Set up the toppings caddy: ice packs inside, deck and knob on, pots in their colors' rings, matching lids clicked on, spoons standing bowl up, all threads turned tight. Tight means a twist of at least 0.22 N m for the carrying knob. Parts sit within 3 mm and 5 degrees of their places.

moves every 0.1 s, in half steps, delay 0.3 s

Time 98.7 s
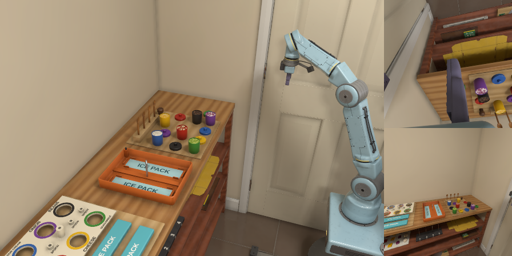C532 R613673623500600499467499406072e664656569

hold
R500498500
R500492500e500492500
R500484500e500482500
R500476500e500474500
R500468500e500468500
R500460500e500462500
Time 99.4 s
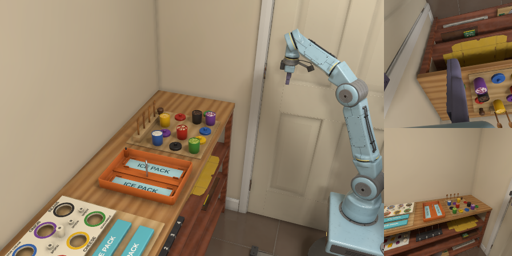C532 R613671623500600499467499406072e664654569

R500454500e499460503
R500450500e495462504
R500452500e495462504
R500460500e498460501
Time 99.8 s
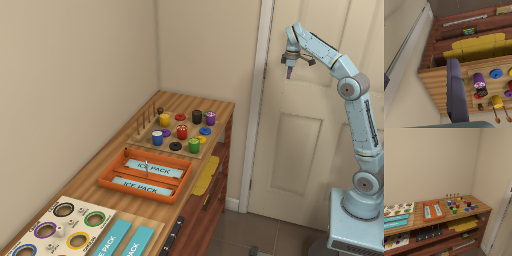C532 R613663623500600499467499406072e664647569

R500462500e500460500
R500460500e500460500
R500462500e502458499
R500460500e500458500
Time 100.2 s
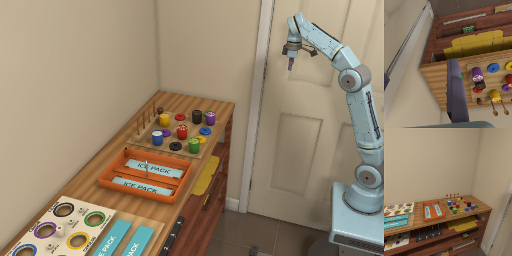C532 R613653623500600499467499405072e663638569

R500456500e499460503
R500460500e500462500
R500464500e500460500
R500462500e502460499
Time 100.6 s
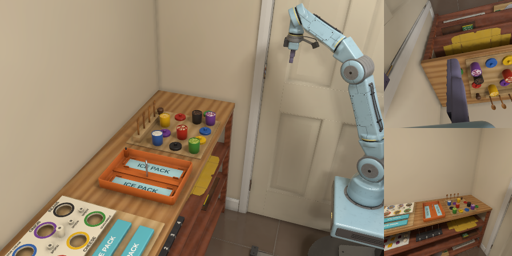C532 R613644623500600499467499406072e663629570

R500460500e500460500
R500460500e500460500
R500462500e500460500
R500462500e500460500
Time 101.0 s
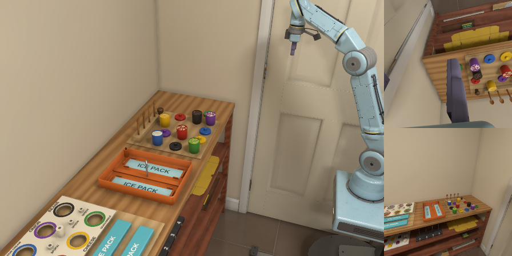C532 R613635623500600499467499406072e664620569

R500460500e498462501
R500460500e500460500
R500460500e500458500
R500458500e500460500
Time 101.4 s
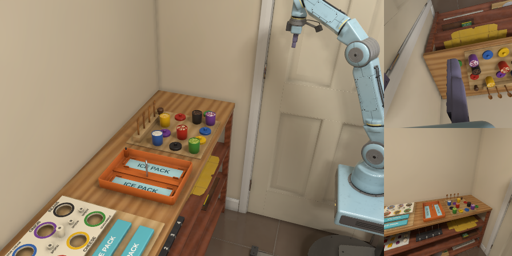C532 R613626623500600499467499405072e663612569

R500462500e500460500
R500462500e500460500
R500460500e500460500
R500462500e500460500
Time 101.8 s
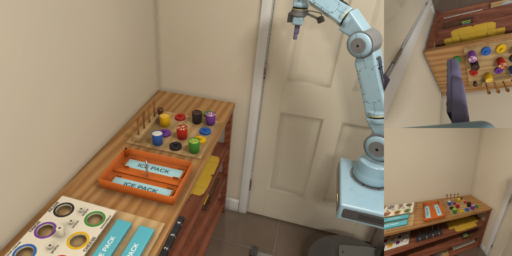C532 R613618623500600499467499405072e664603569

R500462500e500460500
R500460500e500460500
R500460500e500460500
R500460500e500460500
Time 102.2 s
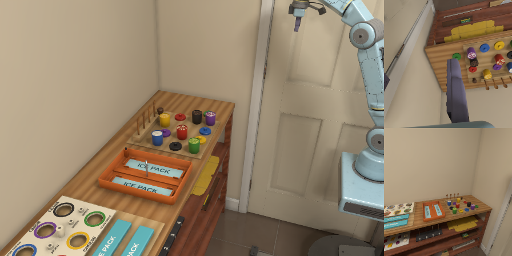C532 R613609623500600499467499405072e664594569

R500464500e502460499
R500470500e505456496
R500480500e504464494
R500486500e501480497
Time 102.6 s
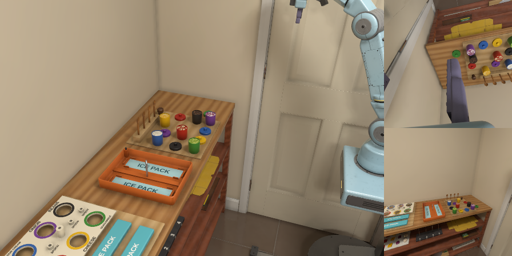C532 R613600623500600499467499406072e664585569

hold
hold
R500500500
hold
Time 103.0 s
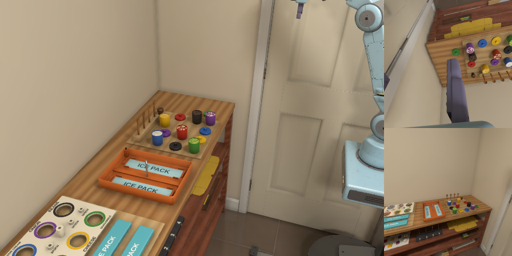C532 R613597623500600499467499405072e664580569

hold
B501500501
B507500506
B516500515
B528500526
B539499536
B548498544
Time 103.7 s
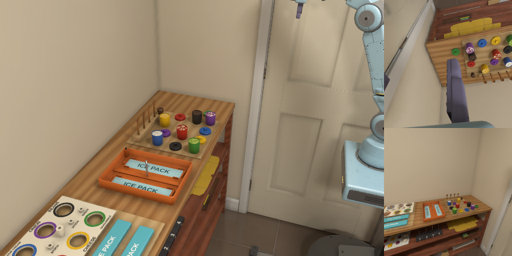C532 R611597622500600499468499405072e661580569

B555496551
B560493557
B562491559
B564488560
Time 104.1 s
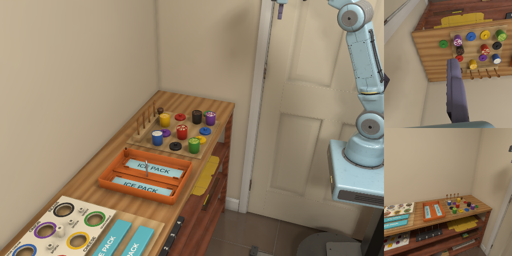C532 R584597616500600499480499402072e637580569

B562485558
B558483556
B552482551
B544482545
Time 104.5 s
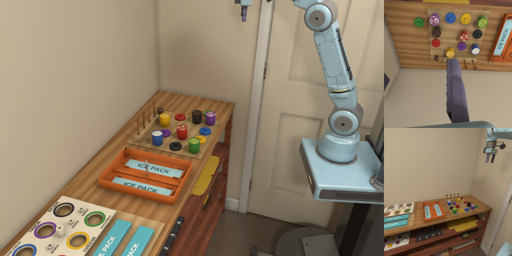C532 R545597605500600499498499400072e606580569

B536484537
B524489528
B508496517
B500500508
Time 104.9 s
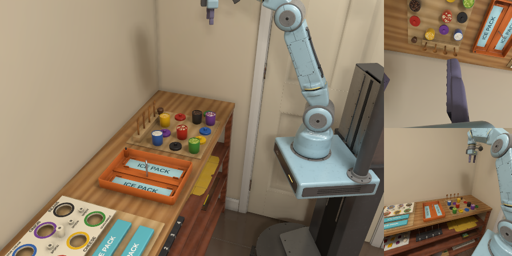C532 R516597594500600499513499401072e583580569

hold
hold
hold
hold
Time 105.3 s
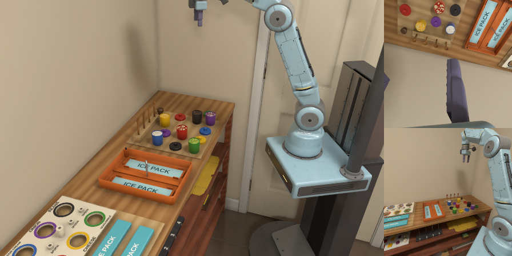C532 R511597590500600499518499402072e581580568

hold
hold
R496514482501496502500
R490532463499490503500
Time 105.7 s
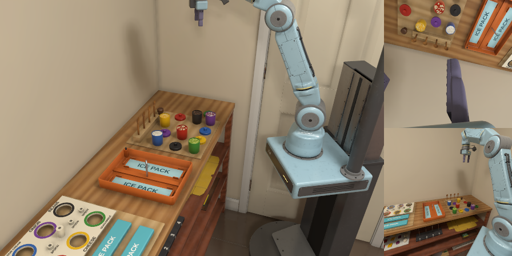C532 R510597590500600499517499402072e581580568

R484552440499482503500
R478568425499478504500
R476576413498474507500
R476580407498474507500
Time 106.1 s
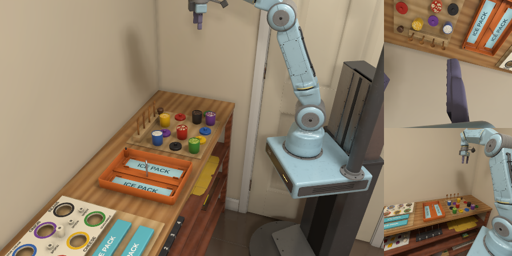C532 R509602585499600499523499403072e584578565

R477580409498474507500
R475580409498474507500
R476578411498474505500
R476578411497474503500
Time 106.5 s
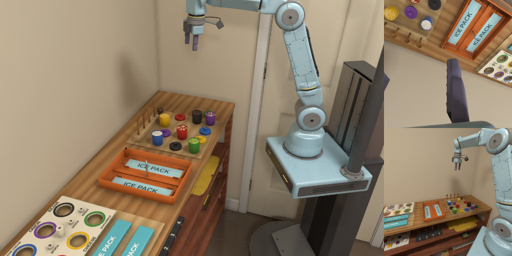C532 R504619565496600497541499409072e587577559

R475580409495474504500
R476580407496474506500
R477580409496474506500
R478578410495474504500
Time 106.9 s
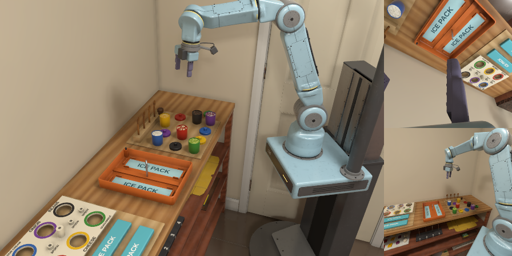C532 R498637545493600494559499419072e582579556

R478580410495474504500
R475580409495474504500
R475578409495474504500
R475580409495474504500
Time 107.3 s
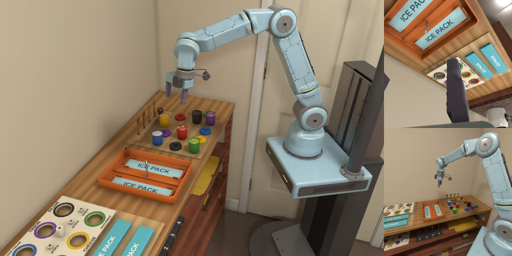C532 R494655525492599489574498433072e573583551

R476582407494472506500
R477580409494474506500
R478578410495474504500
R476580411495474504500
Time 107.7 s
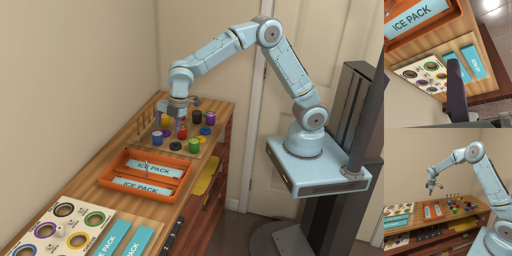C532 R488673505492598483586498449072e560593544

R476584411495474504500
R478584417495476504500
R478588417494476502500
R478588419494476502500
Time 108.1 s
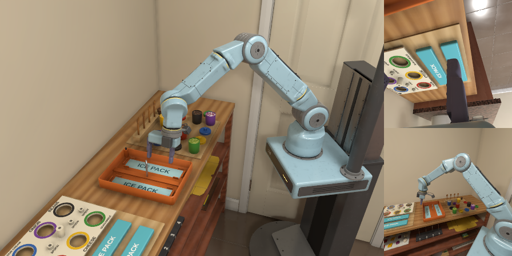C532 R484691485493597478595499467072e547606535

R479588421494478502500
R481580426496480501500
R483564445496484501500
R488540466496490501500
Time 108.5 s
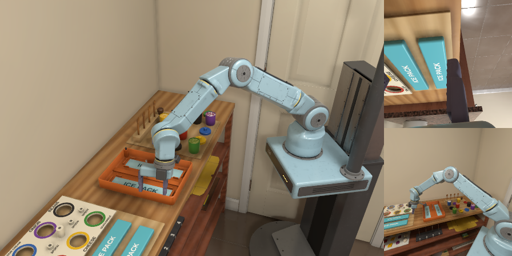C532 R479710466497596473599499486072e537626524

R495518485
R498506494501498502500
hold
hold
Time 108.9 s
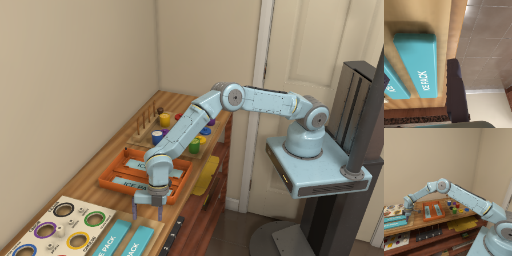C532 R477722455499595470600499496072e533639519

hold
R493506486500510500500
R483514470500522500500
R476522453500534500500
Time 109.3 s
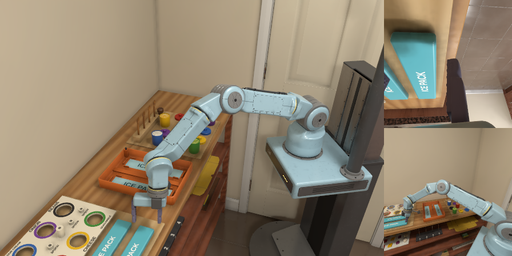C532 R477723455499596471600500497072e533639518

R471526447500538500500
R477532453500528500500
R485538469498514501500
R488532485498506501500
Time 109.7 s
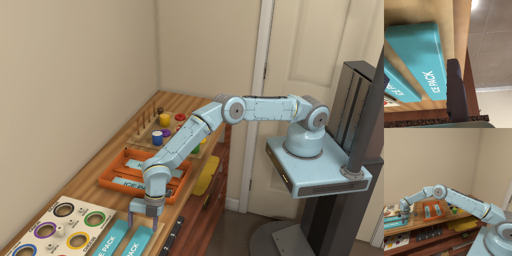C532 R472727446492596472597500474072e535649508

R489524493500502500460
R495512498500500500460
R499504498500500500460
R500500500500500500460
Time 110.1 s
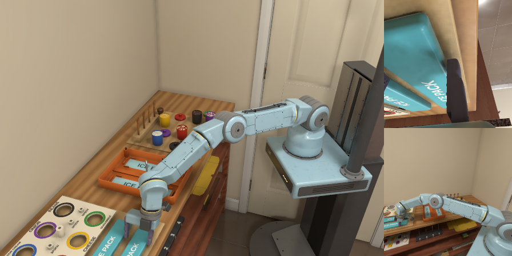C532 R469734441491596472594500467068e535660504

R500500500500500500490
R501500502500500500490
R500500500500500500490
hold
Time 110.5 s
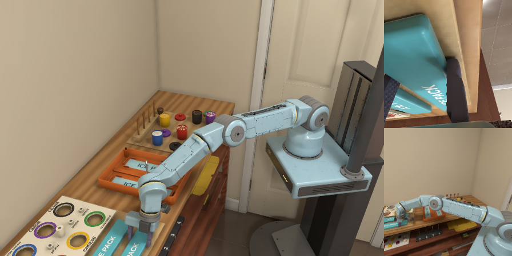C532 R469734441491596472594500467055e535661503

R500500500
hold
hold
hold
hold
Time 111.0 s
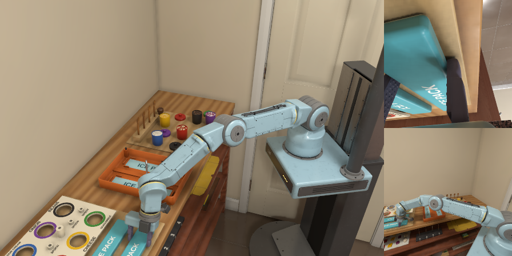C532 R469734441491596472594500467055e535661504

R499482503500502500500
R498464507500506500500
R499454522499516503500
R498456537499528503500
R497460546498534501500
R499466547498534501500
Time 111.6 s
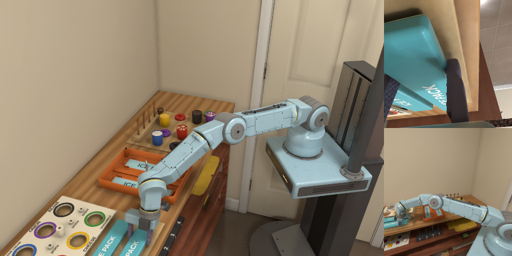C532 R469730443490596473593500464055e535653505

R500472549500534500500
R500474549500536500500
R498484549500536500500
R500490549498536501500
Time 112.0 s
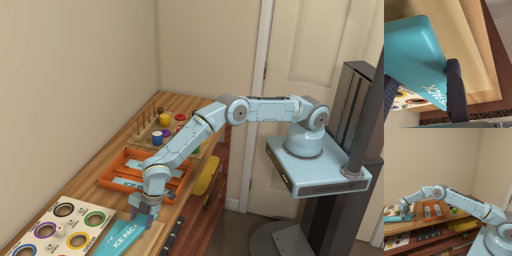C532 R468722452483596476581500441055e538638510

R500496549499536503500
R500496549501536502500
R500498549500536500500
R498498549500534500500
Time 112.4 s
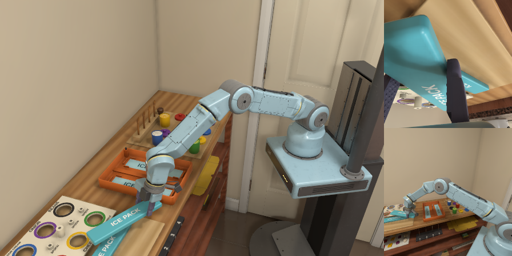C532 R468719463477596481561499421055e541630512

R499500547501534502500
R500498549501536502500
R500498549500536500500
R500498549500536500500
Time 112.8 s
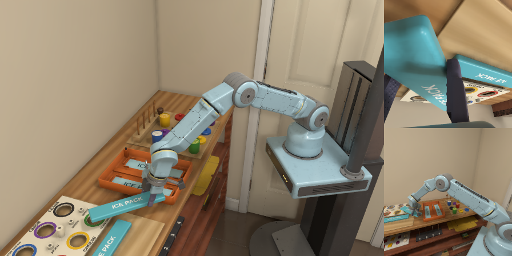C532 R468719474473596489537499407055e543625511

R500498549501536502500
R502498548501534502500
R500498549500534500500
R500500549500536500500
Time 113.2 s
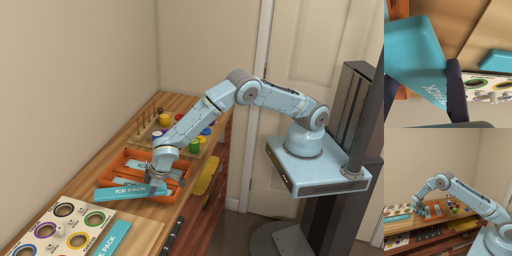C532 R468719485471596497509500400055e546623510

R501500546501534502500
R502500544501532502500
R500508530501520502500
R501518515501510502500
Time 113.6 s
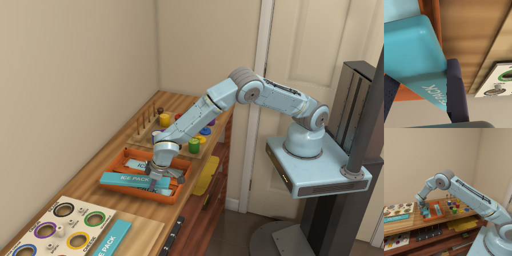C532 R468719496472596505482500402055e547622509

R500516506
R501504502
hold
R499498498503500501500
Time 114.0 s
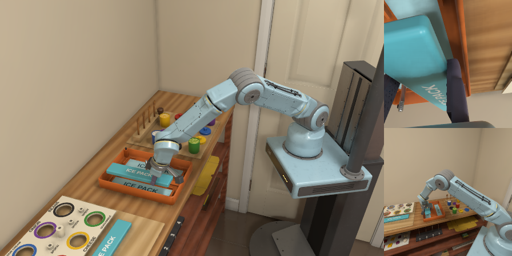C532 R468722501472596509468499405055e546623509

hold
R500498500
hold
hold
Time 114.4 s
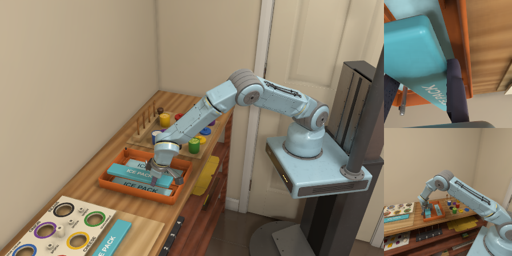C532 R468722501472596509468500405055e546623508

R499510498
R501524497
R501534497502500499500
R500536500
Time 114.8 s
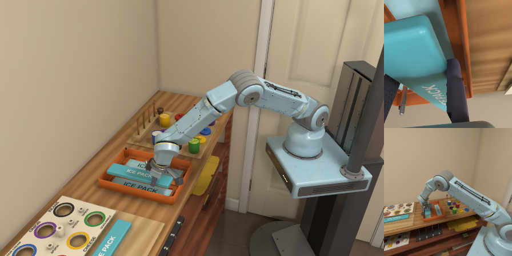C532 R468723501472595509468500405055e546624508

R500530500
R502526499
R500518500
R500514500
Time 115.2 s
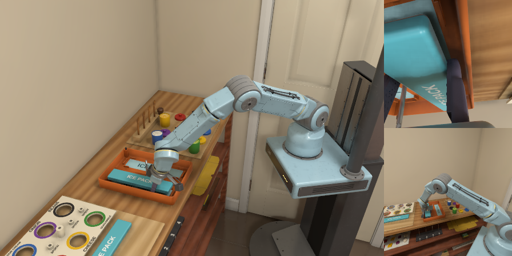C532 R468731501473596510468501405055e544629507

R500510500
R500510500
hold
hold
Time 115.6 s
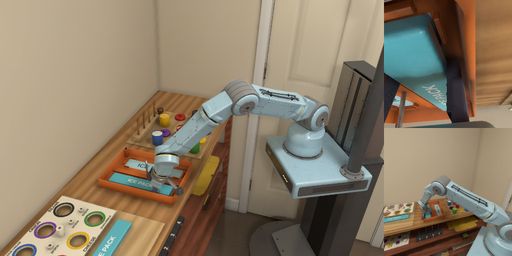C532 R468735501473596510468501405055e543631506

R500500500498500501510
R500500500500500500507
hold
hold
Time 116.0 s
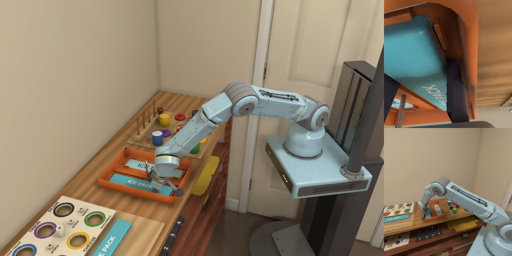C532 R468735501472596509468500405057e542632507

R500498500
R499482498
R499462496
R496442495498498501500
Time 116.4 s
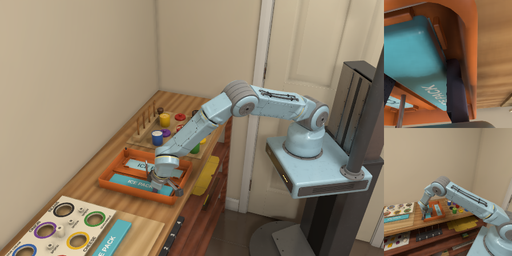C532 R468735501473596510468501405062e543632506

R492434490498494501500
R481450470501482504500
R468474445503470508500
R453492419501458510500
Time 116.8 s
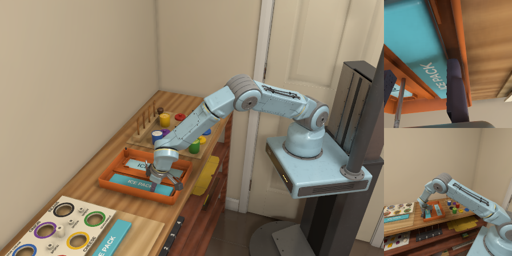C532 R467724500472596508470500405062e545625508

R442498406500448513460
R441502402498446513460
R443504401496446514460
R447512406496448514460
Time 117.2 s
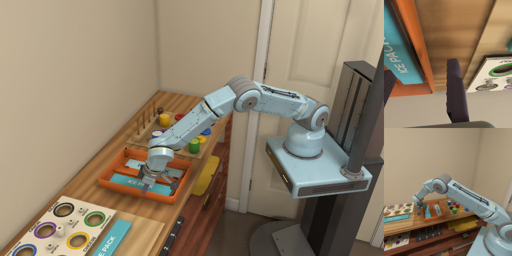C532 R458720483464593500501500400059e543631507

R452522417498454511466
R465522436497466510500
R477518459496478508500
R488510479497488503500
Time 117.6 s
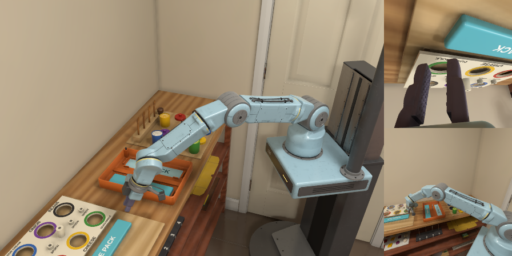C532 R446723463459590483538500408006e535649508

R496506493
hold
hold
R500510500
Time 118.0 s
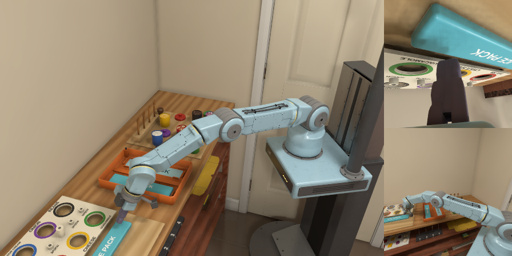C532 R443725457459588477548499412000e533658507

R499528498
R499536498501500502500
R499524498
R500514500500500500500
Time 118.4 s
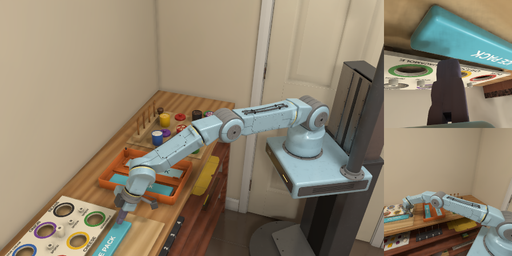C532 R443728457459588477548499412000e533660507

R500514500
R505514502
R515514506501506497500
R527514512501510497500
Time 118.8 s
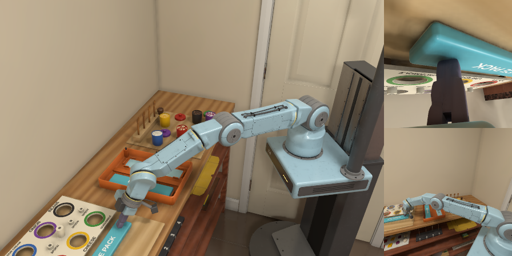C532 R443730457458588477548500412000e533662507

R537514515501510497500
R541514515501512497500
R539514516501514497500
R539514516501512497500
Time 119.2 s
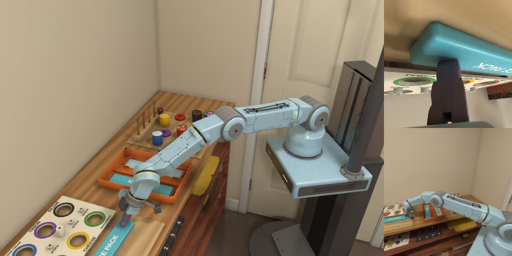C532 R447730459456587479543500410000e535653506

R540514518501512497500
R542514517501512497500
R542514517501514496500
R537514517501512496500
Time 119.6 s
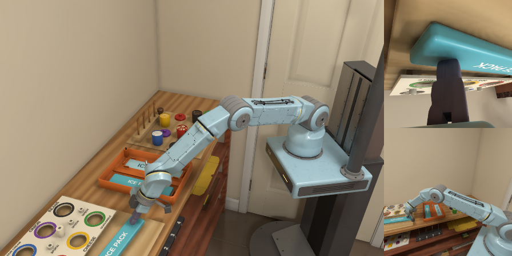C532 R455730462454587483535500406000e540642503

R532514512501510497500
R525514511501508497500
hold
hold
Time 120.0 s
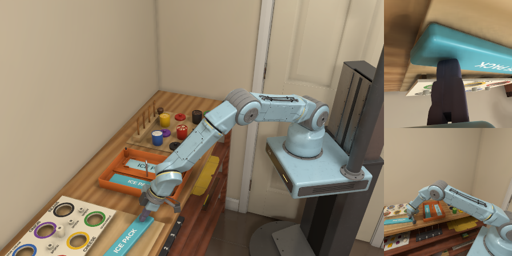C532 R463730465453587486527500404000e545636500

hold
R503492501501498497500
R505482502502494495540
R514472504505474490540
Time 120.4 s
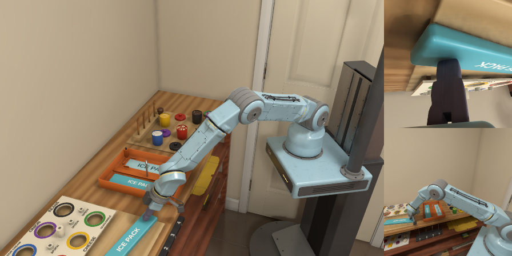C532 R464730466453587487525499403000e546635499

R525472504509452482540
R528478507514438478540
R532490506518432479540
R534496507519430481539
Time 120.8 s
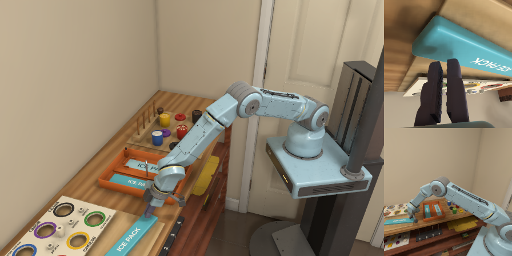C532 R467725467463591483544500410019e543629508

R535500509521430480500
R533500510521432482500
R530502509521440487500
R522500509516454490500
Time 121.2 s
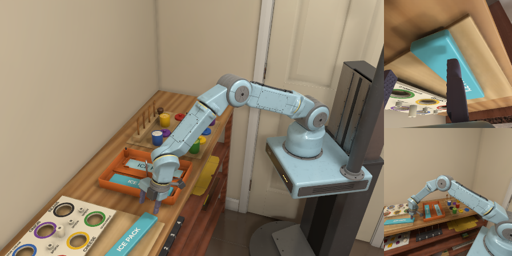C532 R475724468487598483583501444072e537630518

R515500506511470494500
R507500502506486498500
R502500499
hold
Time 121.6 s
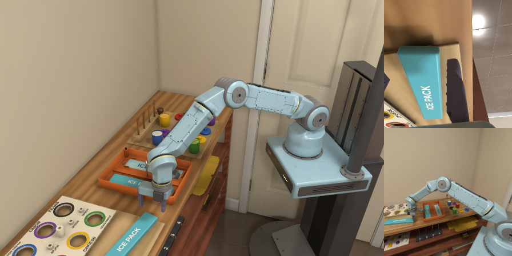C532 R480724470499600493597499477072e536633518

hold
R489506487498510501500
R477512470498520501500
R465520455498530501500
R458524447499536503500
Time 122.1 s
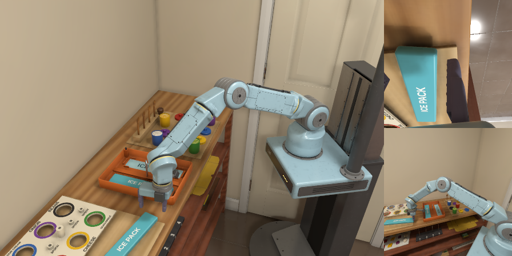C532 R479724470499600493597499477072e536634517

R465532455499530503500
R475536464500518500500
R483532481500508500500
R487526494500502500460
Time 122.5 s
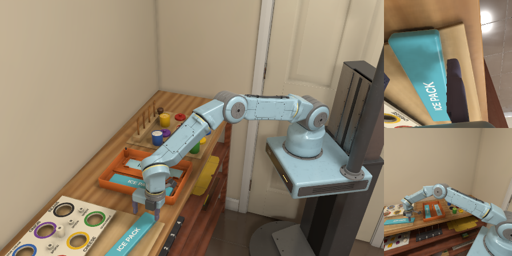C532 R472728460497600493590500456072e535650508

R493514498498500501460
R497504499500500500460
R500498500500500500460
R500500500500500500490
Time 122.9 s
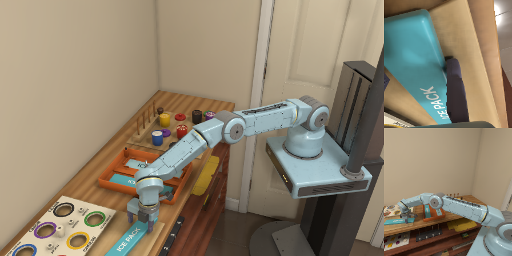C532 R468735456497600493587499451067e534661505

R500500500500500500490
R500500500500500500490
hold
hold
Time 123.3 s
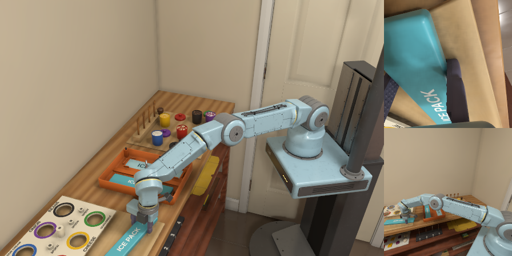C532 R468735456497600493587499451055e534661505

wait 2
R500478500
R500452500
R498418501
R501398502
R501398510499504503500
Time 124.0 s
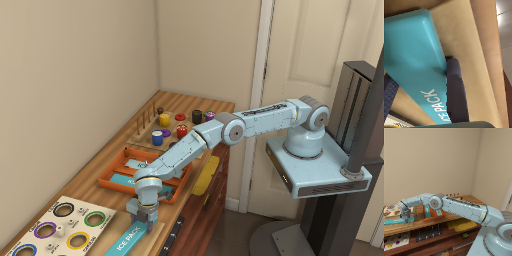C532 R468730456497600493587499451055e535658505

R503418522500512500500
R504452541500522500500
R506480555498528501500
R508492565498532501500
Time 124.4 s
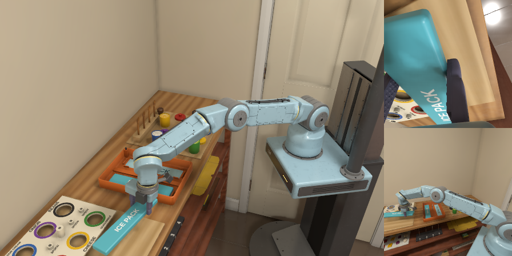C532 R469710459497600493585499447055e537644507

R508496565500534500500
R509498564500534500500
R509498564499534503500
R508498565501534502500
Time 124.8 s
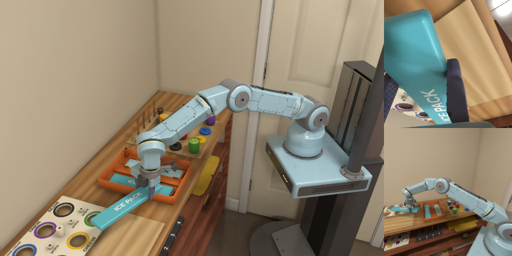C532 R470708472495600494570499428055e539630515

R509498564500534500500
R508498567500534500500
R508498567500534500500
R509500563500534500500
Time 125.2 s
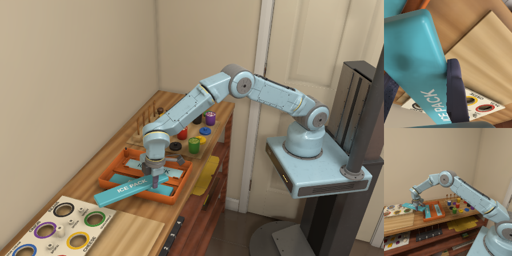C532 R472708486494600496548499412055e541621522

R509498564500532500500
R510498566501534502500
R509498564501534502500
R509498564500534500500
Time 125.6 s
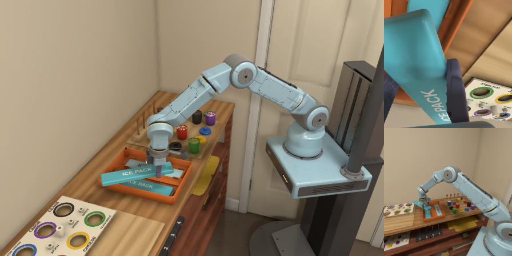C532 R474708501494600497524499403055e543615527

R508498565500532500500
R510500566500534500500
R509498564503534501500
R509500563503532501500
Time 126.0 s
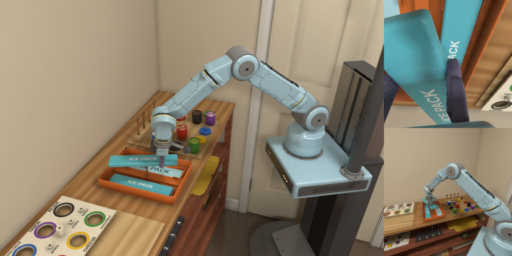C532 R476708515493600499498499400055e545610532

R508510554500528500500
R505538539500520500500
R502564518503510501500
R502568506
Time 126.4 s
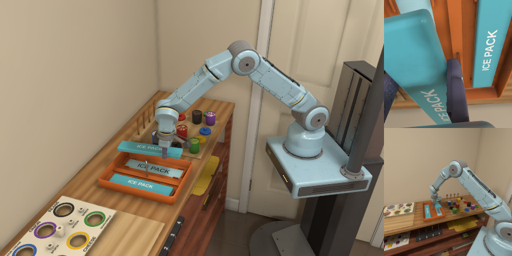C532 R478709529494600501473499404055e546608536

R500546500501500502500
R500522500
R500506500
hold
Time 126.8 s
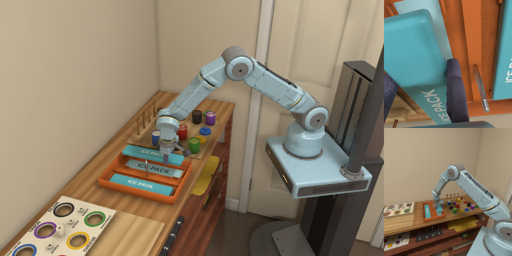C532 R479722531494600502469500405055e541614536

hold
hold
R499510498
R497524499501502504500
R497534499
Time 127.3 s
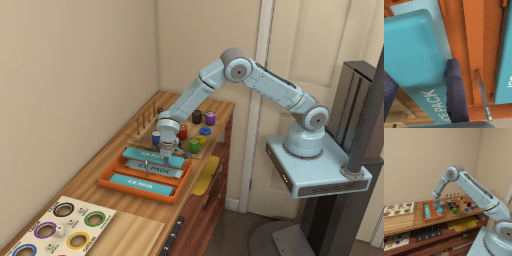C532 R479723531493600502469500405055e540615536

R500534500
R501530502
R500522500
R502516499
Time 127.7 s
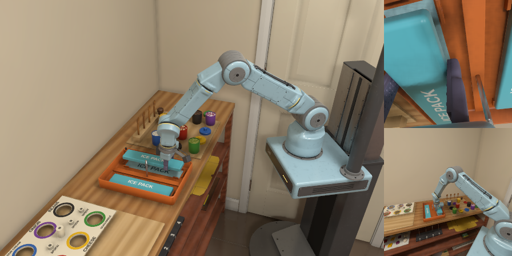C532 R478729531492600502468500405055e538619535

R500512500
R500512500
R499510498
R499506498
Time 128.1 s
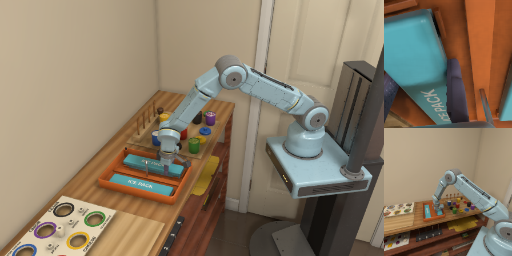C532 R479734531492600502468500405055e536622534

hold
hold
R500500500500500500510
R500500500500500500503
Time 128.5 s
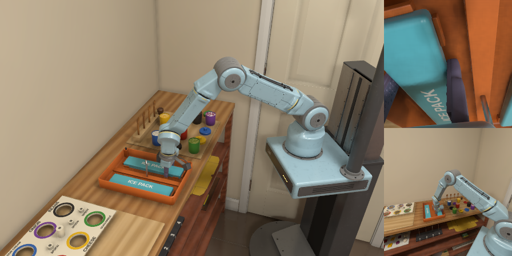C532 R479736531493600502468500405055e536623534

R500488500
R500466500
R497446497501498502500
R492432490501496502500
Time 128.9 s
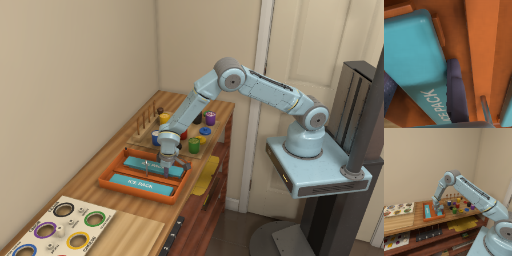C532 R479736531493600503468500405058e536622534

R476442472501490508500
R452466447503480516500
R433490422505472521460
R422500408503468527460
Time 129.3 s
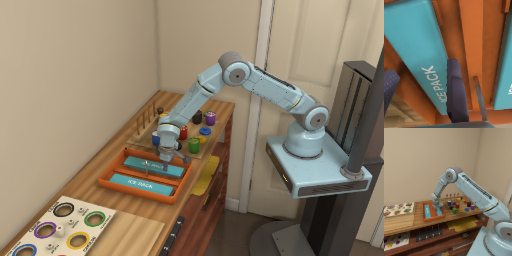C532 R477723529491600503471500404058e541615533

R417500401500464530460
R417498400500464530460
R414500398498464530464
R417504400497464528500
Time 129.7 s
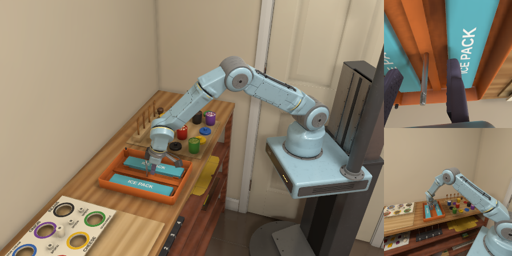C532 R462721512473596501492499400042e539623524

R420508403495464529500
R423516404495466529500
R435520421493472523500
R453518442495480516500
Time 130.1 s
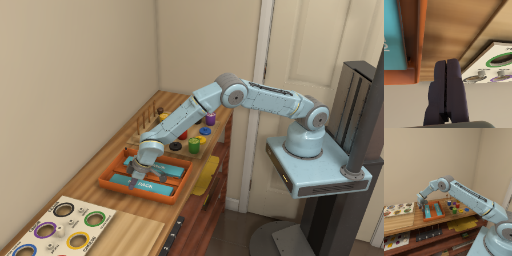C532 R444721489455588489520499402000e533638519

R473510469496488512500
R489506487
hold
hold
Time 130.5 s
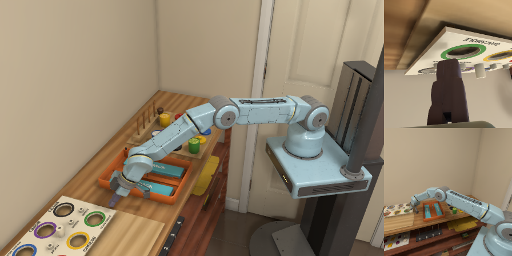C532 R431725474445580477539500408000e529655517

hold
R500510500
R499528498
R499534498
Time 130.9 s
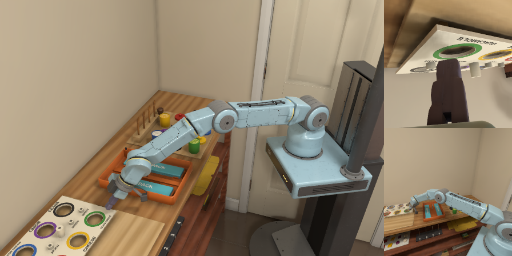C532 R431725473444579475540500408000e529656517

R499526498
R500514500
R500514500
R500516500501500497500
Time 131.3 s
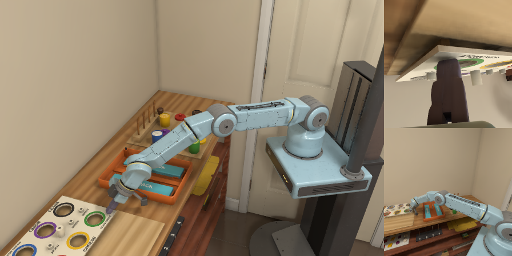C532 R431730473444579475540500408000e528660517

hold
R508516497501502497500
R520516495501504497500
R533518493501506497500
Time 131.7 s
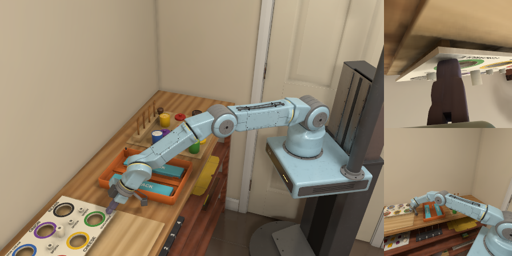C532 R431730473444579475540500408000e528660517

R539518491501508497500
R545520489501510496500
R545522491501510496500
R545524491501510496500
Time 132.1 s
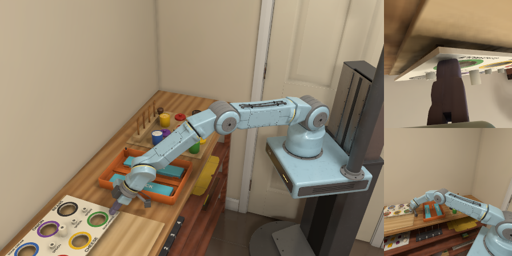C532 R436730471442578478535500406000e531653513

R545520489501510496500
R541512490501510497500
R540510493502510499500
R542510492502510499500
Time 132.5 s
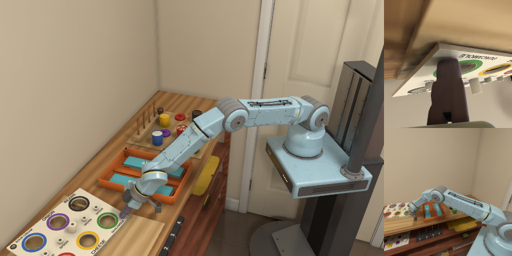C532 R445732469441579482528499404000e537646505

R544512491499510498500
R541512490499510498500
R543512489501510497500
R545514489501510497500
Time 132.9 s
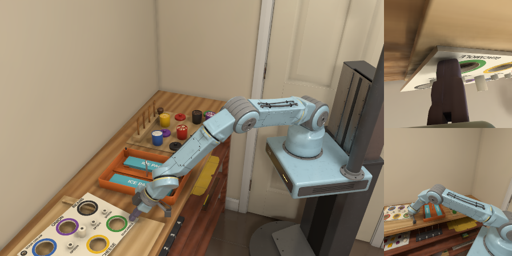C532 R454733467440579487521500402000e544642497

R545514491501510497500
R544512491501510496500
R545512491501510496500
R542512492501510497500
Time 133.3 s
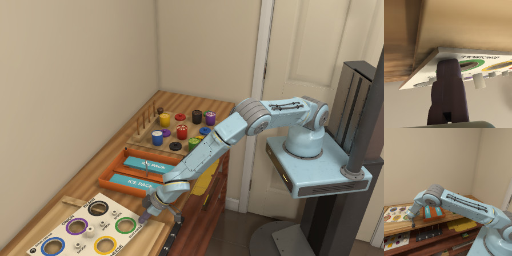C532 R462733465439578491514500401000e553640489

R535512492501508497500
R524512496499506498500
R513512500
R504512501501502497500
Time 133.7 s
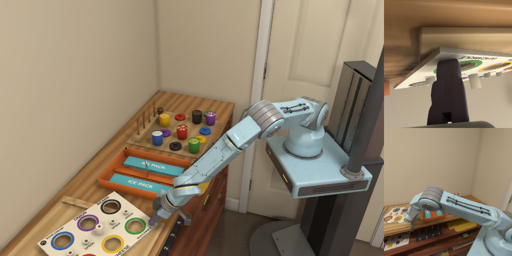C532 R471733463439579495508500400000e561638482

hold
hold
R500490500
R500478500501498497538
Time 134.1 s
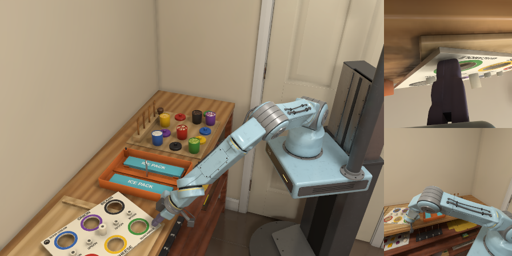C532 R472733462438579496506500400000e562638481

R496468499502488495500
R491470499506476487500
R482478498510462480500
R479486495512448475500
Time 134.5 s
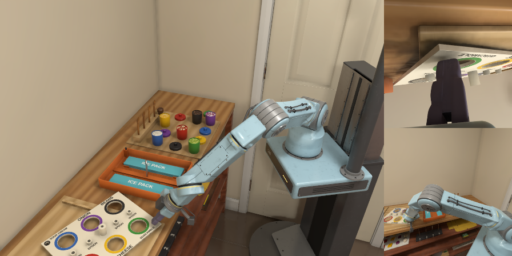C532 R472729462440580495510501401006e561634484

R477488493514442472500
R478488497514440474500
R478490499516438473500
R485492505519438475500
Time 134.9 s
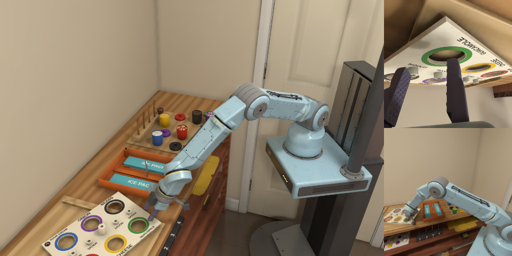C532 R468725461460590484544504410044e545631503

R492494509524436477500
R499496515527434480500
R505500521532430483500
R507502525538424487500
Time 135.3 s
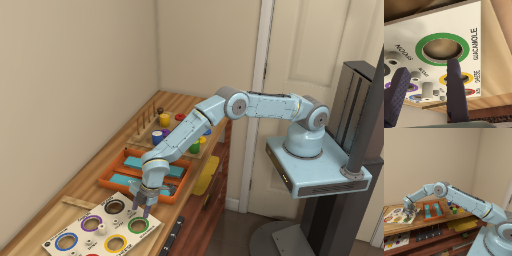C532 R464723462485598485581503442044e535642512

R501500523540422493500
R493500522540422499500
R481500517540420505500
R467498509538422512500
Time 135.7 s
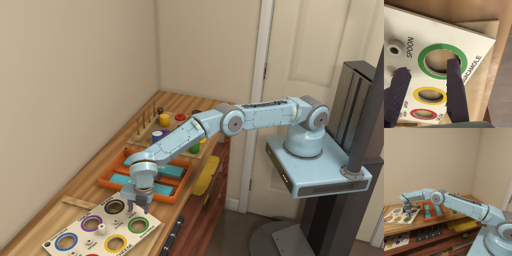C532 R465722467497600508600503495044e534657506

R451498500536422519500
R438498492534420524500
R432498485531420528500
R428496480527424531500
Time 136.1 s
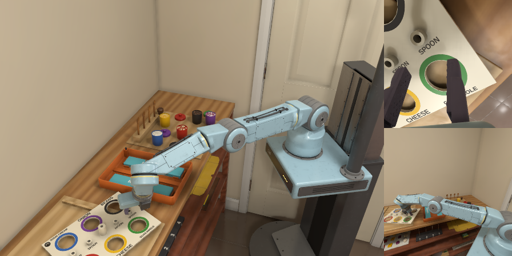C532 R457722469477593529584504554044e537666500

R430496475521428531500
R433498472515432531500
R430496469507432533500
R429496465503432533500
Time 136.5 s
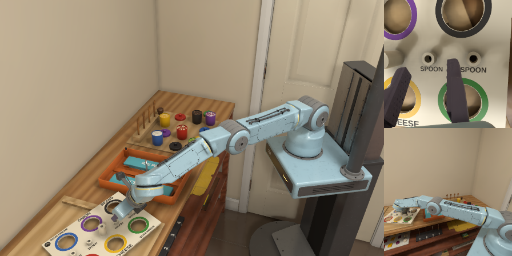C532 R442722466442578523540502592044e538664499

R438498466502440529500
R455498475500456523500
R473498484499472515500
hold
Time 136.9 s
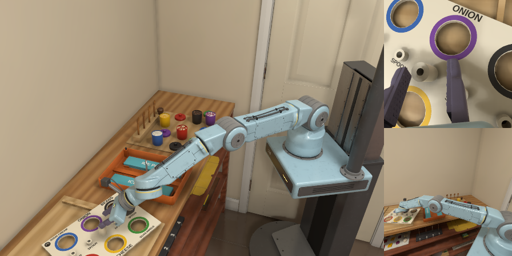C532 R428721459421561493492500600044e535666504

hold
hold
R502502499
R513516494502500499500
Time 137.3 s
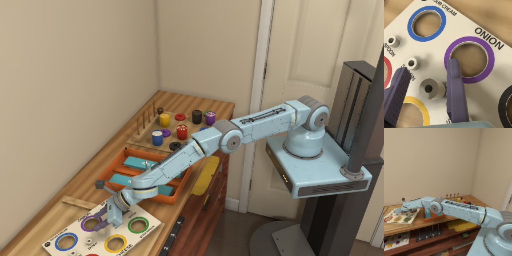C532 R424720457418555483480500598044e533669506

R523532486506498498500
R520536485
R512534492502500499500
R505518496
hold
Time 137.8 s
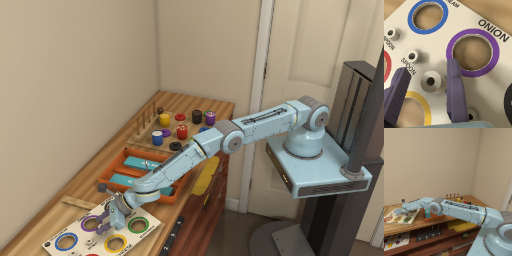C532 R427725455419556484479497598044e535669503

hold
R500502500500500500460
R500502500500500500460
R500500500500500500460
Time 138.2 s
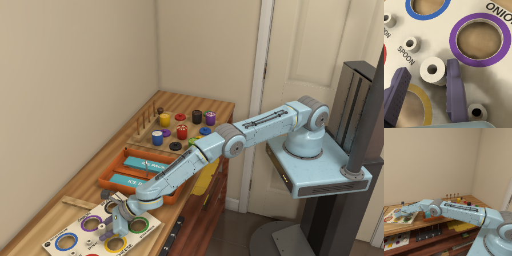C532 R428728454419556484479497598044e535671502

R500500500500500500468
hold
hold
hold
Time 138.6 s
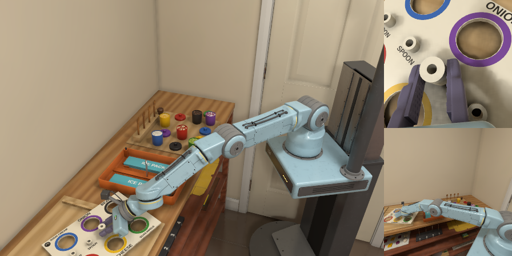C532 R429728454419556484479497598023e535671502

hold
R500478500
R501454504500502500500
R508430523498512501500
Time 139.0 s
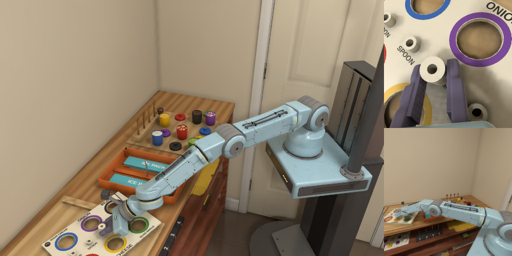C532 R429728454419556484479497598023e535671502

R518424547498520501500
R525424566496528501500e528388490
R529434577496534499500e532404493
R530446581496536499500e535420490
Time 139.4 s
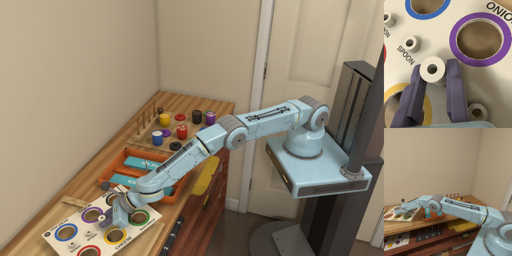C532 R430716459418556490487497599023e538655500

R534458579498536501500e533436491
R534474579498536501500
R532488582500536500500
R532496580501536502500
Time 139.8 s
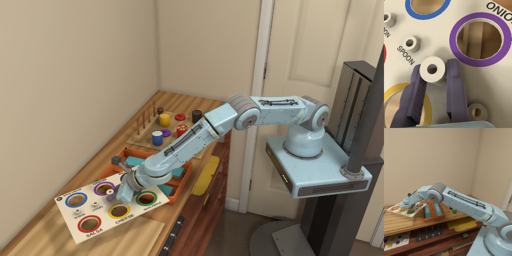C532 R437705476418556510513500599023e545637499

R533498577501536502500
R536498579500536500500
R534496581500536500500
R534498579501536502500
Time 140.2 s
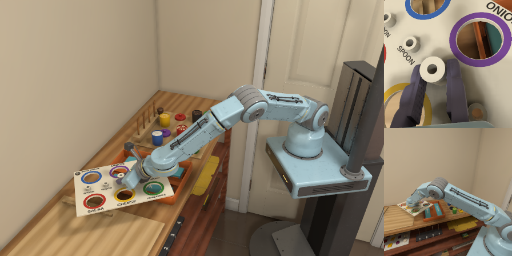C532 R444703493423556532539500592023e549631497

R536500579501536502500
R537500583500536500500
R537498583500536500500
R536498579502534499500
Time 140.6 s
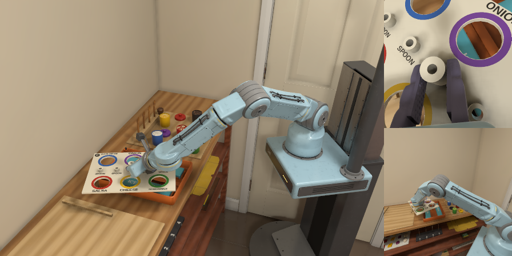C532 R452703511435555552562500578023e551628498

R532500569502528499500
R521510548501520502500
R510518522501510502500
R504516505
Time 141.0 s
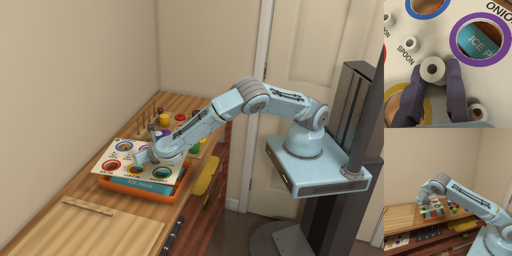C532 R459703528450555567580499560023e550626501

hold
hold
hold
R499500498
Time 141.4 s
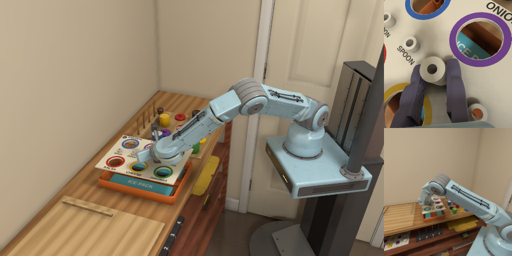C532 R461706531453555569582500557023e549628501

R499504498
R501508497503502501500
R502510499
R500510500500500500500
R500510500
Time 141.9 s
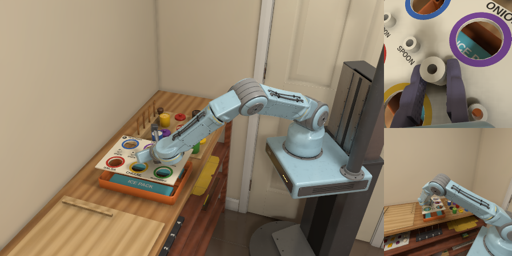C532 R460707531453555569582499557023e548629500

R502510499
R501510497
R500508500
R499510498
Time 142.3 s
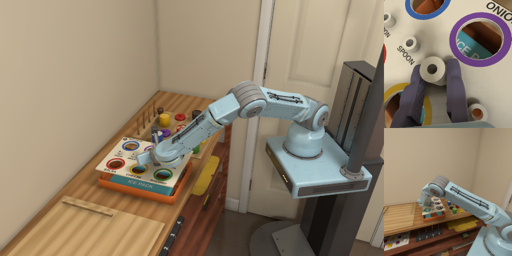C532 R461710531453554570583499556023e548631500

R502508499
R502508499
R501510497
R501510497
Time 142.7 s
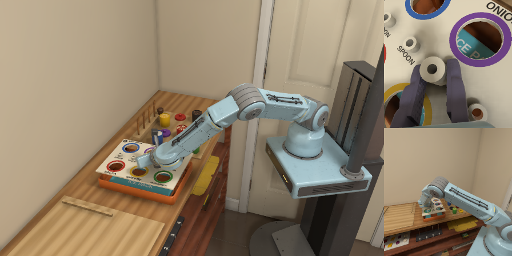C532 R460712531453554570583499556023e547632499

R501510497
R501510497
R501508497
R501508497
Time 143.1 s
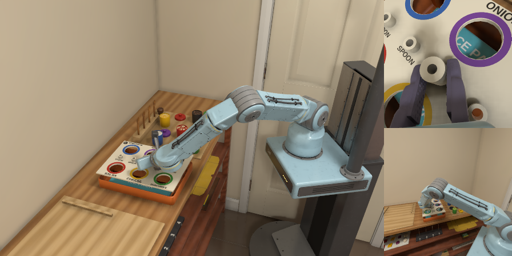C532 R461715531453554570583499556023e547634499

R501510497
R501510497
R501510497
R501510497
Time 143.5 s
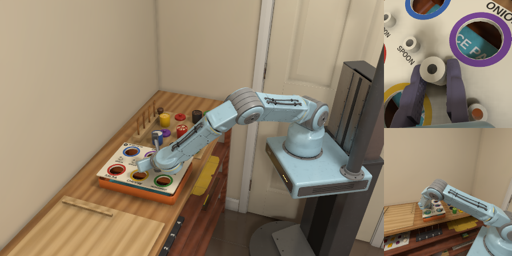C532 R461717531453554570583499556023e546636498

R501510497
R501508497
R501506497
hold
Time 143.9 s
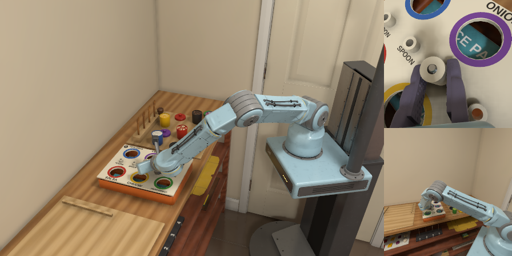C532 R461720531453554570583499556023e545638498

hold
hold
R500500500500500500517
hold
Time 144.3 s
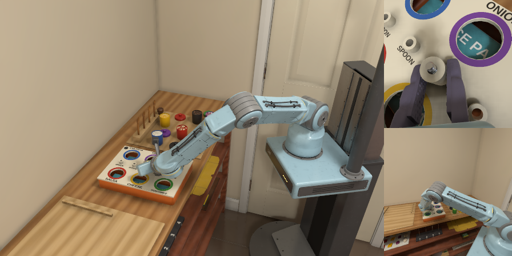C532 R461721531453554570583500556023e545638498

hold
hold
hold
hold
R503500501
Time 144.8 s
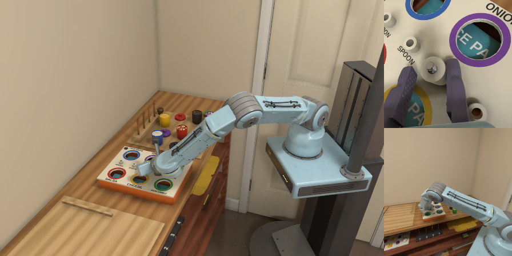C532 R461721531453554570583500556040e545638498

R505498502
R508486504
R505468502
R502450506499500498500
R501440516497502497500
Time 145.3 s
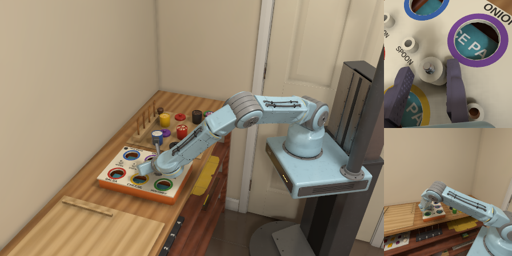C532 R462720531453554570583500556040e546637498

R502432537494506496500
R504428562490508495500
R506438585485512493508
R509458599483514493500
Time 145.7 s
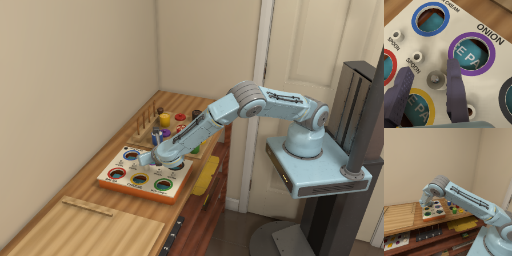C532 R462707535455556569584499555040e548626503

R508478609481514494500
R509494613478514493500
R511502617478516493500
R511504617478516493500
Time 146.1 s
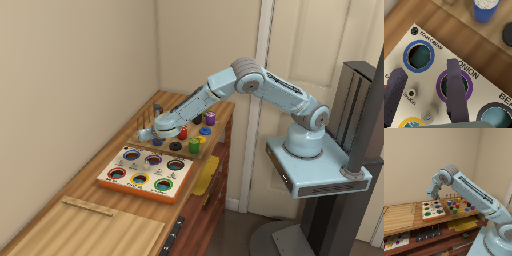C532 R464697556465567565589501547048e547613520

R511504617477516493500
R509502619477516495500
R509502619477516495500
R511504617477514493500
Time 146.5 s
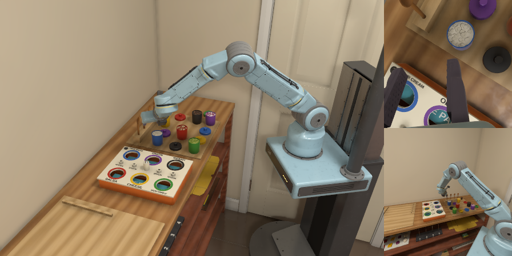C532 R466698582476579556594503535048e543609543

R511504619478514493500
R510504615478516493500
R510502615477516493500
R510502621477516493500
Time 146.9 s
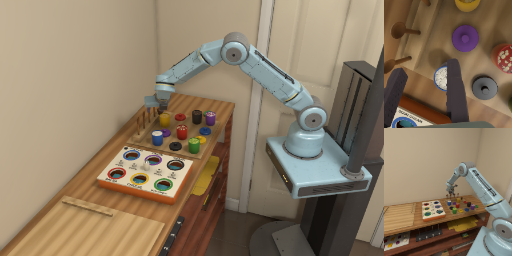C532 R468699608486589544597504523048e542610567

R510506615479516495500
R508514609479514495500
R507526601480512496500
R508544592482512496500
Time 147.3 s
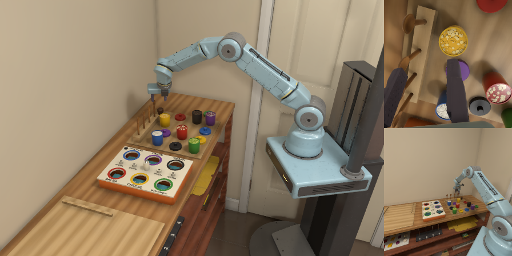C532 R470699634496596529599501511048e542619590

R506566580484512497500
R504582568489510499500
R506578553491508499500
R503556533494504500500
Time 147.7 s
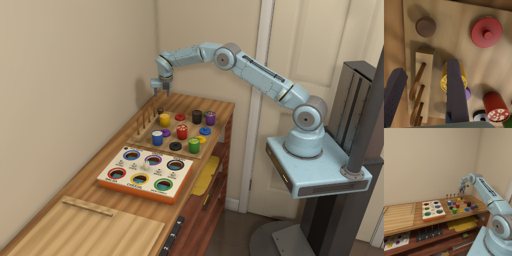C532 R472709654500599515600499501048e540638606

R500532517496502501500
R501512508
hold
hold
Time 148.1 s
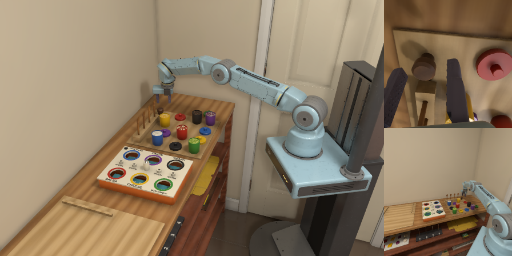C532 R473722663501600509600499497048e539656613

R499500498
hold
hold
R486502484
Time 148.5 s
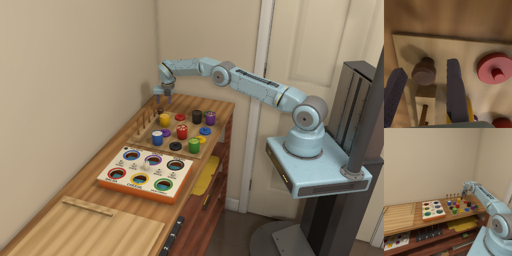C532 R473722663501600509600499497048e539657613

R472508467
R472522467
R482534479
R489536491
R490532497
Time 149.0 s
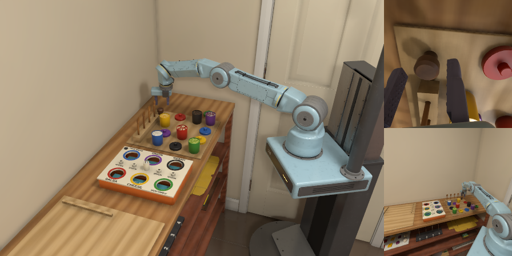C532 R469723658501600510600499497048e537660610

R494520500
hold
hold
R500500500502500499460
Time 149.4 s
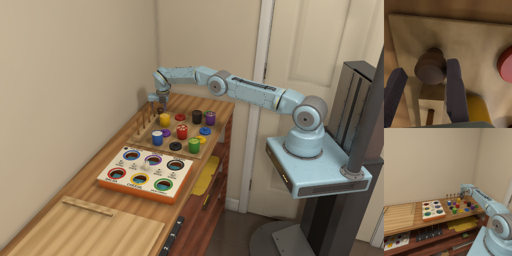C532 R466730656501600509600499497048e535670610

R500500500502500499460
R500498500500500500460
R500498500500500500460
hold
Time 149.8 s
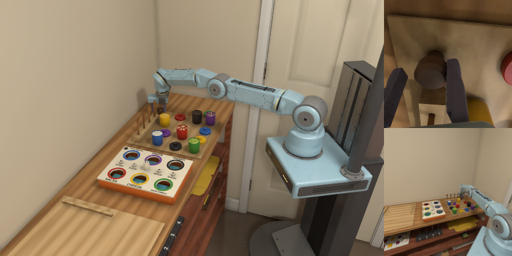C532 R466731656501599510600499497045e535669609

R500500500
hold
hold
hold
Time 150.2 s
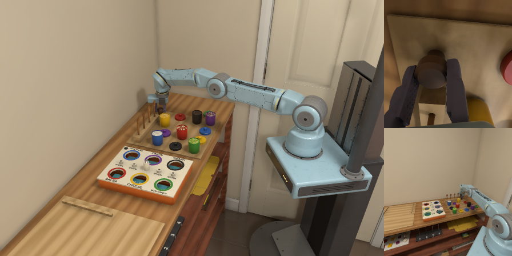C532 R466731656501599510600499497031e535669609

R500478500
R500452500
R503420497
R508402491
R509398478500496500500
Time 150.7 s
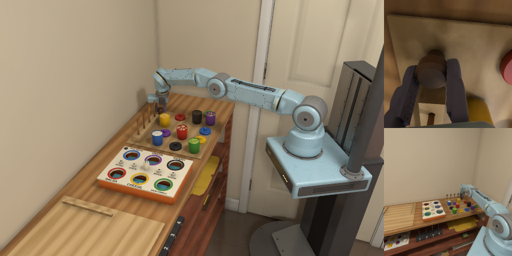C532 R466727656501599510600499497031e535666609

R508412461500488500500
R503444434498480501500
R496472408498472501500
R492488391500466500500
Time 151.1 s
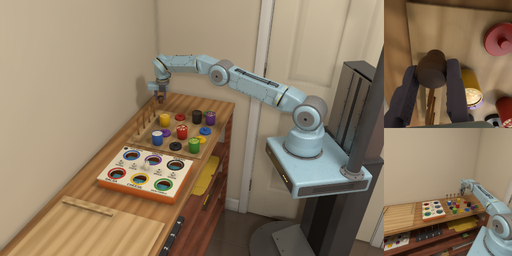C532 R468707653501599510600499500031e538644606

R491496382500464500500
R491500376499462498500
R491500376499462498500
R491500381500462500500
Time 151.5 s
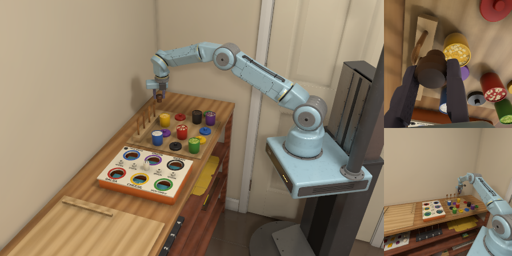C532 R467701632498599510598500522031e540626595

R490500379500462500500
R491498381500464500500
R492500378498462501500
R492500378497462499500
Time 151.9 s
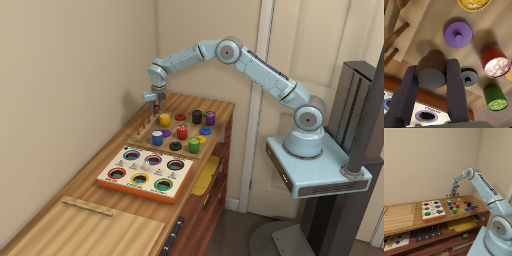C532 R465701605496599509587499550031e541618584

R491500376499462498500
R490498379500462500500
R491498376500462500500
R491500376500462500500
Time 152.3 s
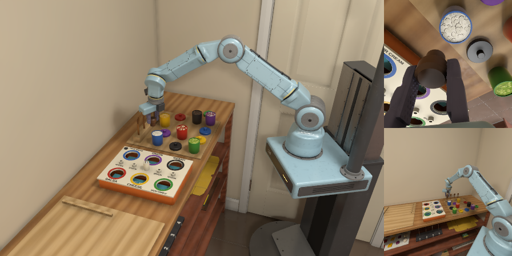C532 R463701578494600507569499572031e540615573

R491502381500462500500
R493500386498464501500
R493500401498470501500
R496510432500480500500
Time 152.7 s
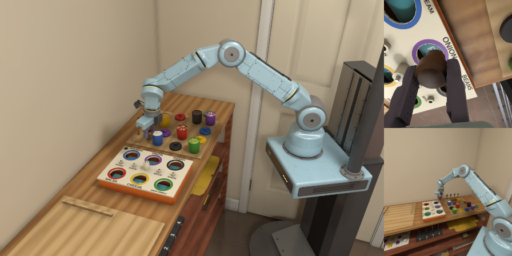C532 R461701551492600505545499589031e538616561

R497520465500490500500
R498516488500496500500
hold
hold
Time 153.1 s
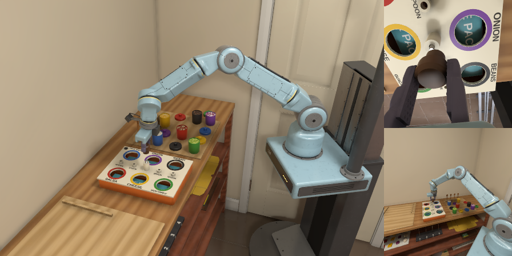C532 R460703533491600503527499596031e535619555

hold
hold
R500504500
R500508500
R500512500498500501500
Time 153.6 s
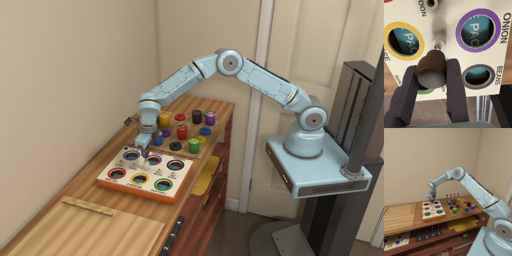C532 R460704532491600503526499597031e535619554

R500512500
R500510500
R499510498
R500510500
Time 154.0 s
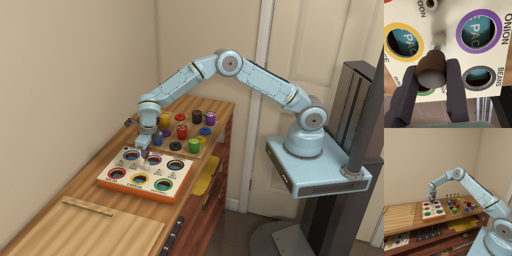C532 R460706532491600502526500597031e534620555

R500510500
R500510500
R500512500
R500512500
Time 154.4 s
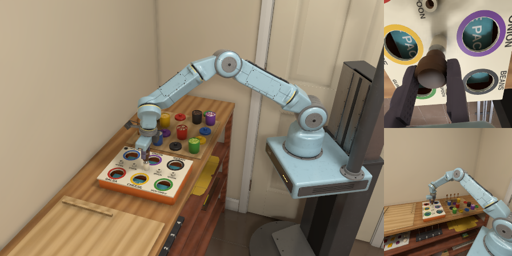C532 R460708532491600502526500597031e534621555

R500514500
R500500500
hold
hold
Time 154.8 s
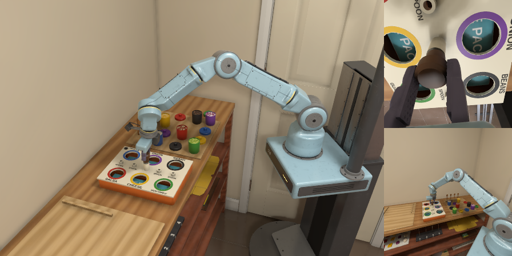C532 R460710532491600503526500597031e533622555

hold
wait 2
R501500497498522501500
R505500496498550501500
R508500493498578501500
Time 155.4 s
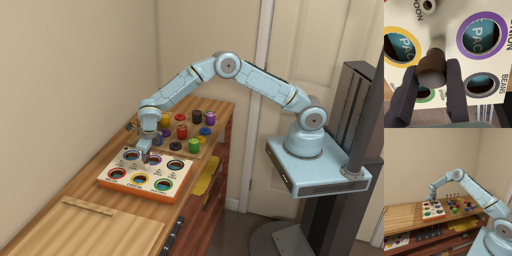C532 R460710532491600503526500597031e534622555

R509500490498598501500
R508500487498608501500
R506500485498610501500
R503500484498608501500
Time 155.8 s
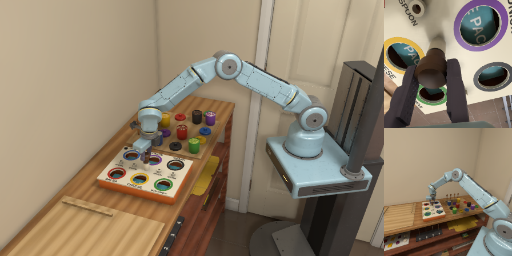C532 R462710531493600506564500576031e534621548

R500500483498610501500
R497500484500610500500
R493500486500610500500
R491500486500608500500
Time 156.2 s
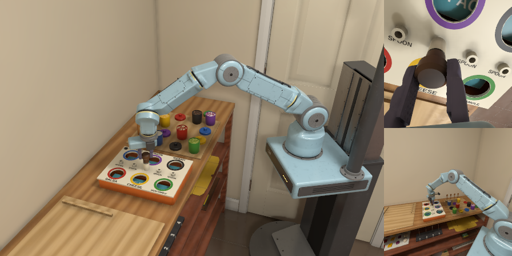C532 R463710528500600510600499505031e534624539

R488500489500608500500
R486500490500610500500
R485500493500608500500
R484500497500610500500
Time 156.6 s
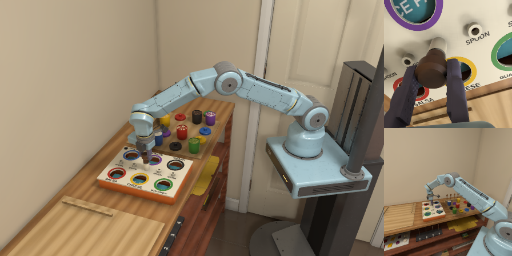C532 R462710525508599507571499429031e532629534

R483500500500608500500
R484500503500608500500
R483500506500610500500
R486500509500608500500
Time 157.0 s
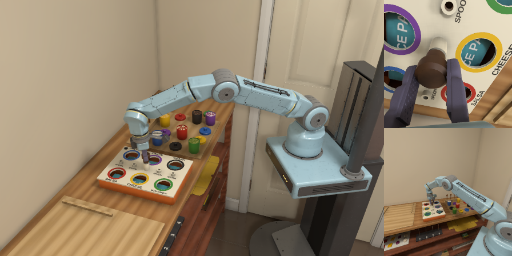C532 R459710524511599499496499400031e530634532

R487500511500608500500
R490500514500610500500
R493498515500608500500e511494475
R497498516500608500500
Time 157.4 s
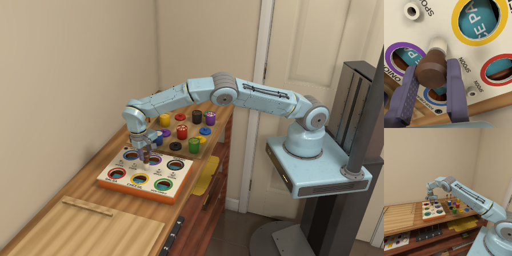C532 R456710525507599491424500435031e530635530

R500498517500608500500
R503498516500608500500
R505498515500604500500
R506498511500586500500
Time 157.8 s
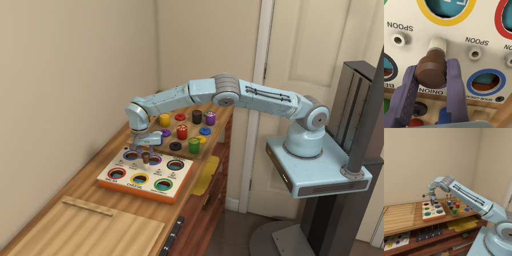C532 R455710528499599489401501512031e533634524

R505498509502562499500
R504498505499532498500
R501498502500510500500
hold
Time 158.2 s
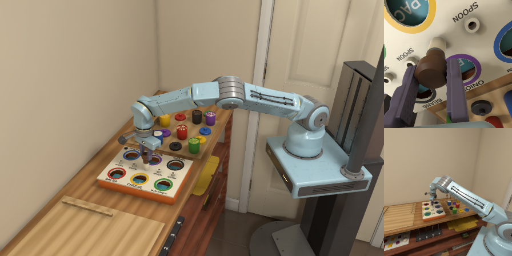C532 R456711531493599492433501574031e536634517

hold
R499498503500500500511
hold
hold
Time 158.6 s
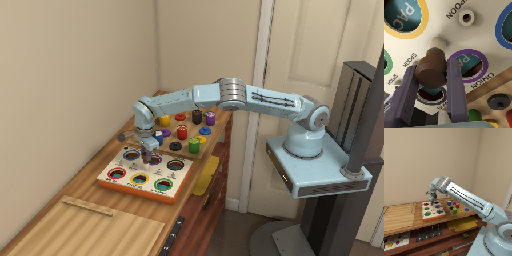C532 R456711531492599493440501580031e536634517

hold
R499500496501486497500
R494500496504466494500
R489500493507438496500
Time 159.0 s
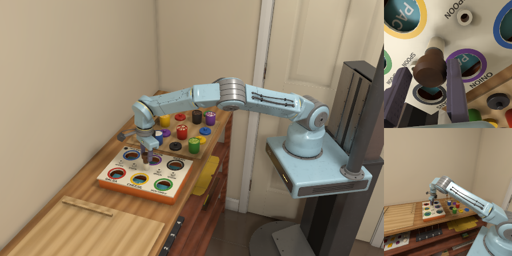C532 R456710531492599493440501580043e536634517

R487500487507412496500
R491500486509398495500
R495502485509396497500
R498500482506394500500
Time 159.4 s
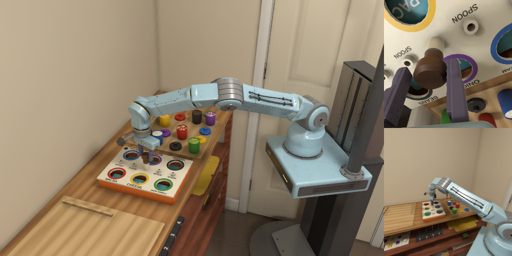C532 R454710529498600495411501546043e533636522

R502498482503394501500
R507498483500396500500
R511500483500394500500e506484504
R513502487500392500500
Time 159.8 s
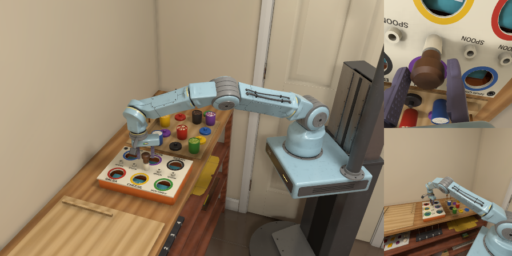C532 R454710526501600499406500467043e532636525

R515500488500394500500
R517500494500396500500
R518500496500396500500
R519500500500394500500
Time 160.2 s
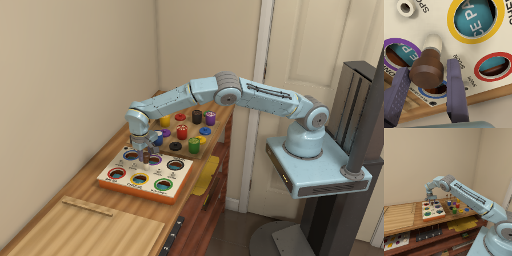C532 R457710523501600499460500409043e533631527

R518498502500392500500
R517500507500392500500
R515500512500394500500
R513500514500394500500
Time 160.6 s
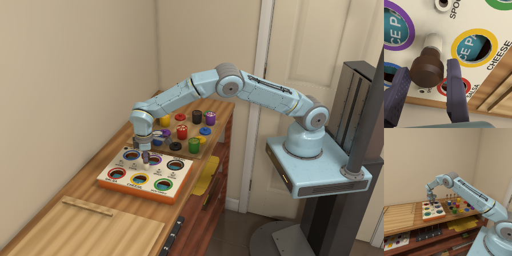C532 R461710523501600499538499407043e534626533

R510500516500394500500
R506500517500394500500
R500500517498396501500
R497500516498404501500
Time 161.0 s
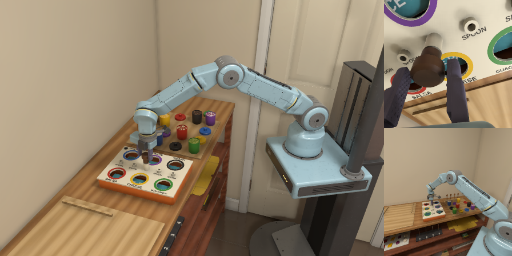C532 R463710526501600500594499465043e534622541

R496500512500428500500
R496500506500454500486
hold
R496502501
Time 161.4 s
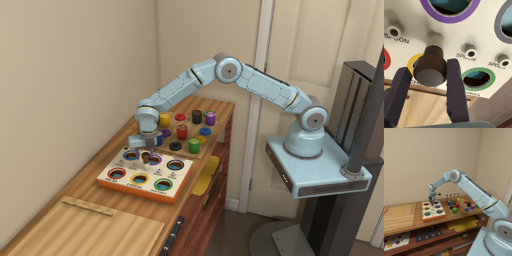C532 R463710529501600499594499533043e533622549

R496500501501500502492
hold
R498500501500502500500
R497500499500514500504
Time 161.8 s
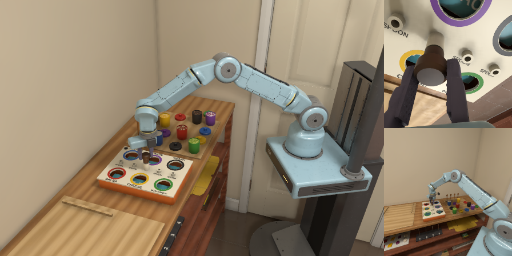C532 R463710529501600499591500541032e533623549

R499500496500536500500
R499500492500564500500
R498500488500592500500
R497500486500608500500
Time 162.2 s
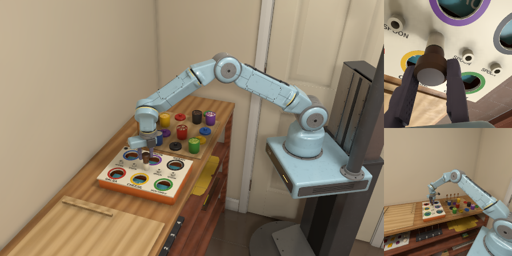C532 R463710529501600499595499531032e533623548

R495500485500610500500
R494500487500608500500
R490500489500610500500
R489500491500610500500
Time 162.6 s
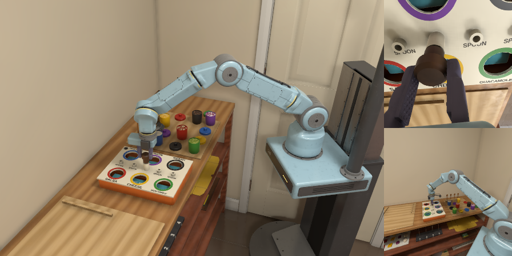C532 R462710526501600499591499458032e534623541

R487500494500610500500e498520458
R488500496500610500500
R487500498500610500500
R487500500499608498500
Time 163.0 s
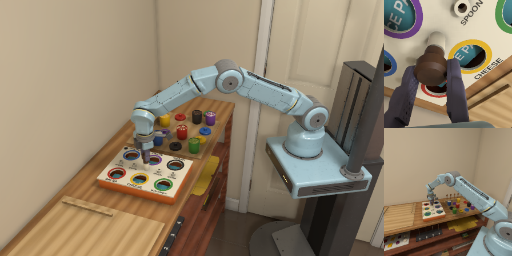C532 R460710524500600499530499405032e534626533

R488500502499610498500
R489500504500608500500
R491500505500608500500
R492500507500608500500
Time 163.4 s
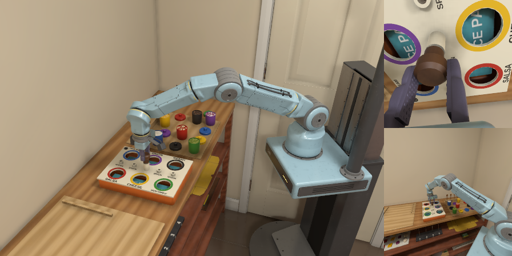C532 R456710525501600500449500414032e533631527

R494500508500610500500
R497500510498610501500
R499500511498608501500
R502500512500610500500
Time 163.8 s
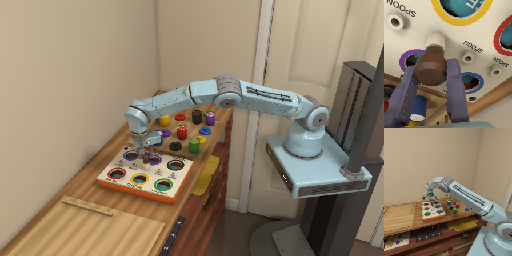C532 R455710527501600500402501479032e533636524

R506500511500608500500
R508500510500608500500
R510500509501610502500
R509500508501596502500e509514470
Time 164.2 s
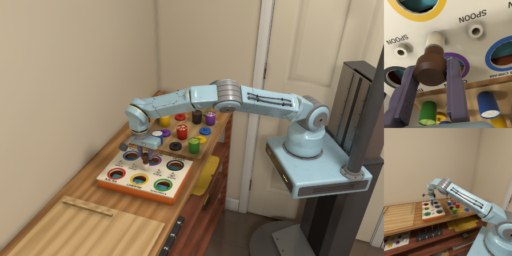C532 R456710530501600500418501557032e533638520

R508500504500574500500
R503500503500548500500
R501500502501520502500
R499500503
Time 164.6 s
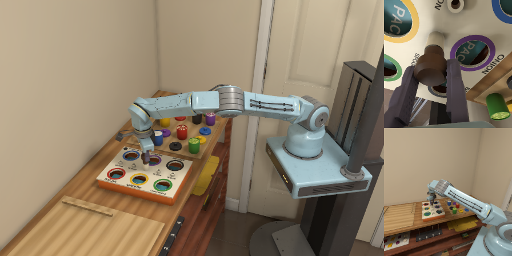C532 R458710531501600499475501597032e535641514

hold
R497500503500500500500
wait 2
R500500500
hold
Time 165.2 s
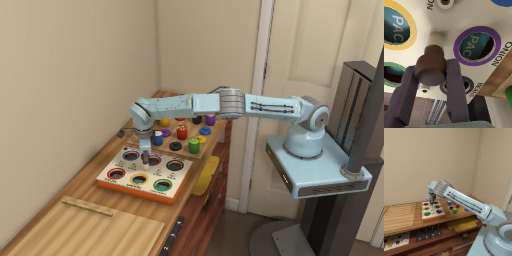C532 R458711531501600499485501599032e535641513

hold
hold
R498500501500500500510
hold
hold
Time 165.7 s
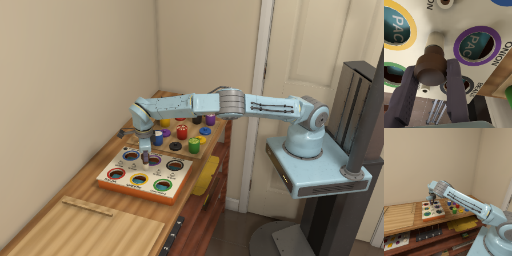C532 R458711531501600499485501599032e535641513

hold
R500500500500490500500
R494500502500470500500
R490500501500446500500
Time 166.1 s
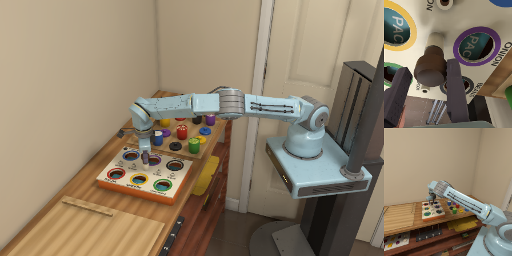C532 R458710531501600499485501599042e535641513

R485500501500418500500
R485500494500400500500
R485500488500392500500
R488500485500392500500
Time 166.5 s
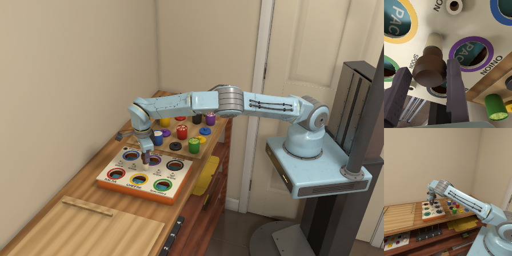C532 R456711531501600499447501585042e534640517

R492500484500394500500
R498500482500394500500
R502500480500394500500
R504500482500394500500
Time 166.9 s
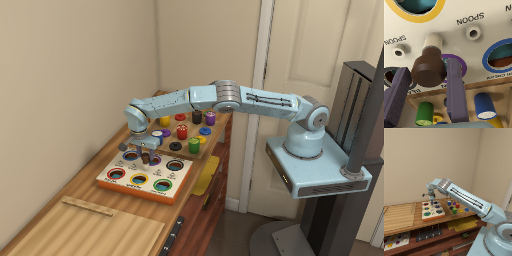C532 R454711528501600500402501518042e532638523

R507500485500396500500
R512500485500394500500
R514498487500394500500e507478508
R516500490500392500500
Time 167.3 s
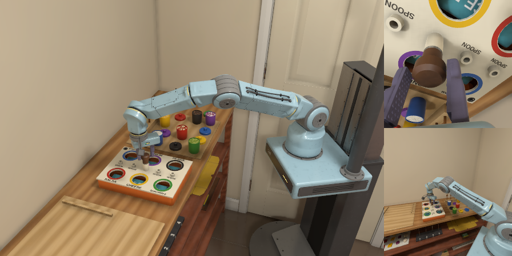C532 R455711524500600499419500441042e532634526

R519500493500392500500
R519500500500394500500
R518500502500394500500
R518500504500392500500
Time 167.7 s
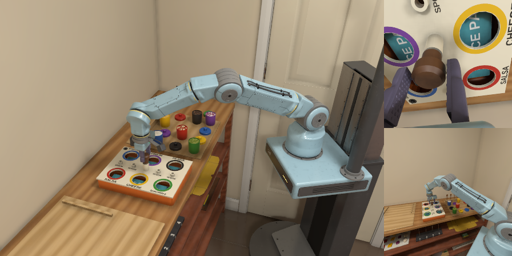C532 R458710522500600499488499401042e534629529

R516500509500392500500
R515500512500392500500
R512500515500392500500
R508498516501394502500
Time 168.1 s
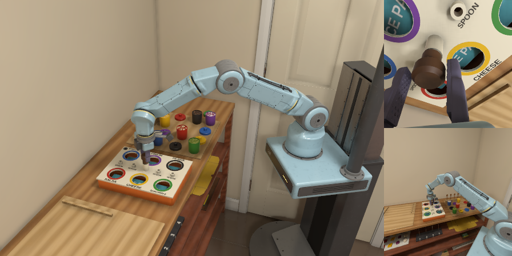C532 R462710523501600499564499423042e534624536

R502500518501392502500
R498502518500402500500
R494502513500422500500
R496500506500450500486
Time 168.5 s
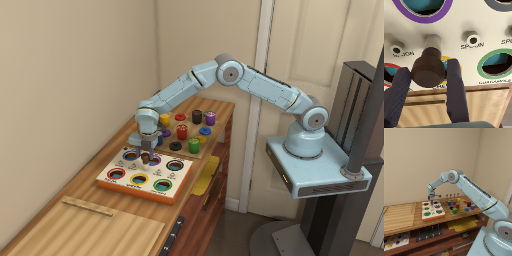C532 R464710527500600500600500495042e534622544

R499500503500476500500
hold
hold
R503500501499510498500
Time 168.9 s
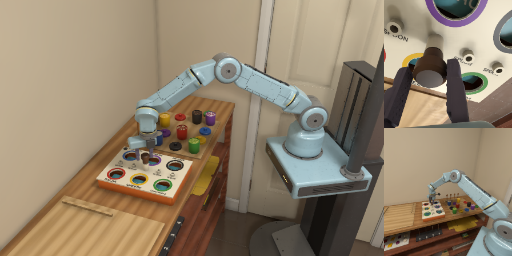C532 R463710529500600499593500536034e533623549

R503500497499530498500
R504500494500558500494
R502500489500586500500
R500500487500604500500
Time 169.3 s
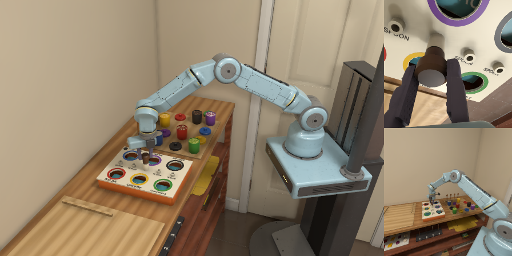C532 R463710528501600499596500527032e533623548

R497500486500612500500
R495500487499612498500
R492500490499610498500
R491500492499612498500e501516455
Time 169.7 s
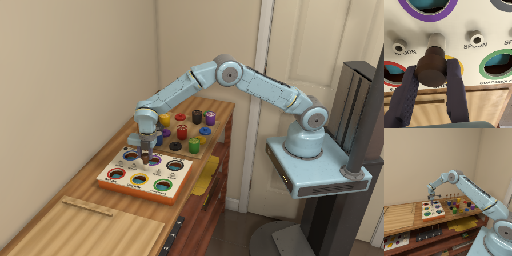C532 R462710525500600499590500457032e534623541

R489500493499612498500e500520458
R490500495501600497500
R493500498499572498500
R496500499500550500500
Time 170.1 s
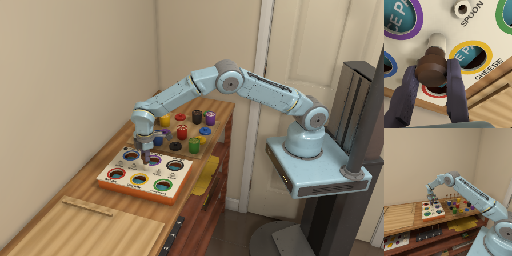C532 R460710523500600499529499404032e534626532

R496500501500540500500
R498500501500538500500
R498500501500538500500
R496500501500550500500
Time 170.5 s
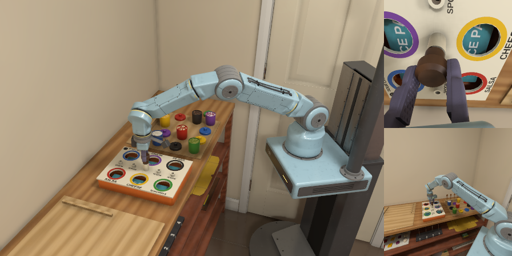C532 R458711523500600499487499401032e534629529

R493500504500578500500
R490500508499602498500
R491500510499612498500
R492500513500612500500
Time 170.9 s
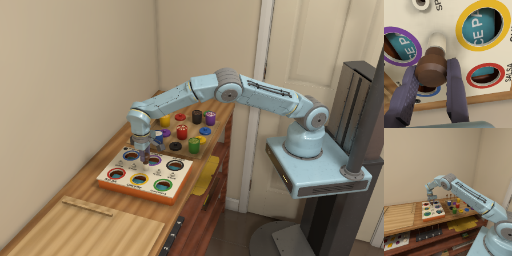C532 R457711524500600499449500414032e533631527

R496500514500608500500
R499500515500610500500
R501500515500608500500
R503500514500608500500
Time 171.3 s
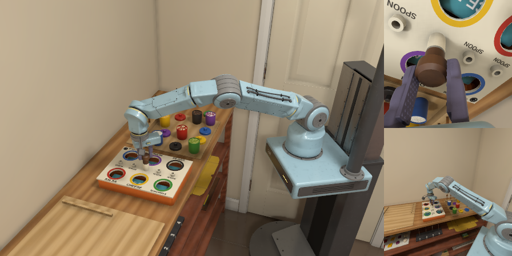C532 R455711527501600499402500480032e533636524

R507500514500610500500
R508500512500608500500
R512500511502610499500
R511500509500602500500e509514470
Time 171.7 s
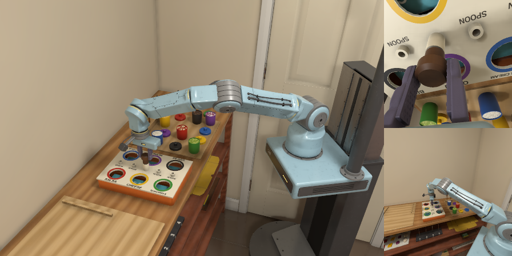C532 R456711530500600499419501559032e533638519

R510500505500578500500e506514475
R508500504500552500500e505508484
R503500503500524500500
hold
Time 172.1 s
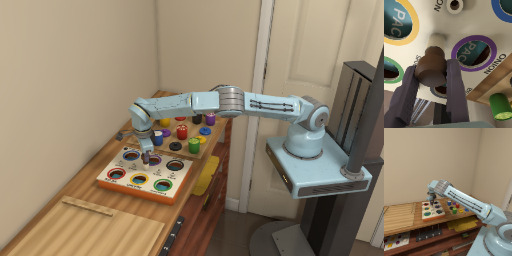C532 R458711531500600499479501598032e535641513

hold
R499500503500500500511
hold
hold
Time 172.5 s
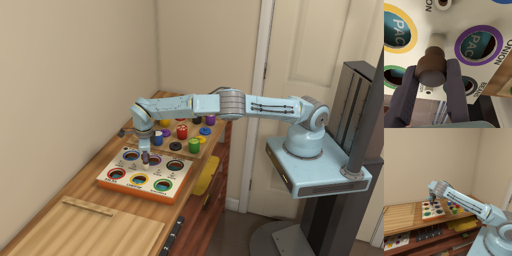C532 R458711531500600499490501600032e535641512

hold
R500500500500490500500
R496500501500470500500
R492500501500444500500
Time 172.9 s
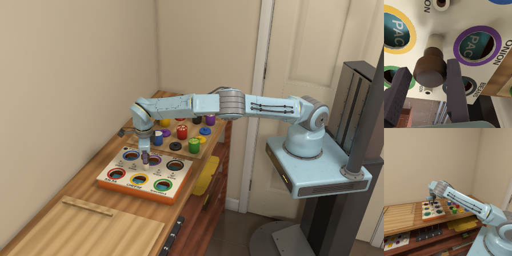C532 R458711532500600499490501600043e535641513

R485500499500416500500
R483500493500398500500
R485500488500392500500
R488500485500392500500
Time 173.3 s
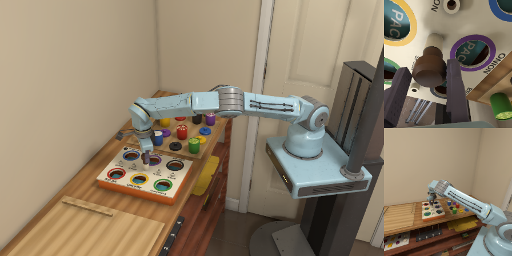C532 R457711532500600499452501588043e534639517

R492500484500390500500
R496500482500390500500
R500500481500394500500
R504500480500392500500
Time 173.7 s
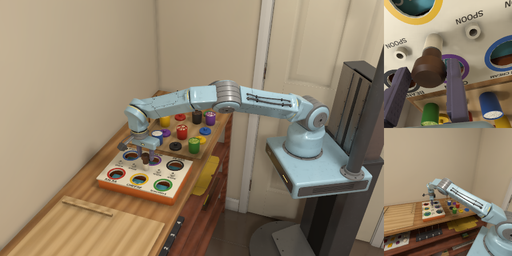C532 R454711529501600499403501523043e532638522

R507498483500390500500
R510500486500392500500e506484506
R515500488500392500500
R517500488500392500500
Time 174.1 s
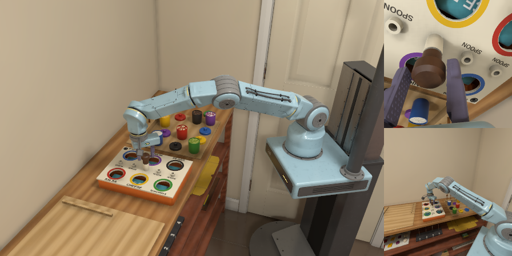C532 R455711524501600499417500444043e532635526

R517498494500392500500
R518500498500392500500
R520500502500394500500
R518500504501390502500
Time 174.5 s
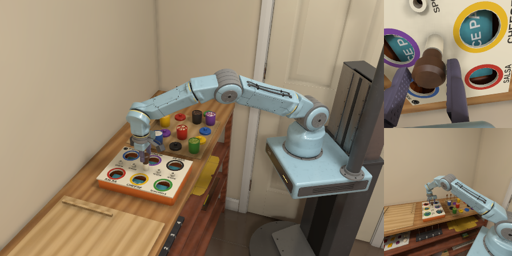C532 R458711522501600499486499401043e533630529

R516500509501392502500
R513500513500392500500
R512500515500392500500
R508500516500392500500
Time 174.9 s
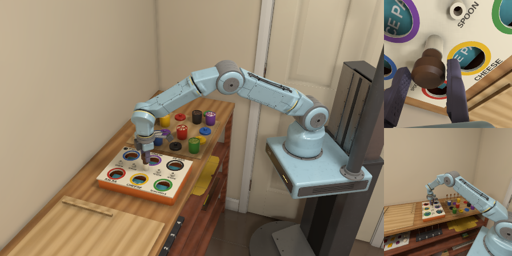C532 R462711523500600500562499422043e535624535

R504500518500390500500
R500502517500400500500
R496500512500422500500
R494500506500448500486
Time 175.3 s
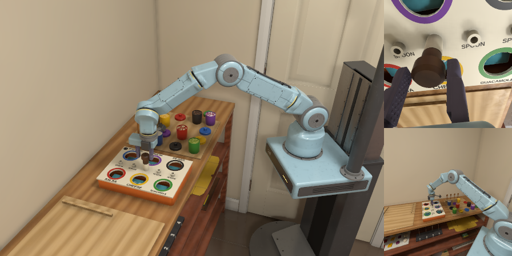C532 R464711527501600500600499493043e534622544

R497500503500476500500
hold
R500500500
R500500500500502500493
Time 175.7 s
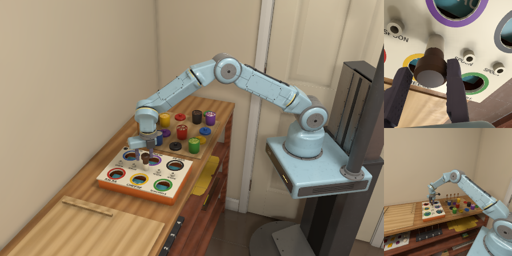C532 R463711529501600500594500535034e533623548

hold
R502500499500508500500
R503500497500530500500
R502500493500556500500
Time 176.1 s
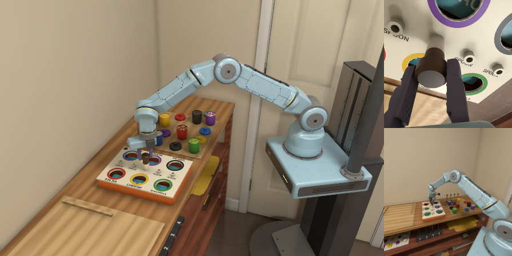C532 R463711529501600500594500535032e533623548

R502500487500586500500
R499500485500602500500
R497500484500608500500
R494500487500610500500
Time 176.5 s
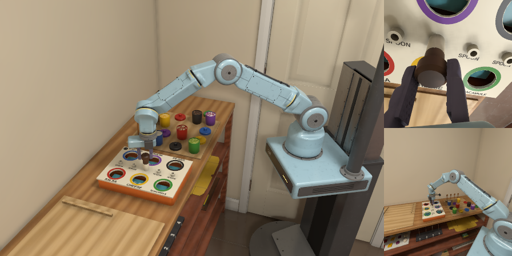C532 R463711527501600499600499495032e534623545

R492500488500610500500
R489500491500608500500
R487500494500610500500
R486500496500608500500e498522463
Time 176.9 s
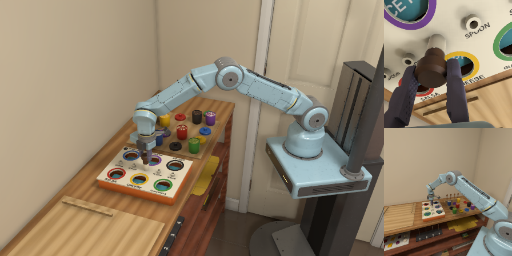C532 R461711524500600499564499423032e534625537

R485500499500608500500
R486500503500608500500
R487500506500608500500
R488500508500608500500
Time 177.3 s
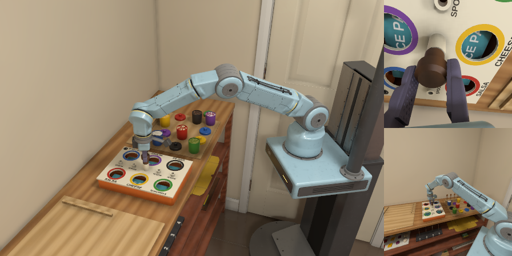C532 R458711523500600500486500401032e534629529

R489500512500608500500
R492500513500606500500
R494500515500608500500
R499500515500608500500
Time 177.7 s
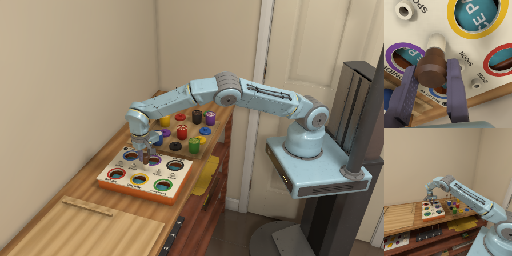C532 R455711525500600500418500443032e533634525

R501500516500610500500
R503500516500608500500
R507500514500606500500
R511500513500608500500
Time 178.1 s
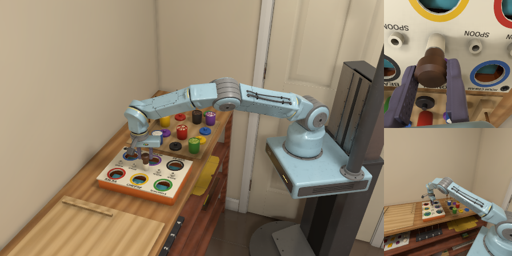C532 R455711528501600499403501523032e533637521

R512500511500610500500e508516468
R513500508500602500500
R510500505500580500500
R508498504500552500500
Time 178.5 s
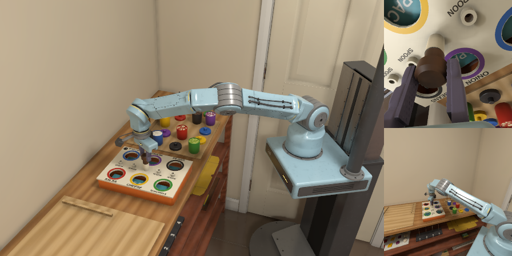C532 R457711531500600499450501587032e534640516

R503498503500524500500
hold
R501498502
R501498502500500500500
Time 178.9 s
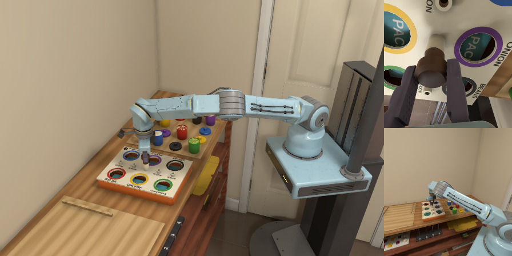C532 R458711531500600499490501600032e535641512

R501498502500500500510
hold
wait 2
R497502499500492500500
R493502498500470500500
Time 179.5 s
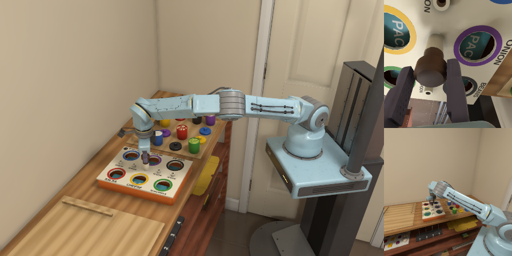C532 R458711532500600499491501600043e535641512

R490500497500444500500
R486500496500416500500
R484500495500398500500
R484500491500392500500
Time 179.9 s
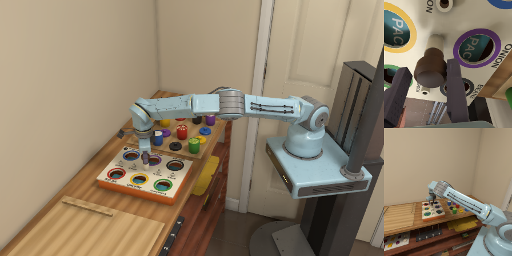C532 R457711531500600499475501597043e534641514

R488500485500390500500
R493500481500394500500
R495498480500392500500
R500498483500394500500
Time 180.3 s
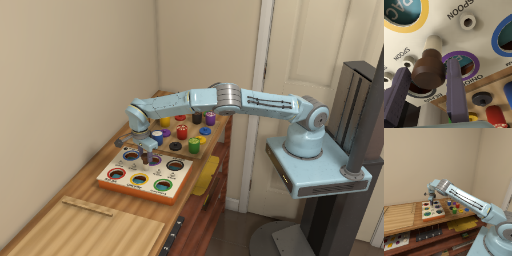C532 R454711530500600499415501553043e532639521

R504500482500390500500
R507500483500392500500
R509500484500392500500
R514500487500392500500e506480506
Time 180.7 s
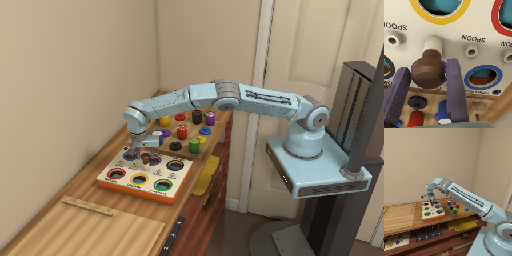C532 R454711526500600499404500473043e532636525

R516500490500392500500
R518500492500392500500
R518500498500394500500
R520500502501392502500
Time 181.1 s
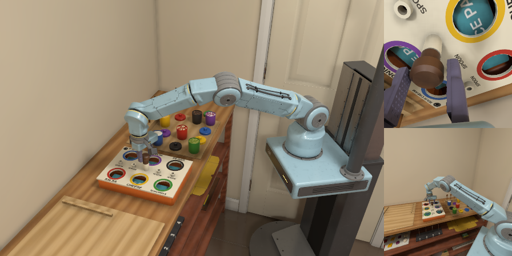C532 R456711522501600499455499411043e533632527

R518500504501392502500
R516500509500392500500
R513500513500392500500
R512500515500392500500
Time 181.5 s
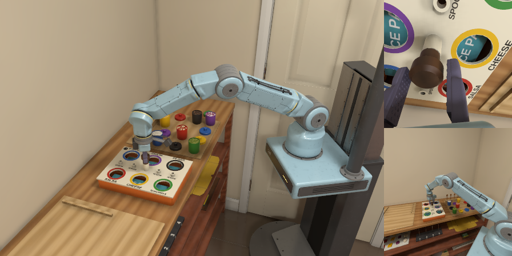C532 R460711522500600499535499407043e534626533

R508498516500392500500
R502500518500392500500
R500502517500400500500
R496500512500422500500
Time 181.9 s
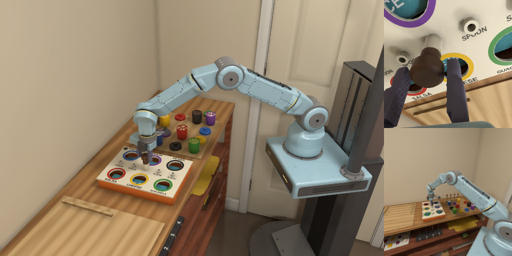C532 R463711525501600499593499463043e534623542

R496500508500448500460
R497500503500476500460
R498500501500494500461
hold
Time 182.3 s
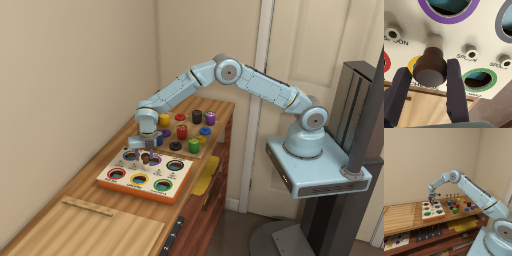C532 R463711528501600500596499528042e533623548

hold
hold
R499500498500510500500
R501500496500532500500
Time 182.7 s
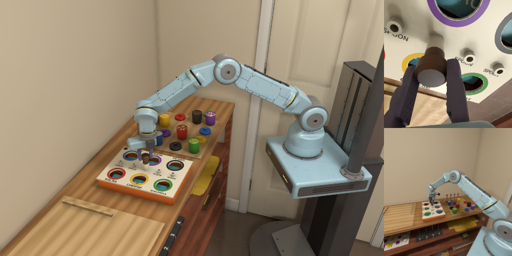C532 R463711528501600500594499534031e533624548

R501500491500556500500
R500500487500582500500
R499500485500602500500
R495500485500612500500
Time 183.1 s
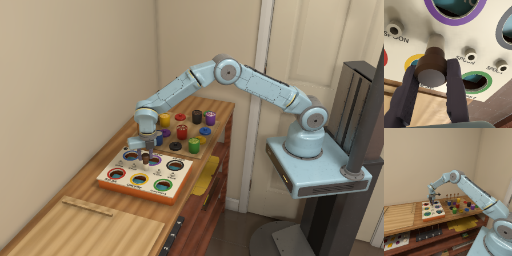C532 R463711528501600500598499518031e533623546

R493500486500612500500
R491500486500614500500
R488500489500612500500
R487500492500616500500e500522458
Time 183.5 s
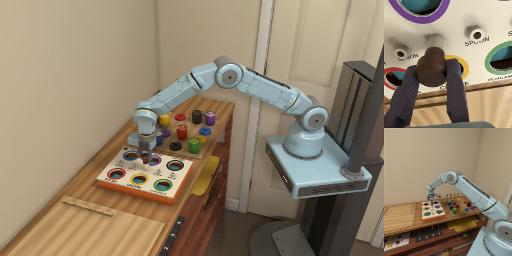C532 R462711525501600499583499444031e534625538

R485500494500616500500
R486500496500614500500
R485500501500614500500
R486500503500612500500
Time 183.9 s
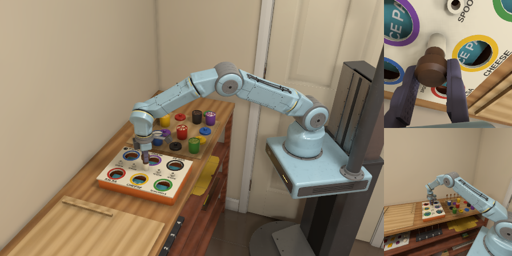C532 R459711523501600499511499401031e534629530

R487500506500614500500
R490500508500614500500
R493500511500616500500
R496500512500614500500
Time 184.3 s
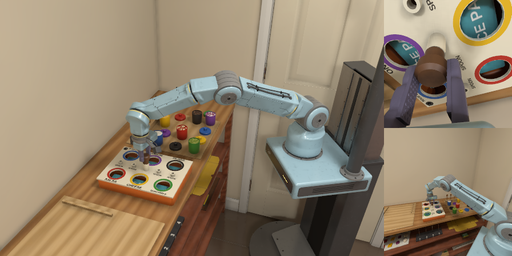C532 R456711524500600499432500427031e533634525

R498500513500612500500
R503500514500614500500
R505500513500614500500
R508500512500616500500
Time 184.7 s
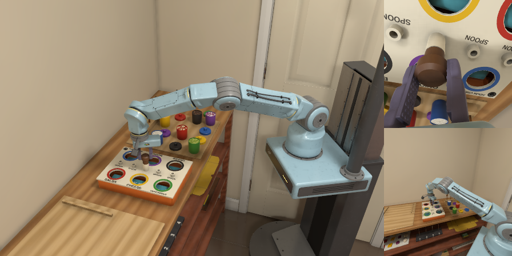C532 R455711527501600500400501506031e533638522

R510500509500608500500
R509500508500586500500e506512475
R506500506500562500500e505512479
R504500505500544500500
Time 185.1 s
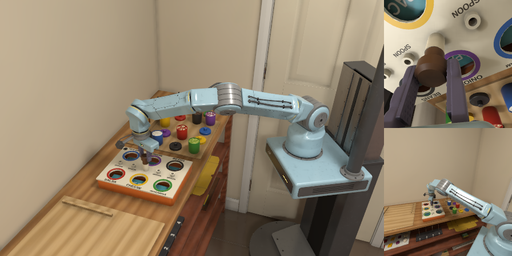C532 R456711530501600500439501579031e534640517

R503500503500532500500
R501498504500524500500
R501498504500518500500
R501498504500512500500
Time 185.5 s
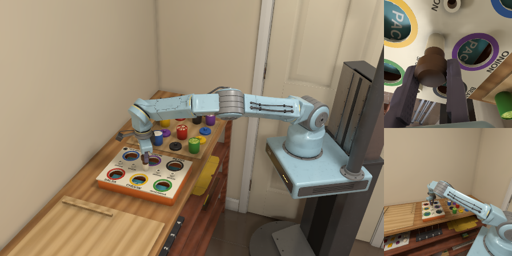C532 R458711531501600499478501597031e535642513

hold
R499498504500506500500
hold
hold
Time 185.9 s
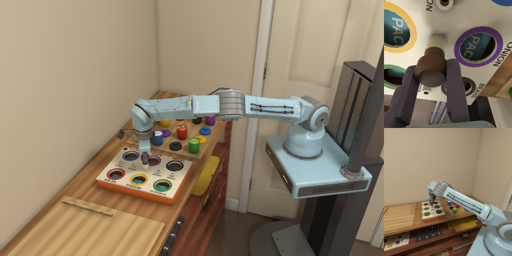C532 R458711531501600499488501599031e535642512

R499498504500504500500
hold
hold
R500500500500500500500
hold
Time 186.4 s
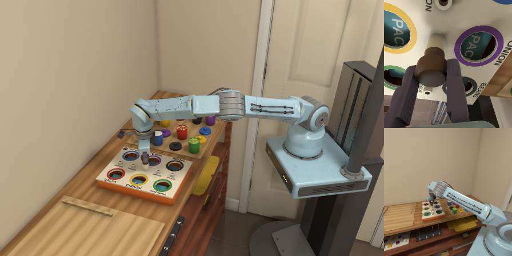C532 R458711531501600499490501599031e535642512

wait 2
R500500500500500500511
hold
R500500500
R500500500
R500496500
R499480504500502500500
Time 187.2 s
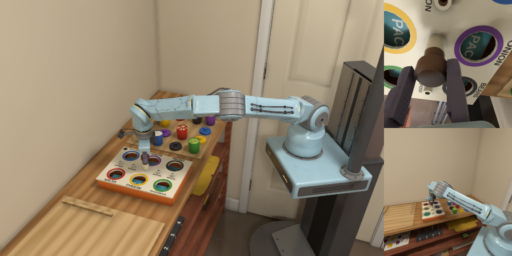C532 R458711531501600499490501599042e535642512

R501462510
R510458522501486497500
R521466535503466490500
R533482554506444485500
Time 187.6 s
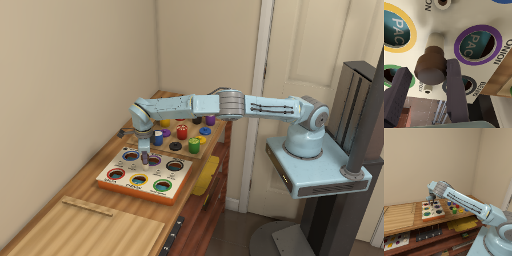C532 R458709531501600499490501600042e535640513

R544494572511426482525
R548500579515420482500
R546500579518418483500
R547500581520418485500
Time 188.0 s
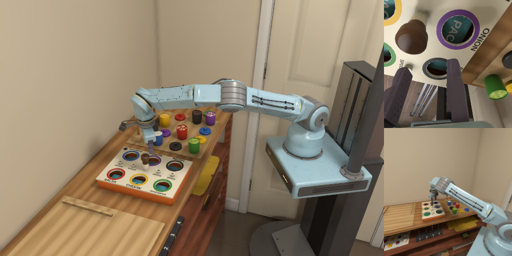C532 R464702541508600504459499591042e536632518

R545500582521418487500
R544508580521418488500
R542518579522418490500
R537534572521424493500e516476499
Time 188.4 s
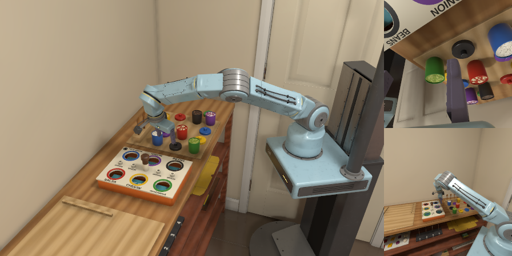C532 R474703559510597524413497549067e541623520

R532546563518432498500e508490499
R526546550517446500500e502496506
R521536535511464501500e498496511
R510524518506480500500
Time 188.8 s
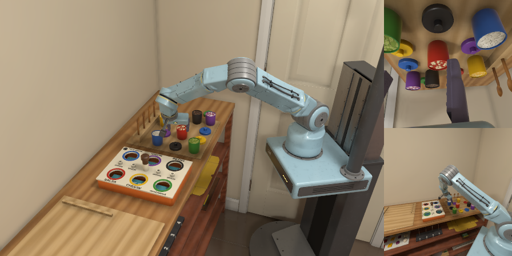C532 R483708575496591540400500491067e544617521

R502508506503494501500
hold
R503500501500500500500
hold
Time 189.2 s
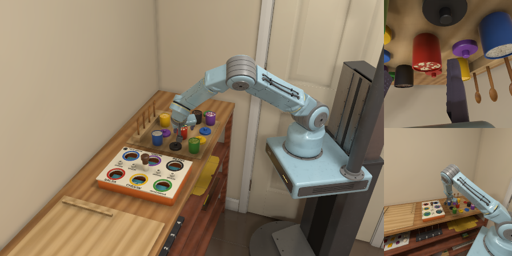C532 R486715582486588545405501467067e544617522

R501500502
R496502520
R494502544
R493504566
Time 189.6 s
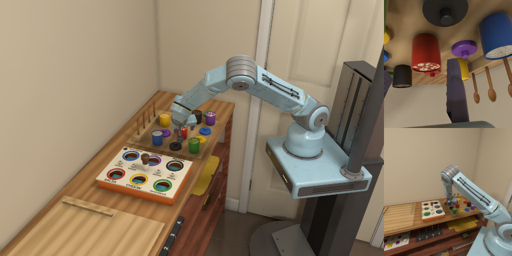C532 R486715582485588545406501467067e544616522

R493506578
R496522563
R500538532
R503540509
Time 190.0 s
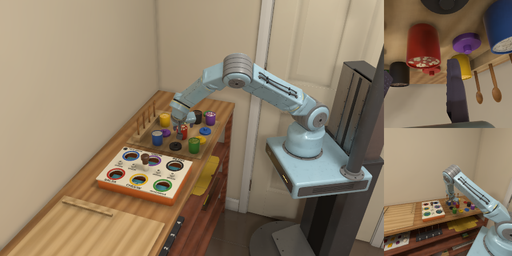C532 R485715593485588545405501467067e540617533

R506536506
R505522502
R502508499
hold
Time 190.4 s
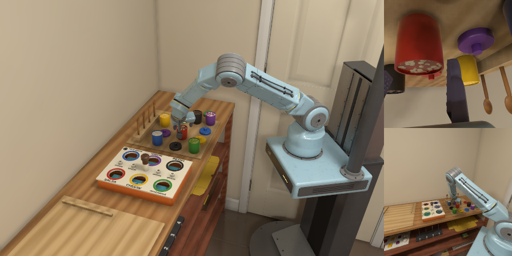C532 R485723600485588544406501467067e536622537

R500500500500500500480
R500500500
hold
hold
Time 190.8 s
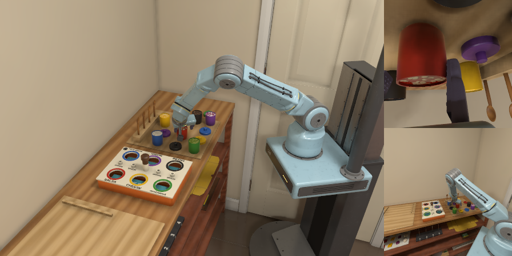C532 R486725600485588544406501467067e535622537

R500498500500500500494
hold
hold
R500500500500500500507
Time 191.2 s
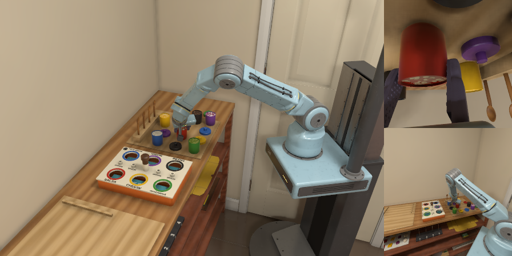C532 R486725600485588544406501467050e535622537

hold
hold
hold
hold
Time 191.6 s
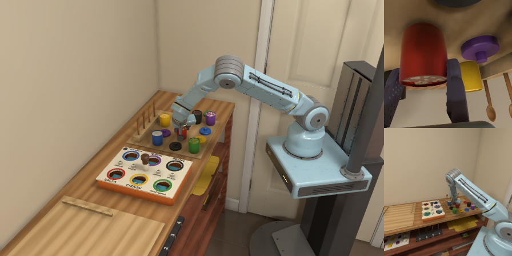C532 R486725600485588544406501467049e535622537

R500478500
R496454495
R480434473500492500500
R463426447502486499500
R449444426502480499500
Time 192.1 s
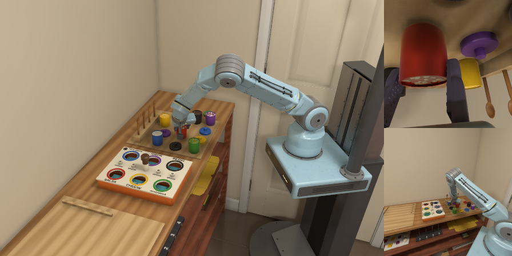C532 R486720600485588544406500467049e537619537

R438468411500474500500
R431486405500472500500
R428496400501472502500
R426500396501472502500
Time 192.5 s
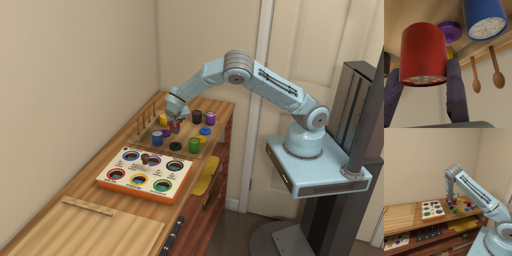C532 R475708584479588542412501453049e542615529

R428500396498472501500
R428500396498470501500
R429500399500472500500
R429500398500472500500
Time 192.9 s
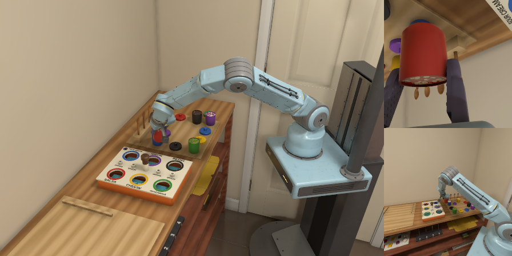C532 R459708562470588536424501435049e541620522

R428500396500470500500
R428498396501470502500
R431498403499472503500
R442500416498476501500
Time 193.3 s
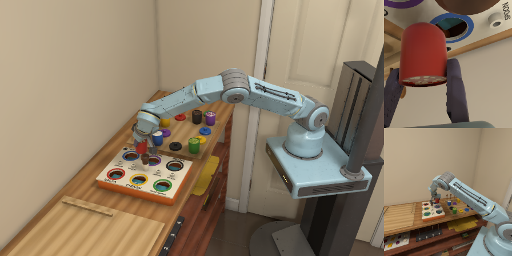C532 R443708539463588529440501420049e537630519

R451500430500480500500
R460504446501486502500
R476514466498490501500
R488520483500494500500
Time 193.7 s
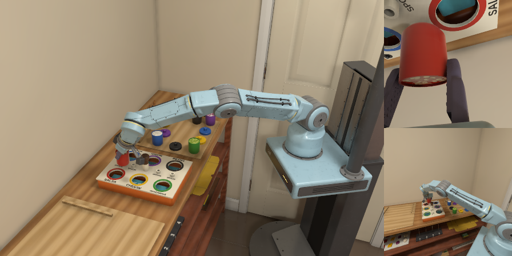C532 R430708520458588521456501410049e531645519

R496510493
hold
hold
hold
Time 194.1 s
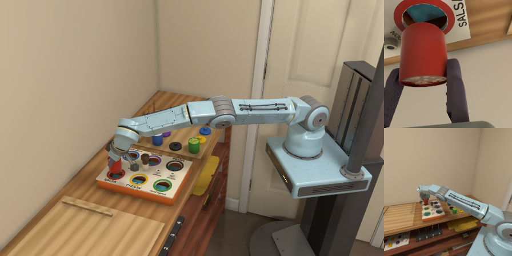C532 R427711514457588519460500408049e528654520

R501514497497500499500
R502530495
R502540495
R502538495
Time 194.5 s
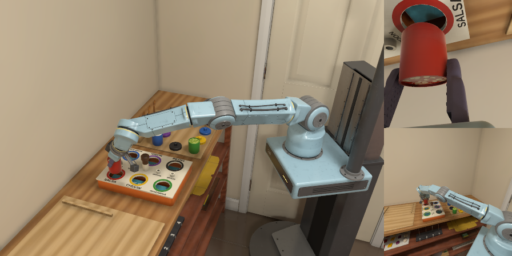C532 R427712514457588518460500408049e528655521

R501532497
R499526498
R499510498
hold
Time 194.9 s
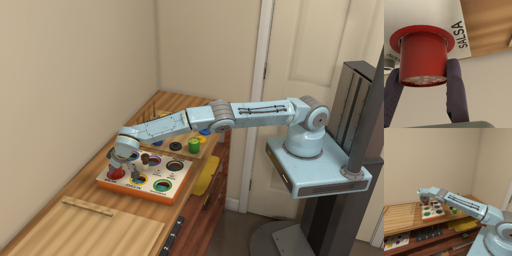C532 R427720514457589518460500408049e527659520

R502500499
hold
hold
R501500497499500498512
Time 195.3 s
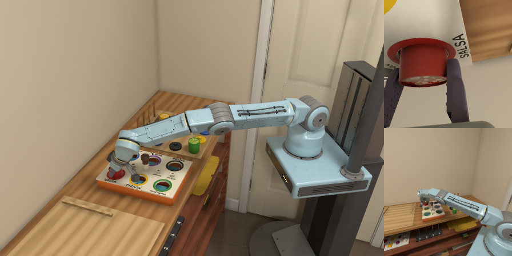C532 R427722514457588518460500408049e527660520

hold
hold
hold
R499498503
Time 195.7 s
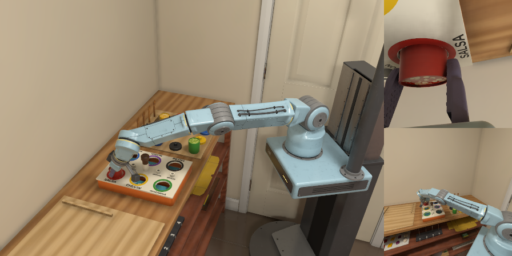C532 R427721513458589518460500408058e527660520

R498482501
R499464498
R503458501
R508462512499498498500
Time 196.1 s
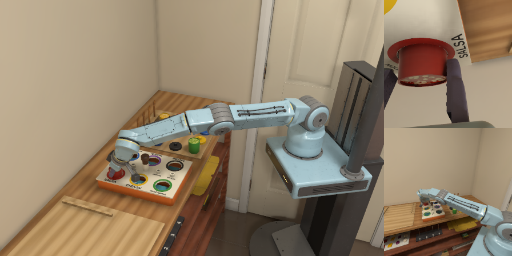C532 R427720513458589518460500408061e527660520

R525478536497496492500
R540492556495496487507
R553500573494494483500
R563502586493492481500
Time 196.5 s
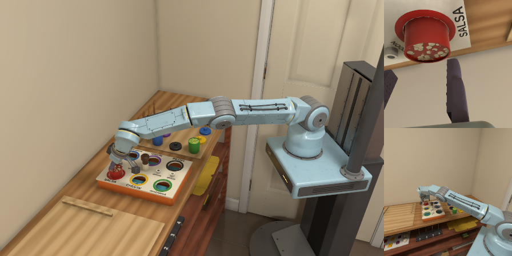C532 R429713517460590517462500408061e529649521

R570502594495490479500
R570502594495490479500
R570502594495492479500
R571500596492492477500
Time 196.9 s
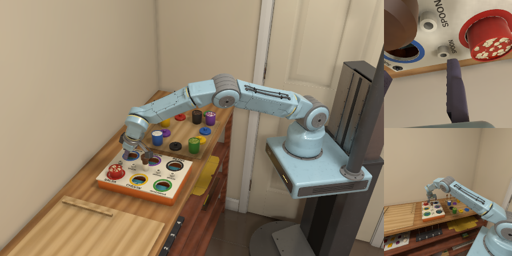C532 R443713535472595510467501406068e532631530

R570500594492490477500
R569500597495490479500
R564500588495492480500
R556502578495492480500
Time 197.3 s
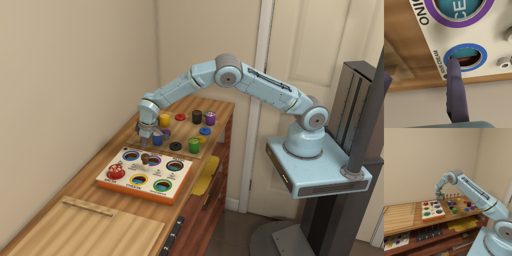C532 R458713556487599504474500403068e535620546

R540510556497494486500
R522522528497498492500
R507520508
R501508504
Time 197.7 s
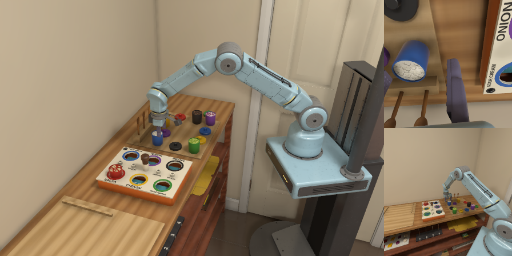C532 R470713573500600500480500402068e537616558

hold
hold
R487502511
R472504524
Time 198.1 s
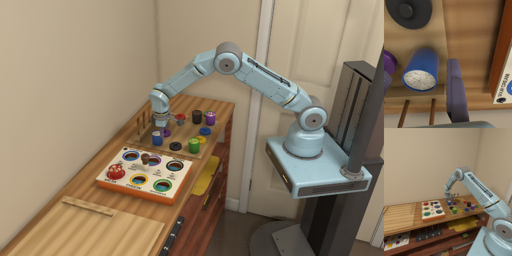C532 R472716574501600499480499402068e536618559

R464510531
R462516532
R476528521
R489538510
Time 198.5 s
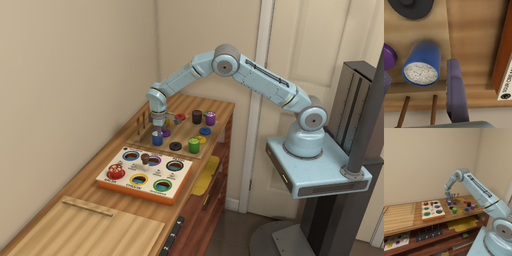C532 R466717578501600499480499402068e533622562

R498534505
R500526506
R502512506
hold
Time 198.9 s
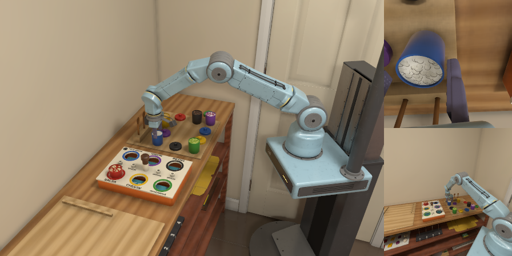C532 R463724581501600499480499402068e530630564

hold
R499500498500500500479
hold
hold
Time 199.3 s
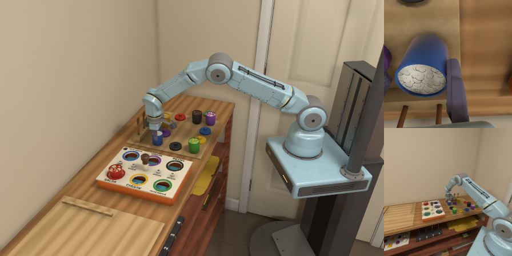C532 R463725582501600499480499402068e530630565

hold
R500500500500500500494
hold
hold
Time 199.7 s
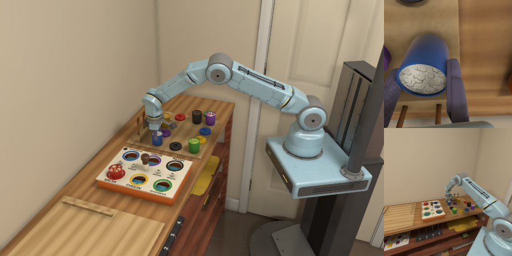C532 R463725582501600499480499402050e530630565

R500480500500498500507
R496458495
R485438475502490499500
R473430452502480499500
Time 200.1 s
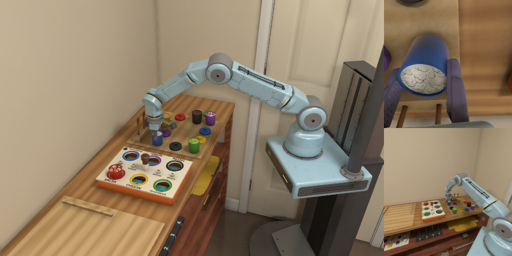C532 R463724582501600499480499402049e530630565

R461442431500472500500
R454462416498466501500
R446484404500462500500
R445496402500460500500
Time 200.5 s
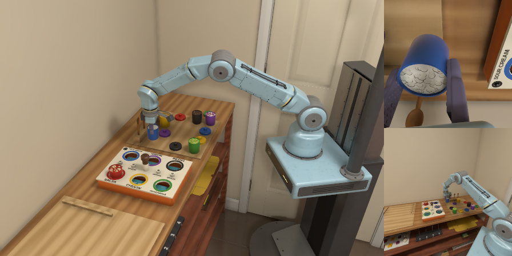C532 R458710572501600500494500400049e531626560

R450502409500464500500
R457504424501470502500
R472512448499480503500
R484518472498488501500
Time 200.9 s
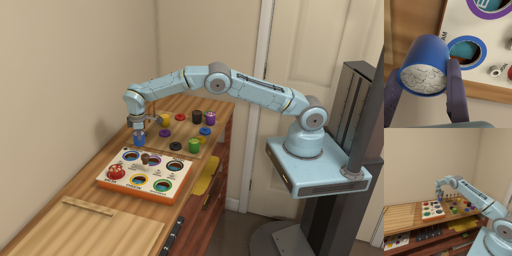C532 R446708552501600500523500403049e525640551

R493514492
hold
hold
hold
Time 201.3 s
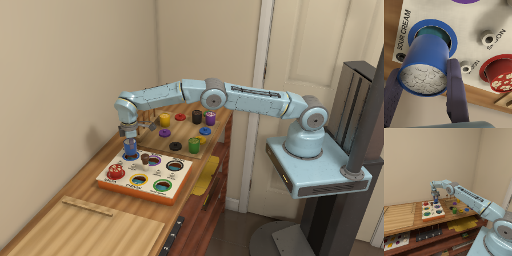C532 R442712544501600499533499406049e523650548

R500500500
R502506499
R502518499
R502530499498500501500
R501538497
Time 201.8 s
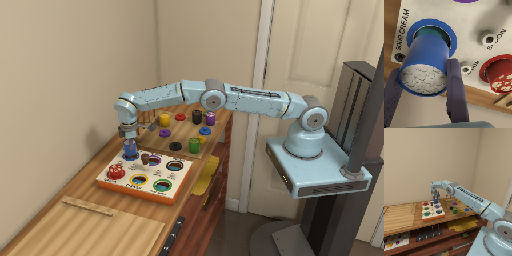C532 R442712544501600499533499405049e523650548

R499534498
R499528498
R500518500
R501508502
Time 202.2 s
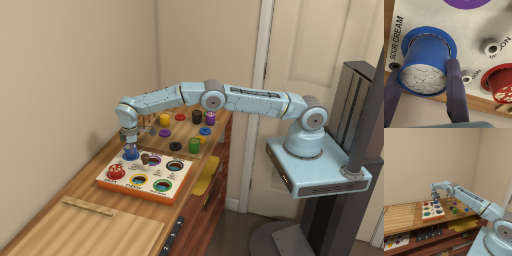C532 R443719544501600498533498405049e522652548

hold
hold
R500502500499500498512
hold
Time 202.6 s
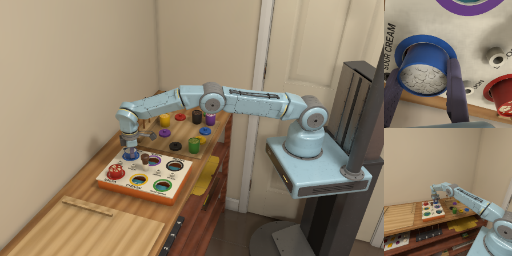C532 R443722544500600499533499406049e522653548

hold
hold
R500498500
R501482497
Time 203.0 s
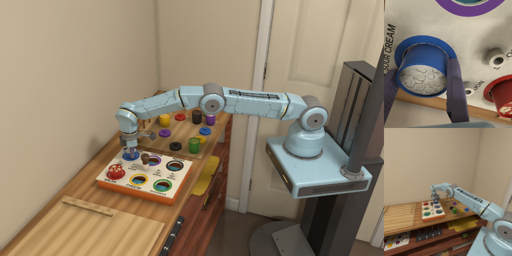C532 R443722544501600498533498406061e522654548

R504464499
R514458523501504502500
R526464552503510501500
R541474581502516499500
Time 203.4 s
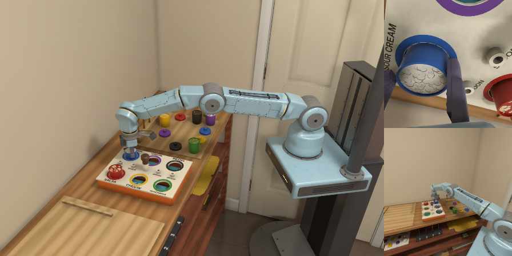C532 R443719544501600498533498406061e522651548

R551488599500520500507
R555498612500522500500
R556498614500522500500
R555500610502520499500
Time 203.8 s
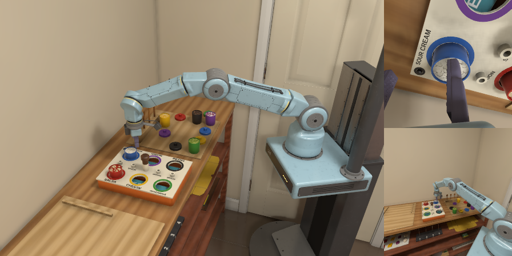C532 R449713557501600499524499403061e528634556

R555498610502520499500
R555498612500522500500
R554500608500522500500
R553506604501520497500
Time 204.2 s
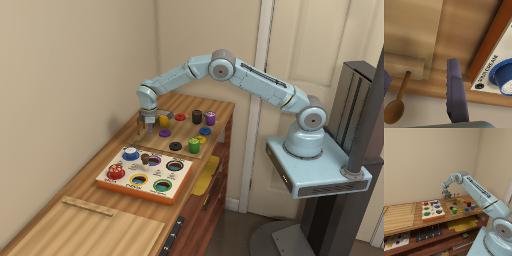C532 R462713581500600500508500400068e534623568

R550510597501518497500
R539514576500514500500
R526514550500510500500
R512510523
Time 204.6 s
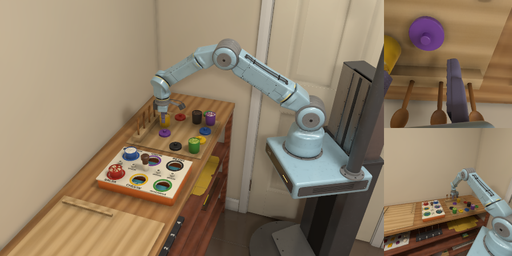C532 R474713605501600500492500400068e538619580

R503504508
hold
hold
R484502510
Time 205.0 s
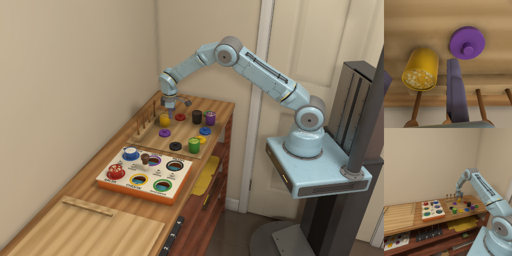C532 R479716615501600500486500401068e539620584

R469504521
R461510528
R462516530
R474528522
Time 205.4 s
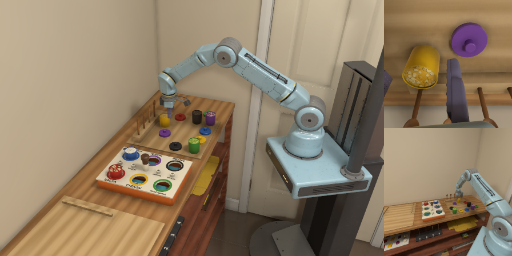C532 R475716617501600500486500401068e537623585

R489538510501502502500
R498536505
R500526506500500500500
R501514504
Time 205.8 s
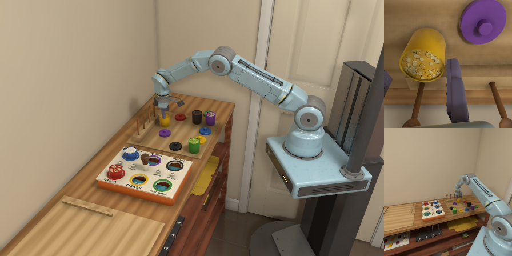C532 R469722622501600500485500401068e534633588

hold
hold
R500500500500500500479
hold
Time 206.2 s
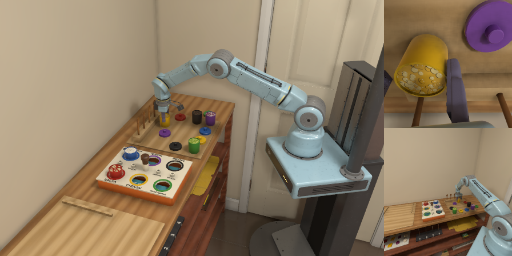C532 R470725622501600500485500401068e533635589

hold
hold
hold
hold
hold
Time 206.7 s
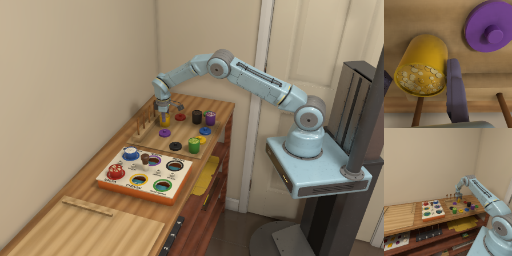C532 R470725622501600500485500401068e533635589

R500500500500500500493
hold
hold
R500478500500500500507
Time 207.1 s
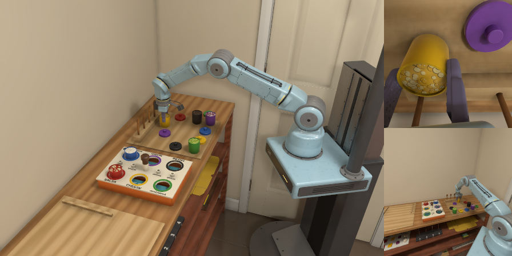C532 R470725622501600500485500401050e533635589

R500450500
R498418501
R499396498
R499390492
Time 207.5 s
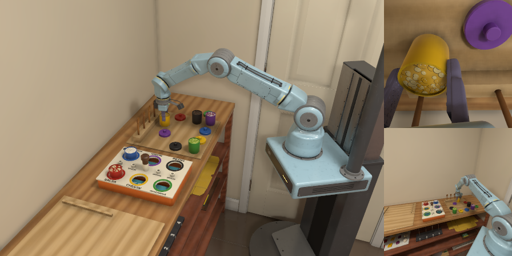C532 R470720622501600500485500401049e534632589

R498398482500496500500
R493422456500492500500
R492450429500488500500
R488474403500482500500
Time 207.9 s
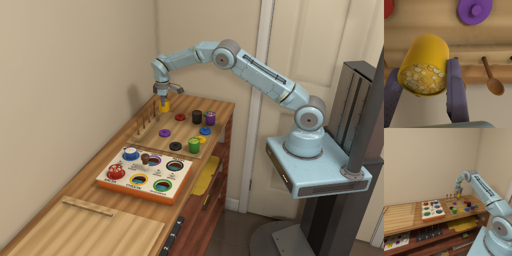C532 R469697620500600500486500401049e539622586

R487490388500480500500e499476435
R486500378499480498500
R487500376500478500500
R486500380500478500500
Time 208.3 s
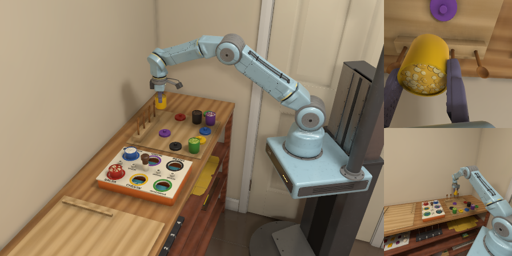C532 R467690601500600500499500400049e540615574

R486498380500480500500
R484500374500478500500
R486500374500478500500
R486500380500480500500
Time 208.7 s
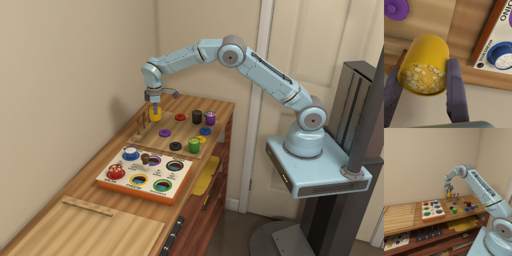C532 R464690573501600500515500401049e540612561

R486500380498480501500
R487500376498478501500
R487502377500478500500
R487500376500478500500
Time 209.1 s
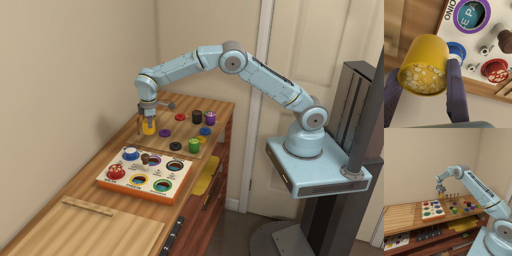C532 R461690546501600500531500405049e538615548

R486504380500480500500
R488516398500482500500
R490534417500484500500
R493566449
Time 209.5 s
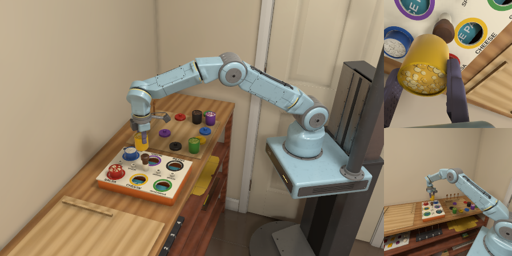C532 R458691519501600500546500411049e536622535

R497588478498496501500
R501580496
R501554502
R501524502
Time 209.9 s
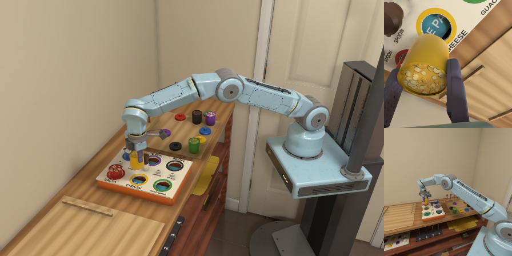C532 R457704506501600500553499415049e532633528

R500508500
hold
hold
R503512501
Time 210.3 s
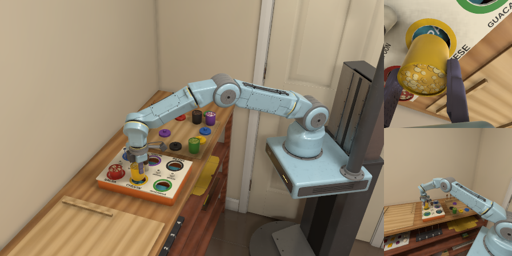C532 R457712506501600499553499415049e531635528

R503526503
R503536501
R502536499
R502530499
R502520499
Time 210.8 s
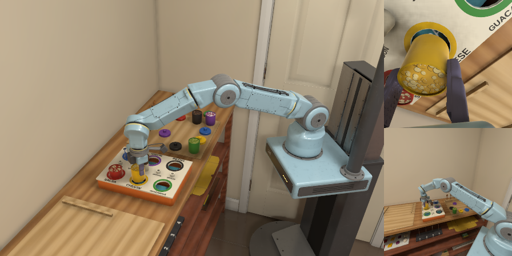C532 R457716507501600499553499415049e530637528

R500510500
hold
hold
R500500500500500500511
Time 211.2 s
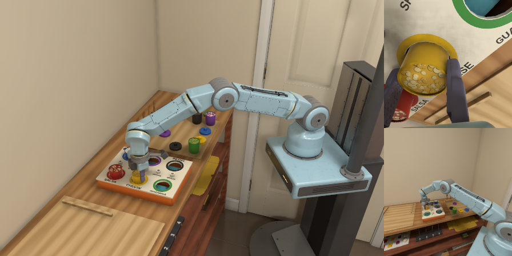C532 R457722506501600499553499415049e530639528

hold
hold
hold
R500496500
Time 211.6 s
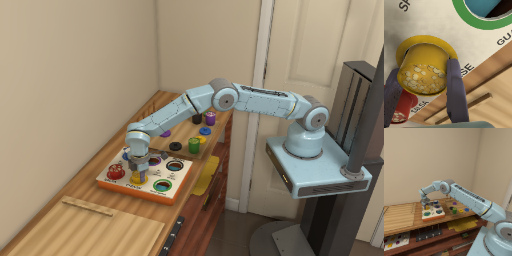C532 R457722506501600500553499415056e530639528

R501478497
R502456495
R504426499
R505406509500502500500
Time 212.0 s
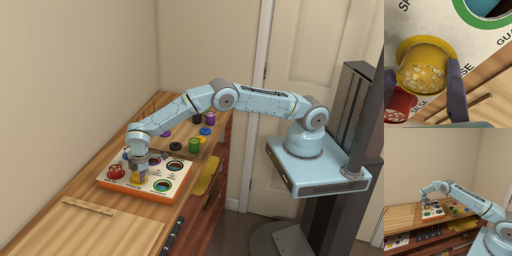C532 R457721506501600500553499415060e530638528

R521424531500506500500
R538456557500510500500
R555480580499512498500
R564494594499514498507
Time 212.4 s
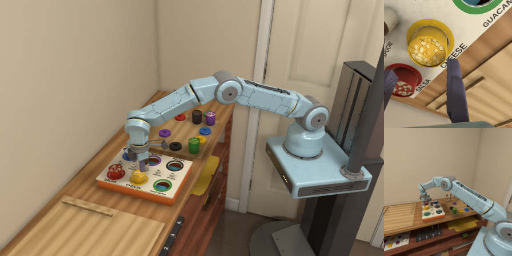C532 R459704507500600499552499415060e535627530

R569500603500516500500
R571498602500518500500
R574500604502518499500
R574500606502518499500
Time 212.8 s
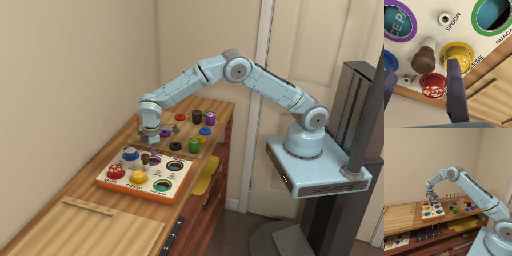C532 R471700526501600499543499410063e543610540

R571500602500516500500
R569500603500516500500
R572500606501516497500
R571500602501516497500
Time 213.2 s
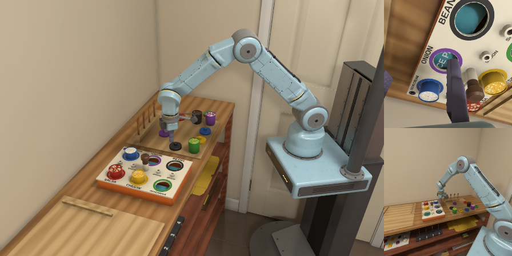C532 R487700549500600499530499405067e553598551

R571500601500518500500
R571500602500518500500
R571498602502516499500
R571500602502516499500
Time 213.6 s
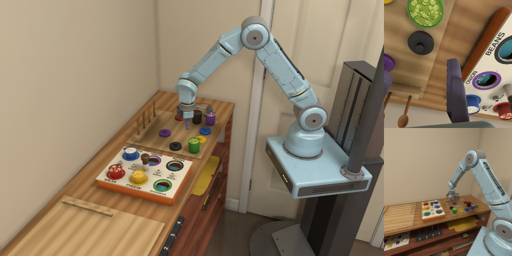C532 R503700572501600500518499402067e561591562

R572500606500518500500
R571500602500516500500
R566508594502514499500
R562518589501514497500
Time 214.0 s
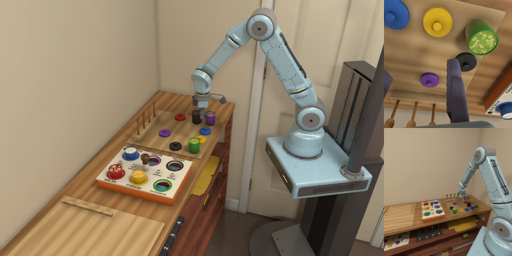C532 R519700595500600500505500400067e569587573

R547540570500512500500
R534560550500510500500
R520560527
R508548510
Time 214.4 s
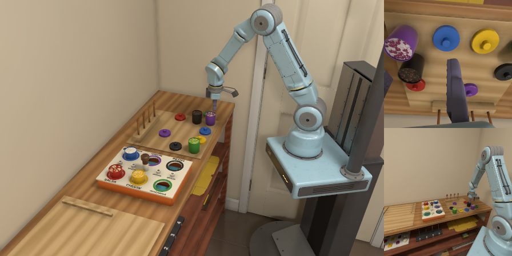C532 R533703615501600500493500400068e571589584

R501528502
hold
hold
hold
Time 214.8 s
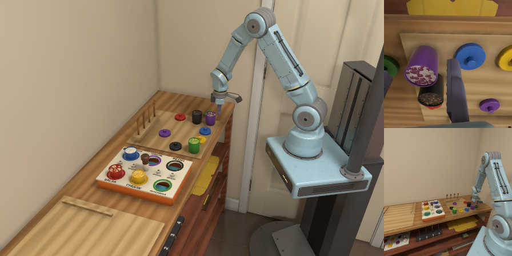C532 R537715620501600500490500400067e567594591

R484502510
R469504519
R460508526
R459514527
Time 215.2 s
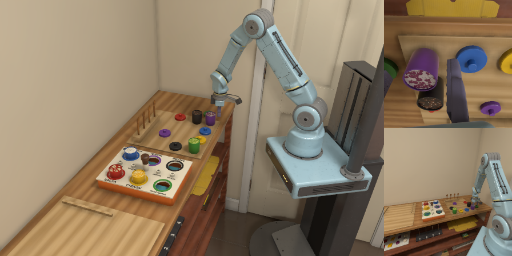C532 R536715621501600500490500400067e566595591

R473528520
R489538510
R498536507
R500526506
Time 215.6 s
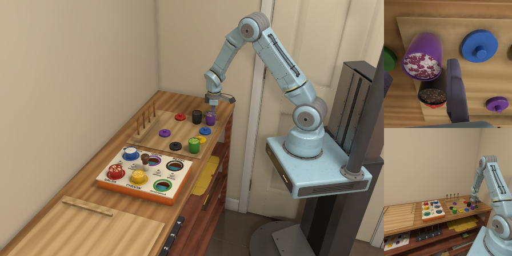C532 R528718626501600500490500400067e561601594

R499514504
hold
hold
R500500500500500500480
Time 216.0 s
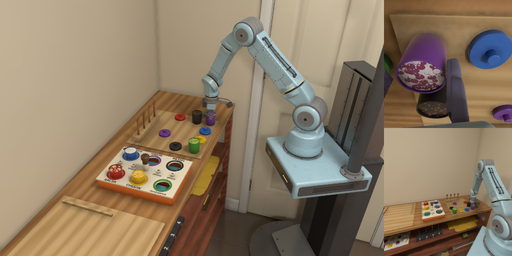C532 R527725628501600500490500400067e558605597

hold
hold
hold
hold
R502500499500500500495
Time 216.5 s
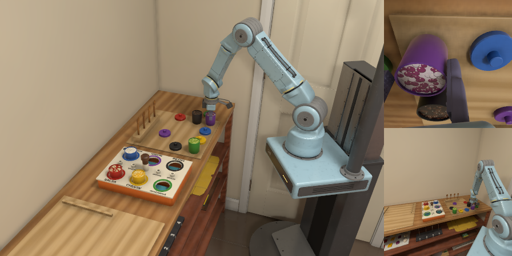C532 R527725628501600500490500400054e558605597

hold
R500500500
R498500501500500500507
hold
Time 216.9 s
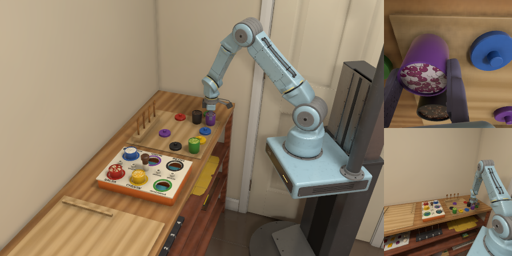C532 R527725628501600500490500400049e558605597

hold
hold
hold
hold
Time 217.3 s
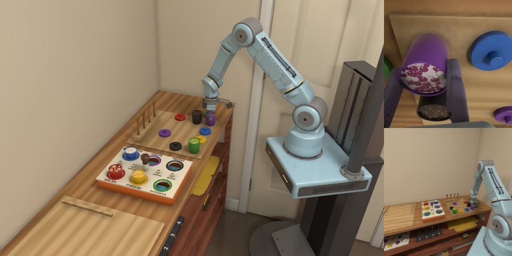C532 R527725628501600500490500400049e558605597

R499480498e503488484
R496460493
R484452472500494500500
R469452452500490500500
R453458430500486500500
R440462413500482500500
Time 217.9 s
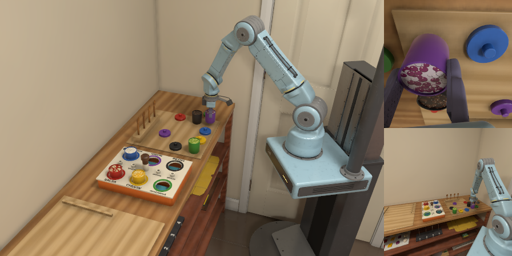C532 R526718625500600500492500400049e560600592

R436470406500480500500
R438478407500482500500
R436486406500482500500
R435492402500482500500
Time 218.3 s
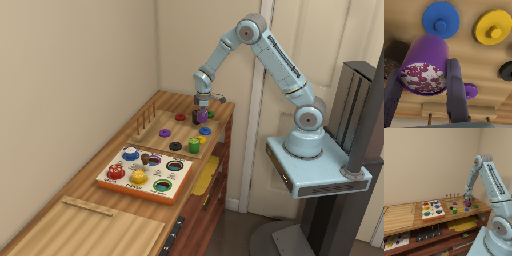C532 R514710607501600500505500400049e558596579

R435498402500480500500
R435500404500480500500
R436500406500482500500
R435500404498482501500
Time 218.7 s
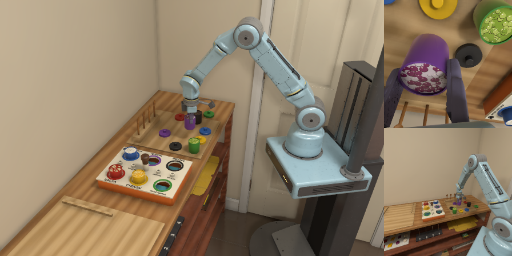C532 R499708586501600500519500402049e553598567

R434500400498480501500
R435500402500480500500
R436500401500480500500
R437502403500480500500
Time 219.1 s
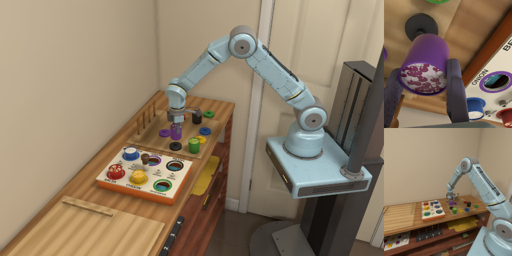C532 R485708565501600500533499406049e547604557

R443502414501482502500
R451502426499486503500
R468510450498492501500
R484520478500496500500
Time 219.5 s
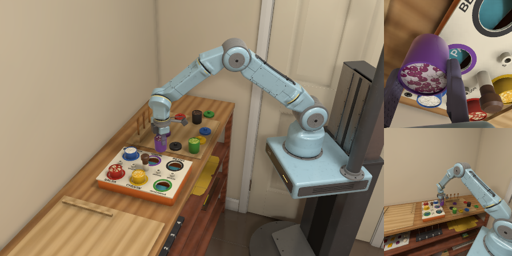C532 R472709544501600500547500412049e540613547

R493514492
hold
R501498502
hold
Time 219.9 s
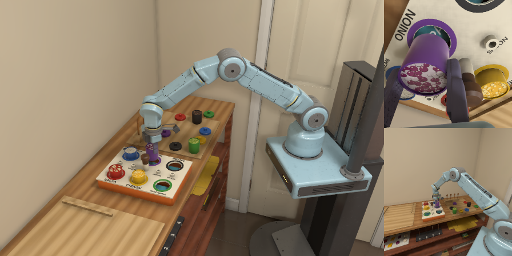C532 R467712536501600500551499414049e536618544

hold
hold
R501512502
R503526501
R502536499
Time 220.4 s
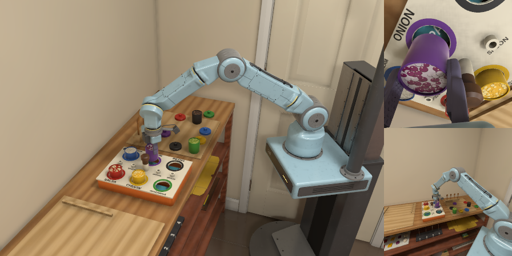C532 R467711537501600500551499414049e536618544

R502538499
R502532499
R500520500
R500510500
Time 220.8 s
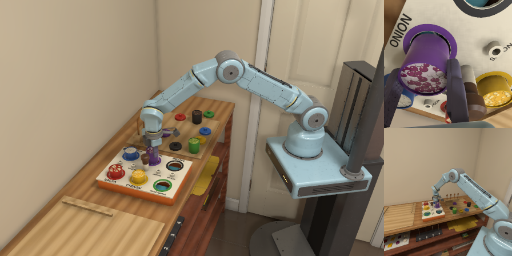C532 R467717537501600500551499414049e534622544

hold
R500500500
hold
R500500500498500501512
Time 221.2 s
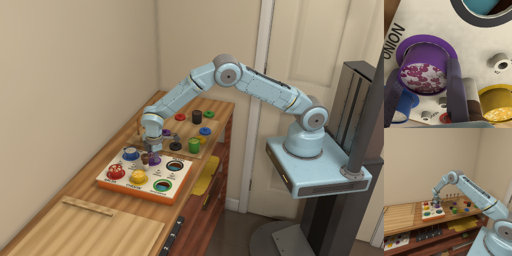C532 R467721537501600500551499414049e534623544

hold
hold
hold
R500498500
R503482497
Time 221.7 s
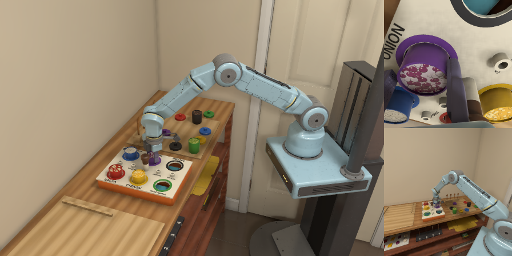C532 R467721537500600499551499414061e534623544

R508464497502502499500
R529462511502512499500
R553470526500522500500
R583478543500534500500
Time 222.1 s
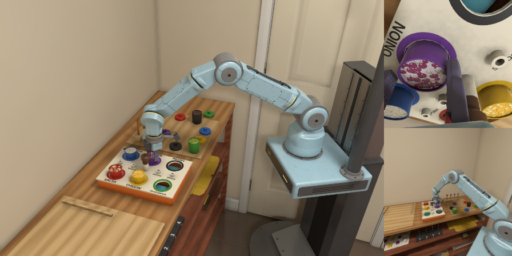C532 R468717536501600500550499414061e535620544

R600486552500542500507
R607494554500546500500
R612500555499546498500
R607508554499544498500
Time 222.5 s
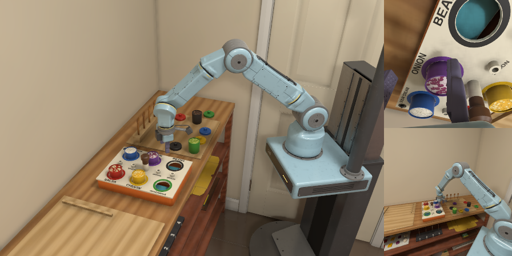C532 R484713545500600500528500404062e545606546

R598514551502542499500
R574514538502532499500
R548512524499520498500
R523508511
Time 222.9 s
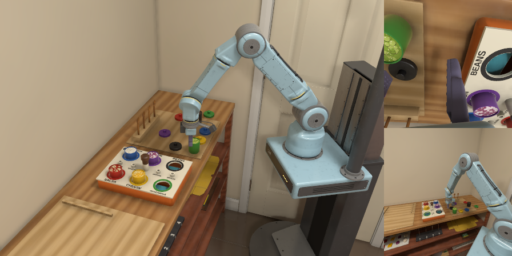C532 R508714556500600500494500400068e555596550

R508502504500502500500
R500500500
hold
hold
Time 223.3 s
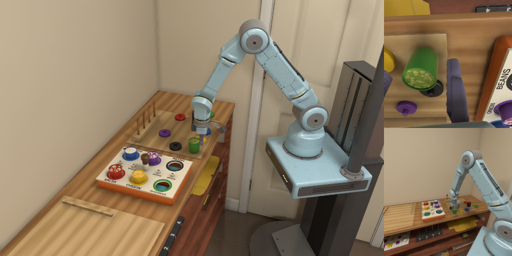C532 R515715560500600500484500401068e557595552

hold
R487502511
R472504522
R462510530
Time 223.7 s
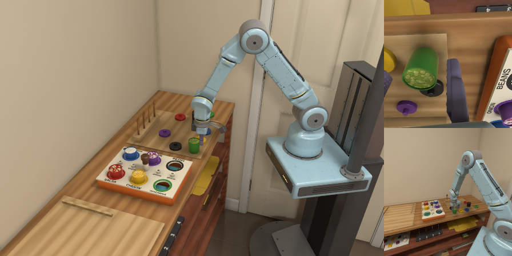C532 R515715560500600500485500401068e557595551

R461516528
R475528519e470528504
R491538510e472528499
R499534504e479524505
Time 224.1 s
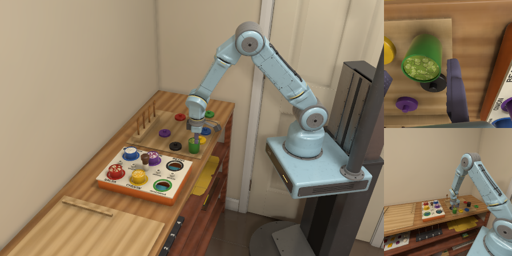C532 R507718565501600500485500401068e552599555

R501526508e486516507
R502514506e491508505
Re497504503
hold
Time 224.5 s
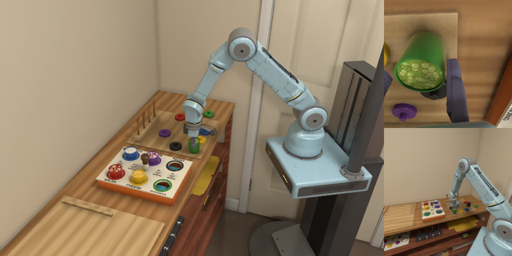C532 R506725567501600500485500401068e547604555

R500500500501500497479
hold
R500500500500500500500
hold
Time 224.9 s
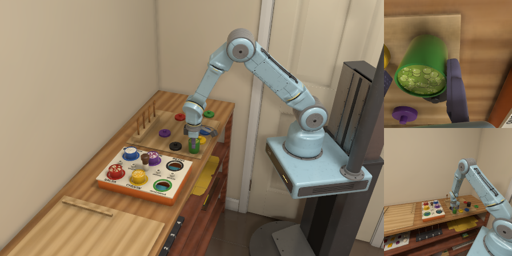C532 R506725568501600500485500401066e546604555

hold
hold
R499478498500500500497
R495456491500498500497
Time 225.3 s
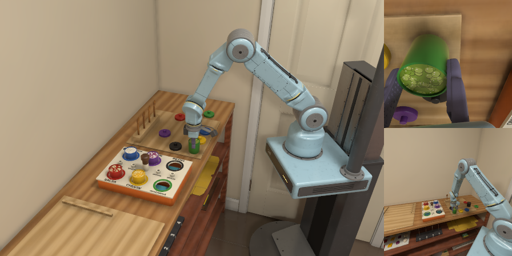C532 R506725568501600500485500401049e546604555

R486444467500492500500
R475442439500488500500
R466448414500484500500
R462460401500480500500
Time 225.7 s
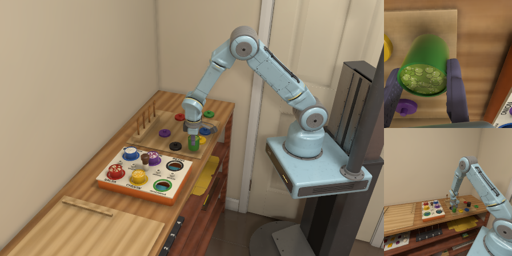C532 R505718564501600500487500401049e551600553

R458476392500476500500
R458490390500476500500
R455498387500476500500
R457500388500478500500
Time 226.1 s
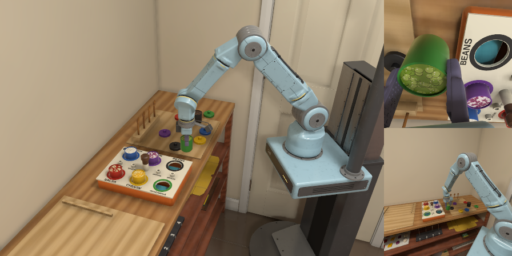C532 R497709543501600500502500400049e553599541

R456500384498476501500
R457500386498476501500
R460502395500478500500
R465504411500482500500
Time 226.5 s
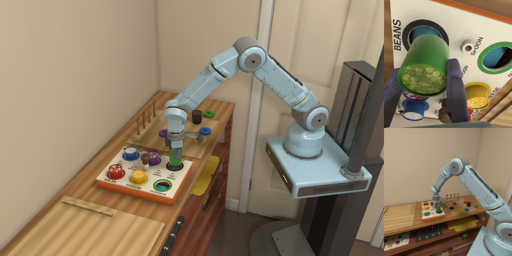C532 R487708518501600500520500402049e549606530

R478512442501488502500
R488520470
R497514491498498501500
R499504498
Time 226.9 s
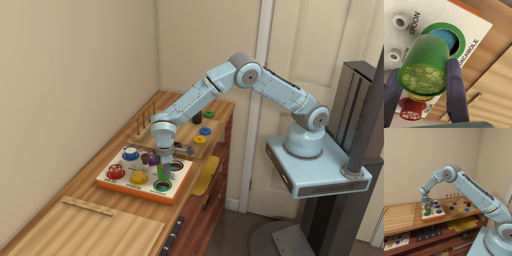C532 R480710499501600500534500406049e545615521

hold
hold
R501514502
R503526501
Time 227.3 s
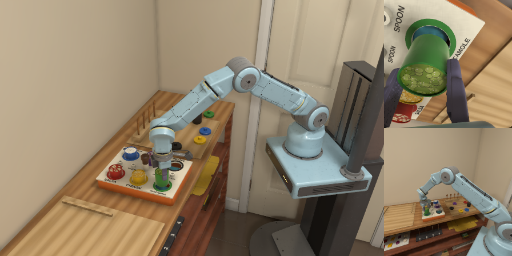C532 R479712498501600500534499406049e544617520

R502536499
R502536499
R500532500
R500522500
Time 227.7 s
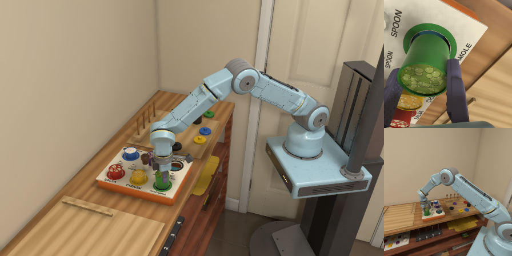C532 R480717498501600500534499406049e543619520

R500510500
hold
hold
R500502500502500499512
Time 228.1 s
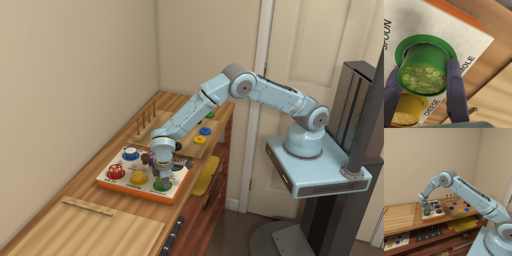C532 R480722498501600500534499406049e542622519

hold
hold
hold
R501490497
R501470496
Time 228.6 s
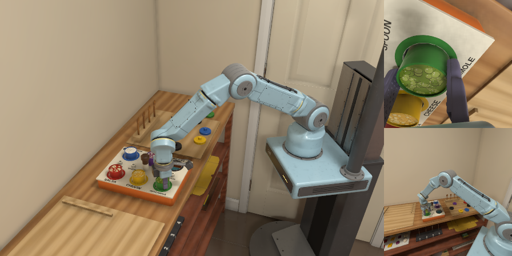C532 R480722498501600500534500406061e542622519

R502458499
R503458509498502501500
R511470532500506500500
R518486564500510500500
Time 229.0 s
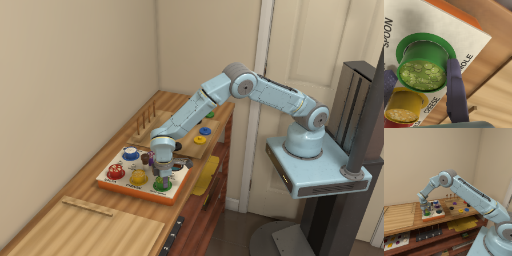C532 R480718497501600500534500406061e543619519

R525498591500514500507
R530500606500516500500
R534498611500518500500
R533498615500518500500
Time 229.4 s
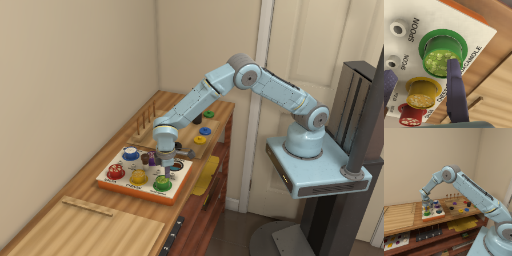C532 R483713507501600500529500404061e546611526

R531498616500518500500
R534500617502518499500
R533500615502518499500
R533500615500518500500
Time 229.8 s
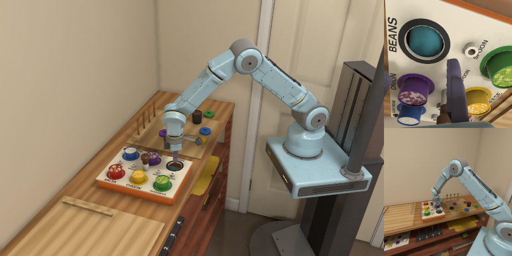C532 R490712532501600500516500401068e549604539

R533500614499516498500
R533498615500518500500
R533498614500518500500
R533498615502518499500
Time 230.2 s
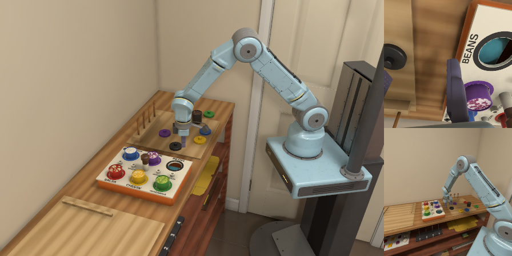C532 R497712558501600500502500400068e551600553

R533500614502518499500
R532500612500516500500
R533500615500518500500
R533500615500518500500
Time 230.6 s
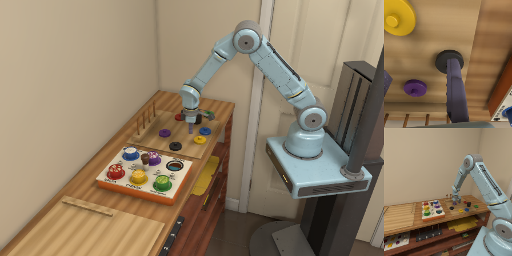C532 R505712583501600500488500401068e553598566

R531500608500516500500
R528498598502516499500
R522506575502512499500
R512518542500506500500
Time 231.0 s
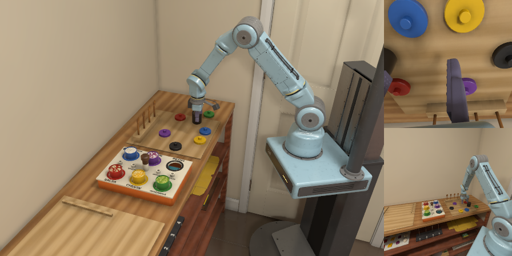C532 R512712608501600499475500403068e556599581

R506520517
R501508504
hold
R500500500
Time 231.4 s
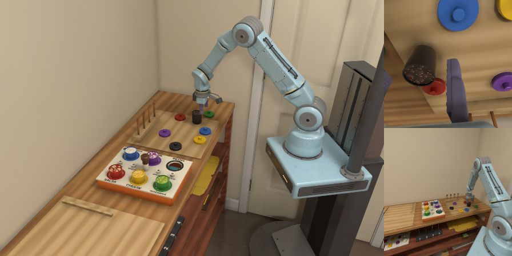C532 R516714622501600500468500405068e556602587

hold
R494502506e490506497
R479504520
R468508530
R464514538500502500500
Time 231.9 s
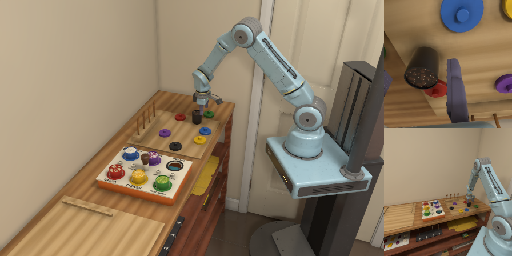C532 R516715623501600500468500405068e555602587

R472524531
R485536518
R496540508
R502532506
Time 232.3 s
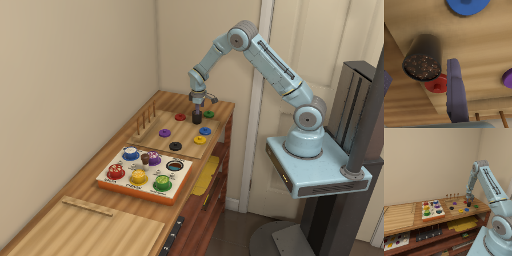C532 R509717629501600500467500405068e550609591

R502522506
R501510502
hold
hold
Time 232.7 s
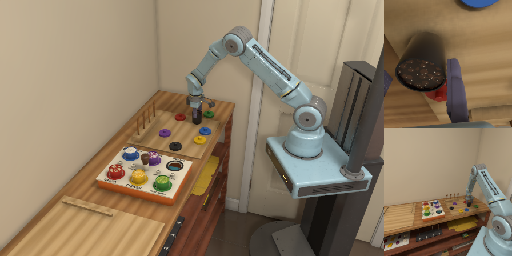C532 R508725631501600500467500405068e548614594

R500498500500500500479
hold
R500500500
hold
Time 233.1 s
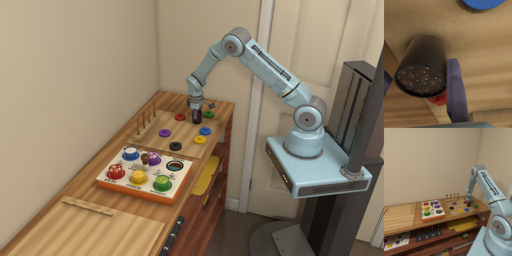C532 R508726631501600500467500405068e548614594

hold
R500500500500500500495
hold
hold
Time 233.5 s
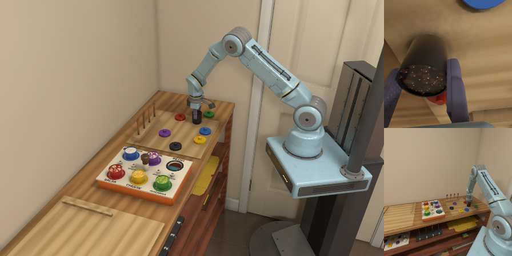C532 R508726631501600500467500405050e548614594

R499480498
R497458491500498500500
R493448462500494500500
R487450431500490500500
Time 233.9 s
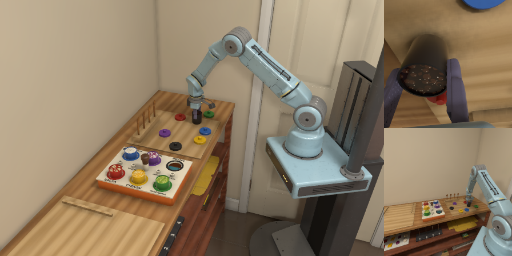C532 R508724631501600500467500406049e549613594

R479454403500486500500
R476460388500486500500
R476470381500484500500
R478480381500484500500
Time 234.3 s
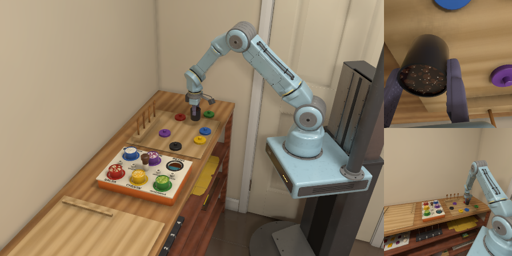C532 R506713618501600500474500403049e552604583

R477490377500484500500
R475496378500482500500
R474500376499482498500
R475500379500484500500
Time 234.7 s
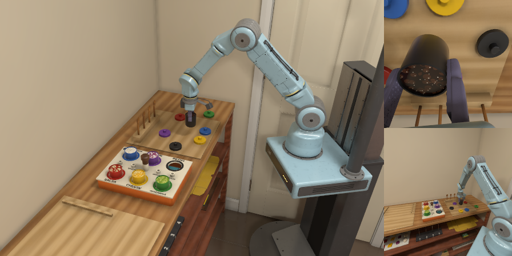C532 R501709591500600500486500401049e553599568

R475500378500484500500
R476500375498482501500
R476500375498482501500
R476500381500484500500
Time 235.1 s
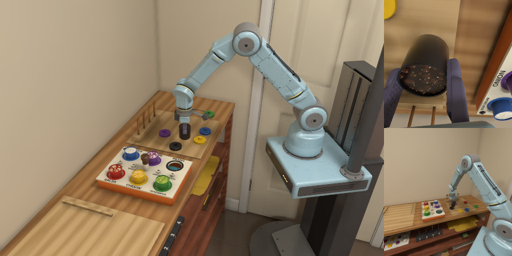C532 R495709564501600500499500400049e551599553

R478500387500484500500
R480502399500486500500
R488512434500492500500
R495520466500496500500
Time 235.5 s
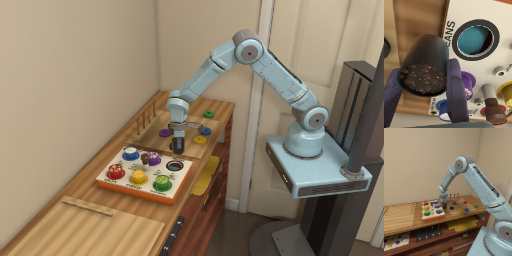C532 R490709537501600500512500401049e550602540

R496514489
R499504498
hold
hold
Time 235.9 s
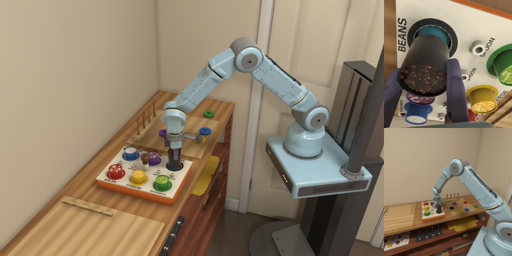C532 R488712528501600500516500401049e548606535

R503512501498500501500
R504526501
R503534501
R502536499
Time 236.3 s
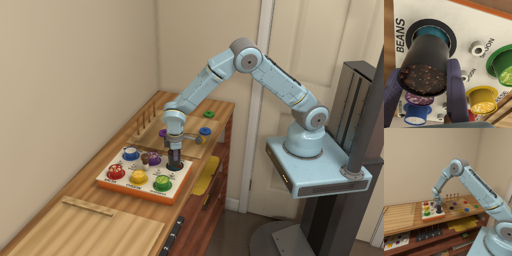C532 R489713528501600500516499401049e548606535

R502530499
R500520500
R500510500
hold
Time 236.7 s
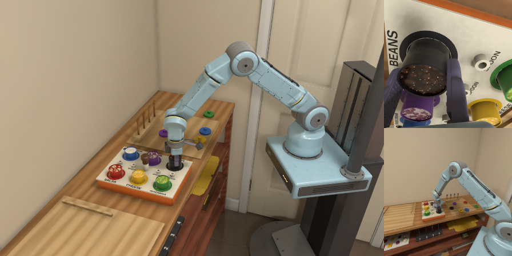C532 R489720528501600499516499401049e544610535

hold
R500500500500500500512
hold
hold
hold
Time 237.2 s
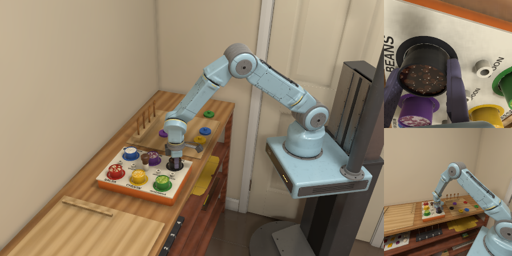C532 R489722528501600499516499401049e544610535

R500496500
R501480497
R501464496
R501458504
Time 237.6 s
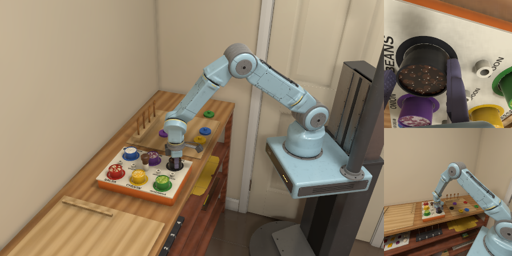C532 R489722528501600499516499401061e544610535

R501464521501502502500
R502478554499508504500
R502494586501514508471
R502500609501518510500
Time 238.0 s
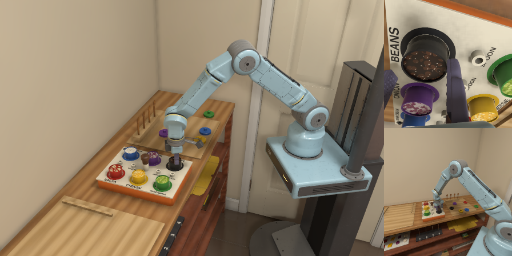C532 R489714528500600499516499401061e548605536

R505500619502518512500
R506498623503518514500
R504498623503520514500
R504500623502520512500
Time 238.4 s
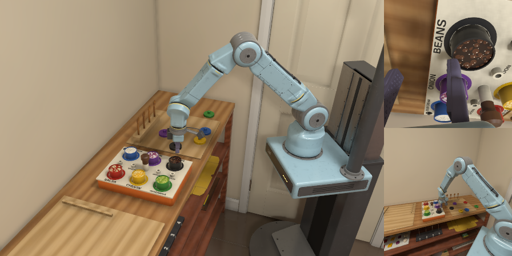C532 R490713548494600500505501400041e549602547

R506500621502518512500
R505498625502518512500
R504498623504518511500
R504500623504520511500
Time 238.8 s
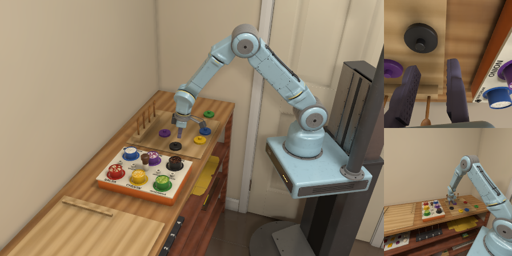C532 R491713575484599504490502400032e551600562

R504500621503520514500
R504498623503518514500
R506498621502518512500
R505502619502518512500
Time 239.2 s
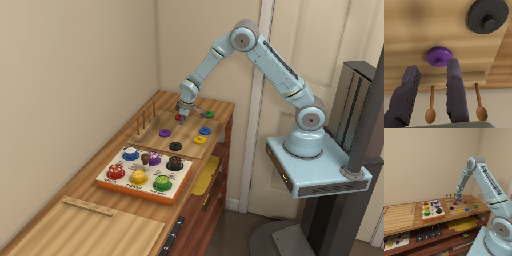C532 R492712602476597508476503403032e553601578

R505510613502518512500
R504528592503514509500
R502546561502510506500
R500550532
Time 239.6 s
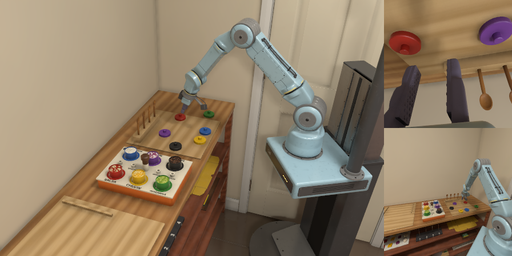C532 R493713629469594514462501407032e556605594

R502544512501502502500
R501524502
hold
hold
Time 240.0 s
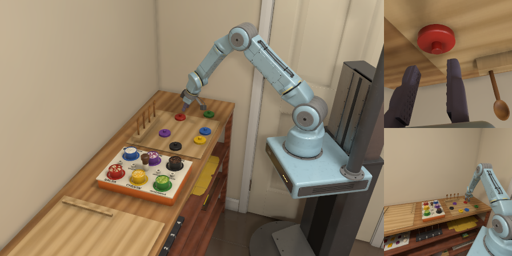C532 R493722641466593516457500410032e554613603

hold
hold
R490506508
R477514514
R472526518
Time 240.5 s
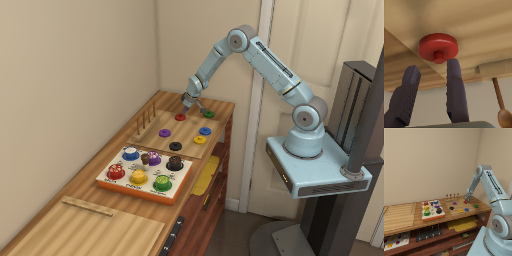C532 R493724641466592517456500410032e554613603

R473530520
R484528516
R496522512
R500510506
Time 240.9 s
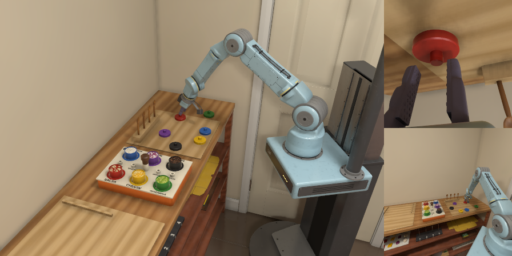C532 R488729644466592517457500410032e550620605

hold
hold
R500500500500500500468
hold
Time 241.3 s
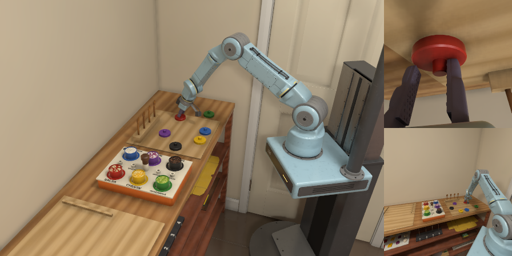C532 R487732646466592517457500410032e549623607

hold
hold
hold
hold
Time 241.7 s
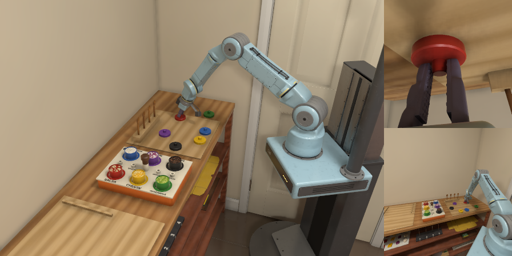C532 R487732646466592517457500410015e549623607

hold
hold
R499480498
R497458491
R485444467500498500500
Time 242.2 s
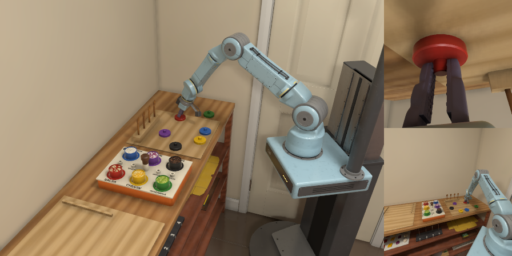C532 R487732646466592517457500410014e549623607

R472444442e491462437
R461444418500496500500e485462419
R456446403500496500500e485466414
R452450398500496500500e485472414
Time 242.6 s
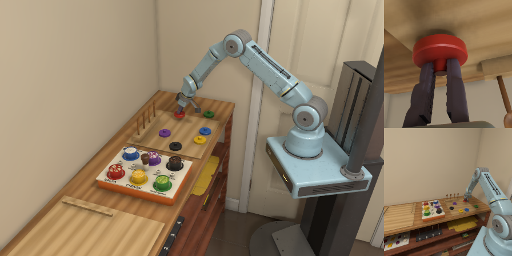C532 R485722641465592516457500410014e549615598

R452456398500496500500e486480416
R451466394500496500500e484488417
R451478394500496500500e483498419
R450490390500494500500e479508421
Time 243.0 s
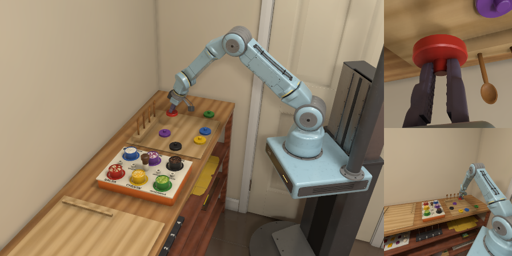C532 R475711620465592516460500408014e546609580

R449498389500494500500
R448500387500496500500
R448500387498496501500
R449500389498494501500
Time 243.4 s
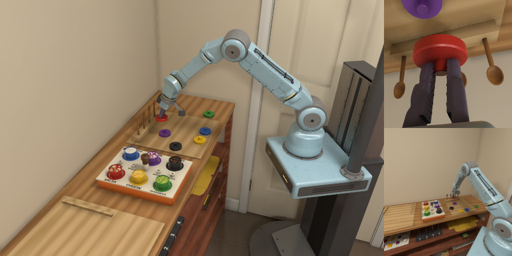C532 R464707596465592514463500407014e542610562

R450500392500494500500
R449500389
R448500387500496500500
R448502387500494500500
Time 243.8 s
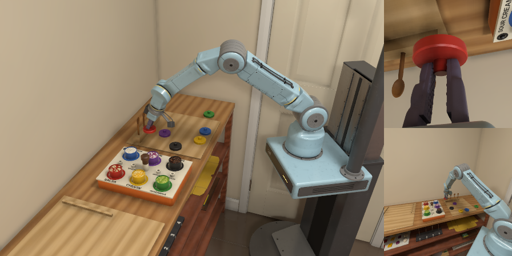C532 R453707572464592512467500406014e538616546

R448500391
R448500387499496503500
R450500392499494503500
R454500404500494500500
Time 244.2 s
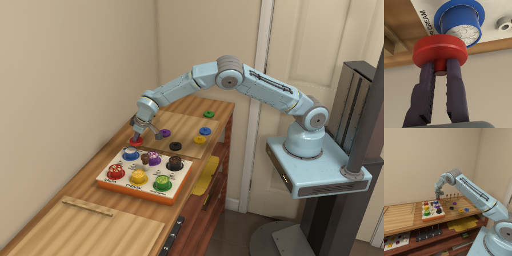C532 R442707547464593511470500405014e534627532

R461502416500496500500
R474510441
R485518467
R493516486
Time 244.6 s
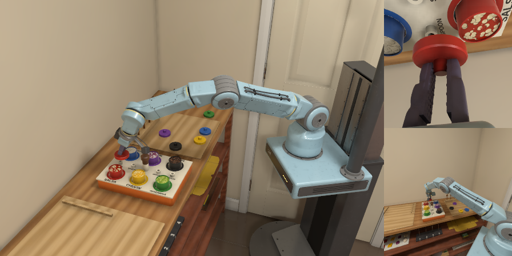C532 R432707524464593510473500404014e529644525

R497508497
R500500500
hold
hold
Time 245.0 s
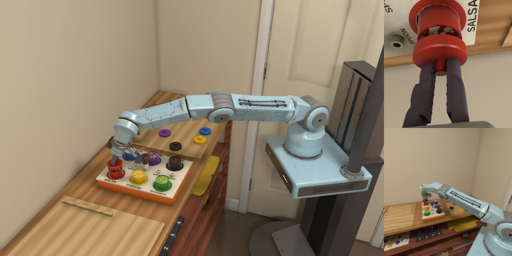C532 R429710518463592510474500404014e527650525

R500502500
R498508501
R498512501
R500512500501500497500
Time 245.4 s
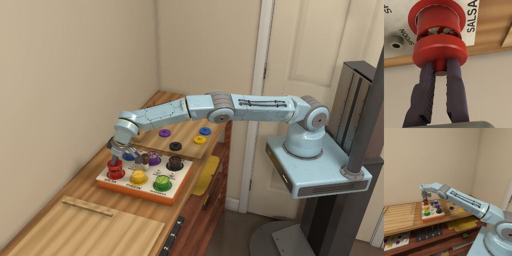C532 R429710518463592510474500404014e527650525

R500510500
R500512500
R500510500
R500510500
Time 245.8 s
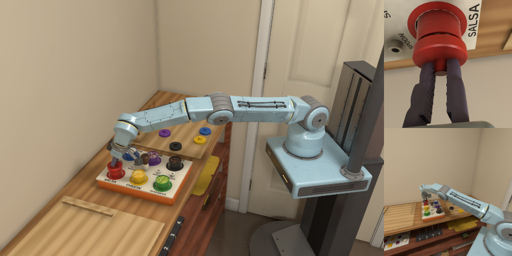C532 R429713518464593510474501404014e527653525

R500512500
R500514500
R500512500
R500516500
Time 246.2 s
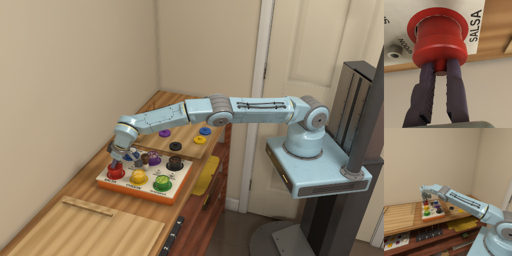C532 R429715518464593510474501404014e526654525

R500522500
R500526500
R500530500
R501534502
R497502499500500500500
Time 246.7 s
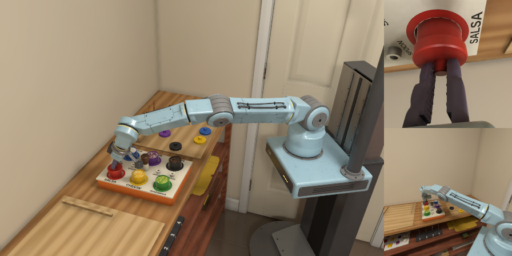C532 R429716518463592511474501403014e527654525

R498502501499500498500
hold
hold
hold
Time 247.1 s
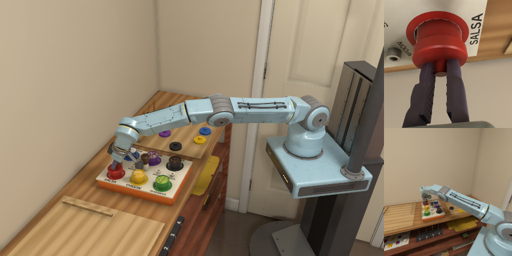C532 R428716518463592511474501403014e527654525

hold
R503500501499500498500
R501500502
hold
R500500500500500500511
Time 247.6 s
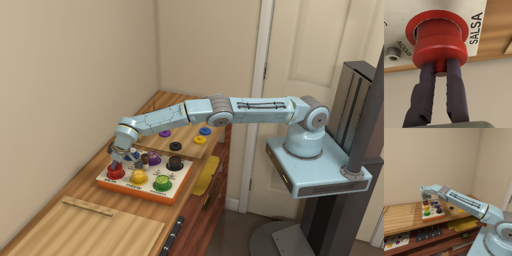C532 R428716518463592510474500403014e527654525

hold
R500500500
hold
R500496500
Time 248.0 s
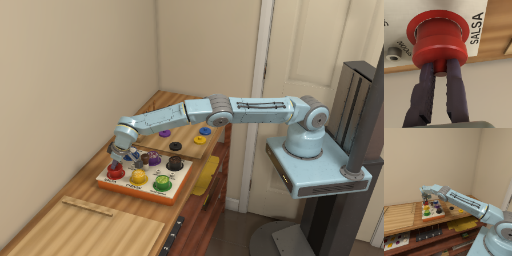C532 R428716518464593510474500403021e527654525

R499480498
R499462498
R509460508499502498500
R520472521
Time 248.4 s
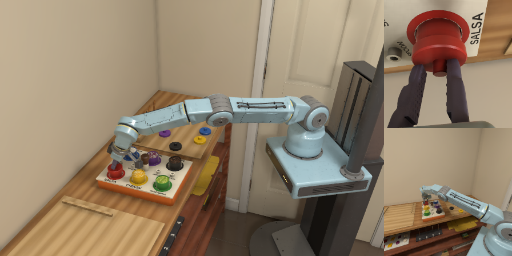C532 R428715518464593510474500403025e527653525

R535486534499502496500
R550496546498504494500
R557500554497506492507
R567500566497506492500
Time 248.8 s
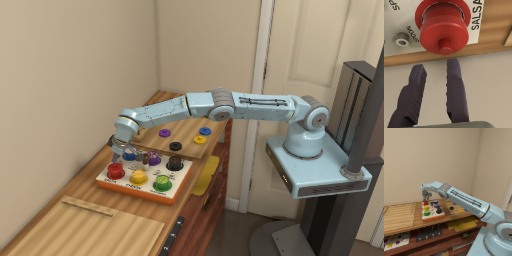C532 R431708521465593510473500404025e530642525

R577500575497506492500
R586498585497506491500
R591500587496508489500
R591502587496508489500
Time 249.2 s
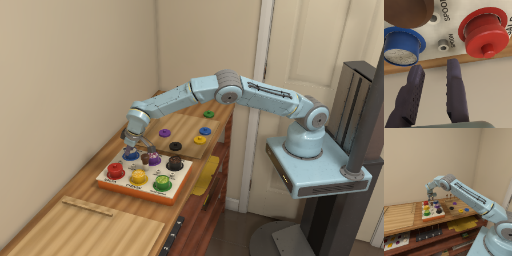C532 R445708534470595509469500405032e536624529

R594500588496508489500
R591500587497508491500
R590500590497508491500
R589500588496506489500
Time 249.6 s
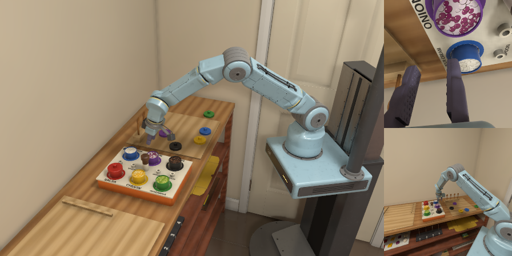C532 R465707553477597508464499407032e544609540

R589500586496506489500
R591500587496508489500
R592500589496508489500
R589500588497508491500
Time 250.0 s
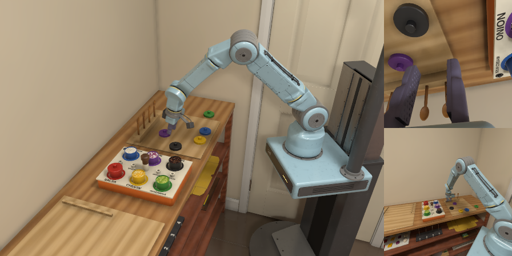C532 R485707572485599506459499409032e551600552

R589500586497508491500
R582508580497506491500
R575522571497506491500
R557546554
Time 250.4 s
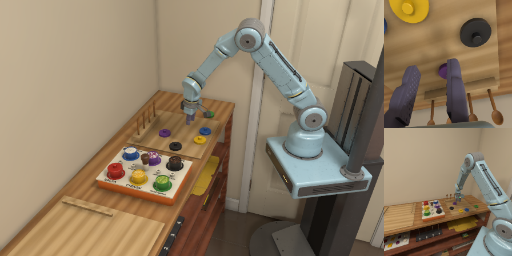C532 R505707592492600504453500412032e557594565

R540568535499502496500
R519568517499502496500
R506554506
R503530501
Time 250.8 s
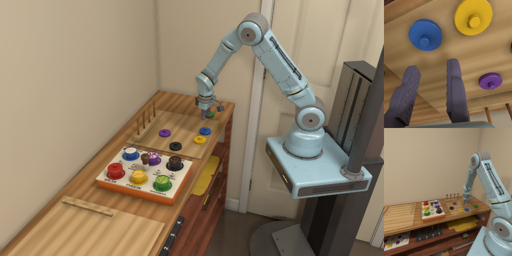C532 R520714606497600502450500413032e557597577

R502512499
hold
hold
R490514514501500502500
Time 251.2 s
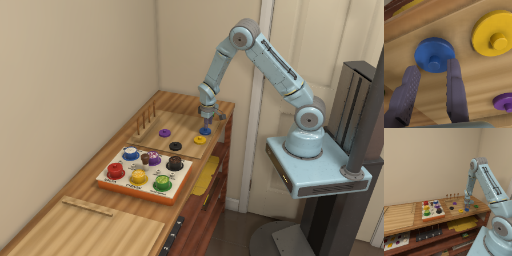C532 R521724607499600501450500414032e553602580

R484528529
R488536527501500502500
R497532516
R502518506
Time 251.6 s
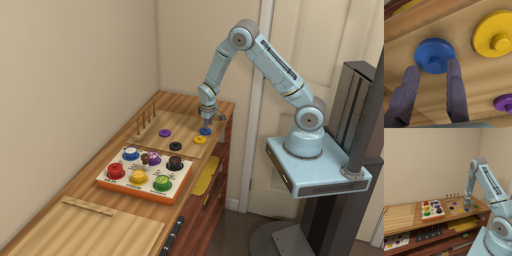C532 R520726609498600502450500414032e551605583

hold
hold
R500500500500500500468
hold
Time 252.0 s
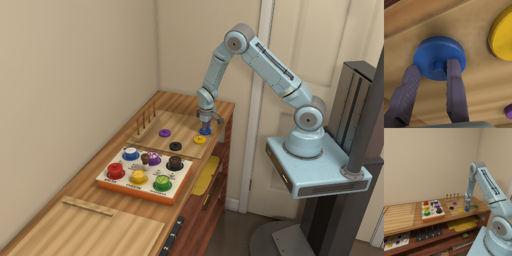C532 R519732612497600502450500414032e549608586

hold
hold
hold
hold
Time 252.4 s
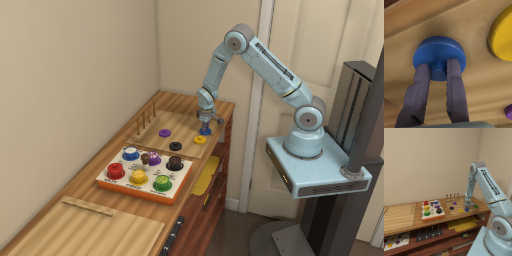C532 R519732612497600502450500414015e549608587

hold
hold
R497478499
R492454494500498500500
R473436477500494500500e512466449
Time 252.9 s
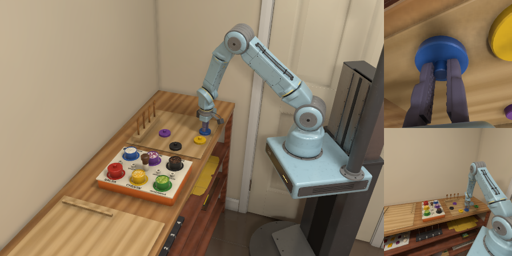C532 R519732612497600502450500414014e549608586

R450434458500490500500
R430434444500486500500
R420438439500484500500
R413450433500484500500
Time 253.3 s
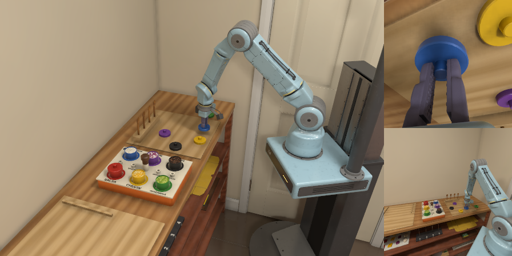C532 R515721609497600502452500412014e552602577

R412464429500482500500
R407478426500482500500
R403492421500480500500
R404500423498480501500
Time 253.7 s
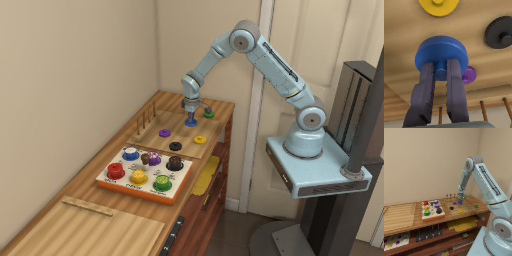C532 R497709595497600501463500407014e550601565

R404500423498482501500
R404502423500482500500
R404502423501480502500
R409500428499482503500
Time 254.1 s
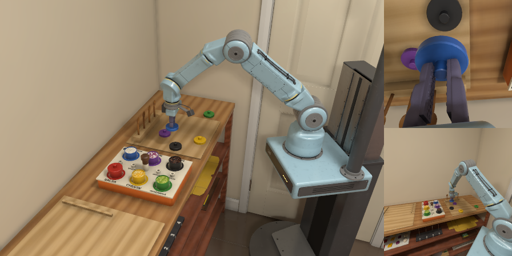C532 R476707578497600500478500403014e541611557

R415500430498484501500
R427502441500486500500
R439500453501488502500
R448498461499490503500
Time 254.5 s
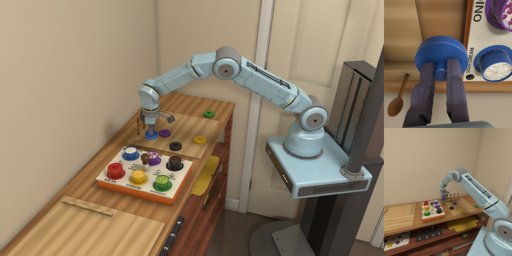C532 R456707561497600500491500400014e531627551

R457504468498492501500
R471516476500494500500
R483520487500496500500
R492510494
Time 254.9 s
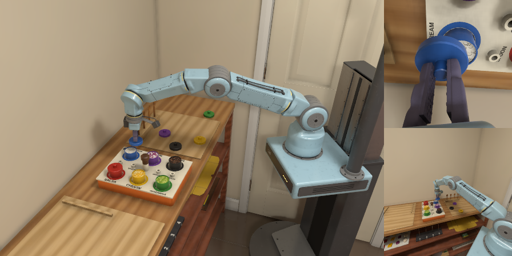C532 R443707551497600499500499400014e524643549

hold
R500500500
hold
R500502500
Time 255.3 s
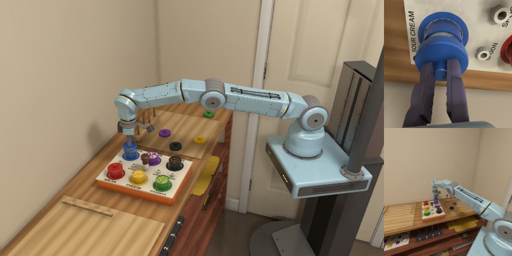C532 R440710548497600499503499400014e523650549

R500504500
R503508501
R503510501
R500510500
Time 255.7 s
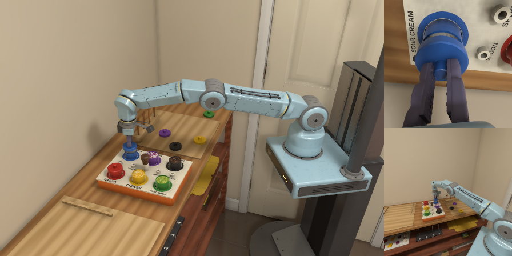C532 R440711548497600499503499400014e523650549

R500512500
R500510500
R500510500
R500510500
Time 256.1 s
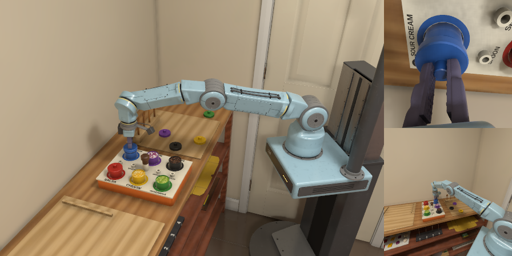C532 R440713548497600499503499400014e523650549

R500510500
R500510500
R500512500
R500514500
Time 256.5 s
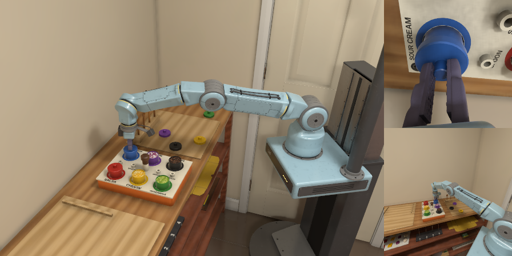C532 R440715548497600499503499400014e522651549

R500518500
R500522500
R502526499
R502532499
R502536499
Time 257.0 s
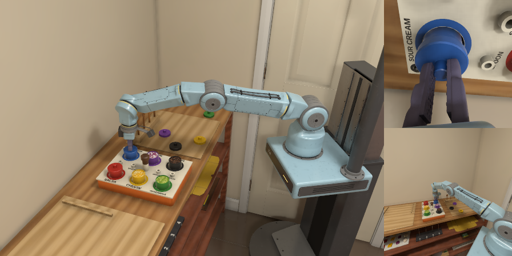C532 R440716548496600500503500400014e522651549

R500500500499500498500
hold
hold
R500498500
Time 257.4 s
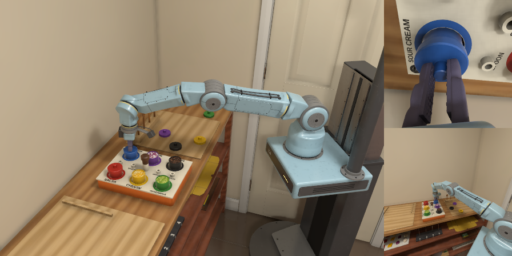C532 R440716548496600500503500400014e523651549

hold
hold
hold
hold
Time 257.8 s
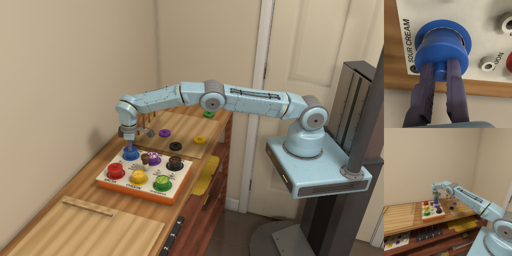C532 R440716548496600499503499400014e522651549

R501498497
hold
hold
R500498500500500500511
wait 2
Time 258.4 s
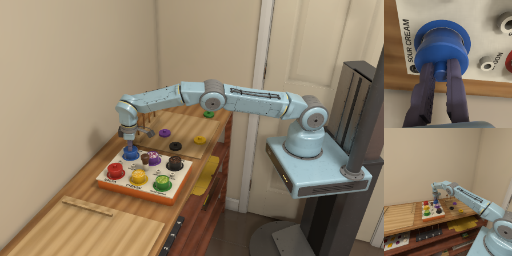C532 R440716548496600499503500400014e523651548

hold
R500498500
R501482497
R506466498
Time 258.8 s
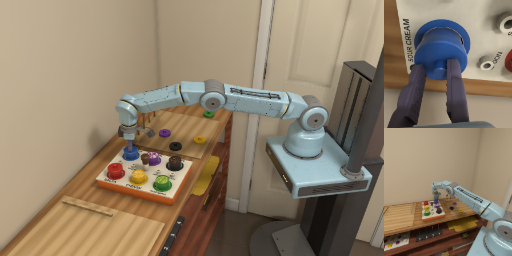C532 R440716548496600499503500400025e523650548

R522468509499504498500
R539478522499506498500
R550482527500506500507
R564488533500508500500
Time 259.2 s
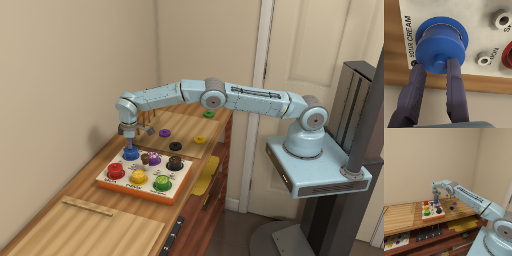C532 R441711548496600499502499400025e524644548

R578494543499510498500
R588496552501512497500
R598498557501514497500
R607500560501514496500
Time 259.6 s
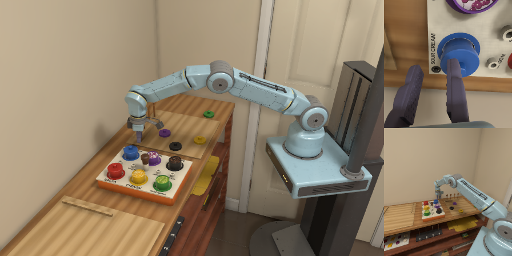C532 R454708555497600499496499400032e532624550

R613500565499514496500
R613500563499514498500
R611500563501516497500
R607506560501516496500
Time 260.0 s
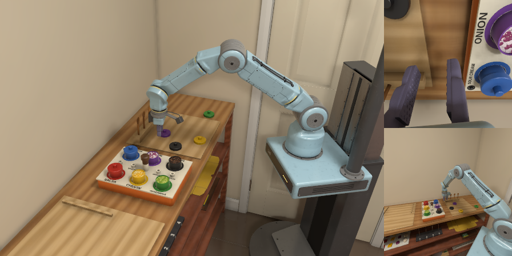C532 R476707567498600500486499401032e543607555

R602518558501514496500
R592536551499512498500
R576558544499510498500
R558566533501506497500
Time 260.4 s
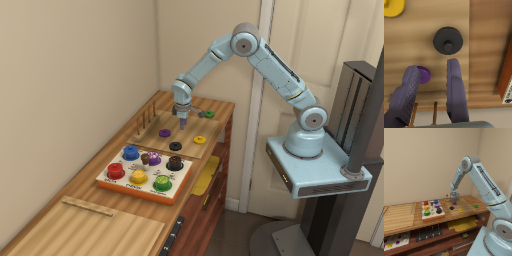C532 R499708581500600500475500403032e553597562

R539560522501504497500
R523540511
R510518505500502500500
hold
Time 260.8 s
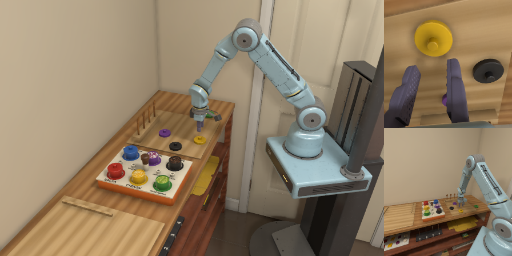C532 R515720590501600500468500405032e551600570

hold
hold
R485518501
R473534503
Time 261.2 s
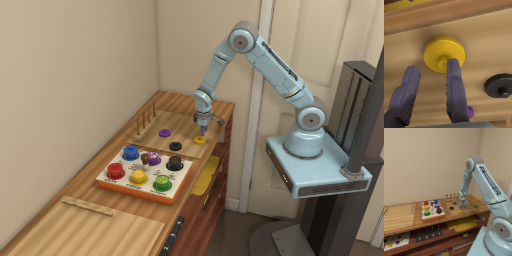C532 R517724591501600500467500406032e551601571

R479540505
R494530508
R500516506
R499506503
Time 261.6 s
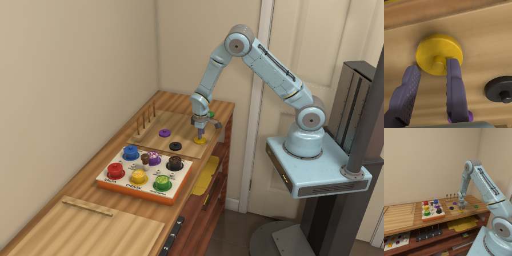C532 R513730591501600500467500405032e546607572

hold
R500500500500500500468
hold
hold
hold
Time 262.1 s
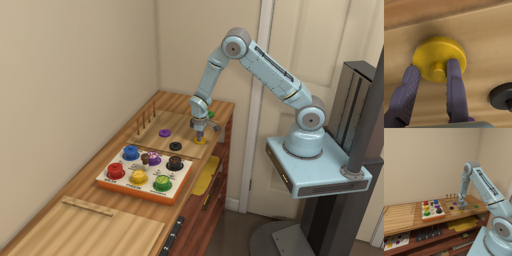C532 R513732592501600500467500406032e545608573

hold
hold
hold
hold
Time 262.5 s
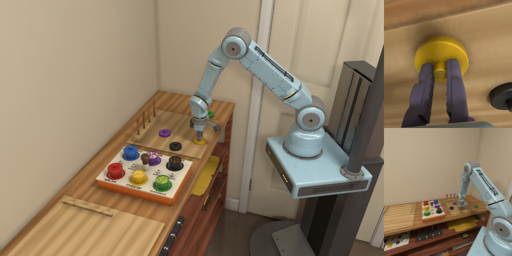C532 R513732592501600500467500406014e545608573

R500480500
R500454500
R500424500
R500404500
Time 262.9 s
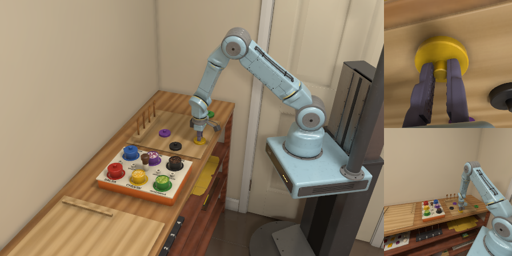C532 R513732592501600500467500406014e546607573

R496394495500498500500
R488400485500496500500
R474422467499494498500
R460448446499490498500
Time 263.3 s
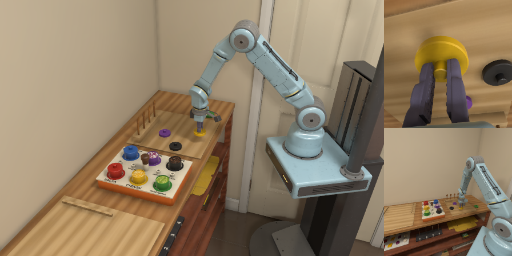C532 R513714592501600500467500405014e556595568

R446476428500484500500
R436492412500482500500
R431500405500480500500e469524452
R431502405498480501500e467528452
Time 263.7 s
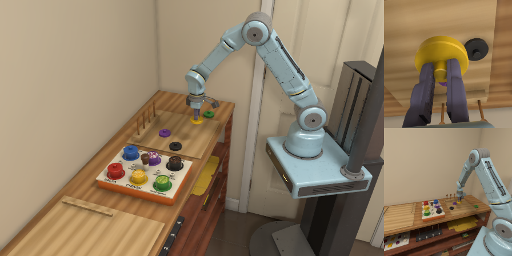C532 R506699583501600500474500404014e560592560

R430502401498480501500
R428502402500480500500
R431500403500480500500
R431500405499480503500
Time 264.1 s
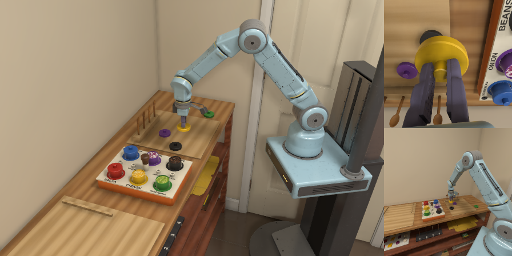C532 R491698562502600500488500401014e553598550

R431500403499480503500
R431502405500480500500
R431502405500480500500
R431502405498480501500
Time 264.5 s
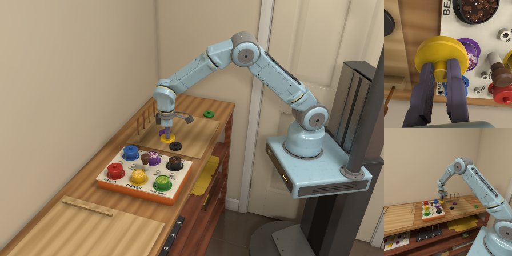C532 R476698541501600500504500400014e545607540

R437502416498482501500
R445504426498486501500
R460526446498490501500
R479548469501494502500
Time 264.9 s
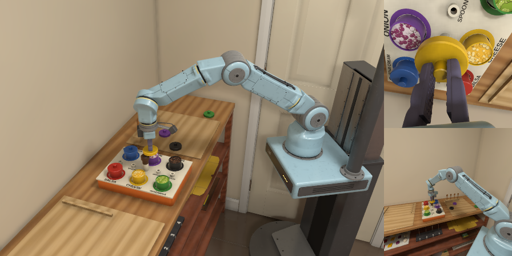C532 R461699520502600500519499402014e536624532

R490554491
R497546497
R501526502
R501508502
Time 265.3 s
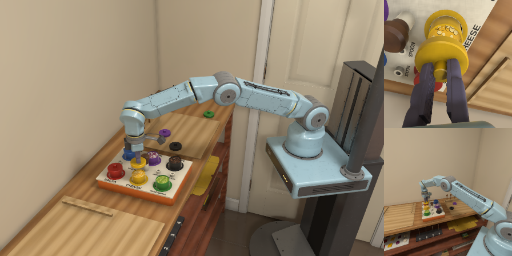C532 R454706510501600500526499403014e531637528

hold
hold
R500500500
R500504500499500498500
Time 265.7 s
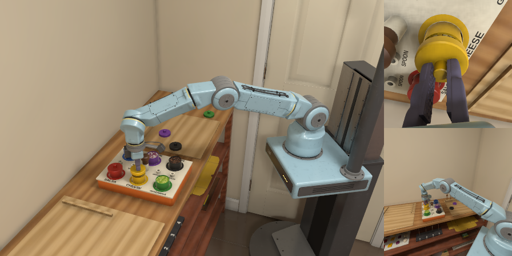C532 R454711510501600500526499403014e530638528

R500510500
R500512500
R500510500
R500512500
R500512500
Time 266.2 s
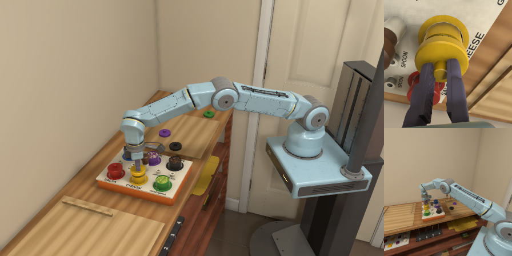C532 R454712510502600499526499403014e530639528

R502512499
R500510500
R500512500
R500512500
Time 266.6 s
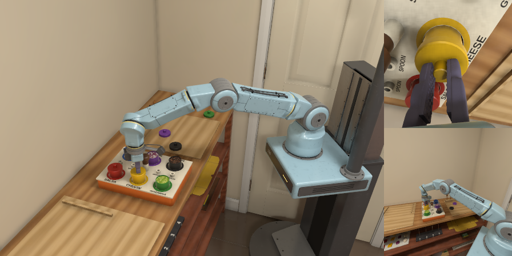C532 R454714510502600499526499403014e529640528

R500514500
R500518500501500497500
R500522500
R500526500
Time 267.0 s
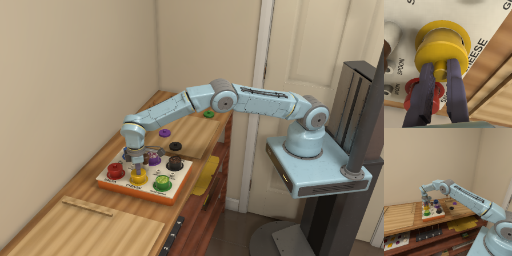C532 R454716510501600500526499403014e529641528

R500532500
R497502499500500500500
R498500501499500498500
hold
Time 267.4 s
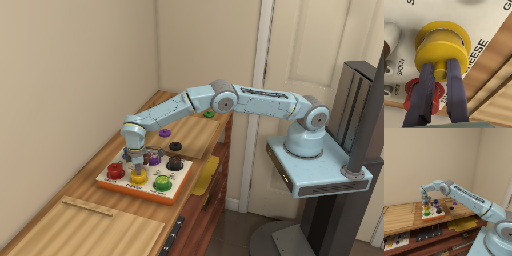C532 R454716510501600500526500403014e529642527

hold
hold
hold
R502500499
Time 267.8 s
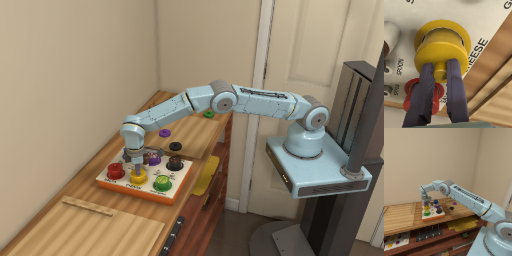C532 R454716510502600500526499403014e529641528

hold
R502498499
R502498499499500498511
hold
R500500500
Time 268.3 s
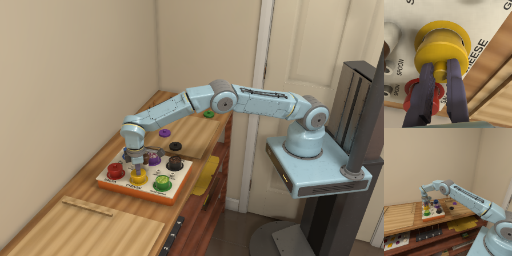C532 R454716510502600500526499403014e529641528

hold
R500498500
R499480498
R501460496
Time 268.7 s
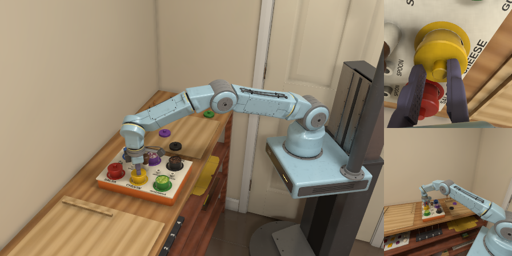C532 R454716510503600500526499403025e529641528

R501442502
R503438516500502500500
R507454546500508500500
R515480575500514500507
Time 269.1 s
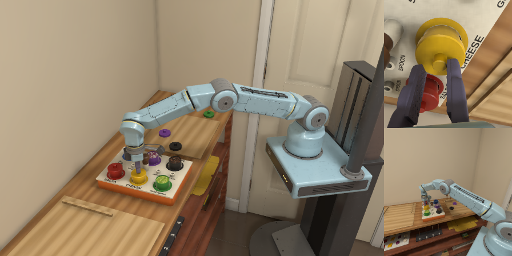C532 R454710509503600500526499403025e530638528

R521496598500518500500
R524500612502520499500
R523500617502520499500
R525500616500520500500
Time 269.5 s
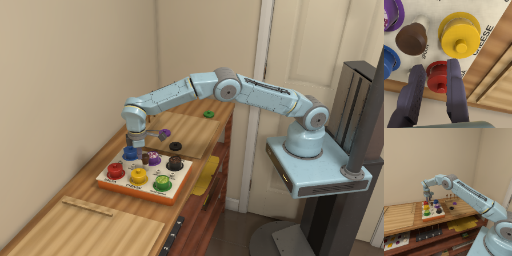C532 R456702521502600499518499402032e533626535

R525498616500520500500
R524498619500522500500
R523500615500522500500
R524500619502522499500
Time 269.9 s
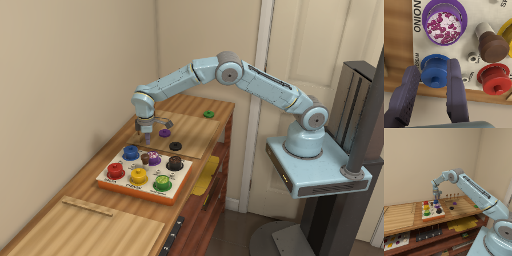C532 R462702547502600499503499400032e536618548

R525500616502520499500
R525500616501520502500
R525502614501520502500
R522510607500518500500
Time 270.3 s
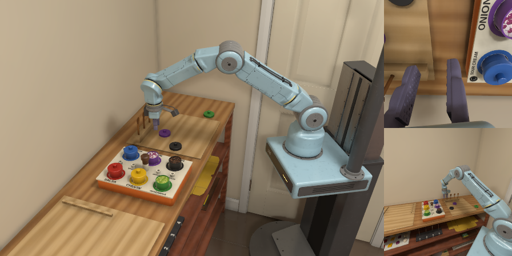C532 R467702573502600500486500401032e538615560

R518530589500516500500
R515550567502512499500
R510572541502508499500
R505584520
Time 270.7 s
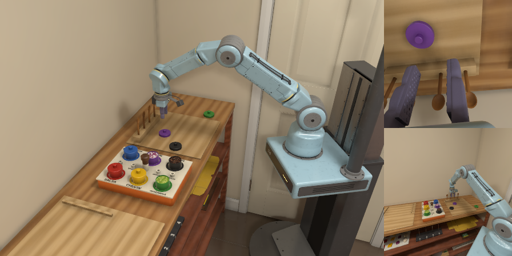C532 R472704598501600499472500404032e539616572

R504574507
R502550499
R499524498
hold
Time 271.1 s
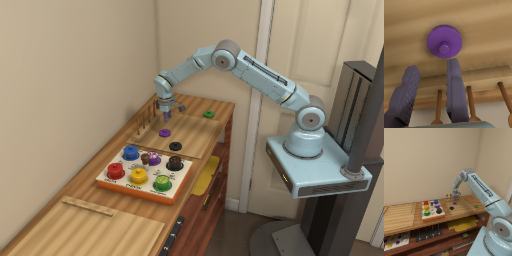C532 R474720606502600500467500406032e534624577

R500500500
hold
R497502499
R487516498
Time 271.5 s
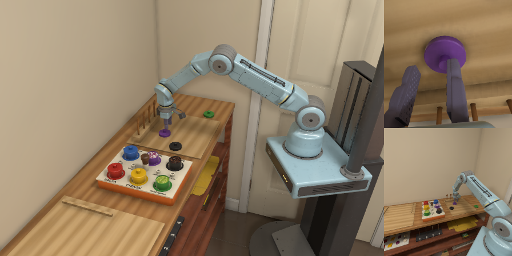C532 R474725606502600500467501406032e534626577

R477530500
R482536504498502501500
R492530509
R500516506
R501506502
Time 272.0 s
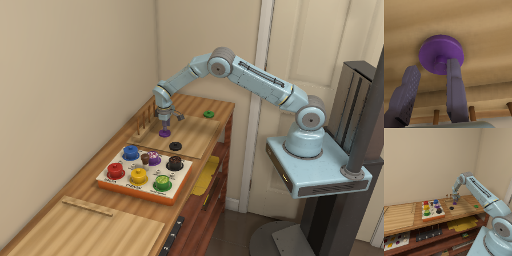C532 R471729606502600500467500406032e531632578

hold
R501500502500500500468
hold
hold
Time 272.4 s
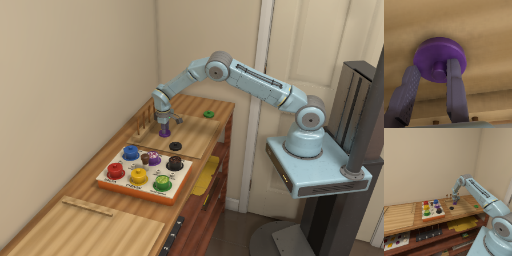C532 R471732607501600499466500406032e530634579

hold
hold
hold
hold
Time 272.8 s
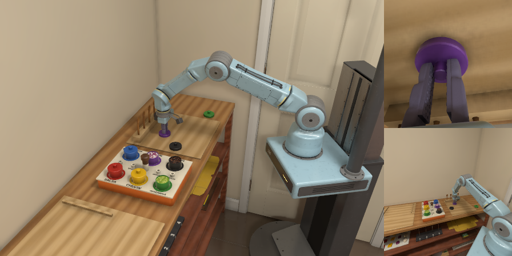C532 R471732607501600499466500406015e530634579

hold
R499480498
R498456494500498500500
R497436473500494500500
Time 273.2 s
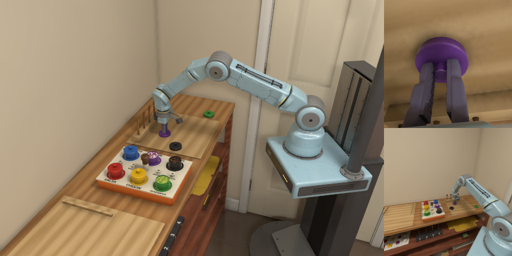C532 R471732607501600499466500406014e530634579

R493424449500490500500
R492422427502488499500
R492430414500486500500
R490450402500482500500
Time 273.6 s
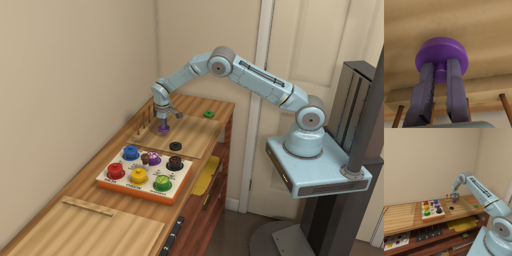C532 R470719601501600499470500405014e534625574

R490472396499480498500
R487486388499480498500
R487494384498480501500
R487500382498478501500
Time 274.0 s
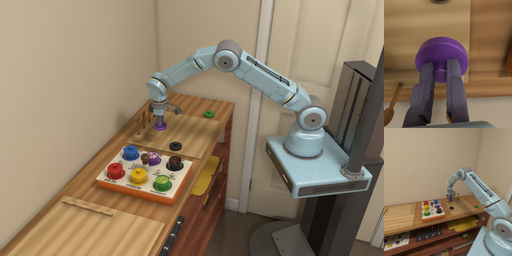C532 R468708580501600500483500402014e536617562

R487502384500478500500
R488502392500480500500
R492504408500484500500
R494512439500488500500
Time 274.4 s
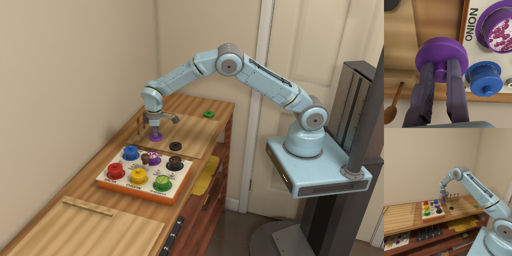C532 R465707554501600499499500400014e536617550

R497520472
R497514492
R499504498498500501500
hold
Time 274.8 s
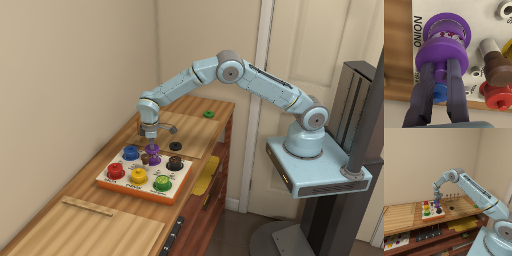C532 R464710540502600500508500400014e535620543

hold
hold
R501504502
R503510501
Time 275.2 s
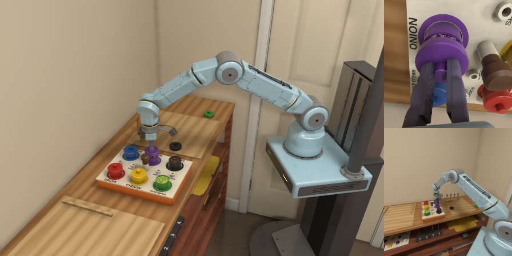C532 R464710540501600499508499400014e535620543

R502512499499500498500
R500512500
R500512500e497508491
R500512500e497506491
R502512499
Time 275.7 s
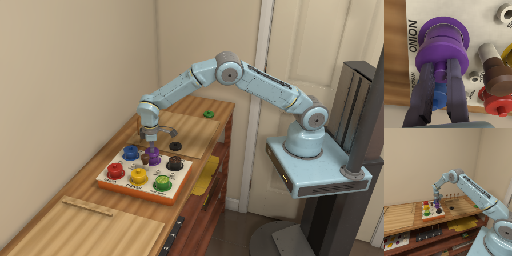C532 R464712540502600499508499400014e534622543

R501510502
R500512500
R499512498
R501514497
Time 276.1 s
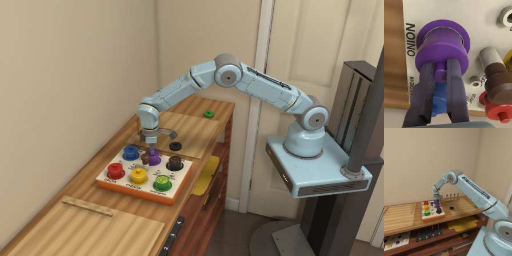C532 R464715540502600499508499400014e534623542

R499518498
R500522500
R500526500
R499530498
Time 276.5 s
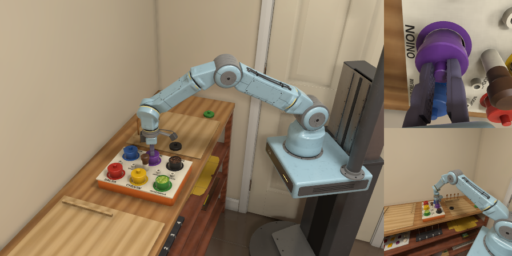C532 R464716540502600499508499400014e533623542

R498502501
hold
R500500500500500500500
hold
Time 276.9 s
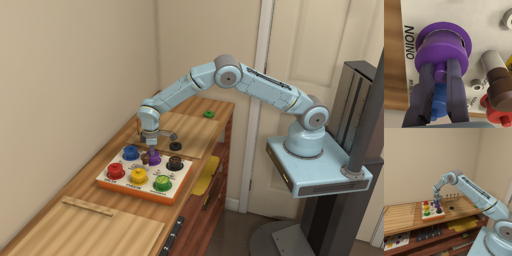C532 R464716540501600499508499400014e533623542

hold
hold
R501500497499500498500
R501498497
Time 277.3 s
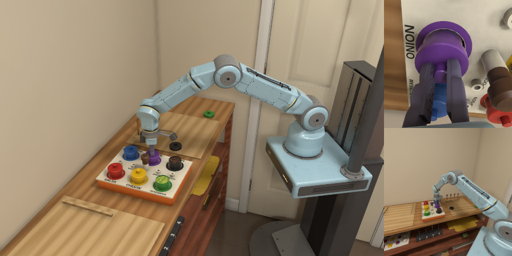C532 R464716540502600499508499400014e533623542

hold
R498498501500500500511
hold
hold
hold
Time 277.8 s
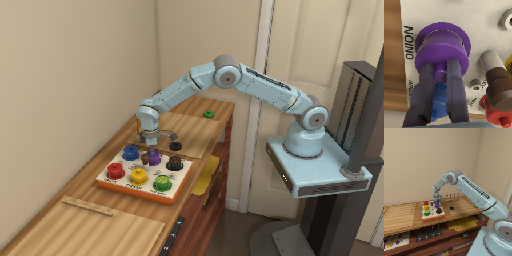C532 R464716540503600499508499400014e533624542

R500498500
R501482497
R501464497
R506462506
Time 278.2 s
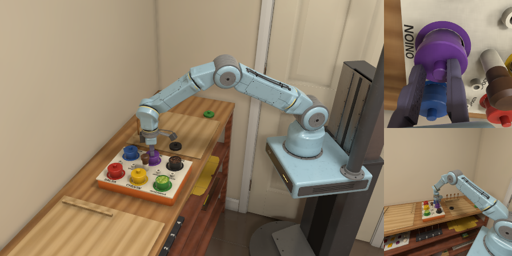C532 R464716540502600499508499400025e533623542

R514472523500502500500
R529484553500506500500
R544496580500510500507
R555500599500512500500
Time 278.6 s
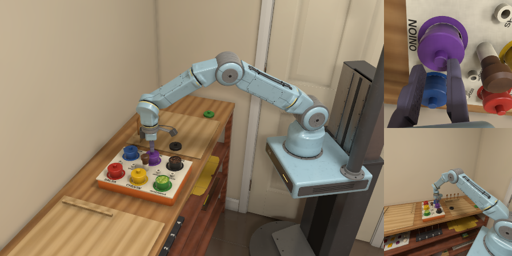C532 R465709541502600499508499400025e536618543

R559500604500512500500
R560500606500512500500
R560500606500512500500
R559500604502512499500
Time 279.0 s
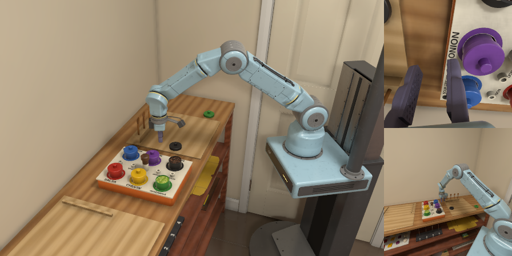C532 R475708559502600499500499400032e542609553

R559498603502510499500
R562498606499512498500
R561500604499512498500
R560500606502512499500
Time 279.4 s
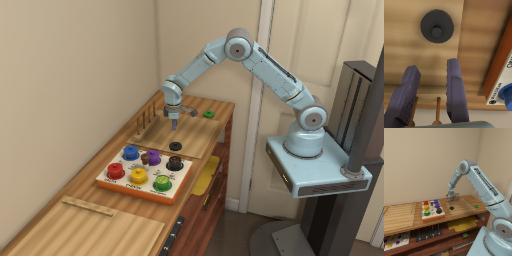C532 R488708582502600499491500400032e547603565

R559500604502512499500
R560500606500512500500
R560500608500512500500
R560500606500512500500
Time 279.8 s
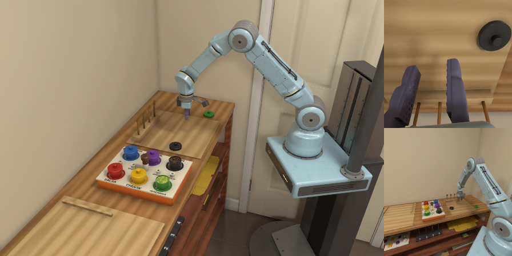C532 R501708606502600499482500402032e553601578

R559500604500512500500
R559500603500512500500
R559502603502512499500
R552518590502510499500
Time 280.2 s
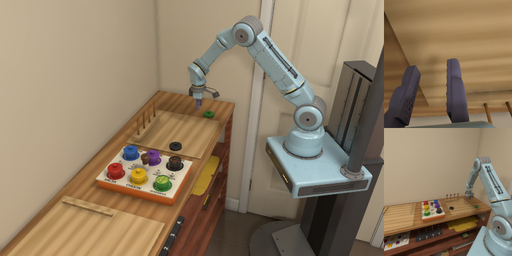C532 R515708629502600499473499404032e558601591

R542536572500508500500
R528556550
R519572530500504500500
R508568512
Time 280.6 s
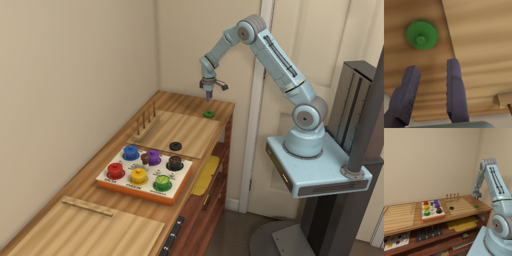C532 R527711650502600499465500406032e562605604

R503550503
R502524499503500501500
R500508500
hold
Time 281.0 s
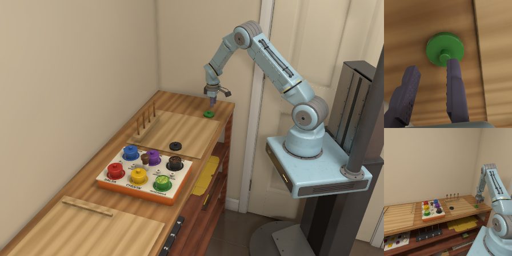C532 R530725656502600499463499407032e560613611

R499500498
R497502499
R485516501
R473530503
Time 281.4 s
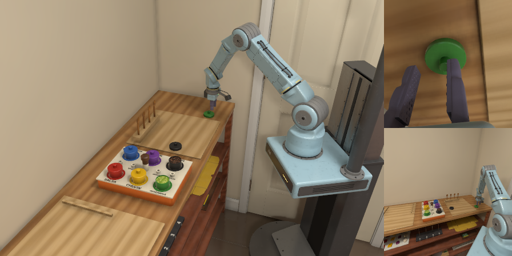C532 R530727656501600500463500407032e559614611

R479534507
R492530509
R500518506
hold
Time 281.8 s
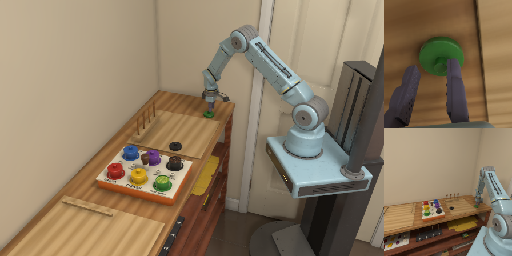C532 R526731656502600500463500407032e556619613

hold
R500500500500500500468
hold
hold
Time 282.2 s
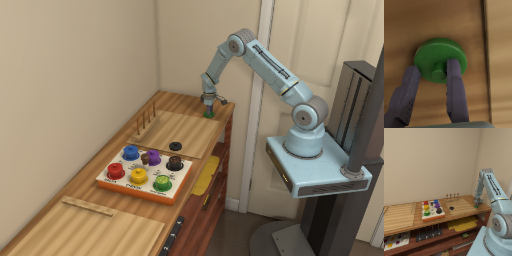C532 R526734657501600500463500407032e556621614

hold
hold
hold
hold
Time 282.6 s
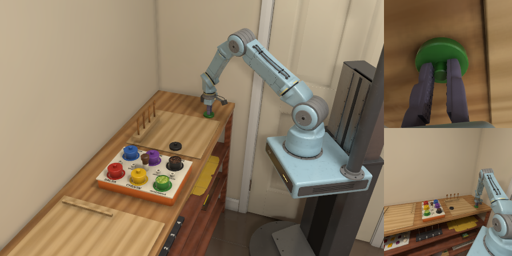C532 R526734657501600500463500407014e556621614

hold
R499480498
R497458492500498500500
R489446468500496500500
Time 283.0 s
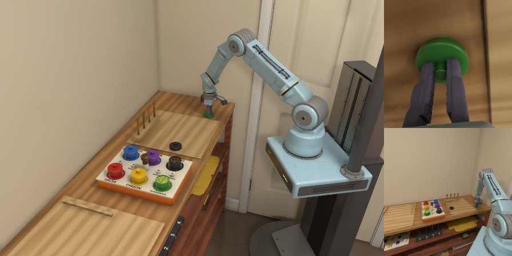C532 R526734657501600500463500407014e556621614

R482446441500492500500
R473446416500488500500
R468448401500486500500
R467450397500486500500
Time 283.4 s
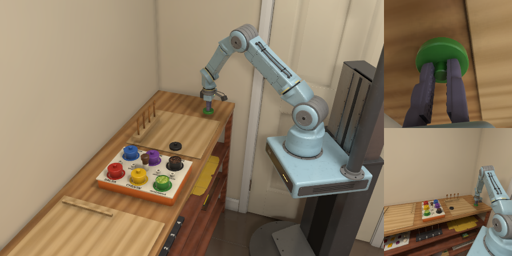C532 R524724651501600500466500406014e557612607

R466452395497486499500e499458422
R468460395497486499500
R465468392500486500500
R466480389500486500500
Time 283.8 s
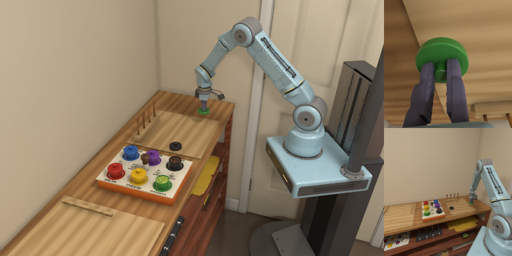C532 R517712628501600500476500403014e557601590

R465490387500486500500
R463496386498484501500
R463498386498484501500
R466500389500486500500
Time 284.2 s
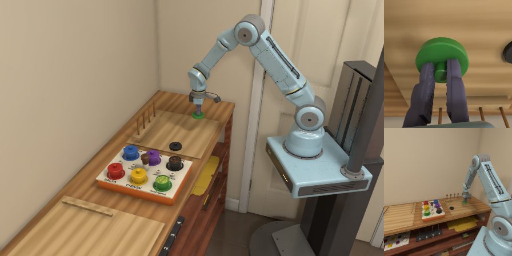C532 R509708604501600500486500401014e556596575

R465500385500484500500
R464500383500484500500
R463500388498486501500
R463500386498486501500
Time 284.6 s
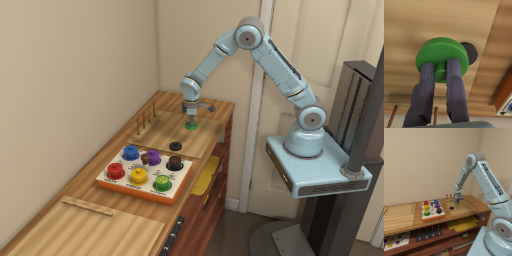C532 R502707579501600500499500400014e554596562

R464500383500484500500
R465500385500484500500
R465500387500486500500
R463500388500486500500
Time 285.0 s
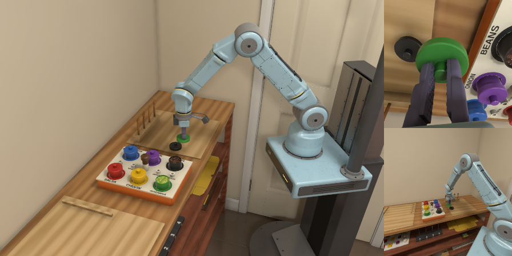C532 R494707553501600500510500401014e551599549

R465500385498484501500
R465502385498484501500
R466502389500486500500
R469500397500486500500
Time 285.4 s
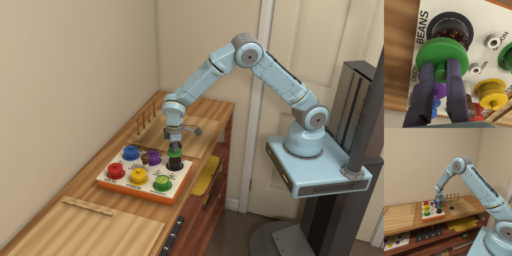C532 R486707528501600500522499402014e548604536

R472502412500488500500
R480512443498492501500
R490520472
R497514491
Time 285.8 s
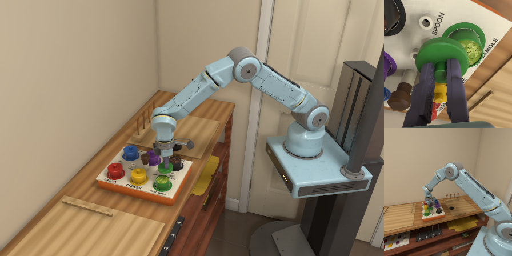C532 R479707505502600500532500405014e545613525

hold
hold
hold
hold
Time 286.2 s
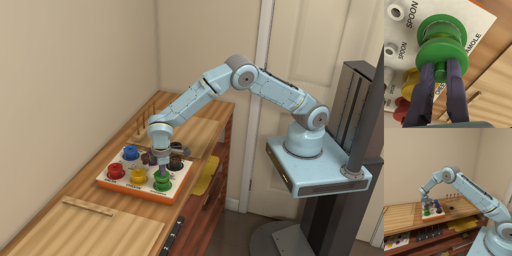C532 R478710501501600499533499406014e543616523

R501504502502500499500
R501510504
R503512503
R503510503
R501510502
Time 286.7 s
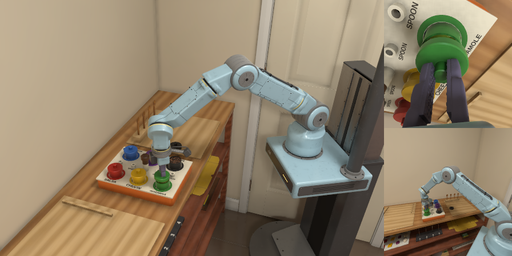C532 R478711502502600500533499406014e543617523

R500512500
R500512500
R500510500
R500510500
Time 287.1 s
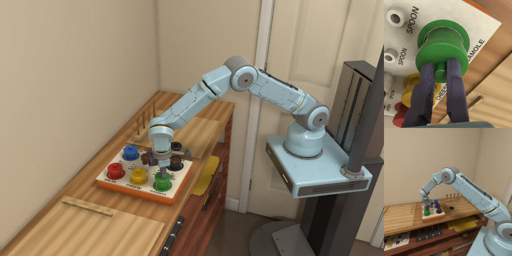C532 R478714502502600500533499406014e542617523

R500512500
R500512500
R500516500
R500522500
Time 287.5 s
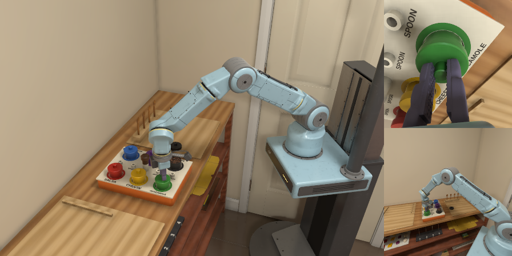C532 R478716502502600500533500406014e542618523

R500524500
R500530500
R500502500
hold
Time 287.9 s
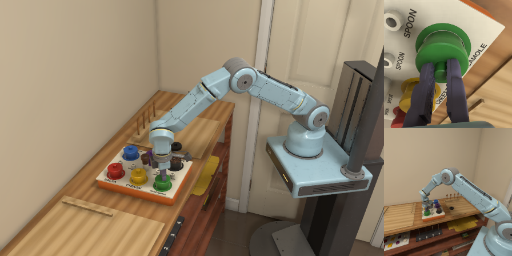C532 R478716502501600500533500406014e542619522

R500500500
hold
hold
hold
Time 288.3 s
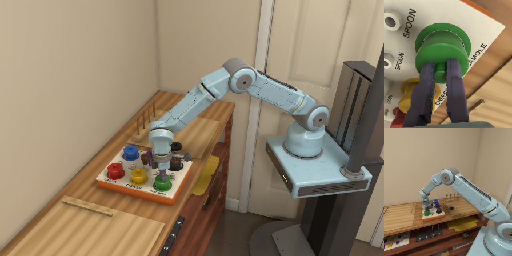C532 R478716502502600500533499406014e542619523

hold
R500498500
hold
R500498500500500500511
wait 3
R500498500
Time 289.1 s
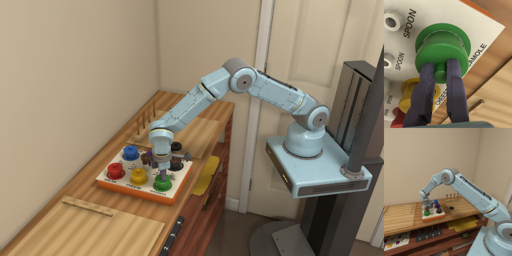C532 R478716502502600500533499406021e542619523

R501484497
R503468501
R505464526500506500500
R508470559500512500500
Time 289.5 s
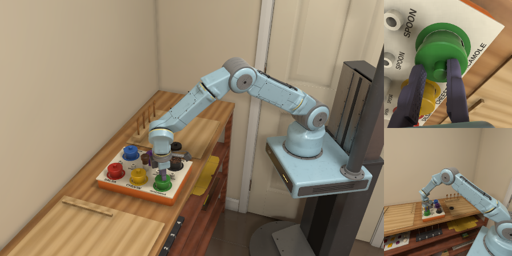C532 R478714502502600500533499406025e542618523

R512482589500516500500
R515492605500520500507
R516498613500522500500
R514500616500522500500
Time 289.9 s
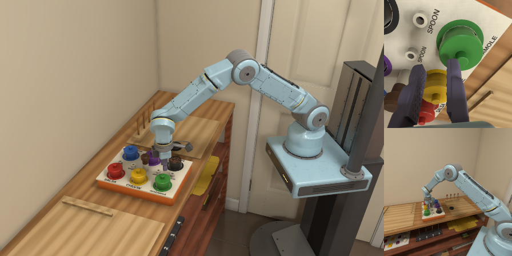C532 R480708513502600500526500403025e545611529

R514500616500524500500
R517500617500524500500
R517500617502522499500
R516504613502522499500
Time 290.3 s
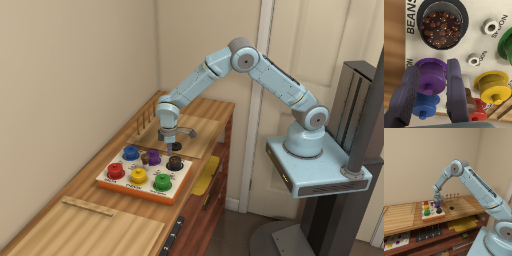C532 R483708539501600500509499400032e546605541

R514518601500520500500
R514534595500518500500
R510550577500514500500
R508564561500512500500
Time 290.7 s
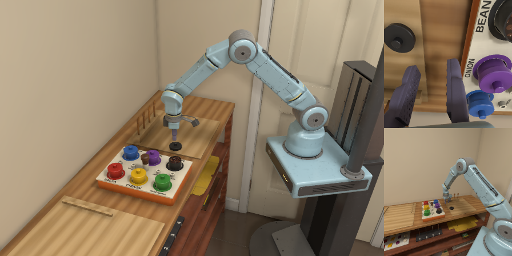C532 R487710563501600500492500400032e546604553

R505558540500508500500
R504542524500506500500
R503520509
R501506502
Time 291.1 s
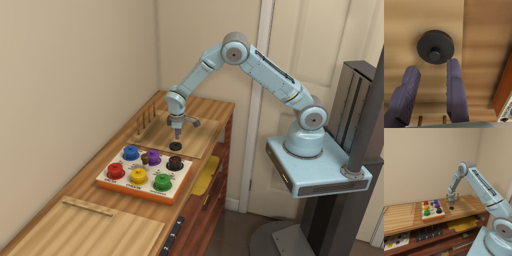C532 R489722577501600499483499402032e541610562

R500500500
hold
R498502501
R487516498
R478530499503500501500
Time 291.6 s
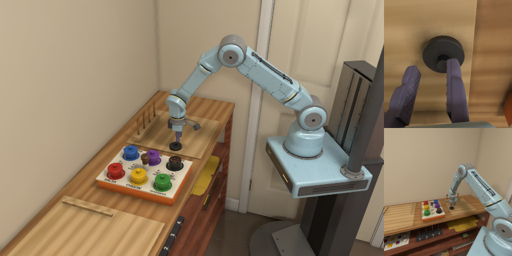C532 R489724578501600499481500402032e540612563

R482536502
R492530507500500500500
R498518507
hold
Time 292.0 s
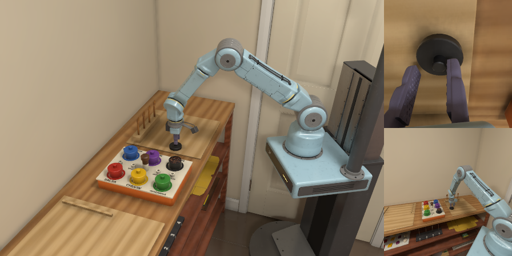C532 R486730578501600500481501402032e536617562

hold
R500500500500500500468
hold
hold
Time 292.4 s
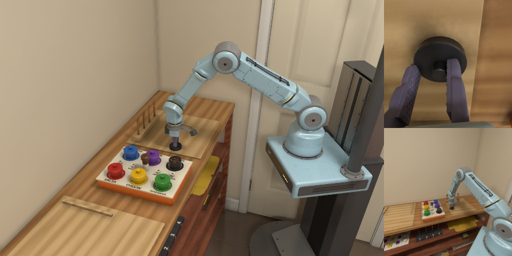C532 R485732579501600500481500402032e535619563

hold
hold
hold
hold
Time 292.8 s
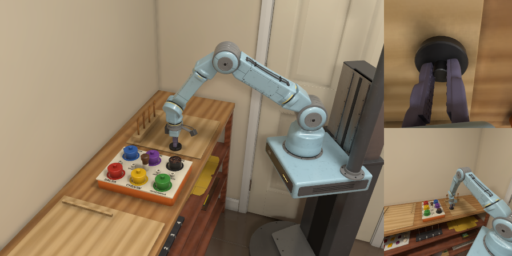C532 R485732579501600500481500402014e535619563

hold
R500482500
R501460496500498500500
R502436480500496500500
R502420463500492500500
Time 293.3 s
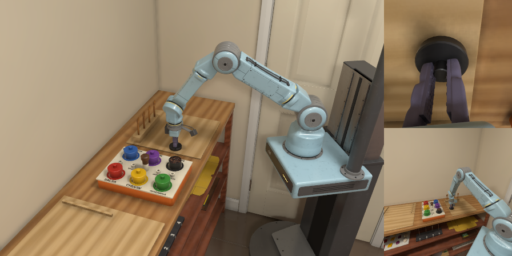C532 R485732579501600500481500402014e536618563

R502420444500488500500
R504430431500486500500
R504450412499482498500
R505474403499480498500
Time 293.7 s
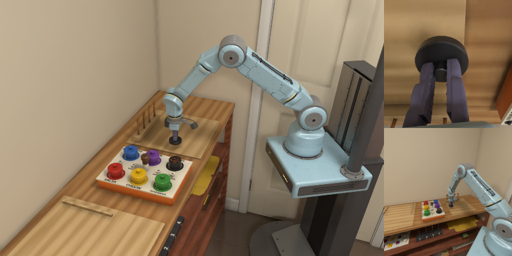C532 R486717574501600500486500401014e543607558

R504490395500478500500
R505498392500478500500
R505502397498478501500
R504504414498482501500
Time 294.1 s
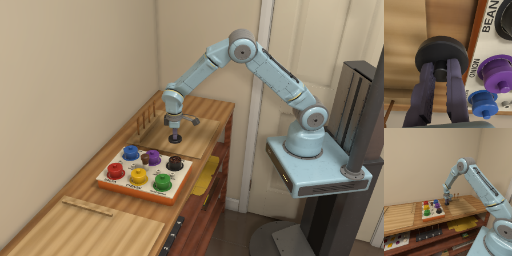C532 R487708554501600500500500400014e548603547

R501512449500490500500
R502520474500494500500
R501516491
hold
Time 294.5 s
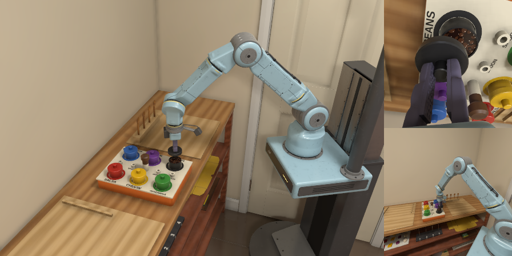C532 R488708534501600500514500401014e548604539

hold
hold
hold
R498504501
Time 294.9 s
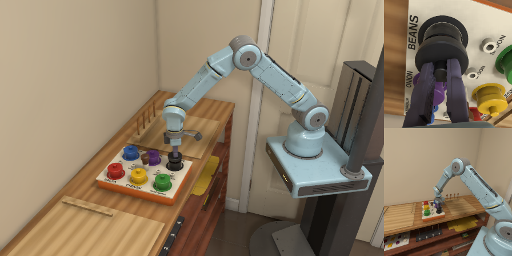C532 R488711532501600500516500401014e548604538

R498510501
R498512501
R499510503
R500510500
R500512500
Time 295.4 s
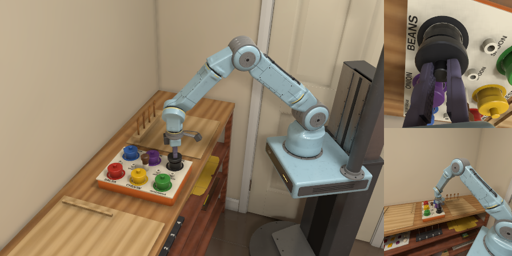C532 R488712532501600500516500401014e547605538

R500512500
R500512500
R500512500
R500510500
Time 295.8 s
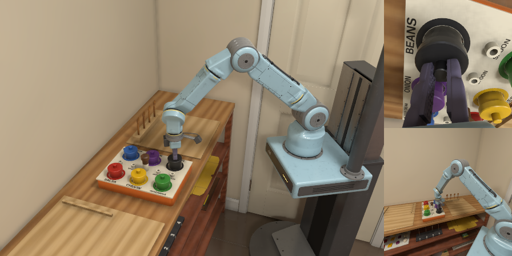C532 R488715532501600500516500401014e546607538

R500514500499500498500
R500520500
R500524500
R498502501500500500500
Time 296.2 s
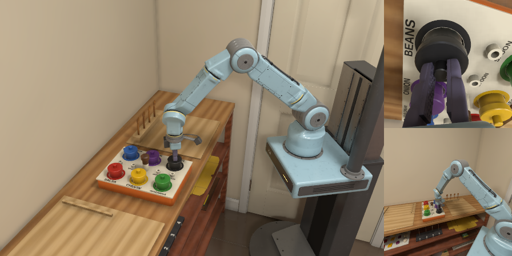C532 R488716532501600500516500401014e545607538

R500498500
hold
hold
hold
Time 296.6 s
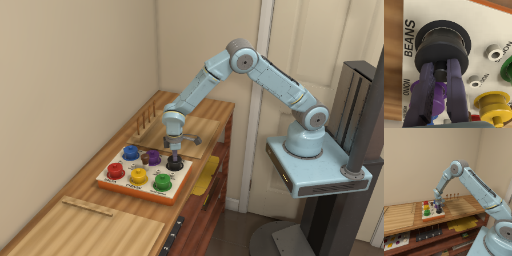C532 R487716532501600500516500401014e545607538

hold
R500498500499500498500
hold
R499498498
R501498497500500500511
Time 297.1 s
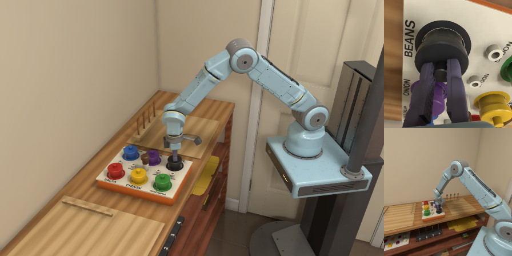C532 R488716532501600499516499401014e545607538

hold
hold
hold
R500496500
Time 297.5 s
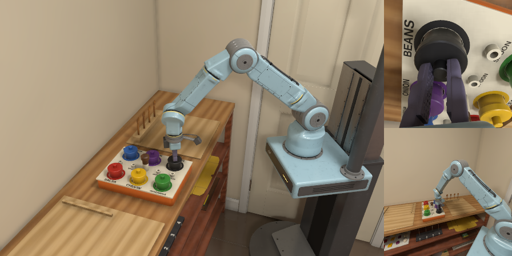C532 R488716532502600499516499401025e545607538

R499480498
R499458498
R499438504502498499500
R495430516502494499500
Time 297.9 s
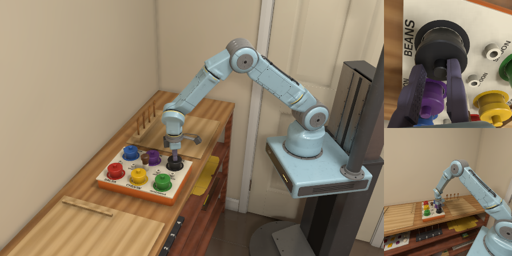C532 R488714532502600499516499401025e546606538

R487452549503482497500
R478478584504470494500
R474498608506464494500
R471500620506460494500
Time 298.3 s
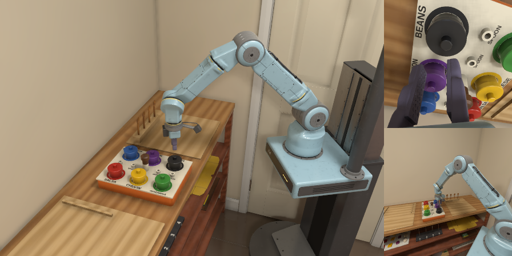C532 R486701537502600501523501403025e550601542

R470500622506460494500
R470500627508458493500
R470500622508458493500
R470500620506458494500
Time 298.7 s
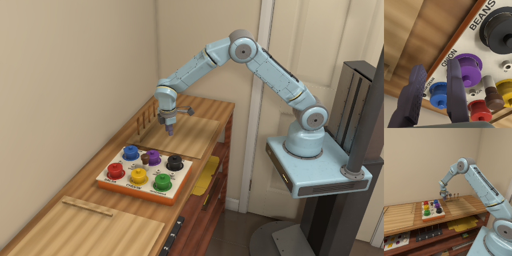C532 R480700562506600507550503413025e545605555

R468500623506458494500
R470500627508458493500
R469500625508458493500
R469500625506456494500
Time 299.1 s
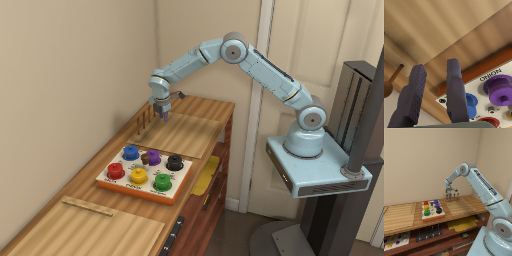C532 R473700589508599514575503434025e541612569

R469500625506458494500
R468500623508458493500
R469500612506462494500
R475502600506466494500
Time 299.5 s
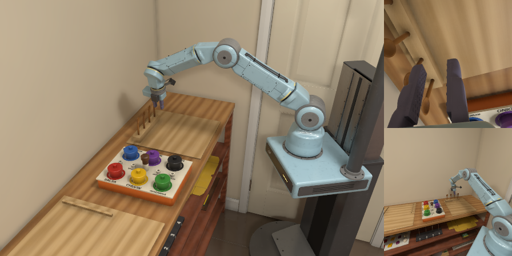C532 R466700617507597521592501461025e536624583

R483510567505476496500
R490518533502488499500
R495514510
R499506503
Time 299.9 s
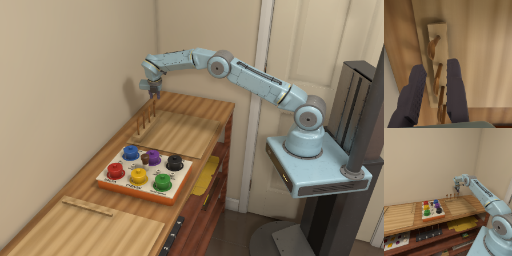C532 R461701638506596527599498485025e533640593

hold
hold
R496514499
R493530498
R493540498
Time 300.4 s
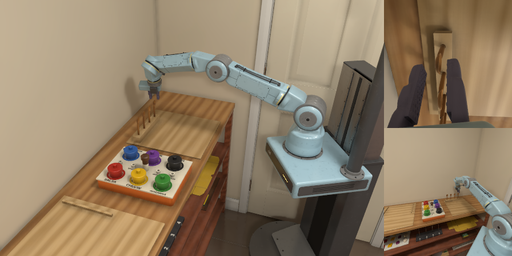C532 R460703639505596527599499487025e532642594

R494540500501500502500
R492530501
R489518499
hold
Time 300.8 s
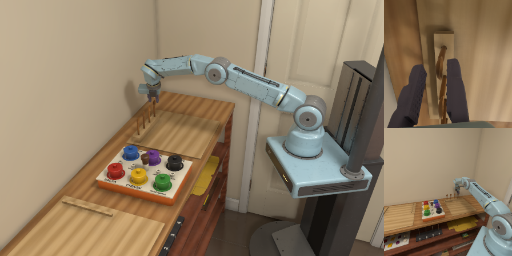C532 R459709639505596527599499487025e531647595

R498502501
hold
R500500500500500500475
hold
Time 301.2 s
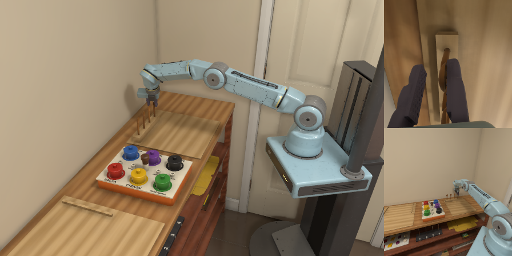C532 R458713639504596527599499487025e530651595

hold
hold
hold
hold
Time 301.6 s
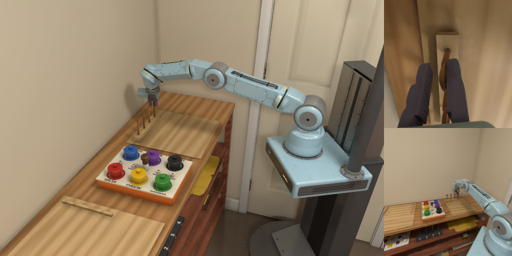C532 R458713639504596527599499487008e530651595

R500500500
hold
hold
R500478500
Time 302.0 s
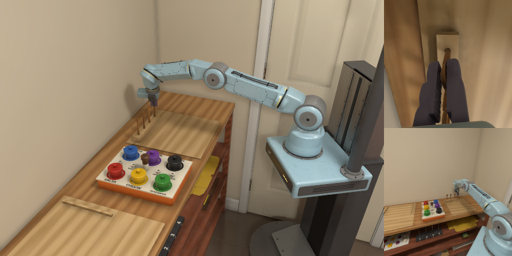C532 R457713639504596527599499487007e530651595

R500452500
R504420499
R508408493
R514418472500510500500
R519444445500522500500
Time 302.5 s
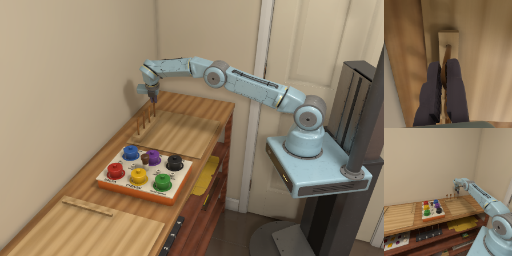C532 R458703639504596527599499487007e531647594

R523472412499536498500
R526492390499546498500
R525500377500552500500
R527500375500552500500
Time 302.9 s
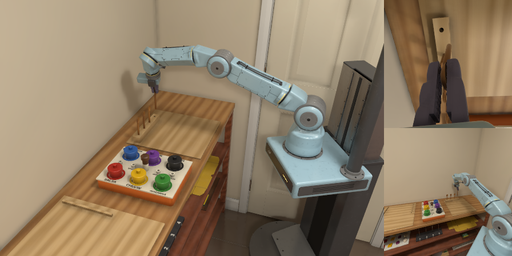C532 R461690628508596526596499471007e533632587

R528500378500552500500
R525502377500552500500
R527502375500552500500
R525502377499550498500
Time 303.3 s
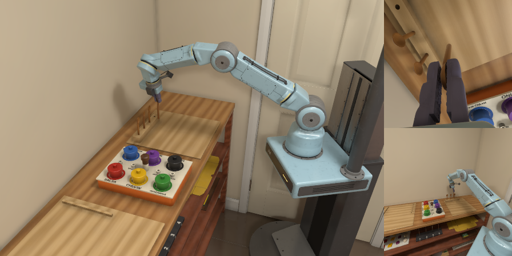C532 R467690601518596521577500436007e535620571

R525500375499552498500
R525500375500552500500
R525500375500552500500
R525500375500552500500
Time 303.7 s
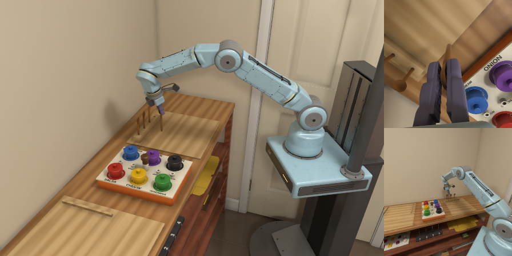C532 R473690573526596513547499411007e537615557

R525502375500552500500
R523500378500552500500
R522500380500550500500
R523502382498548501500
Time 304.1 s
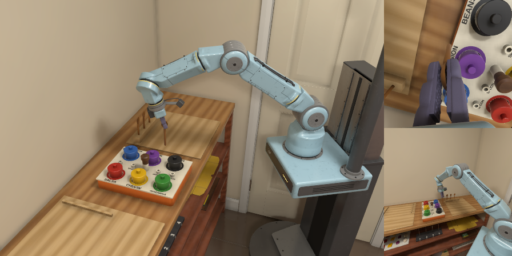C532 R479690545529596503508500400007e541612544

R517506409498538501500
R511510441500526500500
R504524469500514500500
R501534491
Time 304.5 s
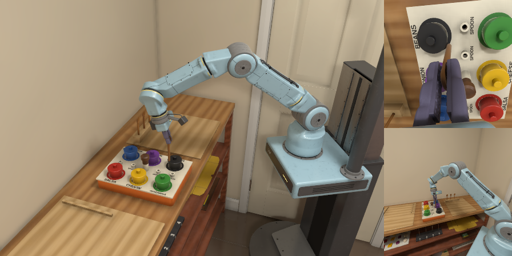C532 R484691521528596493474500403007e545610533

R500526500
hold
R500500500500500500500
hold
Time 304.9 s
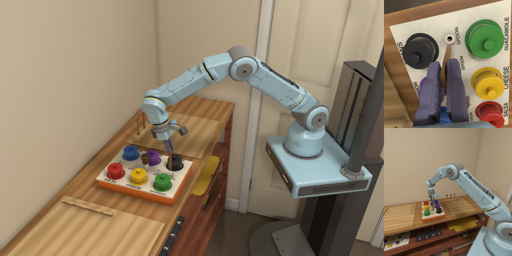C532 R484696517527596491468500405007e544612531

hold
hold
R502500499
R506504498
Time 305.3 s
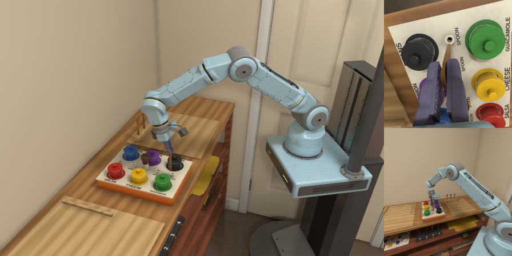C532 R484696517527596491468500405007e544612531

R508506497
R508508497498500501500
R506508498
R504508499
R502510499
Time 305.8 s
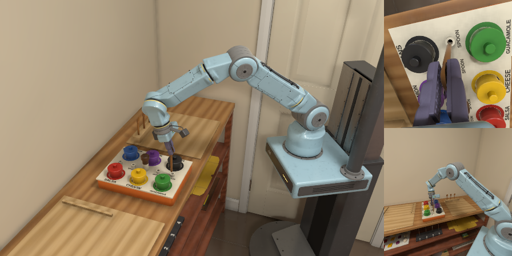C532 R486697516527596490468500405007e544611531

R502512499
R500512500
R500512500
R500510500
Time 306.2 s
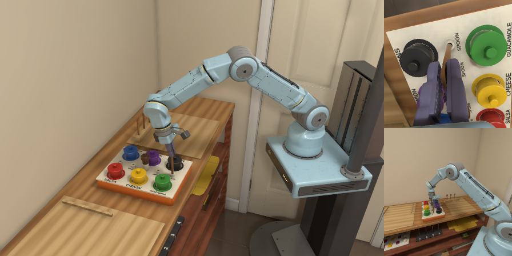C532 R486700516527596490468499405007e544612530

R500510500
R500512500
R500512500
R500510500
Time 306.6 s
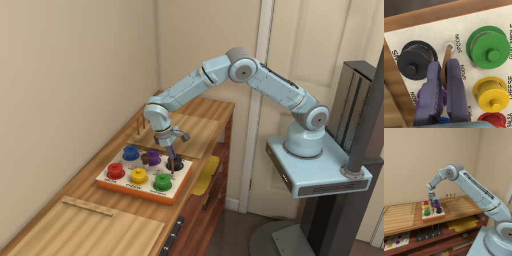C532 R486702516527596490468499405007e543613530

R500510500
R500512500
R500512500
R500512500
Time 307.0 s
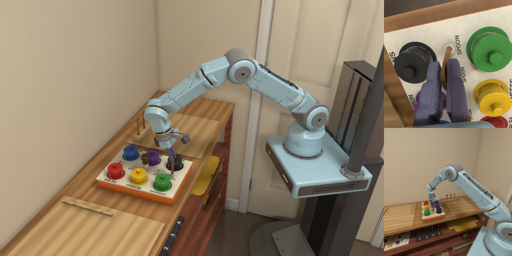C532 R486704516527596490468499405007e542614530

R500510500
R500510500
R500510500
R500512500
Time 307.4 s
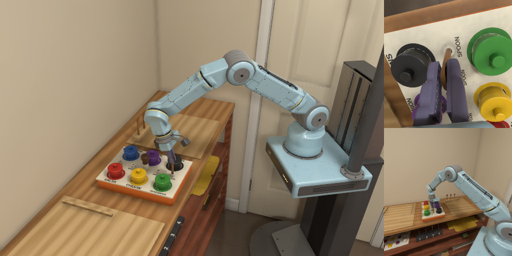C532 R486707516527596490468499405007e542615530

R500512500
R500512500
R500512500
R500512500
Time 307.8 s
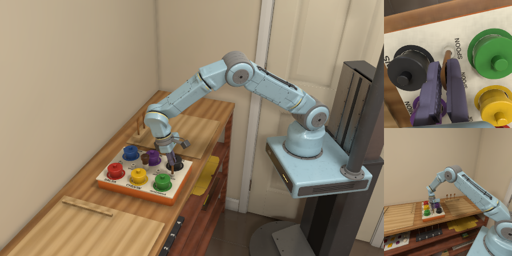C532 R486710516527596490468499405007e541616530

R500510500
R500508500
R500500500
hold
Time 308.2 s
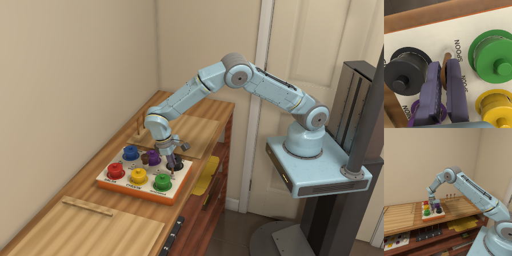C532 R486712516527596490468499405007e540617529

hold
hold
hold
hold
R500500500500500500513
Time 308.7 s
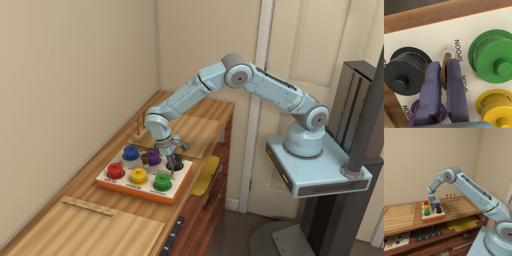C532 R486712516527596490468499405007e540617529

hold
hold
hold
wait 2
R499490498
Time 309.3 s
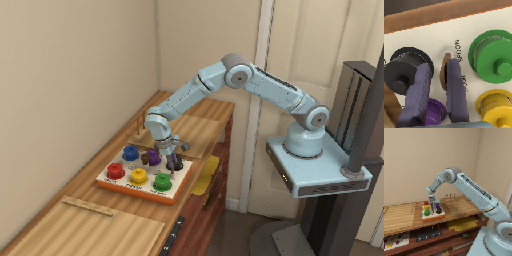C532 R486712516527596490468499405020e540617529

R499470496
R499448496
R497434499
R494442515500494500500
R490470537500482500500
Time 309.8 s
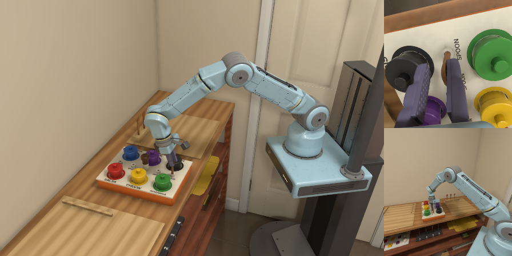C532 R486707516527596490468499405020e542614530

R481492568500468500500
R476500595500456500500
R471500613500448500505
R468500621500444500500
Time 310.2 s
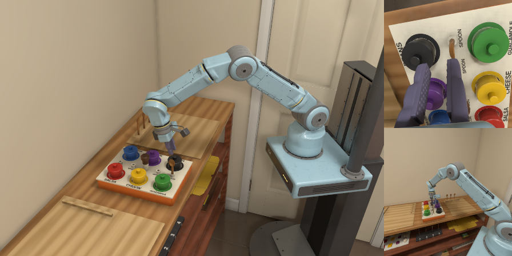C532 R484697521527596493477499403020e542612535

R469502619500446500500
R469502619500444500500
R467500619500444500500
R465500620500444500500
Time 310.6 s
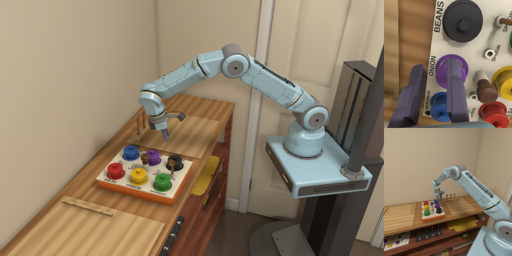C532 R478697546528596504517499401025e538615547

R467500619501446502500
R468500621501444502500
R467500619500444500500
R465500620502444499500
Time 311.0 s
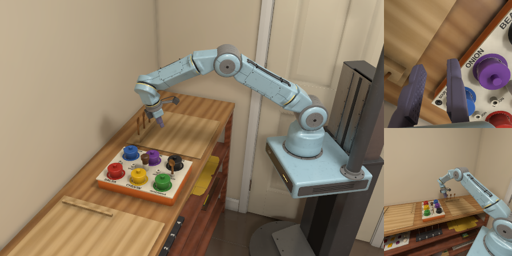C532 R470697573524596514556498417025e534620560

R464500618501444502500
R466500615501444502500
R468502610501448502500
R471510595500456500500
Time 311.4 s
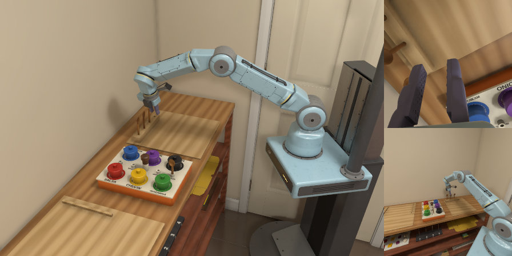C532 R463697599516596523585499448025e532627574

R479520567500468500500
R489530536500482500500
R495524510501494502500
hold
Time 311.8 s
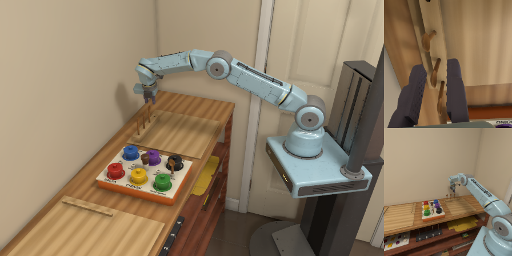C532 R456699622506596527598499482025e530638586

R500504500500500500500
hold
hold
R496514501
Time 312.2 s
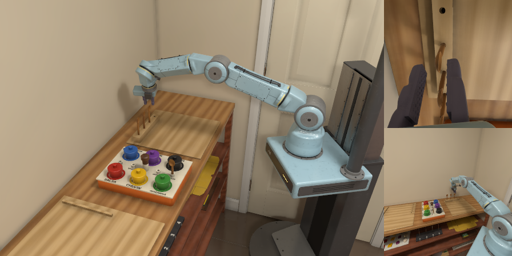C532 R455703625504596527599499487025e530640587

R494528502
R492538503
R494540500
R492532501
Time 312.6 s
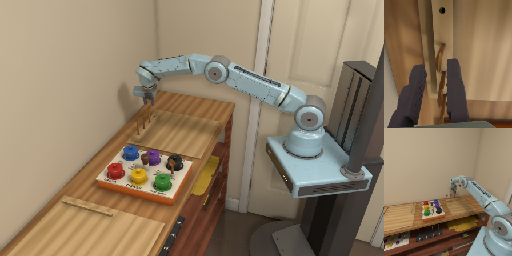C532 R455705625504596527599499487025e529643587

R490518501
hold
R497502499
hold
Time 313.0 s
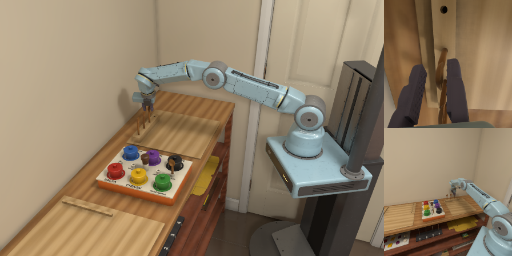C532 R453713625504596527599499487025e528649587

R500500500500500500475
hold
hold
hold
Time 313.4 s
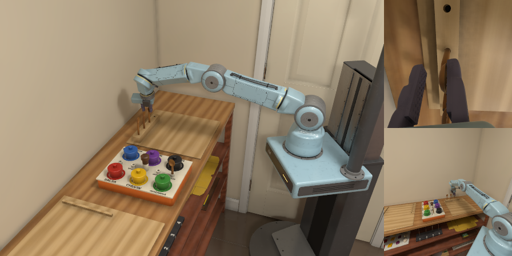C532 R453713625504596527599499487025e527650587

hold
hold
hold
hold
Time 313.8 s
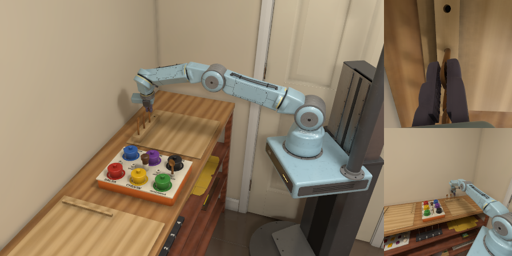C532 R453713625504596527599499487007e527650587

R500480500
R501454497
R503428484500508500500
R506416468500516500500
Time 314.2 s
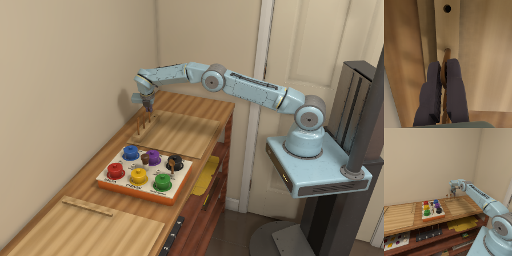C532 R453712625504596527599499487007e527649587

R509412446500526500500
R513424428500536500500
R517452409499544498500
R520476394499552498500
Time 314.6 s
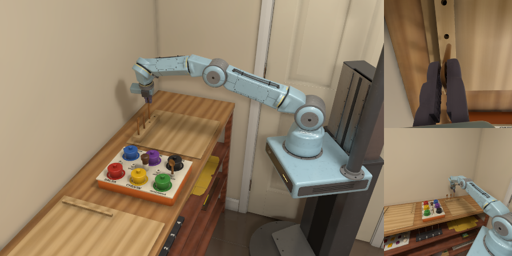C532 R454694618507596526597500475007e529640582

R520492387499556498500
R519498383500558500500
R522502378500560500500
R522502378500558500500
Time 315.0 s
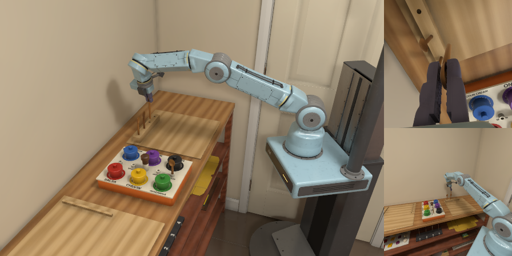C532 R458687596517596522581499441007e529632570

R520500379499558498500
R520500379499560498500
R520502381500560500500
R518500382500558500500
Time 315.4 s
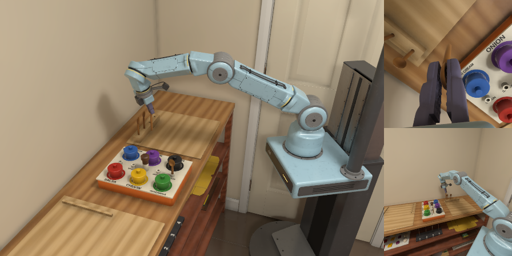C532 R462687569525596512547499412007e530627557

R518500382500558500500
R518506382500558500500
R515520391500554500500
R512534405500546500500
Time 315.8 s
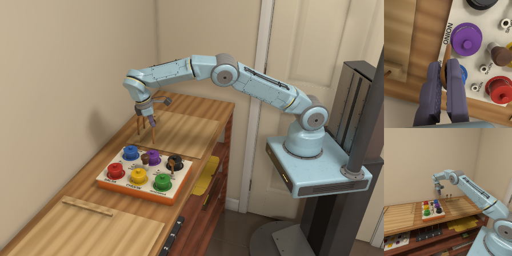C532 R467687543528596501503500400007e533624545

R508540438500530500500
R505534471498516501500
R501520491
hold
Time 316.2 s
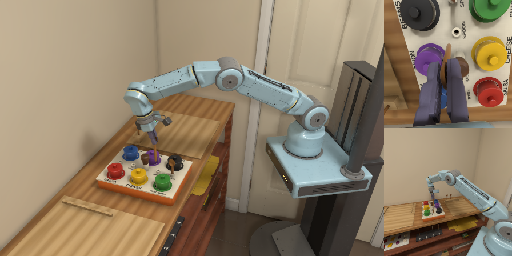C532 R470693523527596492471500404007e535624535

R500500500
hold
R500502500
R504504499
R508506497
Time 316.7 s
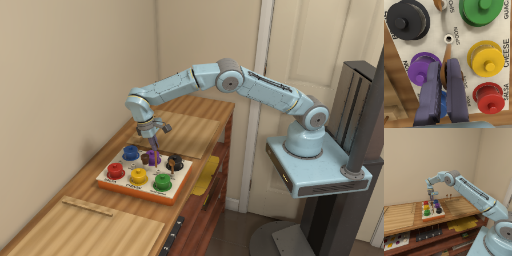C532 R470696522527596490468499405007e534624535

R508506497
R508508497
R506508498
R504508499
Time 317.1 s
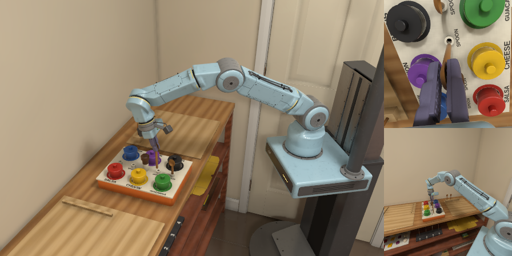C532 R471697521527596490468500405007e535623534

R500510500
R500512500
R500512500
R500512500
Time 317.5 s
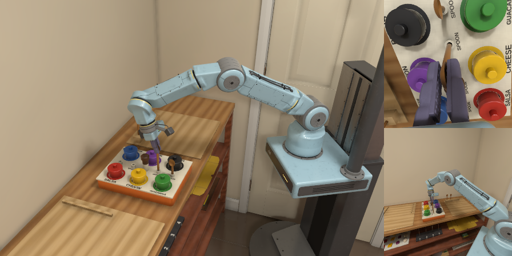C532 R472699521527596490468499405007e535623534

R500512500
R500510500
R500510500
R500512500
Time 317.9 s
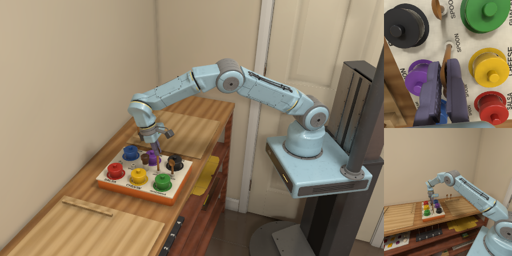C532 R472702521527596490468500405007e535624534

R500512500
R500512500
R500510500
R500510500
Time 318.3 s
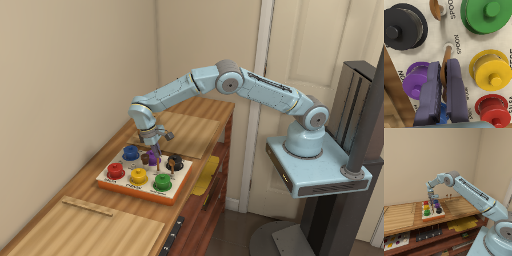C532 R472704521527596490468500405007e534625534

R500510500
R500512500
R500512500
R500512500
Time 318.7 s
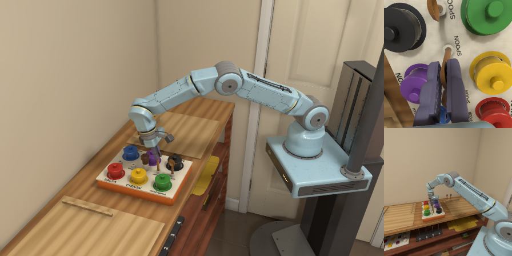C532 R472707521527596490468499405007e533627534

R500512500
R500512500
R500510500
R500510500
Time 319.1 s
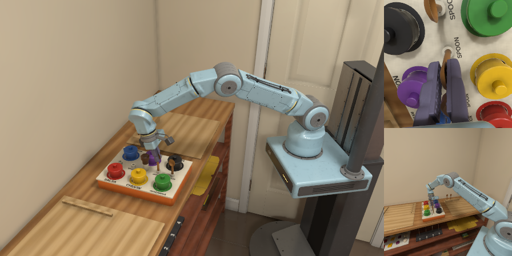C532 R472709521527596490468500405007e533628534

R500510500
R500510500
R500506500
R500500500
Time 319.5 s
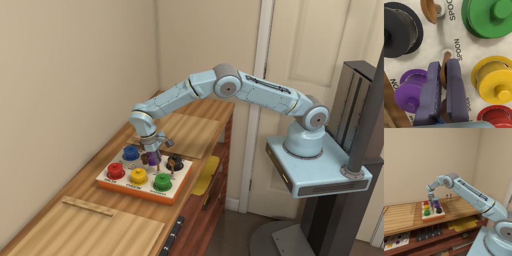C532 R472712521527596490468500405007e532629533

hold
hold
hold
hold
hold
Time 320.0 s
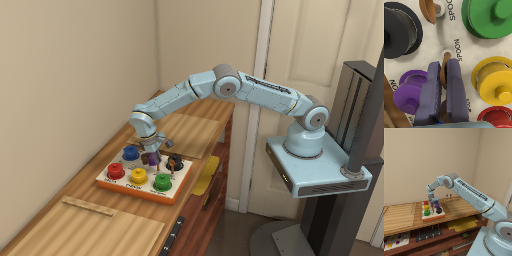C532 R472712521527596490468500405007e532629533

R500500500500500500513
hold
hold
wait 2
R499486498
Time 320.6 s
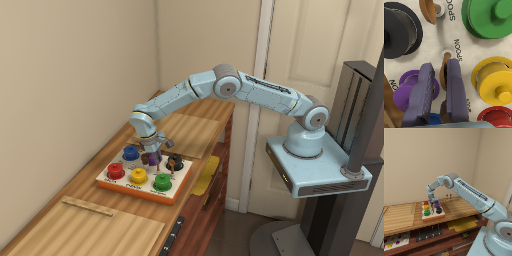C532 R472712521527596490468500405020e532629533

R498466494
R499446496
R498434501
R494448519499510498500
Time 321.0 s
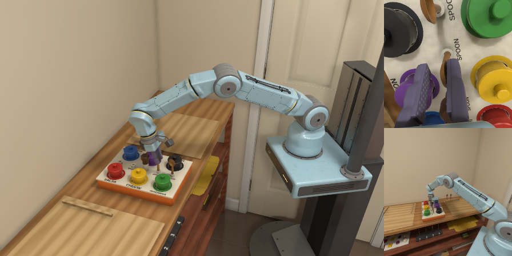C532 R472708520527596490468500405020e533627533

R489474542499524498500
R482494570500542500500
R476500595500560500506
R473502611500568500500
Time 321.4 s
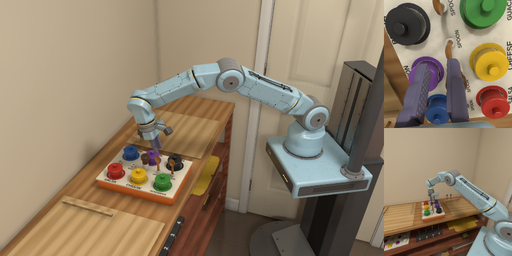C532 R470698525527596488460500408020e534624536

R470502616500572500500
R470500616500572500500
R470500616500570500500
R469502619502570499500
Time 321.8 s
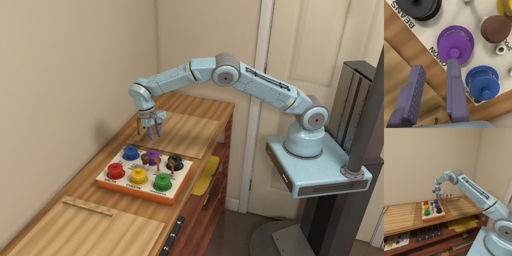C532 R464698547518596477421500439026e532624549

R468502617502570499500
R468500617500572500500
R468500621500572500500
R469500619500570500500
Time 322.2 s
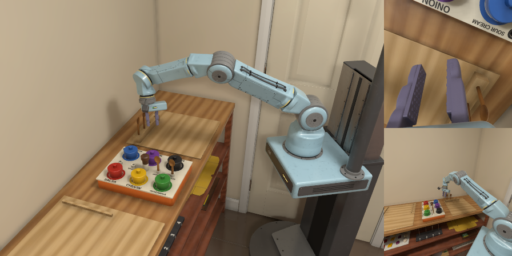C532 R458698573505596472401501488026e530628562

R468502617501570502500
R472506609503566501500
R477512593502554499500
R483520561500536500500
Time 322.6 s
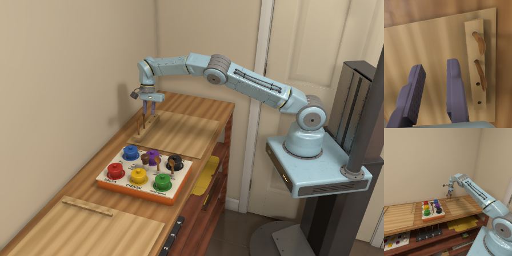C532 R450698599490596474409502542026e528638577

R490530531501518502500
R495522510501506502500
hold
hold
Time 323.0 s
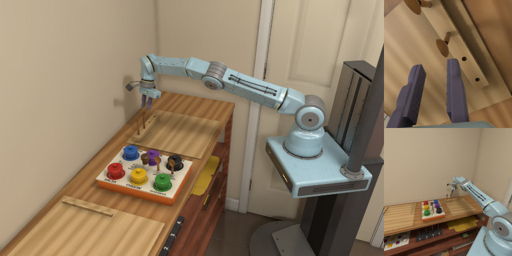C532 R447702614483596478425502566026e528649587

R501500497
hold
hold
R489512493
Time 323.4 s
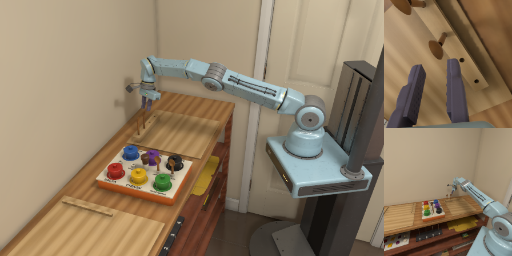C532 R447703614483596478425502567026e528649587

R480524486
R482538485499500503500
R492538488499500503500
R501530489
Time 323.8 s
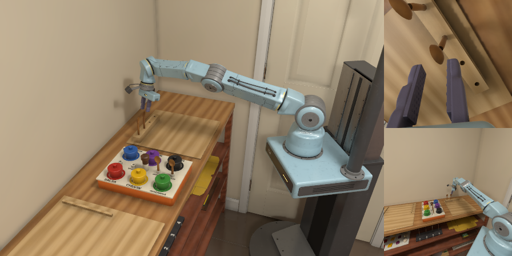C532 R445706612483596478425502567026e527653588

R506518492
R506506494
hold
hold
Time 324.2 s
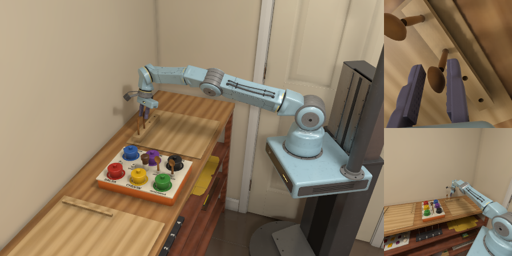C532 R444713610482596478425501567026e526653585

R500500500500500500474
hold
hold
hold
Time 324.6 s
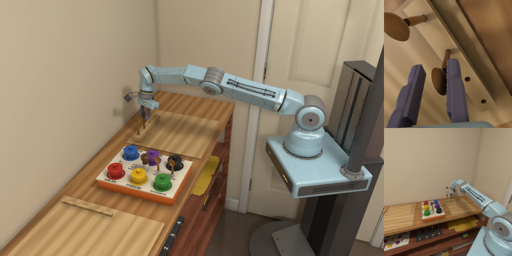C532 R445713610482596478425501567025e526652584

hold
hold
hold
hold
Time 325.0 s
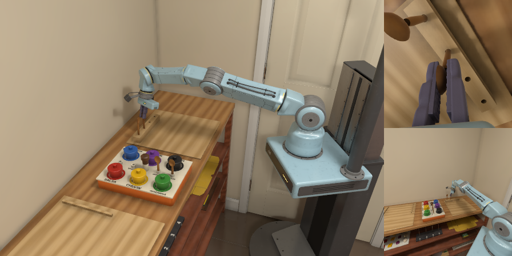C532 R445713610482596478425501567007e526652584

R501478502
R501452502
R504422499
R506408494500502500500
R506418475500510500500
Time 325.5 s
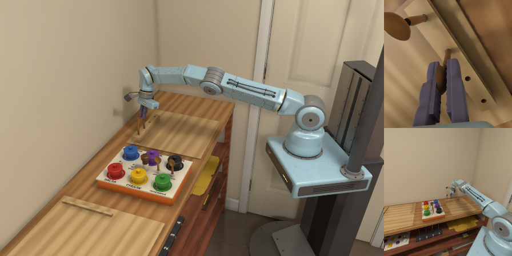C532 R445710610482596478425501567007e526650584

R506444449499522498500
R502472421499534498500e505432405
R501490404502542499500
R501498392502546499500
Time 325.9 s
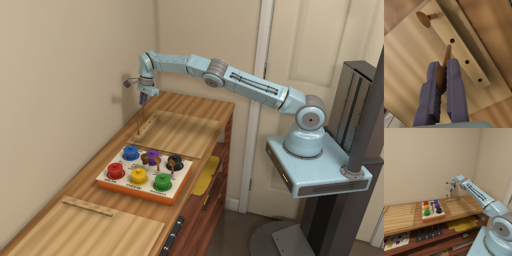C532 R446692606480596479429501571007e529637578

R502498383500550500500
R502500383500550500500
R501500381500552500500
R501500379502554499500
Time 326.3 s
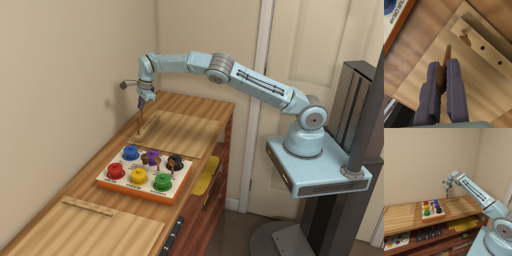C532 R446690584476596486456501590007e531626552

R502500377502552499500
R501500381500550500500
R503500385500550500500
R502504402500542500500
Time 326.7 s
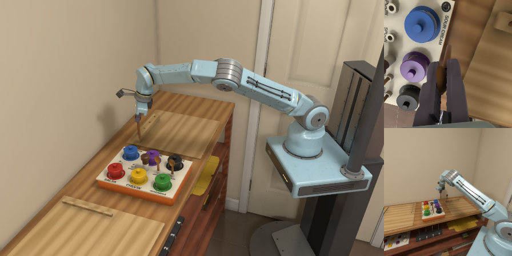C532 R446690558473596498494501600007e536626527

R500508432500530500500
R501520466500518500500
R501536485
R499530498
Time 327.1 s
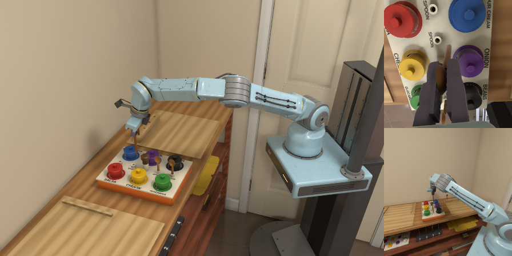C532 R447690535474596507527500596007e539632512

hold
hold
R500500500
hold
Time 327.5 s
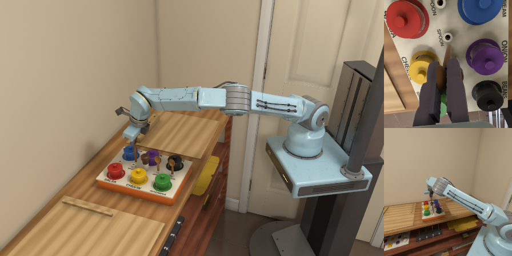C532 R447696532475596509532500595007e539635510

R498502501
R494504502
R492508503
R492508501
R492506501
R492508503
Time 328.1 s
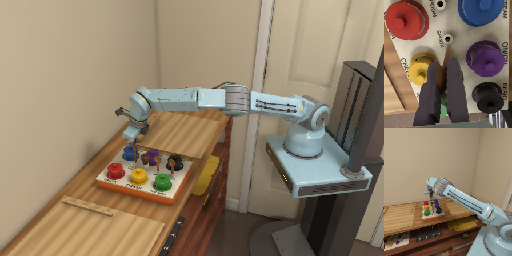C532 R446697532475596509532500595007e538636510

R494510502
R497510499
R500510500
R500510500
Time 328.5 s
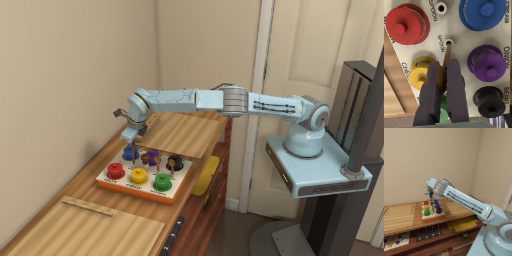C532 R445698532475596509532500595007e537638511

R500510500
R500510500
R500512500
R500512500
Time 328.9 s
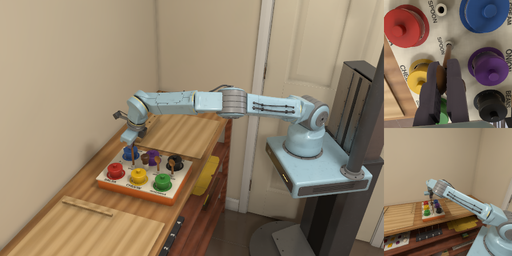C532 R444701532475596509532500595007e536639511

R500510500
R499510498
R499512498
R500512500
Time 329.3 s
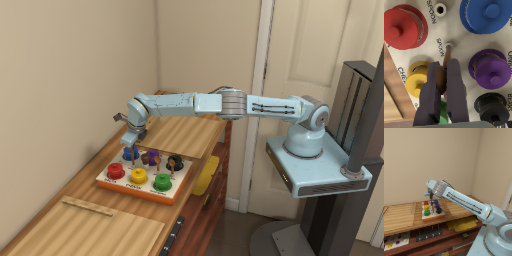C532 R444703532475596509532500595007e536640511

R501510502
R500510500
R500510500
R500512500
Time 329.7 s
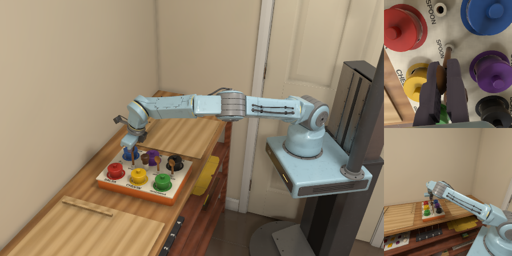C532 R444706532475596509532500595007e536642511

R500510500
R500510500
R500510500
R500512500
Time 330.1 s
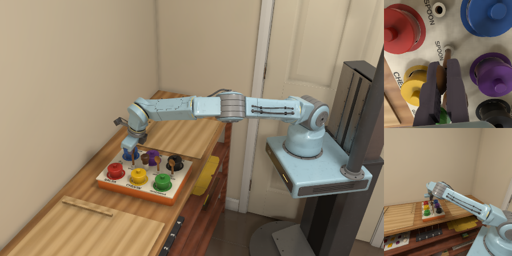C532 R444708532475596509532500595007e535643510

R500512500
R500512500
R500512500
R500510500
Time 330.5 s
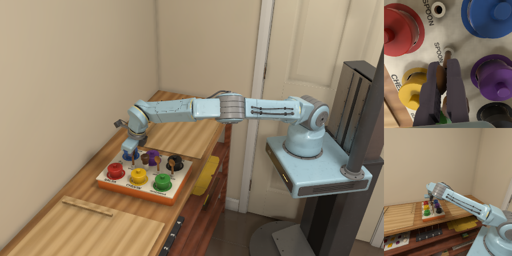C532 R444710532475596509532500595007e535644510

R500506500
hold
R500506500
R500500500
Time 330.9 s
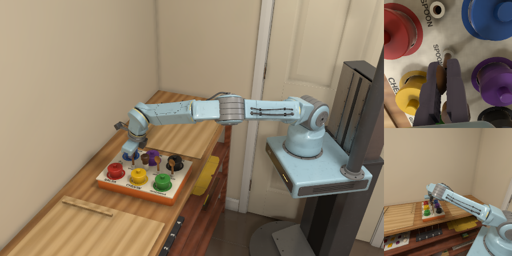C532 R444712532475596509532500595007e535645510

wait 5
R500500500500500500513
hold
hold
hold
R501492502
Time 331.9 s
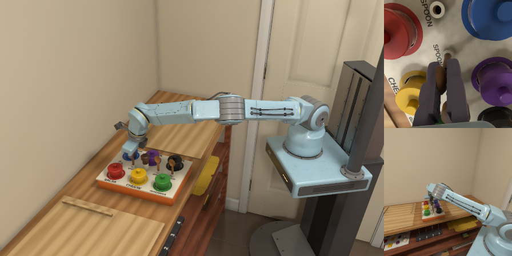C532 R444712532475596509532500595016e535645510

R501474504
R502452506
R501436504
R498440513499494503500
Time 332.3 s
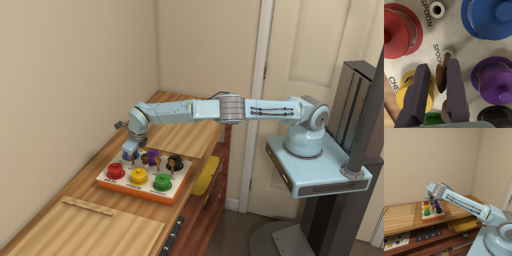C532 R445710533475596508532500595020e535643510

R497464535499484503500
R494488563499470503500
R491498590499456504500
R490500607498446505506
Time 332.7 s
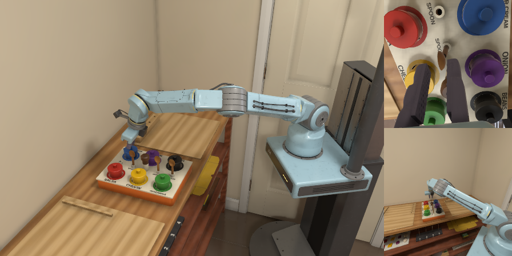C532 R444698536473596507527501596020e536636514

R492500617498442505500
R490498620498442507500
R490498613498442507500
R491500615498440507500
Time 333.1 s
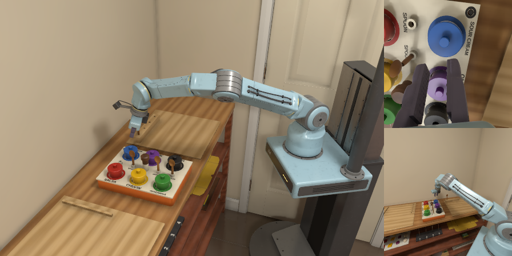C532 R442698559469595494489503599026e532629534

R492502617498440507500
R493502608498446505500
R495506590498456505500
R496514567499466504500
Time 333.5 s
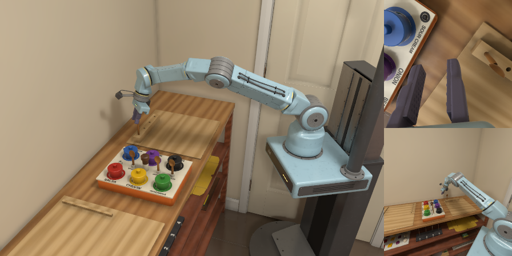C532 R440698584470593478447502584026e528632562

R497524539501478502500
R500530517500490500500
R499518504
hold
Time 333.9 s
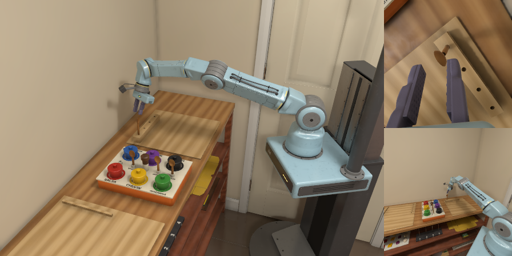C532 R439701600474592470426501567026e526646581

hold
hold
R496512489503500497500
R495526479508500493500
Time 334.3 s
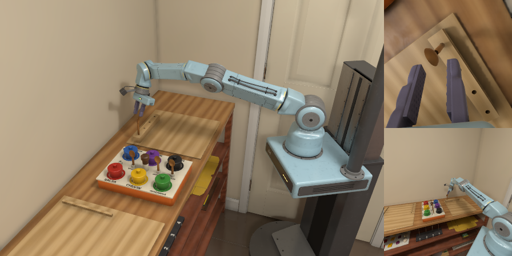C532 R439703601474592470425501566026e526648582

R495538479508500493500
R499540485507500496500
R504532492
R507518489
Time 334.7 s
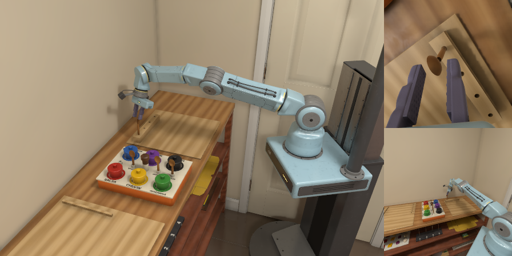C532 R438708597478594474425501566026e525651579

R506508494
R504502499
hold
R500500500500500500474
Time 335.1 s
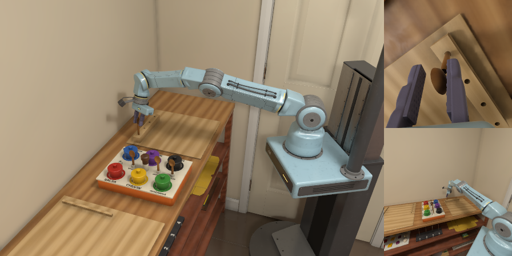C532 R440713595479595475425501566026e524650576

hold
R500500500
hold
hold
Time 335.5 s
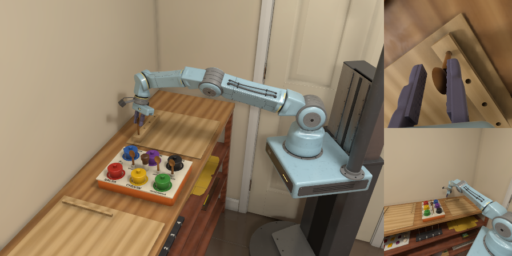C532 R440713595479595475425501566015e524650576

hold
hold
hold
R500478500
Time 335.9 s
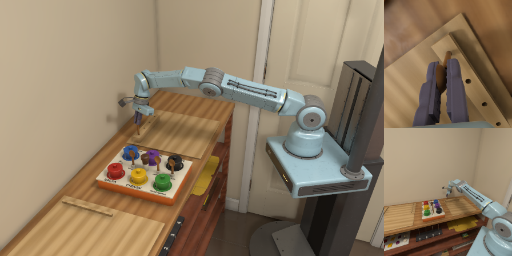C532 R440713595479595475425501567007e524650576

R499454498500502500500
R499426490500506500500
R497410478500512500500
R494408458500524500500
R492426439499536498500
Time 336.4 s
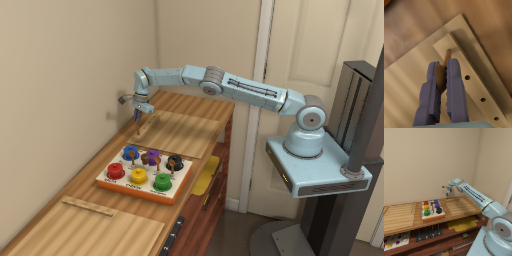C532 R440706595478595475426501567007e525646575

R487454413499548498500
R486482397500558500500e509466385
R486494384502564499500
R486498384502566499500
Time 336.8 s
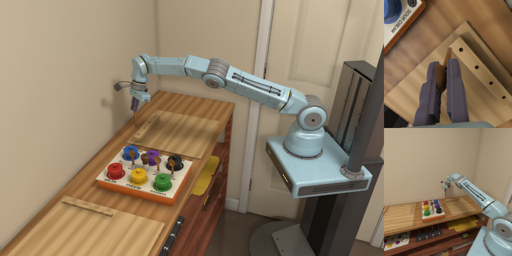C532 R438688584475595480442502582007e528634563

R486500386500566500500
R486504386501564502500
R488518392501560502500
R490534415500550500500
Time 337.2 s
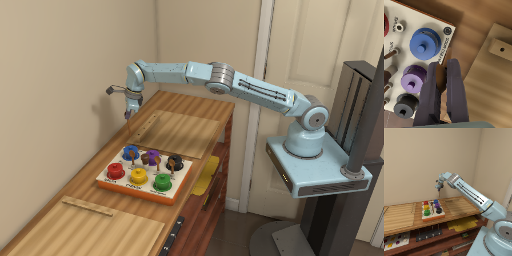C532 R435687559469595495487501599007e529633538

R492542446498532501500
R498538475500514500500
R500520494
R499508498
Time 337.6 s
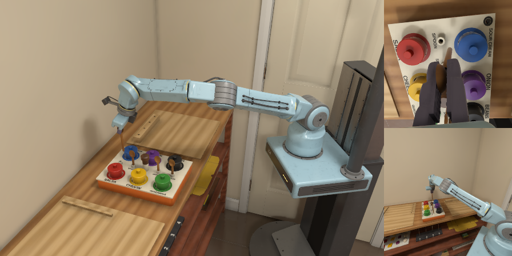C532 R433692538470595508528500596007e529643525

R500502500498500501500
hold
R500498500
hold
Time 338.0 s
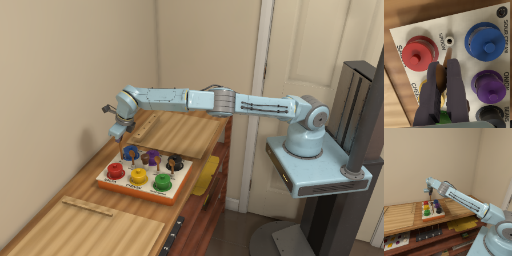C532 R432696536470595509532500595007e529645524

hold
R498502501
R494504502503500501500
R492506503
R492506503503500501500
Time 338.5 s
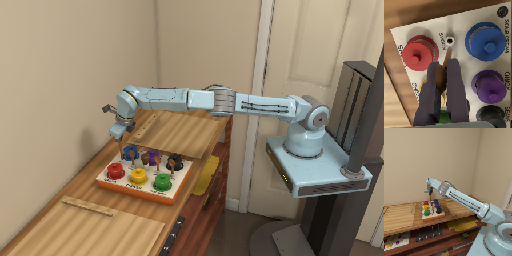C532 R432696536470595509532501595007e529645524

R492508503
R494510502501500502500
R496510501
R497508499
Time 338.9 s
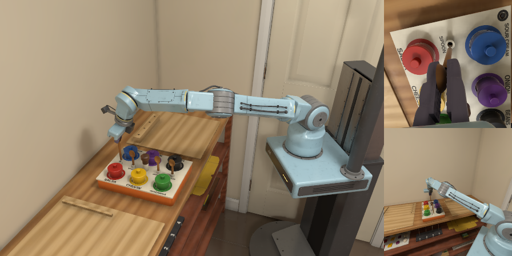C532 R431697537469595511532500595007e528647525

R498510501
R500510500
R502510499
R500510500
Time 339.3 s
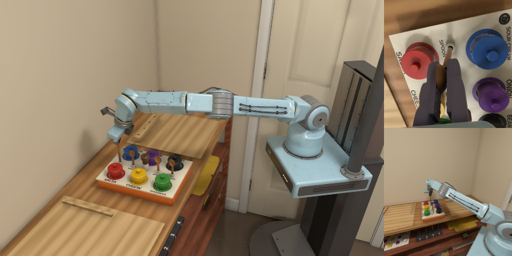C532 R430699537469594511532500595007e527649525

R500512500
R500512500
R500510500
R500510500
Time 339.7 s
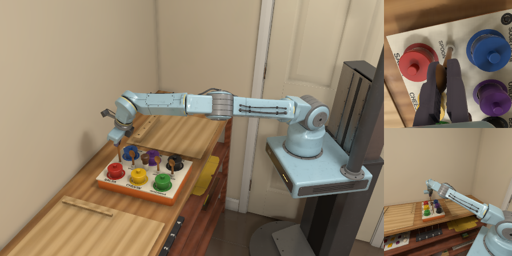C532 R430702537469594511532500595007e527649525

R500512500
R500512500
R500510500
R500510500
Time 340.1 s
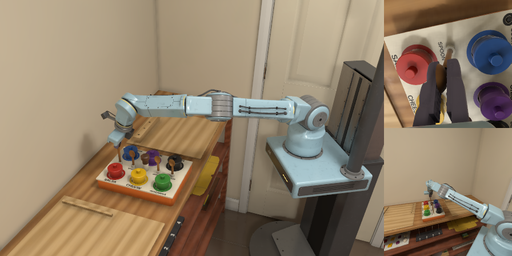C532 R430704537469594511532500595007e527651524

R500510500
R500510500
R500510500
R500512500
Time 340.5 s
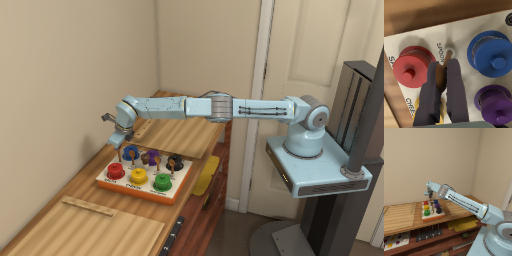C532 R430707537469594511532500595007e527652524

R500512500
R500510500
R500510500
R500510500
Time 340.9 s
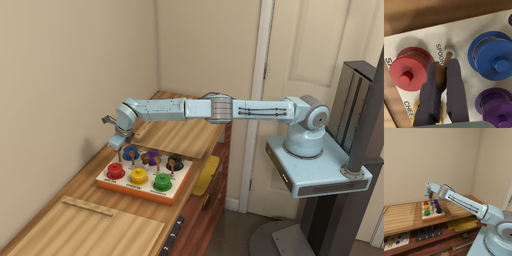C532 R430709537469594511532500595007e527653524

R500512500
R500512500
R500508500
hold
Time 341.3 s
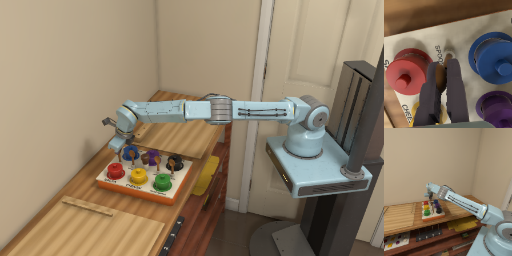C532 R430711537469594511532500595007e527654524

hold
R500504500500500500513
hold
hold
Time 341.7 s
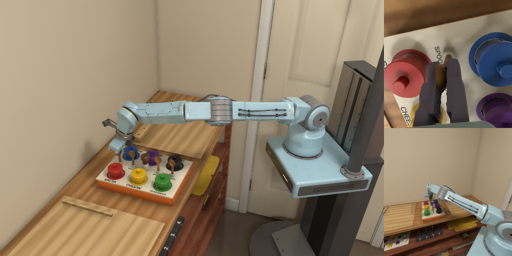C532 R430712537468594511532500595007e527654524

hold
hold
hold
R501488502
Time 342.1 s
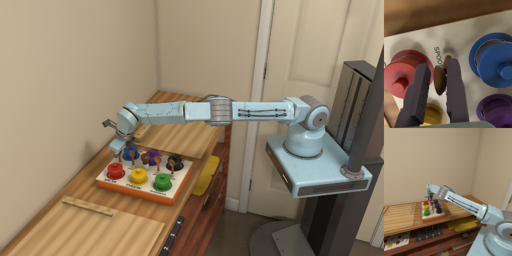C532 R430713537468594511532500595020e527654523

R501470504
R509448501500494500500
R516426492501484497500
R533408480500466494500
R552406467499446492500
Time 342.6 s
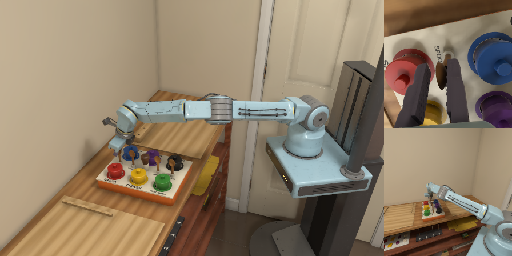C532 R430708537468594510531500595020e528650523

R567414460499434492540
R572420456501428489540
R574436456502426489540
R575458455504424488540
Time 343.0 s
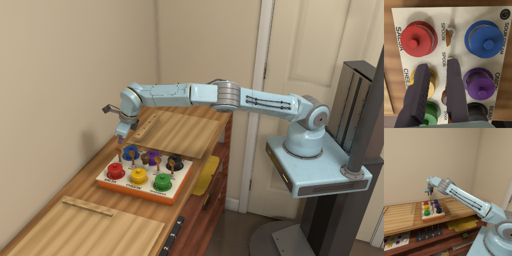C532 R439689532470595501500499600020e536629520

R579476454505420490528
R581490453507416489500
R583500452508416491500
R580504456510418492500
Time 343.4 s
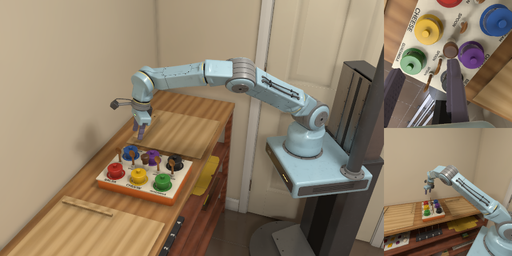C532 R455677522481597488446499584065e547613521

R582502455511416494500
R583500452511414496500
R580500456512418498500
R579502458510418499500
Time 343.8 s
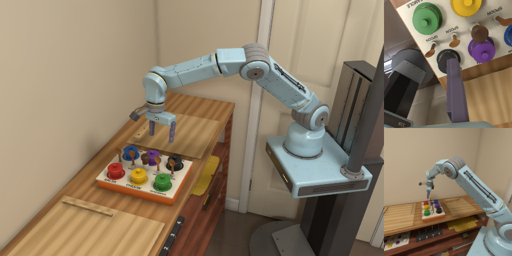C532 R473676513494599487406499535072e557602520

R579502458511418501500
R573500460511422502500
R564500463510432503500
R544500474507452502500
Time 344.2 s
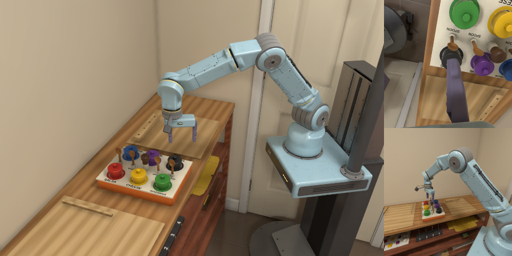C532 R491676503501600493404499473072e567594520

R525500487503474501500
R511502494500490500500
hold
R497500499
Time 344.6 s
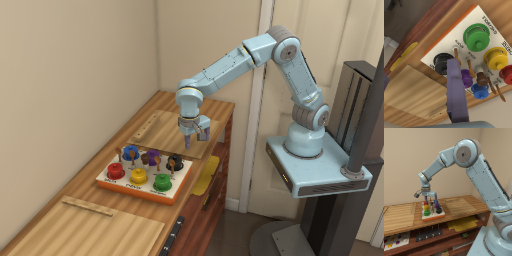C532 R503676496500600499425500434072e574590520

hold
hold
hold
hold
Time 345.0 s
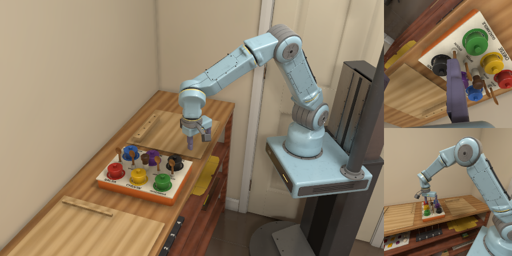C532 R504676496500600499427500432072e574590520

hold
hold
hold
hold
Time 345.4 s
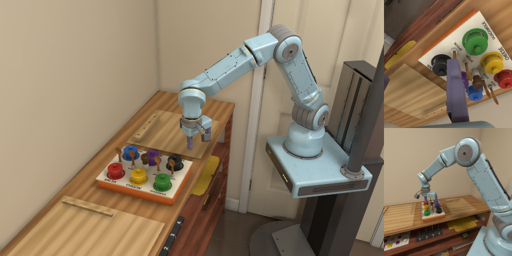C532 R504676496500600499426500432072e574590520

hold
hold
hold
hold
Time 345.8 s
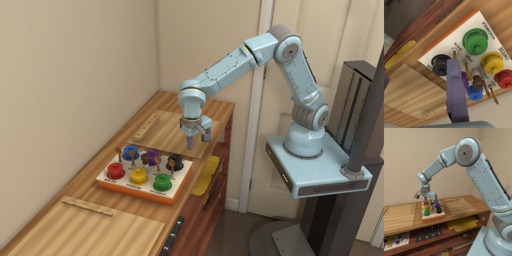C532 R504676496500600499426500432072e574590520

done
